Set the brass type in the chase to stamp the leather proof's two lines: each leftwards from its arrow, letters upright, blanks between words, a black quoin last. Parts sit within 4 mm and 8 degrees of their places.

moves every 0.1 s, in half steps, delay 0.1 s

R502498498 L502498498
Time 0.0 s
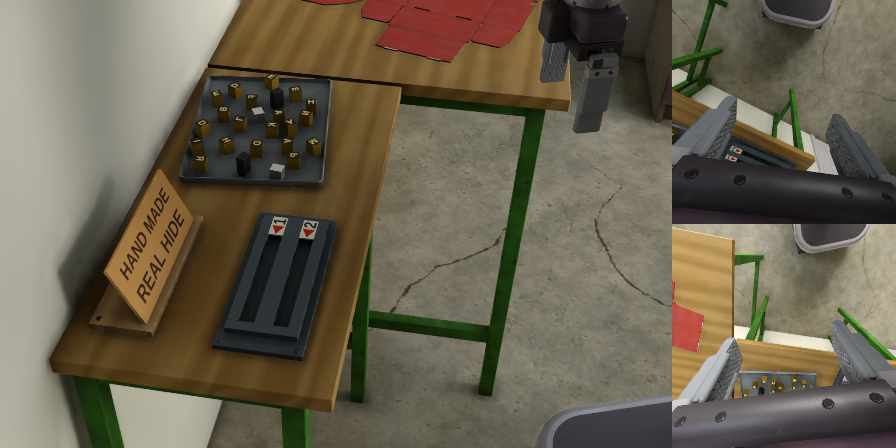C541 R571635537500600500517500401094e629542520 L567642467500600500518500402094e620549440

B504499502
B514496507
B528492514
B541488521
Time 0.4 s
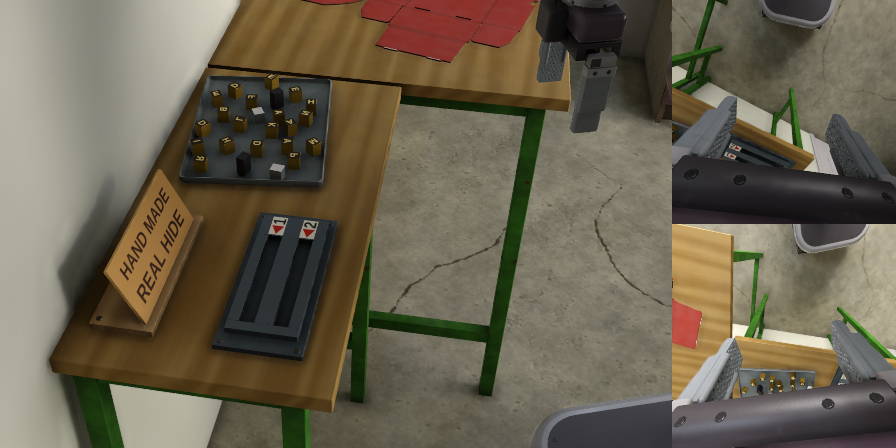C541 R565635536499600500519500402094e622542520 L563641465499600500520501402094e615549440

B551486526
B557484530
B559484531
B558484530
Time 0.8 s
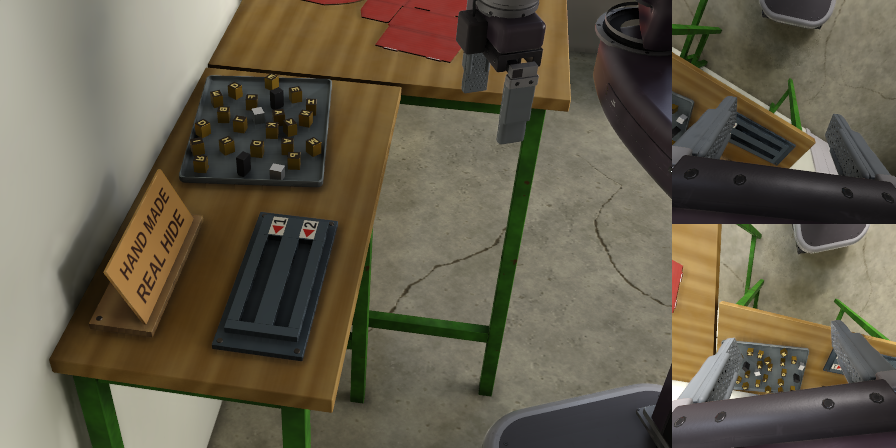C541 R534635530500600500527500404094e594542519 L538642460500600500528500404094e594549438

B552486527
B543488523
B532491517
B519495510
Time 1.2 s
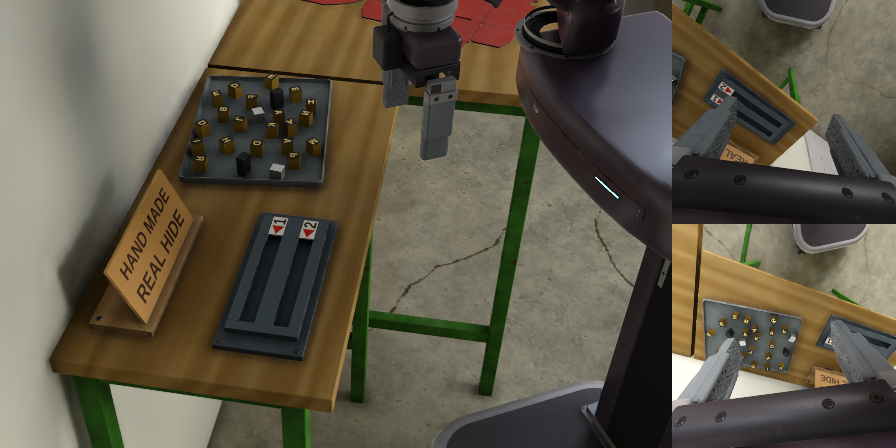C541 R511636523500600500534500406094e572542516 L519642453500600500535500406094e577548436

hold
hold
L506498500
hold
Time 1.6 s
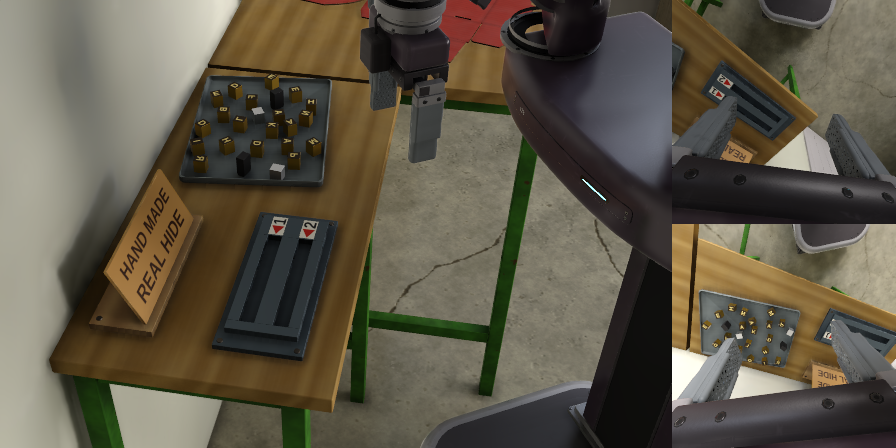C541 R511635522500600500534500406094e570542516 L520641453499600500535501406094e576548436

hold
hold
hold
hold
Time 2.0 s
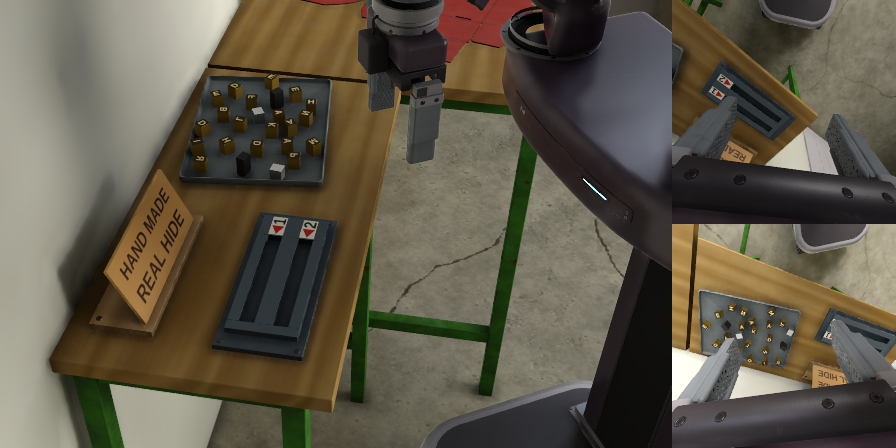C541 R509635522500600500534500406094e570542516 L518642452500600500535500406094e575549436

R502506502500502500460 L501498490500496500500
R497520508500504500460 L497498478500492500500
R489538521500506500460 L491500458500488500500
R482554533500510500469 L488500443500482500500
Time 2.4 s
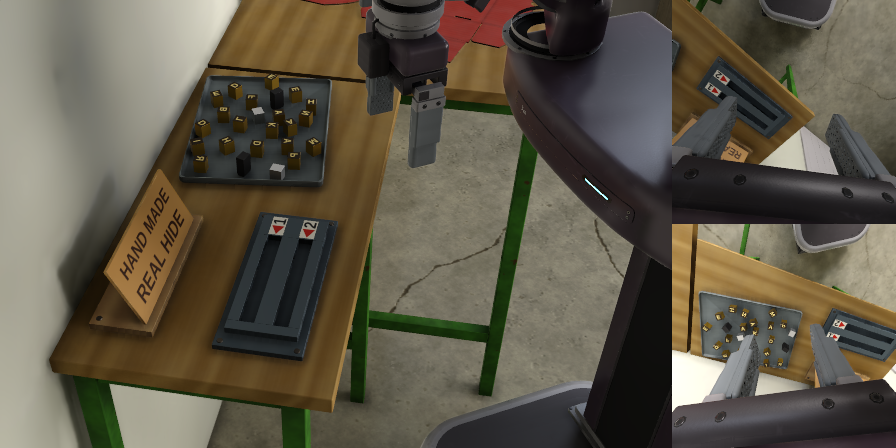C541 R509640525500600499532499405053e566543516 L517642448500600500540500408094e575549434

R477570544500516500500 L489500427500476500500
R473582552502518502500 L490498414500474500500
R474592556502518502500 L494498404498470500500
R474598556502518502500e403540544 L499498400498468500500
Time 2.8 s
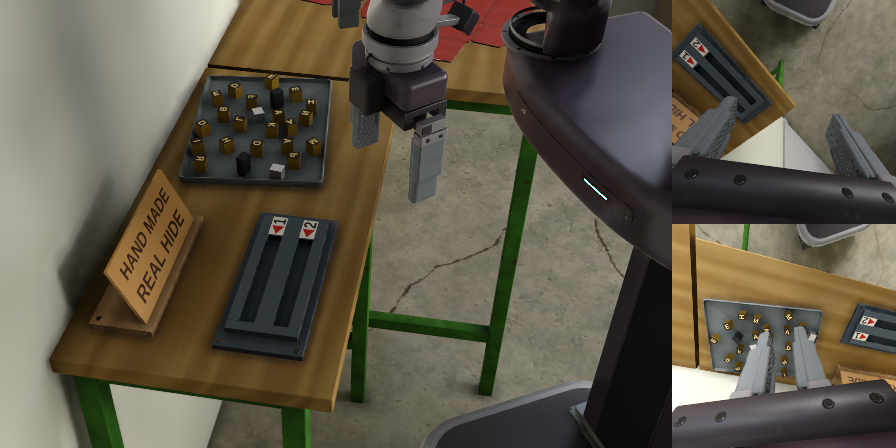C541 R503657535501600499520499402023e548548522 L515642431500600501557501418094e574549428

R474602556502520502500e403550550 L507500397498466500500
R474600556502520502500e411560552 L511500397498468500500
R473596554502518502500e423568553 L518500401498468500500
R473588552502518502500e433568550 L522498408498470500500
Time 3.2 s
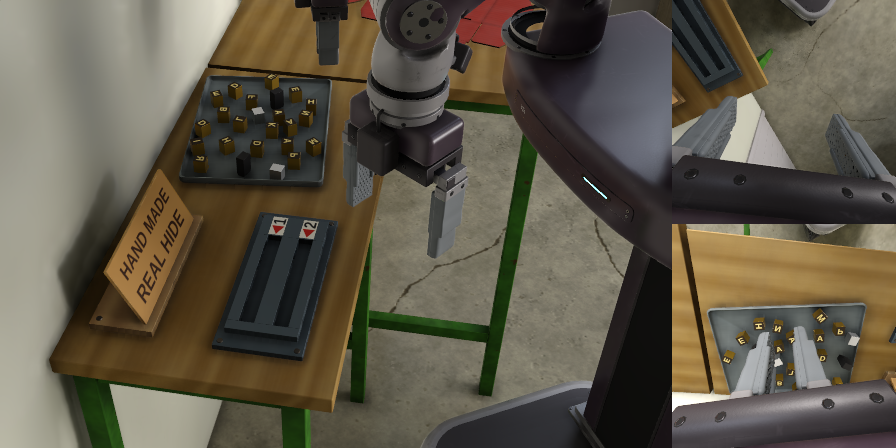C541 R497679547501600499506499400023e529560533 L517642409499600501575501433094e575549421

R479576545502516502500e445562544 L525498420498474500500
R484564535502512502500 L522498434498480500500
R491546521 L519498453498486500500
R497530510502502502500 L514498469498490498500
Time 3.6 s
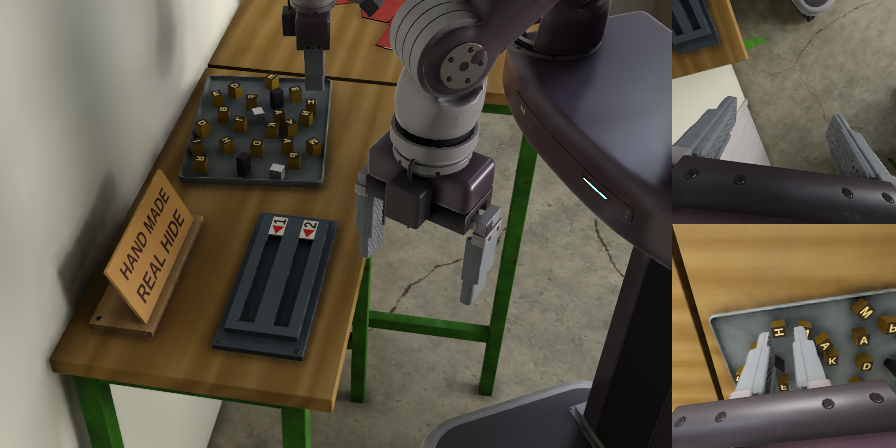C541 R494693554501600499498499400023e520571541 L520642395499600501584501446094e576548416

L509500485
R502502500 L504500494
hold
hold
hold
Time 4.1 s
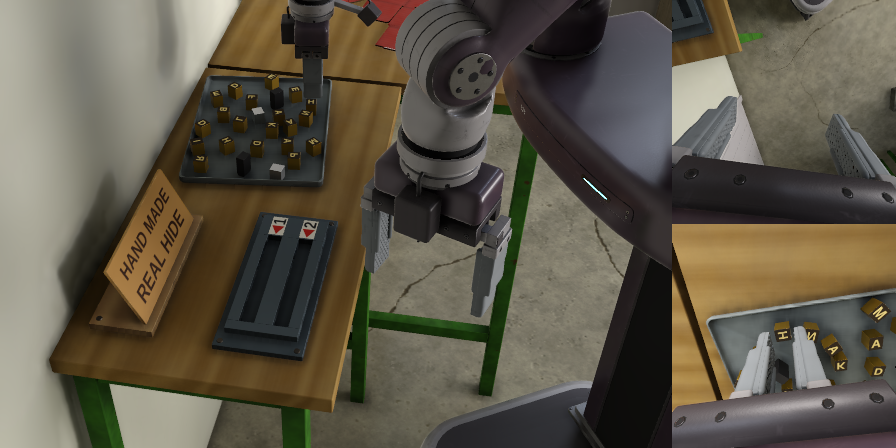C541 R494695555500600500497500400023e519573542 L521642393500600500585500448094e576549415

hold
L504498500
R502496498
L504498498
L504498498
R504498500
hold
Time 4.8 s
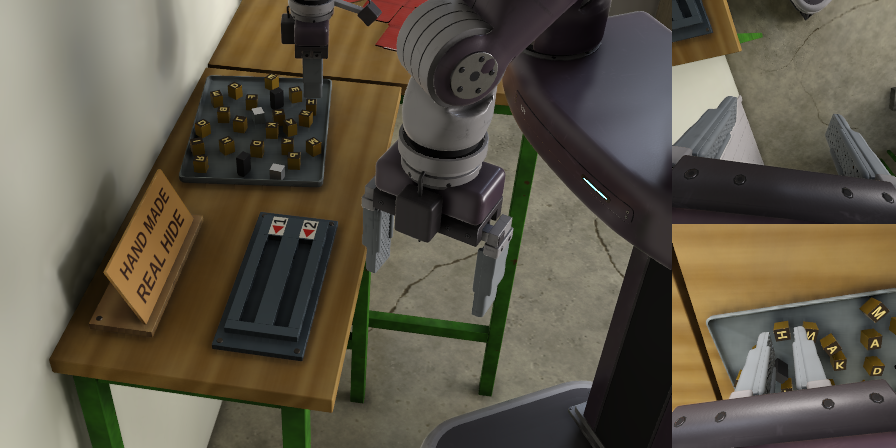C541 R494695555500600500498500400023e519573541 L521642393500600500585500448094e576548415

R504500502500502502500
R506506502
R506514502
R504520502
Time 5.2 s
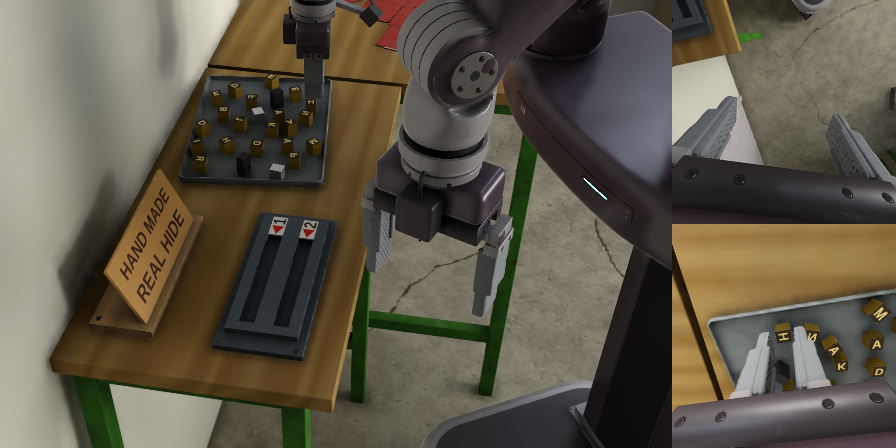C541 R495696555500600500497500400023e519574542 L522641393500600500585500448094e576548415

R502522500
R500524500
R502520500
R502512500
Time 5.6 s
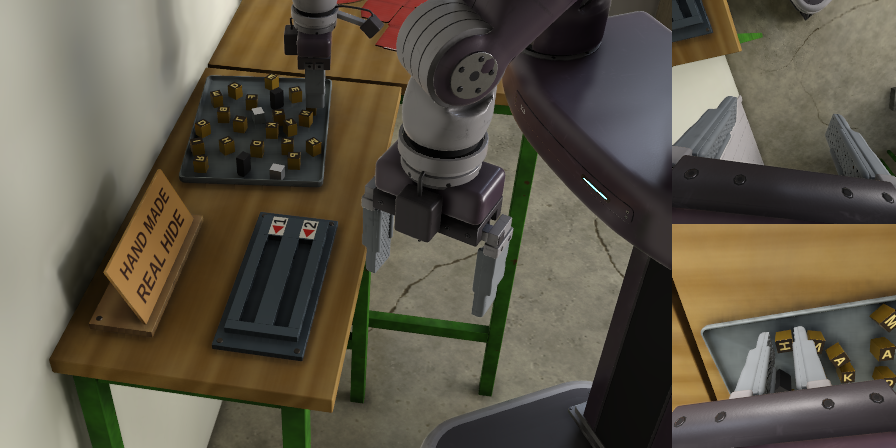C541 R494701555500600500497500400023e516578544 L521642393500600500585500448094e576548415

R502504498500500500477
hold
hold
R502498500
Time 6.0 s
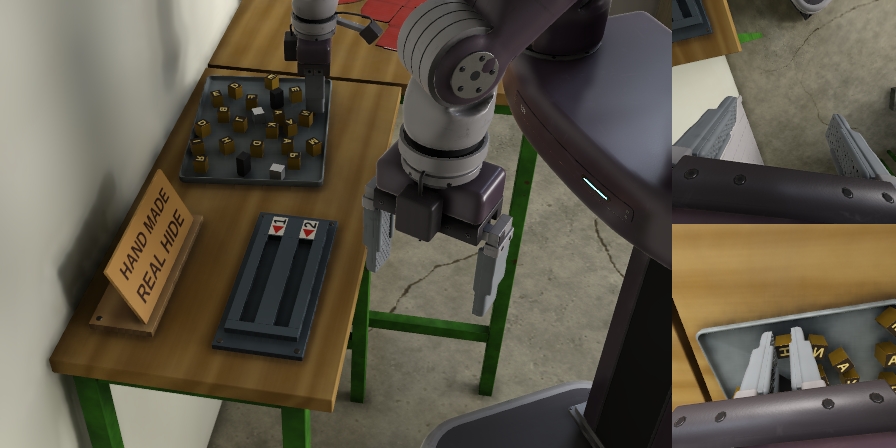C541 R495703555500600500497500400017e516579544 L521641393500600500585500448094e576548415

R502490500
R502478500
R502462498
R504448496
R501444486500492500500
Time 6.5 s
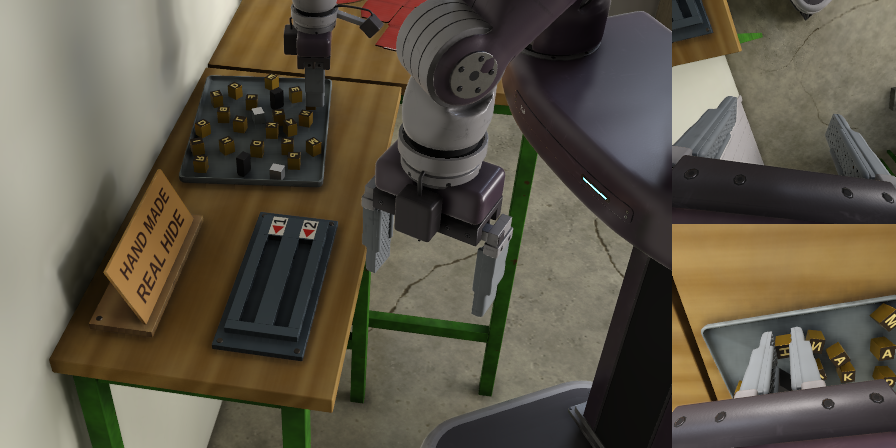C541 R494697555500600500497500400017e519573542 L521641393500600500585500448094e576548415

R498454464500482500500
R492470436500468500500
R486486407498454500500
R483496387498442500500
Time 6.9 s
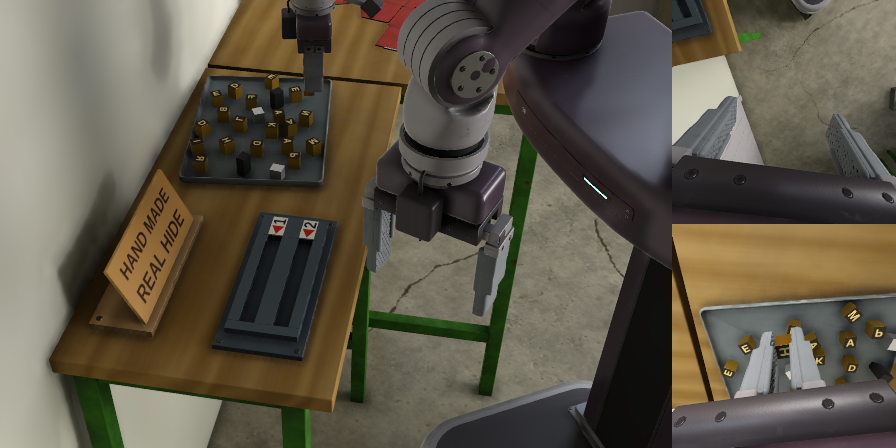C541 R493689546500600501514501401017e521567532 L522641393500600500585500448094e576548415

R482498377498436500500
R484498373498436500500
R484498373498436500500
R482500375498436500500
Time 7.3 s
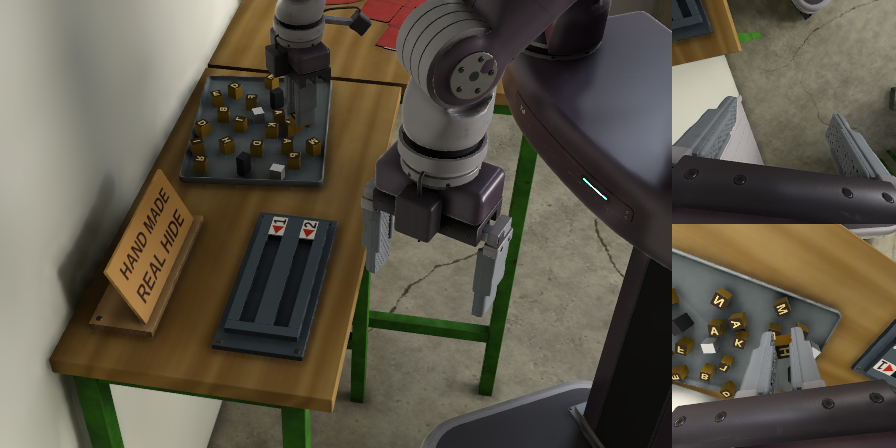C541 R488689520500600501556500417017e518567515 L521642393500600500585500448094e577548415

R482500375498434500500
R482506375498436500500
R482512375496436500500
R485516387496442500500
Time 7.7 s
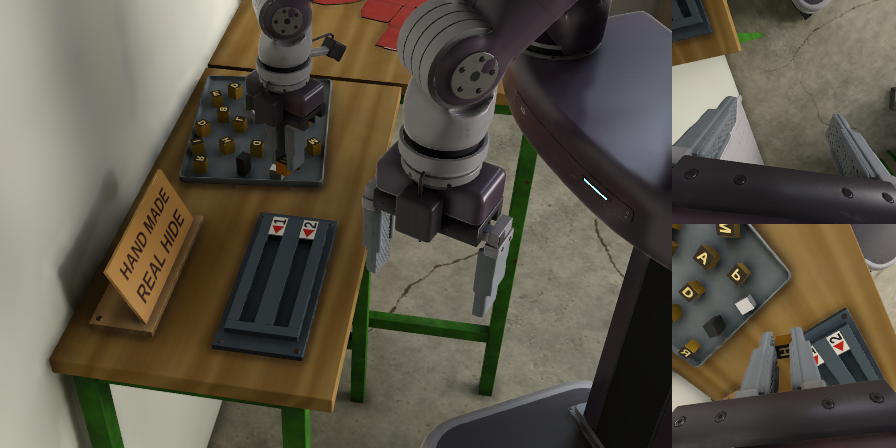C541 R484690494500600501588500452017e517571499 L522642393500600500585500448094e577548415

R486518407498452500500
R490518437498468500500
R496514468498484500500
R499508490498494502500
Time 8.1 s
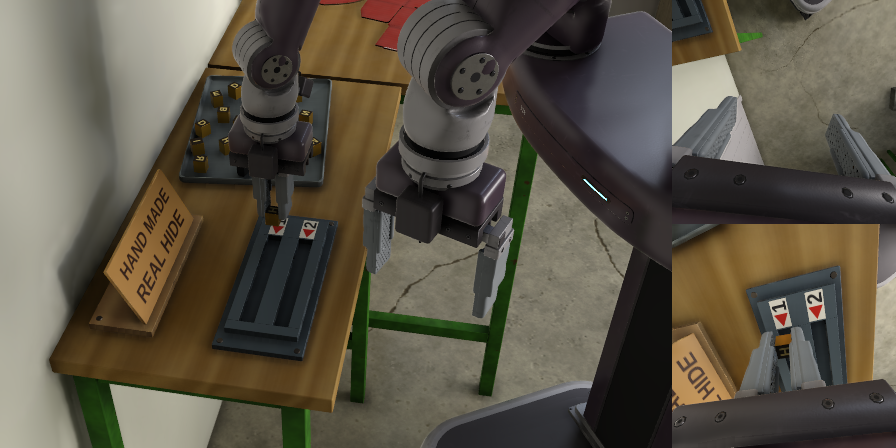C541 R481694477501600500598499480017e515576490 L522642393500600500585500448094e577548415

R500504498
hold
hold
hold
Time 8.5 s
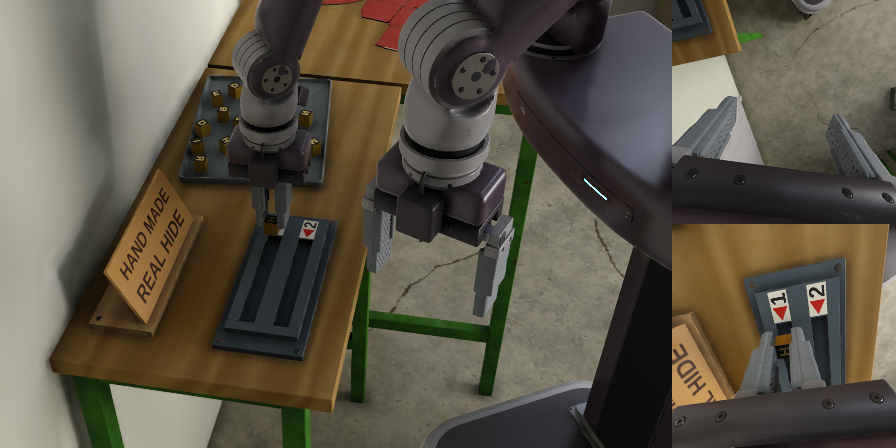C541 R481695476500600500598500481017e515577490 L522642393500600500585500448094e577548415

hold
hold
R502498502
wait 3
R502502504500498500500
R505506508
R502512506
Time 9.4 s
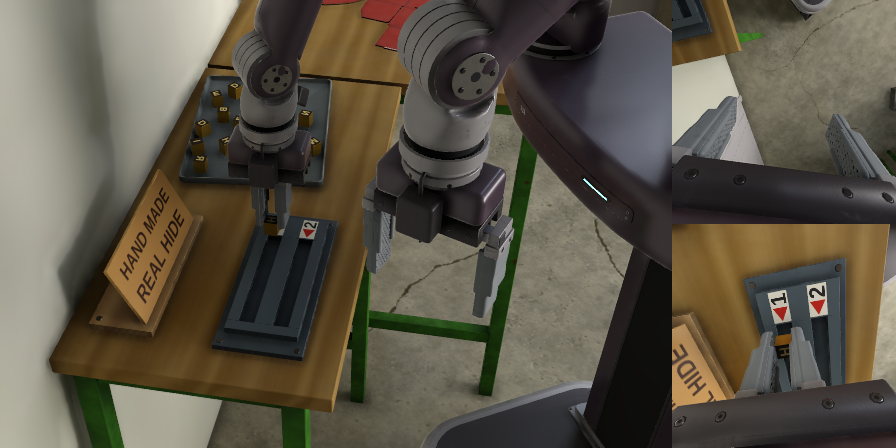C541 R481695476500600500598500482017e514577490 L522642393500600500585500448094e577548415

R502516504
R502516502
R502514500
R502514500
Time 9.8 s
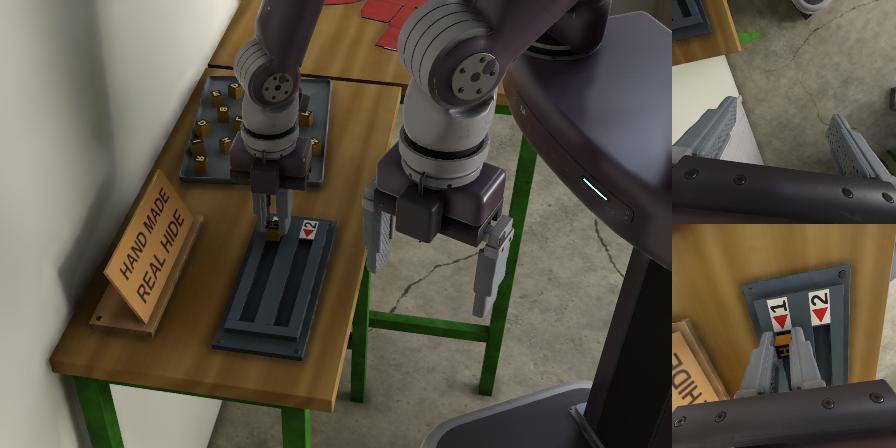C541 R481699477500600500598500482017e513580490 L522642393500600500585500448094e577548415

R502514502
R500508504
R500504504
R502500504
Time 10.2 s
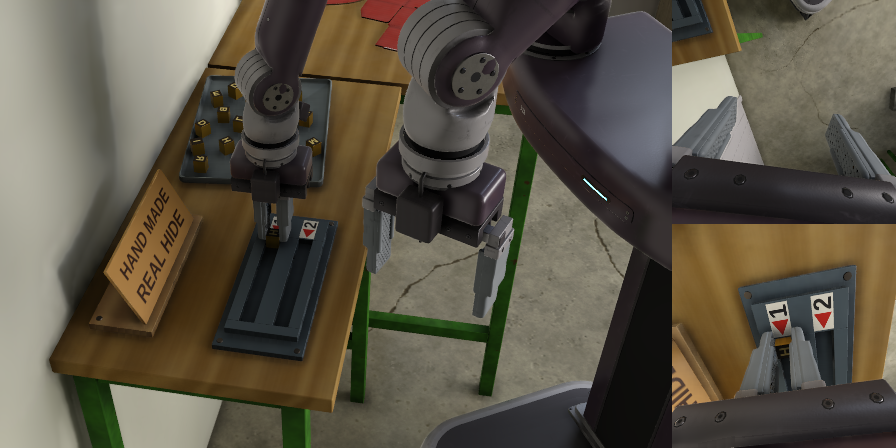C541 R481702477500600500598500482017e512582490 L522642393500600500585500448094e577548415

hold
hold
R502500504500500498510
R502500504500500498506
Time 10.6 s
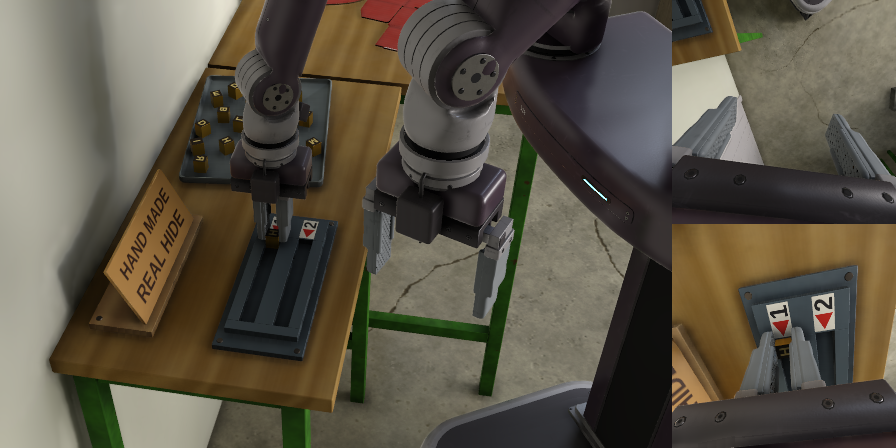C541 R481702477500600499598500482017e512582490 L522642393500600500585500448094e577548415

hold
hold
R502492500
R502480500
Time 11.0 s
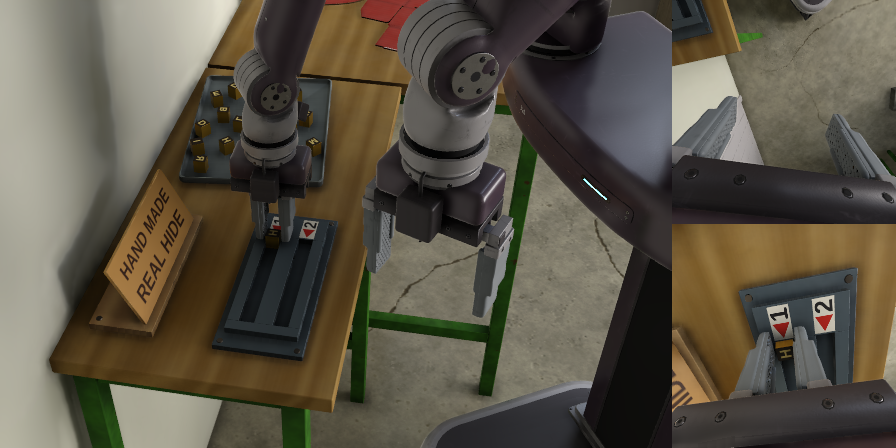C541 R481702478501600499598499482023e512581490 L522642393500600500585500448094e577548415

R502466504
R503456512500498502500
R504454536500496500500
R505462570500494500500
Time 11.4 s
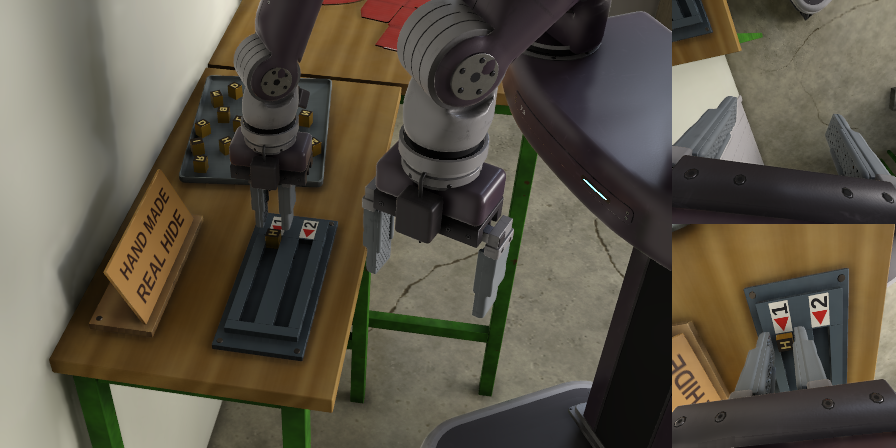C541 R481695479500600499599500483023e515575493 L522642393500600500585500448094e577548415

R505476604500492500500
R507492630502490500500
R507504644502488500500
R508512646502486500500
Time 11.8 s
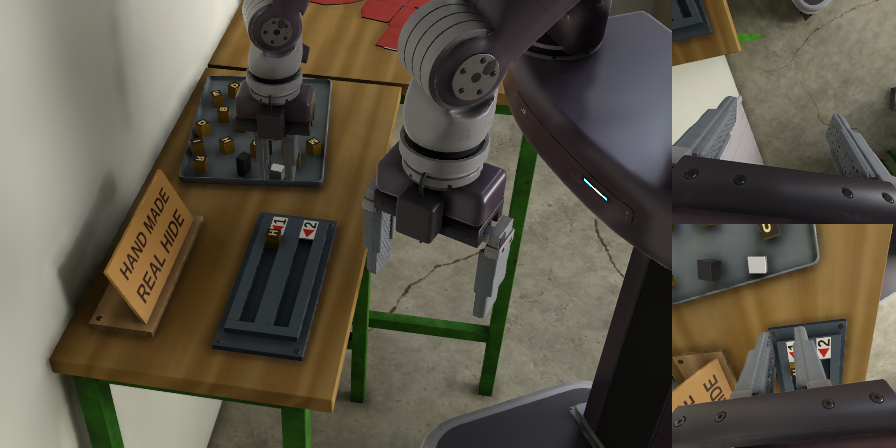C541 R482691502500600499599500489023e515571509 L522642393500600500585500448094e577548415

R507518632502488500500
R507522608502490500500
R507520576
R505514540502498500500
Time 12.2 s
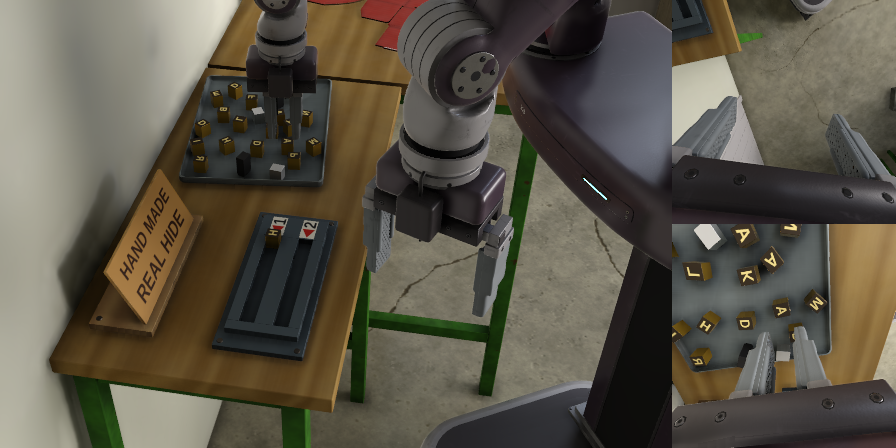C541 R484695527500600499600500497023e514573524 L522641393500600500585500448094e577548415

R501508514
hold
hold
hold
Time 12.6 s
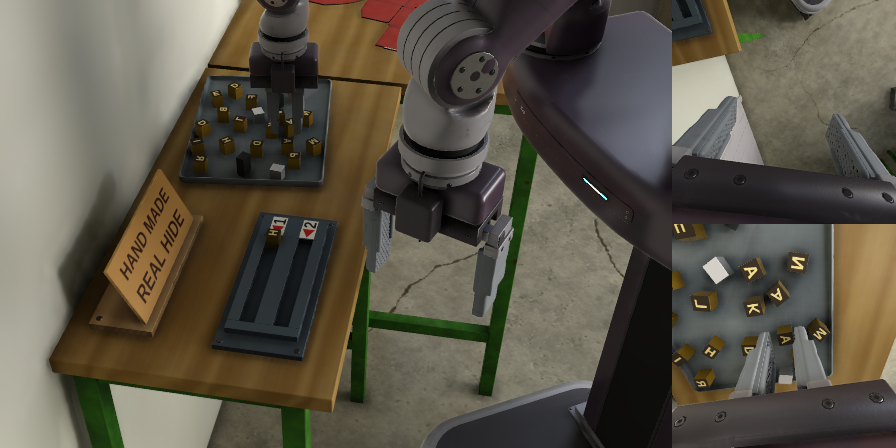C541 R484696531500600499600500498023e513575525 L521642393500600500585500448094e577548415

R502498502
hold
R502504500500498500500
R502514500
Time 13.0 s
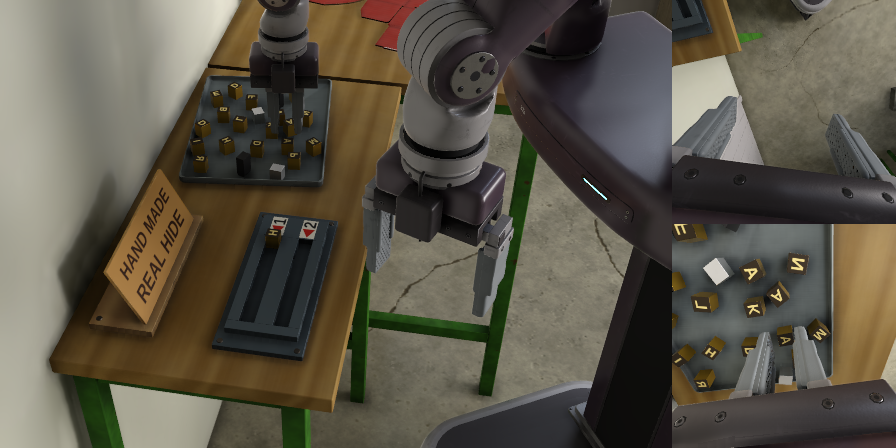C541 R484696531500600500600500498023e513575525 L522641393500600500585500448094e577548415

R504522500
R504524500
R502520500
R500514500
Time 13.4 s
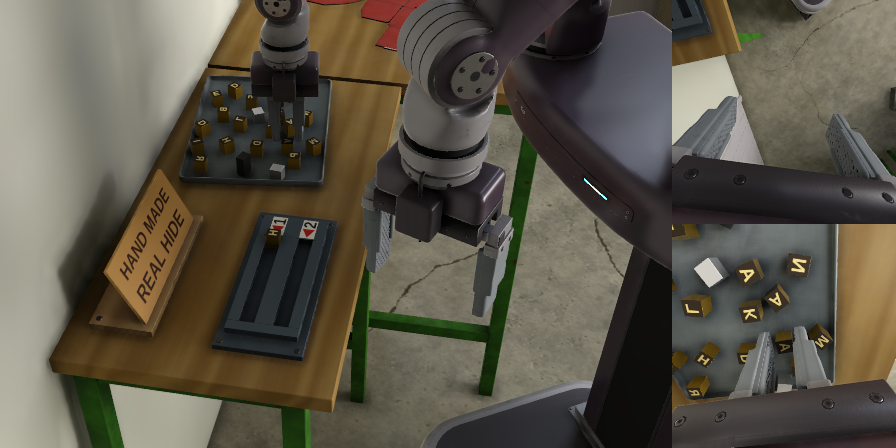C541 R484701531501600499600499499023e510579526 L521642393500600500585500448094e577548415

R502506500500500500477
hold
hold
hold
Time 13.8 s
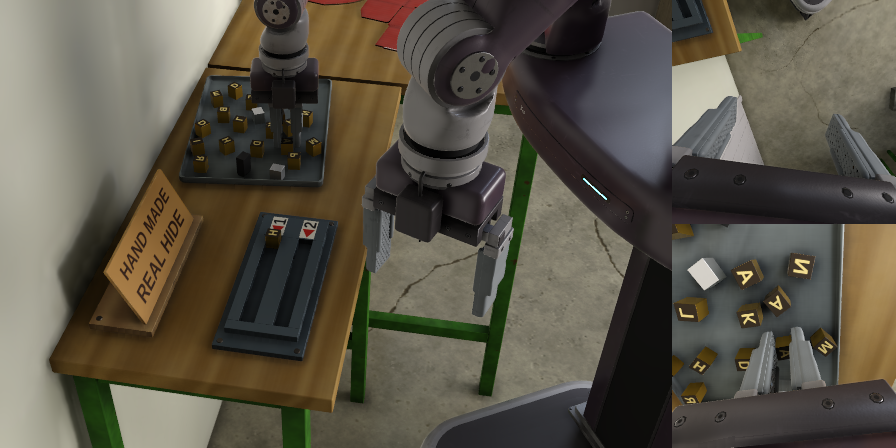C541 R484703531501600499600499499017e510580526 L522642393500600500585500448094e577548415

R502490500
R502478500
R504462500
R504448498
R501446492500510500500
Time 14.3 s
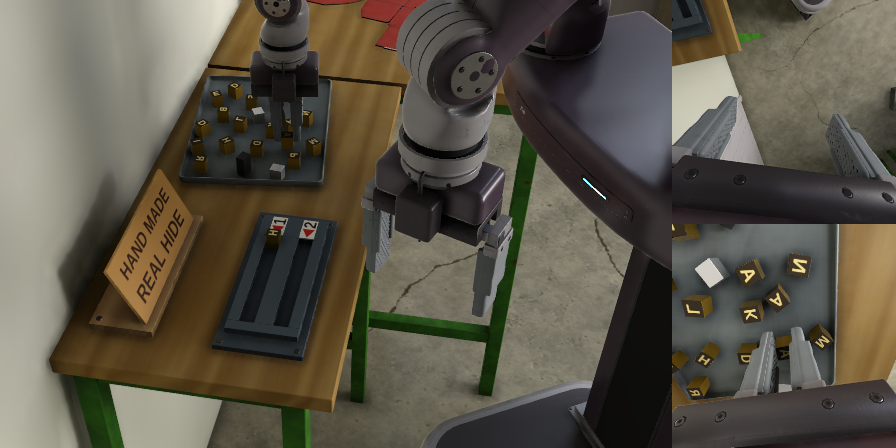C541 R484697531500600500600500499017e514574525 L521642393500600500585500448094e577548415

R501454482502528500500
R500470466500552500500
R499486450500574500500
R498496440500588500500
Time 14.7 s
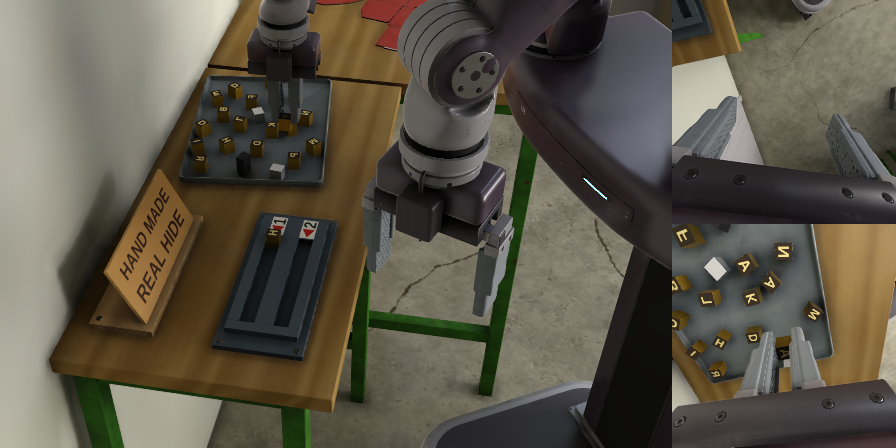C541 R484689526500600500596500471017e517569520 L522642393500600500585500448094e576548415

R498498438500596500500
R498498436498600500500
R498498436498602500500
R498498436498600502500
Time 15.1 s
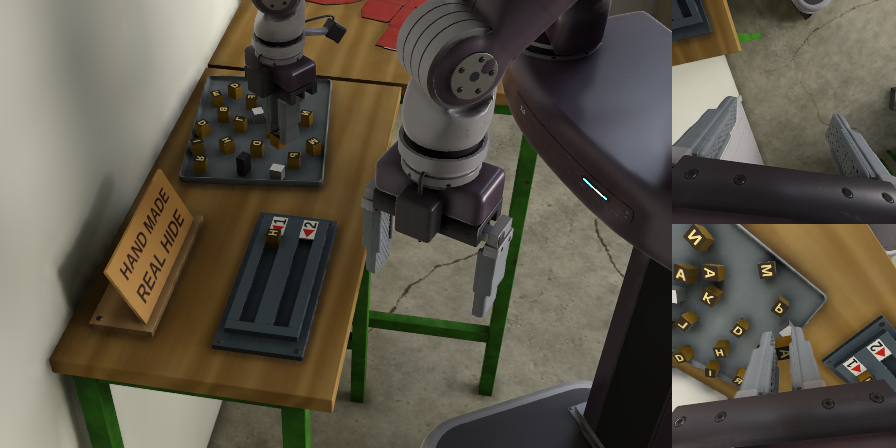C541 R483689513500600500554500416017e516570512 L521642393500600500585500448094e577548415

R498498436500600502500
R498498436500600500500
R498498436498600500500
R498498436498600502500
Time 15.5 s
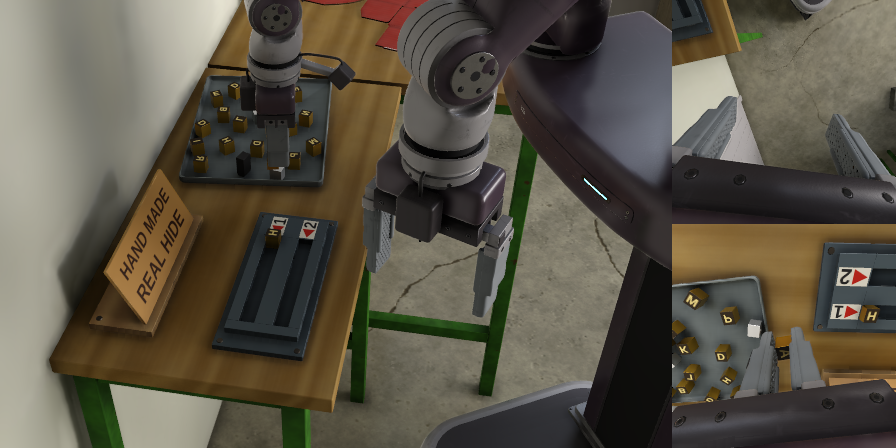C541 R482689499500600501484501401017e517570503 L522642393500600500585500448094e577548415

R496498436498602502500
R498498436498602500500
R498500436498600500500
R496504436500600502500
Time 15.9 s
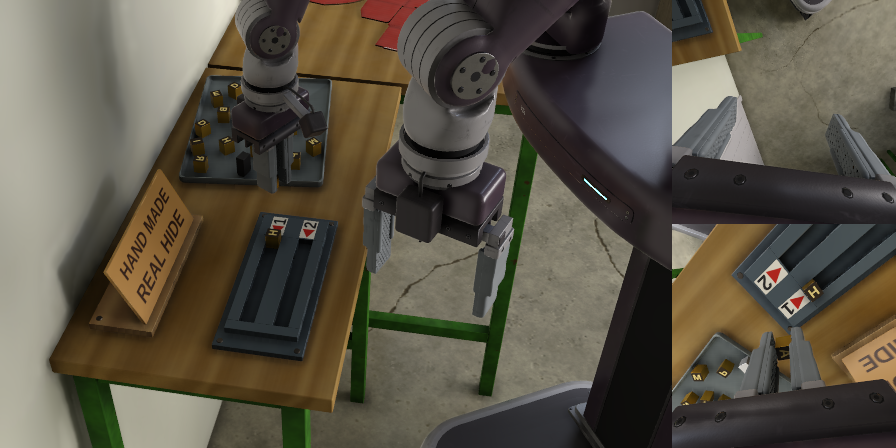C541 R481689485500600500422501438017e517572495 L522642393500600500585500448094e577548415

R496512438500598502500
R498516444498588502500
R499520456498572500500
R500518470498550500500
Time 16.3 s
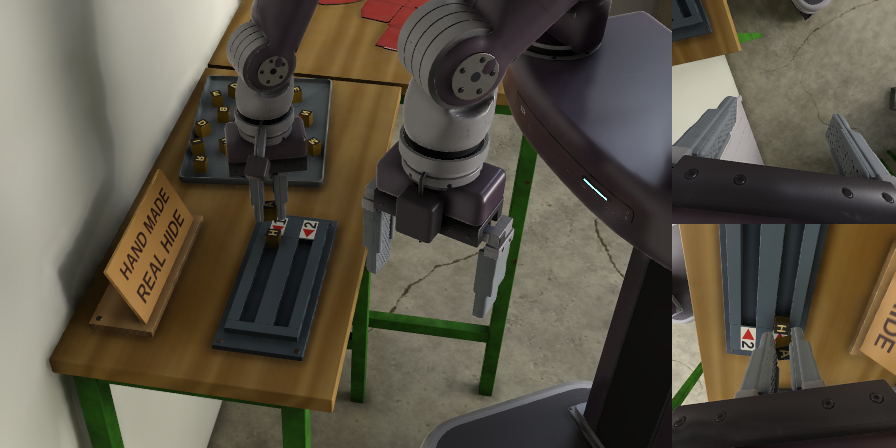C541 R480692473500600501400500500017e516577488 L522642393500600500585500448094e577548415

R501514484498526502500
R502506496500510502500
hold
hold
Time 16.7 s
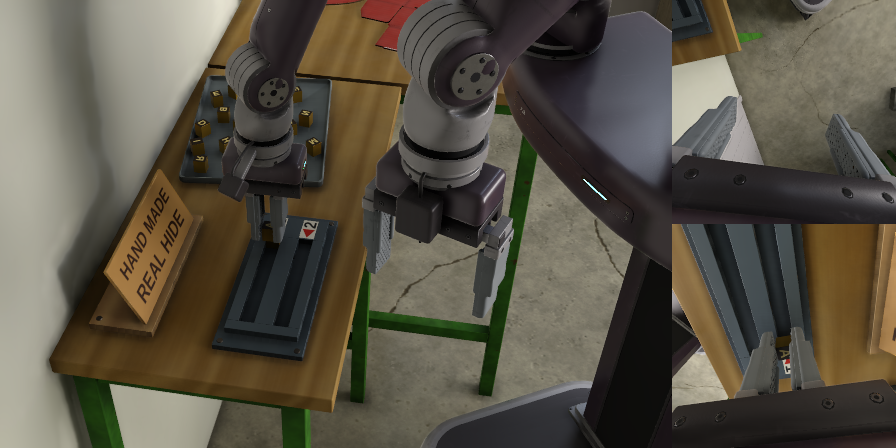C541 R480695469500600500402500518017e515579486 L522642393500600500585500448094e577548415

R500508498
R500516496
R502520498498500500500
R502520502e486512495 Le498502500
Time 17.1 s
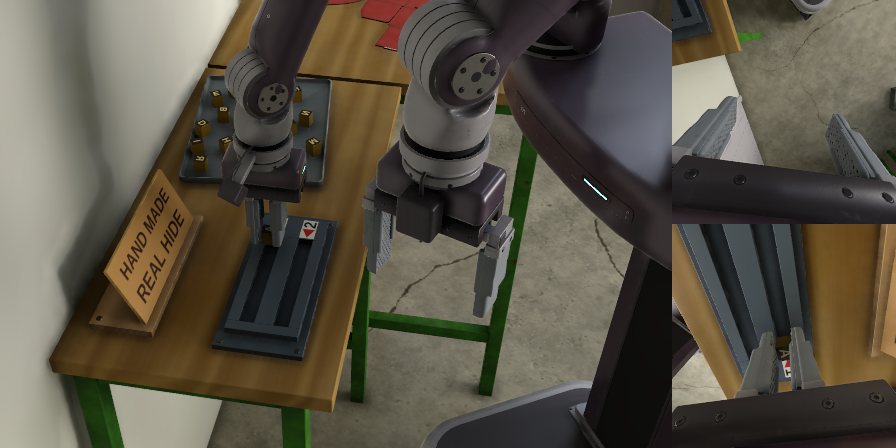C541 R479697469500600500402500518017e514581485 L522642393500600500585500448094e577548415

R502516504
R502514502
R502508504
R502504504
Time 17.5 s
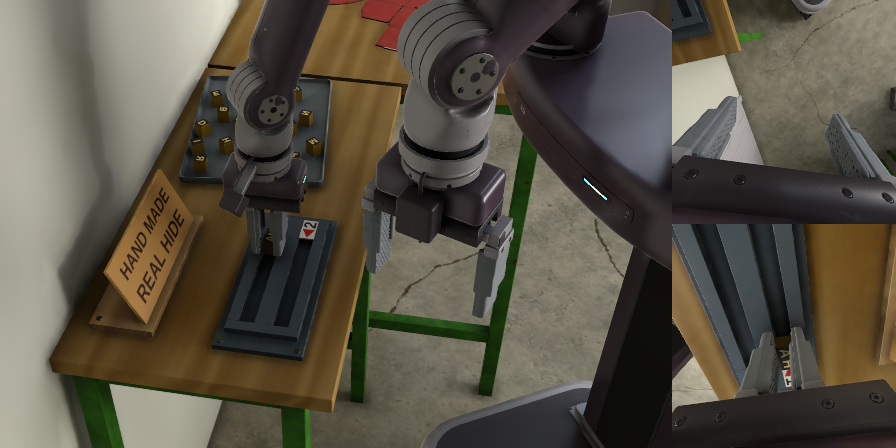C541 R480701469500600500402500518017e512583485 L522642393500600500585500448094e577549415

hold
hold
hold
R502498502500500500510
R502498502500500500506
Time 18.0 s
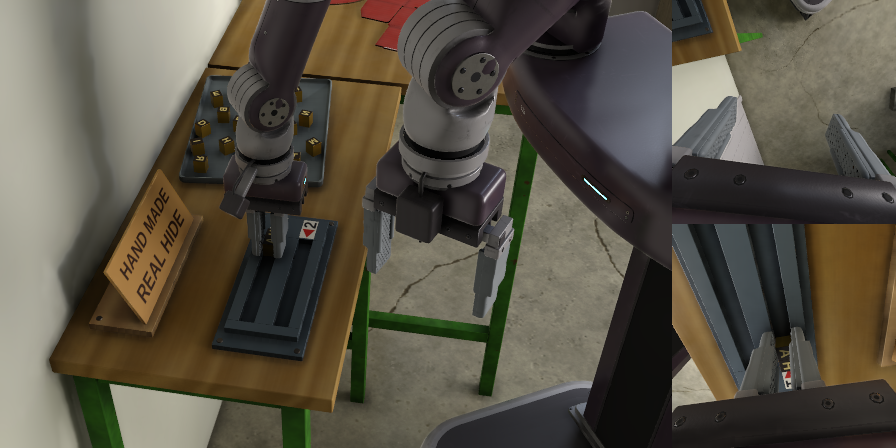C541 R480702469500600500402500518017e512583485 L522642393500600500585500448094e577549415

hold
hold
R500492500
R500482500
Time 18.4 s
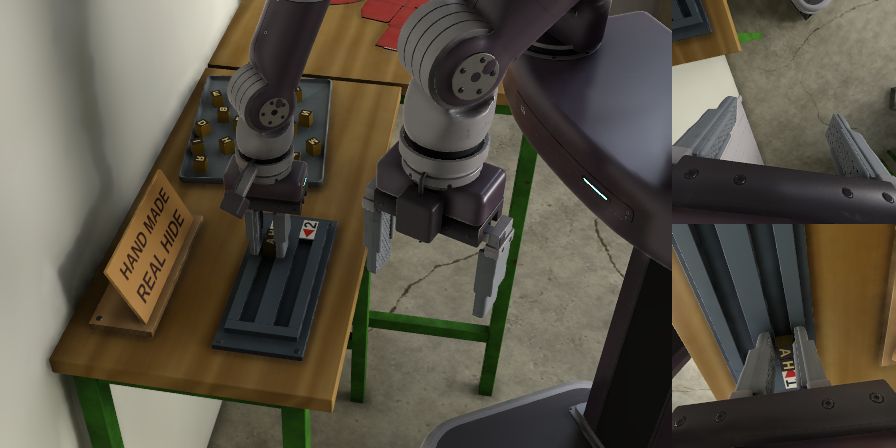C541 R480702470500600500402500518023e512583485 L522642393500600500585500448094e577549415

R502468506
R505456512
R506454534500502500500
R510462563500504498500
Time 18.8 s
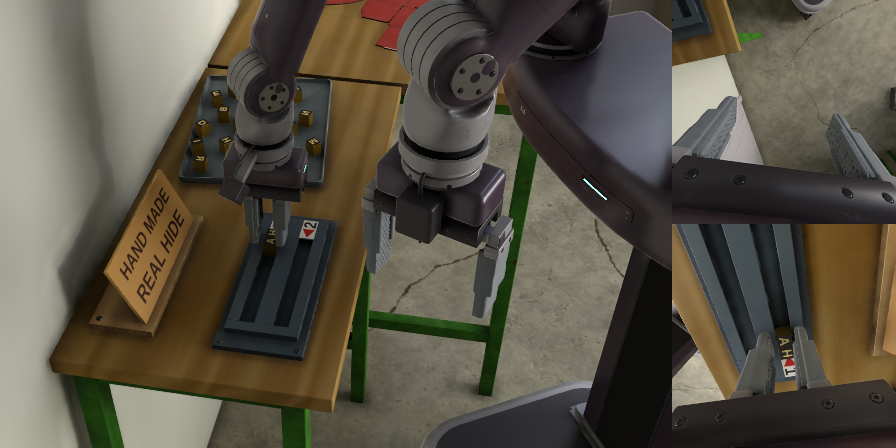C541 R480694471500600500402500518023e515576488 L522642393500600500585500448094e577549415

R514476595502506498500
R516490619502508500500
R517498631500508500500
R519500637500508500500
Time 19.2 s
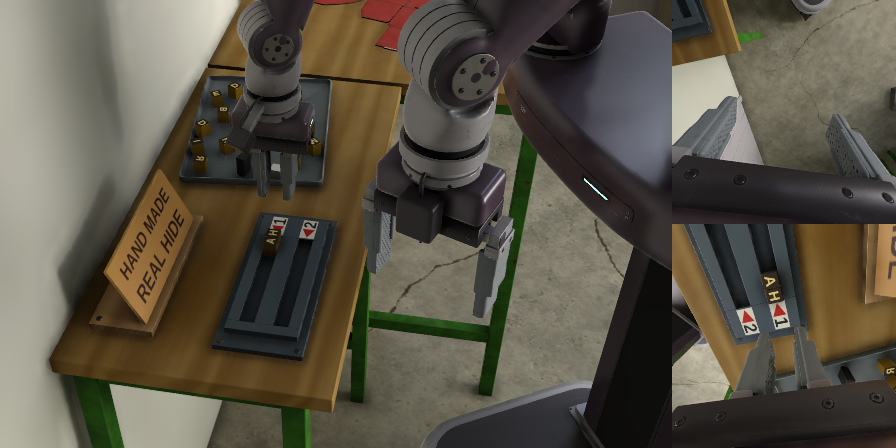C541 R483690492500600499403500523023e516570503 L522642393500600500585500448094e577549415

R521500639502506500500
R521502637502506500500
R519506635502508500500
R517512635502508500500
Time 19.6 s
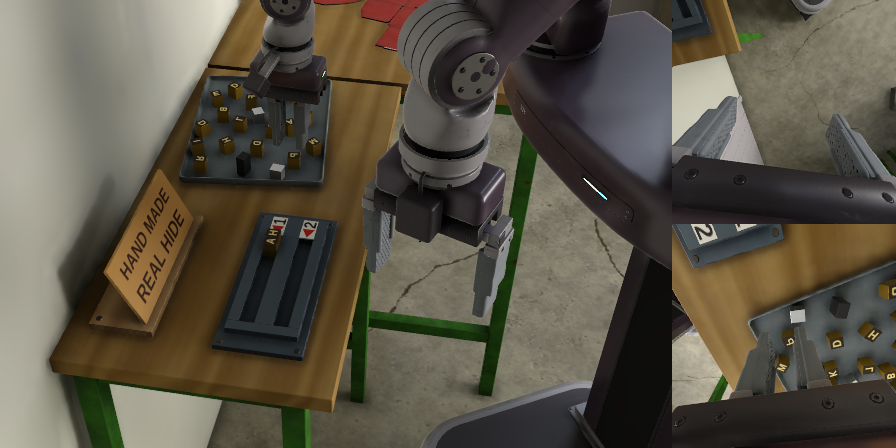C541 R487691521500600499404500527023e517569521 L522642393500600500585500448094e577549415

R516518623504506498500
R515522601504506498500
R510518567
R508514536502502500500
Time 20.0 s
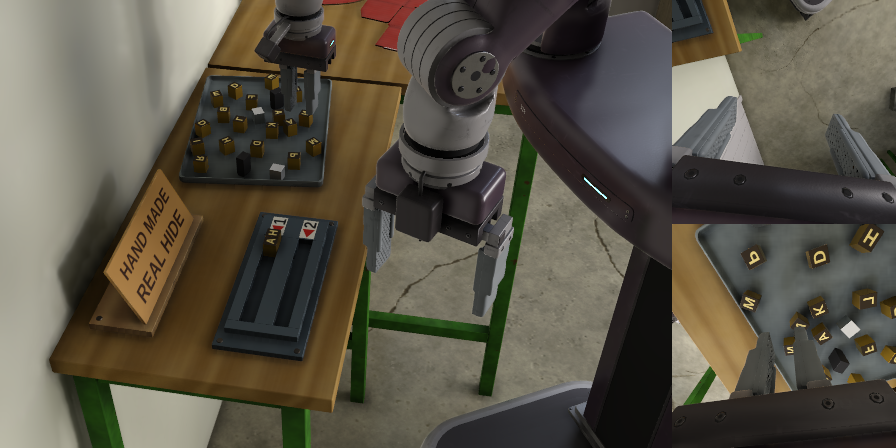C541 R490695544500600499405501532023e517573535 L521641393500600500585500448094e577549415

R505508514
hold
hold
hold
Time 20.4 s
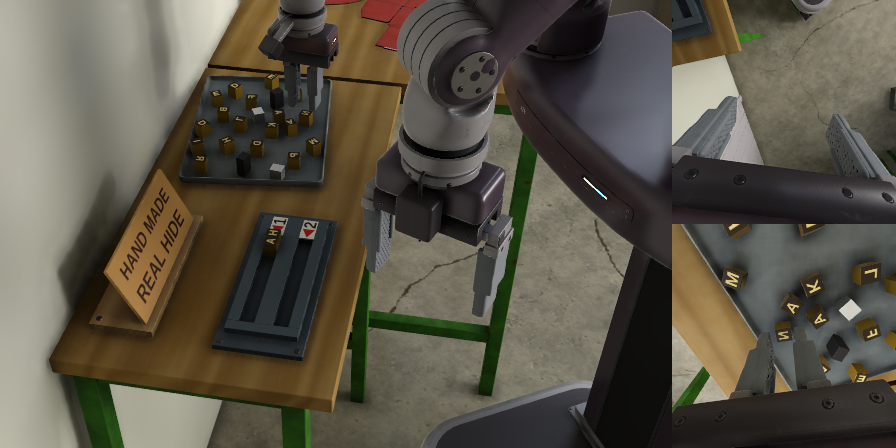C541 R490696547501600500405501532023e516574537 L521642393500600500585500448094e577549415

hold
hold
R502498498
hold
hold
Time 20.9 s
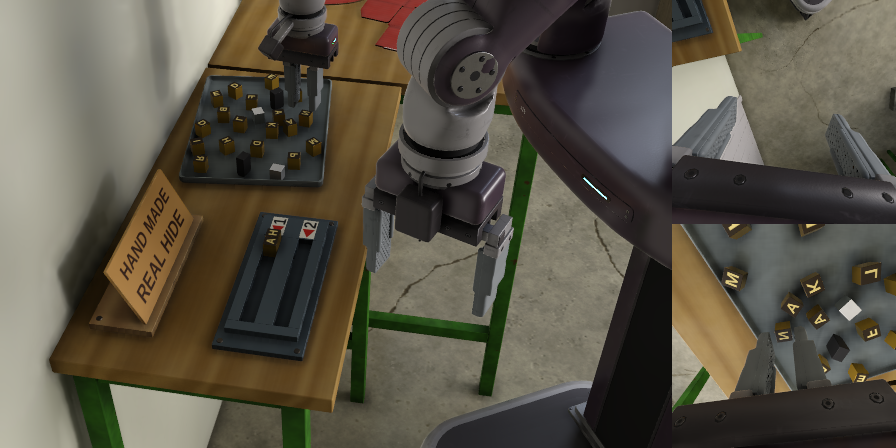C541 R490696547501600500405501532023e516574536 L521642393500600500585500448094e577549415

hold
R502508500
R504520500500502502500
R502524500
R502522500
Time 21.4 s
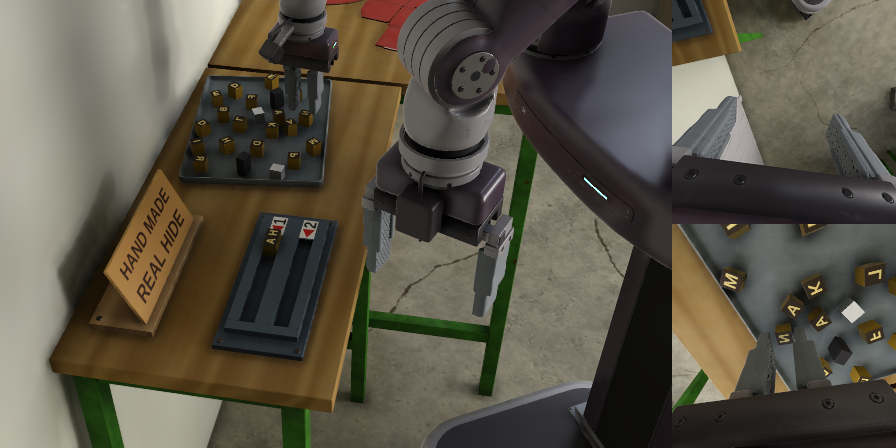C541 R491699547500600500406500533023e515577537 L522642393500600500585500448094e577549415

R502516500
R502510500500500500477
hold
hold
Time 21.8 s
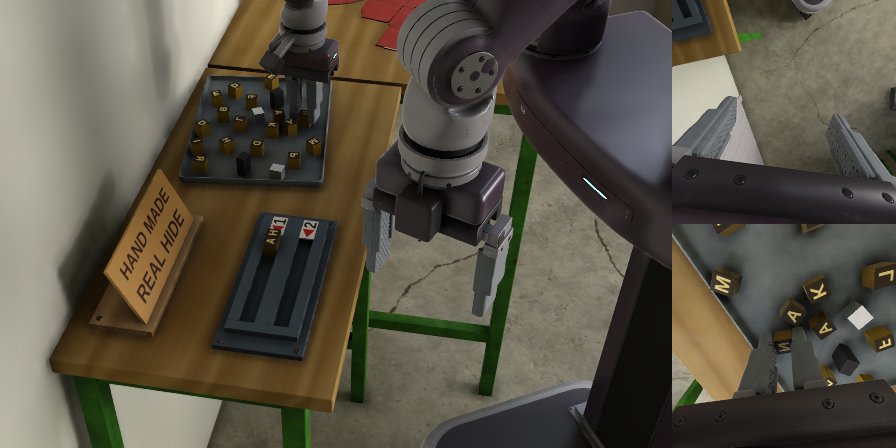C541 R491702547500600500406500533017e513579538 L522641393500600500585500448094e577549415

hold
R502498500
R502488500
R502472500
R504454498
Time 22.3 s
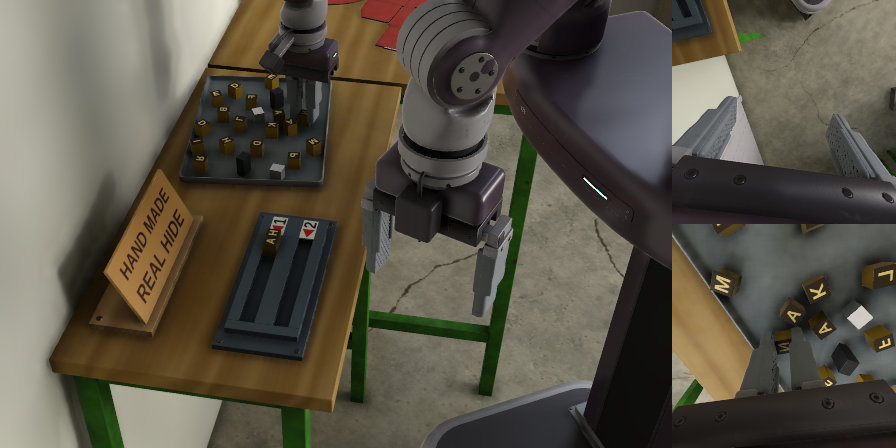C541 R490701547500600500406500533017e515577537 L521642393500600500585500448094e577549415

R503442492
R500448474500498500500
R495460450
R491478418500496500500
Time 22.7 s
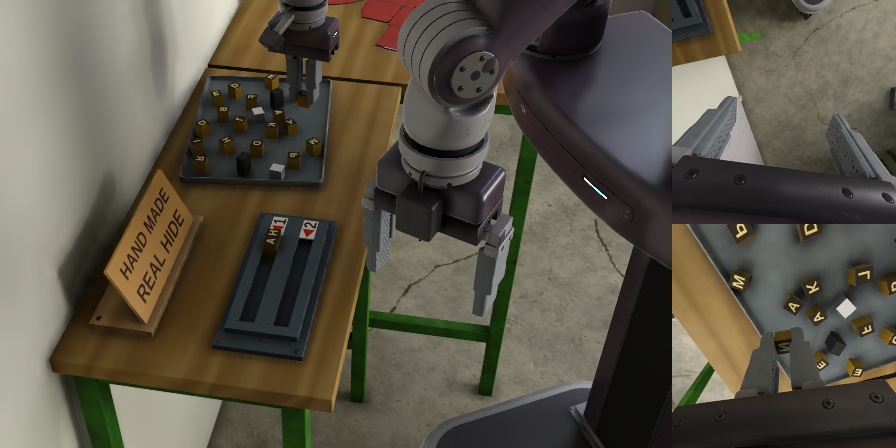C541 R490691543500600500405500532017e519569532 L522641393500600500585500448094e577549415

R487492391500494500500
R486498375498492500500
R486500371498492500500
R487500371498494500500
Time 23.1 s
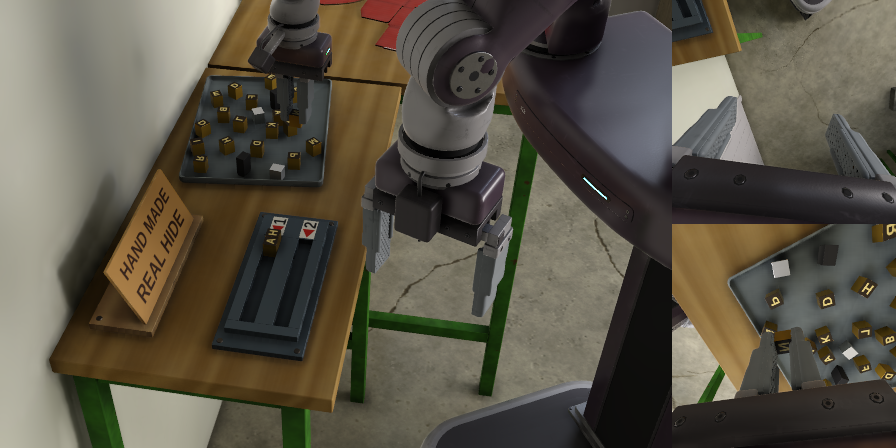C541 R487689521500600501404500528017e517568516 L521642393500600500585500448094e577549415

R487500371498494500500
R485500369498492500500
R485502369498492500500
R484506371496492500500
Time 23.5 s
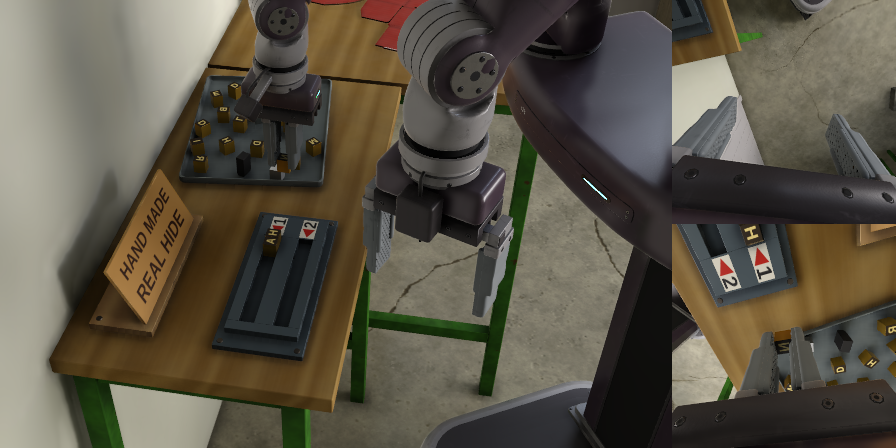C541 R483689494500600501403500523017e517571499 L522642393500600500585500448094e577549415

R486514375496494500500
R487518395498494500500
R491520418
R495516450498498502500
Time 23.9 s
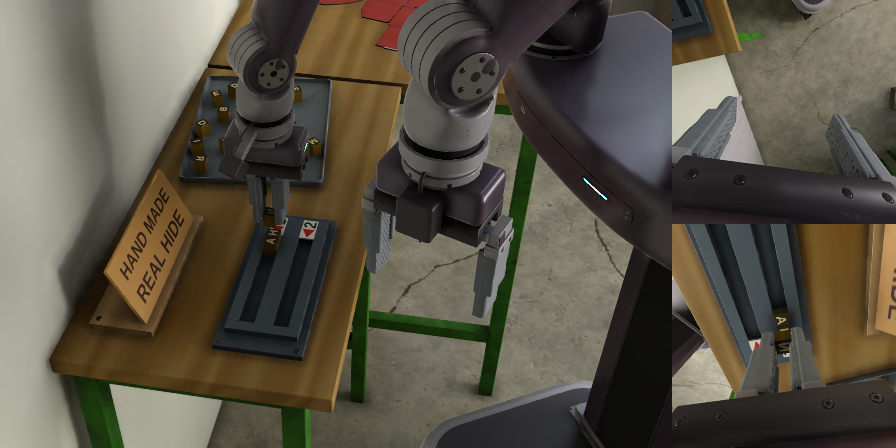C541 R480692470501600501402501519017e516578485 L522642393500600500585500448094e577549415

R499512478
hold
hold
hold
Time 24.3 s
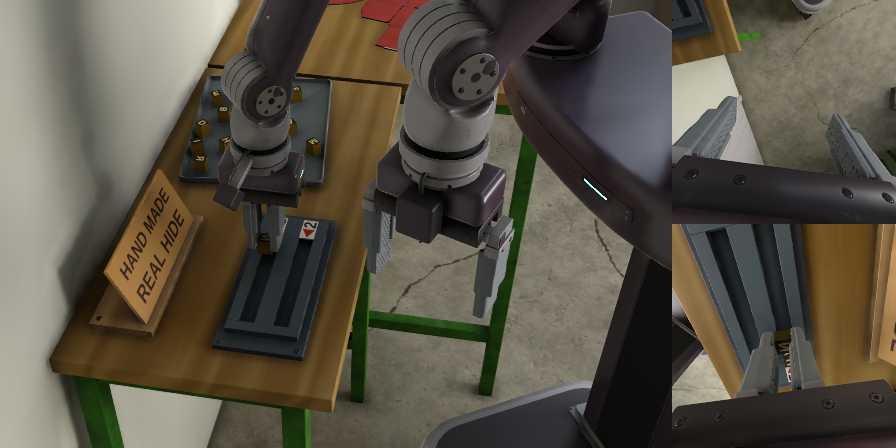C541 R479695465500600500402500518017e515579484 L522642393500600500585500448094e577548415

hold
hold
hold
R500500502 L502498502
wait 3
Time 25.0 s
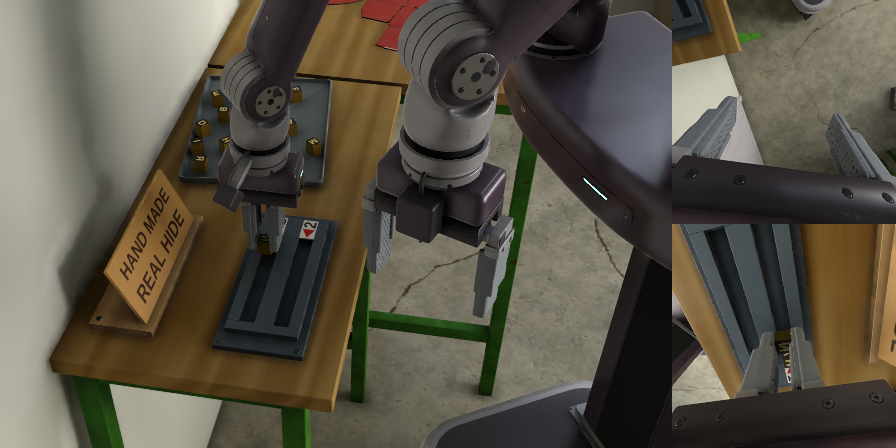C541 R479695465500600500402500518017e515580484 L522642393500600500585500448094e577548415

R502506502
R502514502500498500500
R502518502
R502518500
R502516502
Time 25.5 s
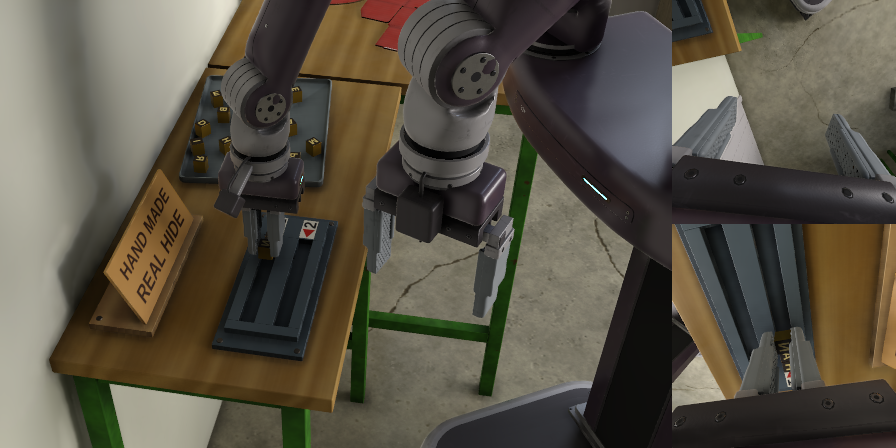C541 R479698465500600500402500517017e514583483 L522642393500600500585500448094e577548415

R502514502
R502508504
R502504504
hold
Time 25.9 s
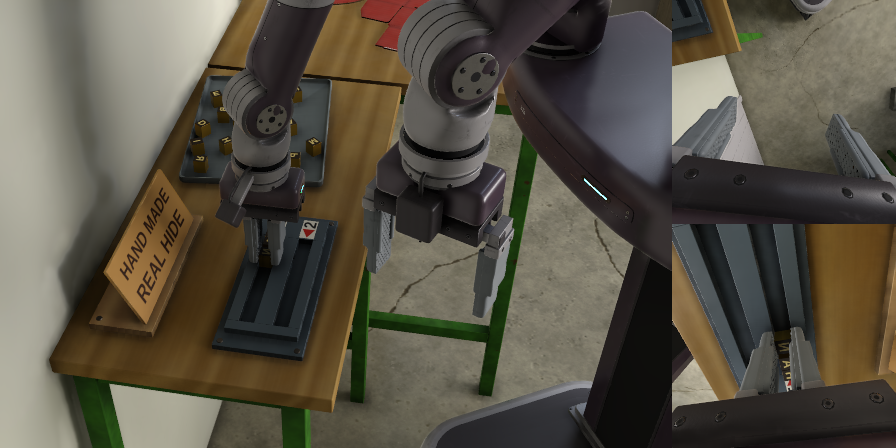C541 R479701466500600500402500517017e513584483 L522642393500600500585500448094e577548415

hold
hold
R502498502500500500510
R502498502500500500506
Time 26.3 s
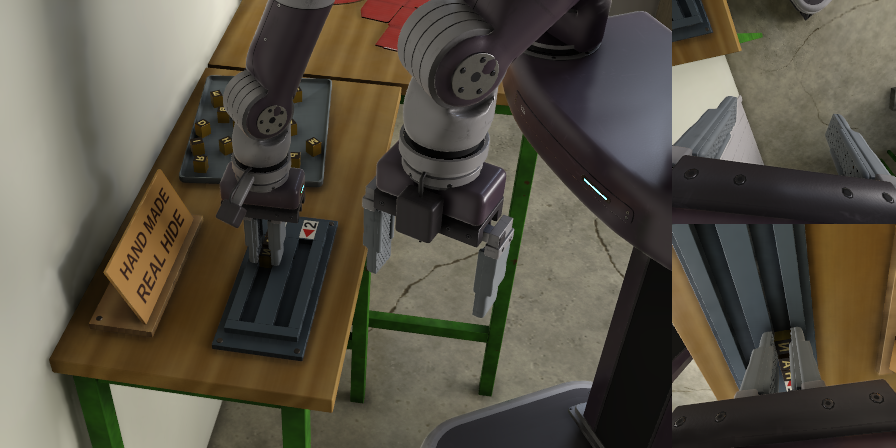C541 R479701466500600500402500518027e513584483 L522642393500600500585500448094e577548415

hold
hold
R500492500
R500482500
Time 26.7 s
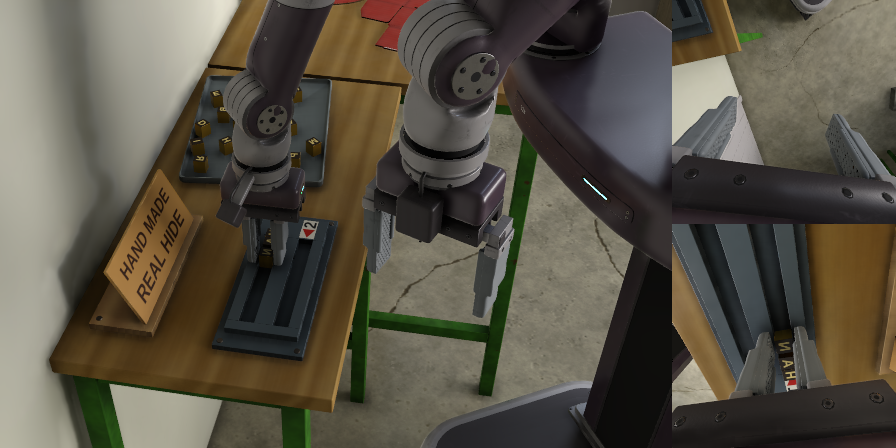C541 R479701466500600500402500518023e513584483 L522642393500600500585500448094e577548415

R500468504
R499456512498496500500
R490456531498488500500
R480464561500478500500
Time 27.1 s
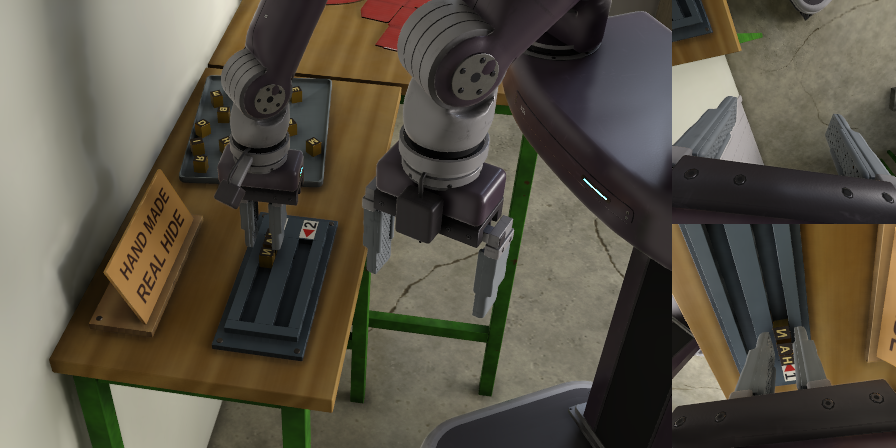C541 R478693469500600499401500514023e515578486 L522642393500600500585500448094e577548415

R468476590502466500500
R459488611502458500500
R456496623500454498500
R454498629500452500500
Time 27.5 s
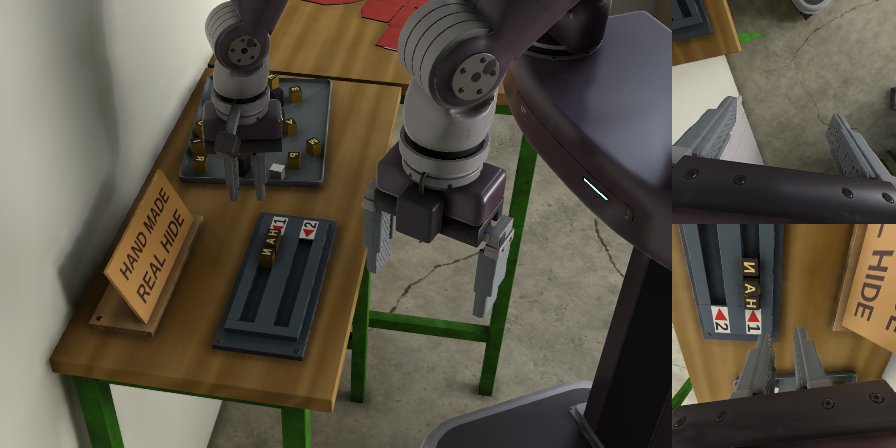C541 R470690490500600499401500485023e511576500 L522642393500600500585500448094e577549415

R454500629502450500500
R454502629502450500500
R454506629502452500500
R452512627502452502500
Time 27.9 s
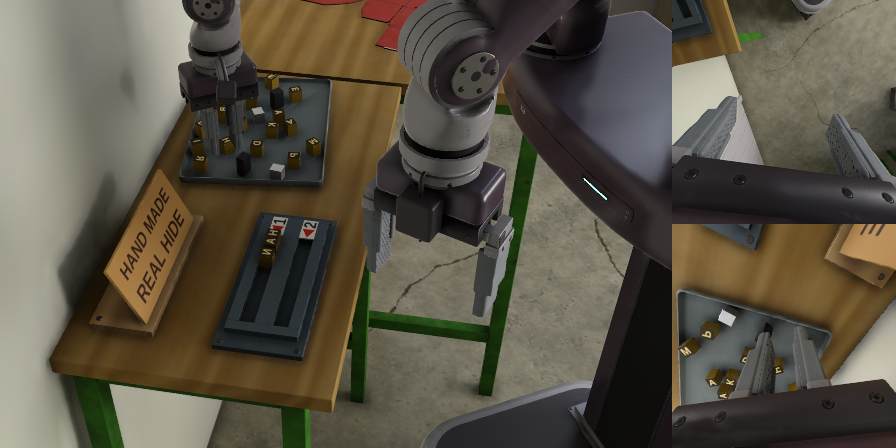C541 R460691518501600499413500451023e506580516 L522641393500600500585500448094e577548415

R457518615502456502500
R466520594502464502500
R478518564502476502500
R488514533502488502500
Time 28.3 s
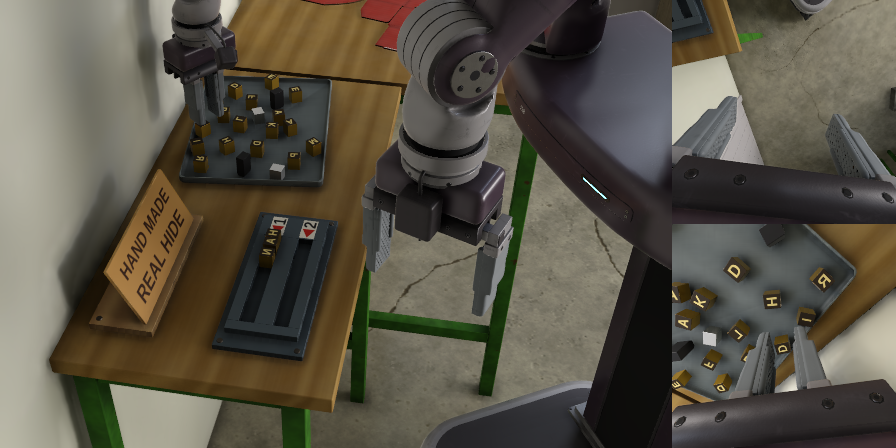C541 R453695538500600499428500430023e503588528 L521641394500600500585500448094e577548415

R497508512502496500500
hold
hold
hold
hold
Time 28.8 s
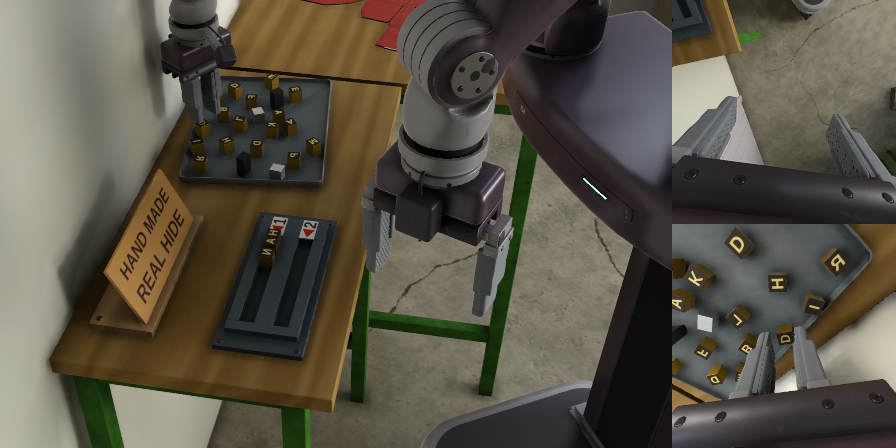C541 R452696539501600500430500429023e502590529 L521641393500600500585500448094e577548415

hold
R504498498
hold
R502498498
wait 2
R502508500
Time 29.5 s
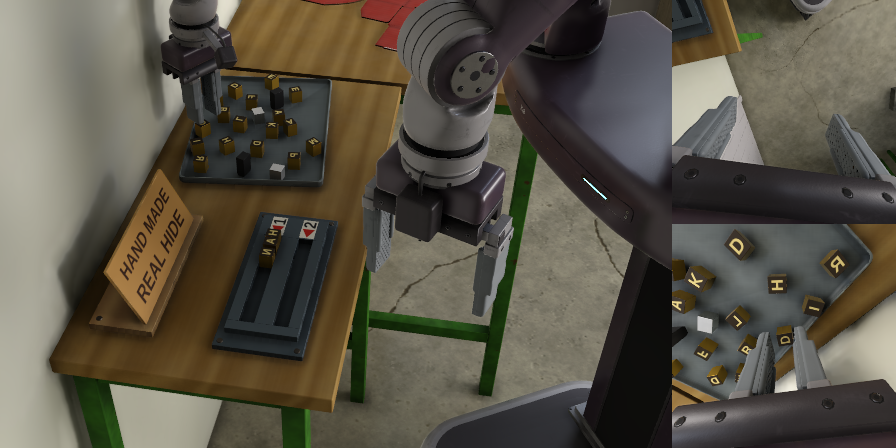C541 R453696539501600500430500429023e502590529 L521641393500600500585500448094e577548415

R502518500
R502524500
R502524500500500502500
R502516500
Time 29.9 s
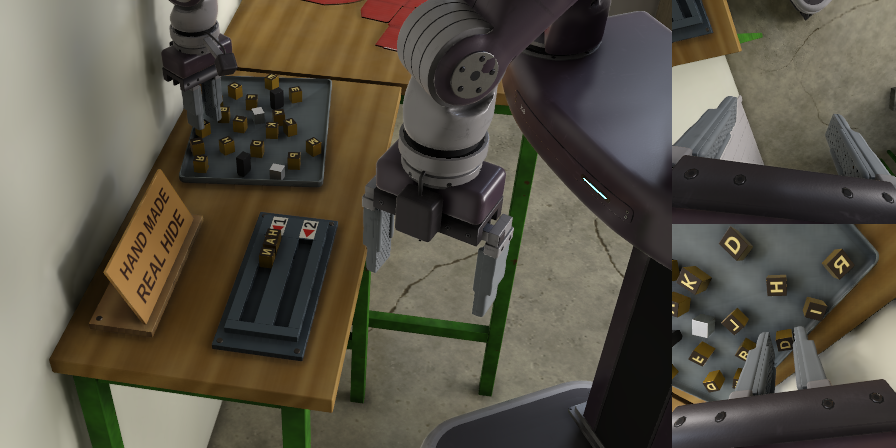C541 R453701539501600500430500429023e501593529 L521641393500600500585500448094e577548415

R502508500500502502477
hold
R502500498500500500500
hold
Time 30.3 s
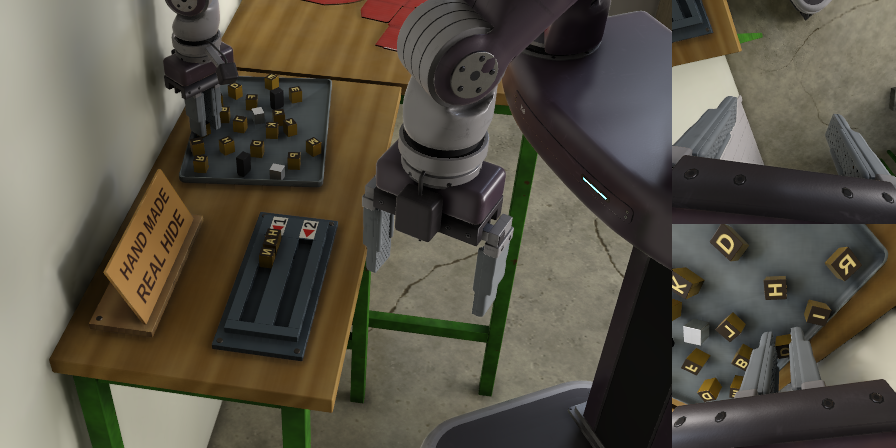C541 R453703539500600500429500430017e500594529 L522641393500600500585500448094e577548415

R502496498
R502486500
R502470500
R504452498
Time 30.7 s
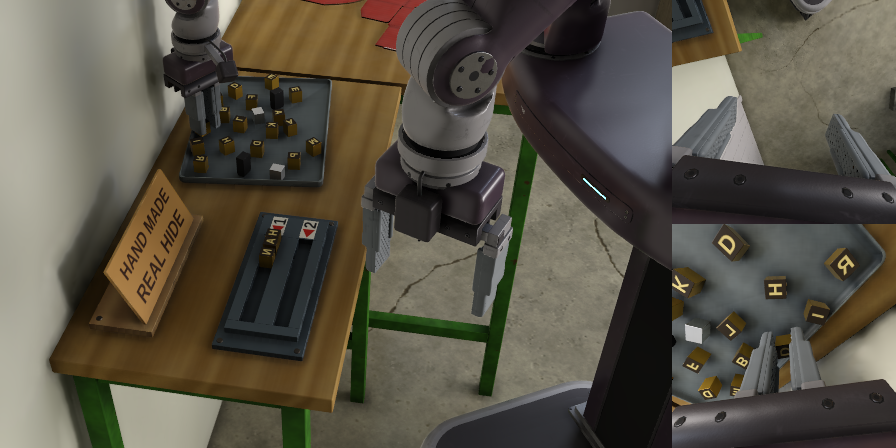C541 R452700539500600500429500429017e501592529 L521642393500600500585500448094e577549415

R506442494500502500500
R512448475500508500500
R517460451500516500500
R527478420500528500500
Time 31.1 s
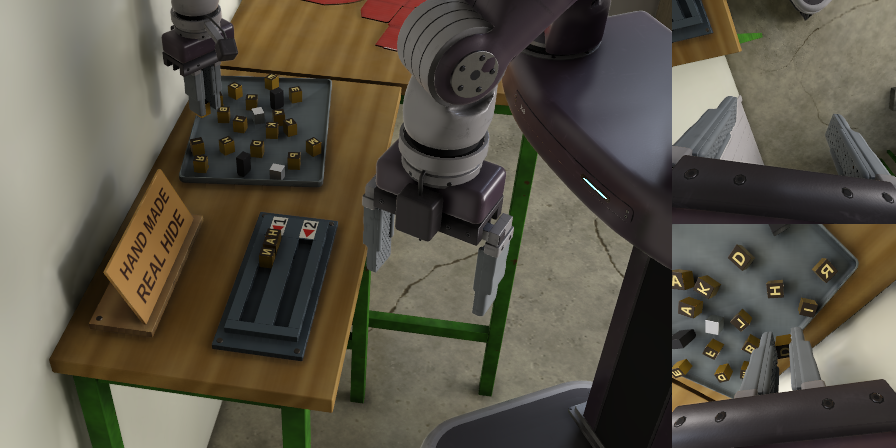C541 R454690534499600500425500434017e505584525 L522641394500600500585500448094e577549415

R535492395500536500500
R542498381498540500500
R544498377498542500500
R546498375498544498500
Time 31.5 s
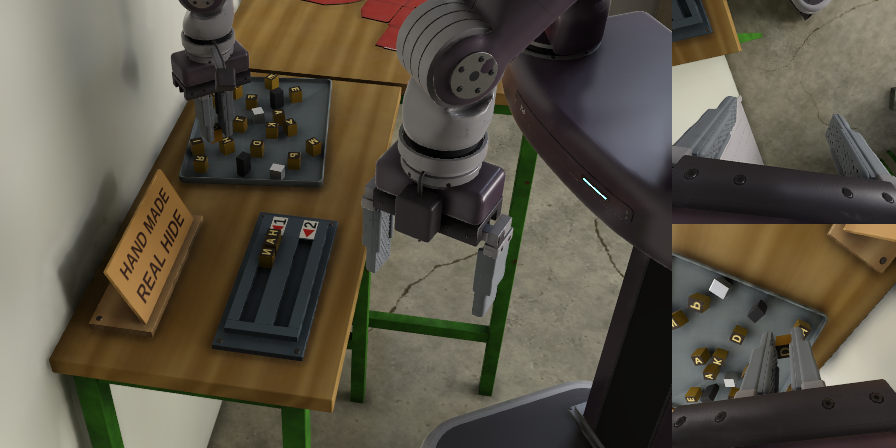C541 R462689510499600501409500457017e508578512 L521642393500600500585500448094e577549415

R544498375498544498500
R544500375498544500500
R544502375498544500500
R544508377498544500500
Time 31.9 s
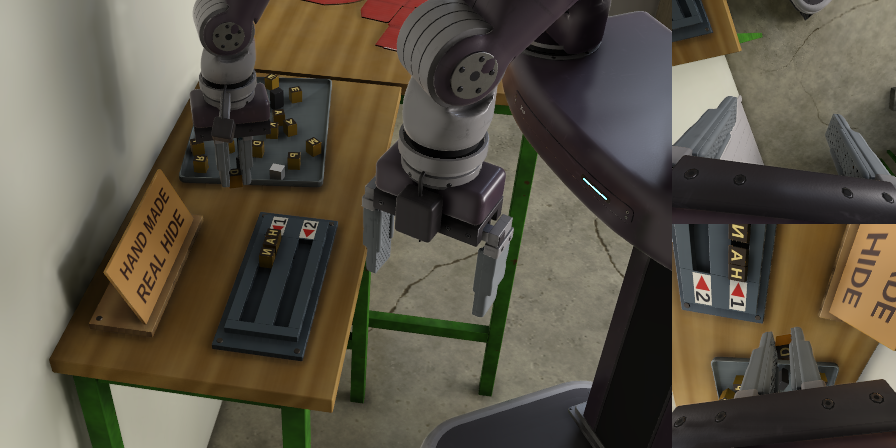C541 R470689484500600500401500489017e513576496 L522642393500600500585500448094e577548415

R542514381498542500500
R535518399498534500500
R527520422498526500500e503518448 Le498502500
R517516453498516500500
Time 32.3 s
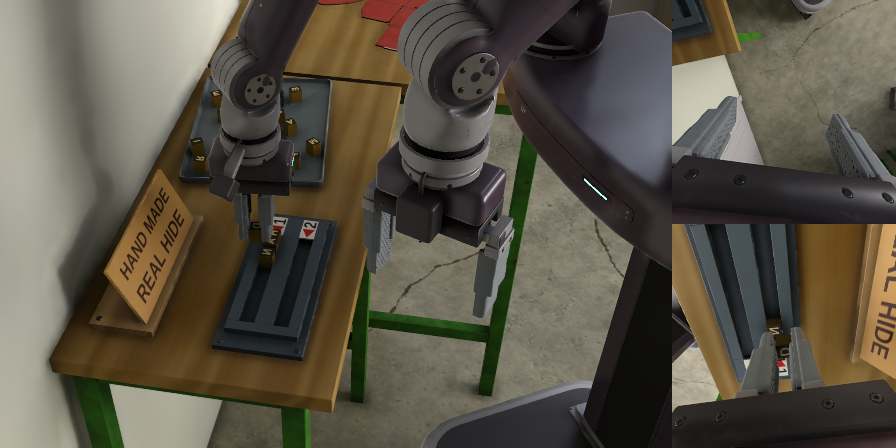C541 R477693462500600500401500514017e515579483 L522642393500600500585500448094e577549415

R509512479500508500500
hold
hold
hold
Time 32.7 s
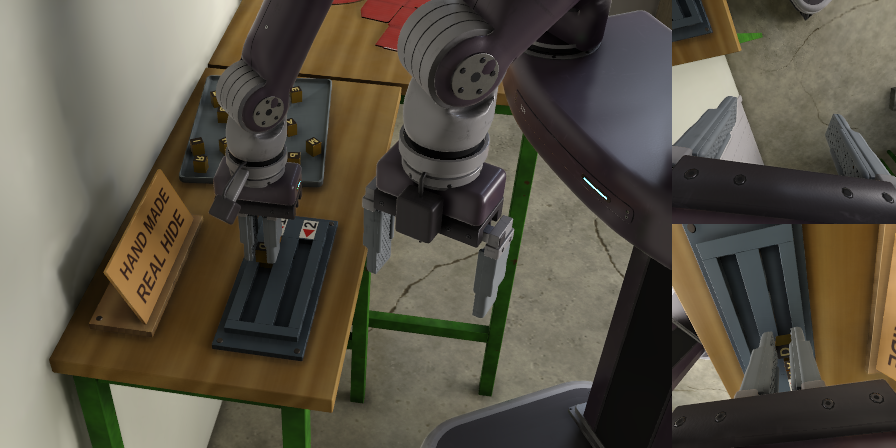C541 R478695460500600500402500518017e515581480 L522642393500600500585500448094e577549415

hold
hold
R500500502
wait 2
R500498502
hold
R502500502
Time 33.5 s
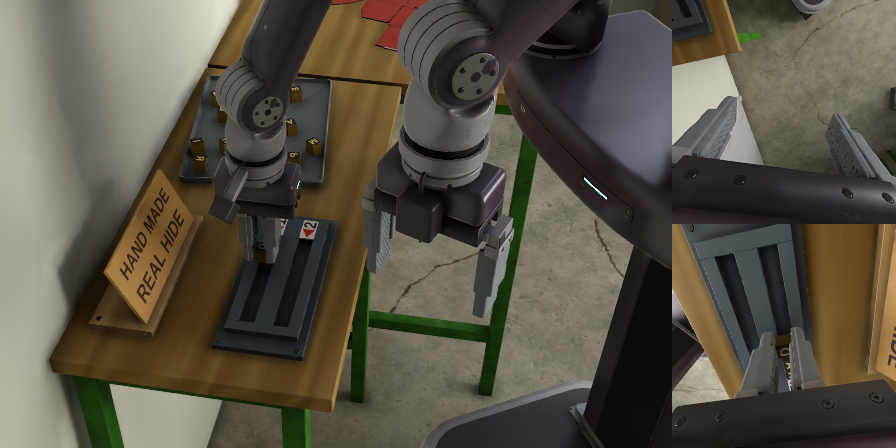C541 R478695460500600500402500518017e515581481 L522642393500600500585500448094e577549415

R502506502
R502514502498500500500
R502518502
R502518502
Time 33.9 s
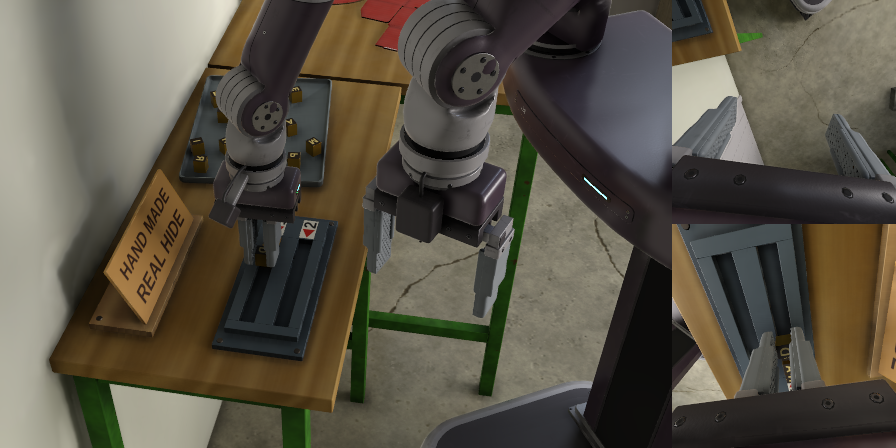C541 R478698460500600500402500517017e514583480 L522642393500600500585500448094e577549415

R502516500
R502514502
R503508508
R503502512
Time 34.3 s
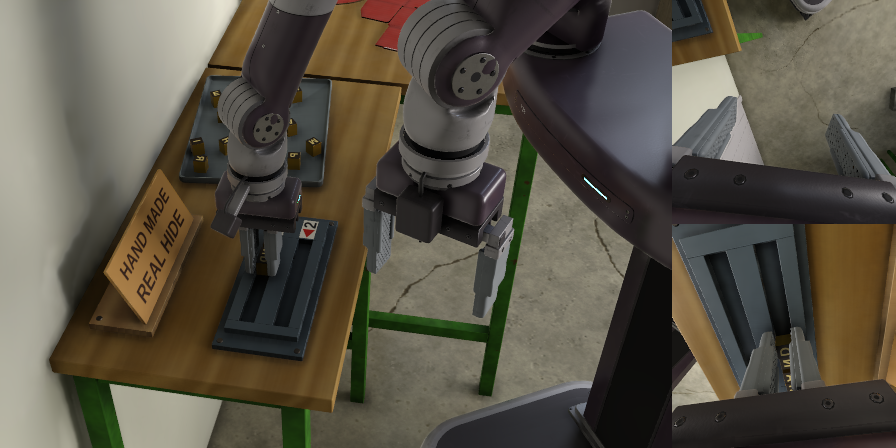C541 R478701461500600500402500518017e513585480 L522642393500600500585500448094e577549415

R503500510
R502500506
hold
hold
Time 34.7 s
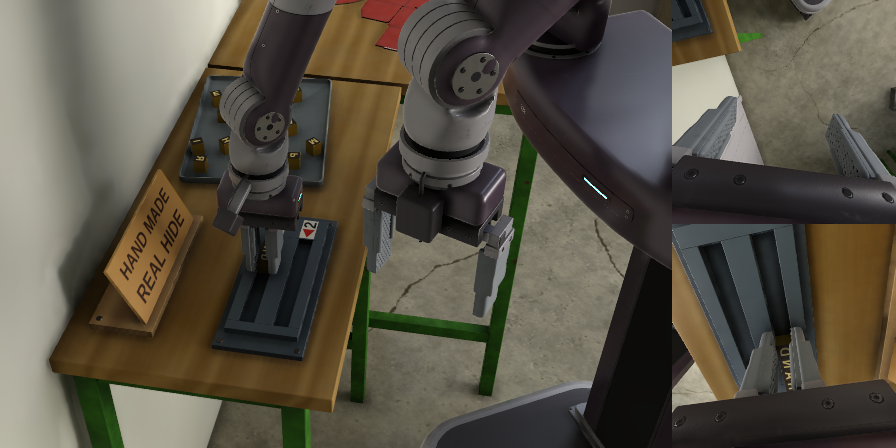C541 R478701462500600500402500518017e513585481 L522642393500600500585500448094e577549415

R502498502500500500510
R502498502500500500506
R500496502
R500488502
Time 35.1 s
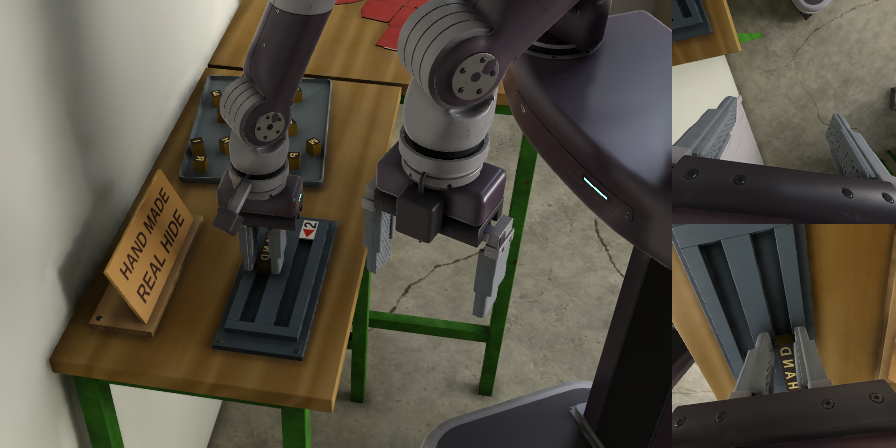C541 R478701462500600500402500518023e513585481 L522642393500600500585500448094e577549415

R502476502
R503462508500496500500
R501454518500488500500
R497458546500470500500
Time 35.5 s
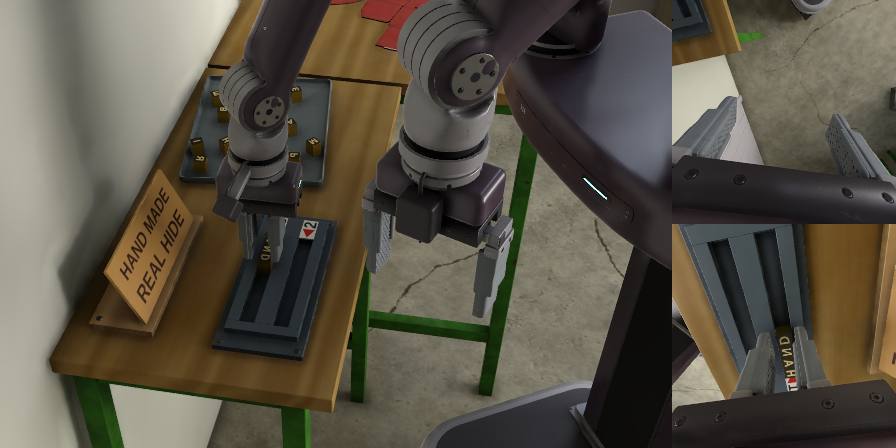C541 R478694464500600500401500514023e515579483 L522642393500600500585500448094e577549415

R495468576500448500500
R491482605500430500500
R490494621502418500500
R488500629502412500500
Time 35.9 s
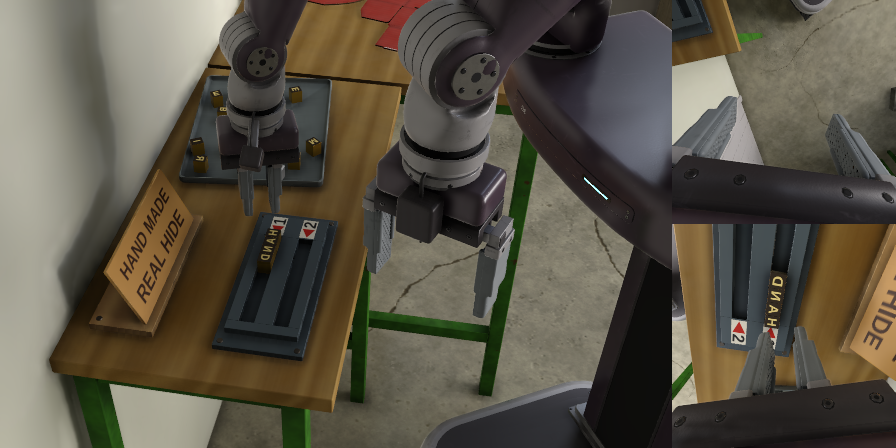C541 R477690484499600499406499467023e514574496 L522642393500600500585500448094e577549415

R489500631502412498500
R491500631502412500500
R489498631502410500500
R489500631502410500500
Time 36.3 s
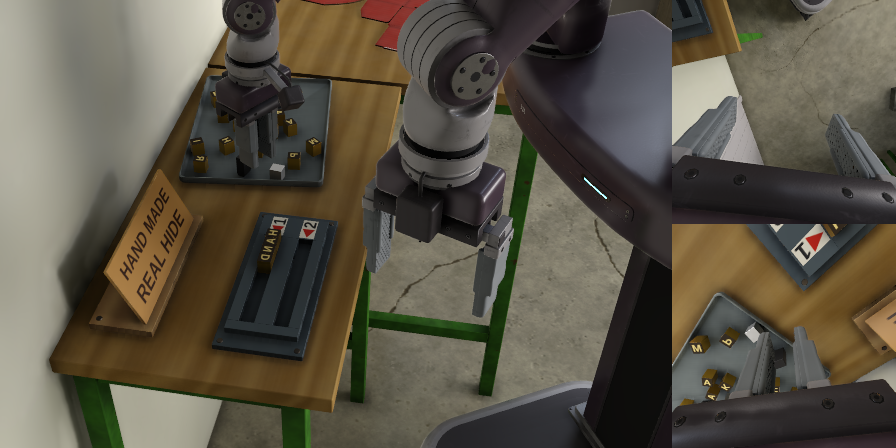C541 R474690511500600499445499417023e512573512 L522642393500600500585500448094e577549415

R489502631502412500500
R488508629502412500500
R490516625502416500500
R491520607502428502500
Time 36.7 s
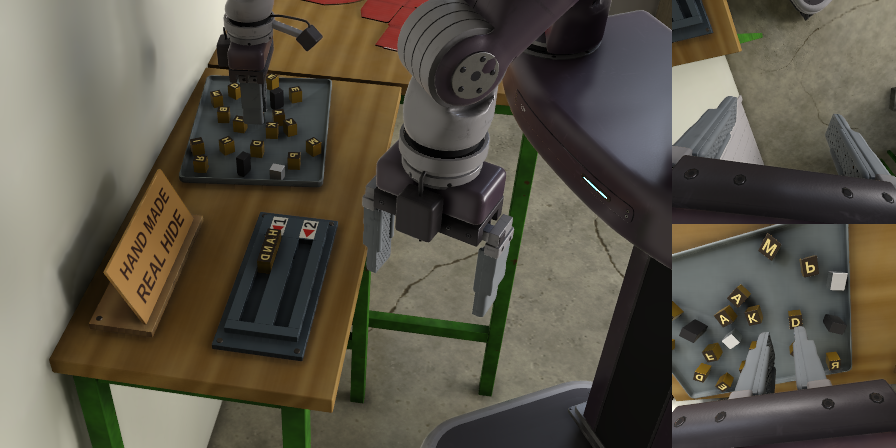C541 R472692538501600499505499400023e510576529 L522641393500600500585500448094e577549415

R493522583502444502500
R497518548502466500500
R499512522502484500500
hold
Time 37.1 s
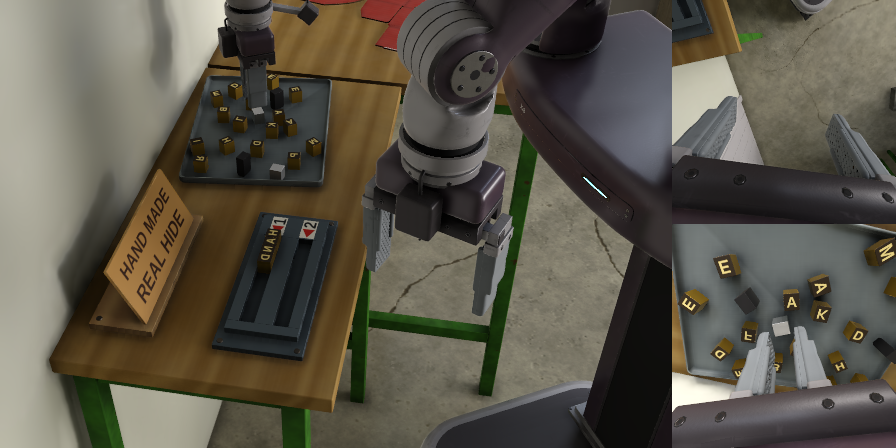C541 R471696550501600499533499406023e509581536 L521641394500600500585500448094e577549415

hold
hold
R502500500
hold
R502504498
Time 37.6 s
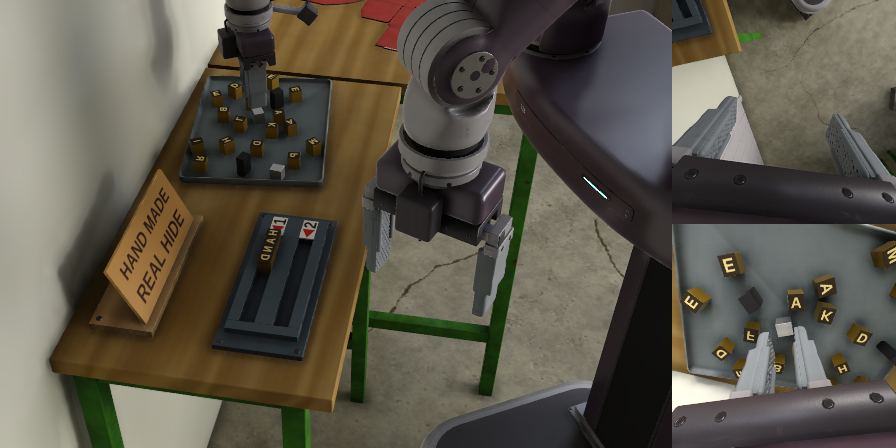C541 R471697550501600500533499406023e509581536 L522641393500600500585500448094e577549415

R502512498
R502520498502500502500
R502524498
R502520498
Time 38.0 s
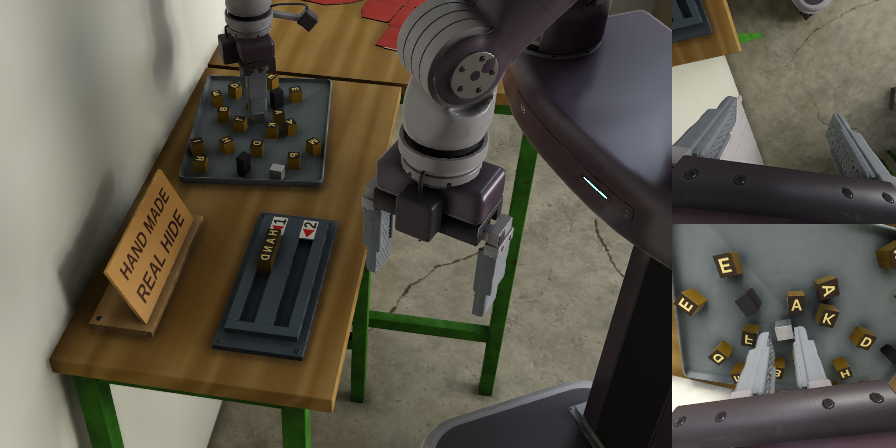C541 R471700550500600500533500406023e508584536 L521641393500600500585500448094e577549415

R502512500
R502504500500500500477
hold
hold
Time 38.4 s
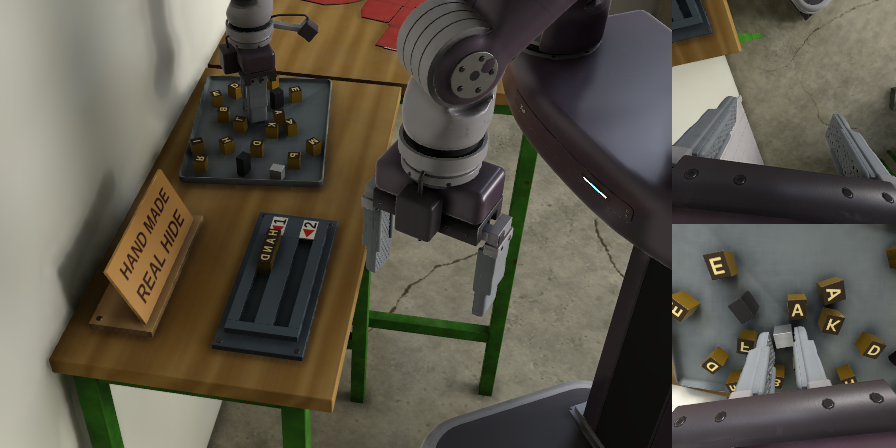C541 R471703550500600500533500406017e507586537 L521641393500600500585500448094e577549415

hold
R502490500
R502478500
R504462498
R504446496
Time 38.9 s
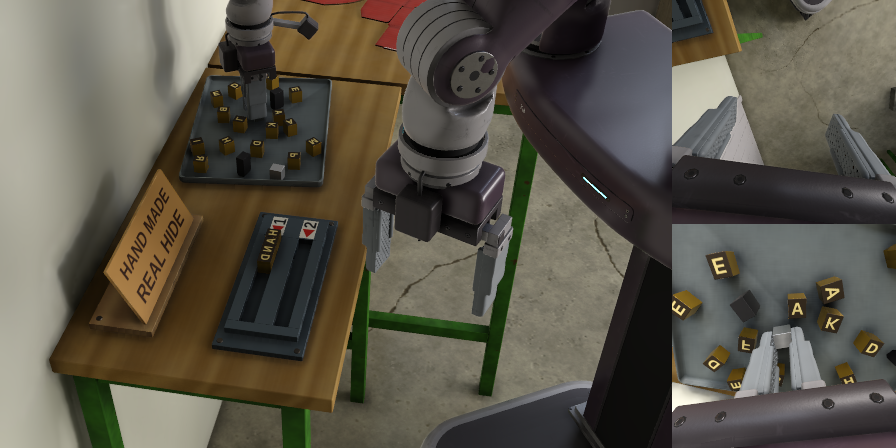C541 R471700550500600501533500406017e508583536 L521641393500600500585500448094e577549415

R505444482500494500500
R505454460500486500500
R507472427500476500500
R511486393498464498500
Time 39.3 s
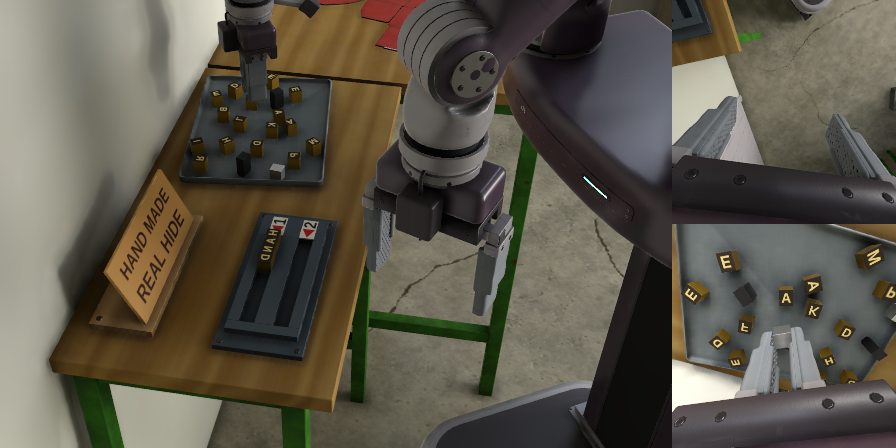C541 R471690544499600501539501408017e512575530 L522641394500600500585500448094e577549415

R513496369498456498500
R515498359498454500500
R515498355498452500500
R515498355498452500500
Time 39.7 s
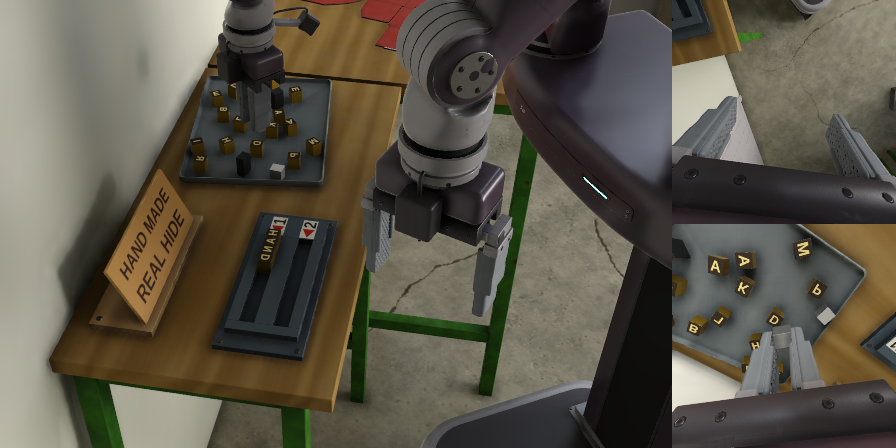C541 R473689516500600501566501425017e513572513 L521642393500600500585500448094e577549415

R514500353498452500500
R515502355498452500500
R515506355498452500500
R515512357498452498500
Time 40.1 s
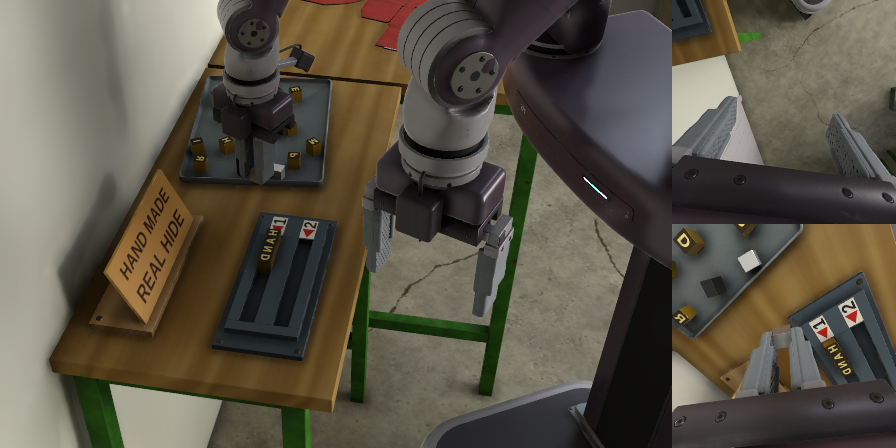C541 R476690486500600501588501452017e515574494 L522642393500600500585500448094e577549415

R512516371496458498500
R509520393496466500500
R507520427498476500500
R506516464498486500500
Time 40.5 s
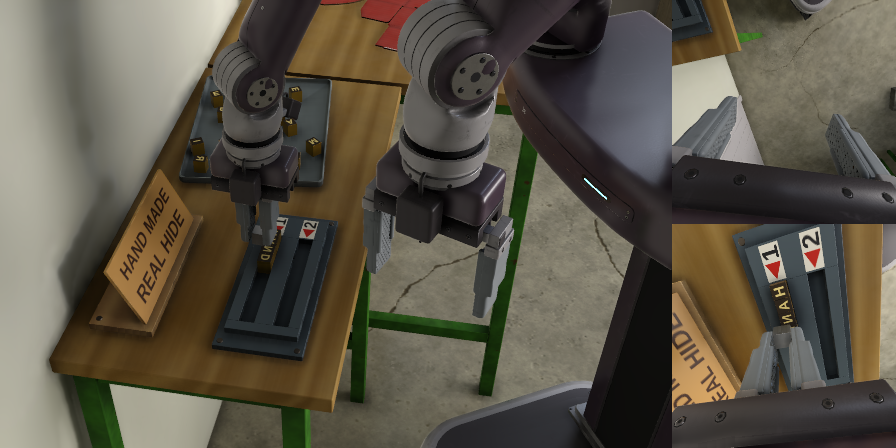C541 R478693461500600501598500479017e516581481 L522642393500600500585500448094e577549415

R501508486
hold
hold
R502500502
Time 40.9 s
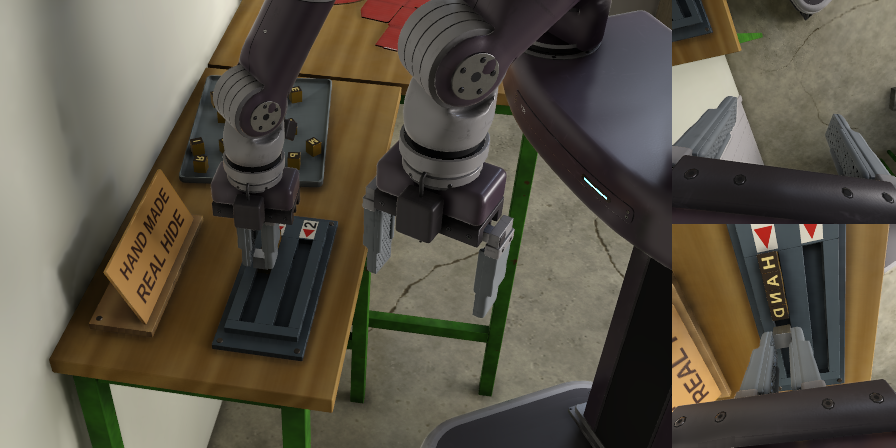C541 R478695458500600500598500482017e515582480 L522642393500600500585500448094e577549415

hold
R502504502
R500512502
R500518502
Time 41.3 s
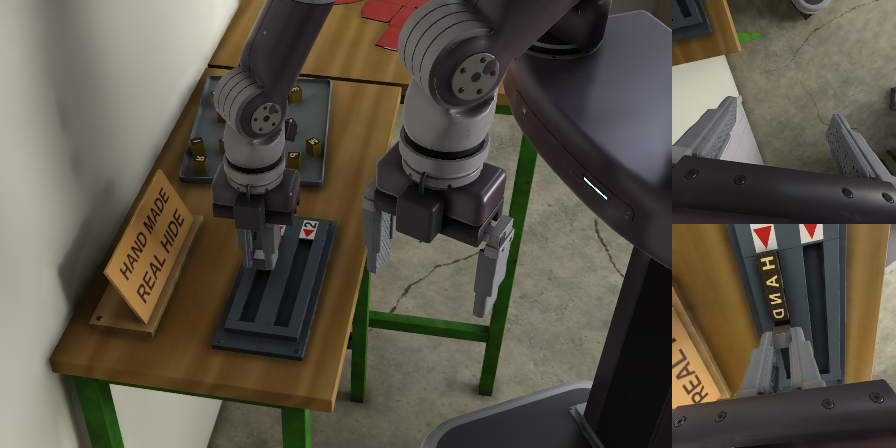C541 R478697458500600500598500482017e515583479 L522642393500600500585500448094e577549415

R500520502
R500520502
R502516502
R502512504
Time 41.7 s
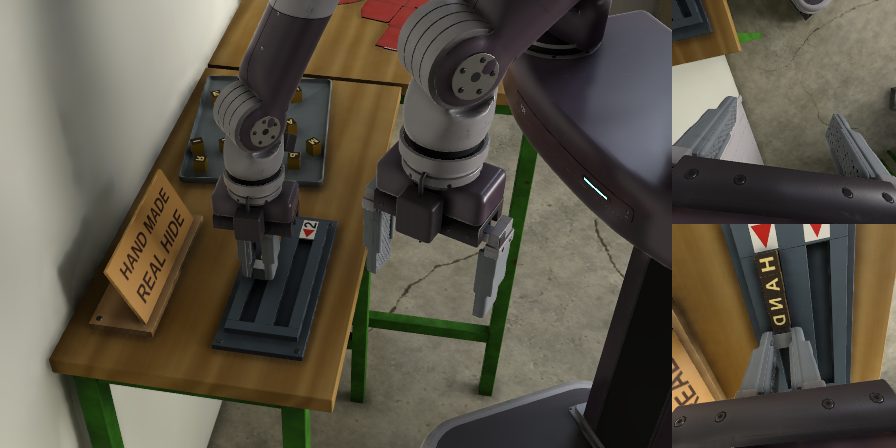C541 R478701458500600500598500482017e514586479 L522642393500600500585500448094e577549415

R502508504
hold
hold
R502498502
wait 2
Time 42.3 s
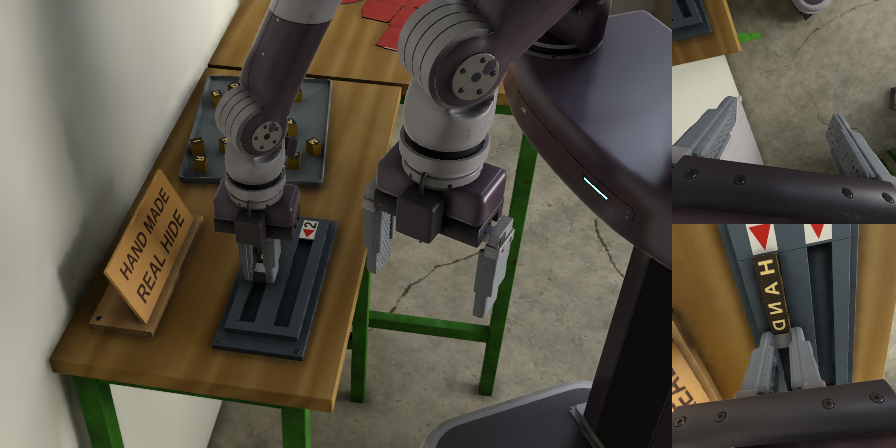C541 R478702458500600500598500482017e513587479 L522642393500600500585500448094e577549415

hold
R500498500500500500510
R500498500500500500506
hold
hold
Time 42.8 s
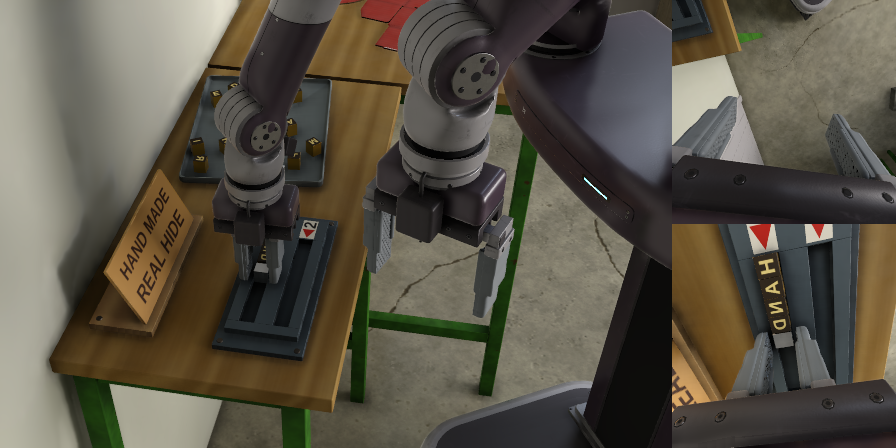C541 R478702458500600500598500482023e513587479 L522642393500600500585500448094e577549415

R502494502
R502484502
R502472506
R505458512500502500500
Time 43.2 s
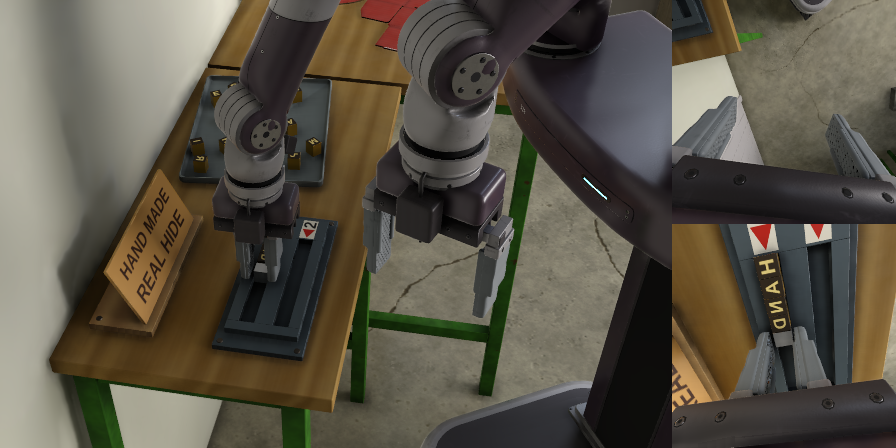C541 R478700458500600500598500482023e514585480 L522642393500600500585500448094e577549415

R508452526500506500500
R516460553500514500500
R521472583500524500500
R525486607500530500500
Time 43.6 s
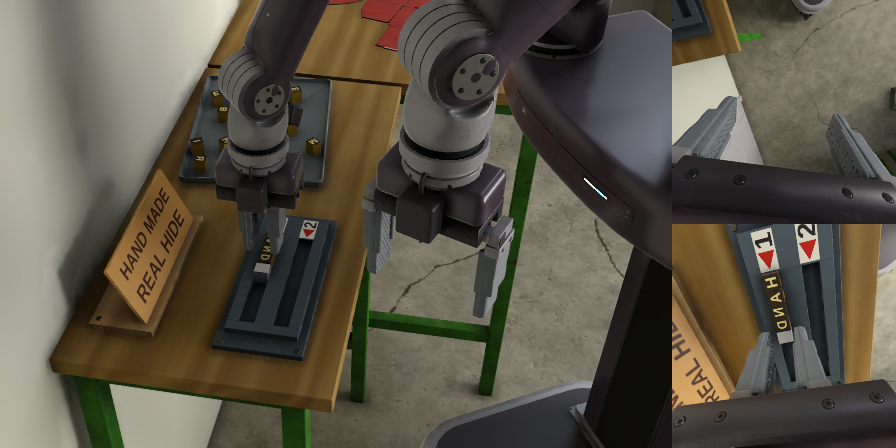C541 R480691466500600500597500475023e517575487 L522642393500600500585500448094e577549415

R530496620502534500500
R530500626502536500500
R530500626502536500500
R530502626500536500500
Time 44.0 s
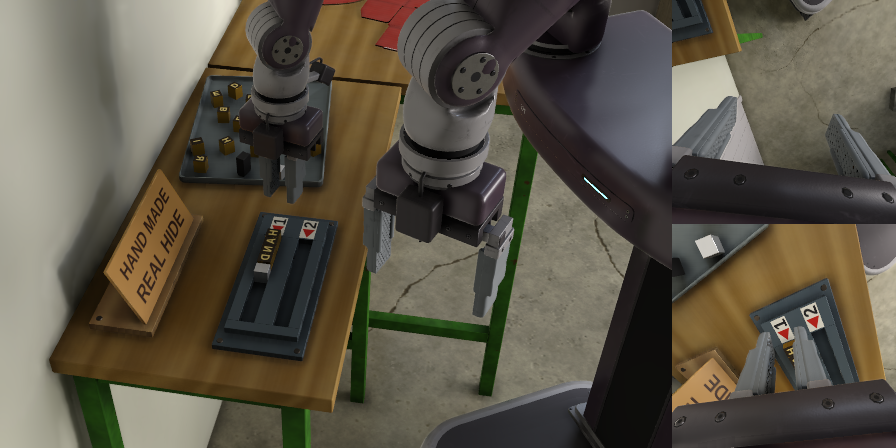C541 R486690491499600500588500452023e518570502 L522642393500600500585500448094e577549415

R532506626502536500500
R532510626502536498500
R530516616502532498500
R524520597502526500500
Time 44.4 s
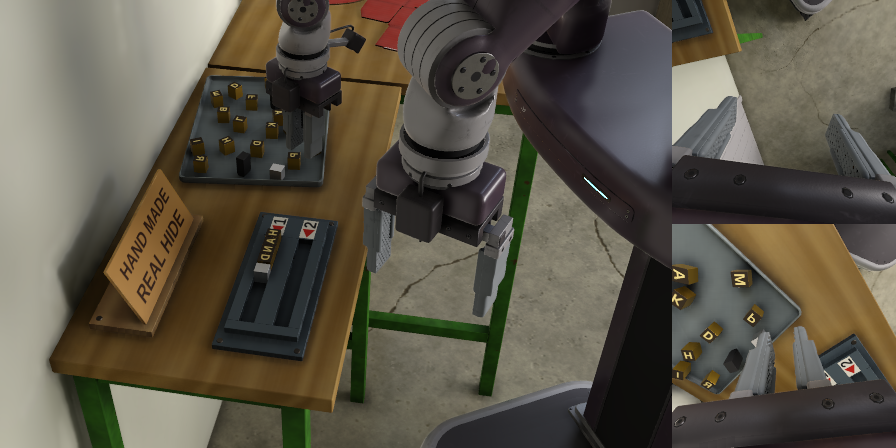C541 R492692517500600499573499431023e518569518 L522641393500600500585500448094e577549415

R519522569502520500500
R508516538502512500500
R503510516
hold
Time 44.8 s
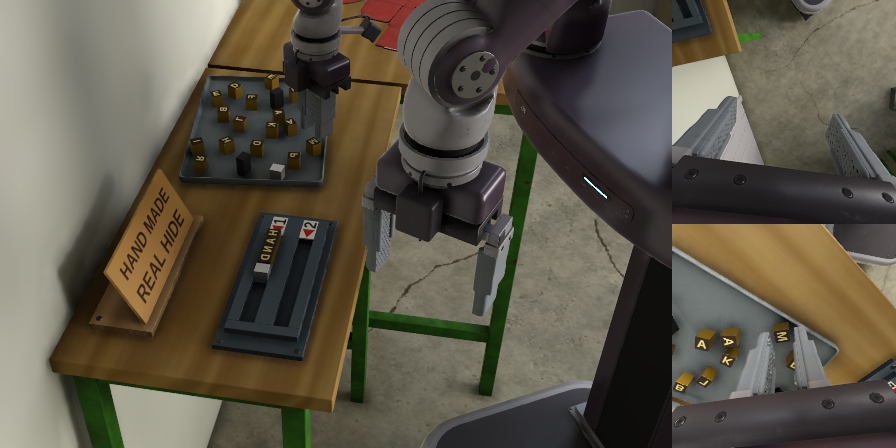C541 R495696529500600499564500423023e517572525 L522641393500600500585500448094e577549415

hold
hold
hold
hold
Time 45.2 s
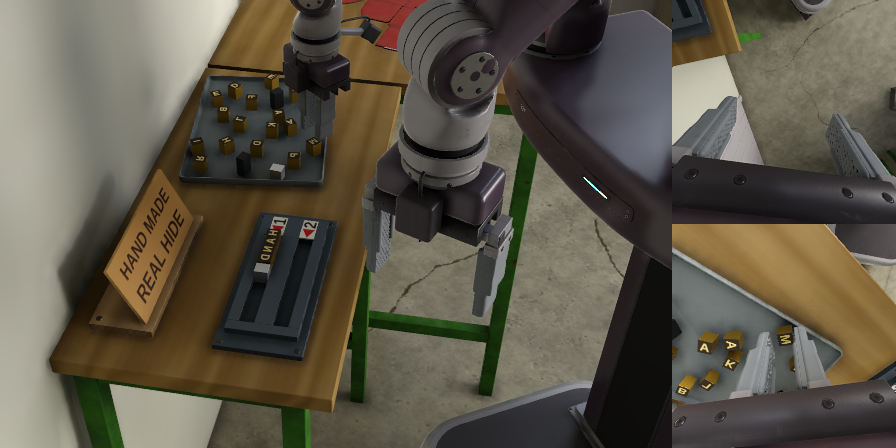C541 R495696530500600500564500423023e517572525 L522641393500600500585500448094e577549415

hold
R504498498
hold
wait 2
R500508500500502500500
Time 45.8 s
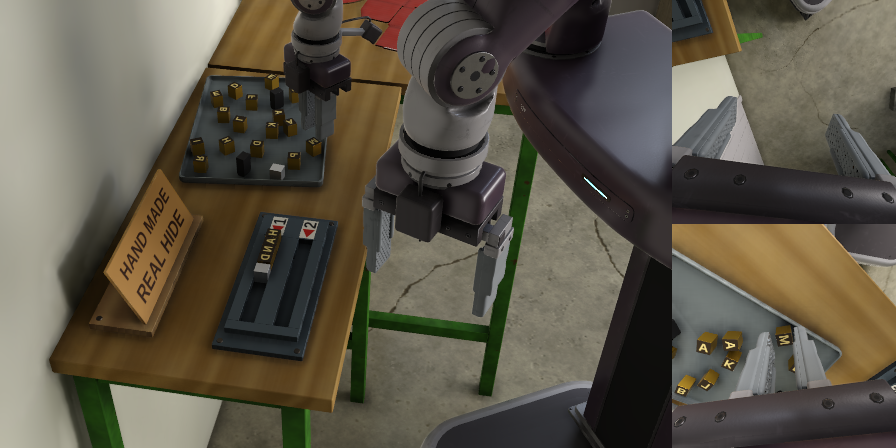C541 R495696530500600500564500423023e517572525 L522641393500600500585500448094e577549415

R500520502
R502524502
R502522500
R502516500
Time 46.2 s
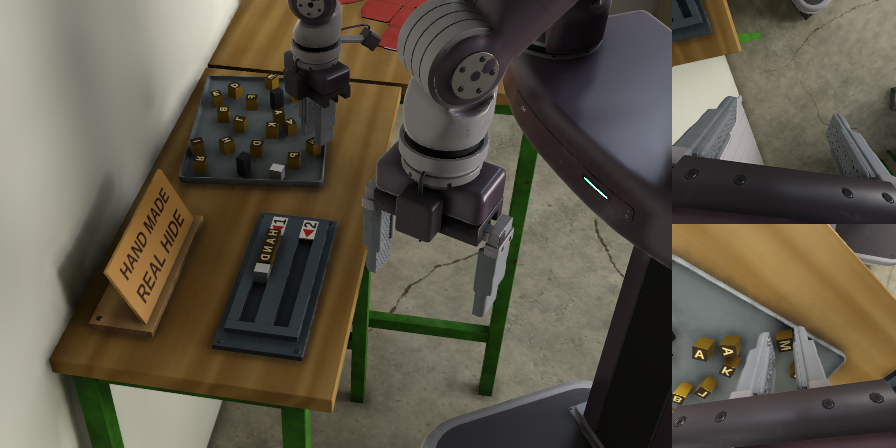C541 R495700530500600500563500422023e514576526 L521641393500600500585500448094e577549415

R502510500500500502477
hold
hold
hold
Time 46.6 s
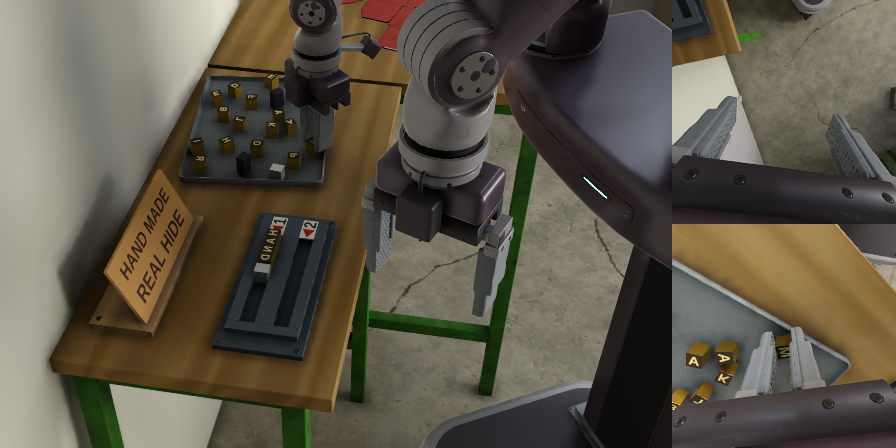C541 R495702530500600500563500422017e514577526 L522641393500600500585500448094e577549415

R502496498
R502486498
R502470500
R502454500500502500500
R502444496500506500500
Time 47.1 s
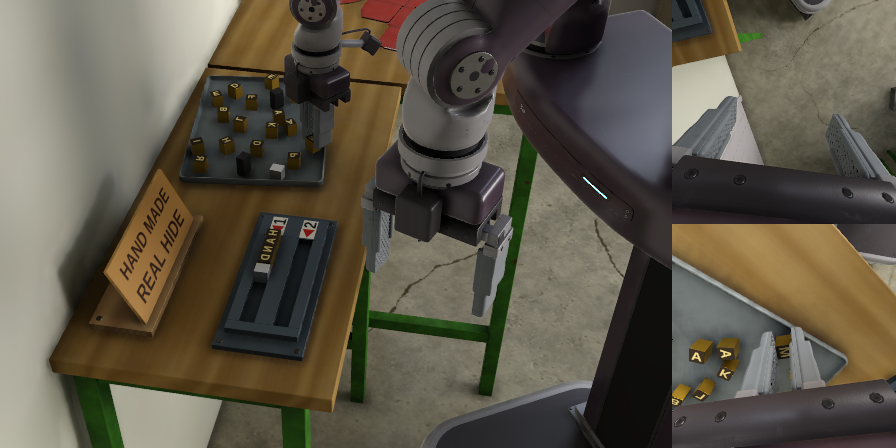C541 R495699530500600500563500422017e517572525 L521642393500600500585500448094e577549415

R499450480500518498500
R493462460500534498500
R486478433500558500500
R480492411500578500500
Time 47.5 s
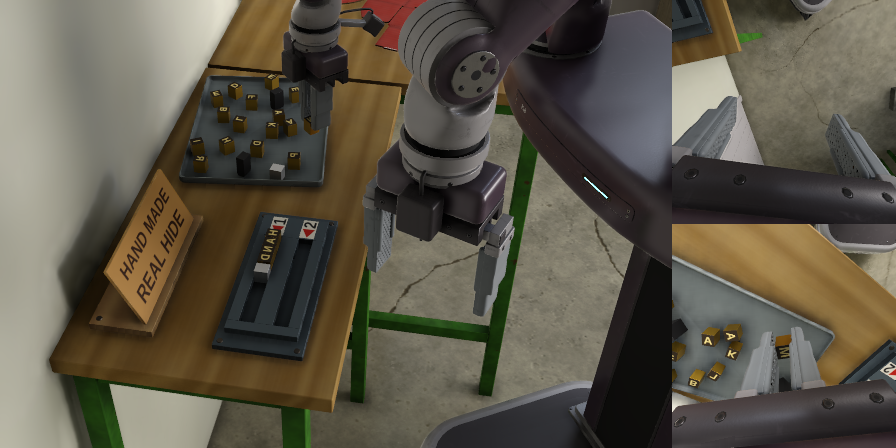C541 R494689524500600501547500412017e521566519 L522641393500600500585500448094e577549415

R479498399500590500500
R479498397498594502500
R479498395498594502500
R477498395498594502500
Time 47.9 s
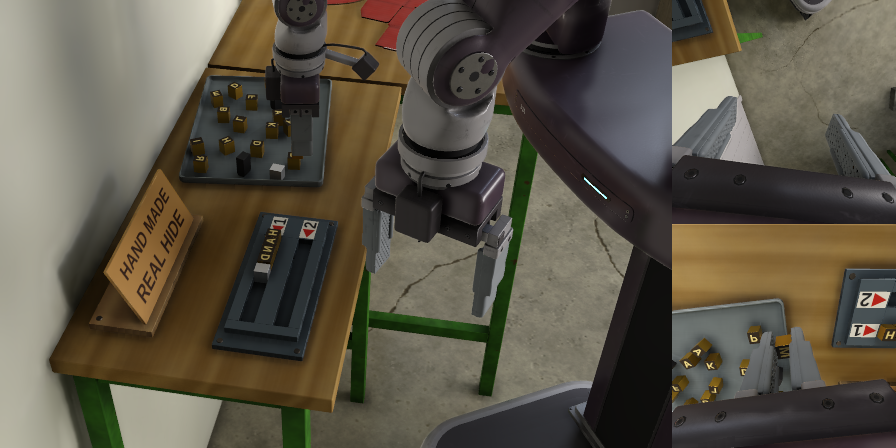C541 R489689503500600501484501401017e519568505 L521642393500600500585500448094e577549415

R477498395498594502500
R477500395498594502500
R479500395498596500500
R479502395496596500500
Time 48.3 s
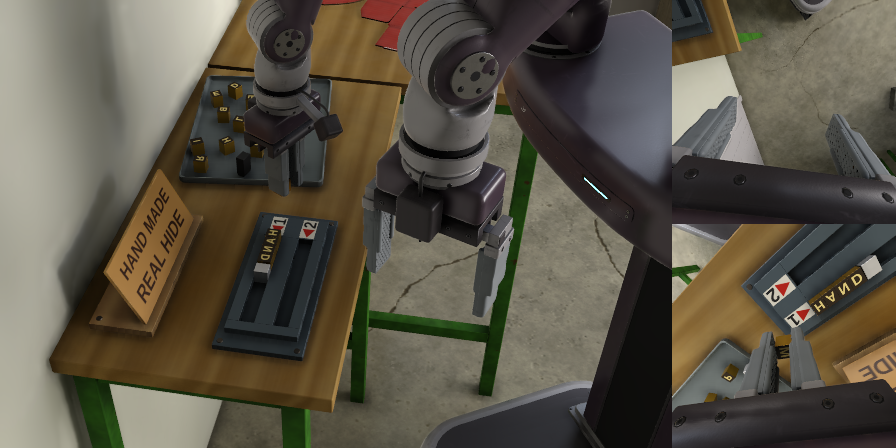C541 R484689481501600502425502434017e518572492 L522642393500600500585500448094e577549415

R477508395498594502500
R477516399498590502500
R480520415498576502500
R486520435498558502500
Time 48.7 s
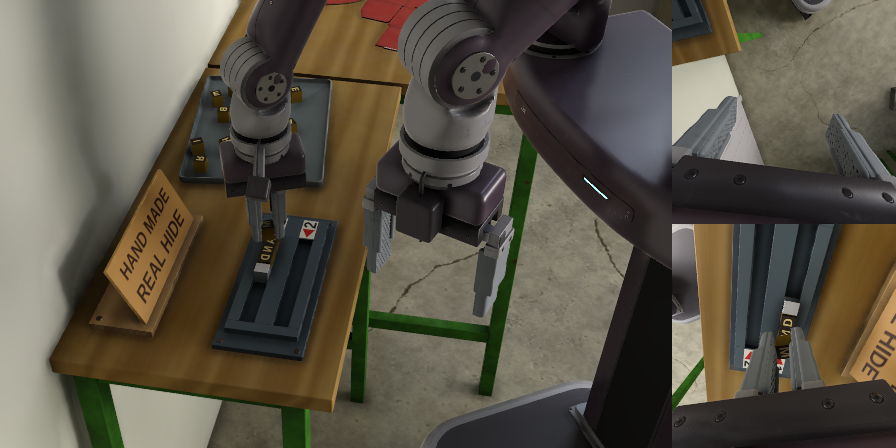C541 R479691460501600501400501495017e517580481 L522642393500600500585500448094e577549415

R492516462498536502500
R497512482498516502500
R500506496
hold
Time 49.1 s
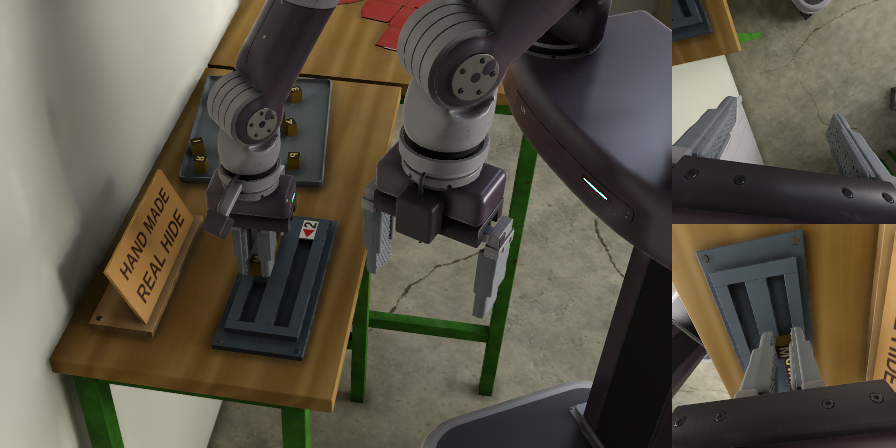C541 R477695453500600500402500517017e516584477 L522642393500600500585500448094e577549415

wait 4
R500498502
hold
hold
R502498502
hold
R502500502
R502506502
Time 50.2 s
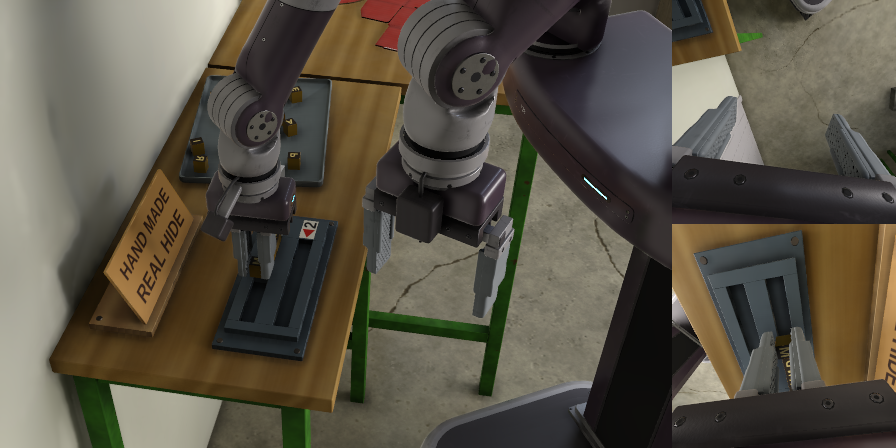C541 R477695453500600500401500517017e516584477 L522642393500600500585500448094e577549415

R502514504
R500518504
R500520502
R502518502
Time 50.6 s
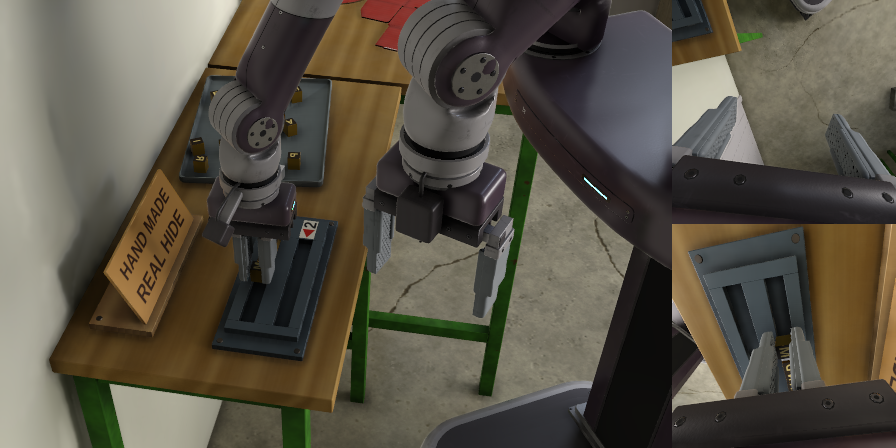C541 R477698453500600500401500517017e515587477 L522642393500600500585500448094e577549415

R502514502
R502506504
R502502504
R502500504
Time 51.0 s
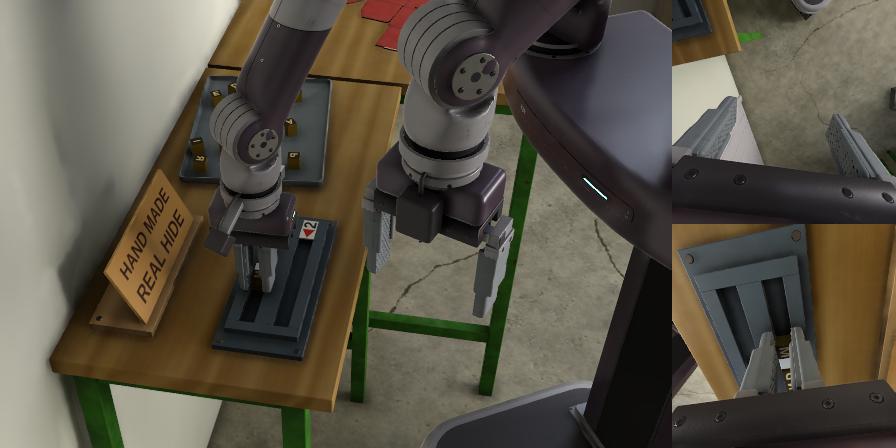C541 R477701454500600500401500517017e514588477 L522642393500600500585500448094e577549415

R502500506
hold
hold
hold
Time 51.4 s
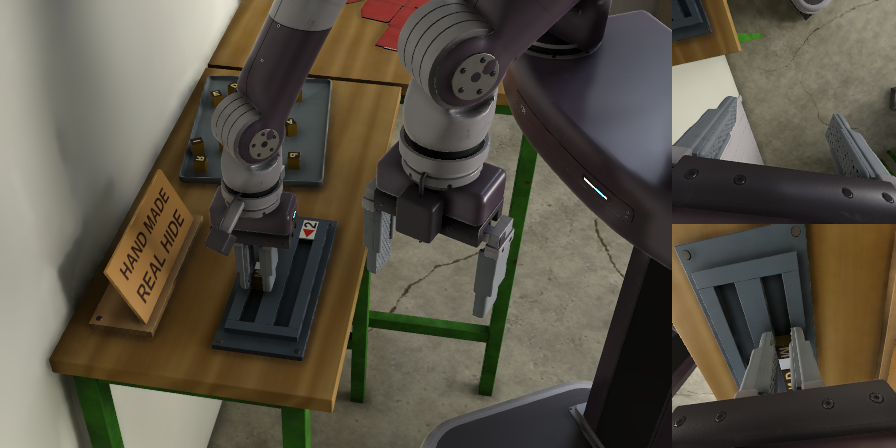C541 R477702454500600500401500517017e514588477 L522642393500600500585500448094e577549415

R502498502500502500510
R502498502500502500506
R502498502500500500500
hold
hold
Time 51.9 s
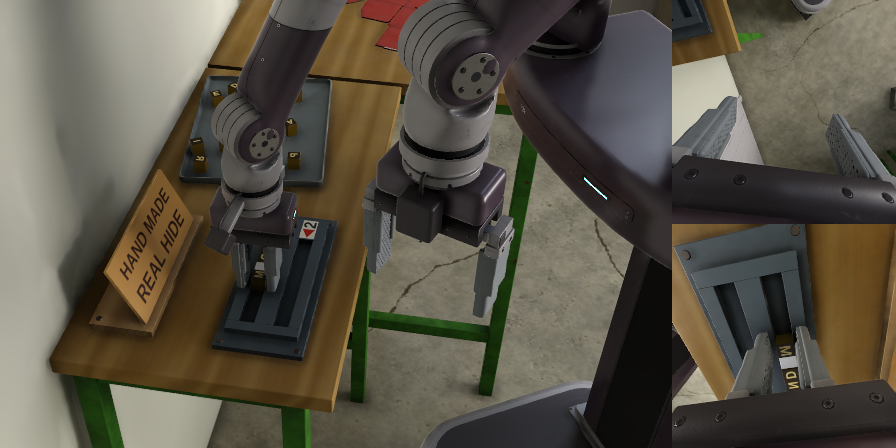C541 R477702454500600500402500518027e514588477 L522642393500600500585500448094e577549415

hold
hold
hold
R500492502
R502482502
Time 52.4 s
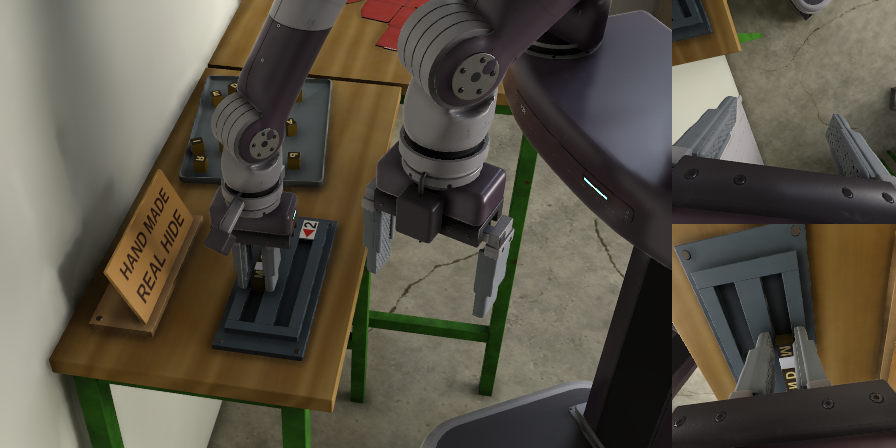C541 R477702454500600500402500518023e514588477 L522642393500600500585500448094e577549415

R502468506
R503456512
R502454534500496500500
R502464566500492500500
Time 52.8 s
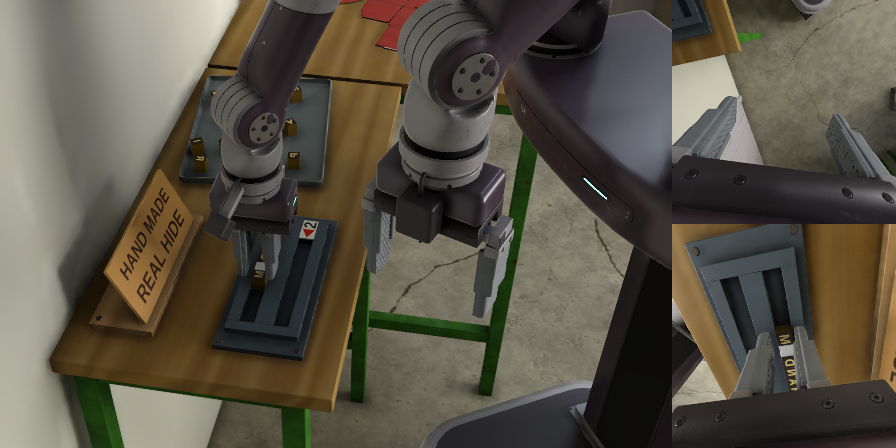C541 R477694456500600500402500517023e516581480 L522642393500600500585500448094e577549415

R503476600500488498500
R504488624500486498500
R503498638502484500500
R503500642502484500500
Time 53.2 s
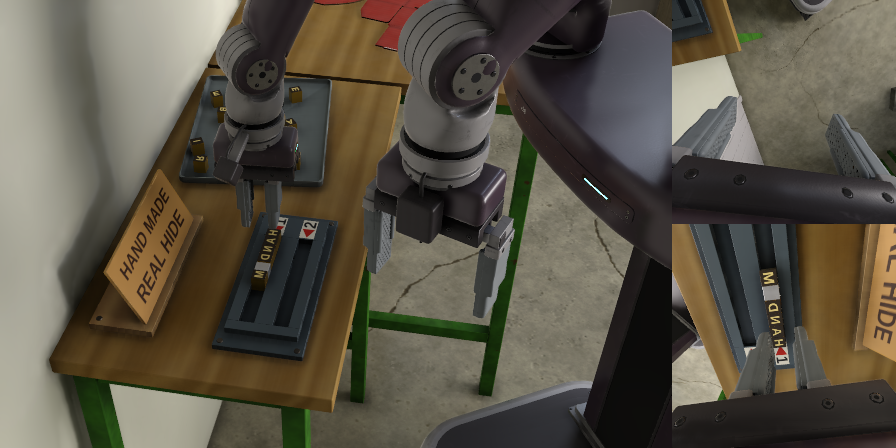C541 R478690478500600499400500509023e516574495 L522642393500600500585500448094e577549415

R505500644502484500500
R505500644502484500500
R505500644502484500500
R505500644502484500500
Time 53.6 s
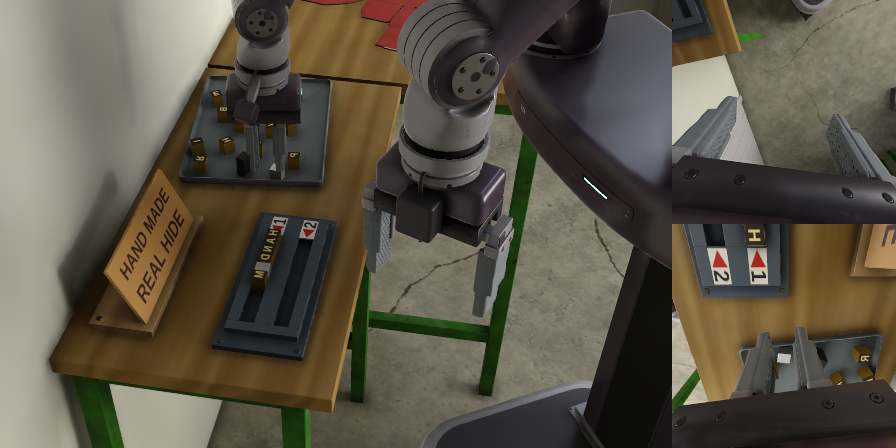C541 R479690508500600499400500497023e515572513 L522642393500600500585500448094e577549415

R503504642502484500500
R503512640502484500500
R502518626502486500500
R503522604502488500500
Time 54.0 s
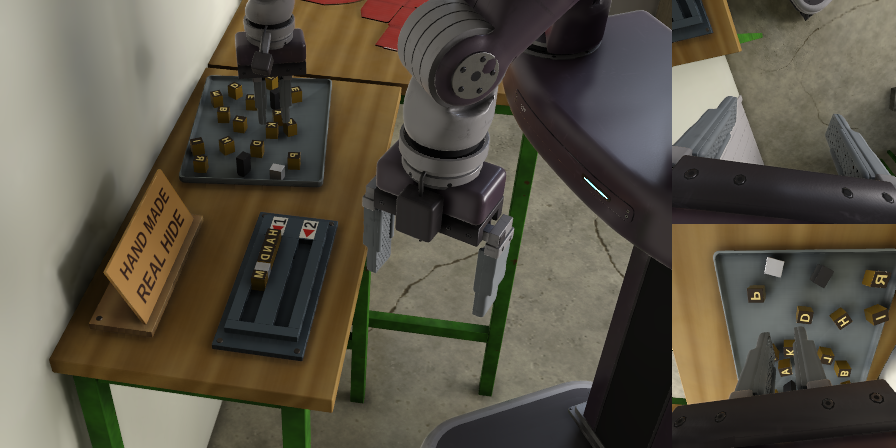C541 R480692537500600499401500485023e514575531 L522641393500600500585500448094e577549415

R503518572504492500500
R502514538
R501508514
hold
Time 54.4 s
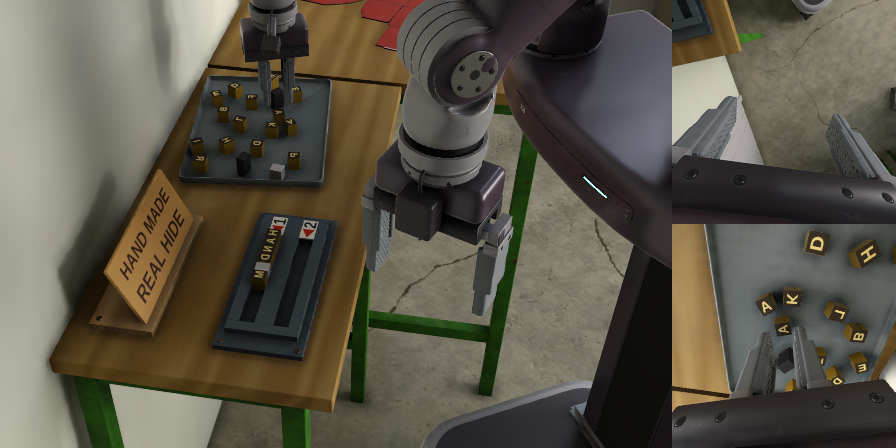C541 R480696550501600500402501481023e513578537 L521641394500600500585500448094e577549415

hold
hold
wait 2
R504498498
hold
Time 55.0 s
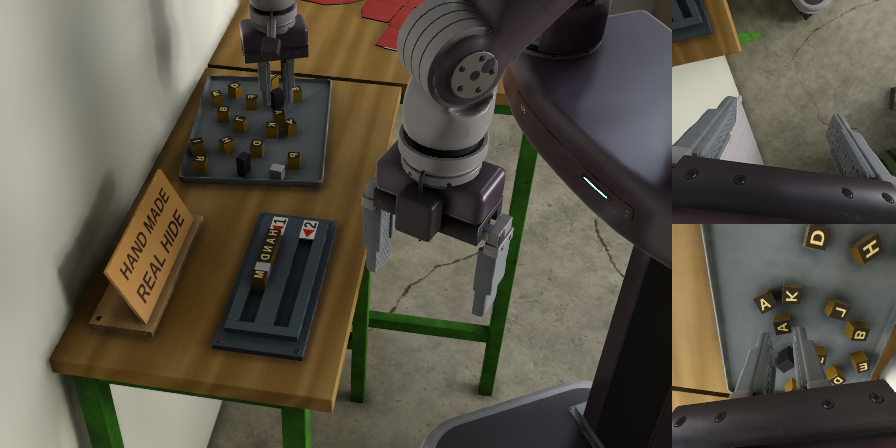C541 R480696550501600500402501481023e513578537 L521641393500600500585500448094e577549415

hold
hold
R502508500500498502500
R502518500
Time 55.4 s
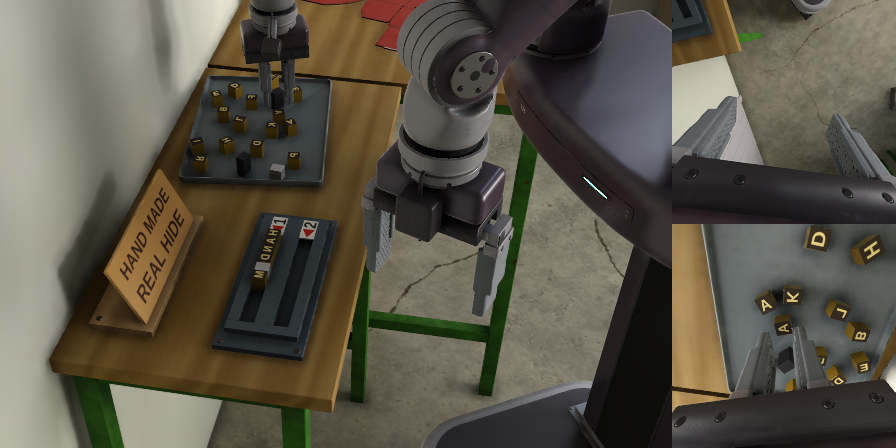C541 R480697550500600500402500480023e513579537 L522641393500600500585500448094e577549415

R502524498
R502524498
R502516500
R502508500500500500477
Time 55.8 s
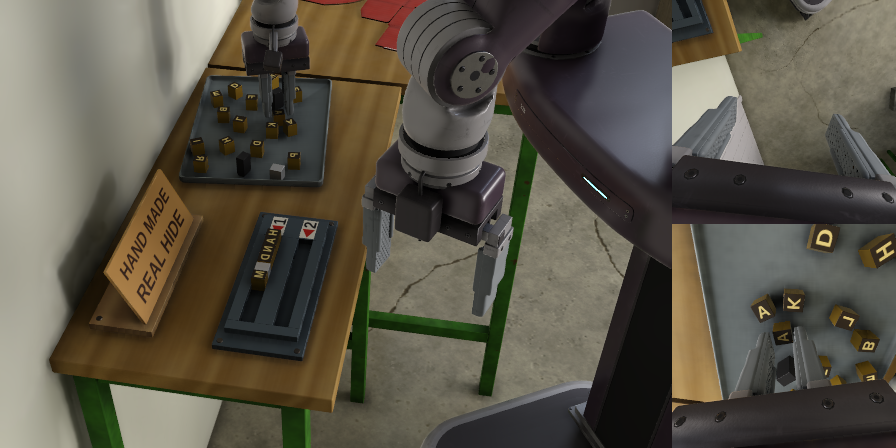C541 R480702550500600500402500480023e511582537 L521641393500600500585500448094e577549415

hold
hold
hold
R502498500
R502486500
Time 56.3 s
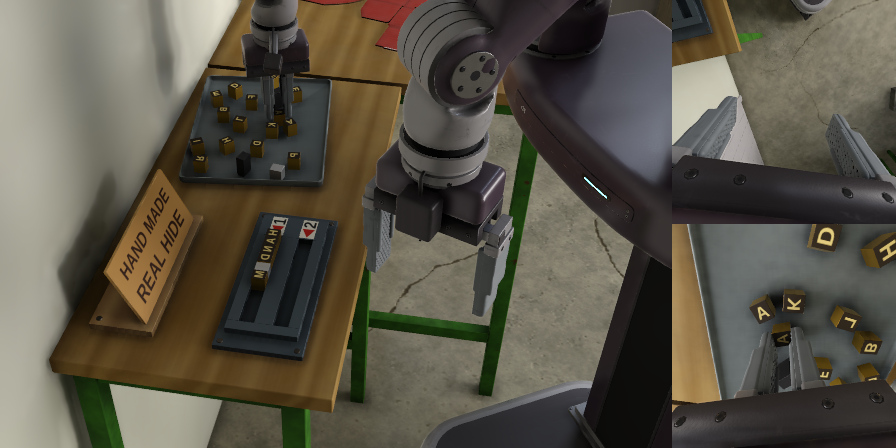C541 R480702550500600500402500480017e511583537 L522641393500600500585500448094e577549415

R502472498
R502454498
R504444494500496500500
R502448476498480500500
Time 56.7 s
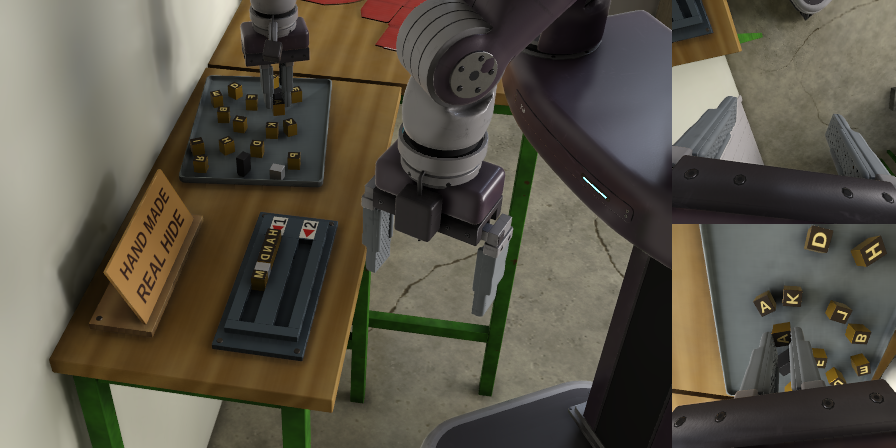C541 R480694549500600500402500479017e515576536 L521641393500600500585500448094e577549415

R501460454498464500500
R499478426500442500500
R499490400500422500500
R499498388500412500500
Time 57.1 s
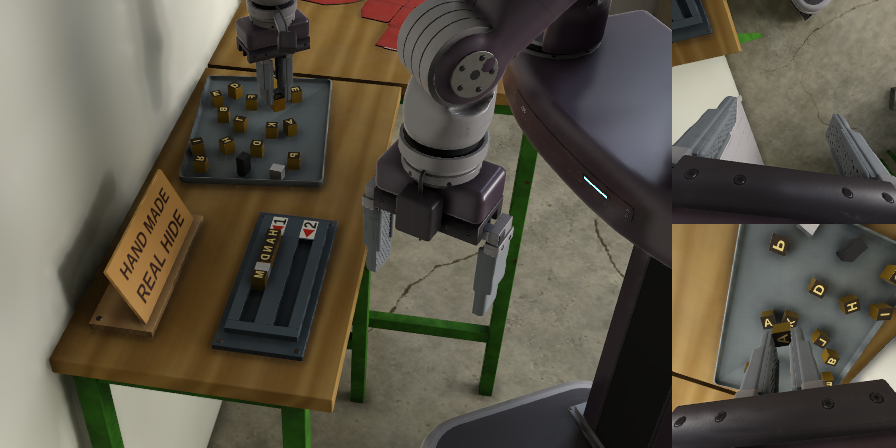C541 R479689535500600500418500442017e516572526 L521641393500600500585500448094e577549415

R500498382498408498500
R500498382498406498500
R498498382498406500500
R498500382498406500500
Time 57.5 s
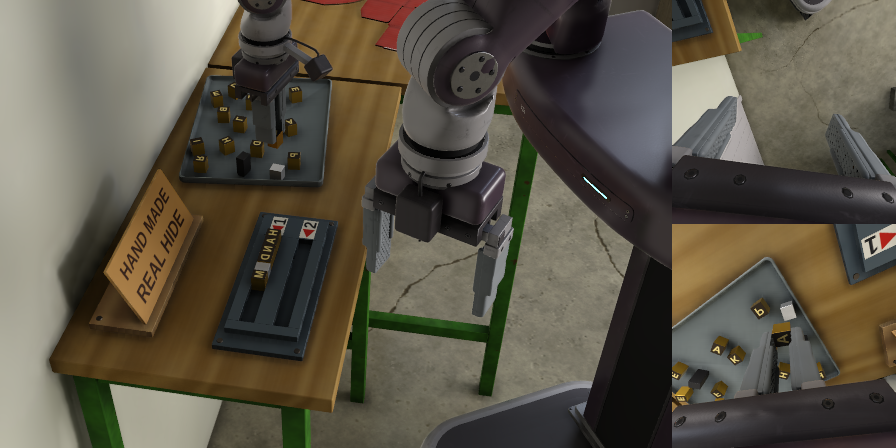C541 R478689510500600501473501404017e515571511 L522641393500600500585500448094e577549415

R498500382498406500500
R498498382498406500500
R498498382498406500500
R498500382498406500500
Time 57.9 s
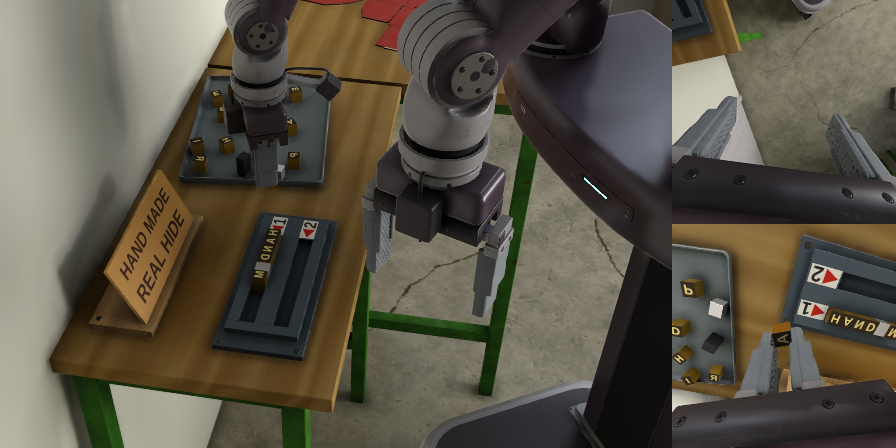C541 R477689485500600501541501409017e516573496 L522642393500600500585500448094e577549415

R498502382498406498500
R498508382498406498500
R499516386498410500500
R498520404498424500500
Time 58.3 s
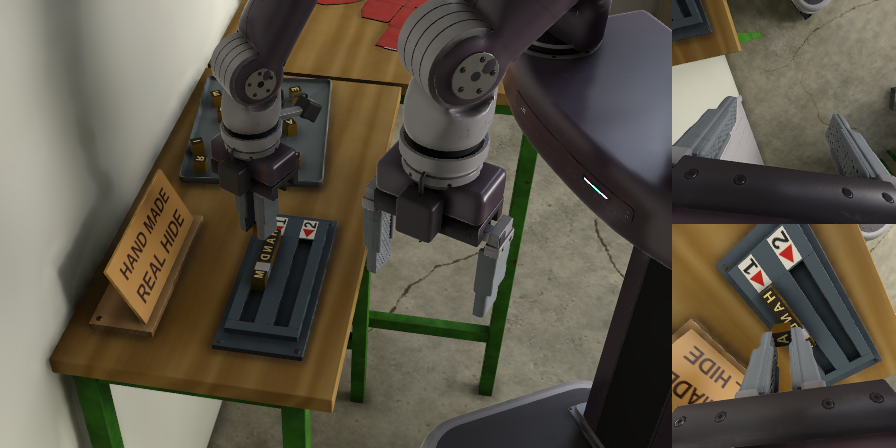C541 R477691460501600501589500455017e517580482 L522642393500600500585500448094e577549415

R499520428498442500500
R499516458498464500500
R499512482498484502500
R500506496
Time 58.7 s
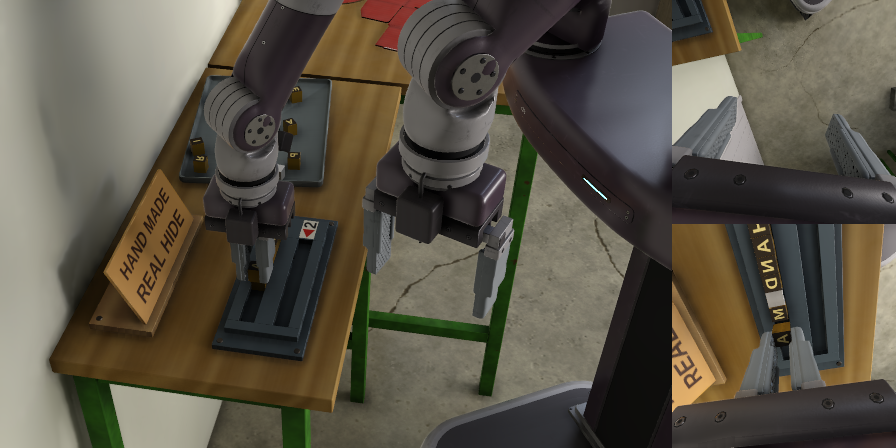C541 R476695450500600501598500482017e516586476 L522642393500600500585500448094e577549415

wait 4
R500498502
hold
R500498502
hold
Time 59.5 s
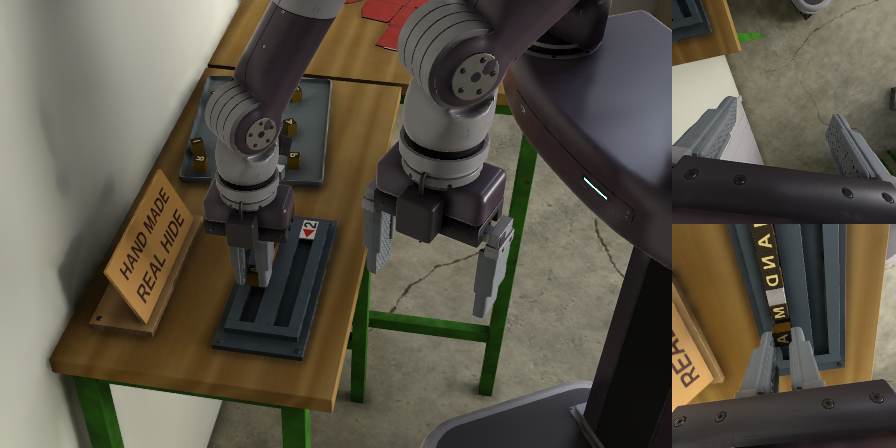C541 R476695450500600500598500482017e516586476 L522642393500600500585500448094e577549415

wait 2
R500506502
R500514502
R502520502
R502520502498498500500
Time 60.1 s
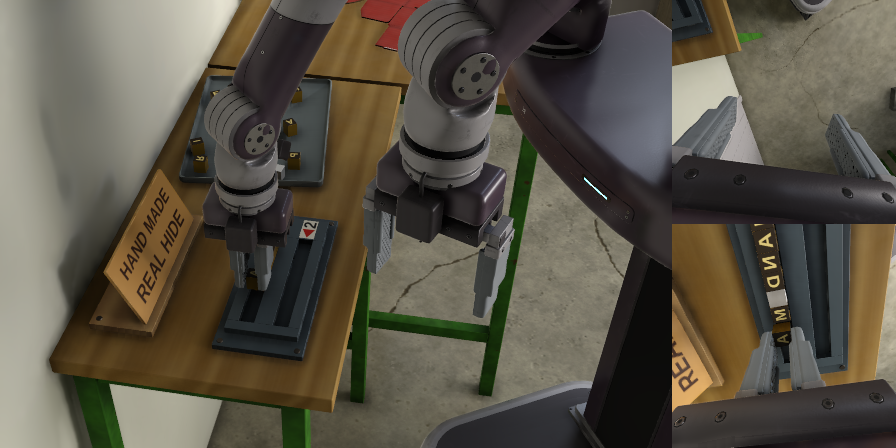C541 R476698450500600500598500482017e515588475 L522642393500600500585500448094e577549415

R502518502
R502514502500500500500
R500508504
R500504504
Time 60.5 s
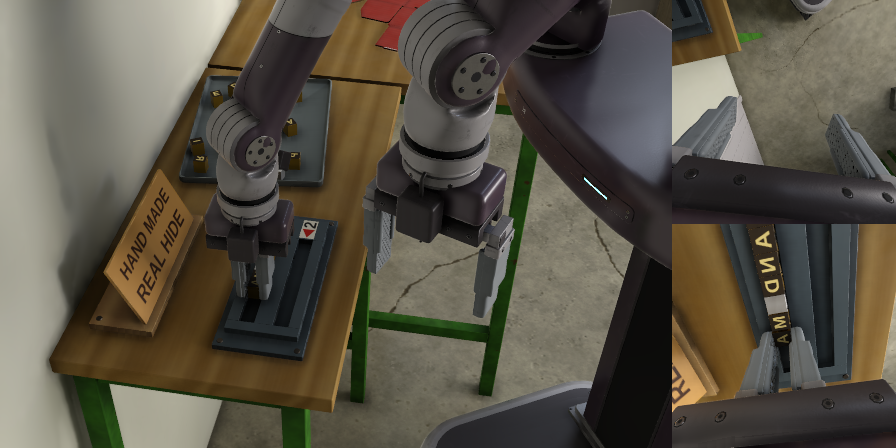C541 R476702450500600500599500483017e514590475 L522642393500600500585500448094e577549415

R500500504
hold
hold
R500498502
hold
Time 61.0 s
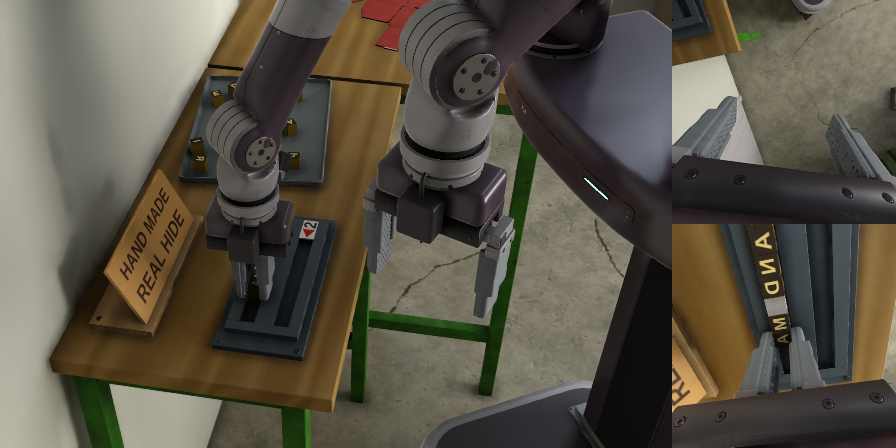C541 R476702450500600500599500483017e514590475 L522642393500600500585500448094e577549415

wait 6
R502498502500500500510
R502498502500500500506
hold
hold
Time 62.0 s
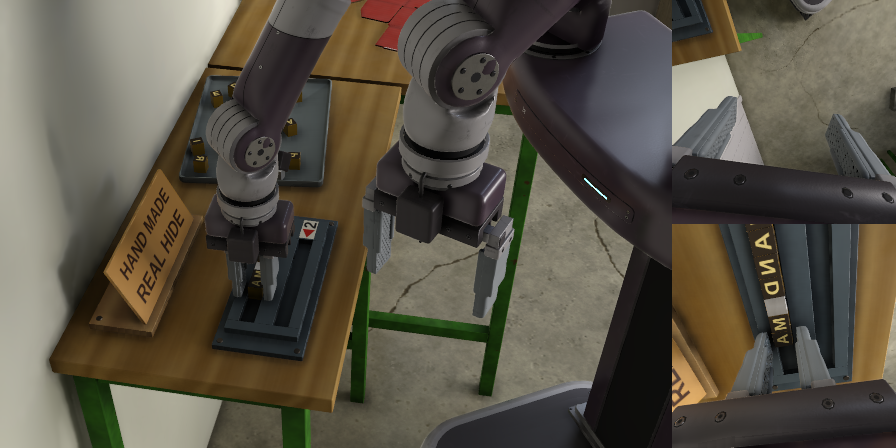C541 R476702450500600500599500483023e514590475 L522642393500600500585500448094e577549415

hold
R500492502
R500482502
R500468506
R501456514500502500500
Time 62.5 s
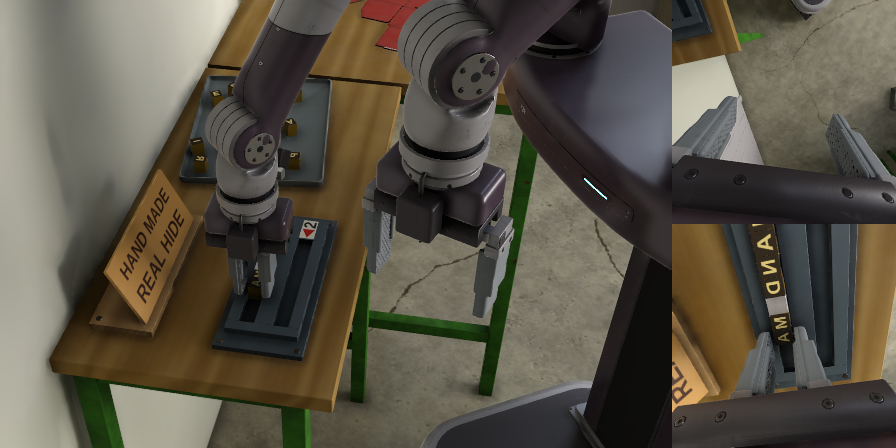C541 R476699451500600500599500483023e515588476 L522642393500600500585500448094e577549415

R498454536500504500500
R494462567500508500500
R490476597500512500500
R486490621500516500500
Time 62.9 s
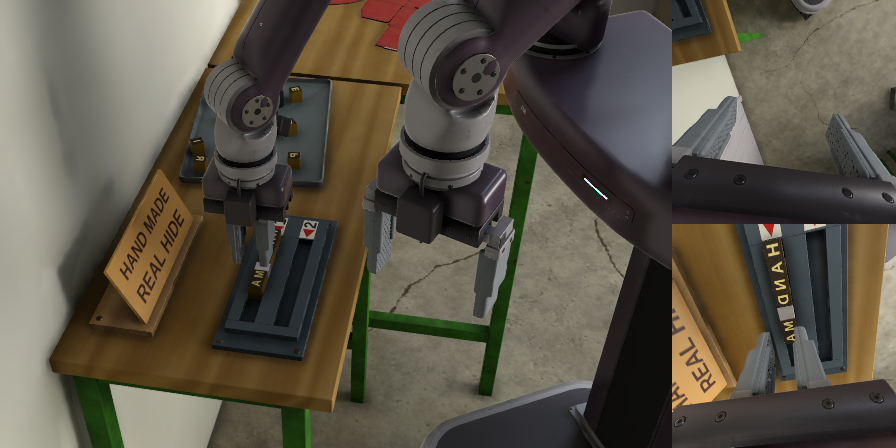C541 R475691460500600500598500479023e516579485 L522642393500600500585500448094e577549415

R485498631502518500500
R485500635502518500500
R487500635502518498500
R485498635502518500500
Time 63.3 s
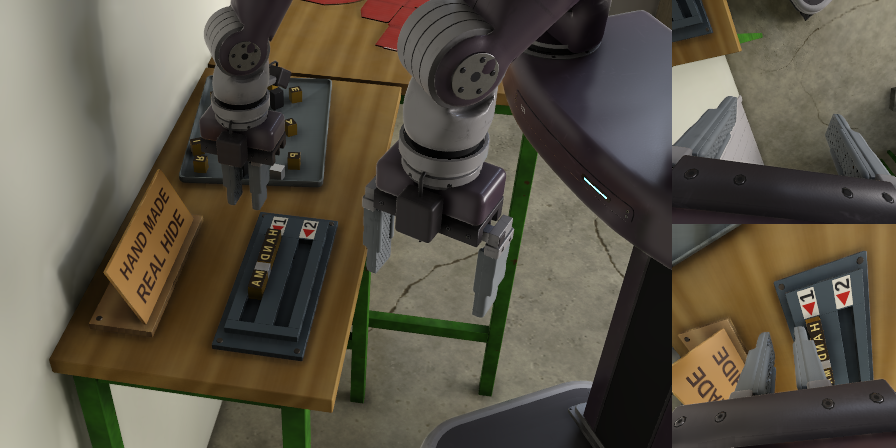C541 R472690488500600499594500466023e513576501 L522642393500600500585500448094e577549415

R485500635502516500500
R485500635502516500500
R485500635502518500500
R487498635502518500500
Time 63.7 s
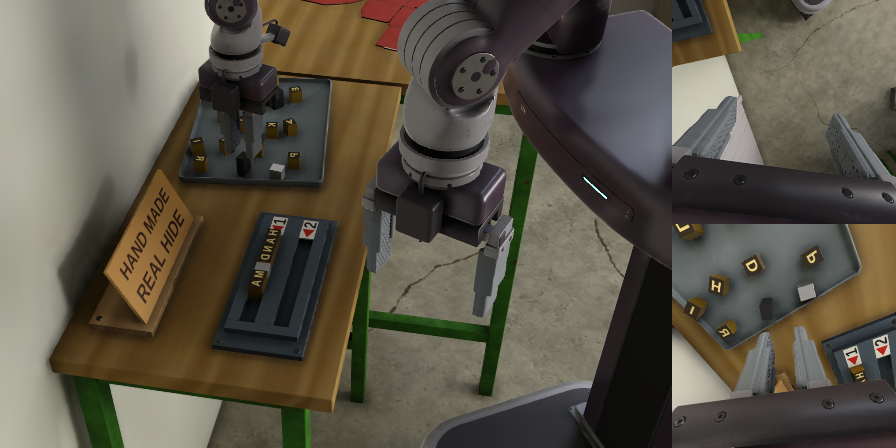C541 R469690516500600499589499455023e511576517 L522641393500600500585500448094e577549415

R485500635502518500500
R485500635502518502500
R485506633502518502500
R485512633502518500500
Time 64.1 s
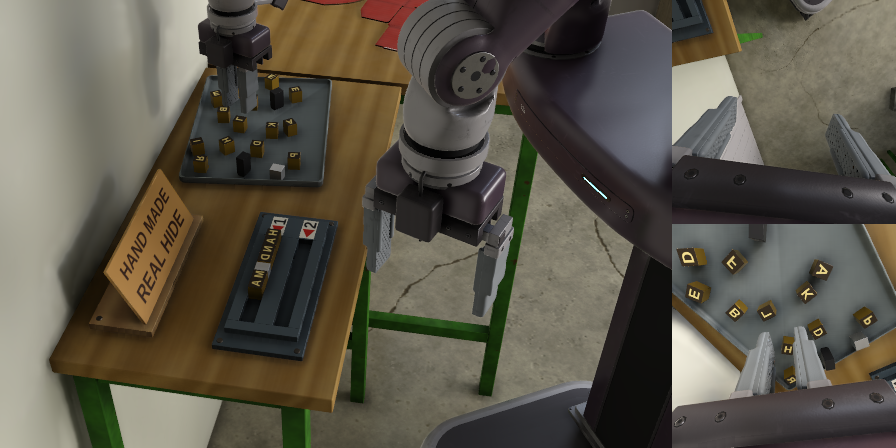C541 R466691544500600499583499444023e510581534 L522641393500600500585500448094e577549415

R488518619502514500500
R490520595502512500500
R494520563504508502500
R498514532504504502500
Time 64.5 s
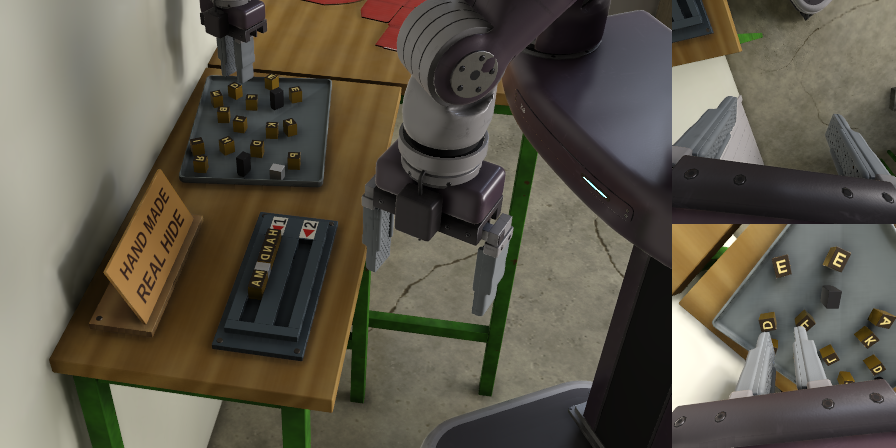C541 R463695567501600499576499435023e509589545 L521641394500600500585500448094e577549415

R501508510
hold
hold
hold
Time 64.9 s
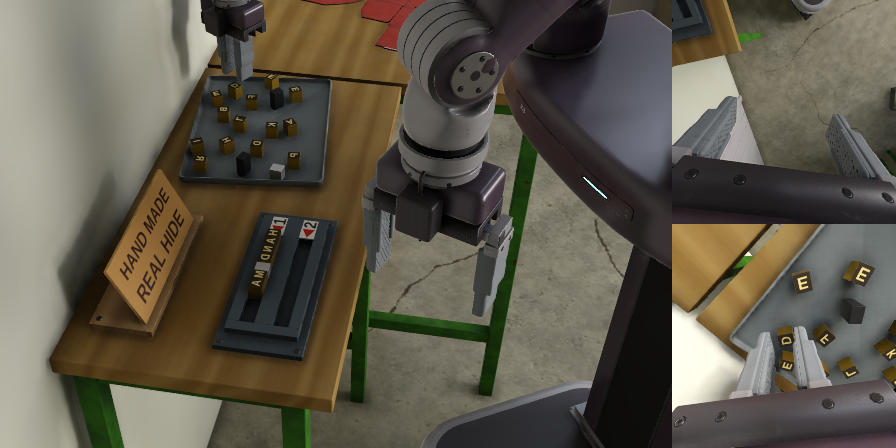C541 R463697569500600500576500435023e508590546 L521641393500600500585500448094e577549415

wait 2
R502496498
hold
R504496498
R504498498
hold
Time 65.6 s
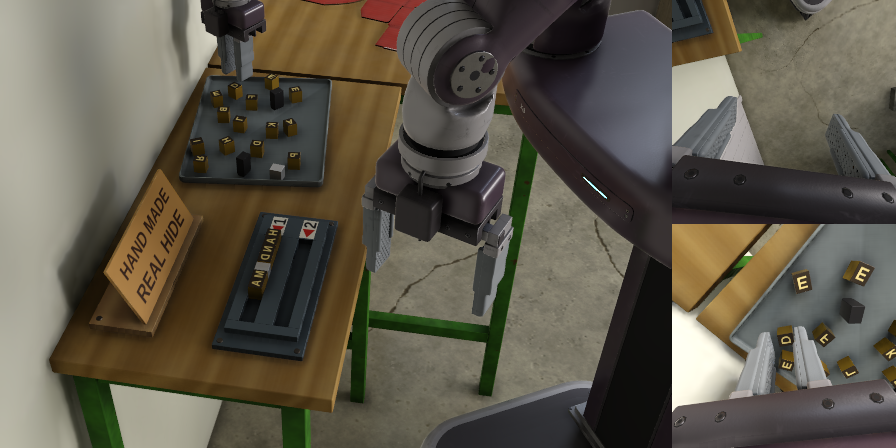C541 R463696569500600500576500435023e508590546 L521641393500600500585500448094e577549415

R502500498
R502508498
R502518498500498500500
R502524500
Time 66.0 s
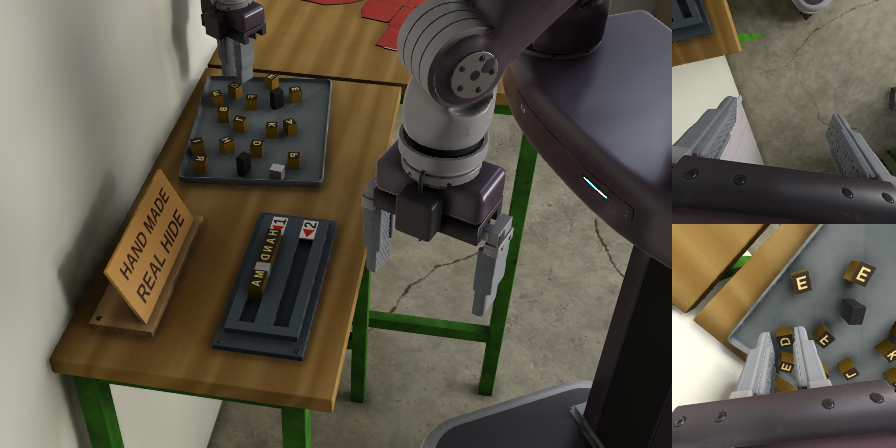C541 R463699569500600500576500435023e508592546 L522641393500600500585500448094e577549415

R502522500
R502516498
R502508498500500500477
hold
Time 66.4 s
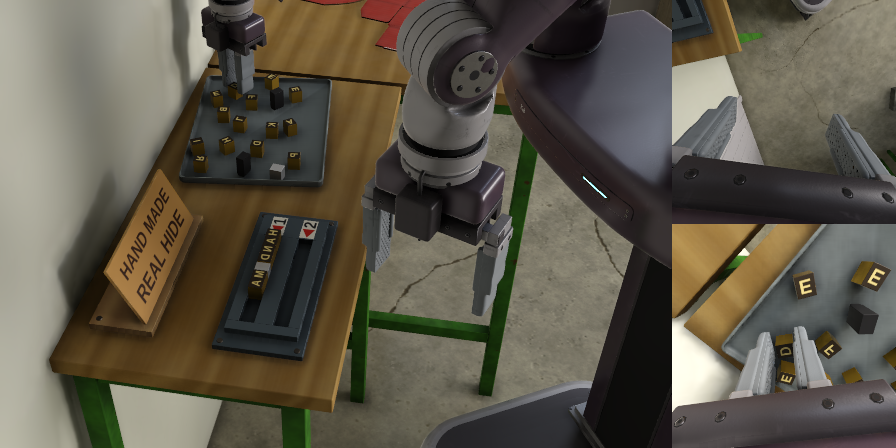C541 R463703569501600500576500435017e507595547 L521641393500600500585500448094e577549415

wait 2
R502496500
R502484500
R502468500
R504450498
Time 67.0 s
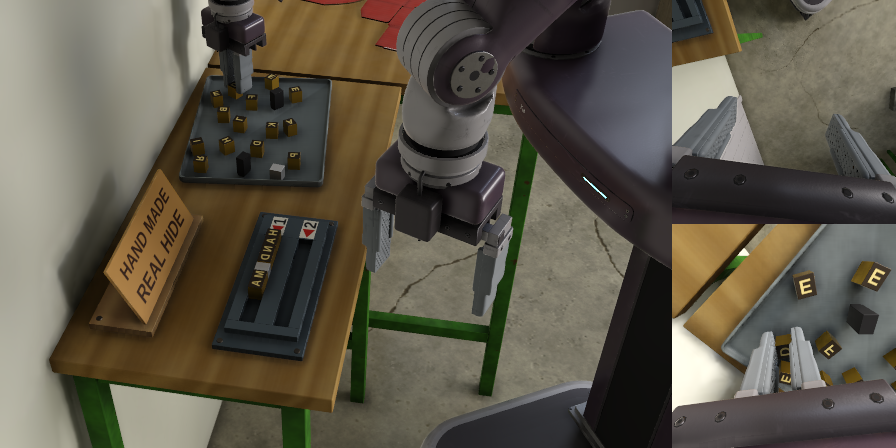C541 R463701569501600500576500435017e507593546 L521641394500600500585500448094e577549415

R505442490500504500500
R506448470500518500500
R508462445500532500500
R510480415500550500500
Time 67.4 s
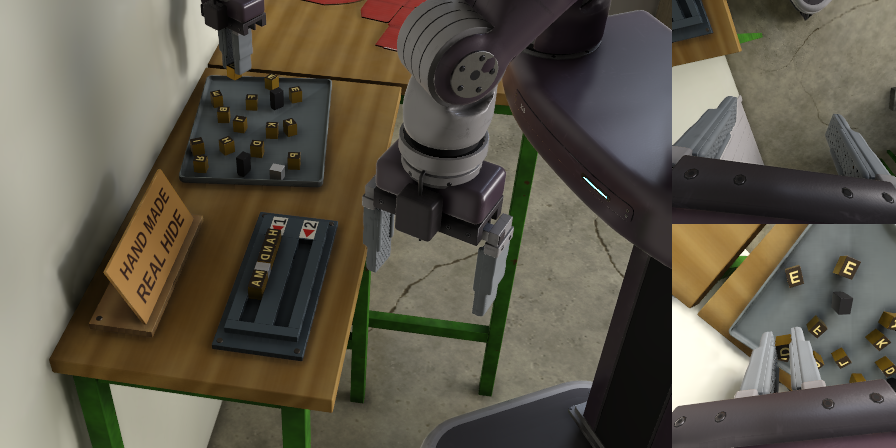C541 R463691565500600500570500429017e510584542 L522641394500600500585500448094e577549415

R513492389500566500500
R516498375498576500500
R518498371498578500500
R518498371498578500500
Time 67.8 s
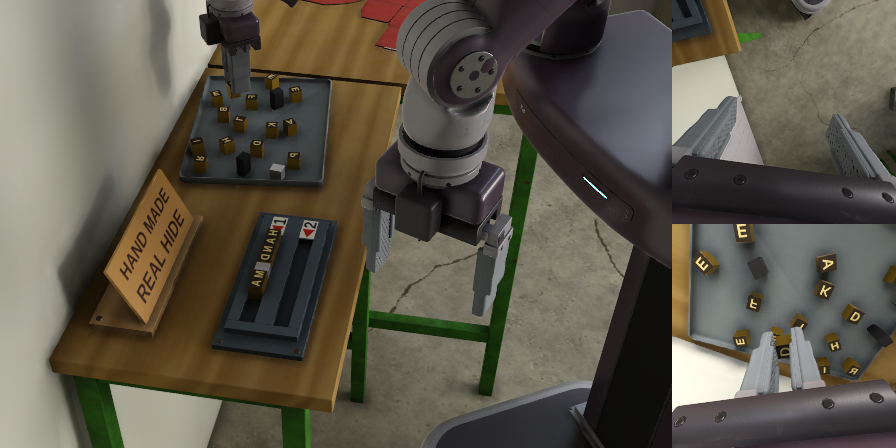C541 R466689542500600501529501404017e511578528 L521642393500600500585500448094e577549415

R517498369498580500500
R517498369498580500500
R518498371498578500500
R516498371498578502500
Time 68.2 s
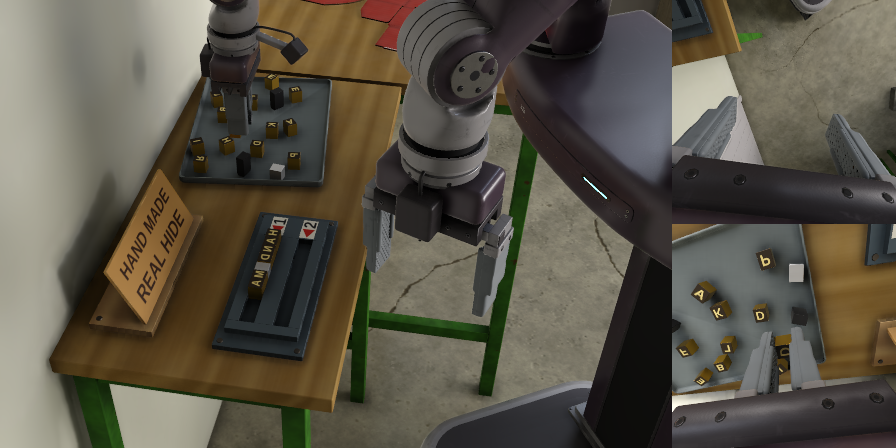C541 R469689514500600501472501404017e512576512 L522641393500600500585500448094e577549415

R515498369498580502500
R515500369498580500500
R515500369498580500500
R515500369498578500500
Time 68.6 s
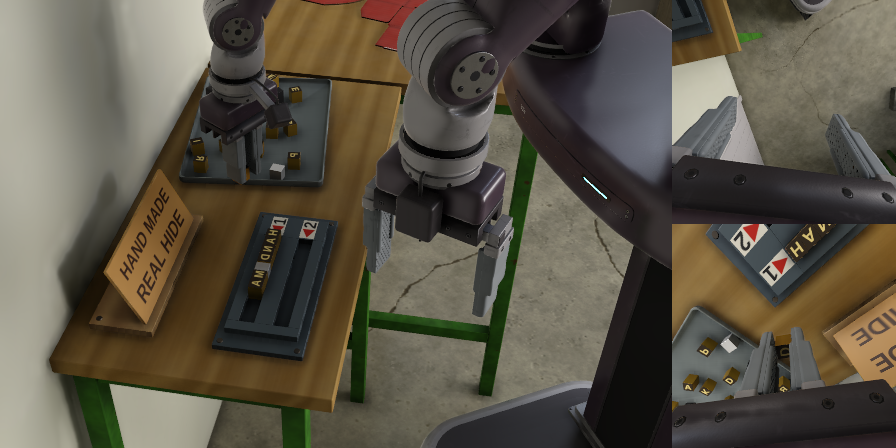C541 R471689487500600501423501436017e514577496 L522641393500600500585500448094e577549415

R516502371498578500500
R516506371498578502500
R514514377498574502500
R511518397498562502500
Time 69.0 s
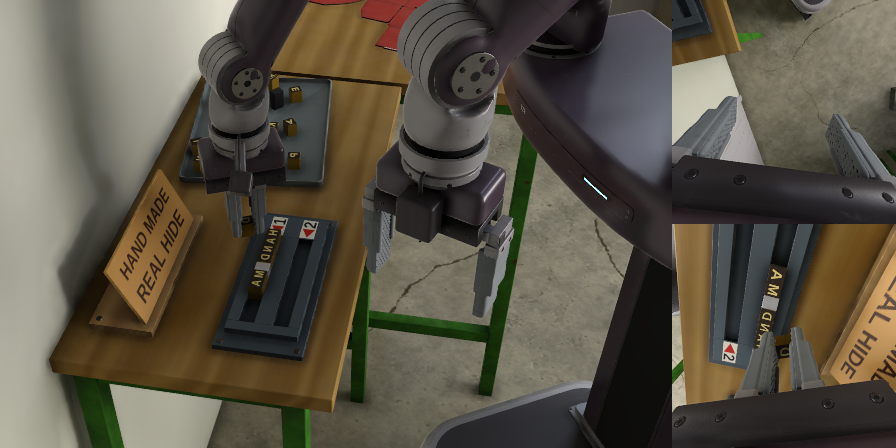C541 R474691460500600501401500487017e516582480 L522642393500600500585500448094e577549415

R509518423498548500500
R505516456498528500500
R503512482498512502500
hold
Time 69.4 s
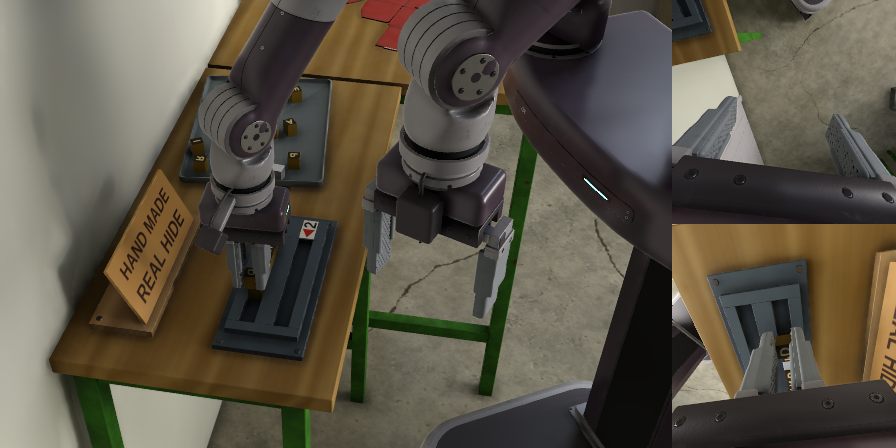C541 R475695446500600501401500516017e517588474 L522642393500600500585500448094e577549415

hold
hold
R500498500
hold
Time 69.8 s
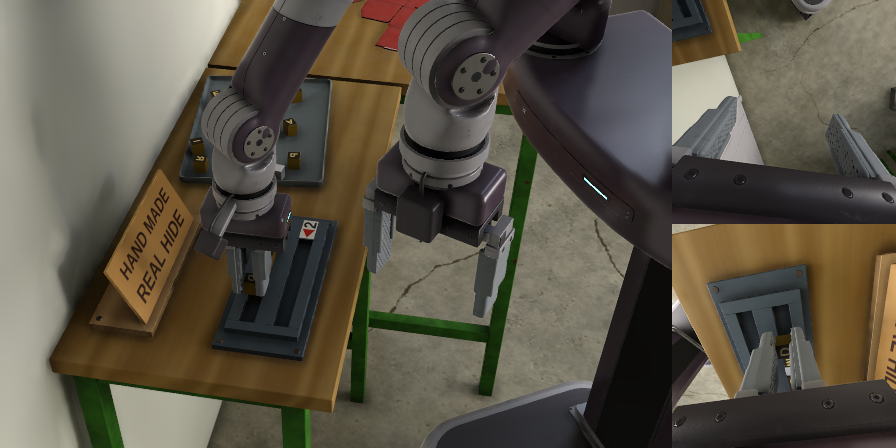C541 R475695445500600500401500517017e517588474 L522642393500600500585500448094e577549415

R502500502
R502508502
R500516502
R500520502
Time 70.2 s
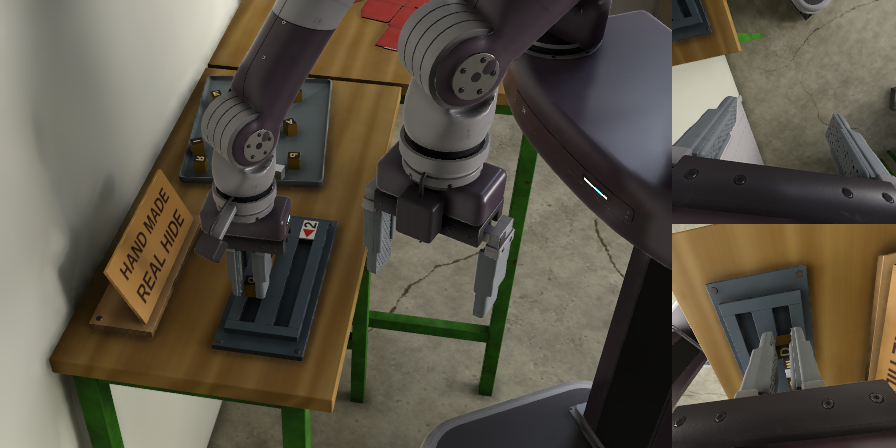C541 R475697445500600500401500517017e516589474 L522642393500600500585500448094e577549415

R500520502
R502516504
R502512504
R502508506
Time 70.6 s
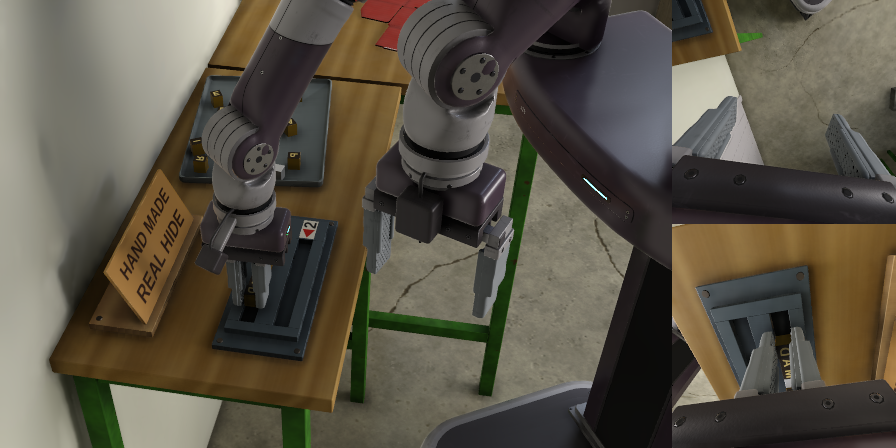C541 R475701446500600500401500517017e515592473 L522642393500600500585500448094e577549415

R502504506
hold
R502498502500500498500
hold
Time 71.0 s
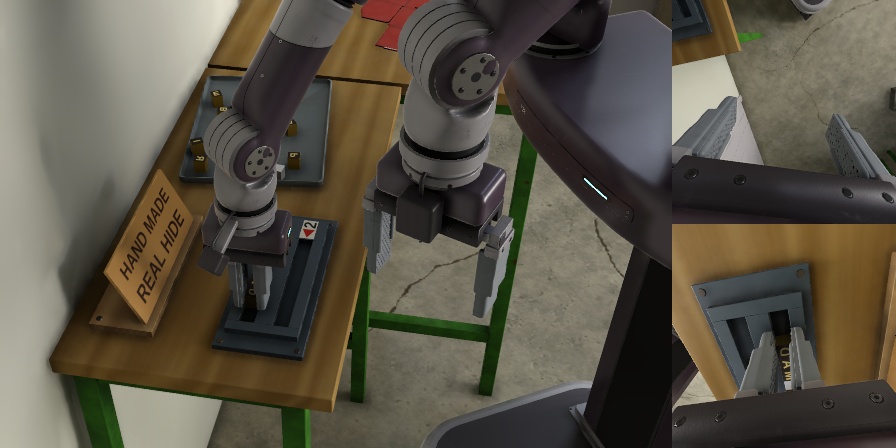C541 R476702446500600500401500517017e515592473 L522642393500600500585500448094e577549415

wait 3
R500500504
hold
hold
R502500504500500500510
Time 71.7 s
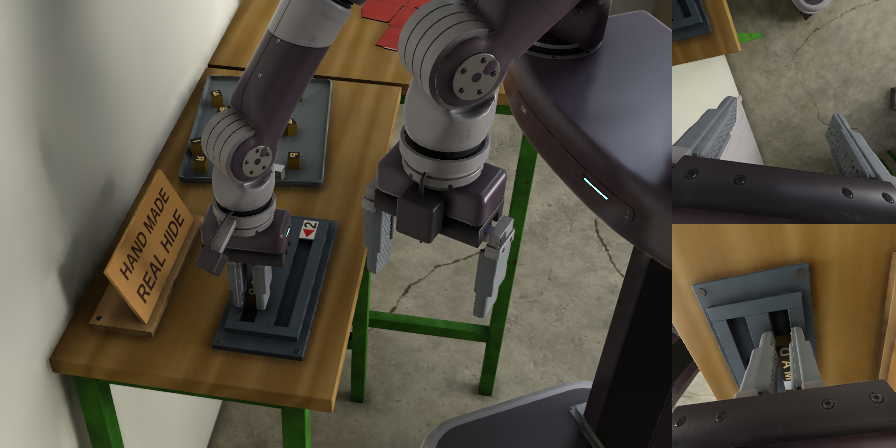C541 R475702446500600500401500517017e515592473 L522642393500600500585500448094e577549415

R502500504500500500506
hold
R500490502
R502480502
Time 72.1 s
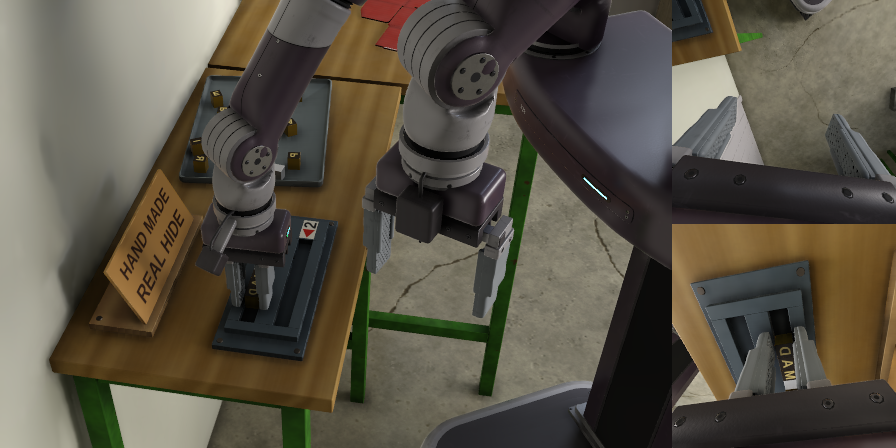C541 R476702447501600500401501517023e515592474 L522642393500600500585500448094e577549415

R502466506500498500500
R501454512500494500500
R494454534500482500500
R488462565500468500500
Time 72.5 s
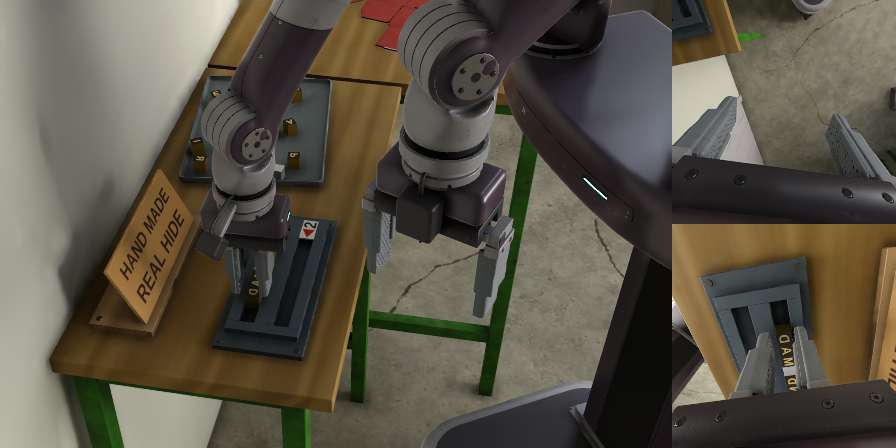C541 R475694448500600500401500513023e516585477 L522642393500600500585500448094e577549415

R484476595500452500500
R482490617500440500500
R480498628500432500500
R481500632502432500500
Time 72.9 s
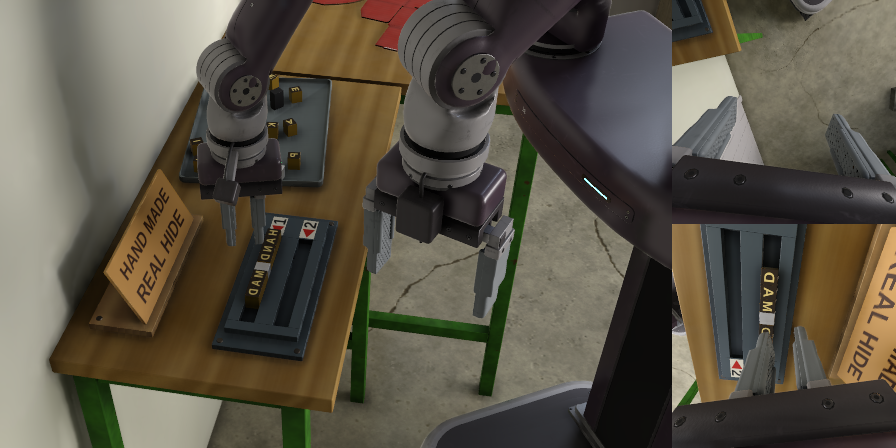C541 R472690469500600499403500476023e514579490 L522642393500600500585500448094e577549415

R479498632502432500500
R479498632502430500500
R479500632502430500500
R479500632502432500500
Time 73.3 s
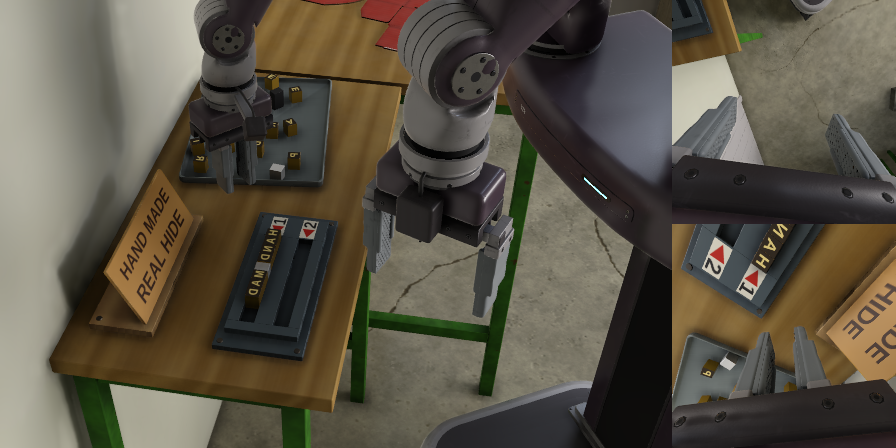C541 R467690497500600499427499432023e511578506 L522642393500600500585500448094e577549415

R479498632502432500500
R479498632502430500500
R478500630502430500500
R477502632502432502500
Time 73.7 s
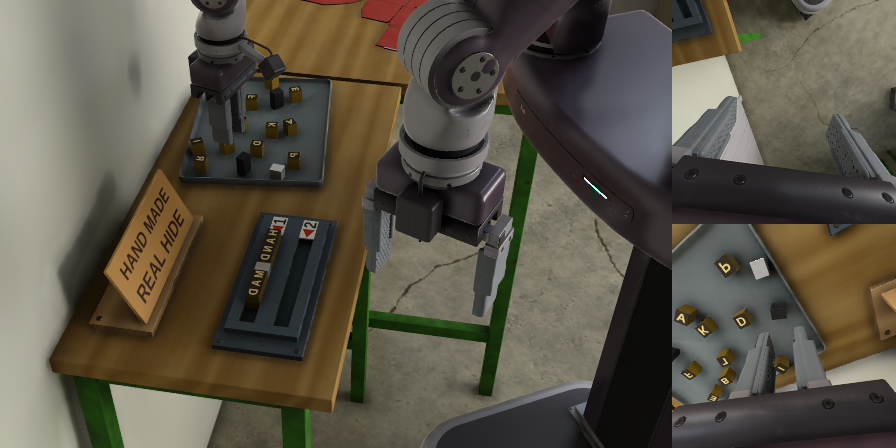C541 R463690524500600499469499405023e508580522 L522641393500600500585500448094e577549415

R478506630502432502500
R478512628502432500500
R481518613502440500500
R486522593502452502500
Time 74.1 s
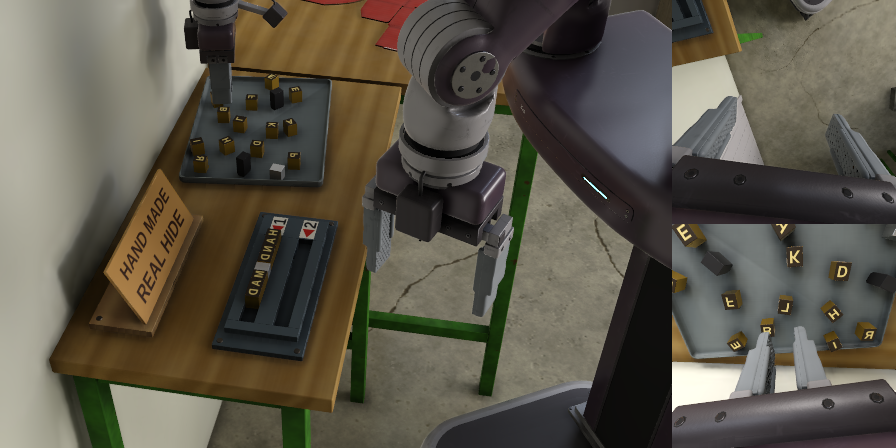C541 R458692551500600499517499402023e506588537 L522641393500600500585500448094e577549415

R490520563502468502500
R496514530502484500500
R499508510502494500500
hold
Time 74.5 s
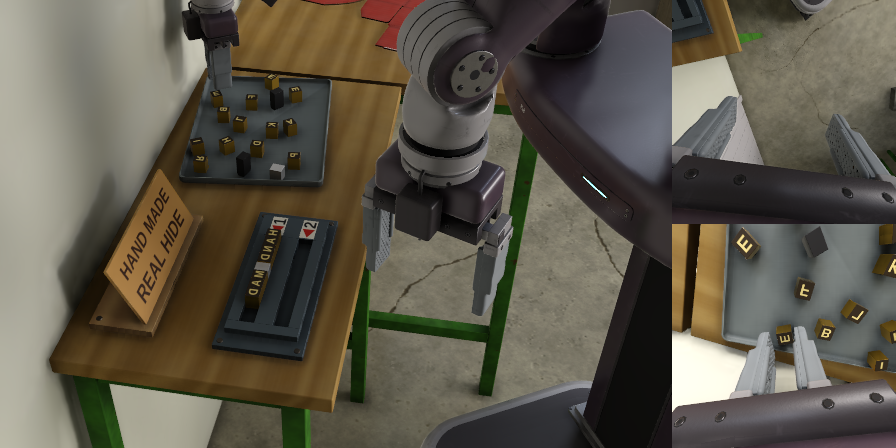C541 R457697562501600499537499407023e505593542 L521641394500600500585500448094e577549415

R500498500502500502500
hold
hold
R502502498
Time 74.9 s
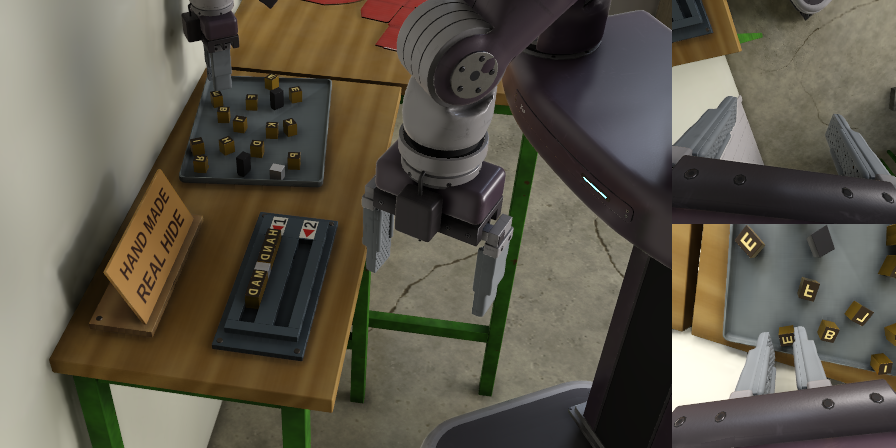C541 R456697563500600500537500407023e505593542 L521641393500600500585500448094e577549415

R504512496
R504522496
R502524498
R502520498
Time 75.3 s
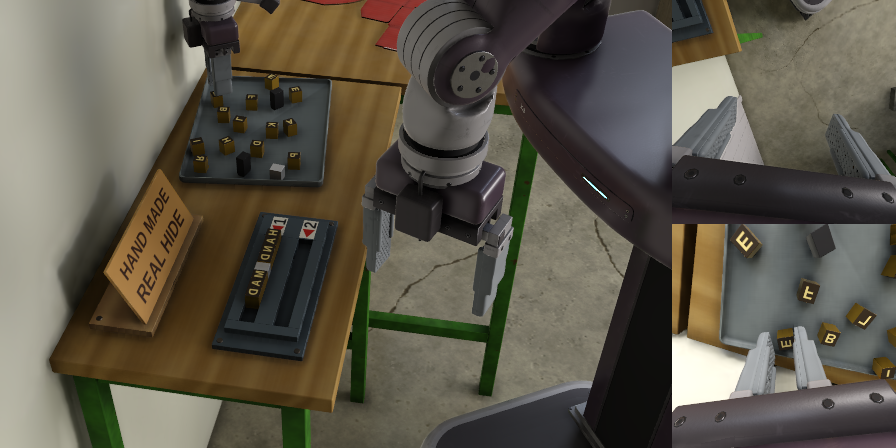C541 R457700562500600500537500407023e504596542 L521641393500600500585500448094e577549415

R502510498500500502477
R502504500
hold
hold
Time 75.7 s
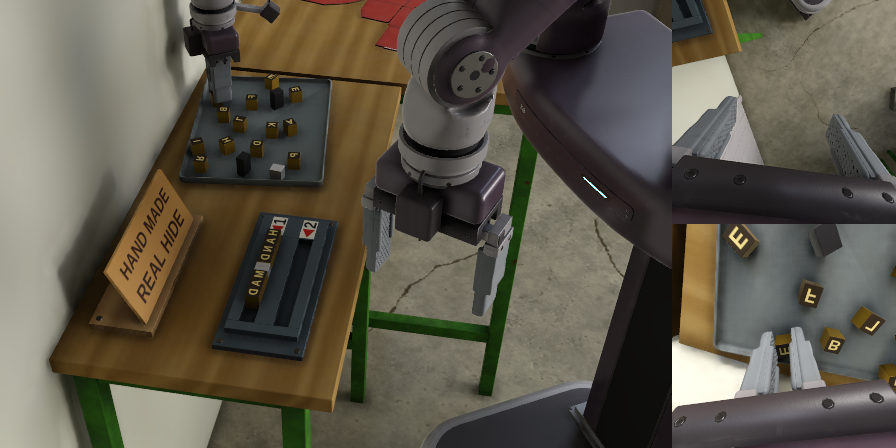C541 R456703562499600500537500407017e504597542 L522641393500600500585500448094e577549415

hold
R504492500
R504478500
R502460498
R502444496500502500500
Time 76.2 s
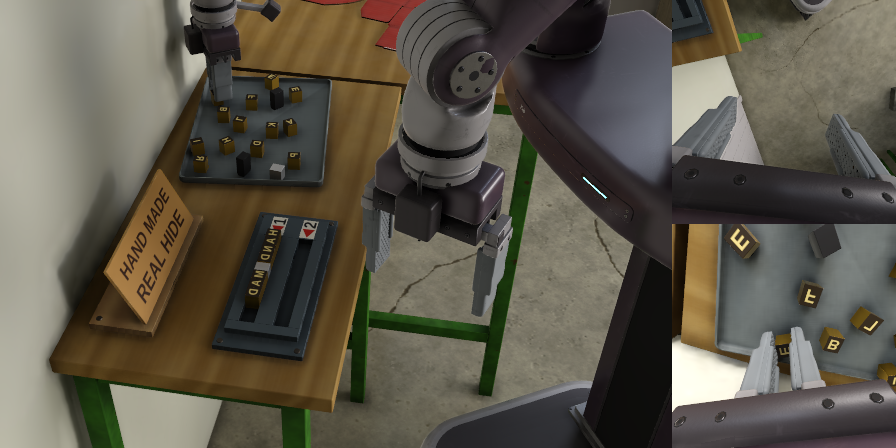C541 R457700562499600500537500407017e505594542 L521641394500600500585500448094e577549415

R507444482500510500500
R509454461500520500500
R514470431500534498500
R518486403500548498500
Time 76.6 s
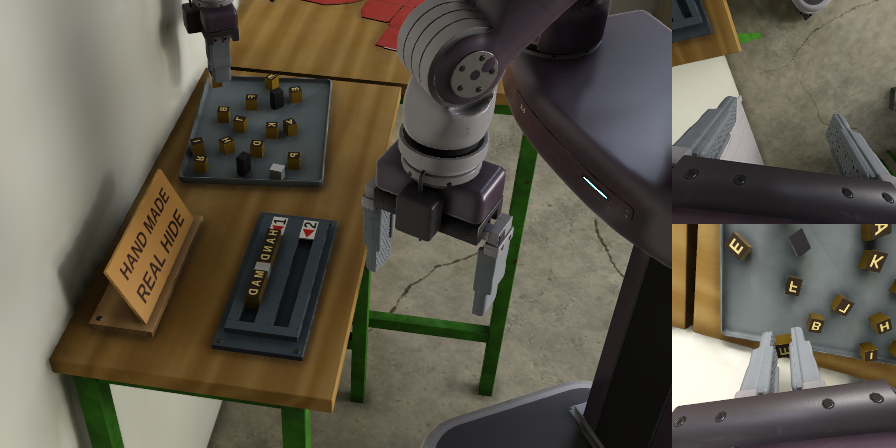C541 R457690557499600501527501404017e508585536 L522641394500600500585500448094e577549415

R520496384500556500500
R522498376498562500500
R524498372498564500500
R524498372498564500500
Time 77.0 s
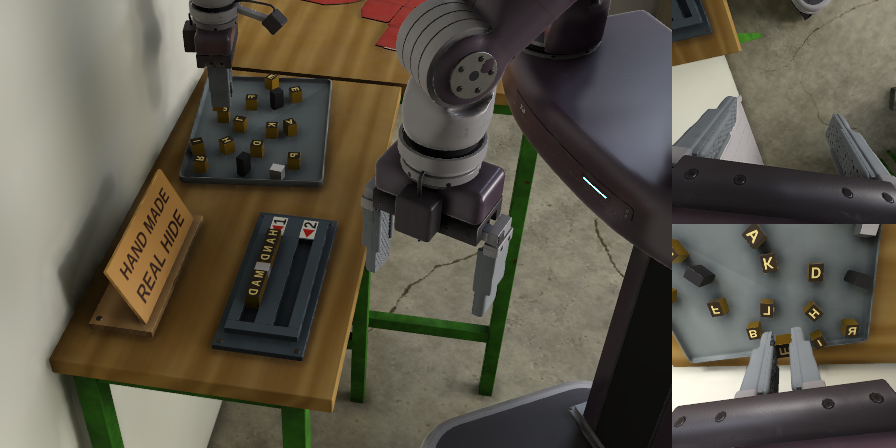C541 R461689532500600501485501401017e509580522 L521642393500600500585500448094e577549415

R522498372498564500500
R522498372498564500500
R522500374498564500500
R522498374498564502500
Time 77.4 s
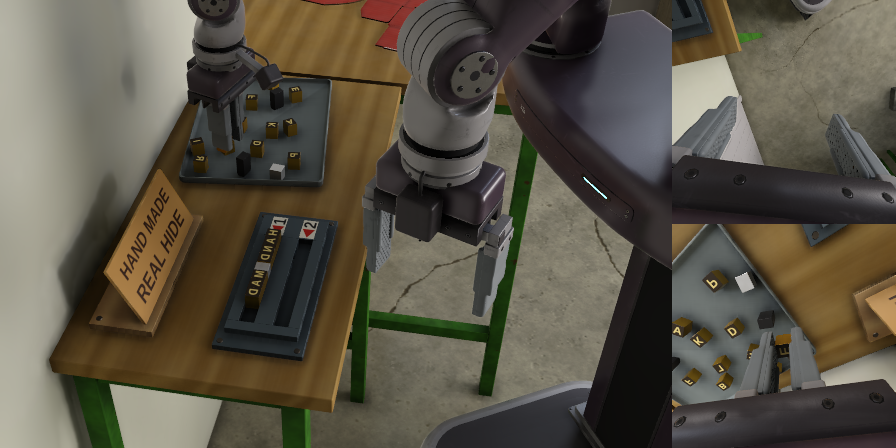C541 R465689506500600501442501419017e511578507 L522642393500600500585500448094e577549415

R522498372498564502500
R522498372498564500500
R522498372498564500500
R522500372498564500500
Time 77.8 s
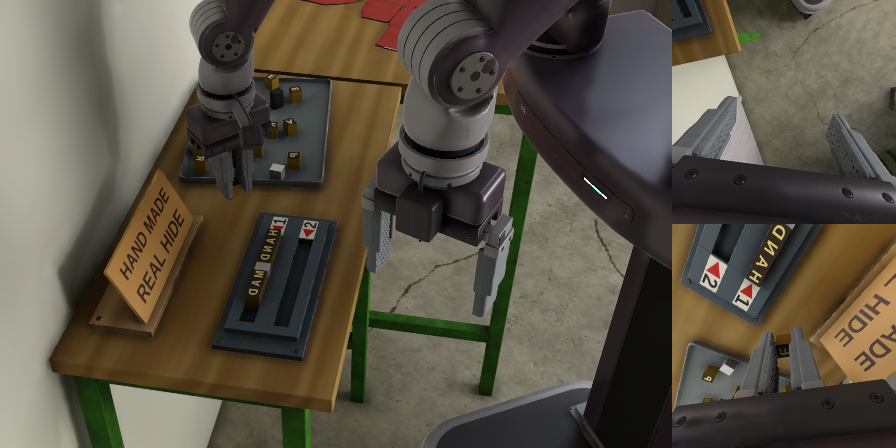C541 R469689479500600501411501454017e514579491 L522641393500600500585500448094e577549415

R522506374498564500500
R522512374498562500500
R519516391498554502500
R514520411498544502500
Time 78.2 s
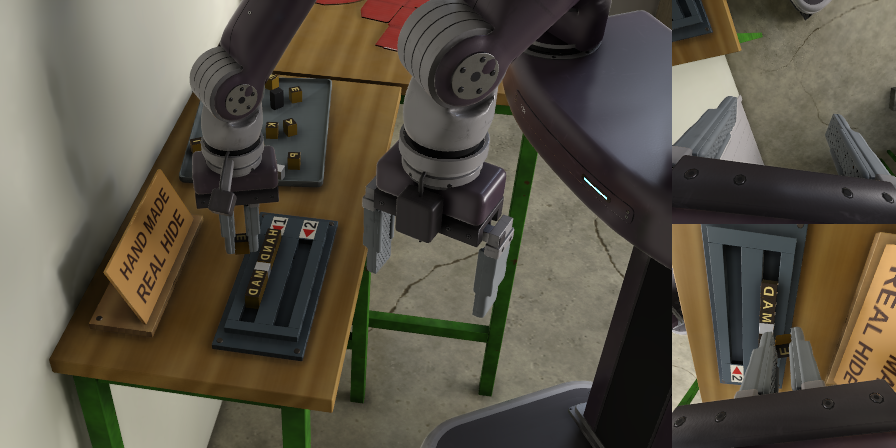C541 R473691452501600501400501498017e516585477 L522642393500600500585500448094e577549415

R510518441498530500500
R504514470498516500500
R501508490
hold
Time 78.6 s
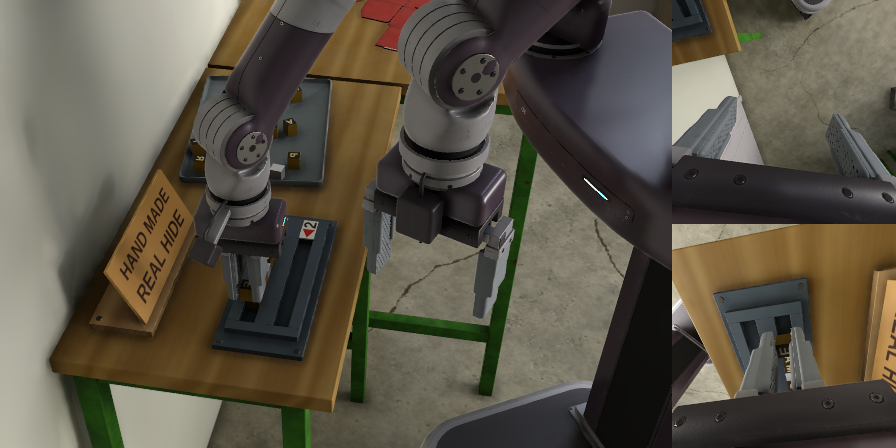C541 R475695442501600501401501517017e517590472 L522642393500600500585500448094e577549415

hold
hold
R502506502
R502514502
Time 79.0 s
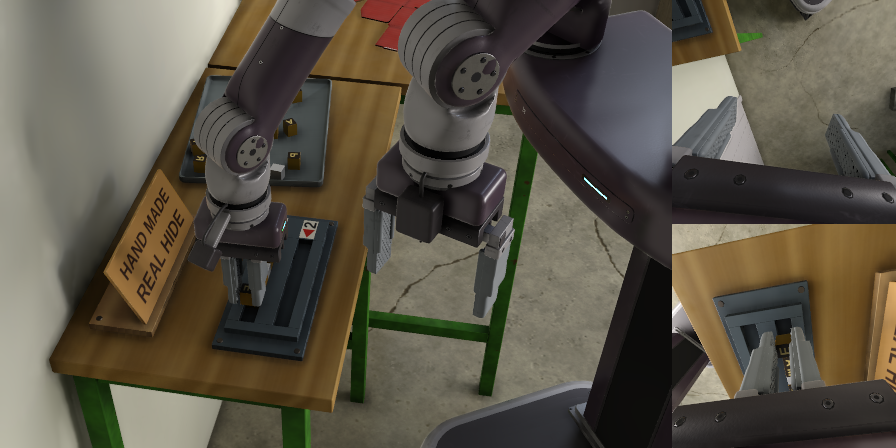C541 R475696441501600500401501517017e516591472 L522642393500600500585500448094e577549415

R500518502
R500520502
R500518504498500502500
R502512504
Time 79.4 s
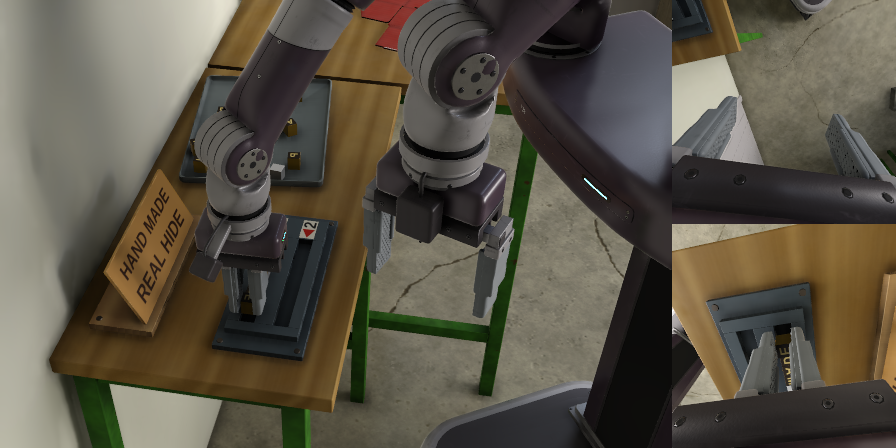C541 R475700442500600500401500517017e515594471 L522642393500600500585500448094e577549415

R502508506
R502504506
hold
hold
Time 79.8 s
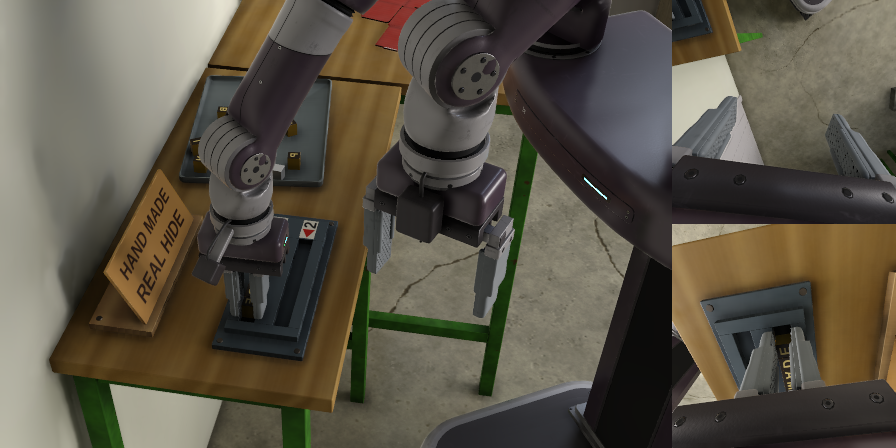C541 R475702442500600500401500517017e515594472 L522642393500600500585500448094e577549415

hold
R502498502500500500510
R502498502500500500506
hold
hold
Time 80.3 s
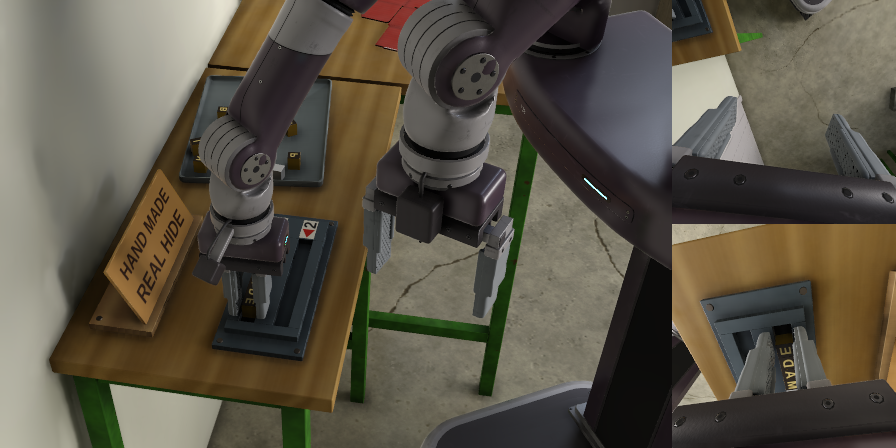C541 R475702443500600500401500517023e515594472 L522642393500600500585500448094e577549415

R500492502
R500482502
R502468504
R503456510500496500500
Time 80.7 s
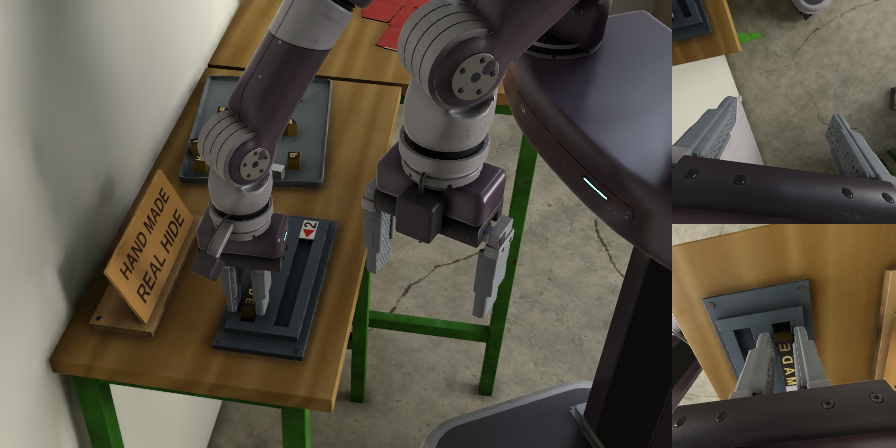C541 R475698443500600500401500517023e516591472 L522642393500600500585500448094e577549415

R498454532500486500500
R494462563500472500500
R492476591502458500500
R491488613502446500500
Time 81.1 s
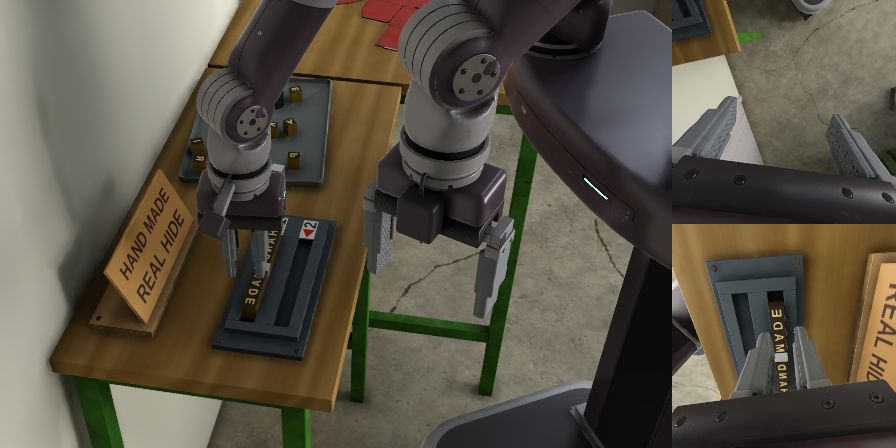C541 R474690454500600500400500498023e517583480 L522642393500600500585500448094e577549415

R490496625500440498500
R490500629500438498500
R491502631502438500500
R489500631502436500500
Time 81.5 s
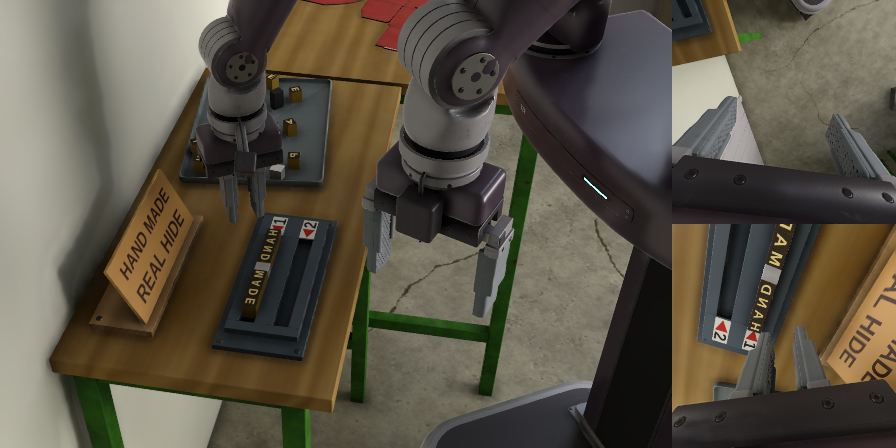C541 R471690481500600499411500455023e514578495 L522642393500600500585500448094e577549415

R488504629502438500500
R490510627502438500500
R491514615502444500500
R492516595502454500500
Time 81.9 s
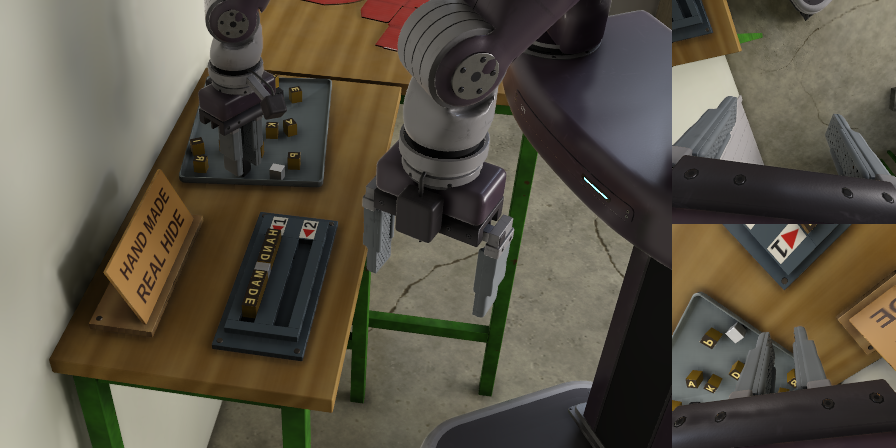C541 R469692507500600499438499421023e511578510 L522641393500600500585500448094e577549415

R494516565502470500500
R498512534502484500500
R501506512
R500502502502498502500
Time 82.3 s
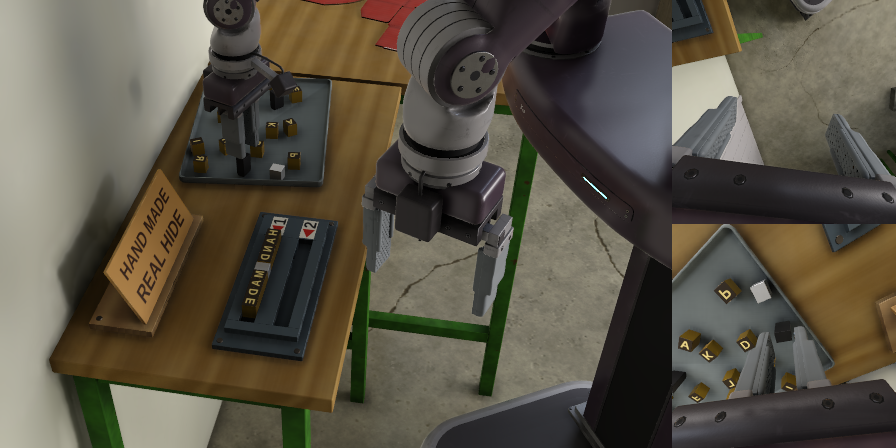C541 R469695516501600500451500413023e510580515 L521641393500600500585500448094e577549415

hold
R502498500
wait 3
R502498498
hold
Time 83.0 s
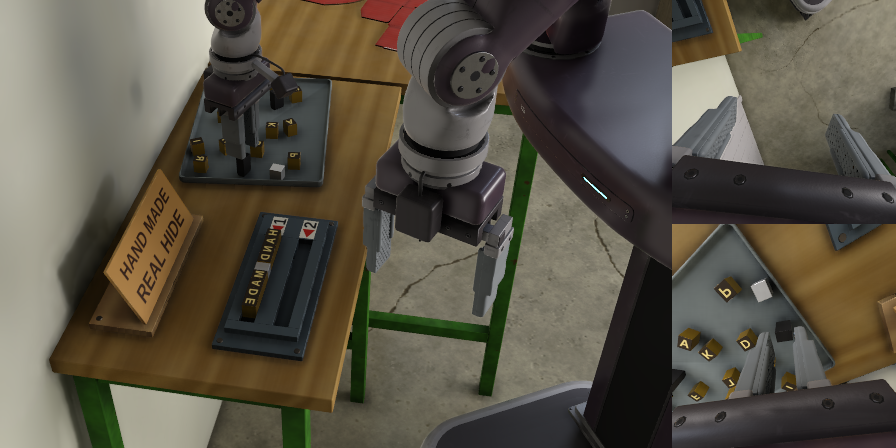C541 R469695516500600500451500413023e510580515 L522641393500600500585500448094e577549415

hold
hold
R502504500
R502512500
R502516500e486510501 Le498502500
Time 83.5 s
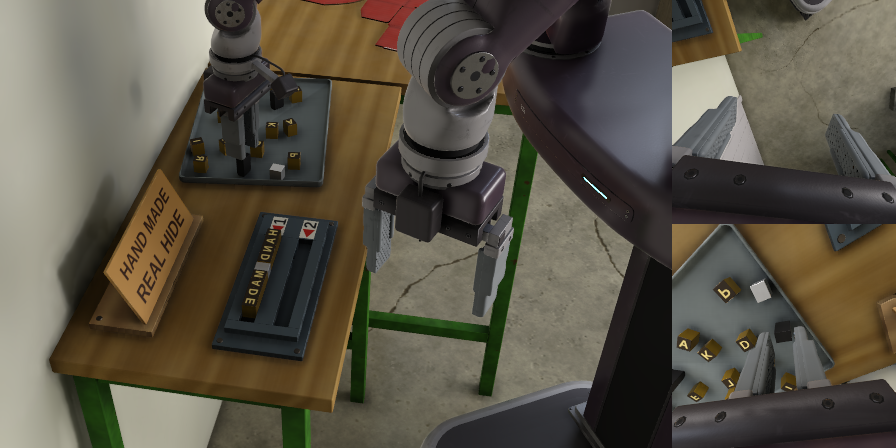C541 R469696516500600500451500413023e509581515 L522641393500600500585500448094e577549415

R502516500
R502512500
R502506500500500500477
hold
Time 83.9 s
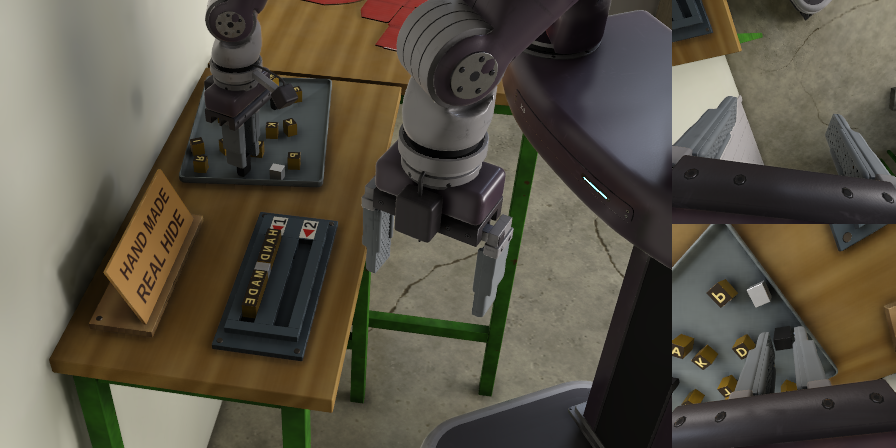C541 R468699516500600500451500413023e507583515 L521642393500600500585500448094e577549415

hold
hold
R502496500
R502486500
R502470500
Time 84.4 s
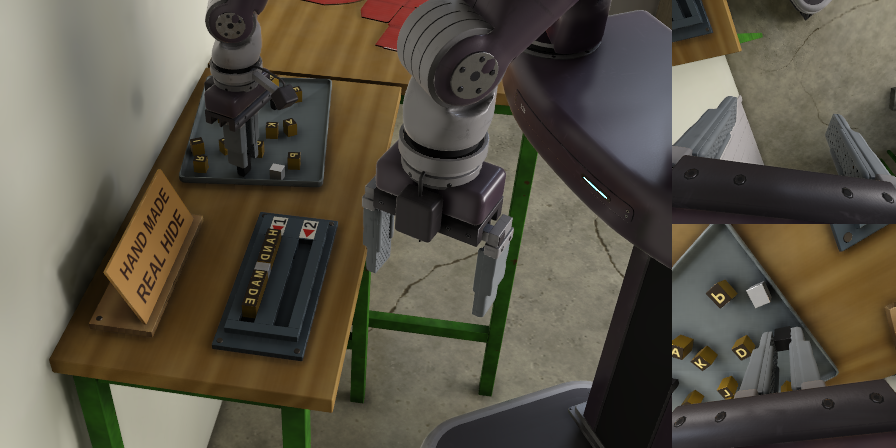C541 R469698516500600500451500413017e508582515 L521642393500600500585500448094e577549415

R502454500
R504444494500504500500
R504448472500514500500
R508462445500524500500
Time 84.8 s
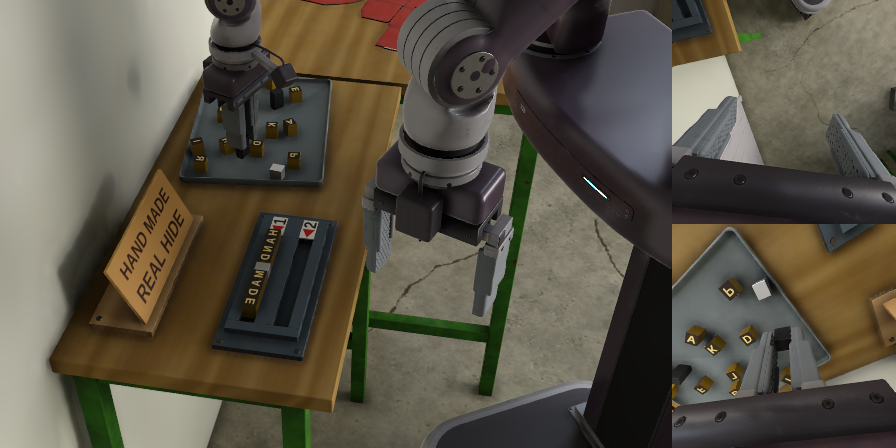C541 R469688513500600500447500415017e512575513 L522641393500600500585500448094e577549415

R510480409500540500500
R512492381498556500500
R513498365498564500500
R513498359498566500500
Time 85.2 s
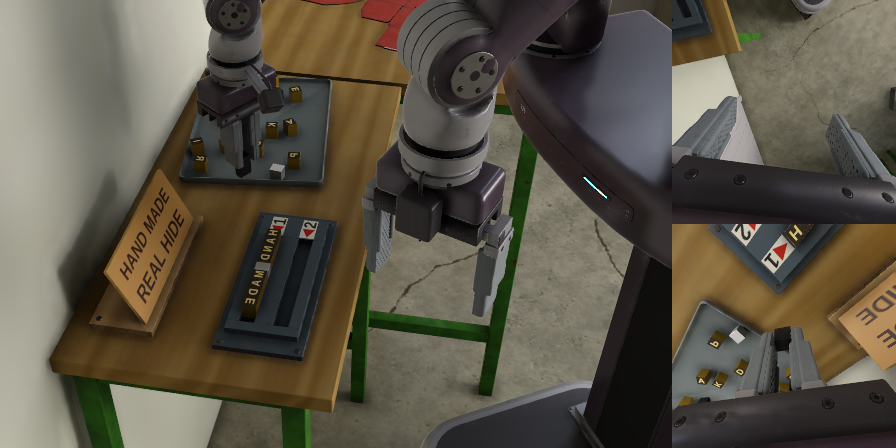C541 R470686490500600501420500440017e514574500 L521642393500600500585500448094e577549415

R513500357498566500500
R513502357498566500500
R515508359498566502500
R515514363498564502500
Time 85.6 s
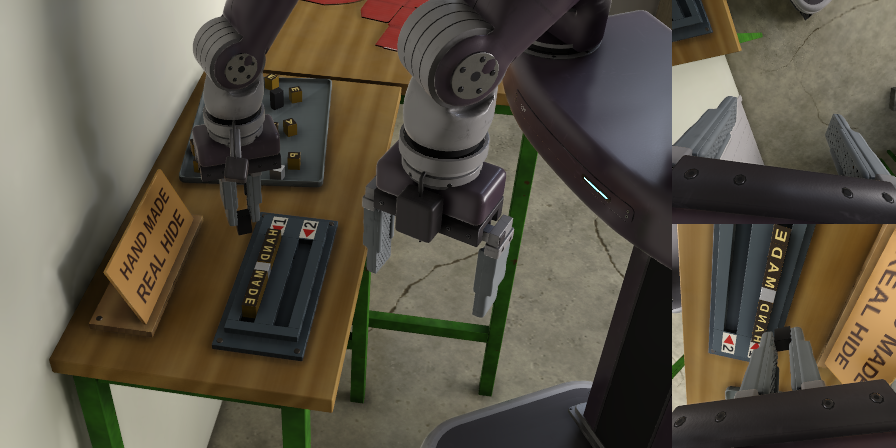C541 R473687460500600501401500484017e516579483 L522642393500600500585500448094e577549415

R512520383498554502500
R508522411496542500500
R505518448496526500500
R503514478498512500500
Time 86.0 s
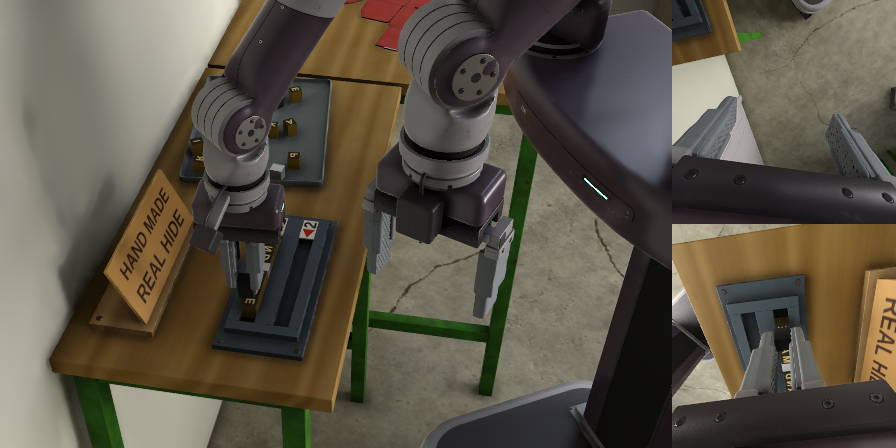C541 R474691441500600501401500516017e517587472 L522642393500600500585500448094e577549415

hold
hold
R500498500
hold
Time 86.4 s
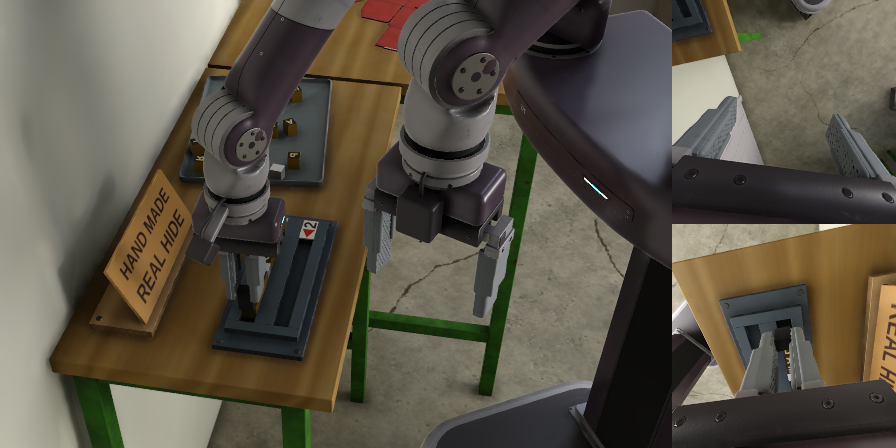C541 R474692440500600500401500517017e517589472 L522642393500600500585500448094e577549415

R502500502
R502508504
R502516504
R500520502
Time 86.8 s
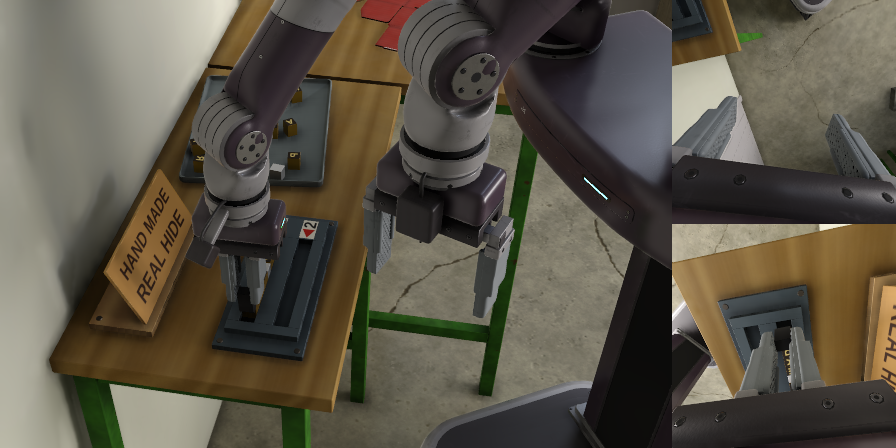C541 R474694440500600500401500517017e517590471 L522642393500600500585500448094e577549415

R500520502
R502516502
R502514502
R502514502
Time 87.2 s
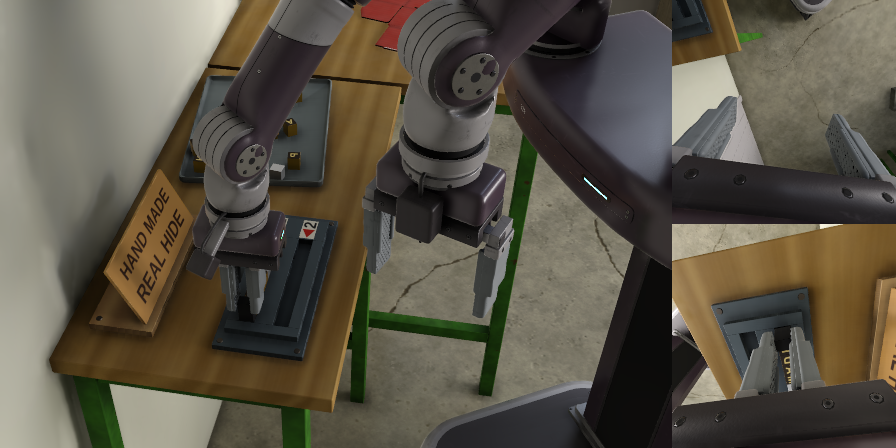C541 R474697440500600500401500517017e516592471 L522641393500600500585500448094e577549415

R502516502
R502518502
R502520502
R502518502
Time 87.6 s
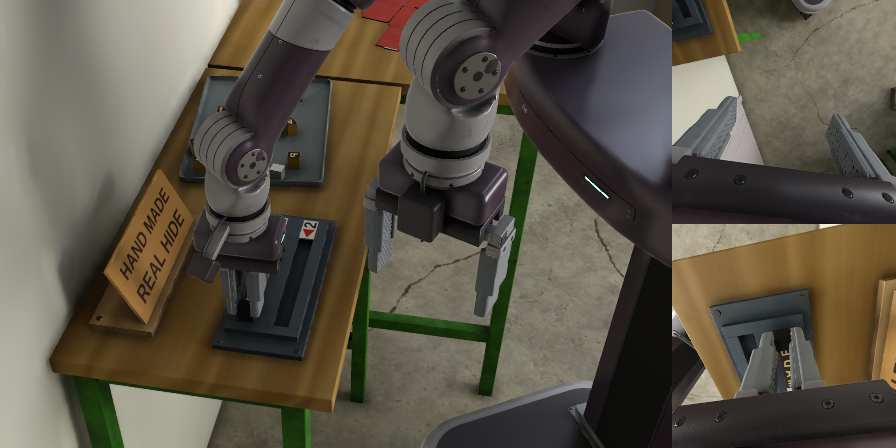C541 R474699440500600500401500517017e515594471 L522641393500600500585500448094e577549415

R502518502
hold
hold
R502510502
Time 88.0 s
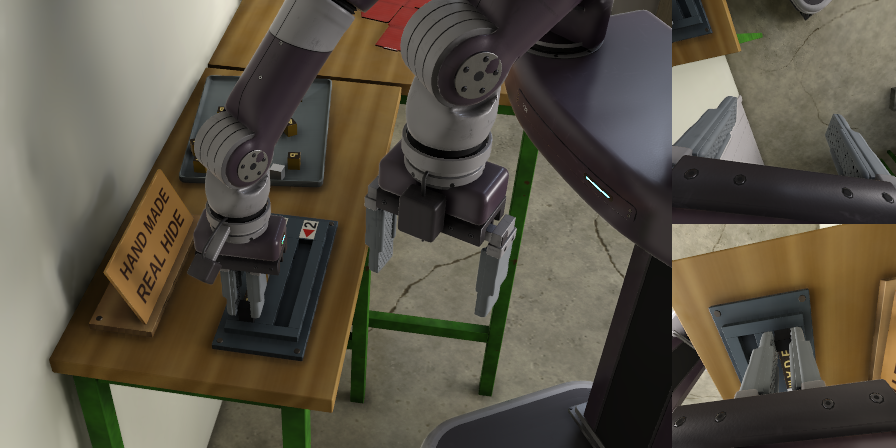C541 R474699440500600500401500517017e515594471 L522641393500600500585500448094e577549415

R502504502
R502500502
R502496502
hold
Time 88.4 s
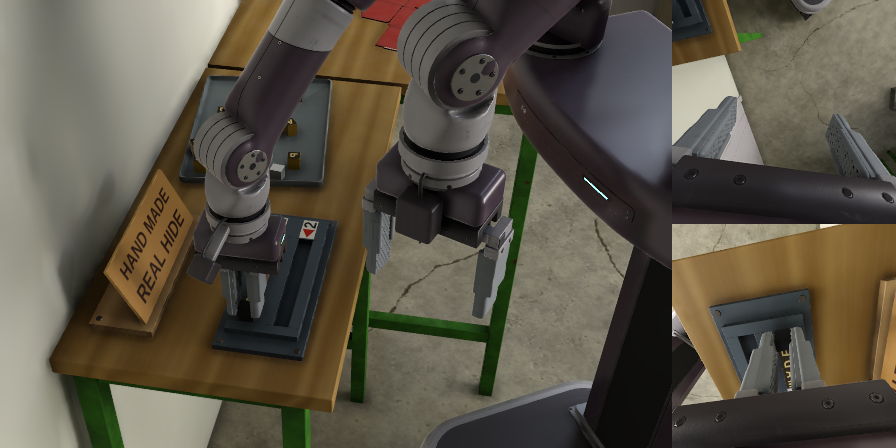C541 R474699440500600500401500517017e516593471 L521642393500600500585500448094e577549415

hold
R502496502500500500510
R502496502500500500506
hold
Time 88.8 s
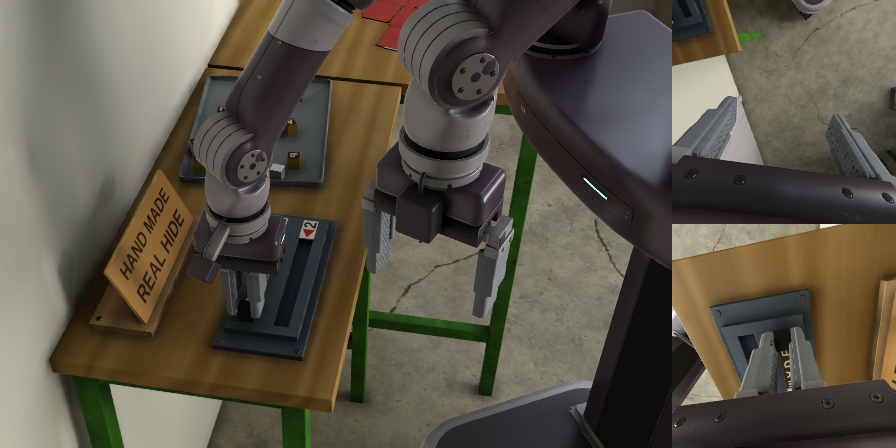C541 R474698440500600500401500517023e516593471 L522641393500600500585500448094e577549415

hold
R502494502
R502486502
R500478506
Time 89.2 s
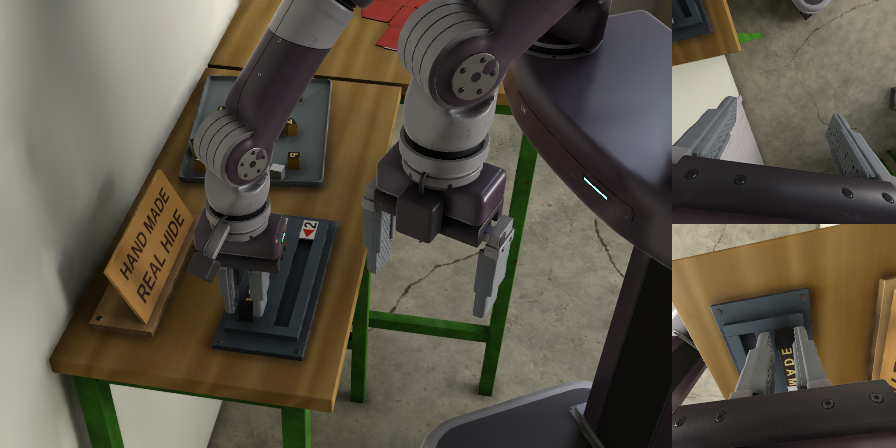C541 R474697440500600500401500517023e516592471 L522642393500600500585500448094e577549415

R499470512
R492466533
R482472565
R474482598
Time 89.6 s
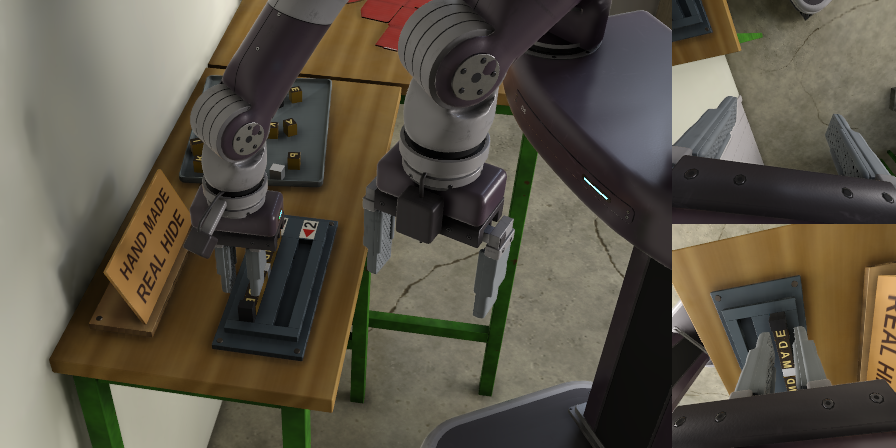C541 R472691447500600500401500517023e516586476 L522642393500600500585500448094e577549415

R468492622
R463498637500498500500
R461500641
R463500641
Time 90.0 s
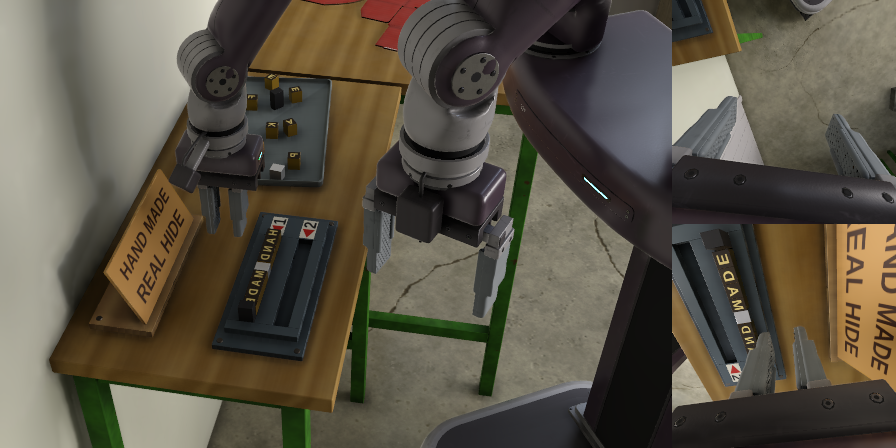C541 R465690474500600499401500516023e511582491 L522642393500600500585500448094e577549415

R463500641
R463506639
R463512637
R466518624
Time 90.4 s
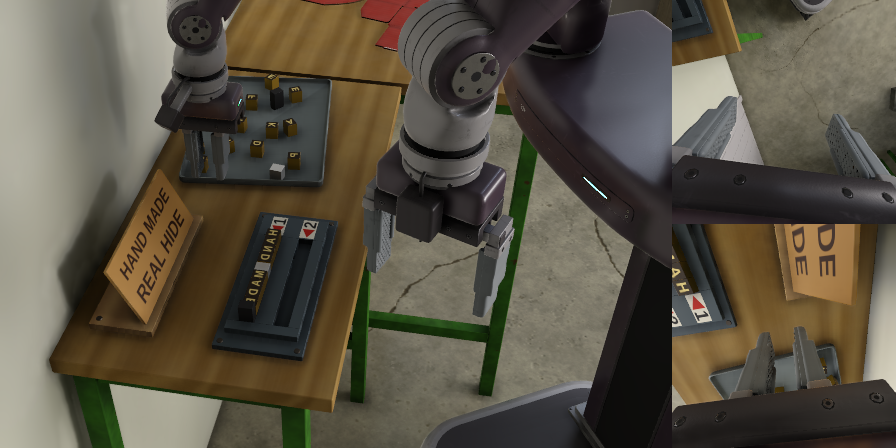C541 R457692503500600499401500516023e506583508 L522641393500600500585500448094e577549415

R473520602
R482520569
R490516537
R497508514
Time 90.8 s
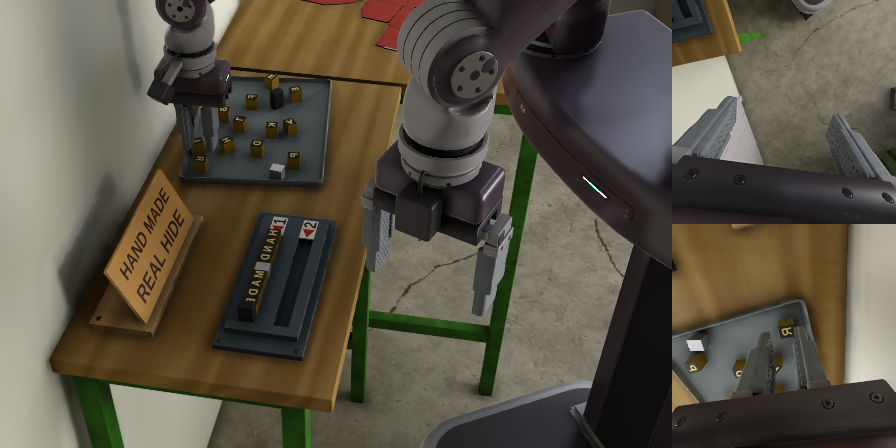C541 R453696519500600499401501516023e503589517 L521641393500600500585500448094e577549415

hold
hold
hold
R502510500500498500500
R502520500500496500500
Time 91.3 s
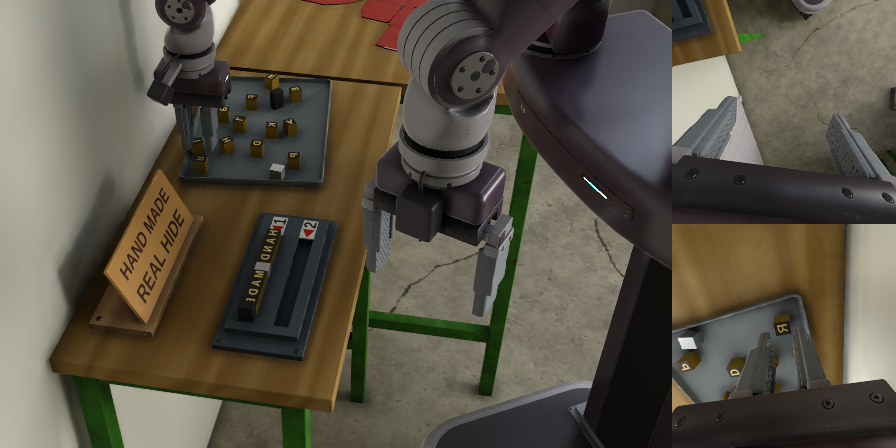C541 R453697520500600500401500516023e502589517 L522641393500600500585500448094e577549415

R502526500
R502524500
R502518500
R502508500500500502477
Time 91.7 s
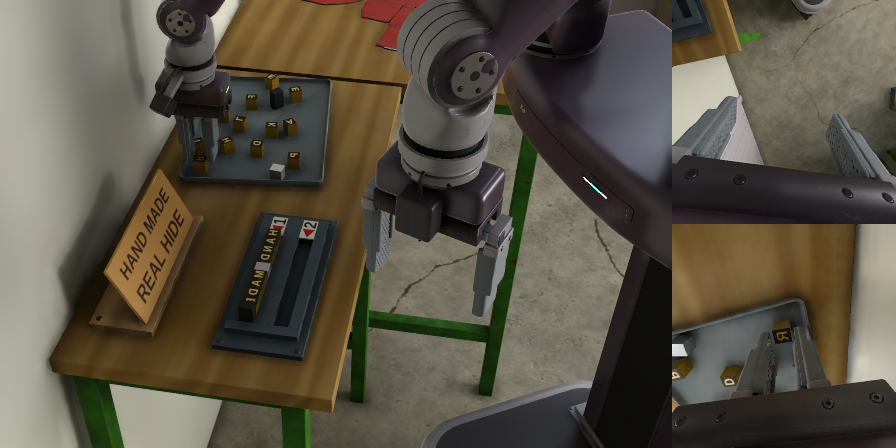C541 R453702520500600500401500515023e501593517 L521641393500600500585500448094e577549415

hold
hold
hold
hold
R502486500
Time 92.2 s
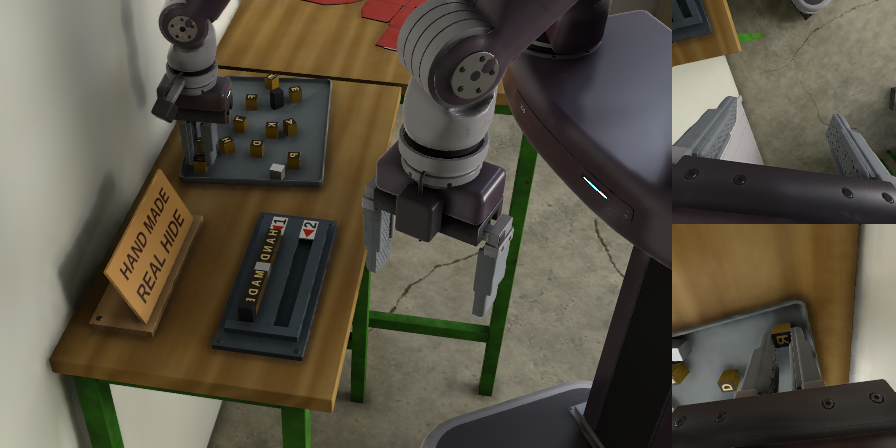C541 R453703520500600500401500515017e501593517 L522641393500600500585500448094e577549415

R502470500
R502452498500498500500
R506444496500496498500
R511448489500482498500
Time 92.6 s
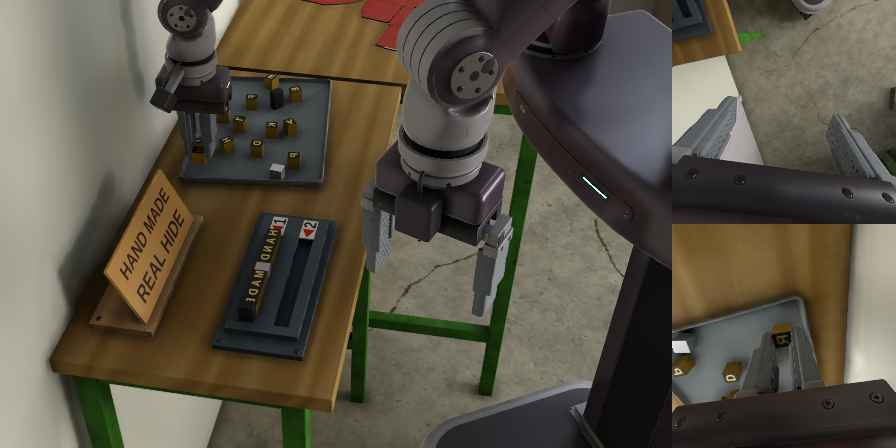C541 R453696519499600500401499514017e503587517 L521641393500600500585500448094e577549415

R517460481500464500500
R528478468500440500500
R535492458500422500500
R541498453500412500500
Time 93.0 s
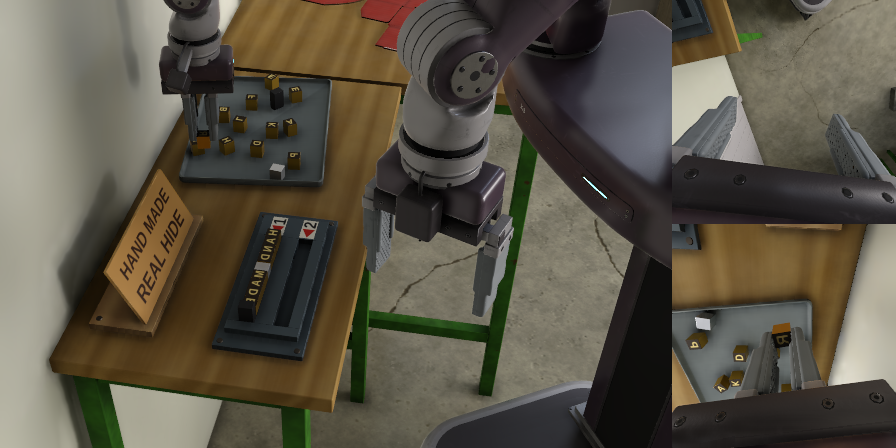C541 R457689514499600500402499480017e507581513 L522641393500600500585500448094e577549415

R541498451500408498500
R543498451500406498500
R543498449500406498500
R543498449500406500500
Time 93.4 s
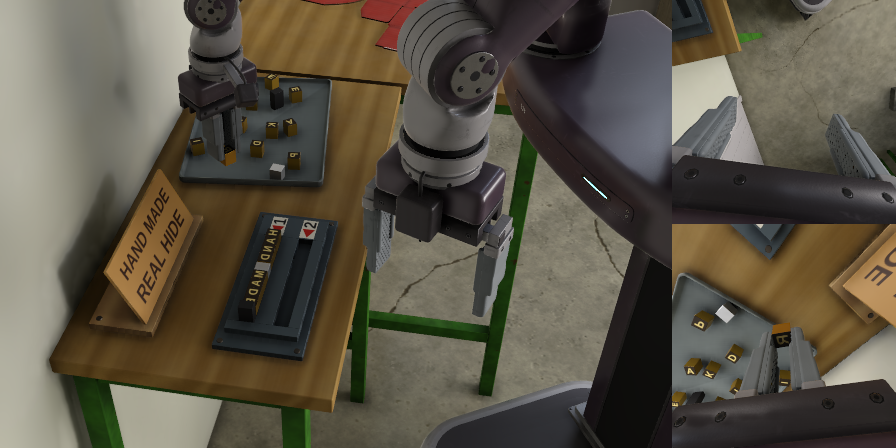C541 R465689504500600500436500423017e511577507 L522642393500600500585500448094e577549415

R541498451498406500500
R541498451498406498500
R541498451500408498500
R543498451500406500500
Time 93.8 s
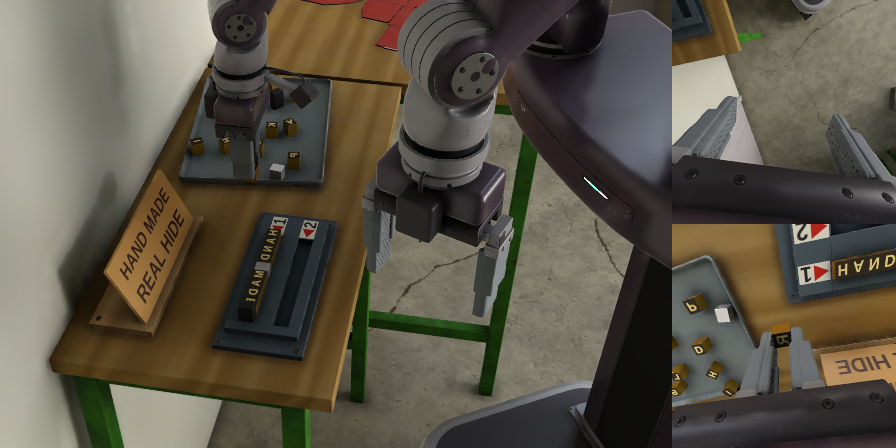C541 R474689493500600500500500400017e515575501 L522641393500600500585500448094e577549415

R543500451500406500500
R543500451500408498500
R541502451500408498500
R539506451498408500500
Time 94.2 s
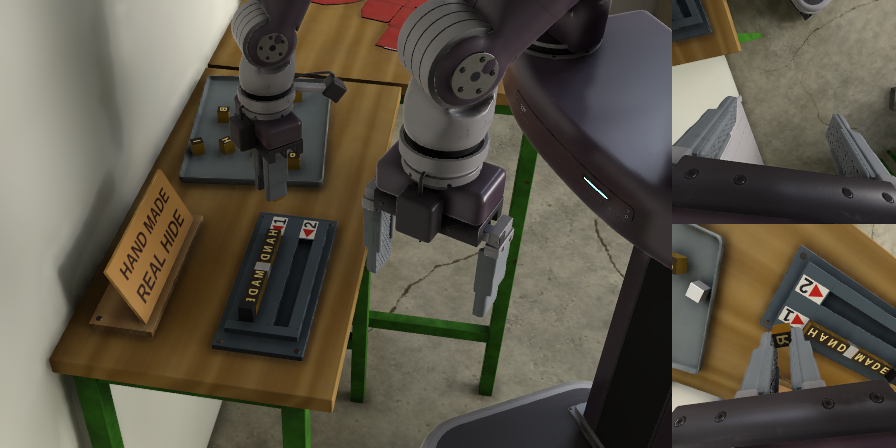C541 R482690482500600500563500423017e519573494 L522642393500600500585500448094e577549415

R539514453498410500500
R534518462500424500500
R526518470500442498500
R515516483498466500500
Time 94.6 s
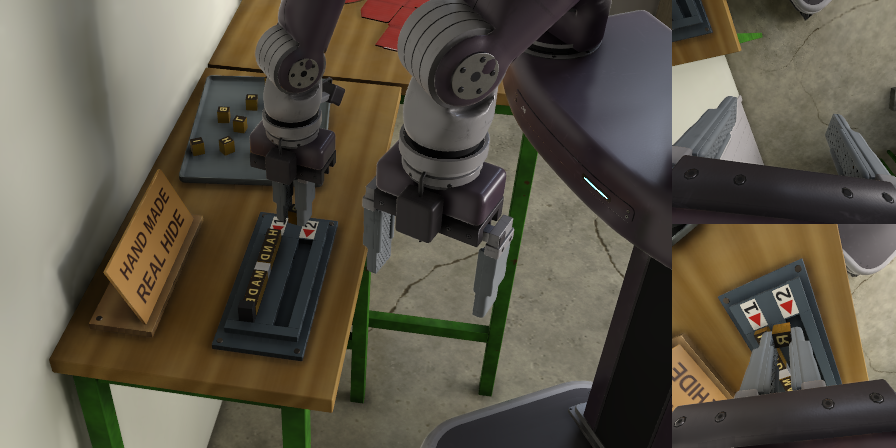C541 R489693473500600501596500472017e521575488 L522642393500600500585500448094e577549415

R508512493498486500500
R504504500500496500500
hold
hold
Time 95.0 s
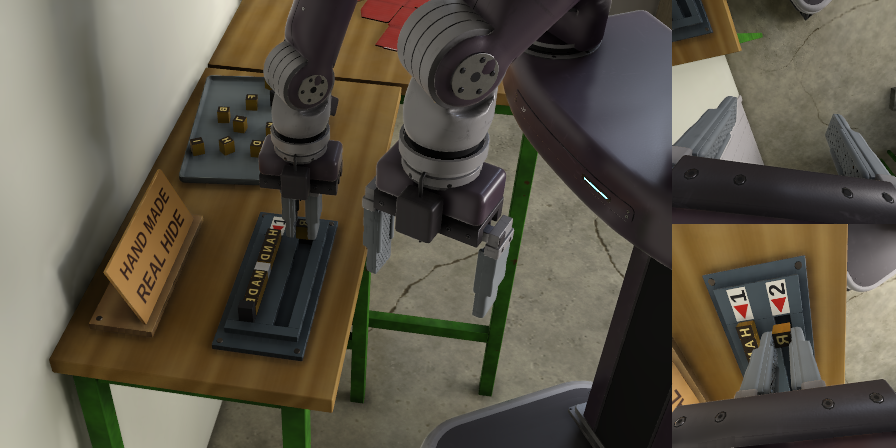C541 R491695471500600500599500483017e521576487 L522642393500600500585500448094e577549415

hold
R502506502
R502516502
R502520500
R502518500
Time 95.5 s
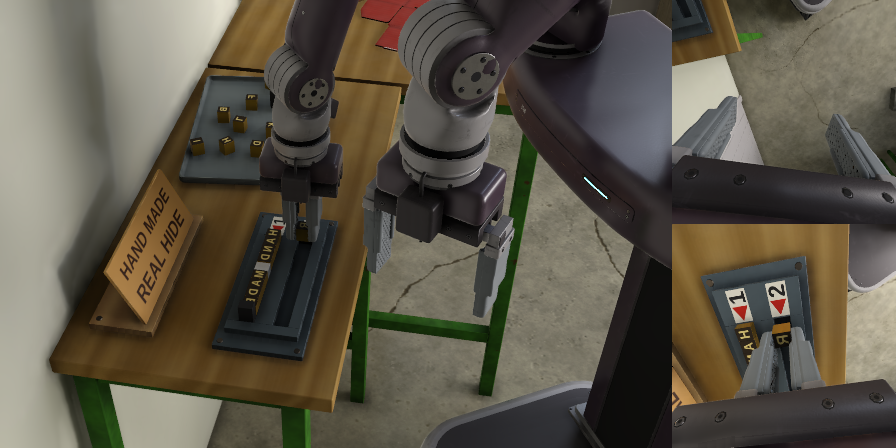C541 R491698471500600500599500483017e520578486 L522642393500600500585500448094e577549415

R502516502
R502514504
R502510504
R502504504
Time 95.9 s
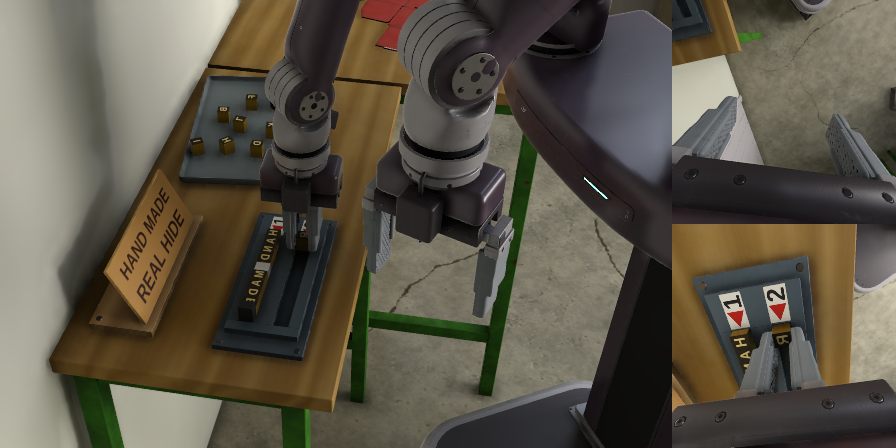C541 R491701472500600500599500483017e518580486 L522642393500600500585500448094e577549415

hold
hold
hold
R502500502500500500510
R502500502500500500506
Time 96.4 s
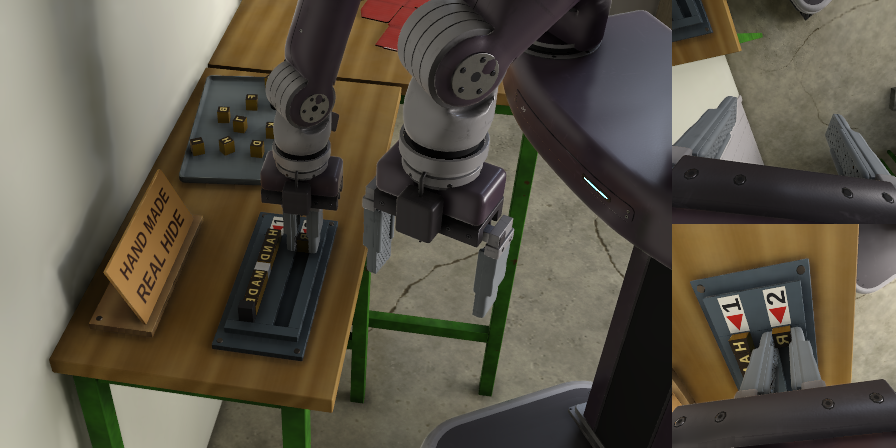C541 R491702472500600500599500483017e518581486 L522642393500600500585500448094e577549415

hold
hold
R500492500
R502480500
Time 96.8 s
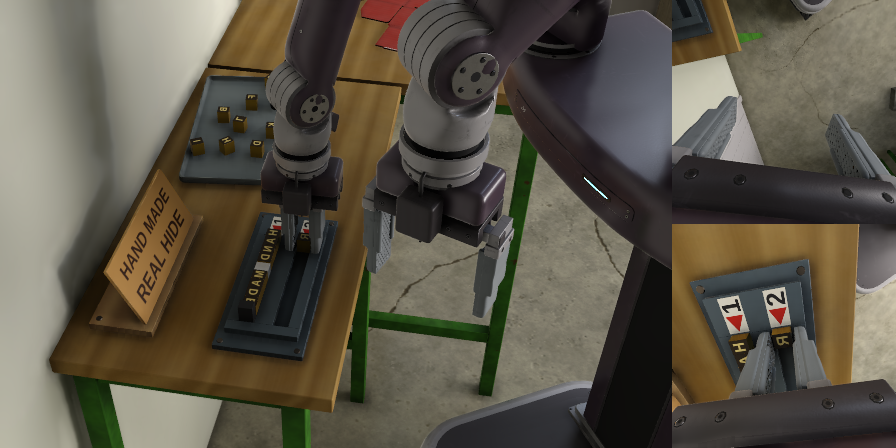C541 R491702472500600500599500483023e518580486 L522642393500600500585500448094e577549415

R502466506
R501456512
R500454532500494500500
R498462562500490500500
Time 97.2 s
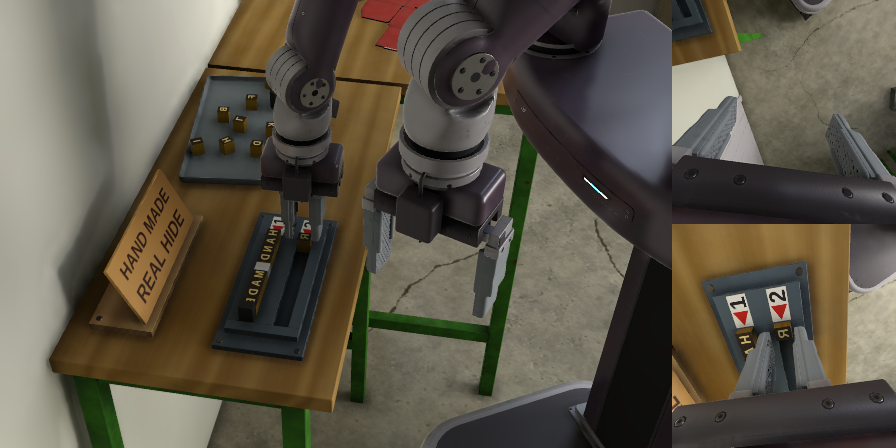C541 R491694474500600500599500484023e521574489 L522642393500600500585500448094e577549415

R496476594500486500500
R494490619500480500500
R495498633500478500500
R495500637502478500500
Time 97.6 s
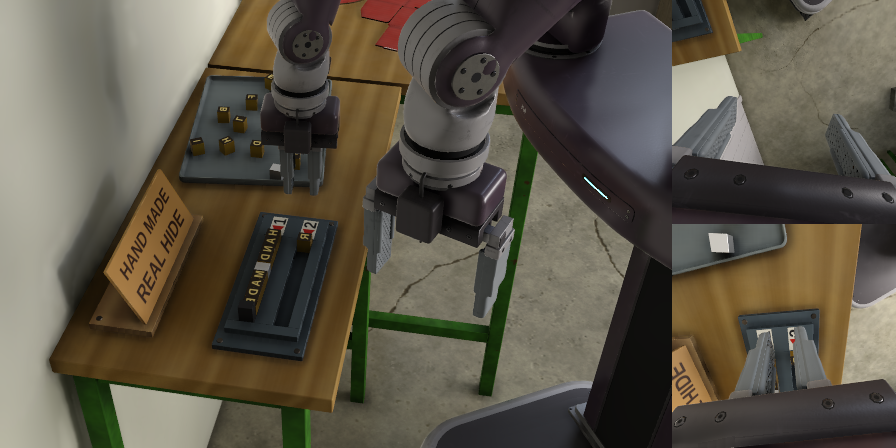C541 R490690494500600499600500496023e521570504 L522642393500600500585500448094e577549415

R495500637502478500500
R495498635502478500500
R495498635502478500500
R495500637504478500500
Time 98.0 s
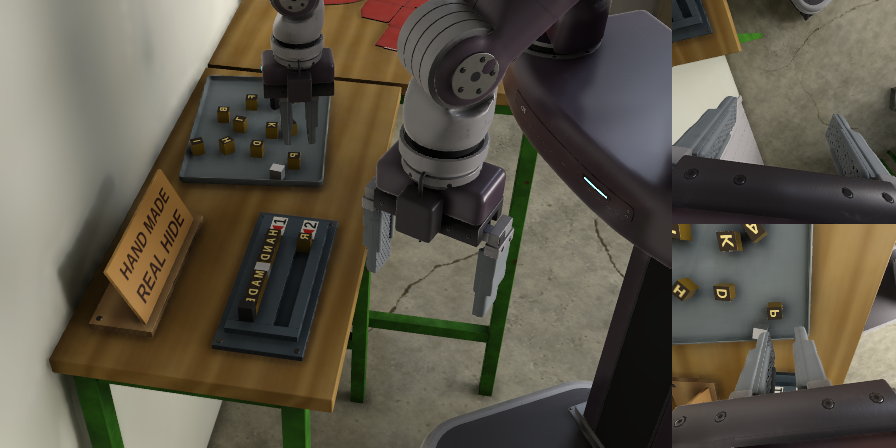C541 R489690523500600498599500512023e520570522 L522641393500600500585500448094e577549415

R495506637504478500500
R495514635502478500500
R494518621502480500500
R496520598502484500500
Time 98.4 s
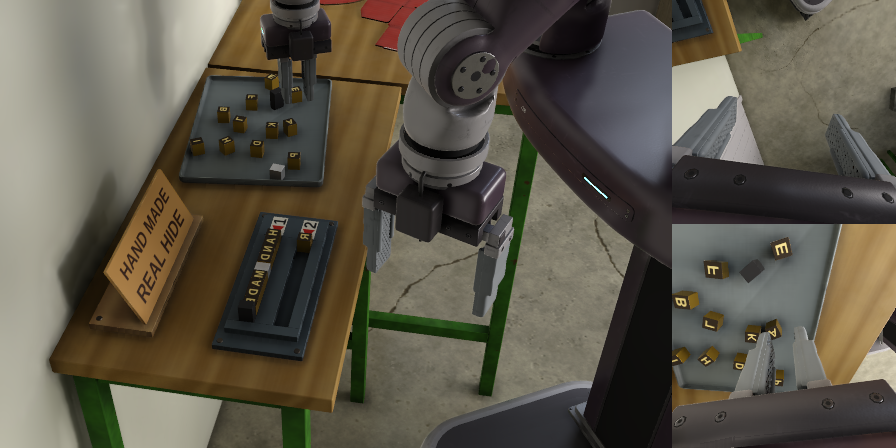C541 R488692551501600498596500527023e519574539 L522641393500600500585500448094e577549415

R498520568504490502500
R498514536
R501508512502498502500
R502502502
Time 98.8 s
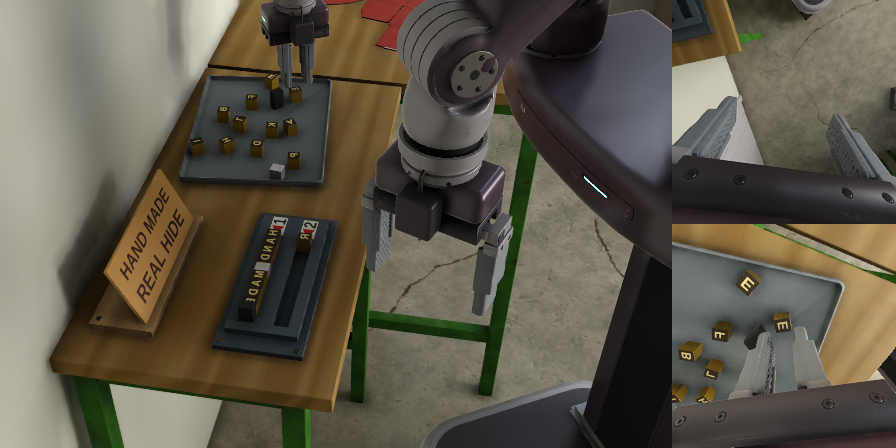C541 R487696563500600500594500533023e519578545 L521641394500600500585500448094e577549415

R502500500
hold
hold
R502508498
R502518498502502500500
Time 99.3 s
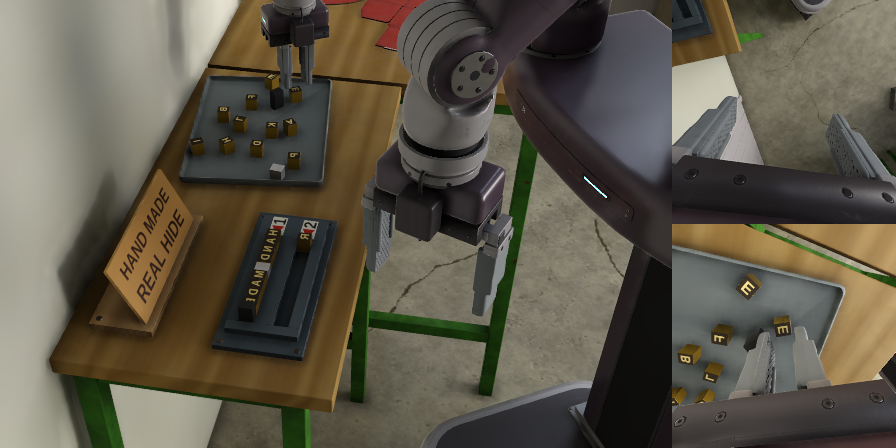C541 R487697563500600500594500534023e518579545 L521641393500600500585500448094e577549415

R502524498
R500522500500500500500
R502516500
R502508500500500500477
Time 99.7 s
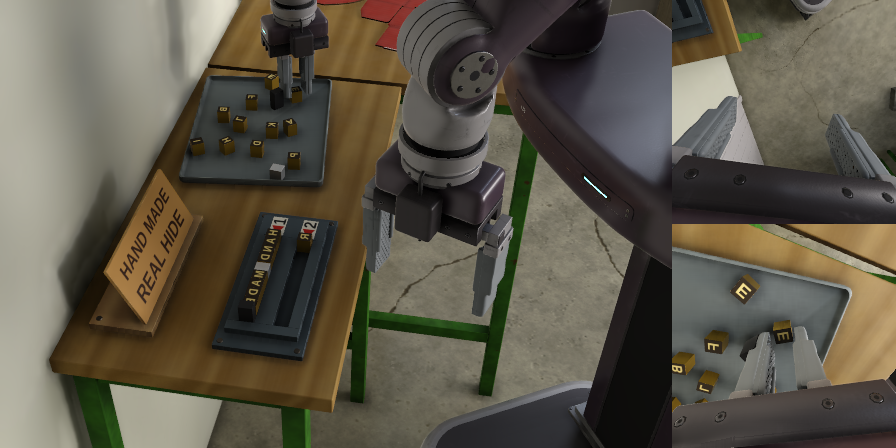C541 R487702563501600500594500533023e516583546 L521641393500600500585500448094e577549415

hold
hold
hold
R502496498
R502486498
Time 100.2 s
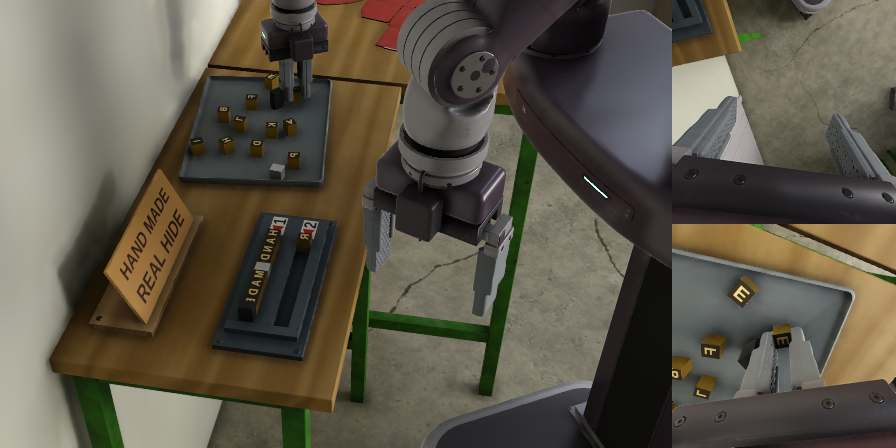C541 R487703563501600500594499533017e516583546 L521641393500600500585500448094e577549415

R504470500
R504452498
R503442492
R502448474500504500500
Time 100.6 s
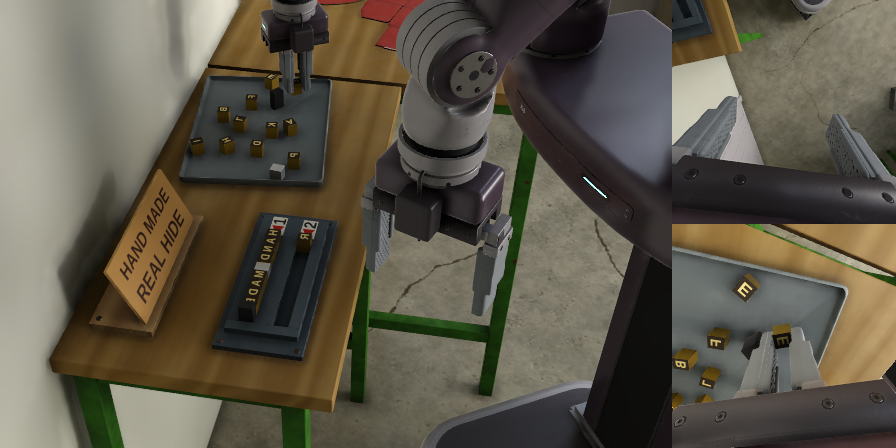C541 R487696563500600500594500533017e519577544 L521641394500600500585500448094e577549415

R505462450500508500500
R507480417500512500500
R507492393500516500500
R508498377498518500500
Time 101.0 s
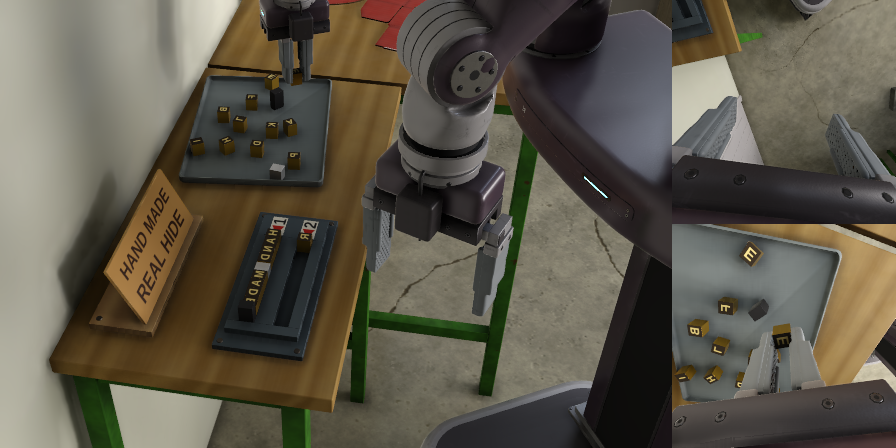C541 R487689550500600501596500527017e521571533 L521641393500600500585500448094e577549415

R510498371498520500500
R509498369498520500500
R507498369498520500500
R508500371498520500500
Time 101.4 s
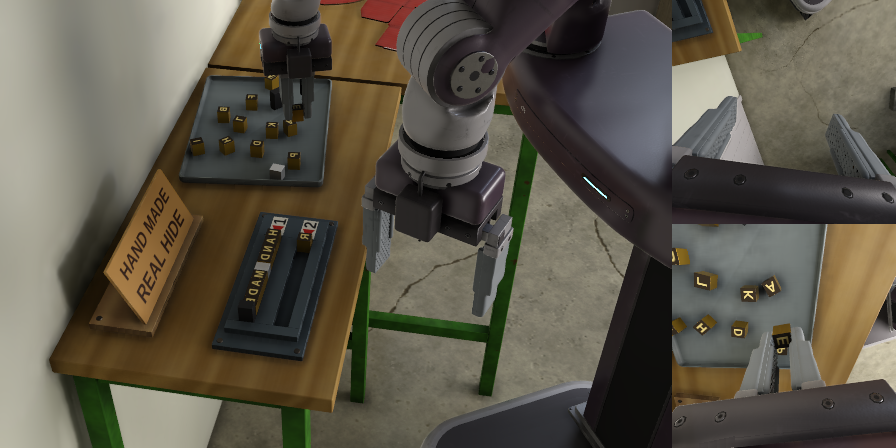C541 R488689523500600501599500512017e521569517 L522641393500600500585500448094e577549415

R508500371496520500500
R507500369496520500500
R508502371498520500500
R508508371498520500500
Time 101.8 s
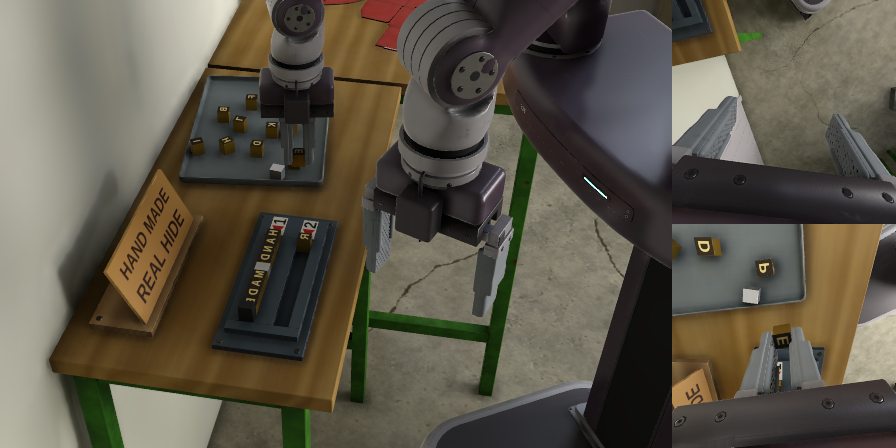C541 R489689496500600501600500498017e521570500 L522641393500600500585500448094e577549415

R508514375498518500500
R507518395496516500500
R505518420496512500500
R503516452498508500500
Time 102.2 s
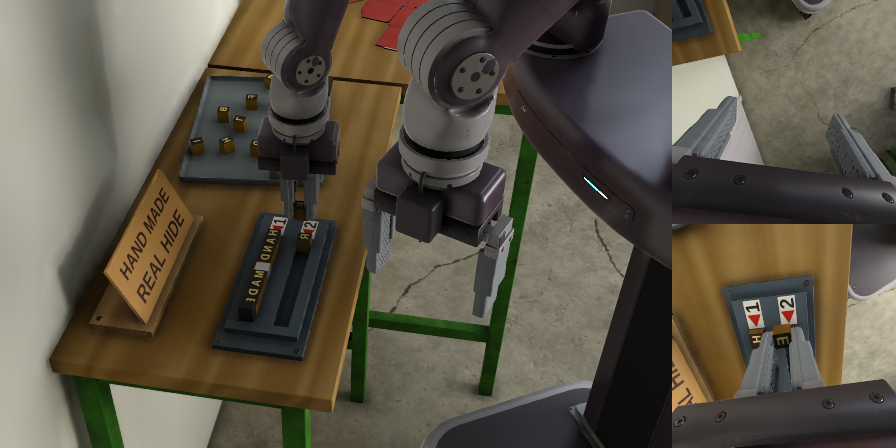C541 R490693472500600501599500485017e522575487 L522642393500600500585500448094e577549415

R501512478
hold
hold
hold
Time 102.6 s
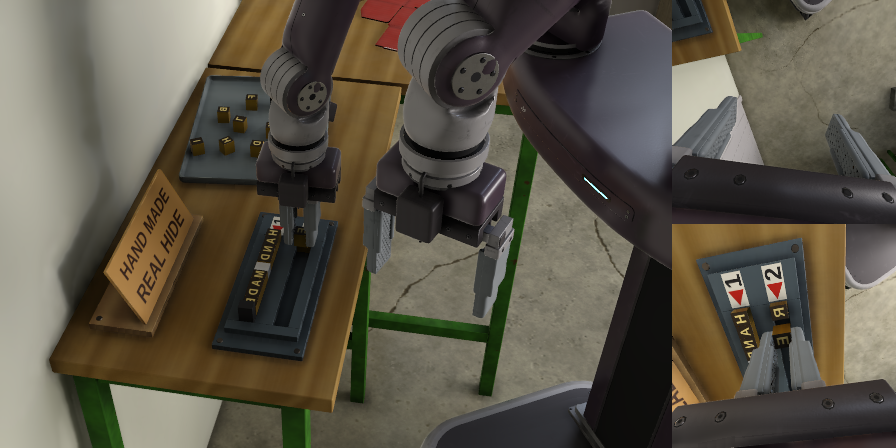C541 R490695467500600500599500483017e521577485 L522642393500600500585500448094e577549415

hold
R502508500
R502516500
R500520502
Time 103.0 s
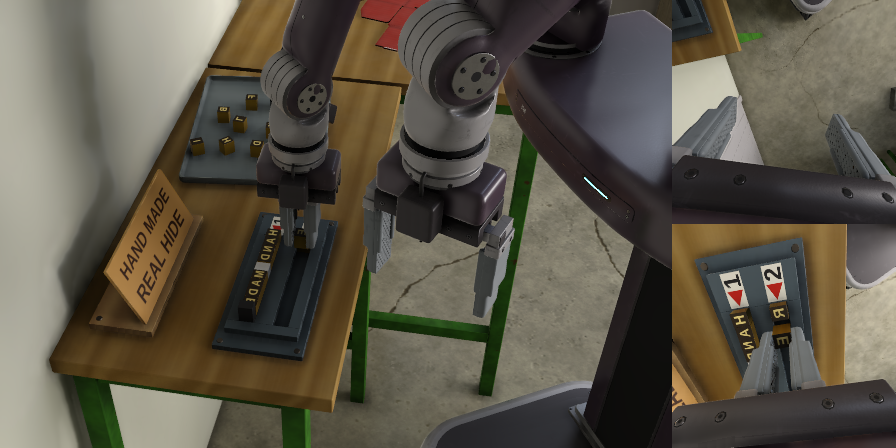C541 R490697467501600500599499483017e521578484 L522642393500600500585500448094e577549415

R500520502
R502518502498500502500
R502514504
R502508506
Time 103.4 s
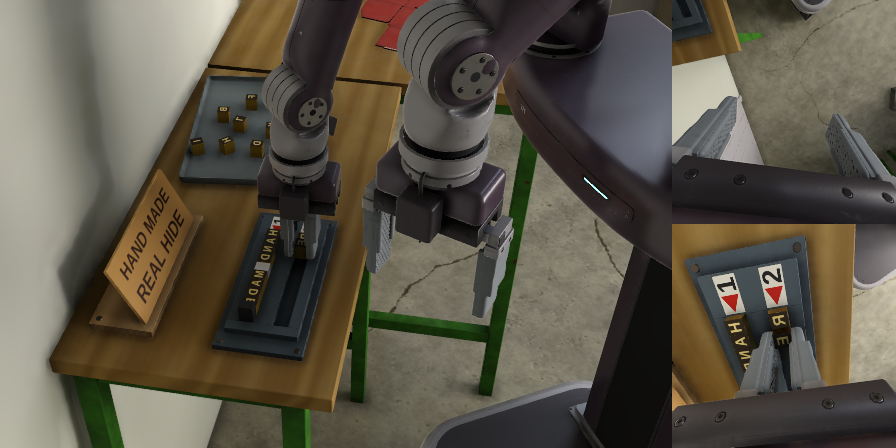C541 R490701468500600500599500483017e519581484 L522642393500600500585500448094e577549415

R502504506
hold
hold
R502500502500500500510
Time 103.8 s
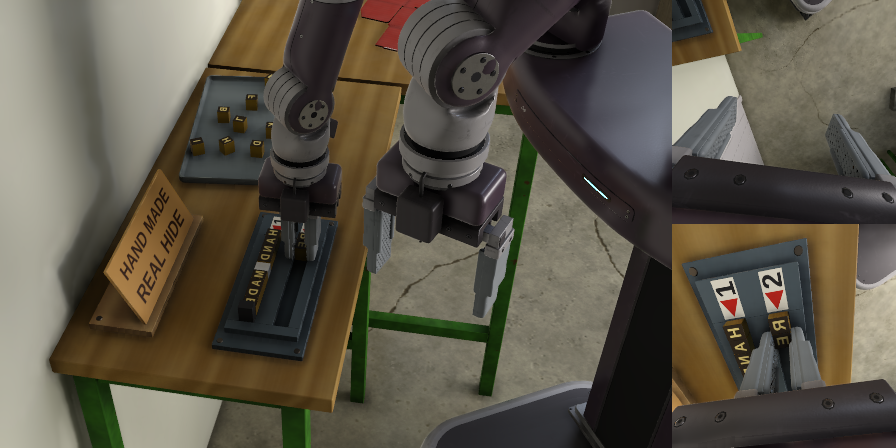C541 R490702468500600500599500483017e519581484 L522642393500600500585500448094e577549415

R502500502500500500506
hold
hold
R500496500
R500486500
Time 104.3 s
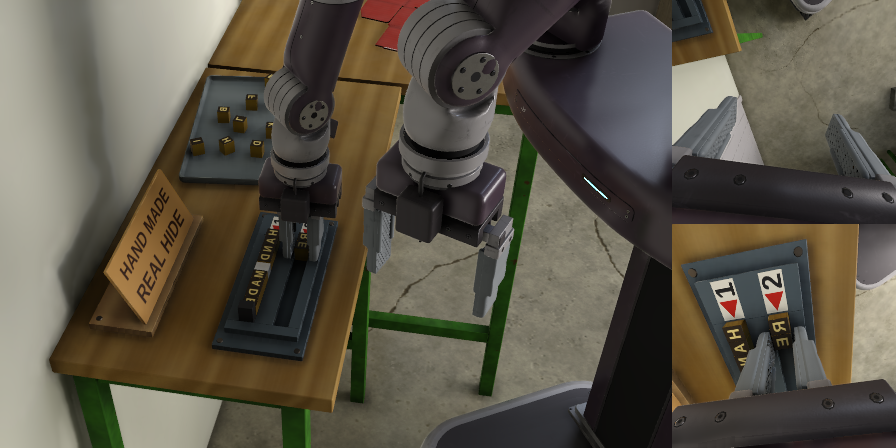C541 R490702468500600500599500483023e519581484 L522642393500600500585500448094e577549415

R502474502
R503462508500502500500
R501454520500506500500
R499458546500516500500
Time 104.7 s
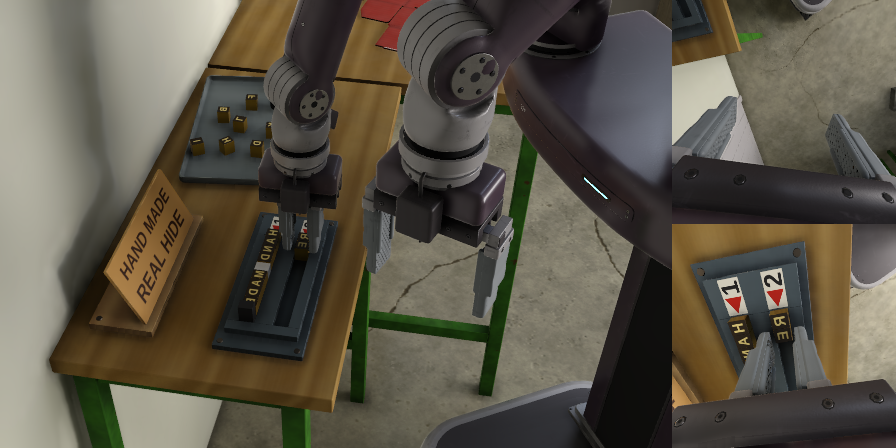C541 R490696469500600500598500482023e521576487 L522642393500600500585500448094e577549415

R497468576500528498500
R495482603502538498500
R494494621502544500500
R493500631502546500500
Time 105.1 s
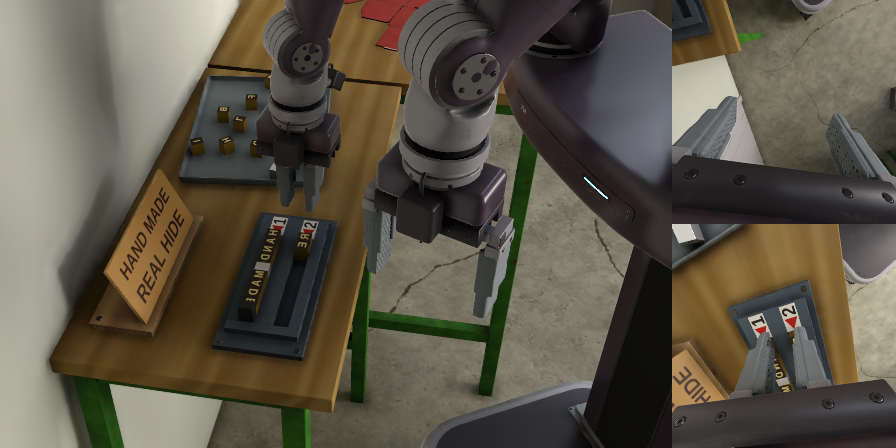C541 R489690486500600499592500461023e521570499 L522642393500600500585500448094e577549415

R495500631502546500500
R495500631502546500500
R493502631502546500500
R492510629502546500500
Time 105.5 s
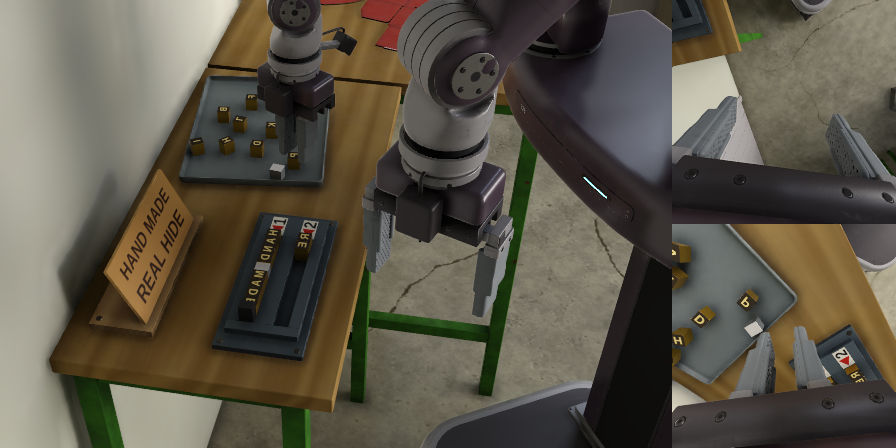C541 R488690514500600499574499433023e520570516 L522642393500600500585500448094e577549415

R494516625502546500500
R495520607502540500500
R495520582504530502500
R497516550504518502500
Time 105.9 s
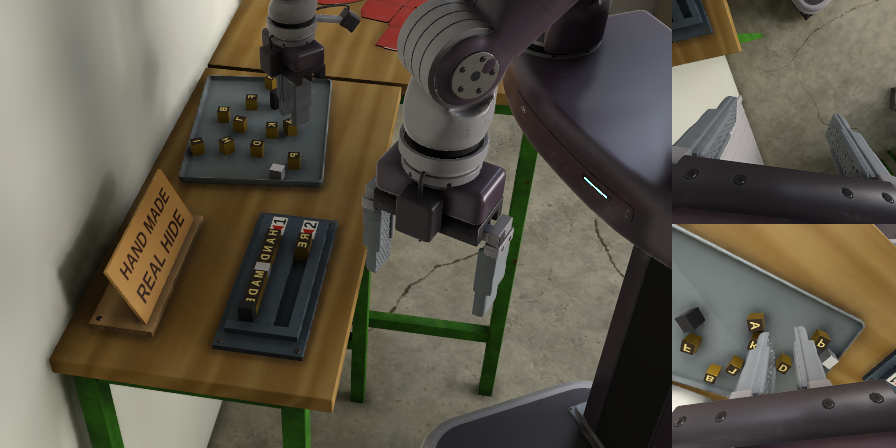C541 R487694538500600499550499414023e518574530 L522641393500600500585500448094e577549415

R501512522
R500506506502502500500
hold
R502498500
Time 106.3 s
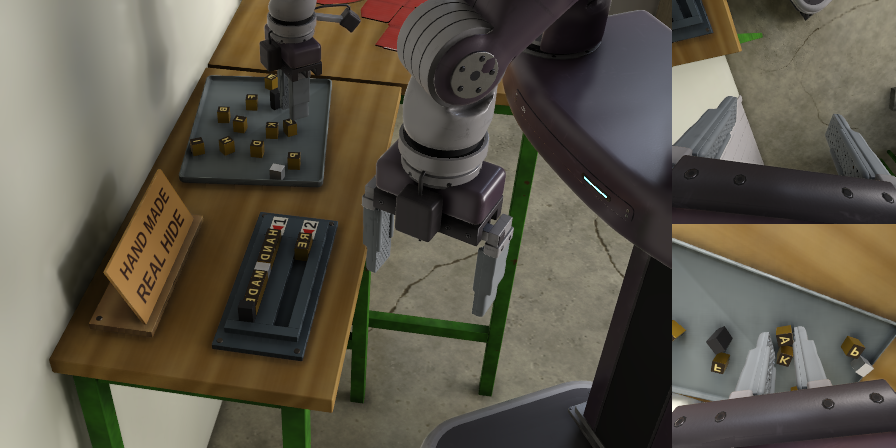C541 R486696542500600500545500411023e517576532 L522641393500600500585500448094e577549415

hold
R502500500
R502508500
R502518500
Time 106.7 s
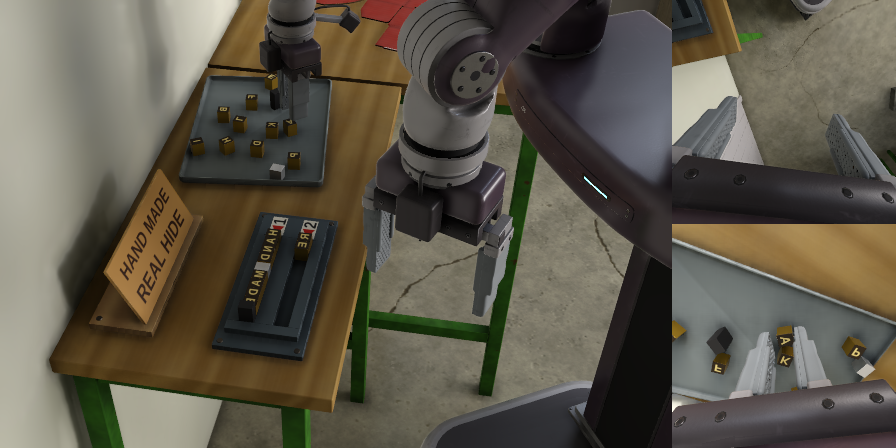C541 R487697542500600500545500411023e516577532 L522641393500600500585500448094e577549415

R502522500
R502522500
R502516500
R502510498500500500477
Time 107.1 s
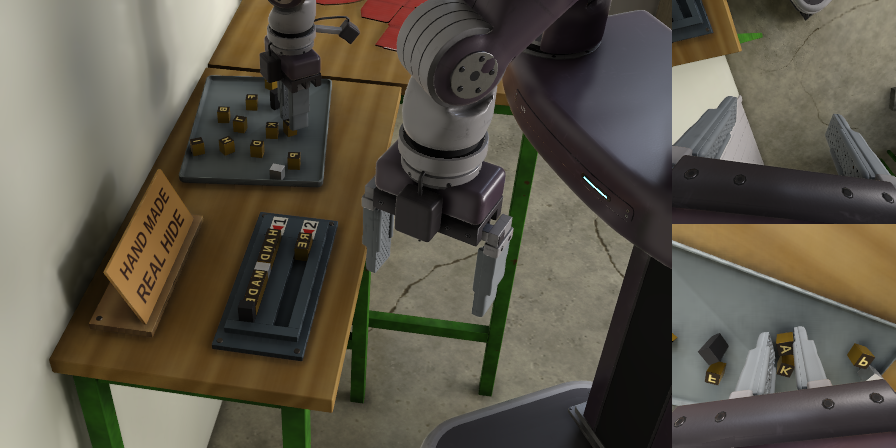C541 R486702542500600500545500411023e514580533 L521641393500600500585500448094e577549415

hold
hold
hold
R502498500
R504486500
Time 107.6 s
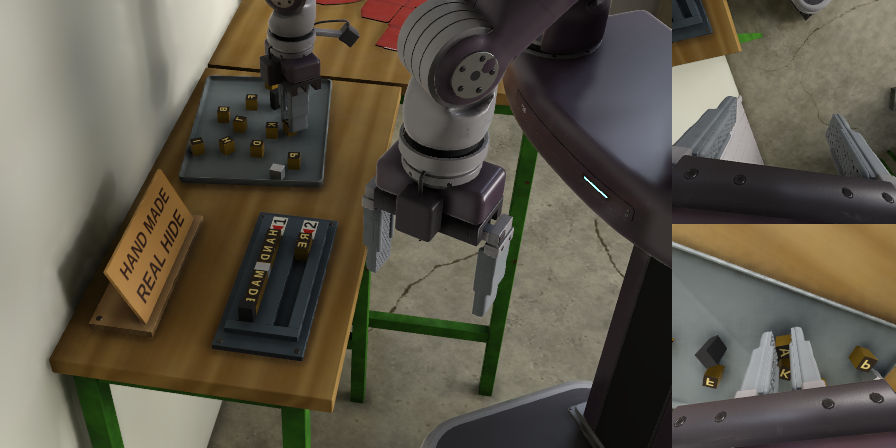C541 R486702542500600500545500411017e514581533 L522641393500600500585500448094e577549415

R504470500
R504452498
R502444494500504502500
R502448476500520500500
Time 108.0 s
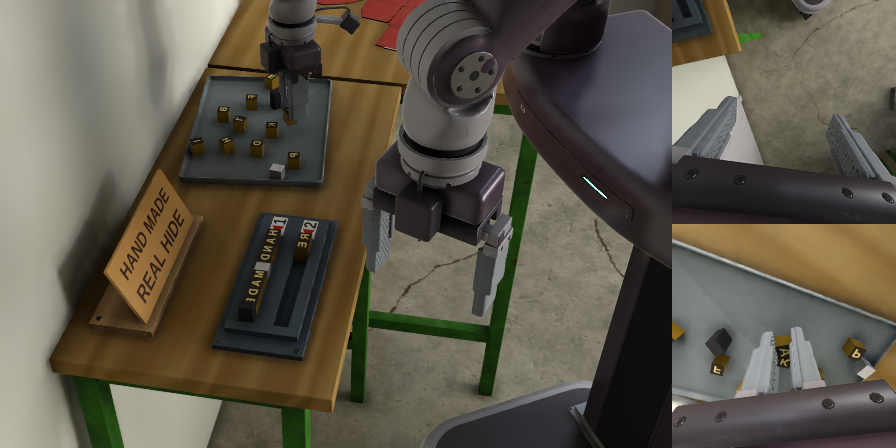C541 R487694542500600500544500410017e518574532 L522641393500600500585500448094e577549415

R503462452500538500500
R507480419500562500500
R507492395498582500500e494486438 Le500502500
R508498381498594500500
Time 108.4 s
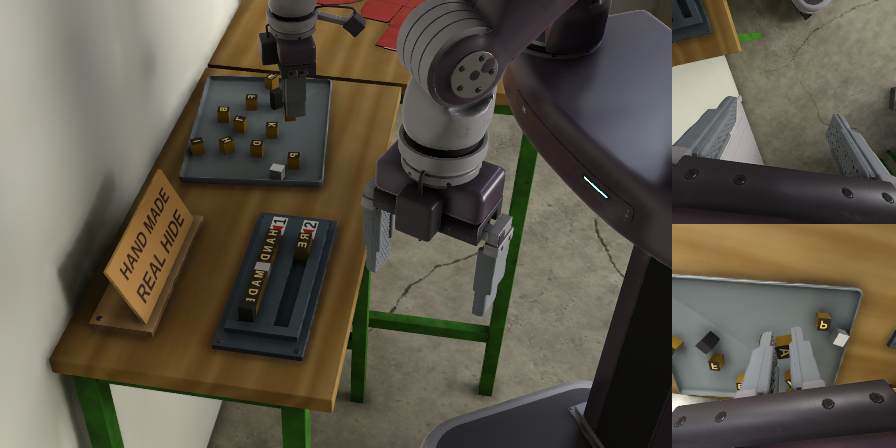C541 R487689527500600501503501400017e520569521 L522642393500600500585500448094e577549415

R508500377498598500500
R508498375498602502500
R508498373498602502500
R506500373498600500500
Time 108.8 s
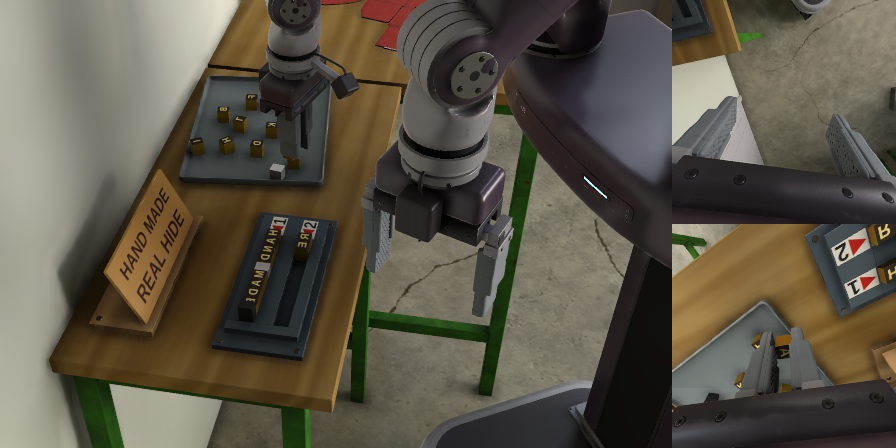C541 R488689501500600502436501424017e520569505 L522641393500600500585500448094e577549415

R506502375496600500500
R508508375496600502500
R508514379498596502500
R507520399498582500500
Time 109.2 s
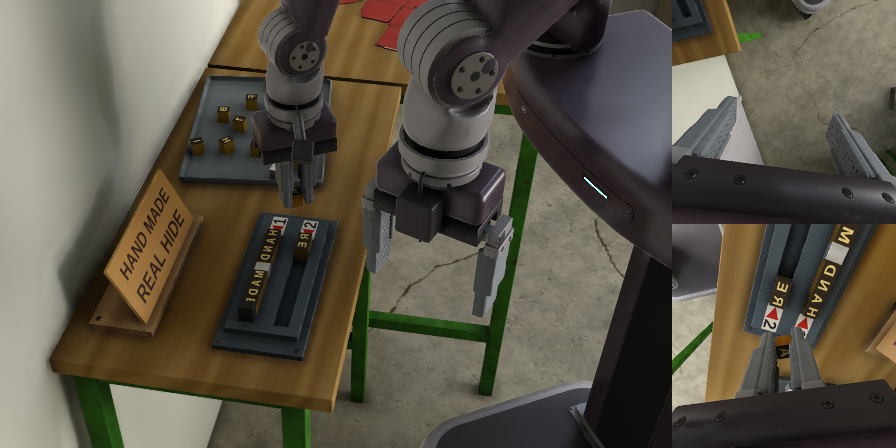C541 R489691475500600501401500485017e521572489 L522641393500600500585500448094e577549415

R505522422498564500500
R503518454498538500500
R503514480498518500500
hold
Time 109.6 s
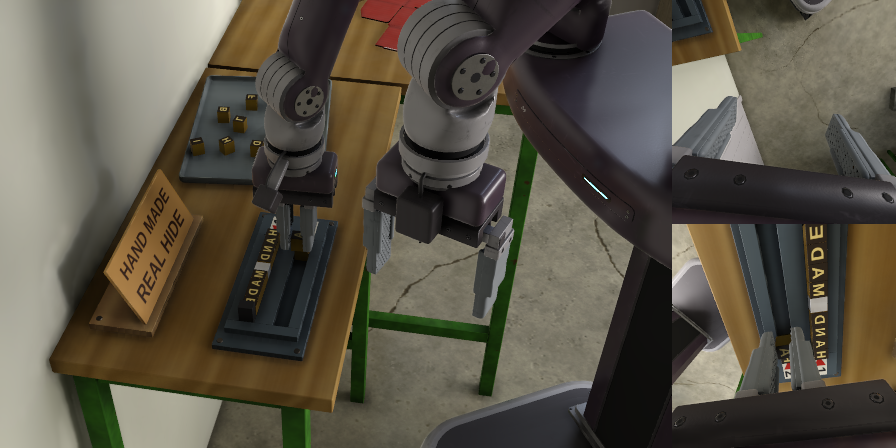C541 R489695464501600501401501517017e521577482 L522642393500600500585500448094e577549415

hold
R500498500
hold
R502500500
R502506500500500502500
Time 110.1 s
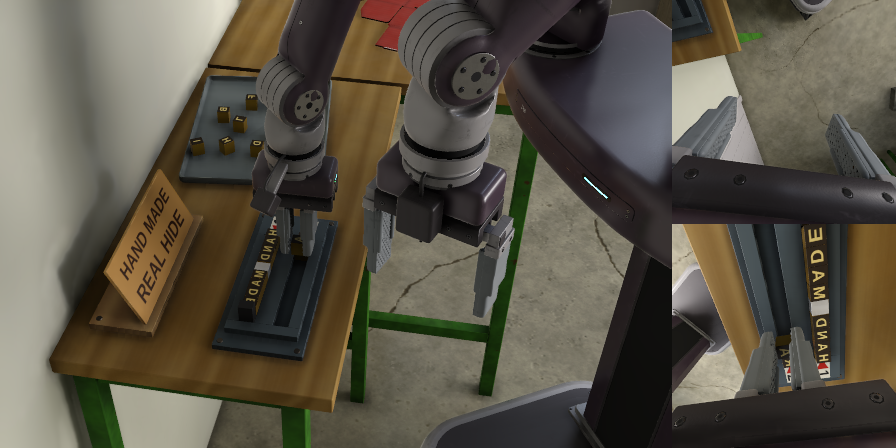C541 R489695463501600500401501517017e521578482 L522642393500600500585500448094e577549415

R502514500
R502518500
R502520502
R502518502
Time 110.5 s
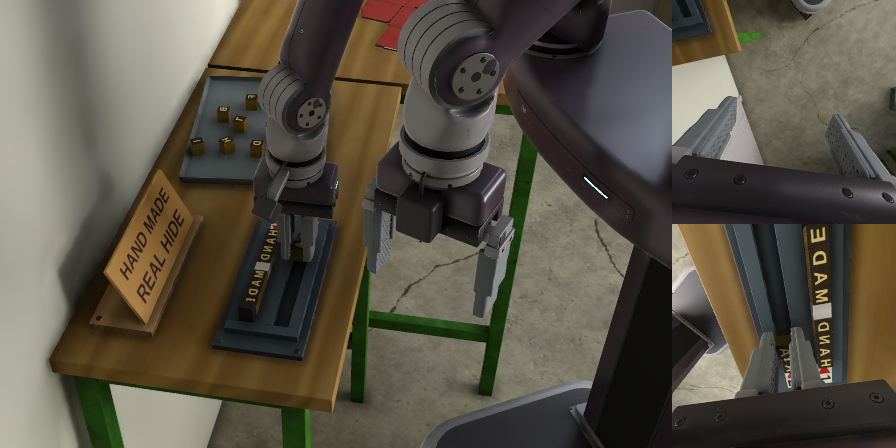C541 R489699463500600501401500517017e520580481 L522642393500600500585500448094e577549415

R500514504
R502508504
R502504504498500500500
hold
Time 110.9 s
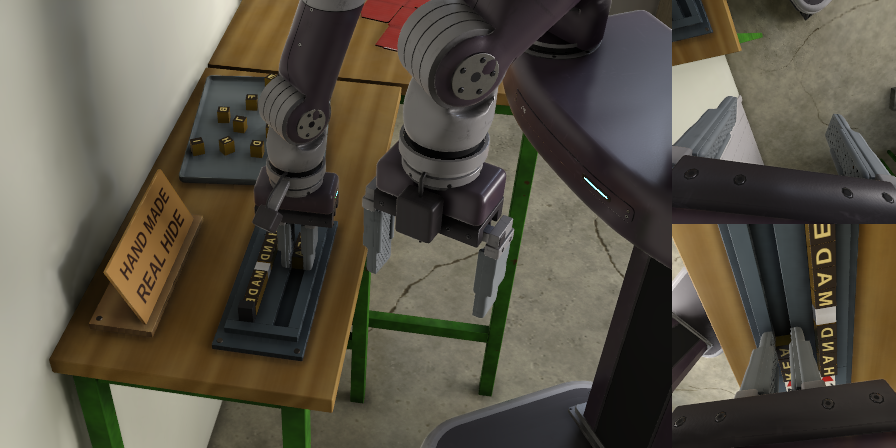C541 R489701464500600500401500517017e519582481 L522642393500600500585500448094e577549415

hold
hold
R502500502500500500510
R502500502500500500506
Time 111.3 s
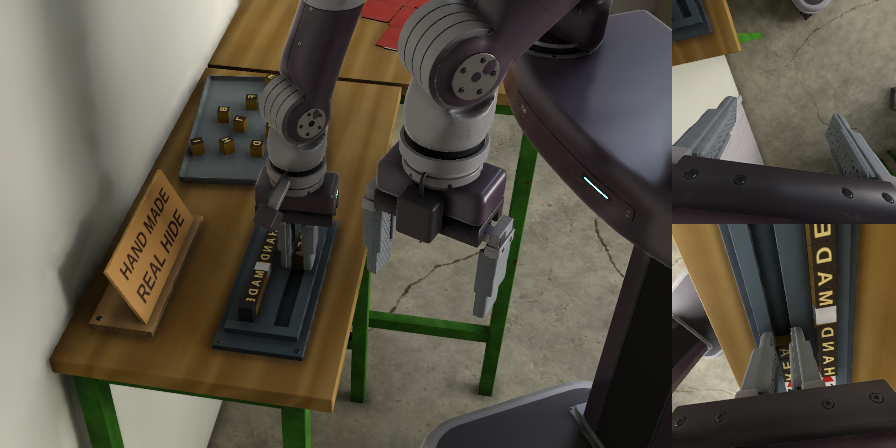C541 R490702464500600500401500517026e519582481 L522642393500600500585500448094e577549415

hold
hold
R502492502
R502482502
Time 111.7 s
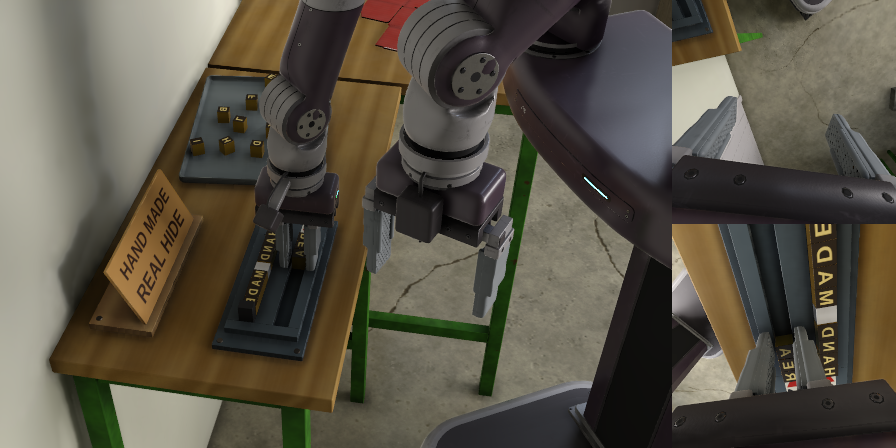C541 R490701464500600500401500517023e519582481 L522642393500600500585500448094e577549415

R500468506
R499456510
R492454529
R484462557500502500500
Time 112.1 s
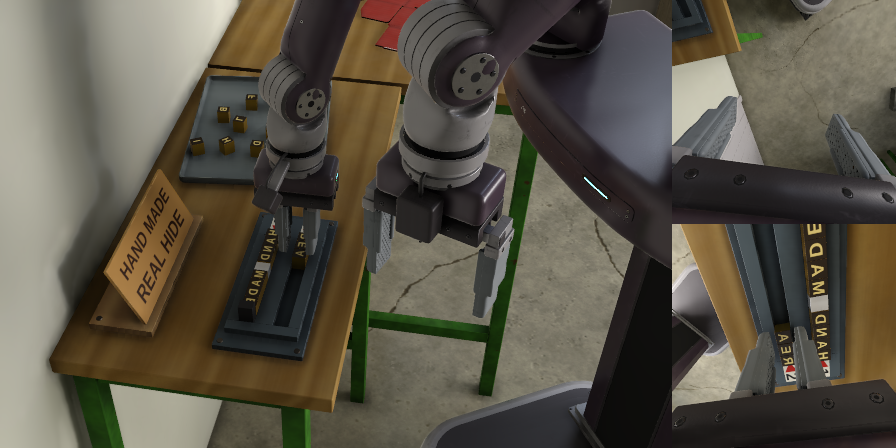C541 R489693467500600500401500517023e521576485 L522642393500600500585500448094e577549415

R475474584500504500500
R471488606502504500500
R468496616502504500500
R466500620502504500500
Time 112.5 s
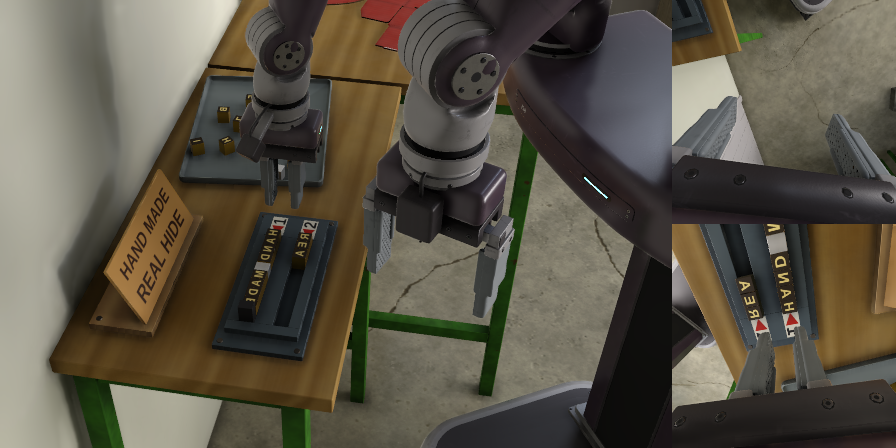C541 R483690487500600499402500520023e518572498 L522642393500600500585500448094e577549415

R464500621502504500500
R464500621502504500500
R466500620502504500500
R466500620502504502500
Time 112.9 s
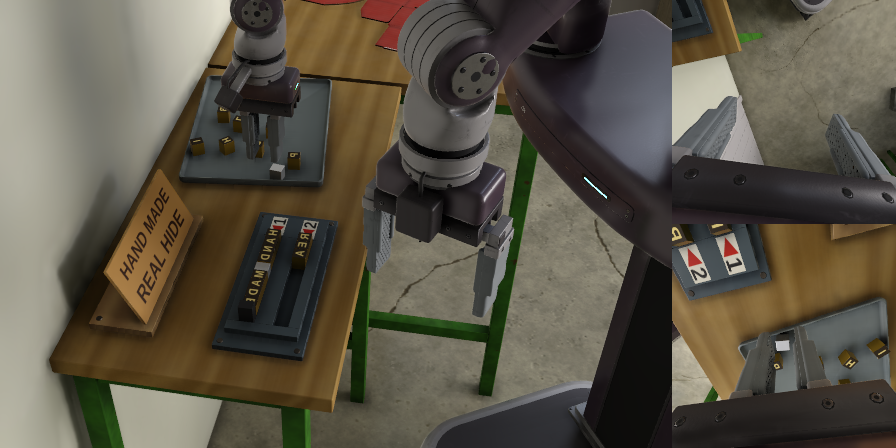C541 R475690512500600499403500523023e514574513 L522641393500600500585500448094e577549415

R466504620502504502500
R466512620502504500500
R469518608502504500500
R474522588
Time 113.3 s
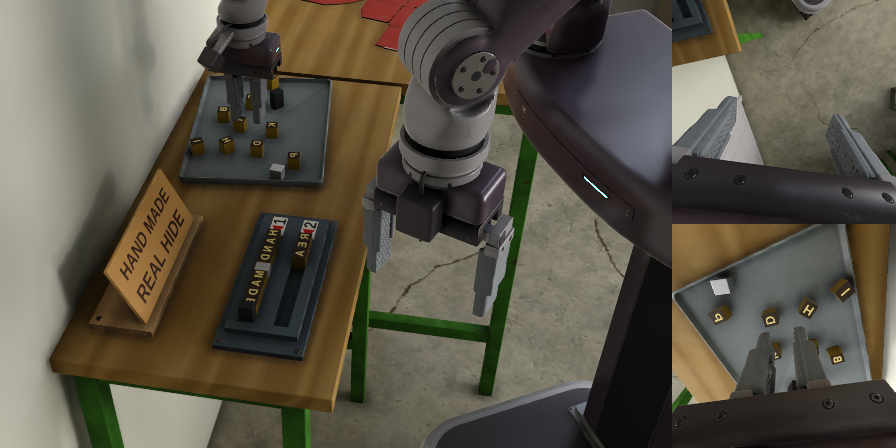C541 R468693537500600499403501526023e510579528 L522641393500600500585500448094e577549415

R482520559502502502500
R492516531
R499508510
R500502504
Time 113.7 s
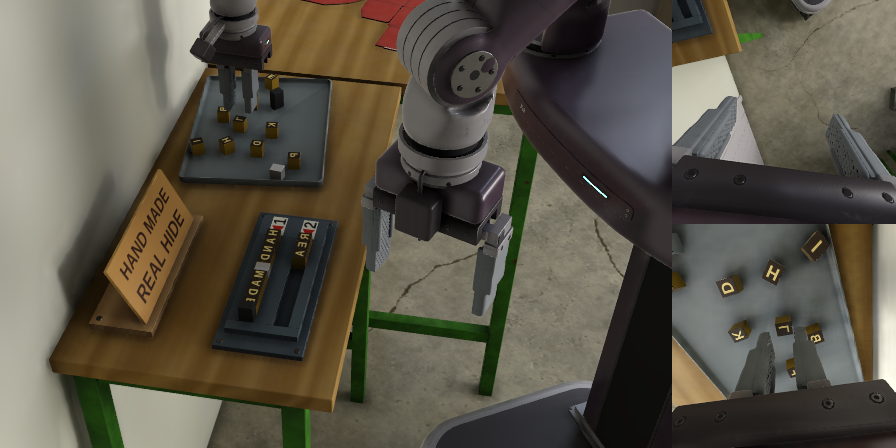C541 R466696545500600499404500527023e508584533 L521641393500600500585500448094e577549415

hold
hold
hold
R502508498
R502518498
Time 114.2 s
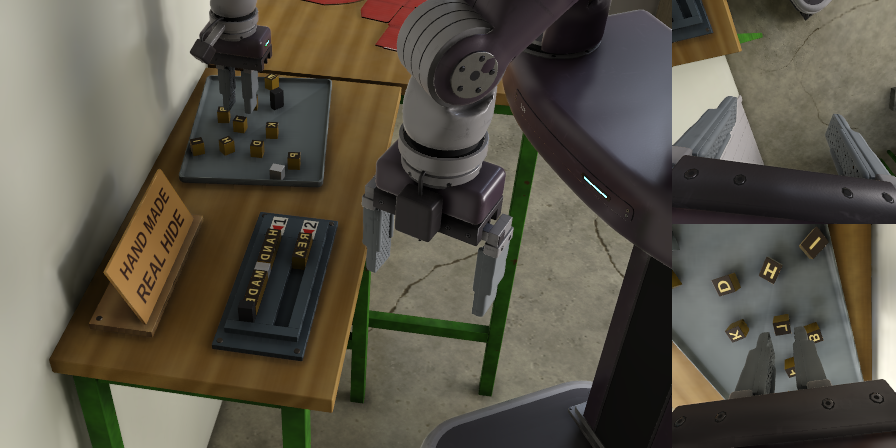C541 R466697545500600500404500527023e508584533 L521641393500600500585500448094e577549415

R502524498
R502524500
R502518500
R502508500500500500477
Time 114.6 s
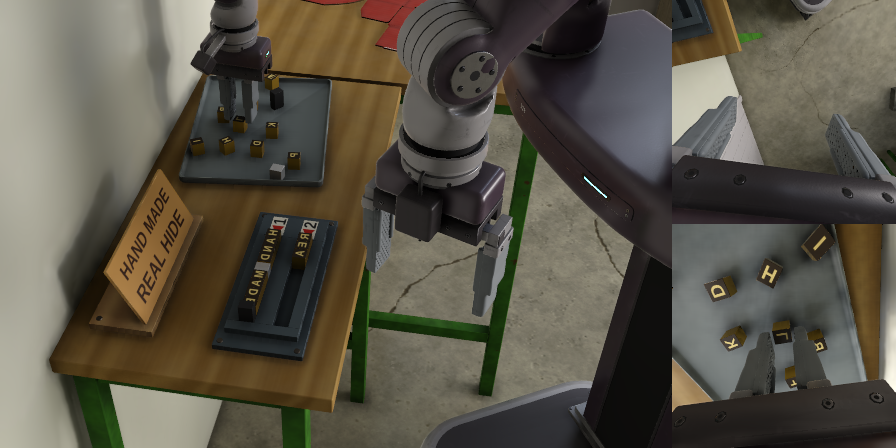C541 R466702545500600500404500527023e506588533 L521641393500600500585500448094e577549415

hold
hold
hold
R502496500
R502484498
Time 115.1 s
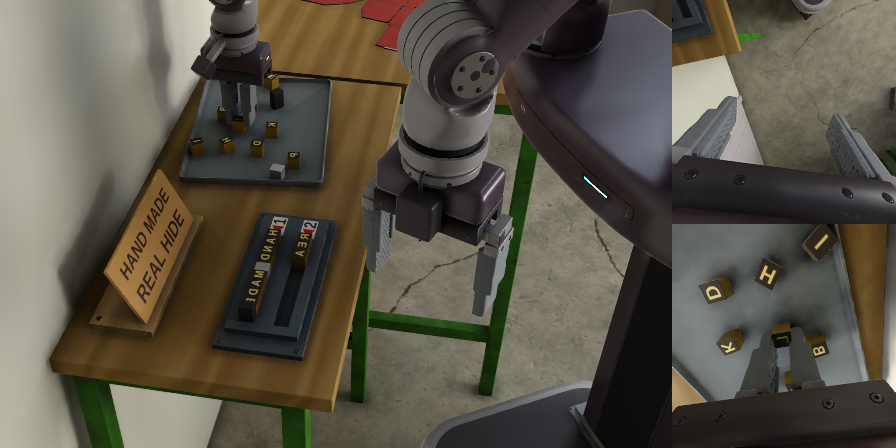C541 R466703545500600500404500527017e506589533 L521641393500600500585500448094e577549415

R502470498
R504454498
R504442496500496500500
R509448481500480500500
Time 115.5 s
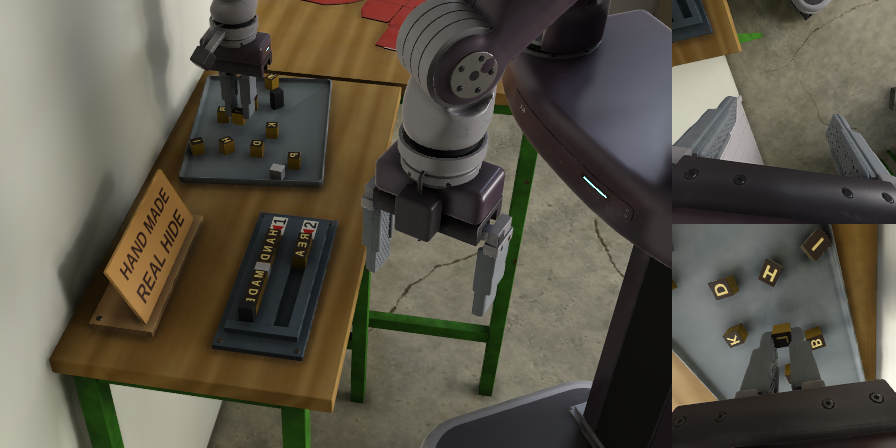C541 R466696545500600500404500526017e509582532 L521641393500600500585500448094e577549415

R512462465500462500500
R518478443500438500500
R523490424500420500500
R526498414500408498500
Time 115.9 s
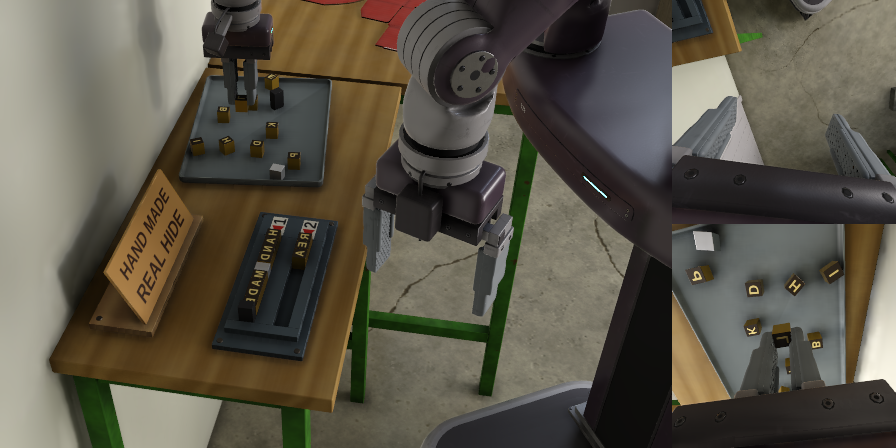C541 R468689536499600500400499492017e512576525 L521641393500600500585500448094e577549415

R526500412500404498500
R526498410498402500500
R528498410498402500500
R528498410498402498500
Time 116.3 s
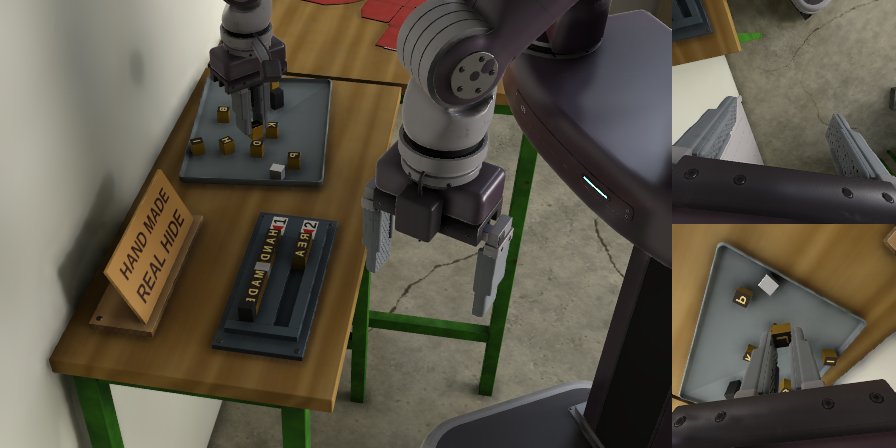C541 R473689517499600500429500429017e514573514 L521642393500600500585500448094e577549415

R528500410500402498500
R526500410500402500500
R526498410498402500500
R526498410498402498500
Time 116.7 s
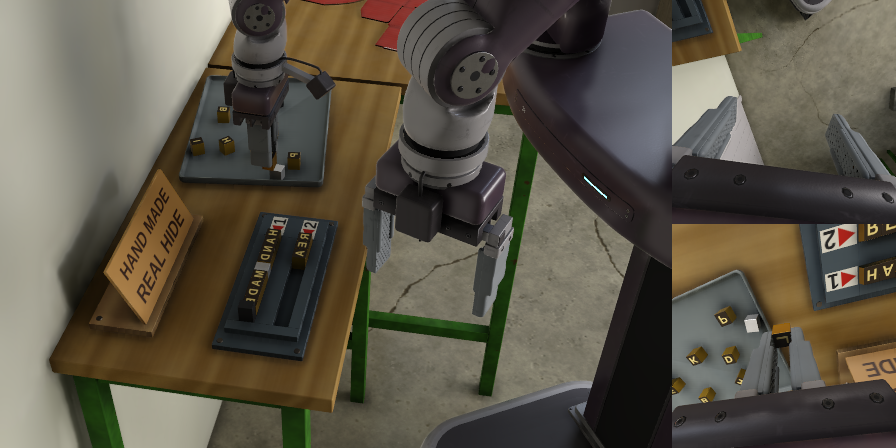C541 R478689498500600501494501400017e517572503 L522642393500600500585500448094e577549415

R526498412498402498500
R526500410498402500500
R526502410498402500500
R526508412498404500500
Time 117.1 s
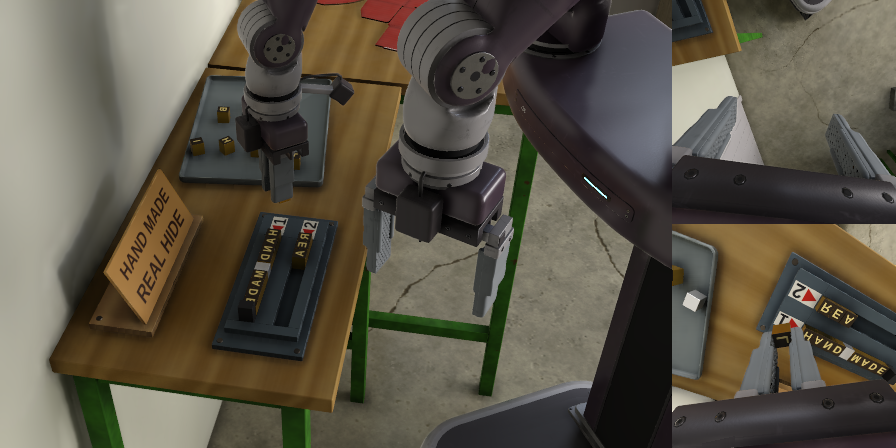C541 R484690479500600500561500421017e520573491 L522642393500600500585500448094e577549415

R525512416498408500500
R521516428500422500500
R516518445500440500500
R510516467498462500500
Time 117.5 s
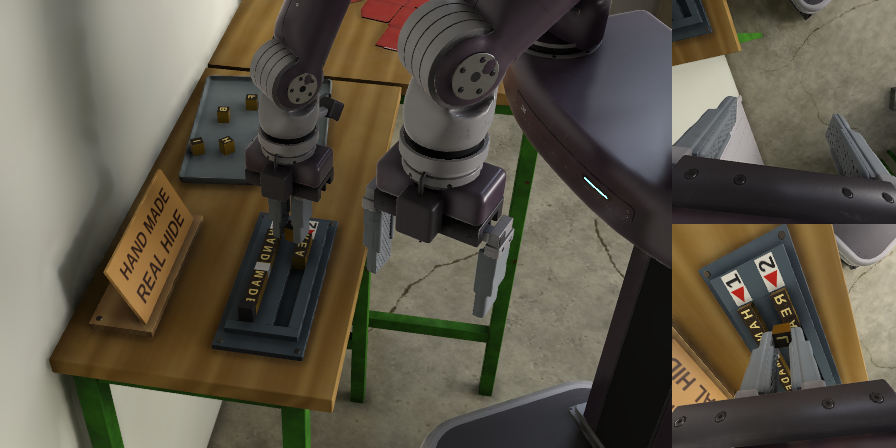C541 R488693463500600501596500471017e522577482 L522642393500600500585500448094e577549415

R505512486498484500500
R502506496498496500500
hold
hold
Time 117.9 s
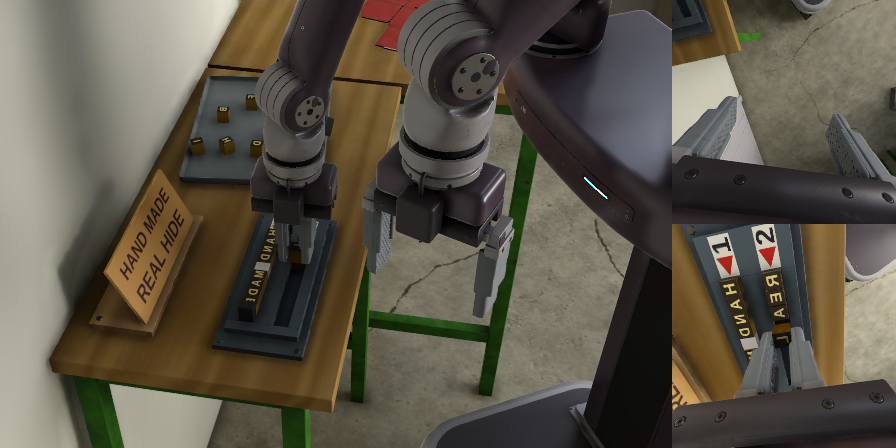C541 R489695459500600500599500483017e521578480 L522642393500600500585500448094e577549415

R500506502
R500516502
R500520504
R502520502500500500500
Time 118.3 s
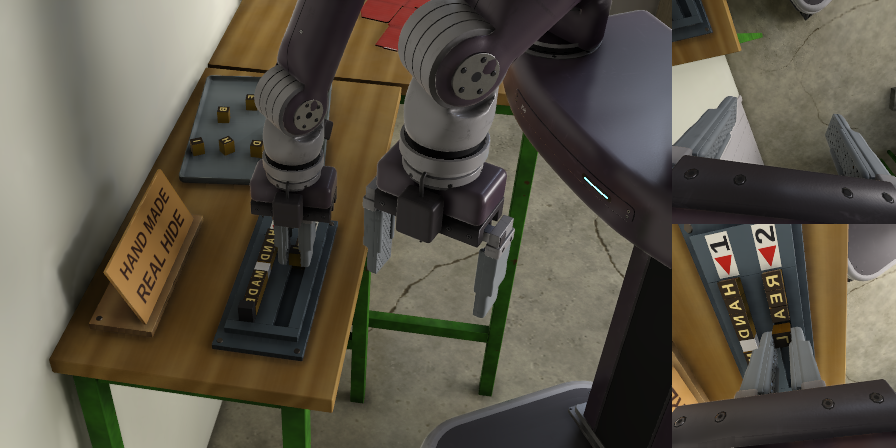C541 R489698460500600500598500483017e520581480 L522642393500600500585500448094e577549415

R502516502
R502514502
R500508504
R502504506
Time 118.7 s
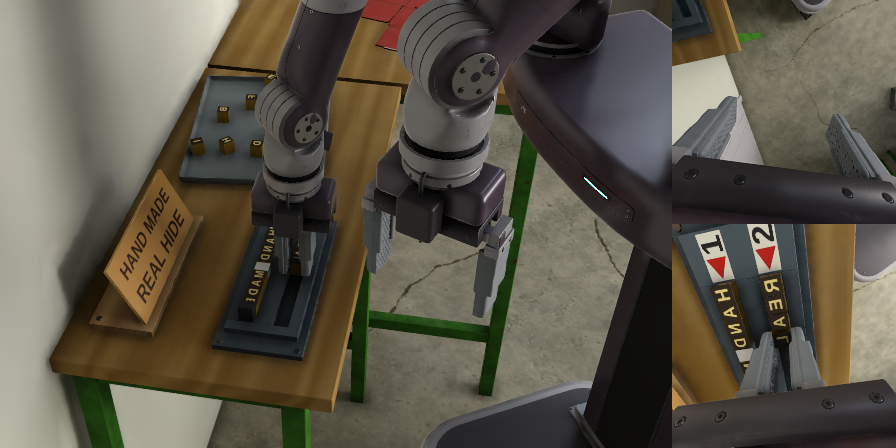C541 R489701460500600500599500483017e519583479 L522642393500600500585500448094e577549415

hold
hold
R502500502502500500510
R502500502500500500506
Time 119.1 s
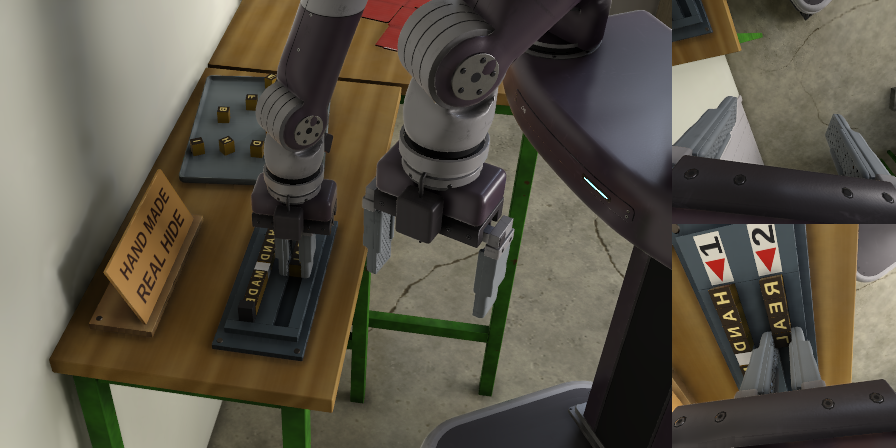C541 R489702460500600500599500483017e519583479 L522642393500600500585500448094e577549415

R502498502500500500500
hold
R500496500
R500488500
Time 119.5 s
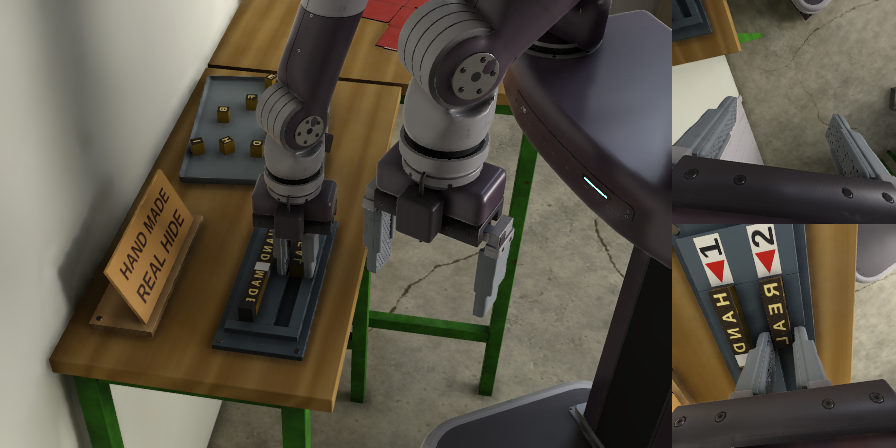C541 R489702460500600500598500483023e519583479 L522642393500600500585500448094e577549415

R502476502
R501460510
R499452522500502500500
R493456551500504500500
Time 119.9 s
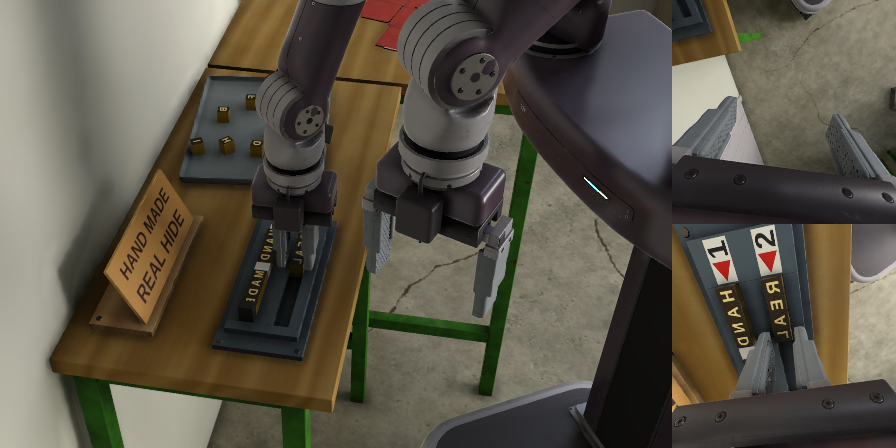C541 R489696461500600500598500483023e521577482 L522642393500600500585500448094e577549415

R485468581500506500500
R479484614500508500500
R479498632500510500500
R477510640502512500500
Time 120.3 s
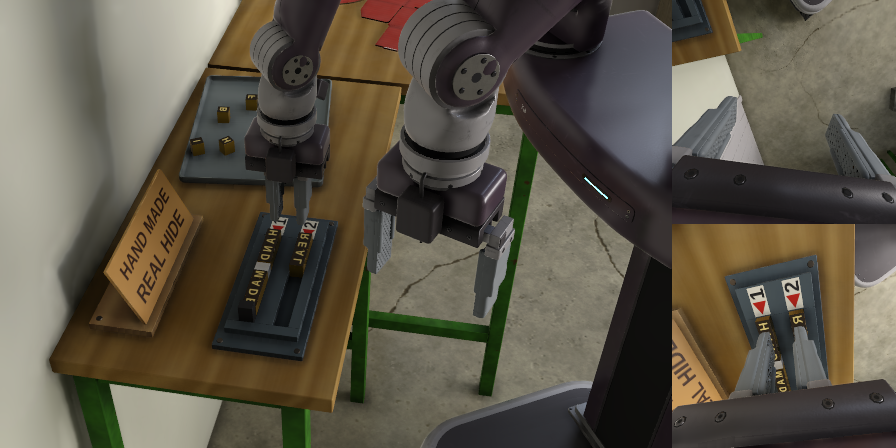C541 R485690480500600499597500478023e519572496 L522642393500600500585500448094e577549415

R477516638502512500500
R482520617502510500500
R488522591502506500500
R493518553502504500500
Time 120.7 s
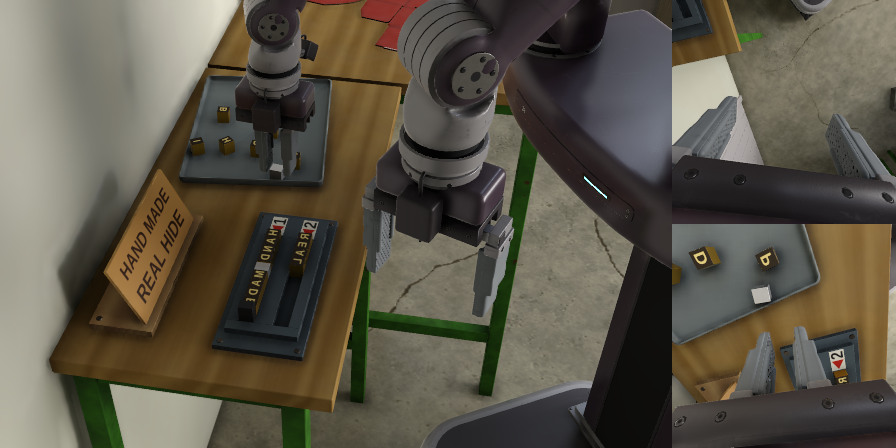C541 R481694506500600499595499470023e514575511 L522641393500600500585500448094e577549415

R496512524
R499506508
hold
hold
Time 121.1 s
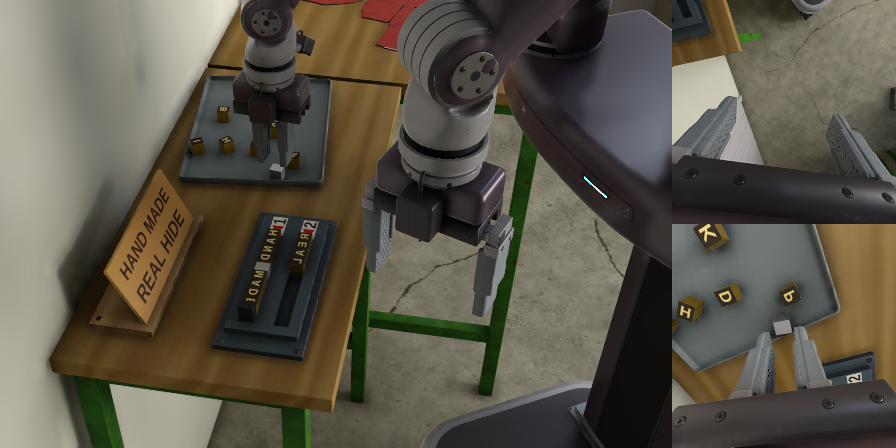C541 R480696512501600499595499469023e513576513 L522642393500600500585500448094e577549415

R502508500502498502500
R502518502
R502524502
R502524500
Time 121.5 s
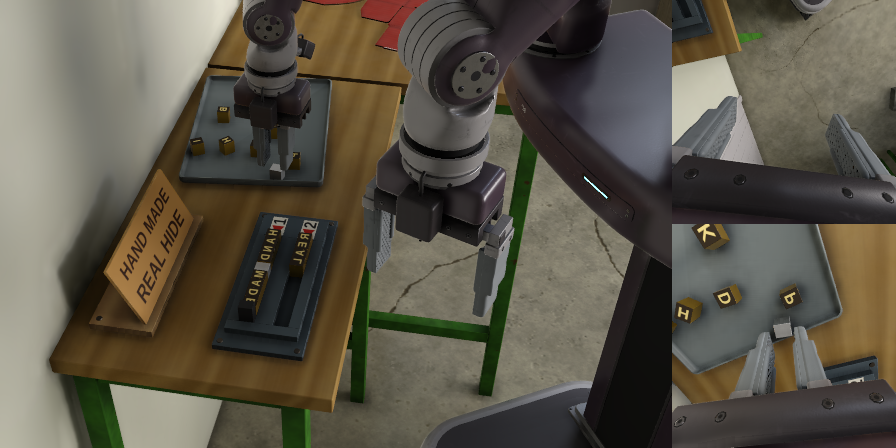C541 R480699512500600500595500470023e512579512 L522641393500600500585500448094e577549415

R502516500
R502508500500500500477
hold
hold
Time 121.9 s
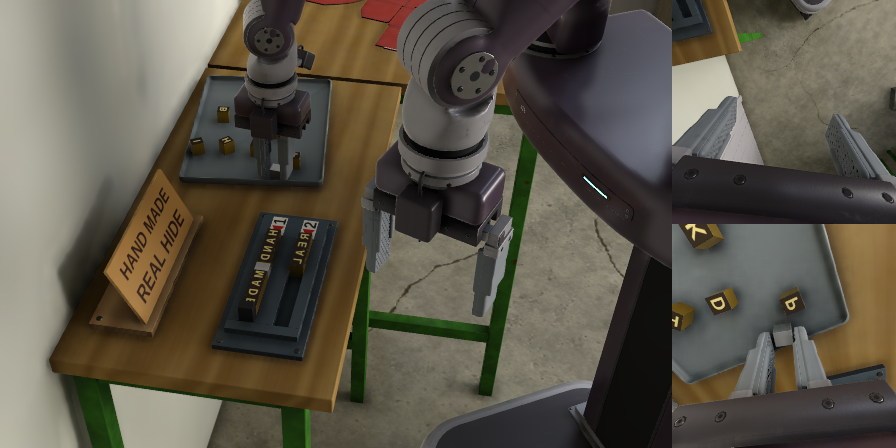C541 R480702512500600500595500470023e510581512 L522641393500600500585500448094e577549415

hold
hold
hold
hold
R502486500
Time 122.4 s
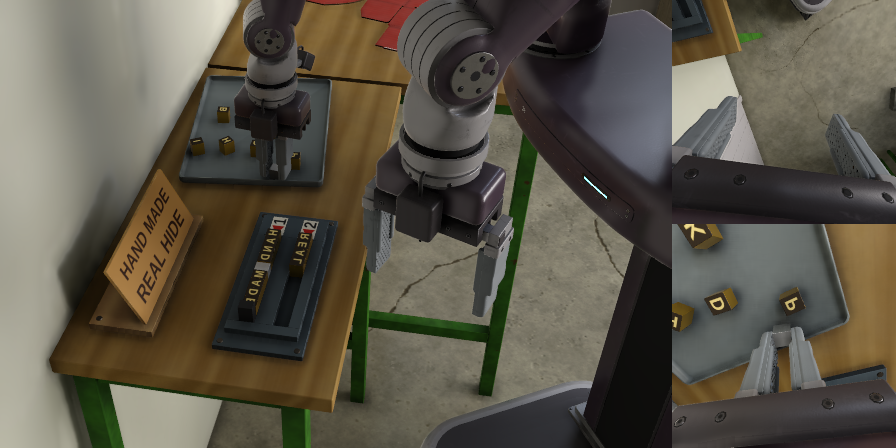C541 R480702512500600500595500470017e510581512 L522641393500600500585500448094e577549415

R502470500
R502454500
R504444494
R506448476500498500500
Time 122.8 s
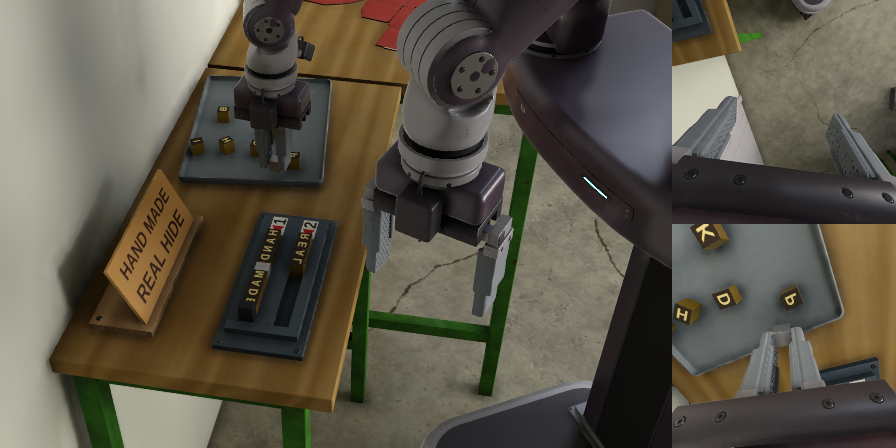C541 R480696512500600500595500470017e515574512 L522641393500600500585500448094e577549415

R511462451500496500500
R515480417500494500500
R517492389500492500500
R520500374498492498500
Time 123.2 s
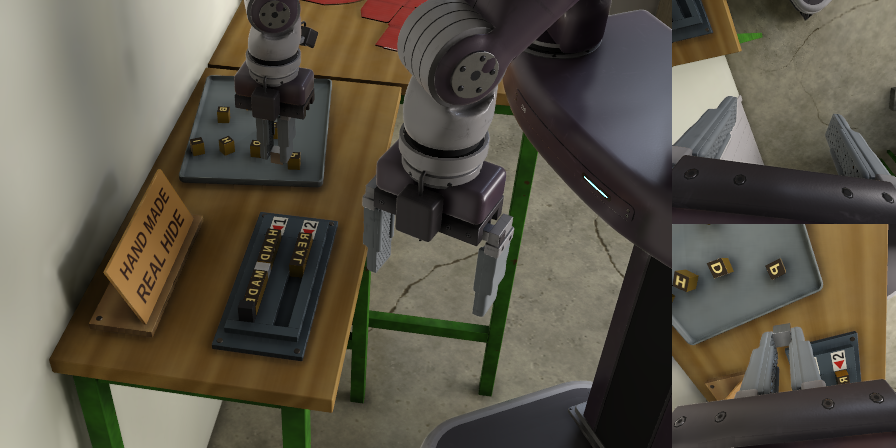C541 R482689499499600501596501473017e519571502 L522641393500600500585500448094e577549415

R521502368498490498500
R521508368498490500500
R522516374498492500500
R517520393496494500500
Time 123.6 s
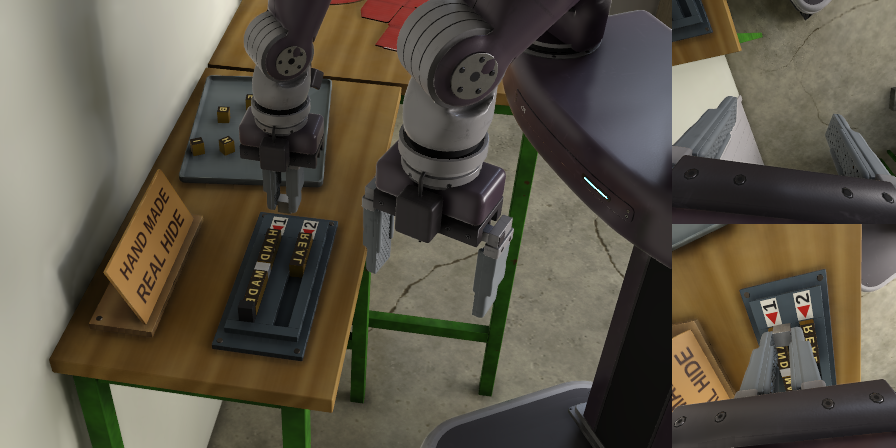C541 R486690471500600502598500480017e521575486 L522642393500600500585500448094e577549415

R513522417496494500500
R509518449
R505512478
R502506496
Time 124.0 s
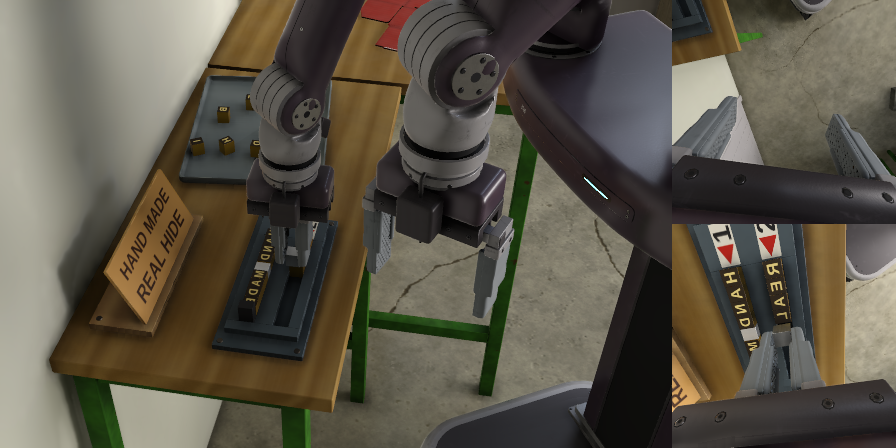C541 R488694456500600501599500483017e522579478 L522642393500600500585500448094e577549415

hold
hold
hold
R502508502
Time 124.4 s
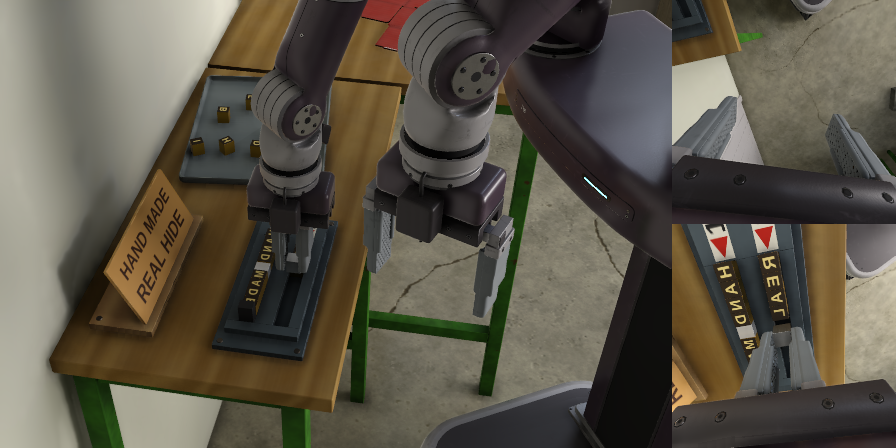C541 R488695456500600500598500483017e522580478 L522642393500600500585500448094e577549415

R502516502
R500520502
R500520502
R500518502
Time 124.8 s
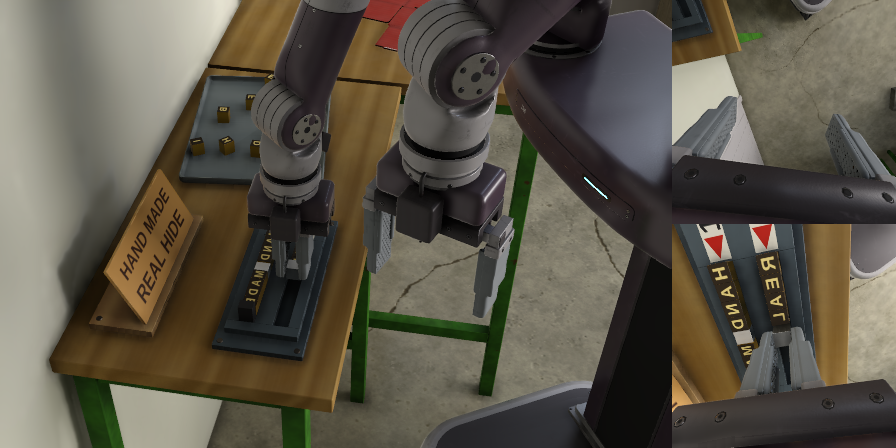C541 R488699456500600500598500483017e520583477 L522642393500600500585500448094e577549415

R502514504
R502508504
R502504504
hold
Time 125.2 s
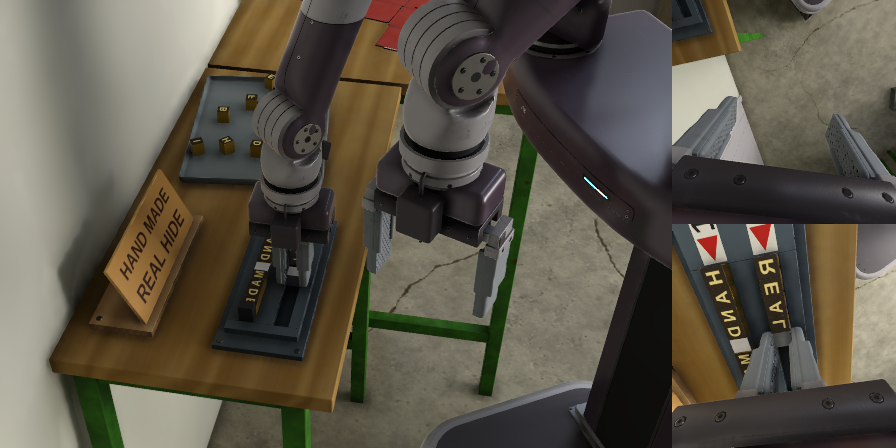C541 R488702456500600500598500483017e519584477 L522641393500600500585500448094e577549415

hold
hold
R500498502
hold
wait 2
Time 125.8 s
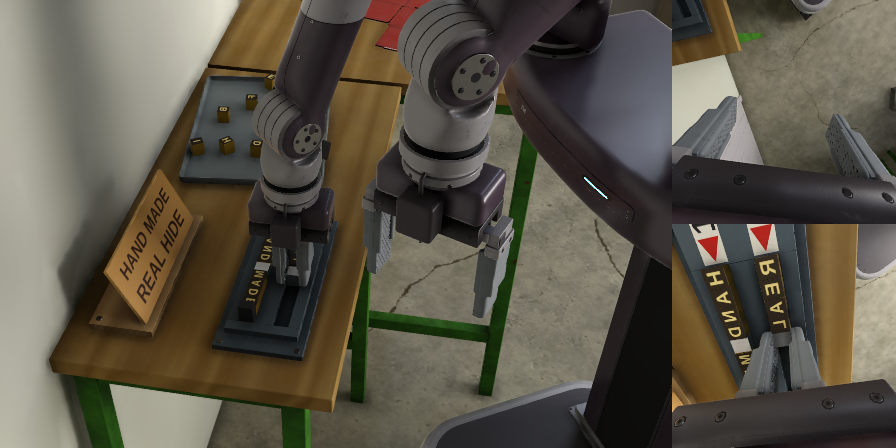C541 R488702456500600500598500483017e519584477 L522642393500600500585500448094e577549415

R502498500500500500510
R502498500500500500506
hold
hold
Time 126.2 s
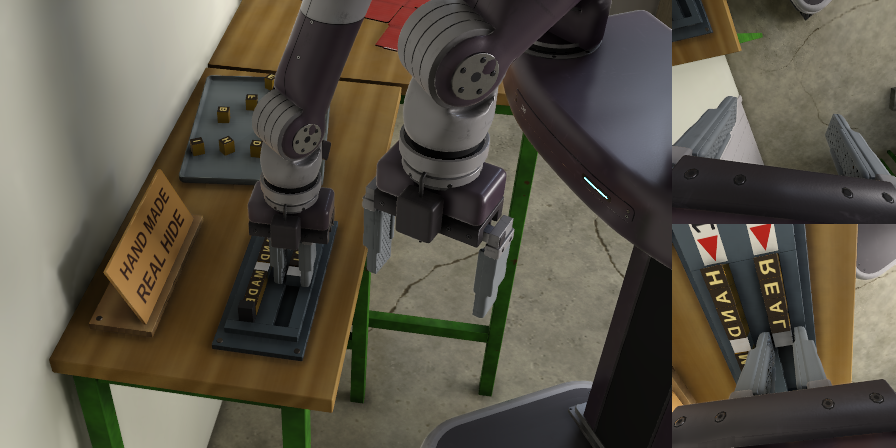C541 R488702456500600500598500483023e519584477 L522642393500600500585500448094e577549415

hold
R502492502
R502482504
R501466508500504500500
R499454512500508500500
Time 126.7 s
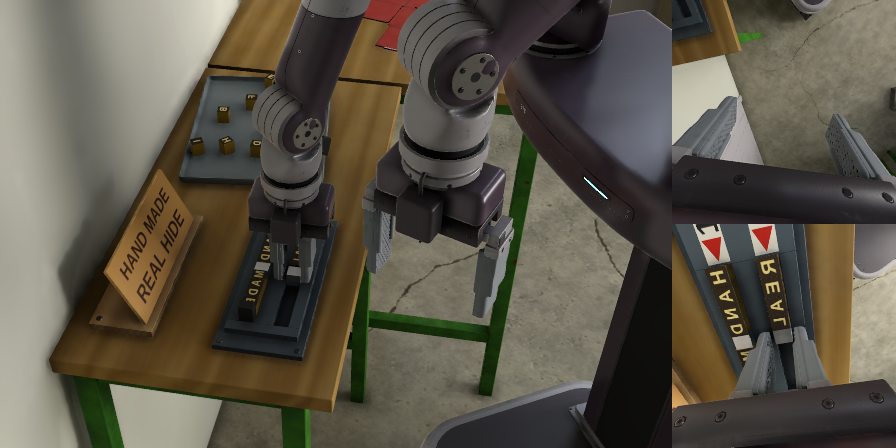C541 R488698457500600500598500482023e520581478 L522642393500600500585500448094e577549415

R490454531500526500500
R480464557500550500500
R469478582500574500500
R464492599500588500500
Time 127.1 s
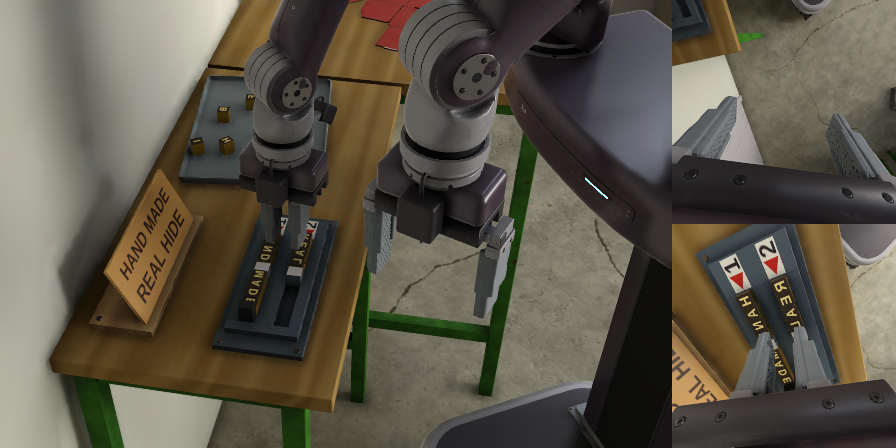C541 R484690468500600500587500450023e520575487 L522642393500600500585500448094e577549415

R461498607500596500500
R459500611502600500500
R459500611502600500500
R459500611502598500500
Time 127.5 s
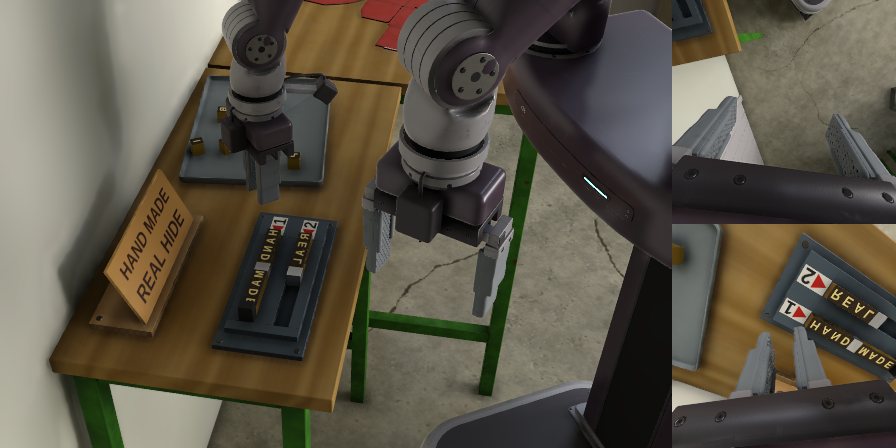C541 R475690490500600500533499406023e515575500 L522642393500600500585500448094e577549415

R459500611502600500500
R459500611502600500500
R459506609502598502500
R461514607502596502500
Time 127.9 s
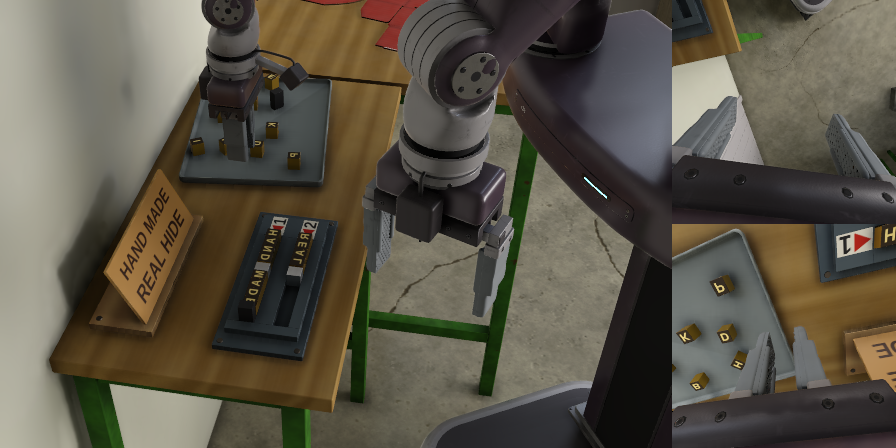C541 R467691514500600499462500408023e510578514 L522641393500600500585500448094e577549415

R466520594502586500500
R473522576502568500500
R481518547502544502500
R491514523502522502500
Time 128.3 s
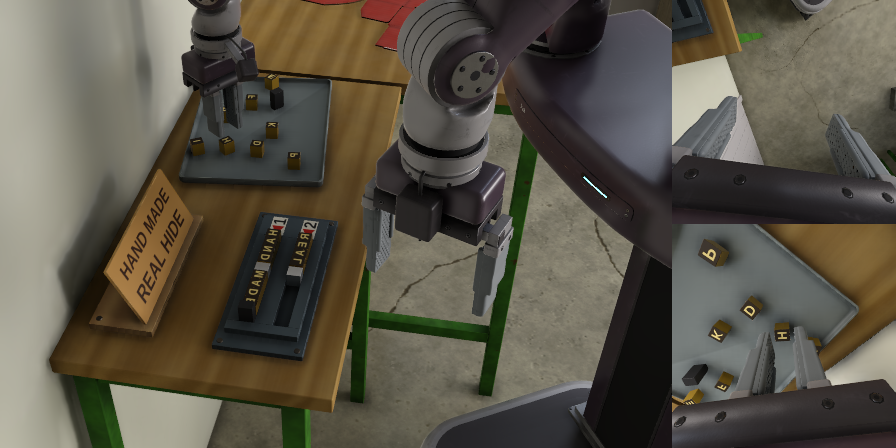C541 R461695530501600499422500438023e506584523 L521641394500600500585500448094e577549415

R498508506
hold
hold
R502508500
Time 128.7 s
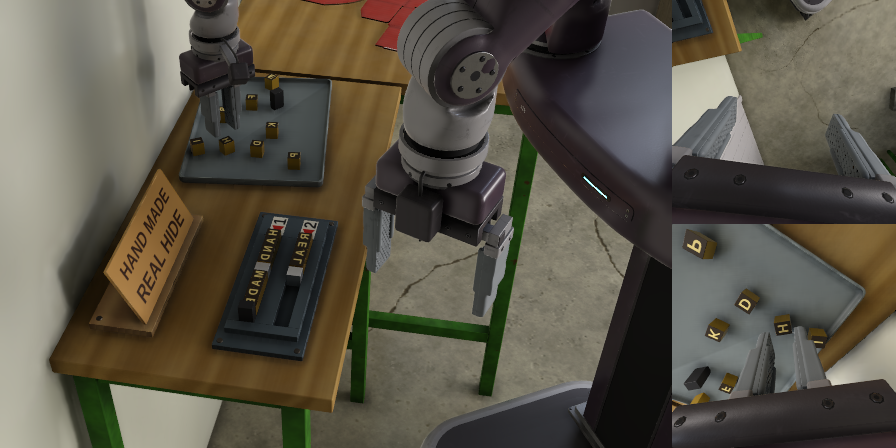C541 R460697531500600500420500440023e506586524 L522641393500600500585500448094e577549415

R502520500
R502526500500502500500
R502524498
R502516498
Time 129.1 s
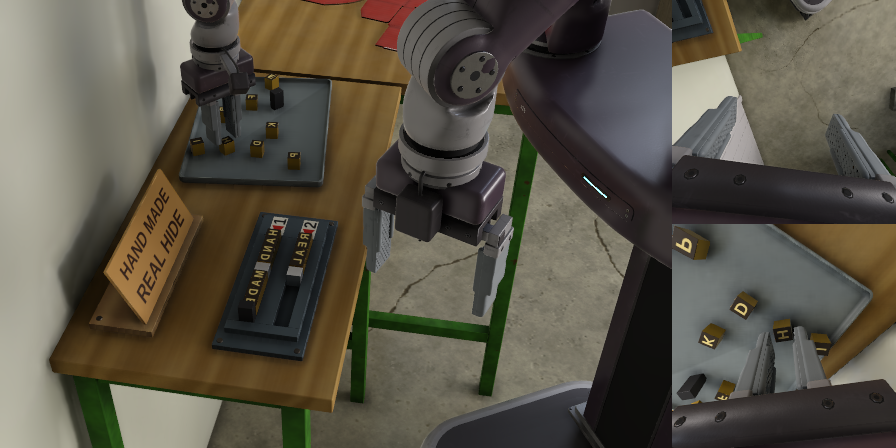C541 R460702531501600500419501441023e504589524 L521641393500600500585500448094e577549415

R502508500500500502477
hold
hold
hold
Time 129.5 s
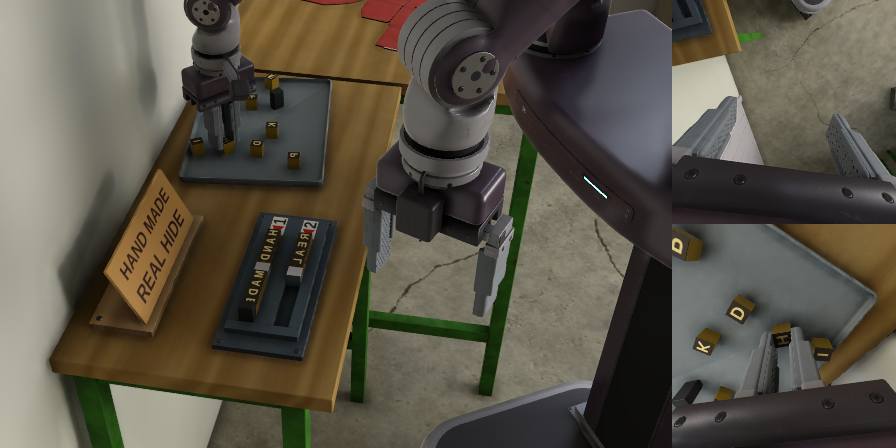C541 R460703531500600500419500441017e504590524 L522642393500600500585500448094e577549415

R502498500
R502486500
R502470500
R502452498500498500500
R506444494500494500500
R511448479500482500500
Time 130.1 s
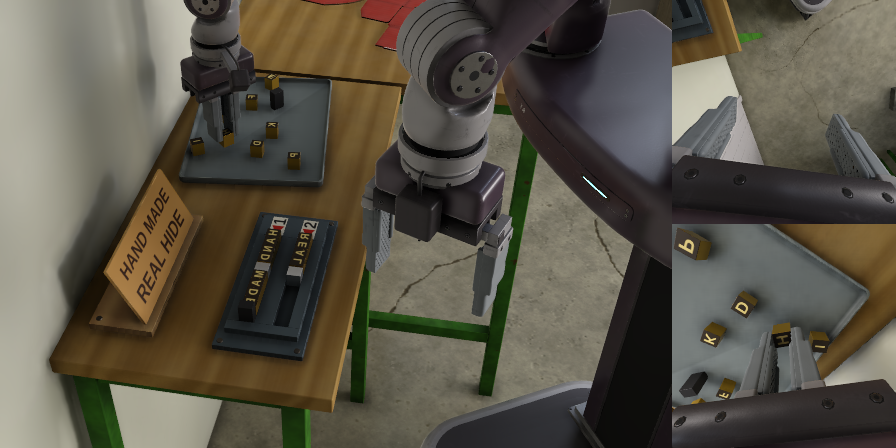C541 R460696530500600500420500440017e507584523 L521641393500600500585500448094e577549415

R515460459500466500500
R526478432500444498500
R534492412500426498500
R537498399500416500500
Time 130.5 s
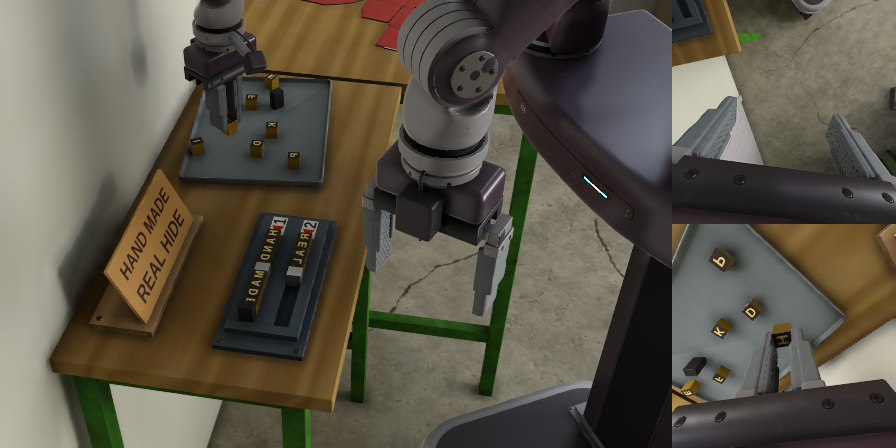C541 R464689520500600500443500418017e510578516 L522641393500600500585500448094e577549415

R539498395498410500500
R539498393498408498500
R539500395498410498500
R539500393498410500500
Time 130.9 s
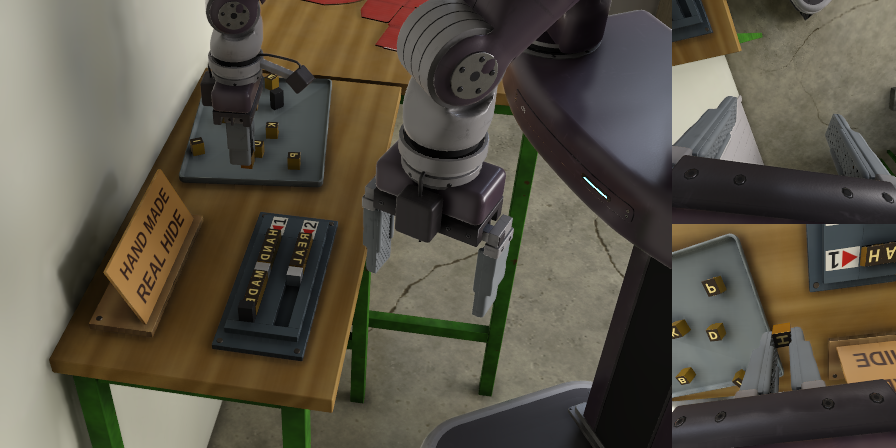C541 R472689498500600500504500400017e514575503 L522641393500600500585500448094e577549415

R539498393498408500500
R541500393500408498500
R539502395500410498500
R539508395498410500500
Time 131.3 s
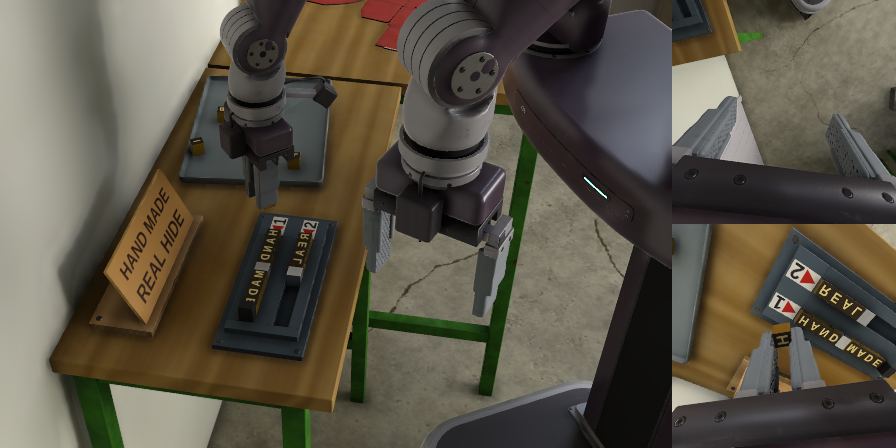C541 R479689475500600501565501424017e519575489 L522641393500600500585500448094e577549415

R537514399498414500500
R530518414498426500500
R524520434498444498500
R515516461498466500500
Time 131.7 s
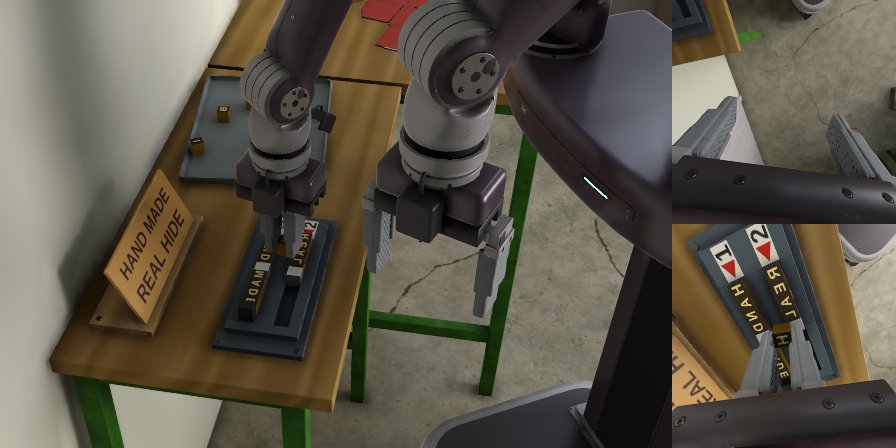C541 R486693455500600501596500472017e522580478 L522642393500600500585500448094e577549415

R507512484498484500500
R502506496
hold
hold
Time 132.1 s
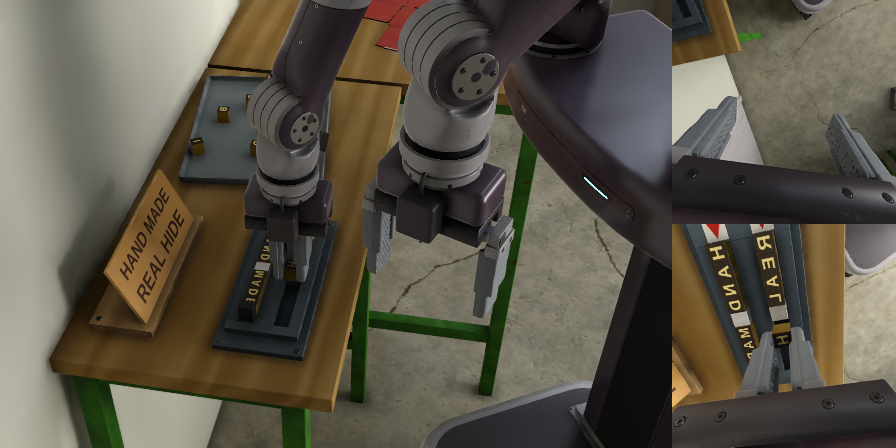C541 R487695452500600500599500483017e522581476 L522642393500600500585500448094e577549415

hold
R502506502
R502516502
R500520502
R500520502
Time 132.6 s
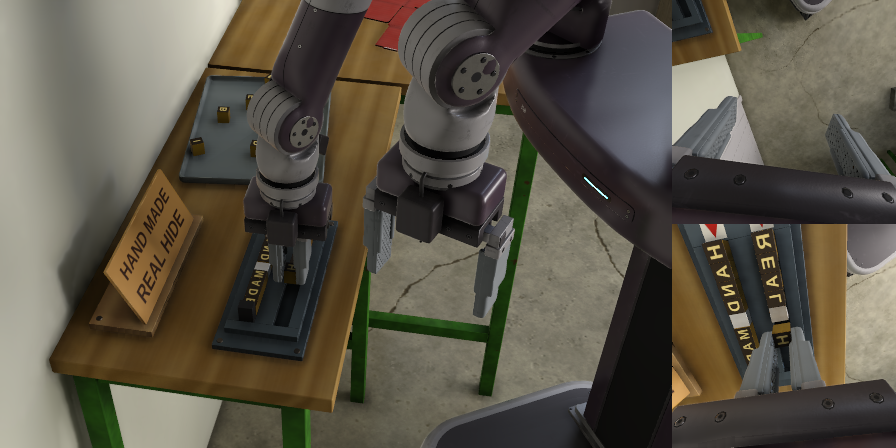C541 R487698452500600500598500483017e521583476 L522642393500600500585500448094e577549415

R502518502
R502514504
R502508504
R502504504
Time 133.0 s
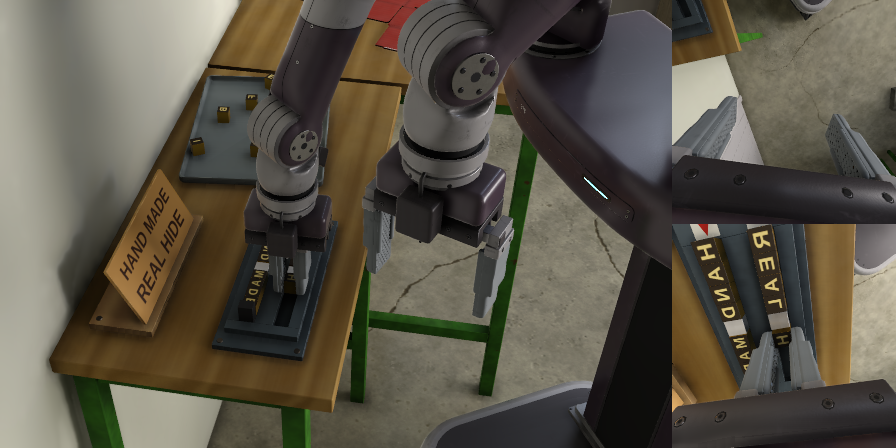C541 R487701452500600500598500483017e520586475 L522642393500600500585500448094e577549415

hold
hold
R500500504500500500510
R500500502500500500506
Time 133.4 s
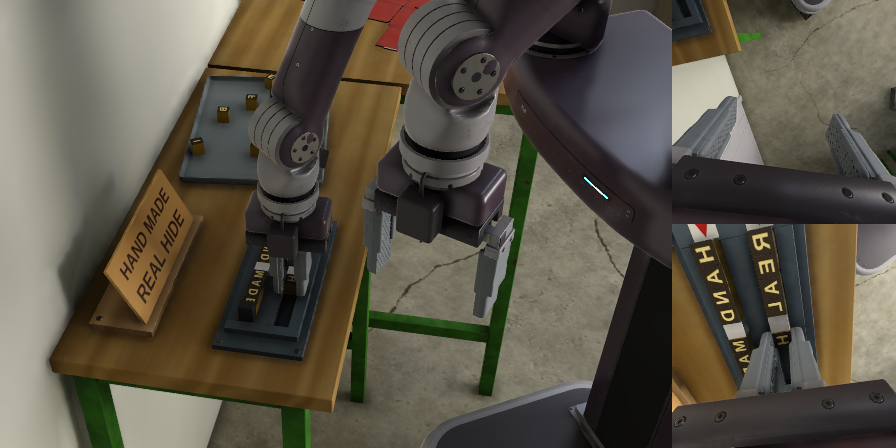C541 R487702452500600500598500483021e520586475 L522642393500600500585500448094e577549415

R502500502
hold
R502492502
R500480502
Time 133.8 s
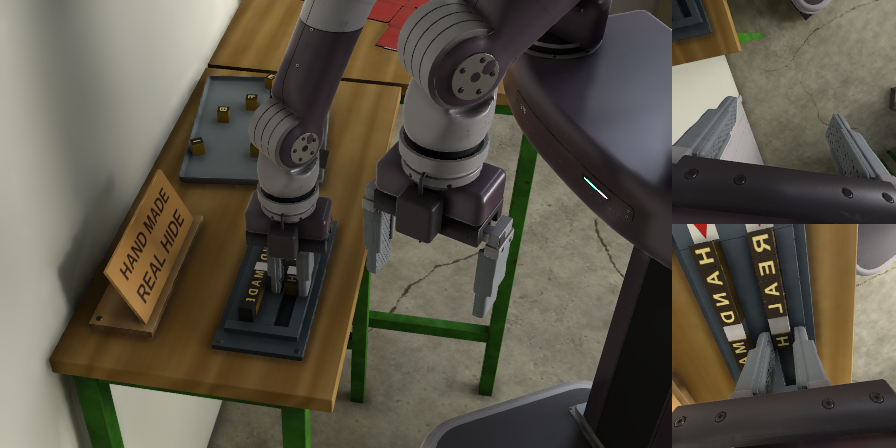C541 R487702452500600500598500483023e520586475 L522642393500600500585500448094e577549415

R500466504500502500500
R499456508500508500500
R489454523500522500500
R479462545500544500500
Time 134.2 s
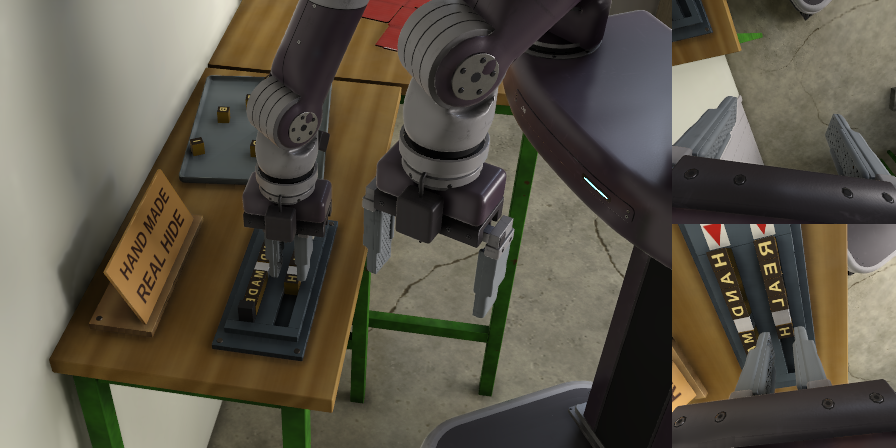C541 R486693455500600500597500475023e521579479 L522642393500600500585500448094e577549415

R468474568500566500500
R461488585500582500500
R456496593502592500500
R454500595502596500500
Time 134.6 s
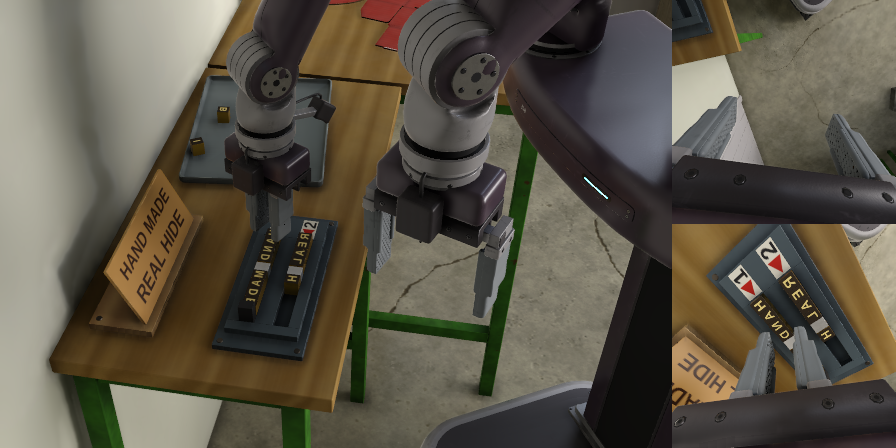C541 R478690471500600500568500427023e518577489 L522642393500600500585500448094e577549415

R454500595502596500500
R454500595502596500500
R454498595502596502500
R454498595502596502500
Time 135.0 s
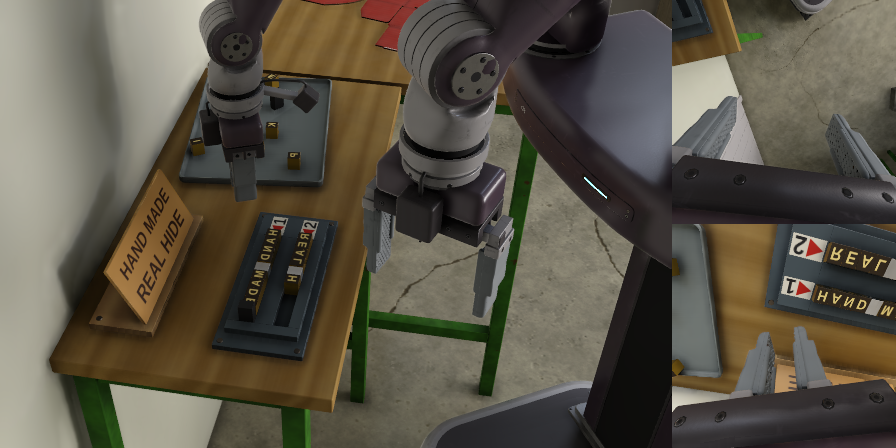C541 R468690491501600500504500400023e512578501 L522642393500600500585500448094e577549415

R454500595502596502500
R452500595502596502500
R454506595500594502500
R454512593500594502500
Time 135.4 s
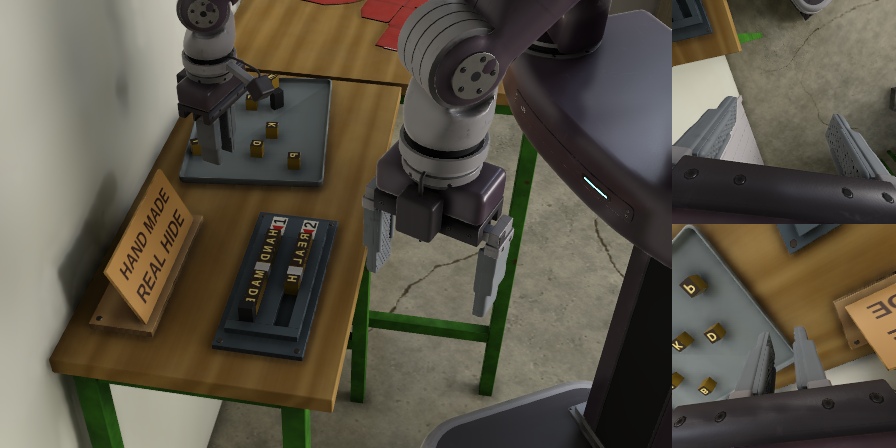C541 R459691511500600500439500421023e507582512 L522641393500600500585500448094e577549415

R459518585502586500500
R466522568502570500500
R477520548502548502500
R487514523502524502500
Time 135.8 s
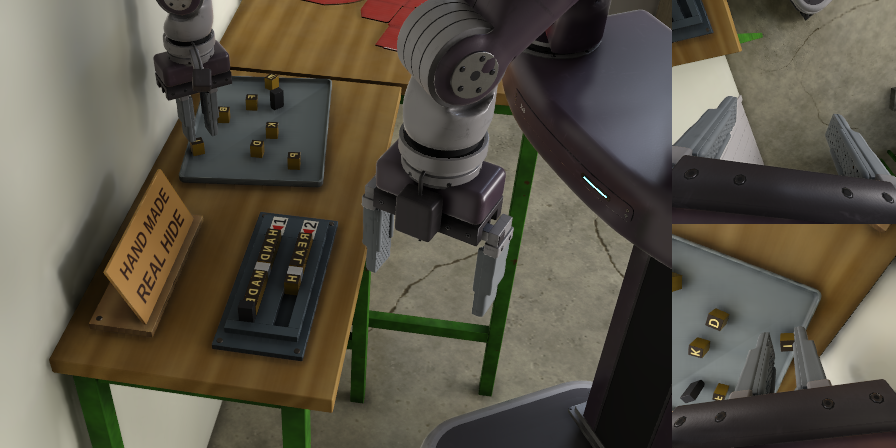C541 R452695526501600500408501461023e503590521 L521641393500600500585500448094e577549415

R497508508502508502500
hold
hold
hold
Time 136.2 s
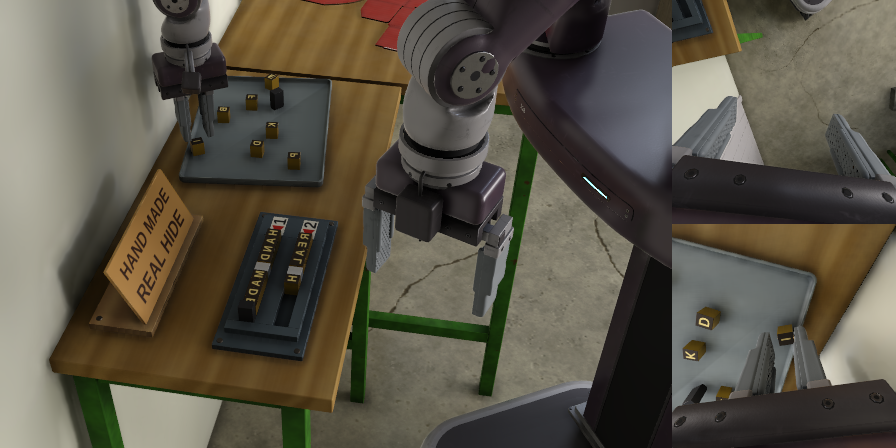C541 R451697527500600500406500465023e502591521 L522641393500600500585500448094e577549415

R502508498
R500520498
R500526500
R502524500
R502516500
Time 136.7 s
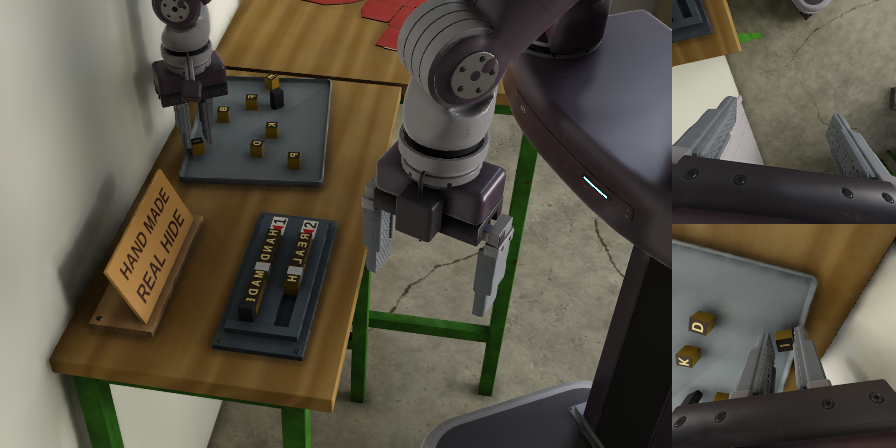C541 R451701527501600500406501465023e501595521 L521641393500600500585500448094e577549415

R502508500498500502477
hold
hold
hold
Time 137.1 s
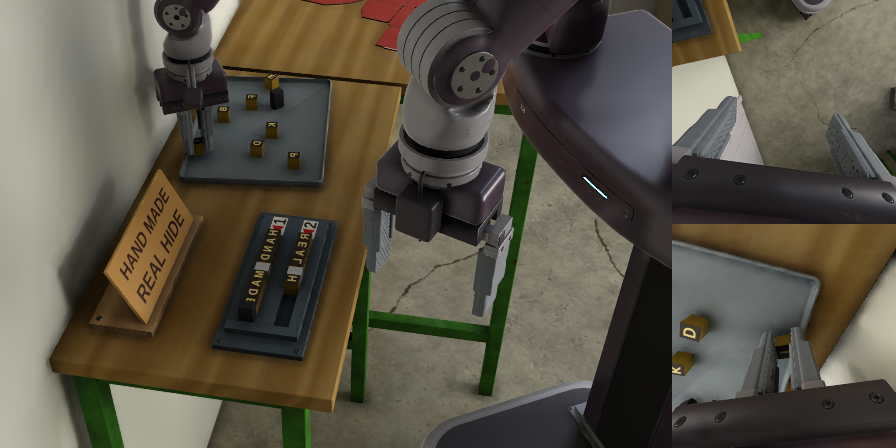C541 R451703527500600500406499465017e500595522 L522641393500600500585500448094e577549415

R504496500
R504484500
R502470498
R502454498
R506444494502502500500
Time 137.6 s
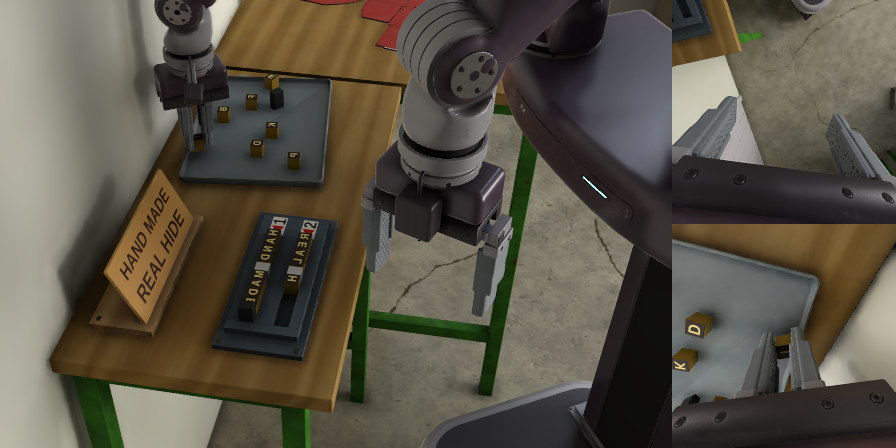C541 R451699527499600500406499465017e502591522 L521641393500600500585500448094e577549415

R514448475500506498500
R525460452500510498500
R539478421500514500500
R549492395500520500500
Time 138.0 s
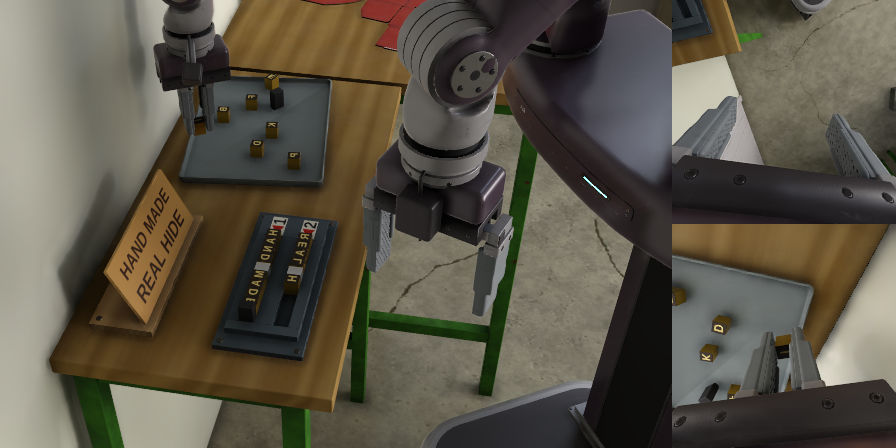C541 R454690520500600500405500470017e506583516 L521641393500600500585500448094e577549415

R556498380500522500500
R558498376498524500500
R560498376498524500500
R560498378498524498500
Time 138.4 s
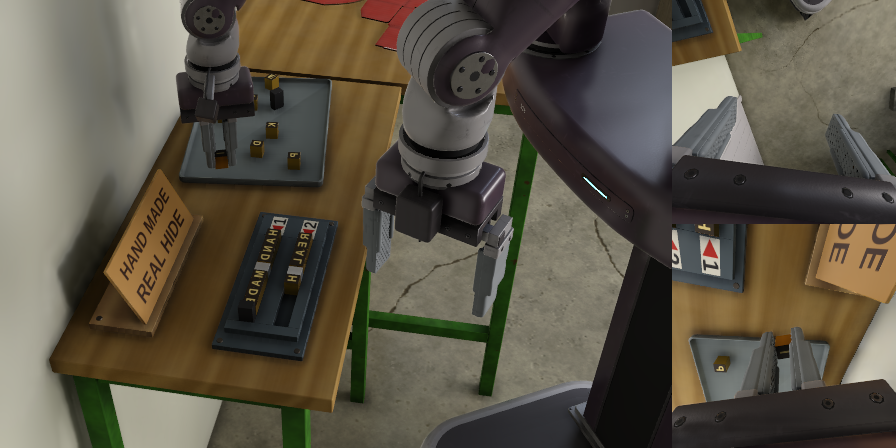C541 R465689495499600500401499486017e512578501 L522642393500600500585500448094e577549415

R560500376498524498500
R558502376498524500500
R558508376498524500500
R556514380498522500500
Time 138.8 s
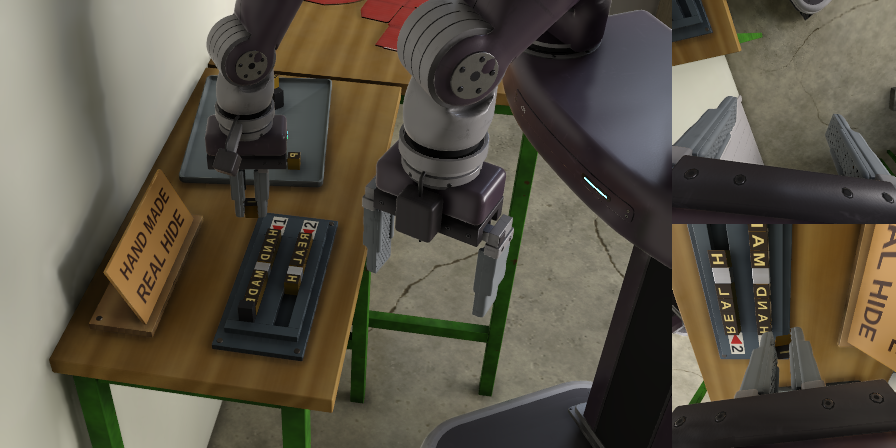C541 R477690469500600501400500503017e518578485 L522642393500600500585500448094e577549415

R547518399498518500500
R537520423498514500500
R523516454498510500500
R509510479
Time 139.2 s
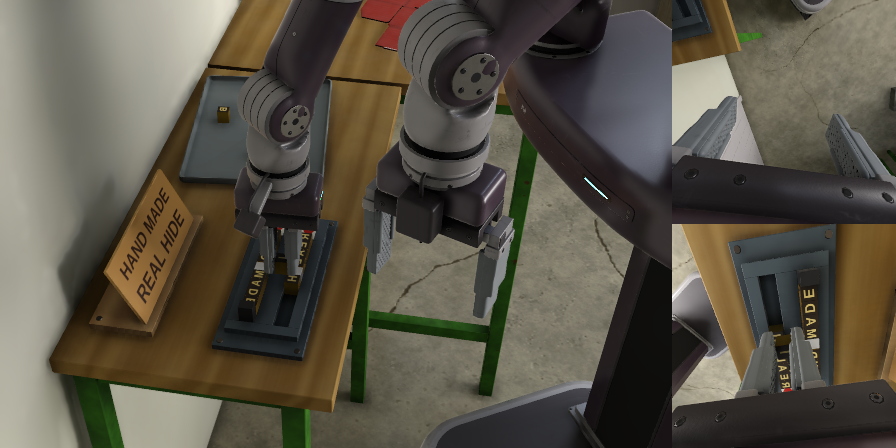C541 R486694449500600501401500516017e522582475 L522642393500600500585500448094e577549415

R502506494
hold
R500498502
hold
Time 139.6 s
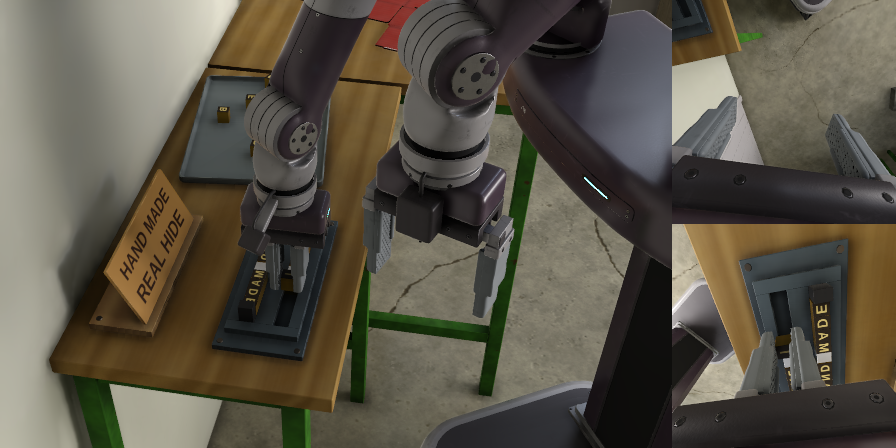C541 R487695447500600500401500517017e522583474 L522642393500600500585500448094e577549415

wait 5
R500506504
R500516504500502500500
R502520502
R502520502
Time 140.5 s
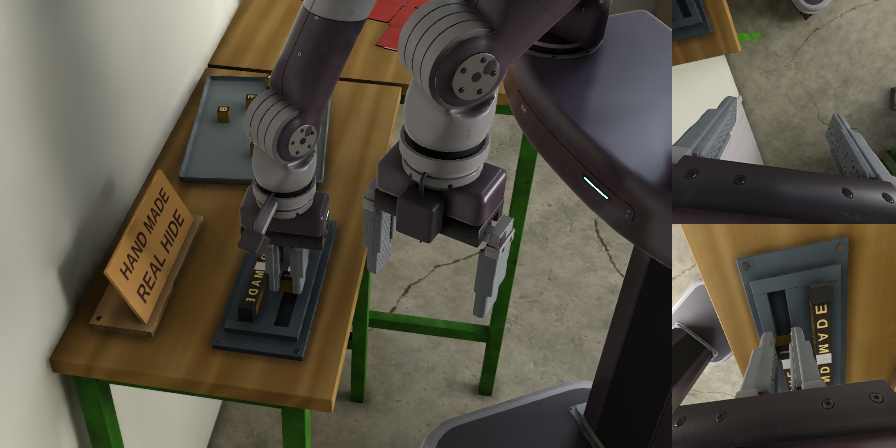C541 R486698448500600500402500518017e521585474 L522642393500600500585500448094e577549415

R502518502
R502514504
R502508504
R502504506
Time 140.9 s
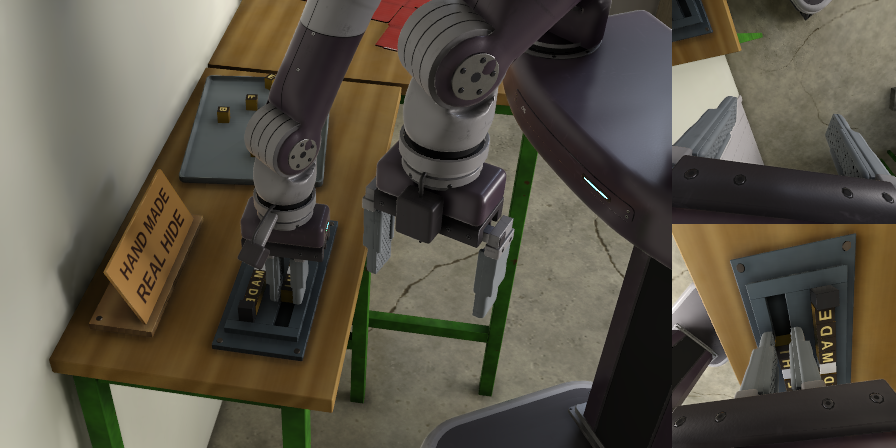C541 R487701448500600500402500518017e520587473 L522642393500600500585500448094e577549415

hold
hold
R502498502500500500510
R502498502500500500506
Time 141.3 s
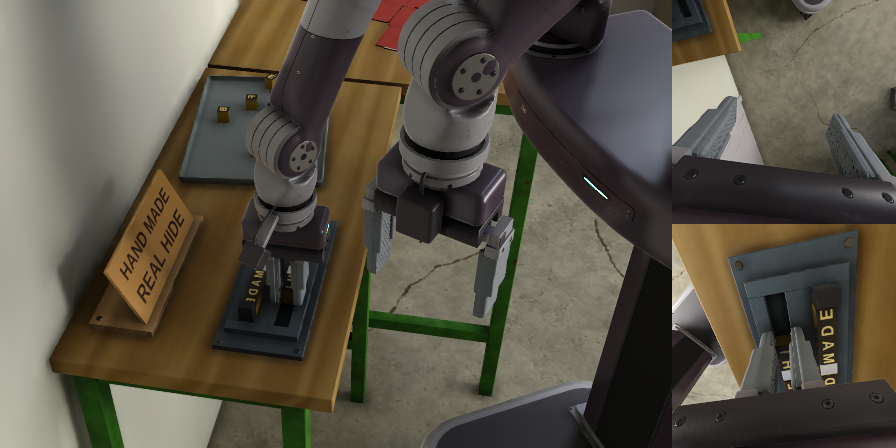C541 R487702448500600500402500518017e520587473 L522642393500600500585500448094e577549415

hold
hold
hold
R500488502
R500474504
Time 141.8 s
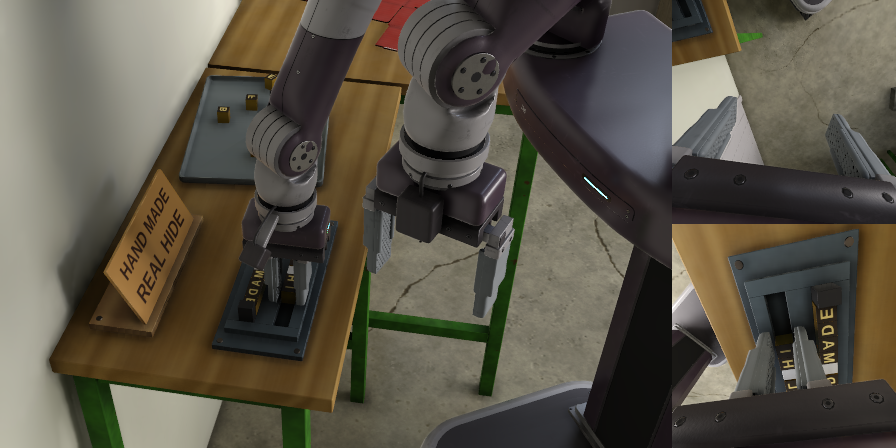C541 R487702448500600500402500518023e520587474 L522642393500600500585500448094e577549415

R501460508
R499452518
R493458549
R487468579
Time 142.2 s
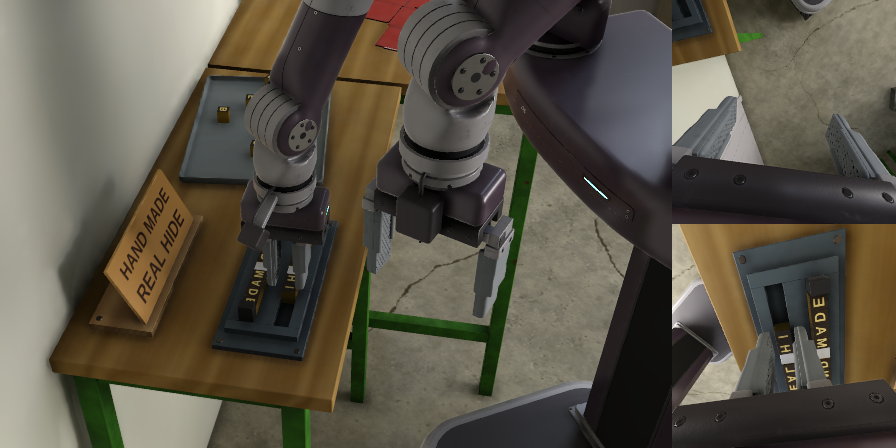C541 R486693451499600500402499518023e522579478 L522642393500600500585500448094e577549415

R481482609
R476492626
R475500636
R475500636
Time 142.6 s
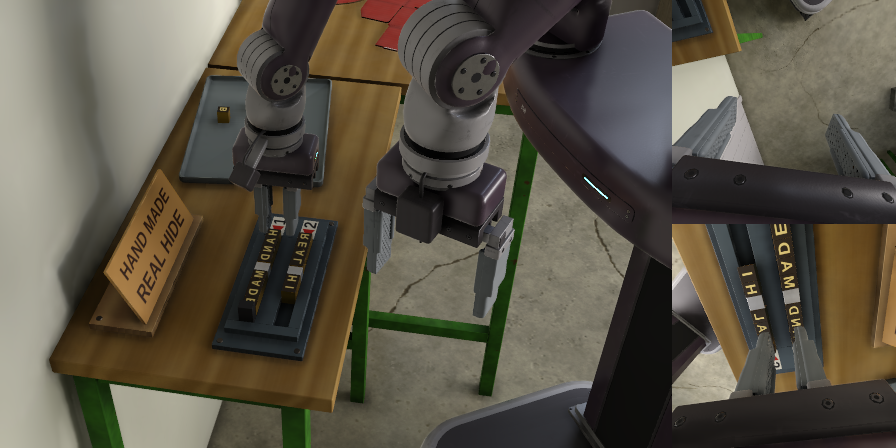C541 R482690475500600499402500518023e519575493 L522642393500600500585500448094e577549415

R475500636
R475502636
R475510636
R477516632
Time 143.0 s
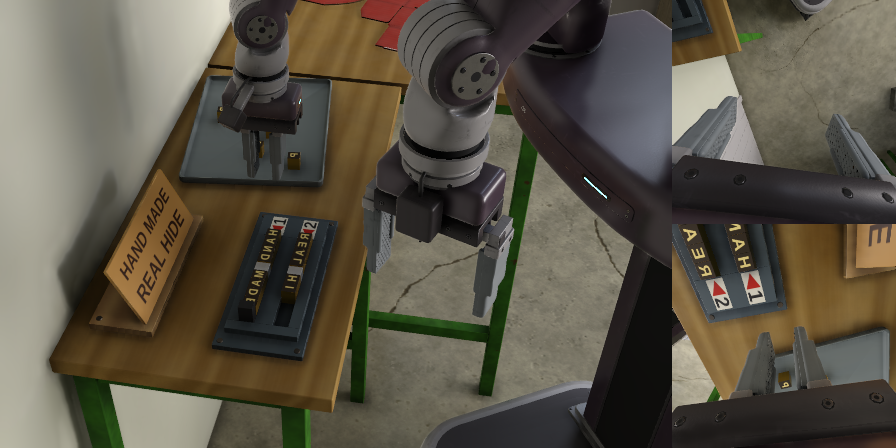C541 R477691503500600499402500518023e515575510 L522641393500600500585500448094e577549415

R479520612502498500500
R486522585
R491518551
R495512522
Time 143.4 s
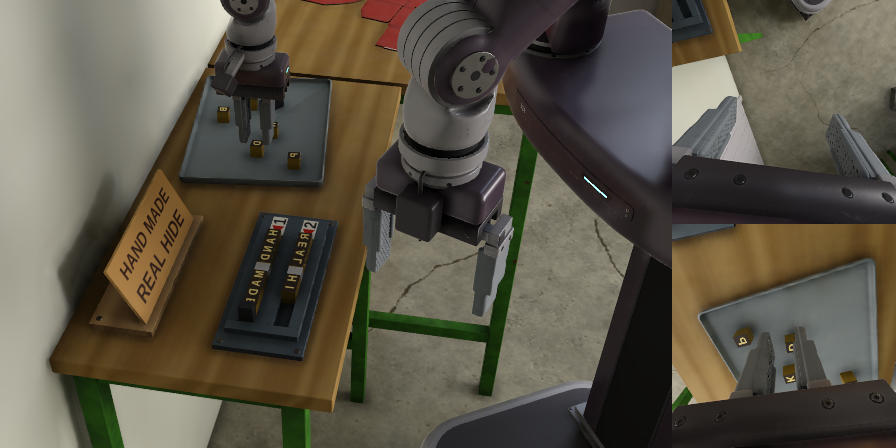C541 R473695524500600499401501517023e511579521 L521641393500600500585500448094e577549415

hold
hold
R502498500
hold
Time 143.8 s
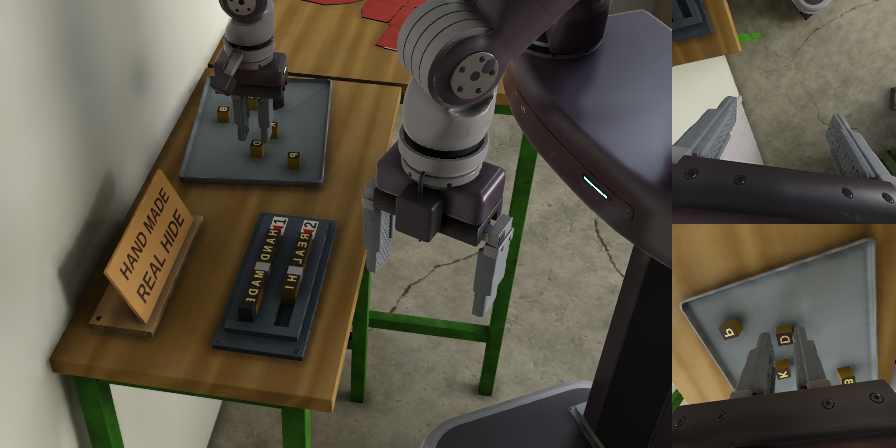C541 R473697526500600500401500517023e511580521 L522641393500600500585500448094e577549415

hold
hold
R502498498
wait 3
R502508500
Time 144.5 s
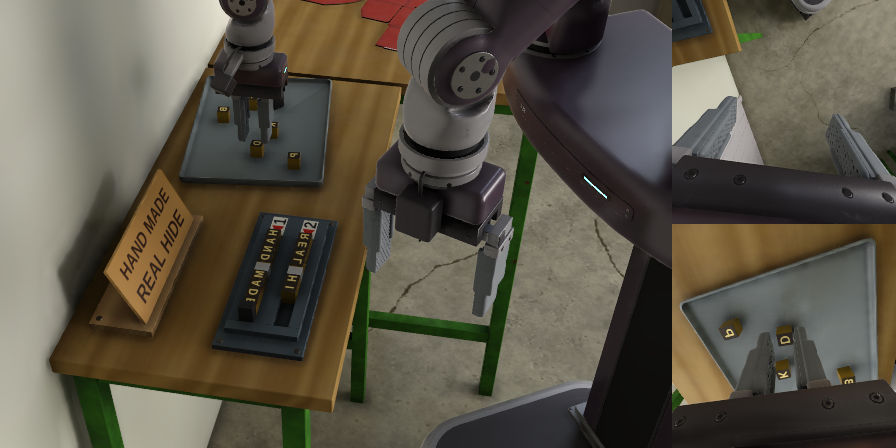C541 R473697526500600500401500517023e511580521 L522641393500600500585500448094e577549415

R502518500500502500500
R502524500
R502524500
R502516500
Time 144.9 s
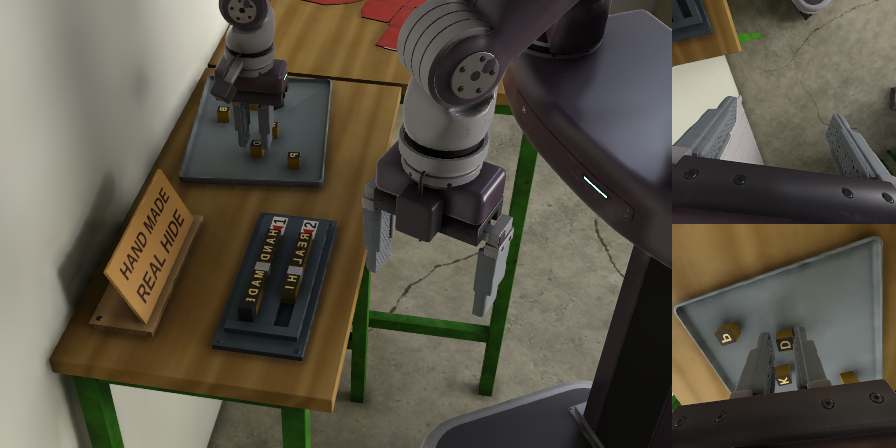C541 R473701526500600500402500518023e509583521 L521641393500600500585500448094e577549415

R502508500500500500477
hold
hold
hold
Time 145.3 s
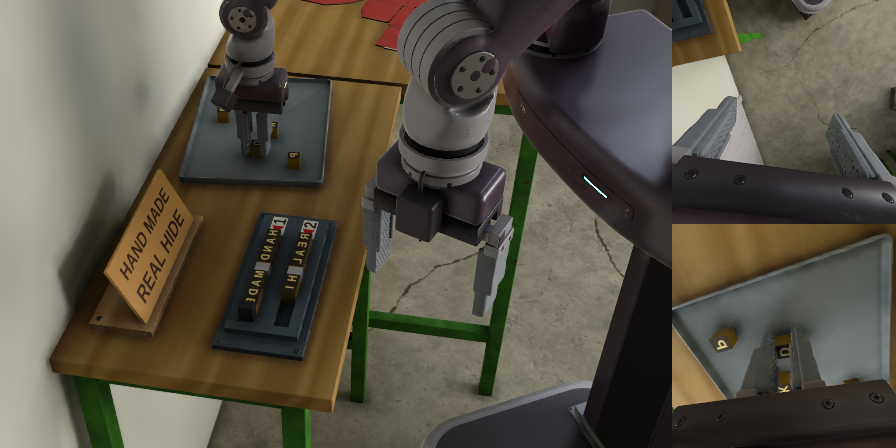C541 R473703526500600500402500518017e508584521 L522641393500600500585500448094e577549415

hold
R502486498
R502470498
R502452498
R504444494
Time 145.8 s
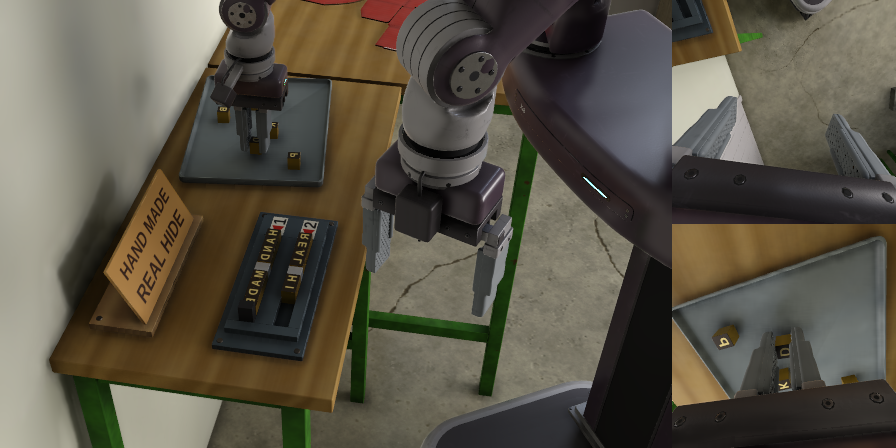C541 R473699525500600500402500518017e511580521 L521642393500600500585500448094e577549415

R508448475
R513462451
R515480419
R519492393
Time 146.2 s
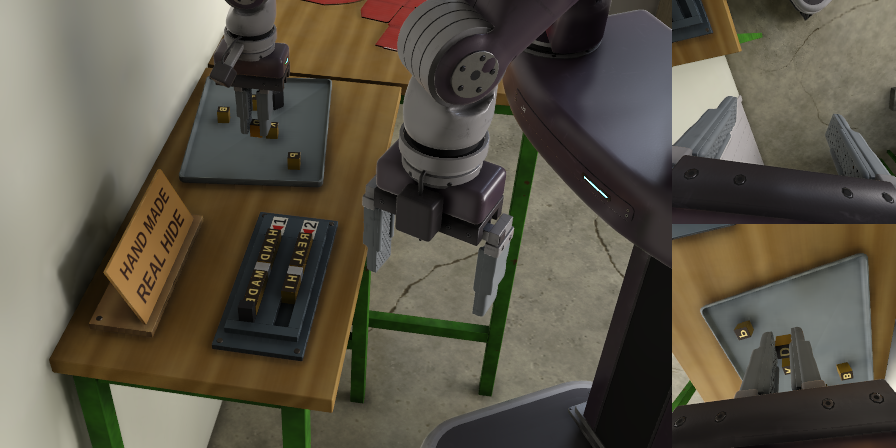C541 R474689518500600500402500518017e515574515 L522641393500600500585500448094e577549415

R524498376
R526498372
R526498372
R524498372
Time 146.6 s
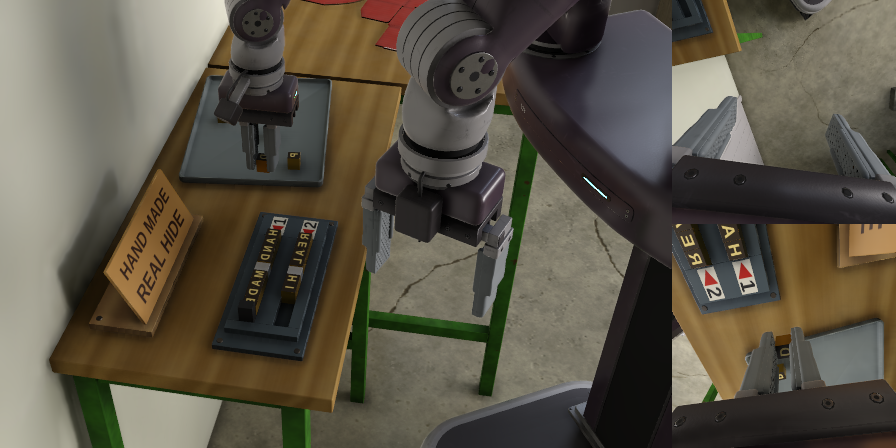C541 R478689492500600501402500518017e517574499 L522642393500600500585500448094e577549415

R524500370
R524502370
R524510372
R522516376
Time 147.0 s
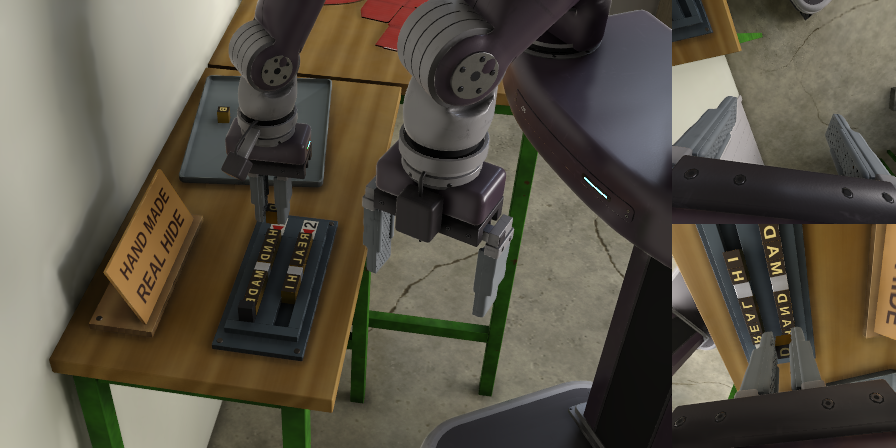C541 R482690465500600501402500518017e521577483 L522642393500600500585500448094e577549415

R519518397
R517520421
R509516453
R505512480
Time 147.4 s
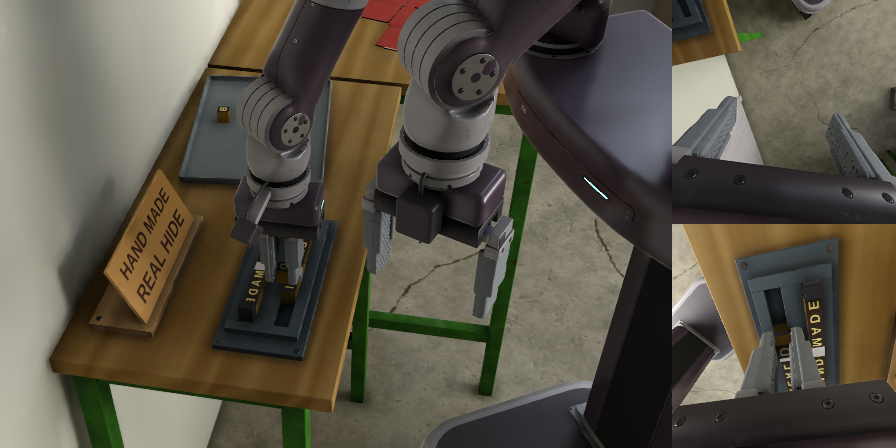C541 R486694445501600501402500518017e522584473 L522642393500600500585500448094e577549415

R502506494
hold
hold
hold
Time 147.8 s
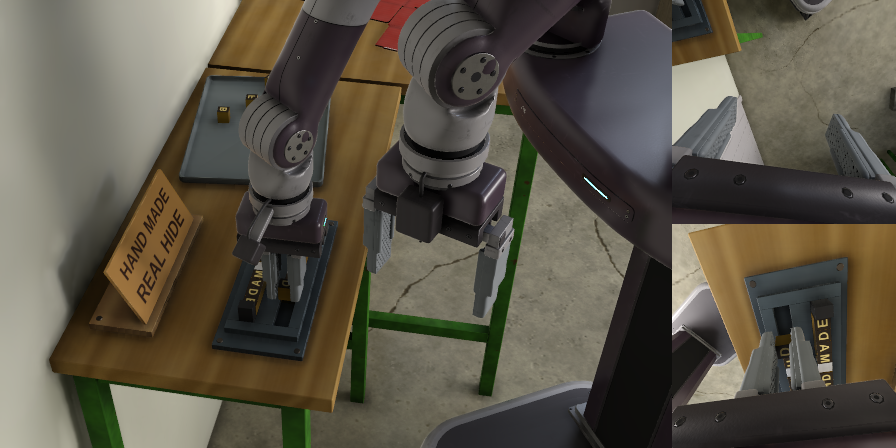C541 R486695443500600500402500518017e522584472 L522642393500600500585500448094e577549415

hold
hold
R500498504
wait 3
R502508502
R502516502
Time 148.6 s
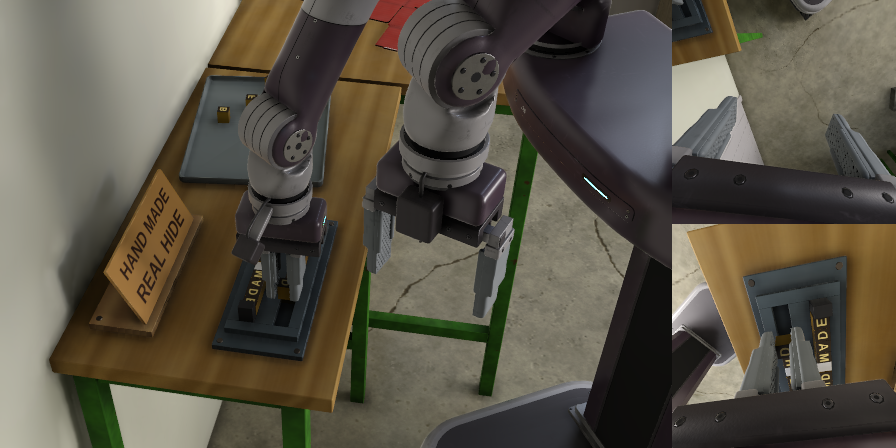C541 R486695444500600500402500518017e522585472 L522642393500600500585500448094e577549415

R500520502500498502500
R500520502
R502518504
R502514504
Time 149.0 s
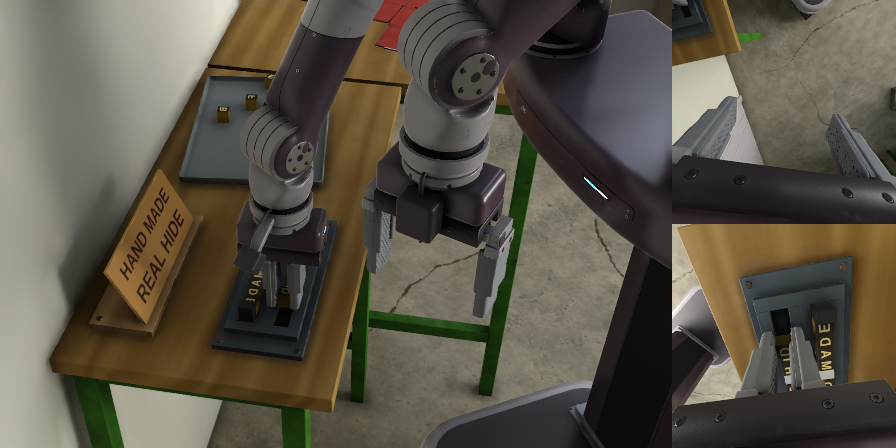C541 R486700444500600500401500517017e521588472 L522642393500600500585500448094e577549415

R502508504
R502504506
hold
hold
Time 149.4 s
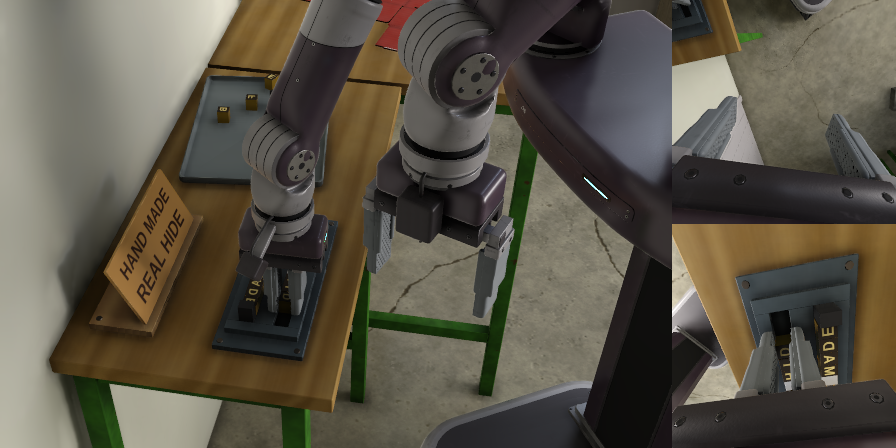C541 R486702444500600500401500517017e520589472 L522642393500600500585500448094e577549415

hold
R500500502502500500510
R500500502502500500506
R500500502500500500500
hold
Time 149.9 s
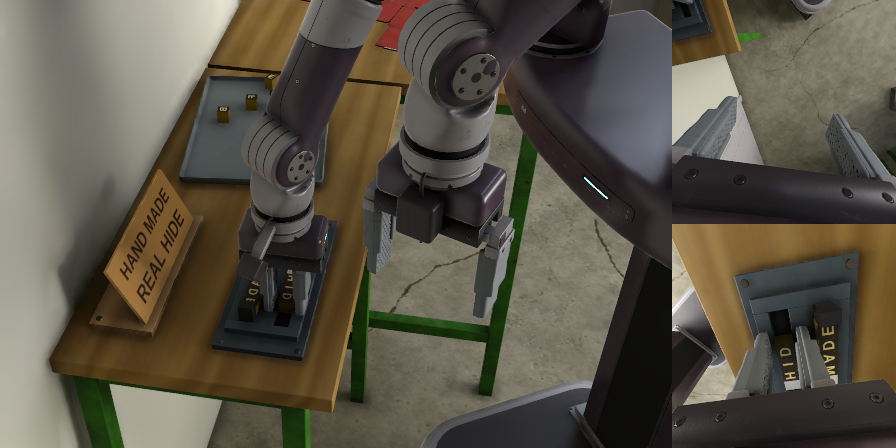C541 R486702445500600501401500517023e520589471 L522642393500600500585500448094e577549415

R502490502
R502480502
R502466504
R501456512500498500500
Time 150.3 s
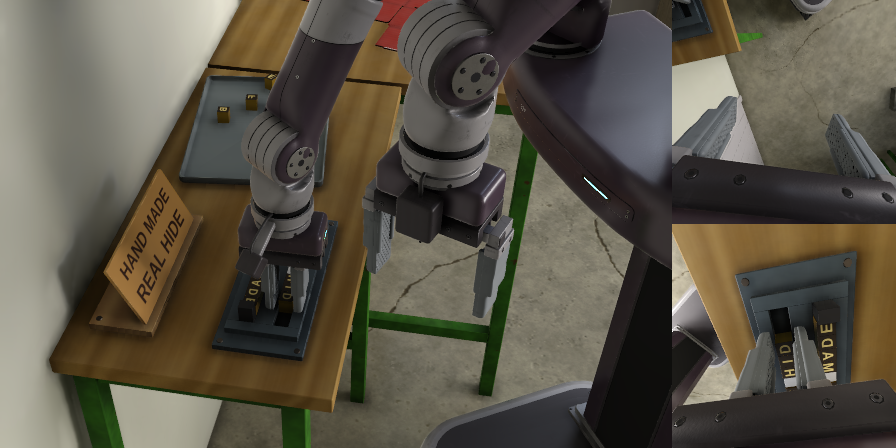C541 R486700445500600500401500517023e521586472 L522642393500600500585500448094e577549415

R498454532500492500500
R496462562500484500500
R496474592500478500500
R493488615500472500500
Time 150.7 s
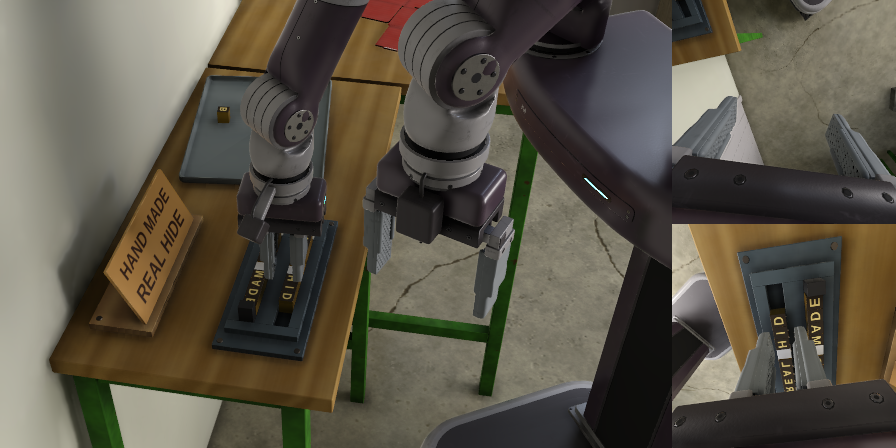C541 R485691454499600500400499509023e522578481 L522642393500600500585500448094e577549415

R492498627502470498500
R493500631502468498500
R493500631502468500500
R493500631502468500500
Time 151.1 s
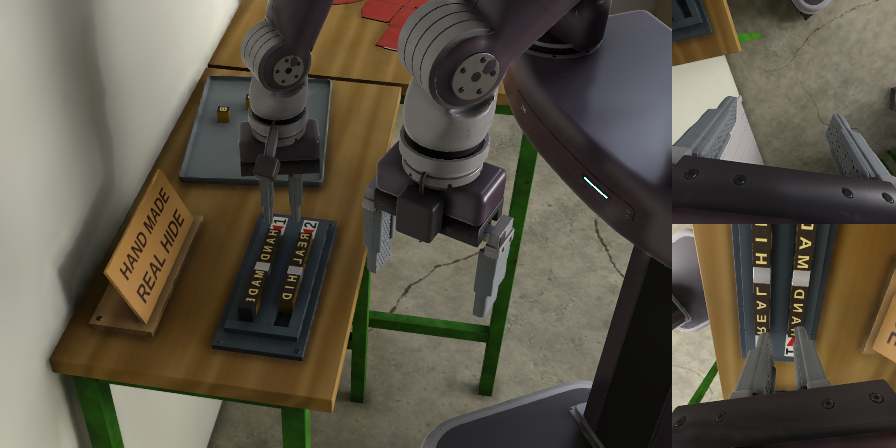C541 R484690480500600500401500487023e520573496 L522642393500600500585500448094e577549415

R493500631502468500500
R493500631502466500500
R491498631502466500500
R493500631502468500500
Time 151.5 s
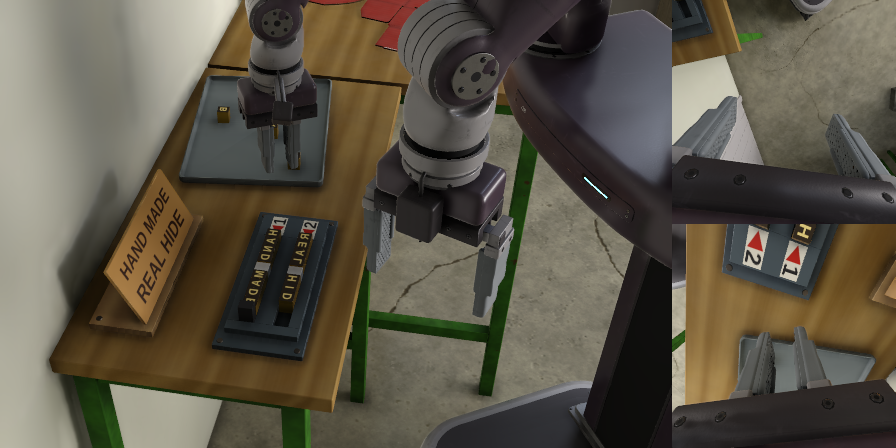C541 R482690507500600499407500463023e518572512 L522641393500600500585500448094e577549415

R493500631502468500500
R493500633502468500500
R491498631502468500500
R493500631502468500500
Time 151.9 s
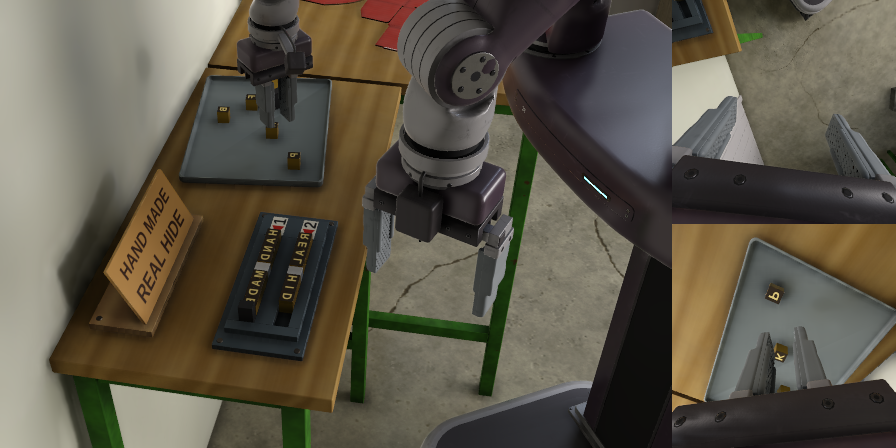C541 R480690535500600499418500443023e517573529 L522641393500600500585500448094e577549415

R491504631502466502500
R492512629502468502500
R494518617502472500500
R496522594502476500500
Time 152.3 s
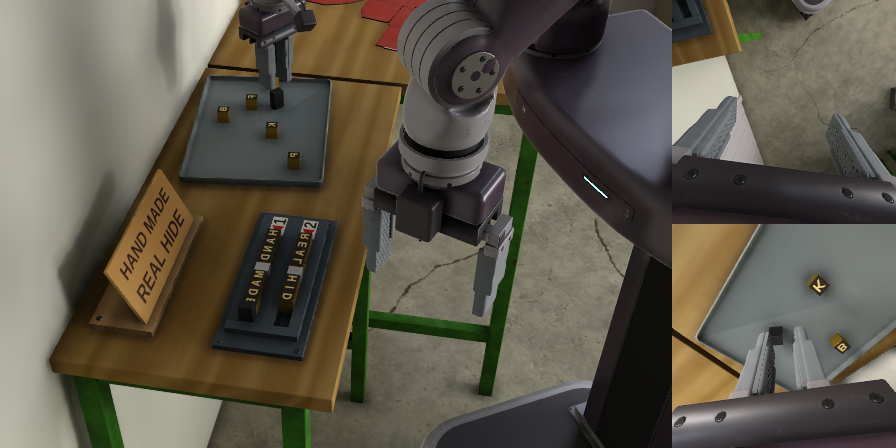C541 R479692561500600499433499425023e517580544 L522641393500600500585500448094e577549415

R496520564504482500500
R498514534
R499508512502498502500
hold
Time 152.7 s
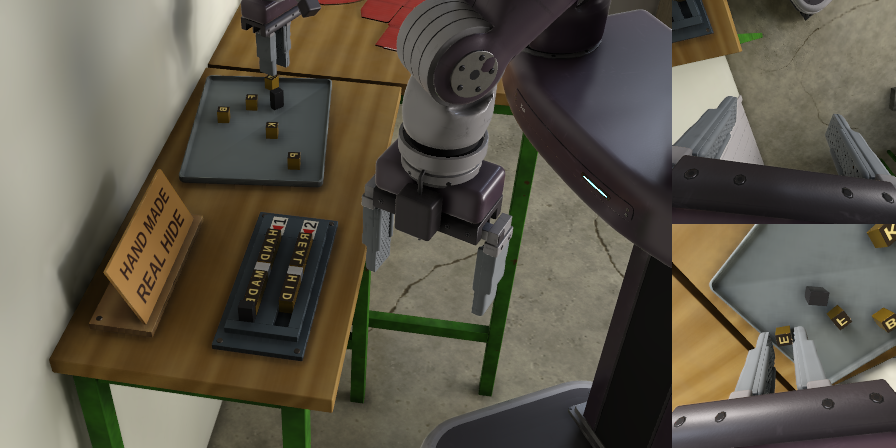C541 R478696573500600500442500419023e516584549 L521641394500600500585500448094e577549415

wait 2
R502498500
hold
R504498498
hold
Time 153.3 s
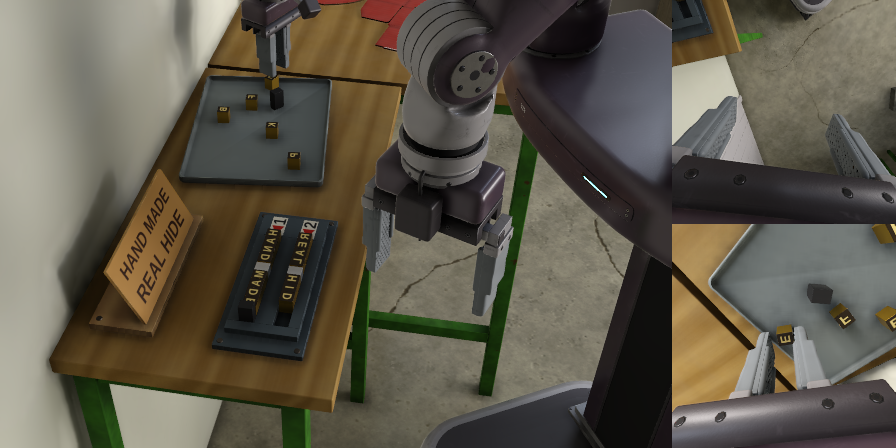C541 R478697573500600500441500419023e516584549 L521641393500600500585500448094e577549415

R502496498
hold
hold
R502508500
R502518500
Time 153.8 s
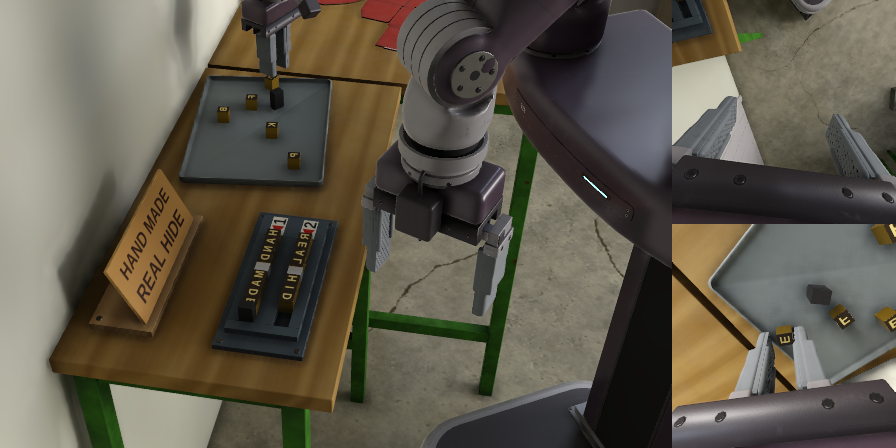C541 R478697573500600500441500419023e516585549 L521641393500600500585500448094e577549415

R502524500
R502522500
R502516498
R502508498500500500477
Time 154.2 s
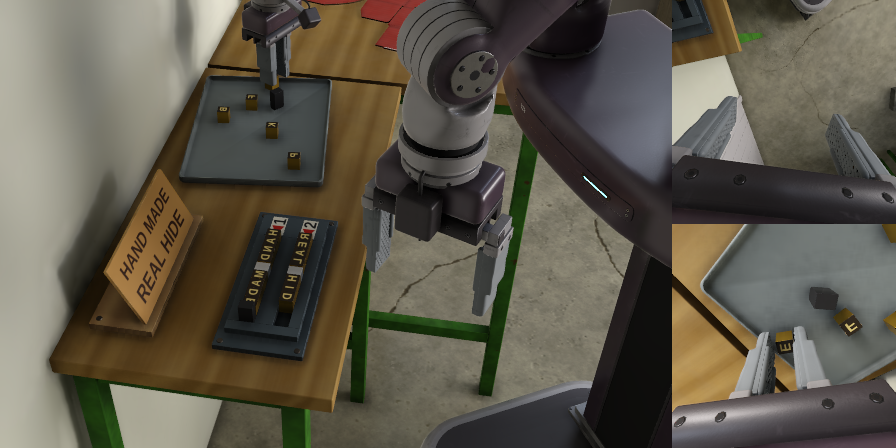C541 R478702573500600500441500419023e514588550 L521641394500600500585500448094e577549415

hold
hold
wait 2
R504486500
R504470500
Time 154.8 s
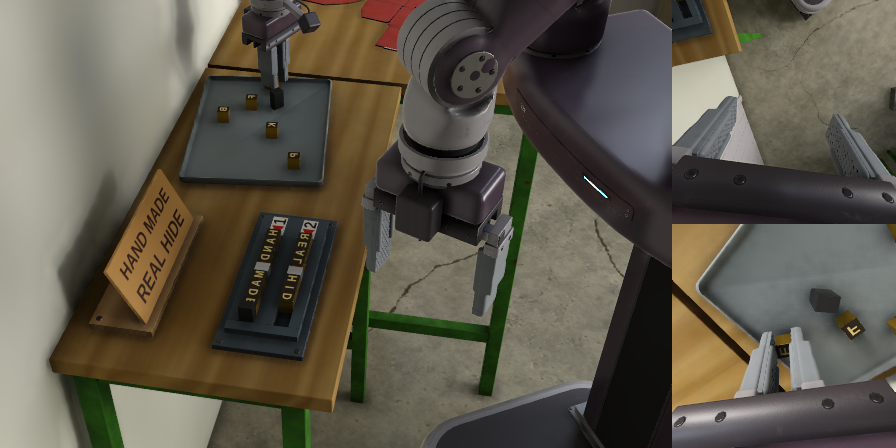C541 R478702573500600500441500419017e514588550 L521641393500600500585500448094e577549415

R502452498
R503442492
R504448472500506500500
R506462443500514500500
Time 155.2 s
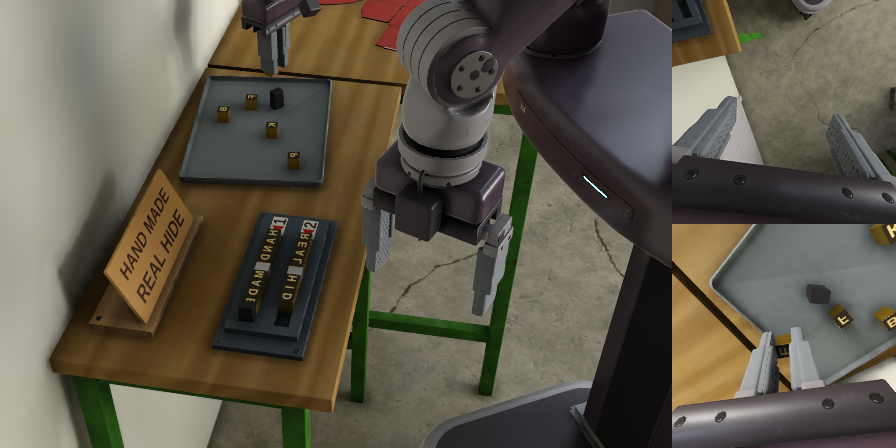C541 R478693572499600500441500419017e517580547 L522641393500600500585500448094e577549415

R508478409500522500500
R508490381500528500500
R511498365500530498500
R513500361498532498500
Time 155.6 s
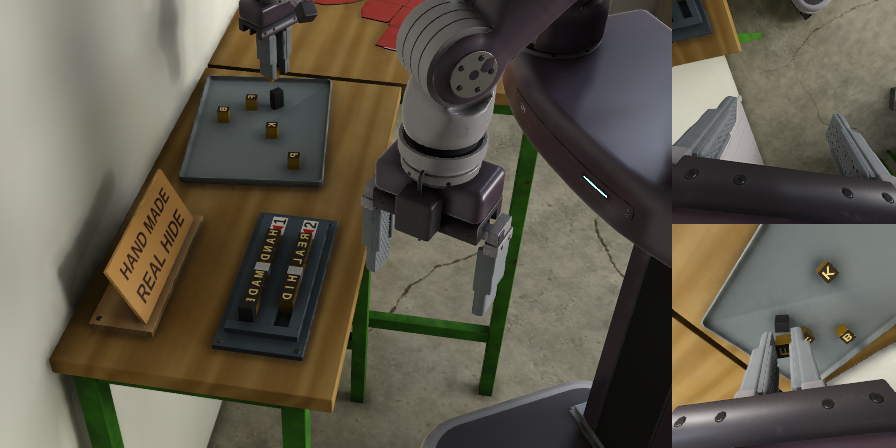C541 R479689552500600501428501431017e518574534 L521641393500600500585500448094e577549415

R511498359498534500500
R511498359498534502500
R513498359498534502500
R513500357496534500500
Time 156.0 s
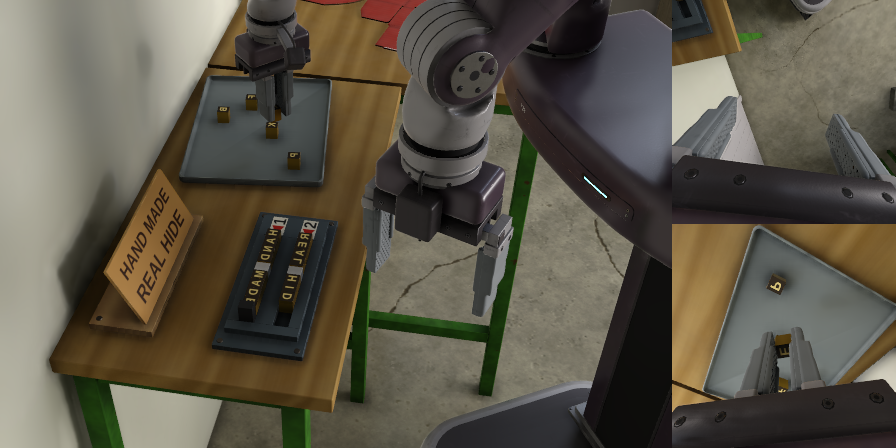C541 R481689522500600502413501450017e518571516 L522641393500600500585500448094e577549415

R511500357496534500500
R511498359498534500500
R511498359498534500500
R511500359498534500500
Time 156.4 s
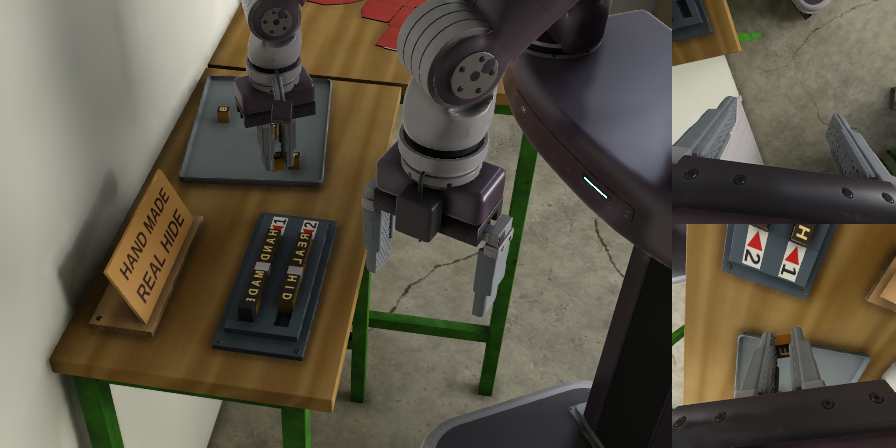C541 R482689493500600501404500473017e519572499 L522642393500600500585500448094e577549415

R511500359498534500500
R511502359496534500500
R511508359496534500500
R509514365498532500500
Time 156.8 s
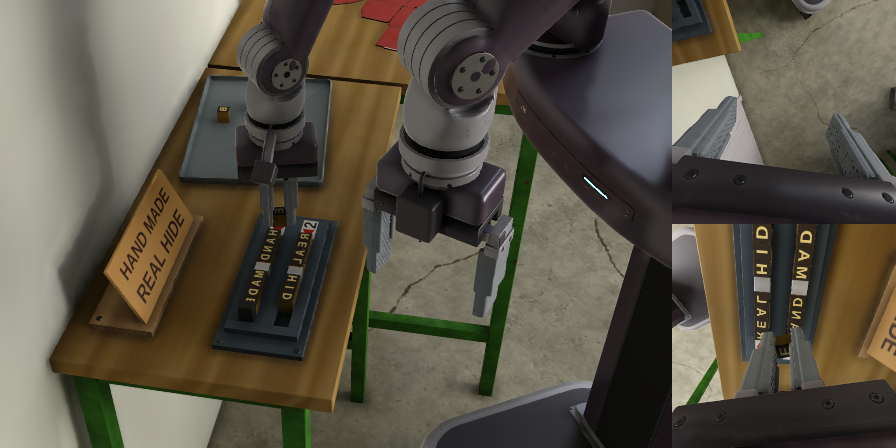C541 R484690463500600501400500498017e521577482 L522642393500600500585500448094e577549416

R509520387498526500500
R506522411498522502500
R503516448
R503512478498506500500
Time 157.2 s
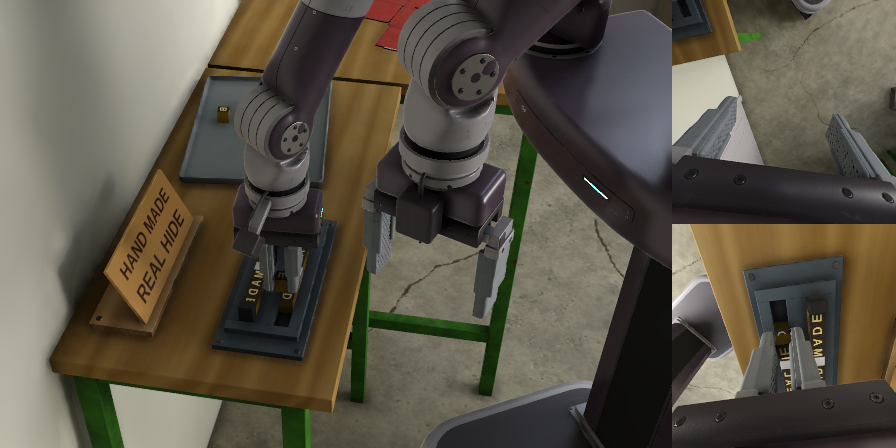C541 R485694441500600501401500516017e522585471 L522642393500600500585500448094e577549415

R502506494
hold
hold
hold
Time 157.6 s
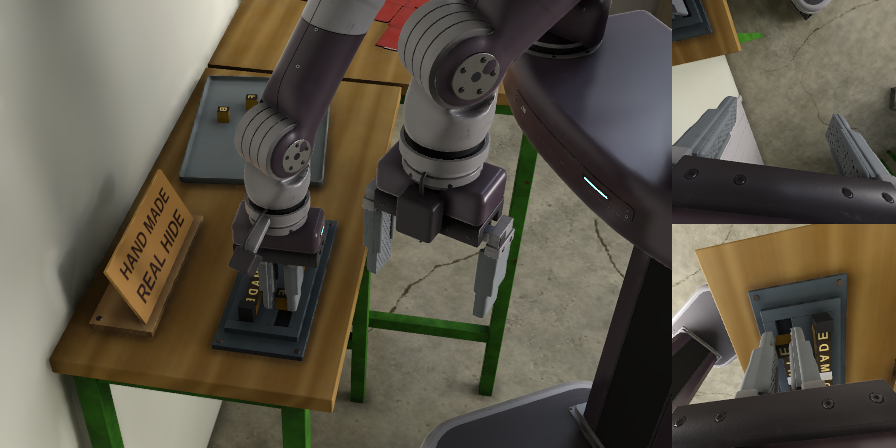C541 R485695439500600500402500517017e522586470 L522642393500600500585500448094e577549415

hold
hold
R500498504
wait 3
R502508502
R502516502
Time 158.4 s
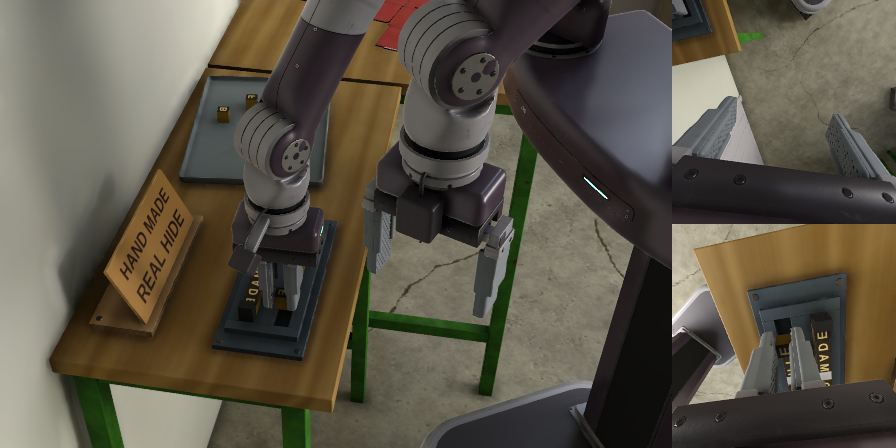C541 R485695440500600500402500517017e522587470 L522642393500600500585500448094e577549415

R502520502
R500518502498500502500
R500516502
R502514504
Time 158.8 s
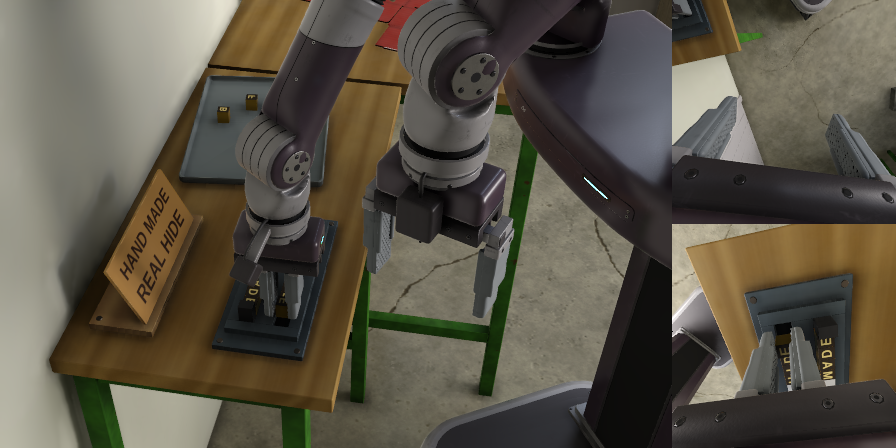C541 R485700440500600500402500517017e521590470 L522642393500600500585500448094e577549415

R502510504
R502504504
hold
hold
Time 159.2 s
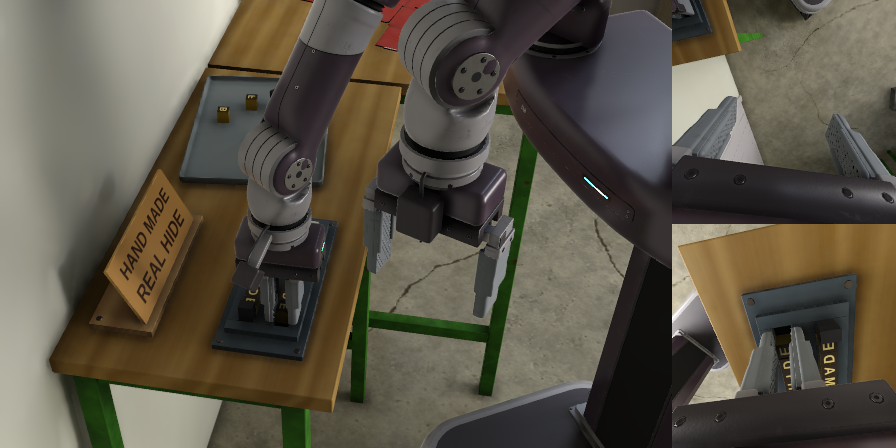C541 R485702440500600500402500517017e521590470 L522642393500600500585500448094e577549415

R502502504500500500510
R502502504500500500506
hold
hold
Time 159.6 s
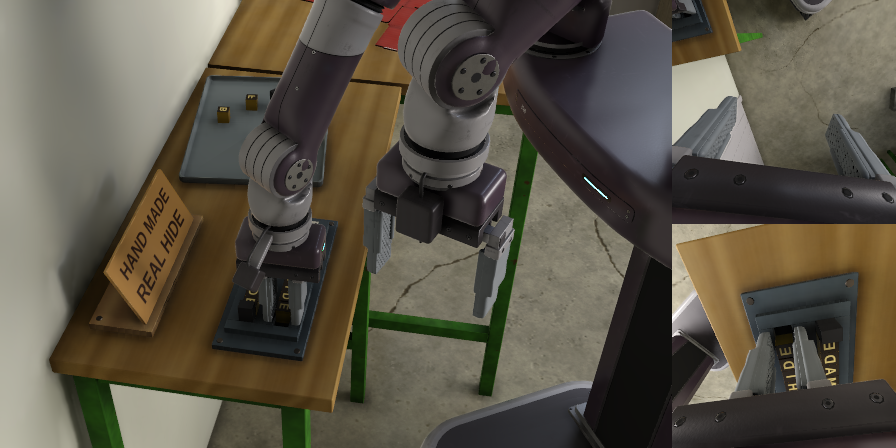C541 R485702441500600500402500517023e520591470 L522642393500600500585500448094e577549415

R500490500
R502480500
R502466506
R501456514500498500500
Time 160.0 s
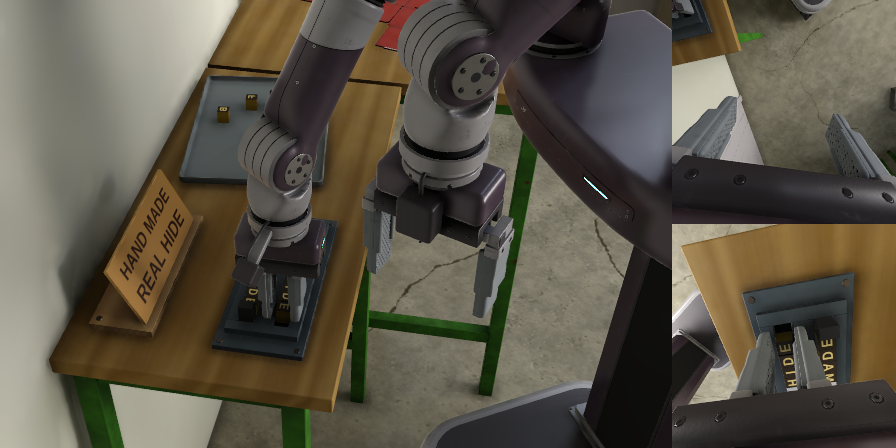C541 R485699441500600500402500517023e521588470 L522642393500600500585500448094e577549415

R498454534500492500500
R498462564502486500500
R496474594502482498500
R494488619500476498500
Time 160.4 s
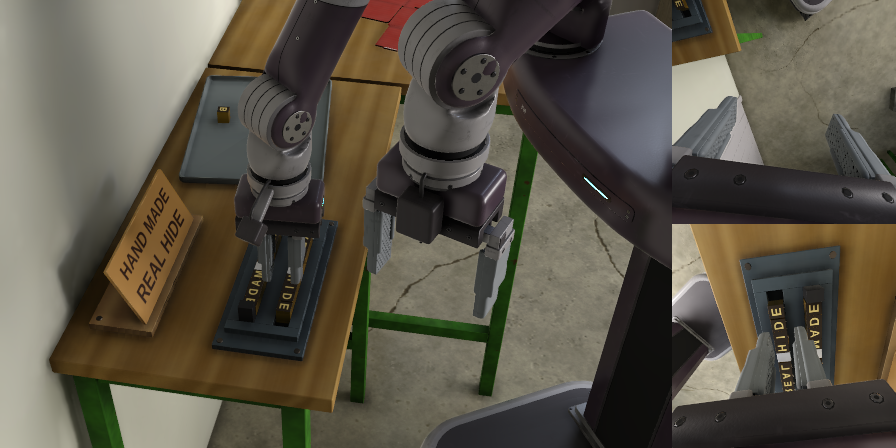C541 R485691453500600500400500508023e522579479 L522642393500600500585500448094e577549415

R493496631500474500500
R493500635500472500500
R493500637502472500500
R495500637502472500500
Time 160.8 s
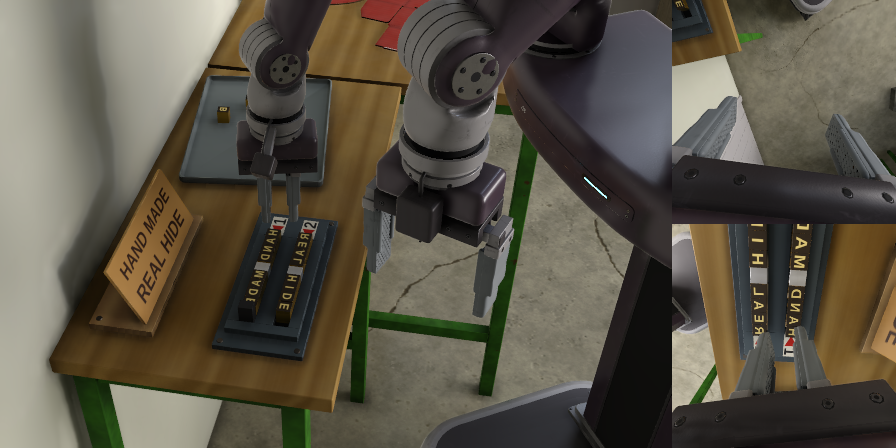C541 R483690481500600499401500489023e520574494 L522642393500600500585500448094e577549415

R495500635502472500500
R493500635502472500500
R493498635502472500500
R493498637502472500500
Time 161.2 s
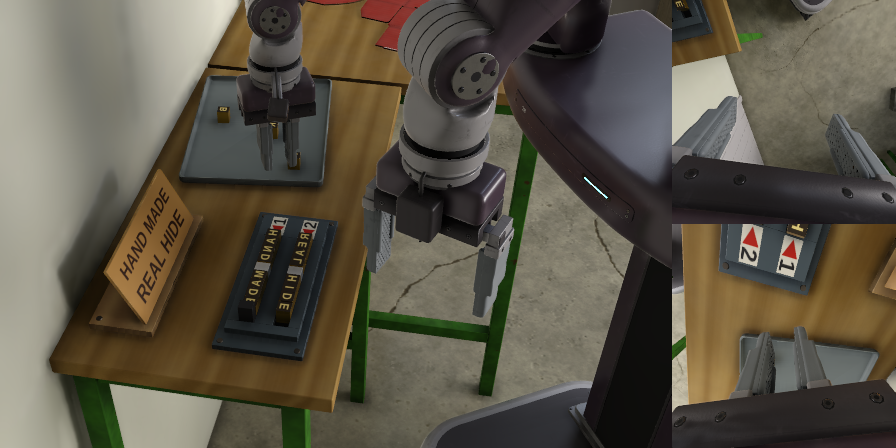C541 R482690509500600499405500469023e518572511 L522642393500600500585500448094e577549415

R493500637502472500500
R493502637504472500500
R493504635504474500500
R493508633502474502500
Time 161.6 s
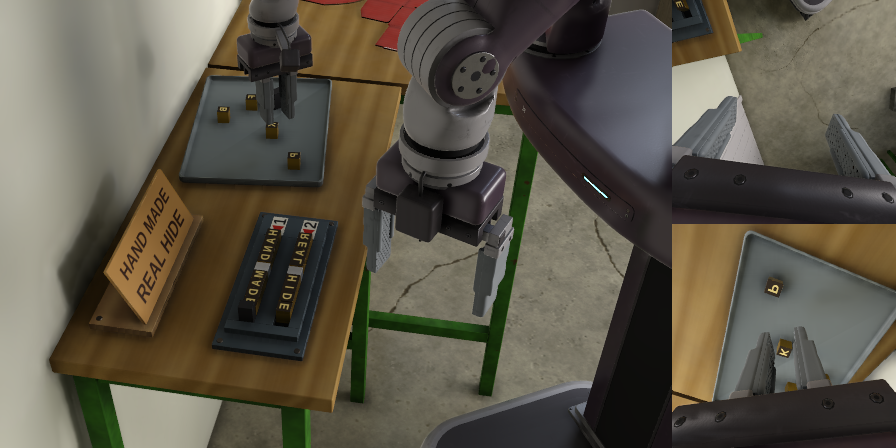C541 R480691537500600499413500450023e517574528 L522641393500600500585500448094e577549415

R494514621502476502500
R496516598502480500500
R498514568502486500500
R498512536502492500500
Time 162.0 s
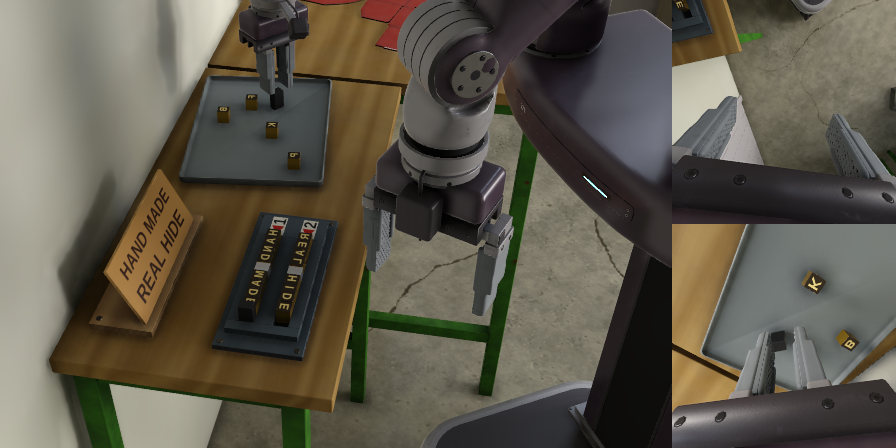C541 R479694558500600499421499438023e516579541 L521641394500600500585500448094e577549415

R499508512
hold
R502498500
hold
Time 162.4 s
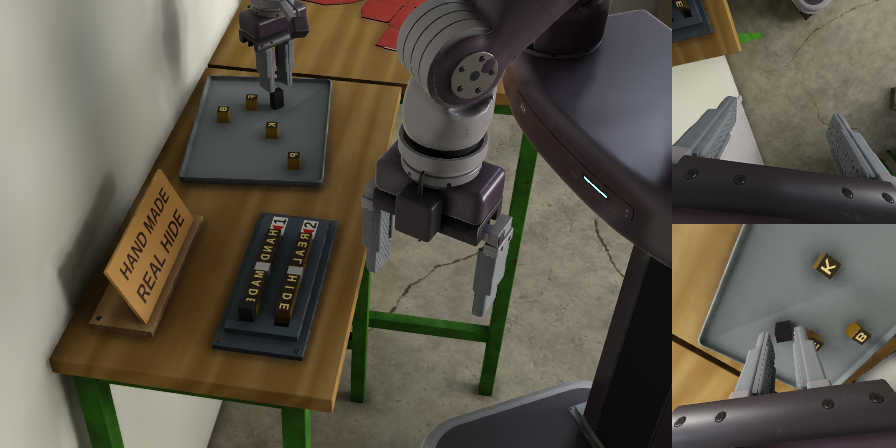C541 R479695559500600499422500437023e516580542 L521641393500600500585500448094e577549415

hold
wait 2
R502498496
hold
hold
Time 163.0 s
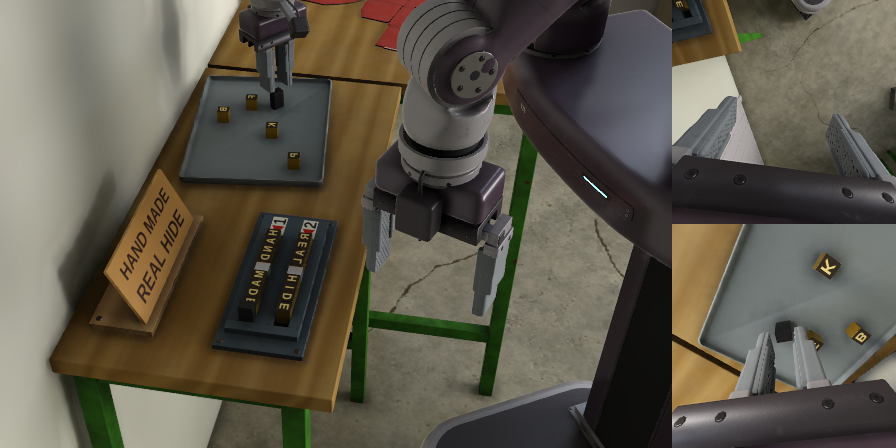C541 R479695559500600499422500437023e516580541 L521641393500600500585500448094e577549415

hold
R504504500502498502500
R504510498
R502514498500498500500
R502516500
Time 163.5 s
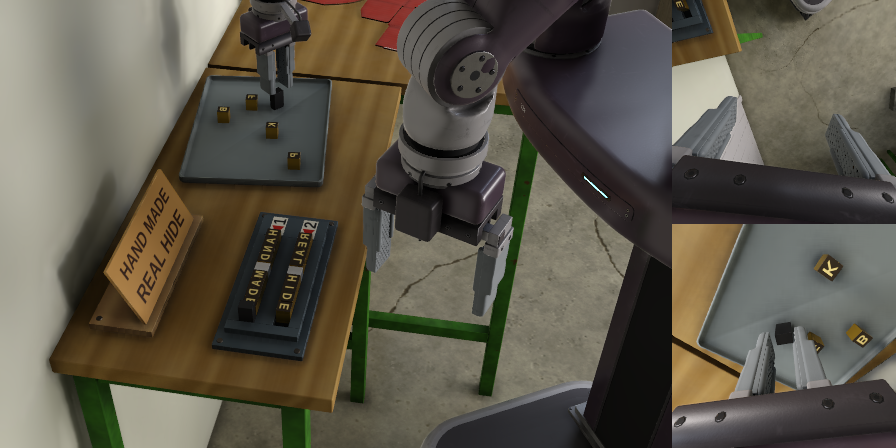C541 R479697559500600500423500436023e515582541 L522641393500600500585500448094e577549415

R502512500
R502506500500500500477
hold
hold
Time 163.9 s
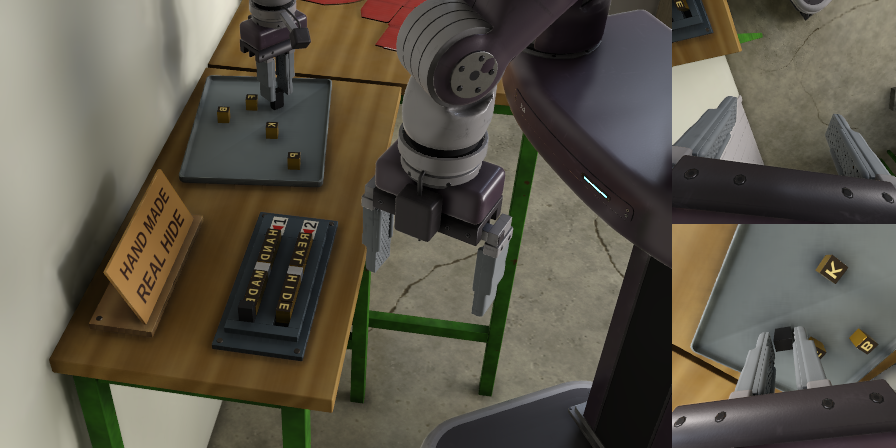C541 R479700559500600500423500436017e514583542 L521641393500600500585500448094e577549415

hold
R502496500
R504484498
R504470498
R504454498
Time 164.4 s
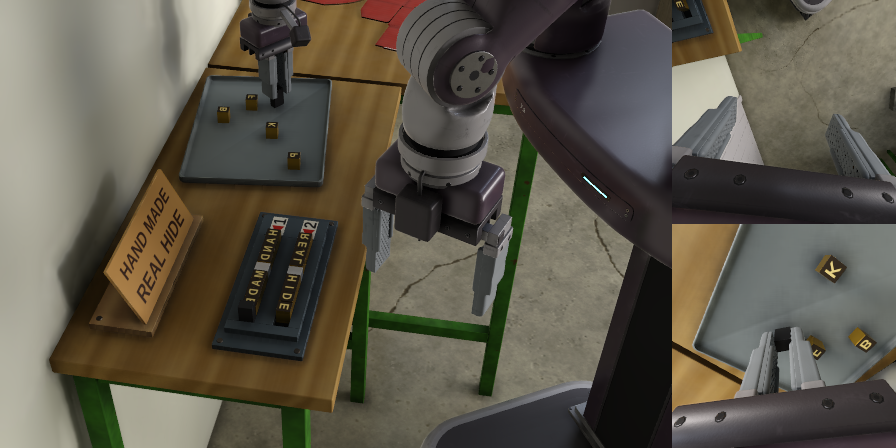C541 R479697559500600500423500436017e515581541 L521641394500600500585500448094e577549415

R503444492500502500500
R504448472500506500500
R504460444500512500500
R506478409500518500500
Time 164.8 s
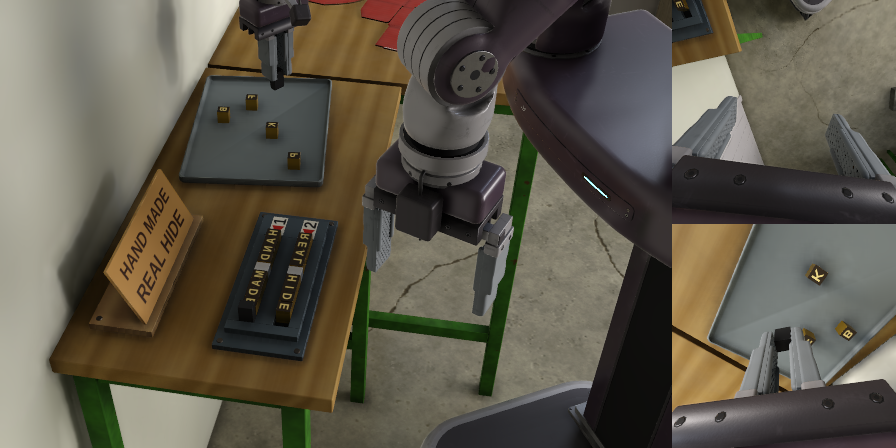C541 R480687553500600500420500440017e519573536 L522641394500600500585500448094e577549415

R508492379500524500500
R511498363498528500500
R511498357498528500500
R511498357498528500500
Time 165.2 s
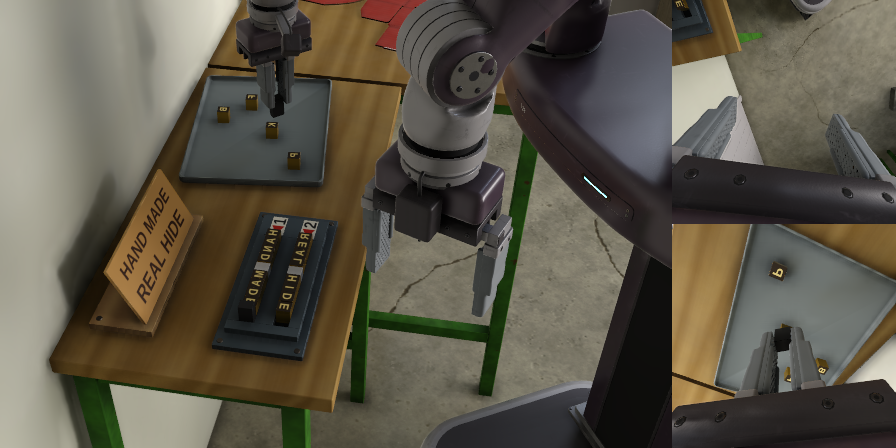C541 R481686526500600501410500456017e520569521 L521642393500600500585500448094e577549415

R511500355498530500500
R511500355498530500500
R511500355496530500500
R511500355496530500500
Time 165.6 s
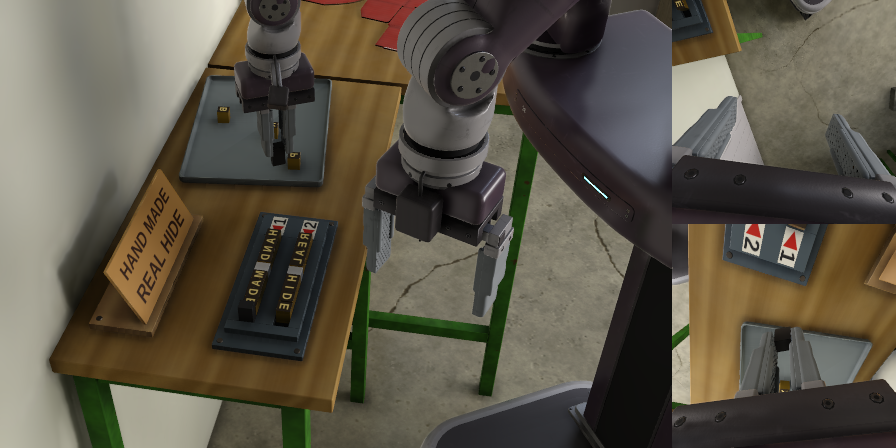C541 R482686496500600501403500476017e521570503 L522642393500600500585500448094e577549415

R511500355498530500500
R511500357498528500500
R511502357496528500500
R509508357496530500500
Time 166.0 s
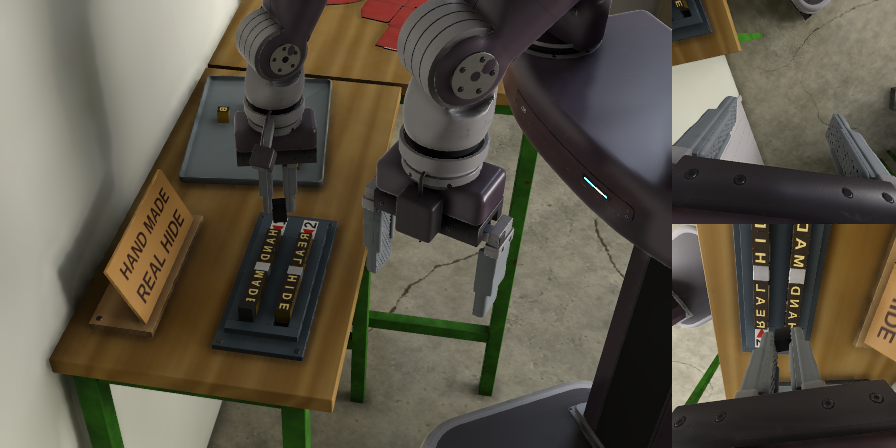C541 R484686465500600501400500497017e522574486 L522642393500600500585500448094e577549415

R507514363498528502500
R506520383498524502500
R506522409498518500500
R504518446496512500500
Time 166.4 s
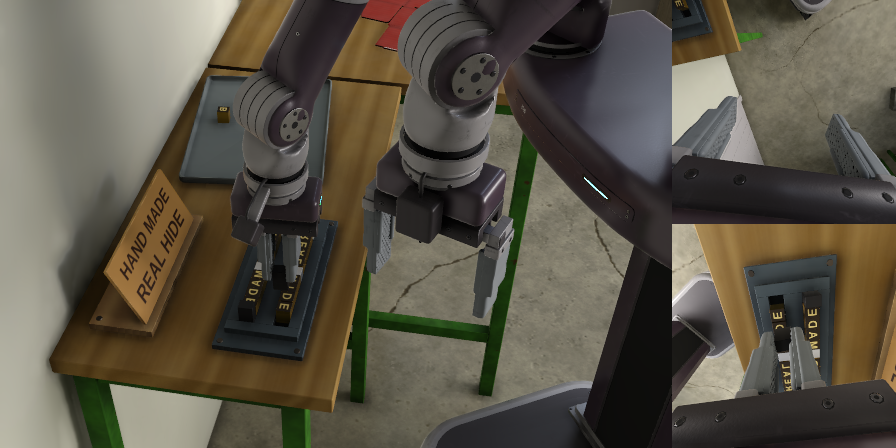C541 R485690441500600501401500515017e523583472 L522642393500600500585500448094e577549415

R503514478
R502508496
R500502500500500500500
hold
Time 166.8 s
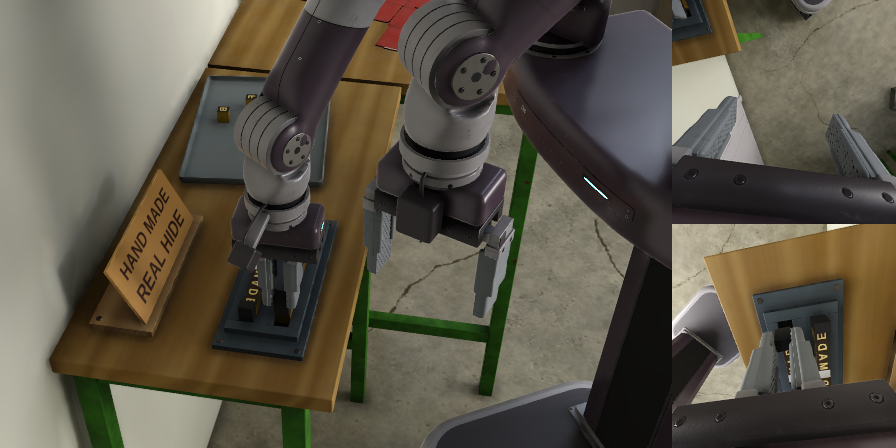C541 R485692438500600500401500517017e523585470 L522641393500600500585500448094e577549415

hold
R502498502
hold
R502502502
R500510504
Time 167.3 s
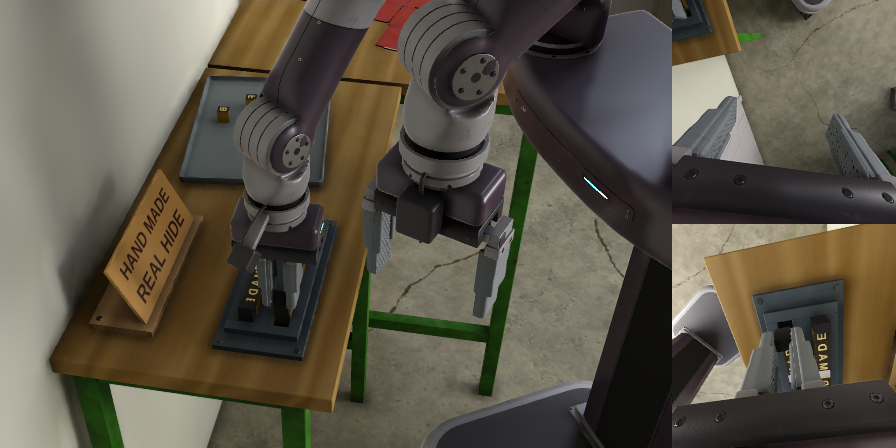C541 R485692438500600500401500517017e523585470 L522642393500600500585500448094e577549415

R500518504
R500522504
R500520502
R500514502
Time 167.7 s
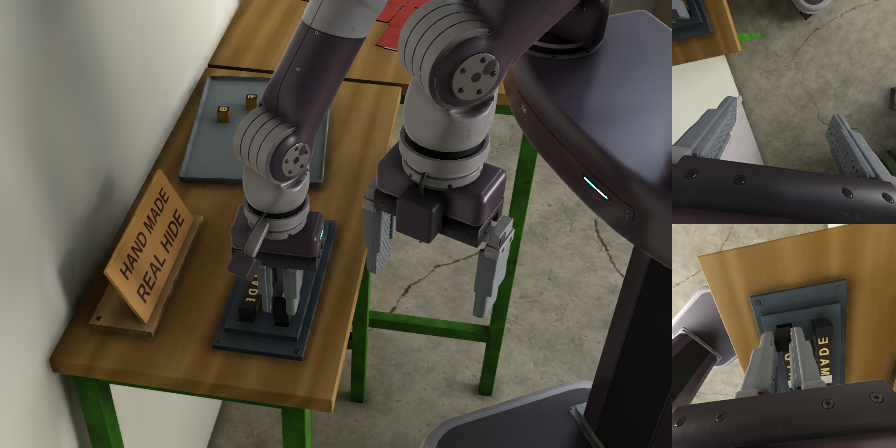C541 R485697438500600501401500517017e522588469 L522642393500600500585500448094e577549415

R502512502
R504516502
R504520502
R502520502
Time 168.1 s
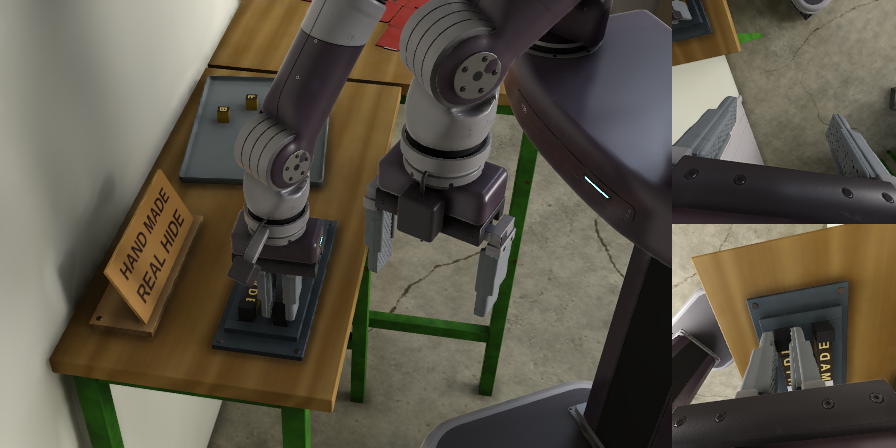C541 R485698438499600500402499517017e521590469 L522641393500600500585500448094e577549415

R502518502
R502516502
R502518502
hold
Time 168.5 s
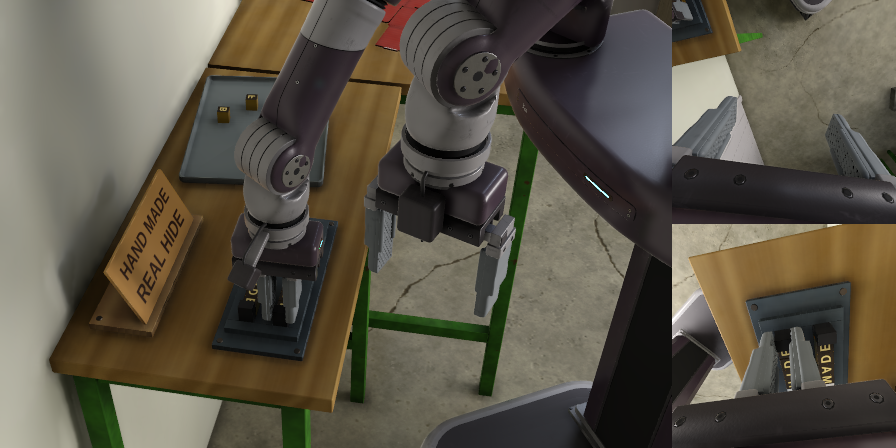C541 R485699438500600500402500517017e521590469 L522641393500600500585500448094e577549415

hold
R502510502
R502502502
R502498502
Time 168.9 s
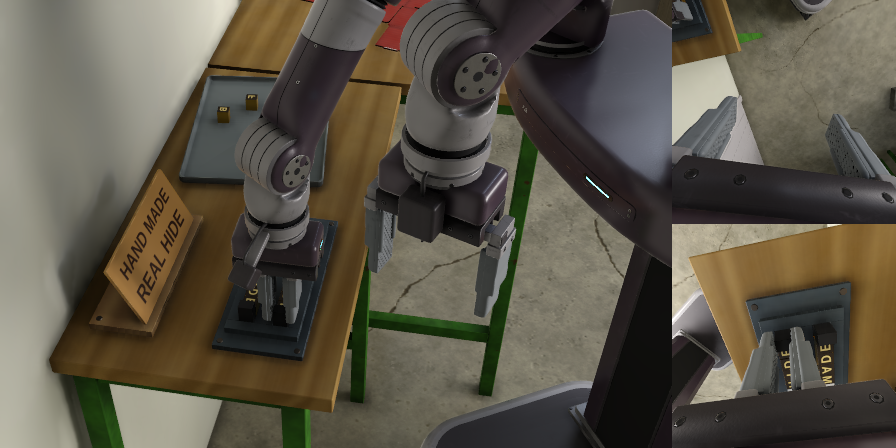C541 R485699438500600500401500517017e521590469 L522642393500600500585500448094e577549415

R502496502
hold
hold
hold
R502496502500500500513
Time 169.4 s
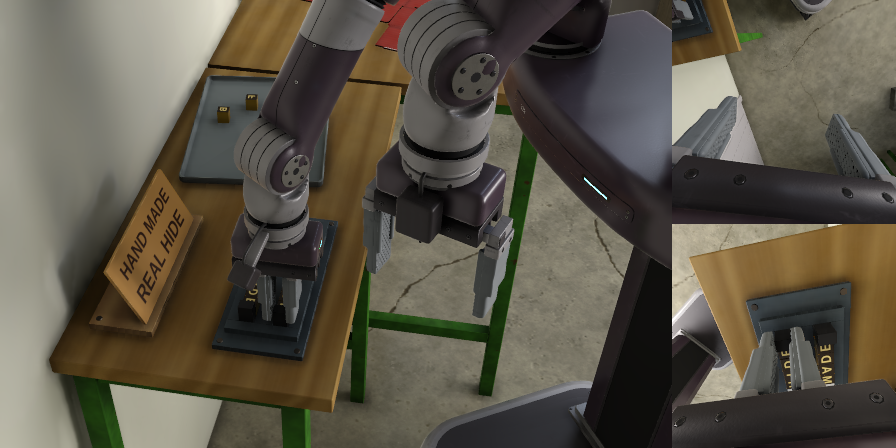C541 R485699438500600500401500517017e521590469 L522641393500600500585500448094e577549415

hold
hold
R502498502
R502488502
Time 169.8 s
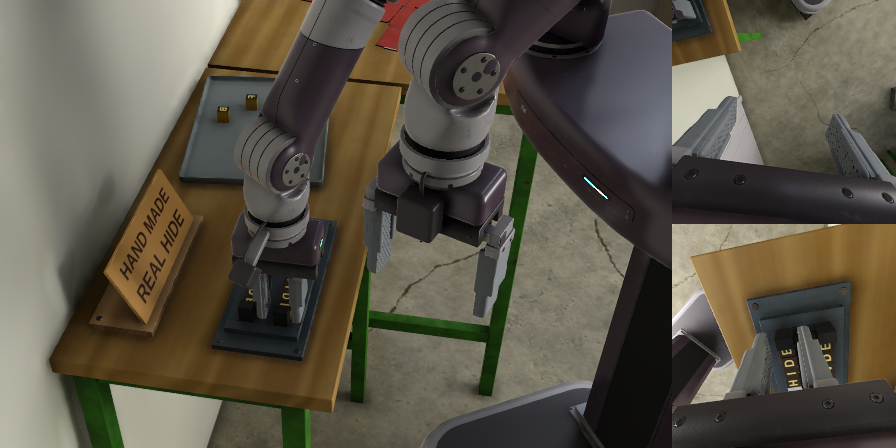C541 R485698438500600500401500517030e521589469 L522641393500600500585500448094e577549415

R502468502
R502442502
R502414502
R512394505
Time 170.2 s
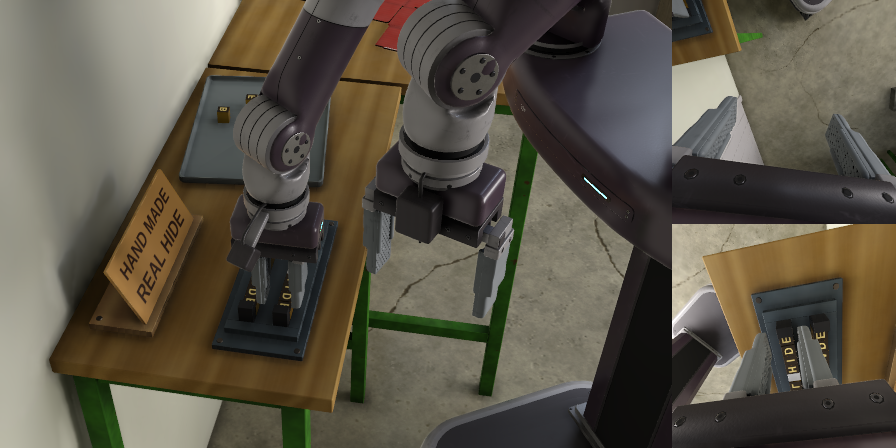C541 R485687438500600500401500517030e524581472 L522642393500600500585500448094e577549415

R529386510
R549398517
R568418524
R574446525
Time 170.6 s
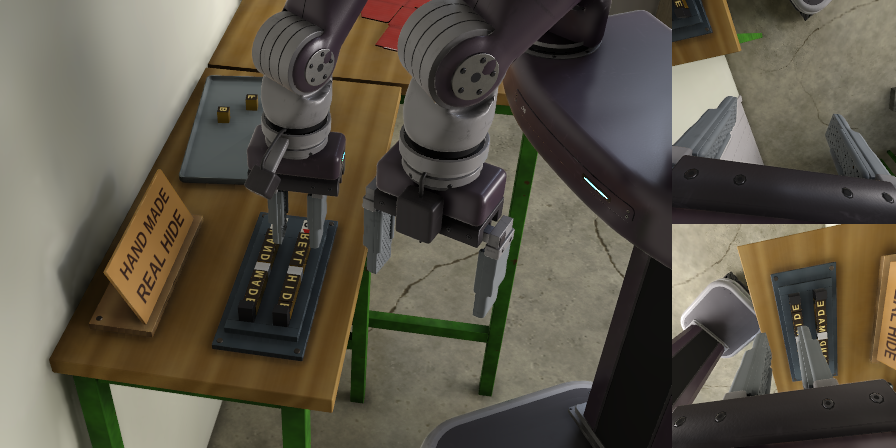C541 R494666441499600500401499517030e535565479 L522642393500600500585500448094e577549415

R568474524
R547492517
R525498508
R510500503
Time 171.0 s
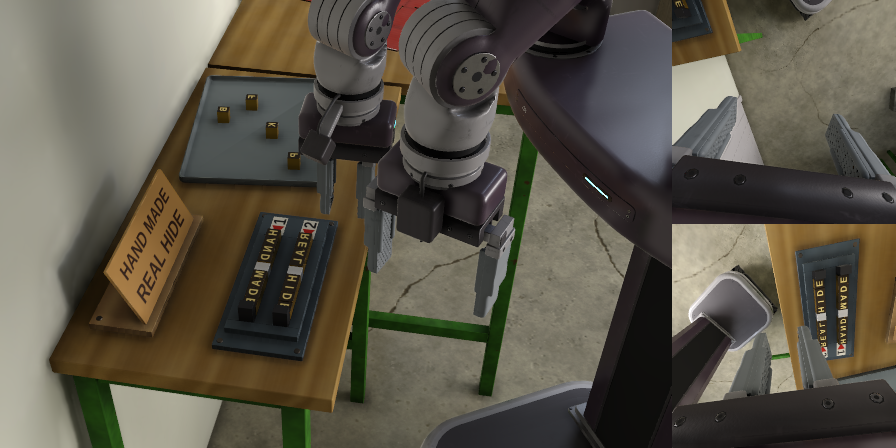C541 R504663444500600500401500517030e542560482 L522641393500600500585500448094e577549415

hold
hold
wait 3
R502500504
hold
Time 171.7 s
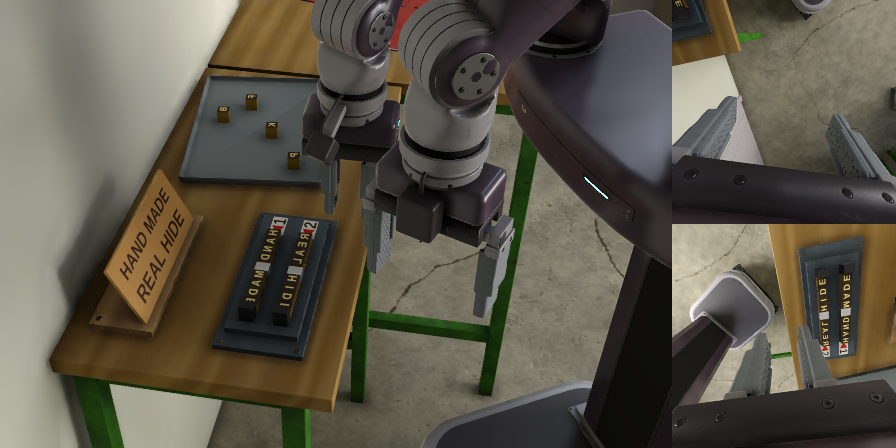C541 R504663444500600500401500517030e542560482 L522642393500600500585500448094e577549415

hold
hold
R500498502
hold
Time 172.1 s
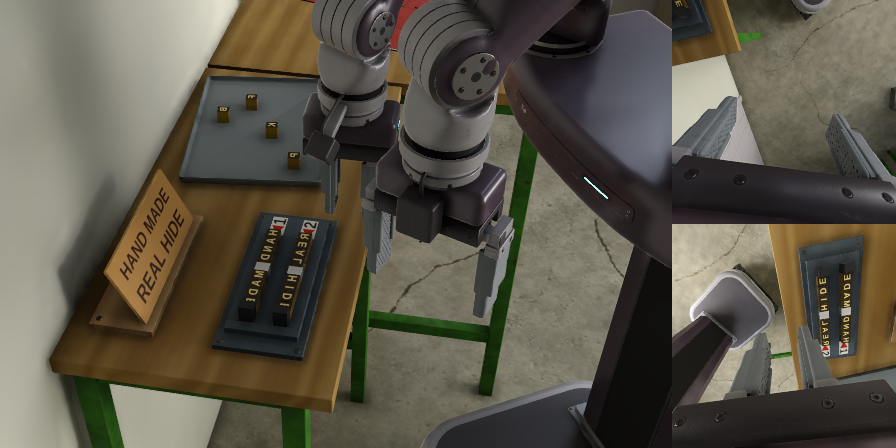C541 R504663444500600500401500517030e542560482 L522642393500600500585500448094e577549415

hold
hold
hold
hold
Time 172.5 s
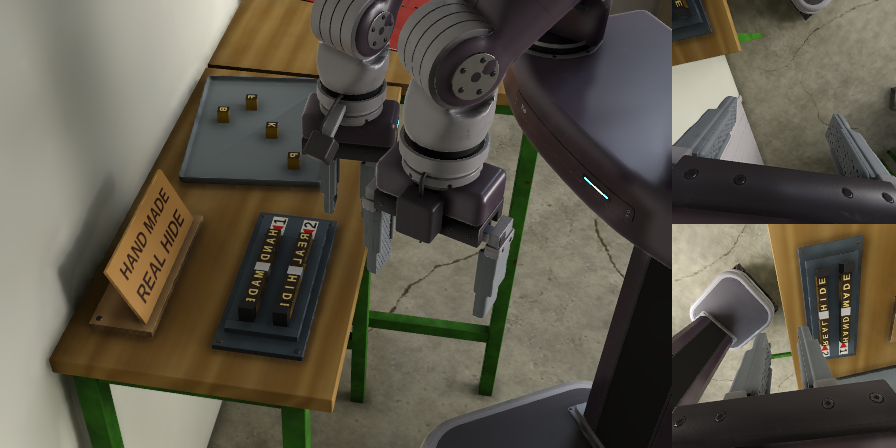C541 R504663444500600500401500517030e542560482 L522642393500600500585500448094e577549415

done
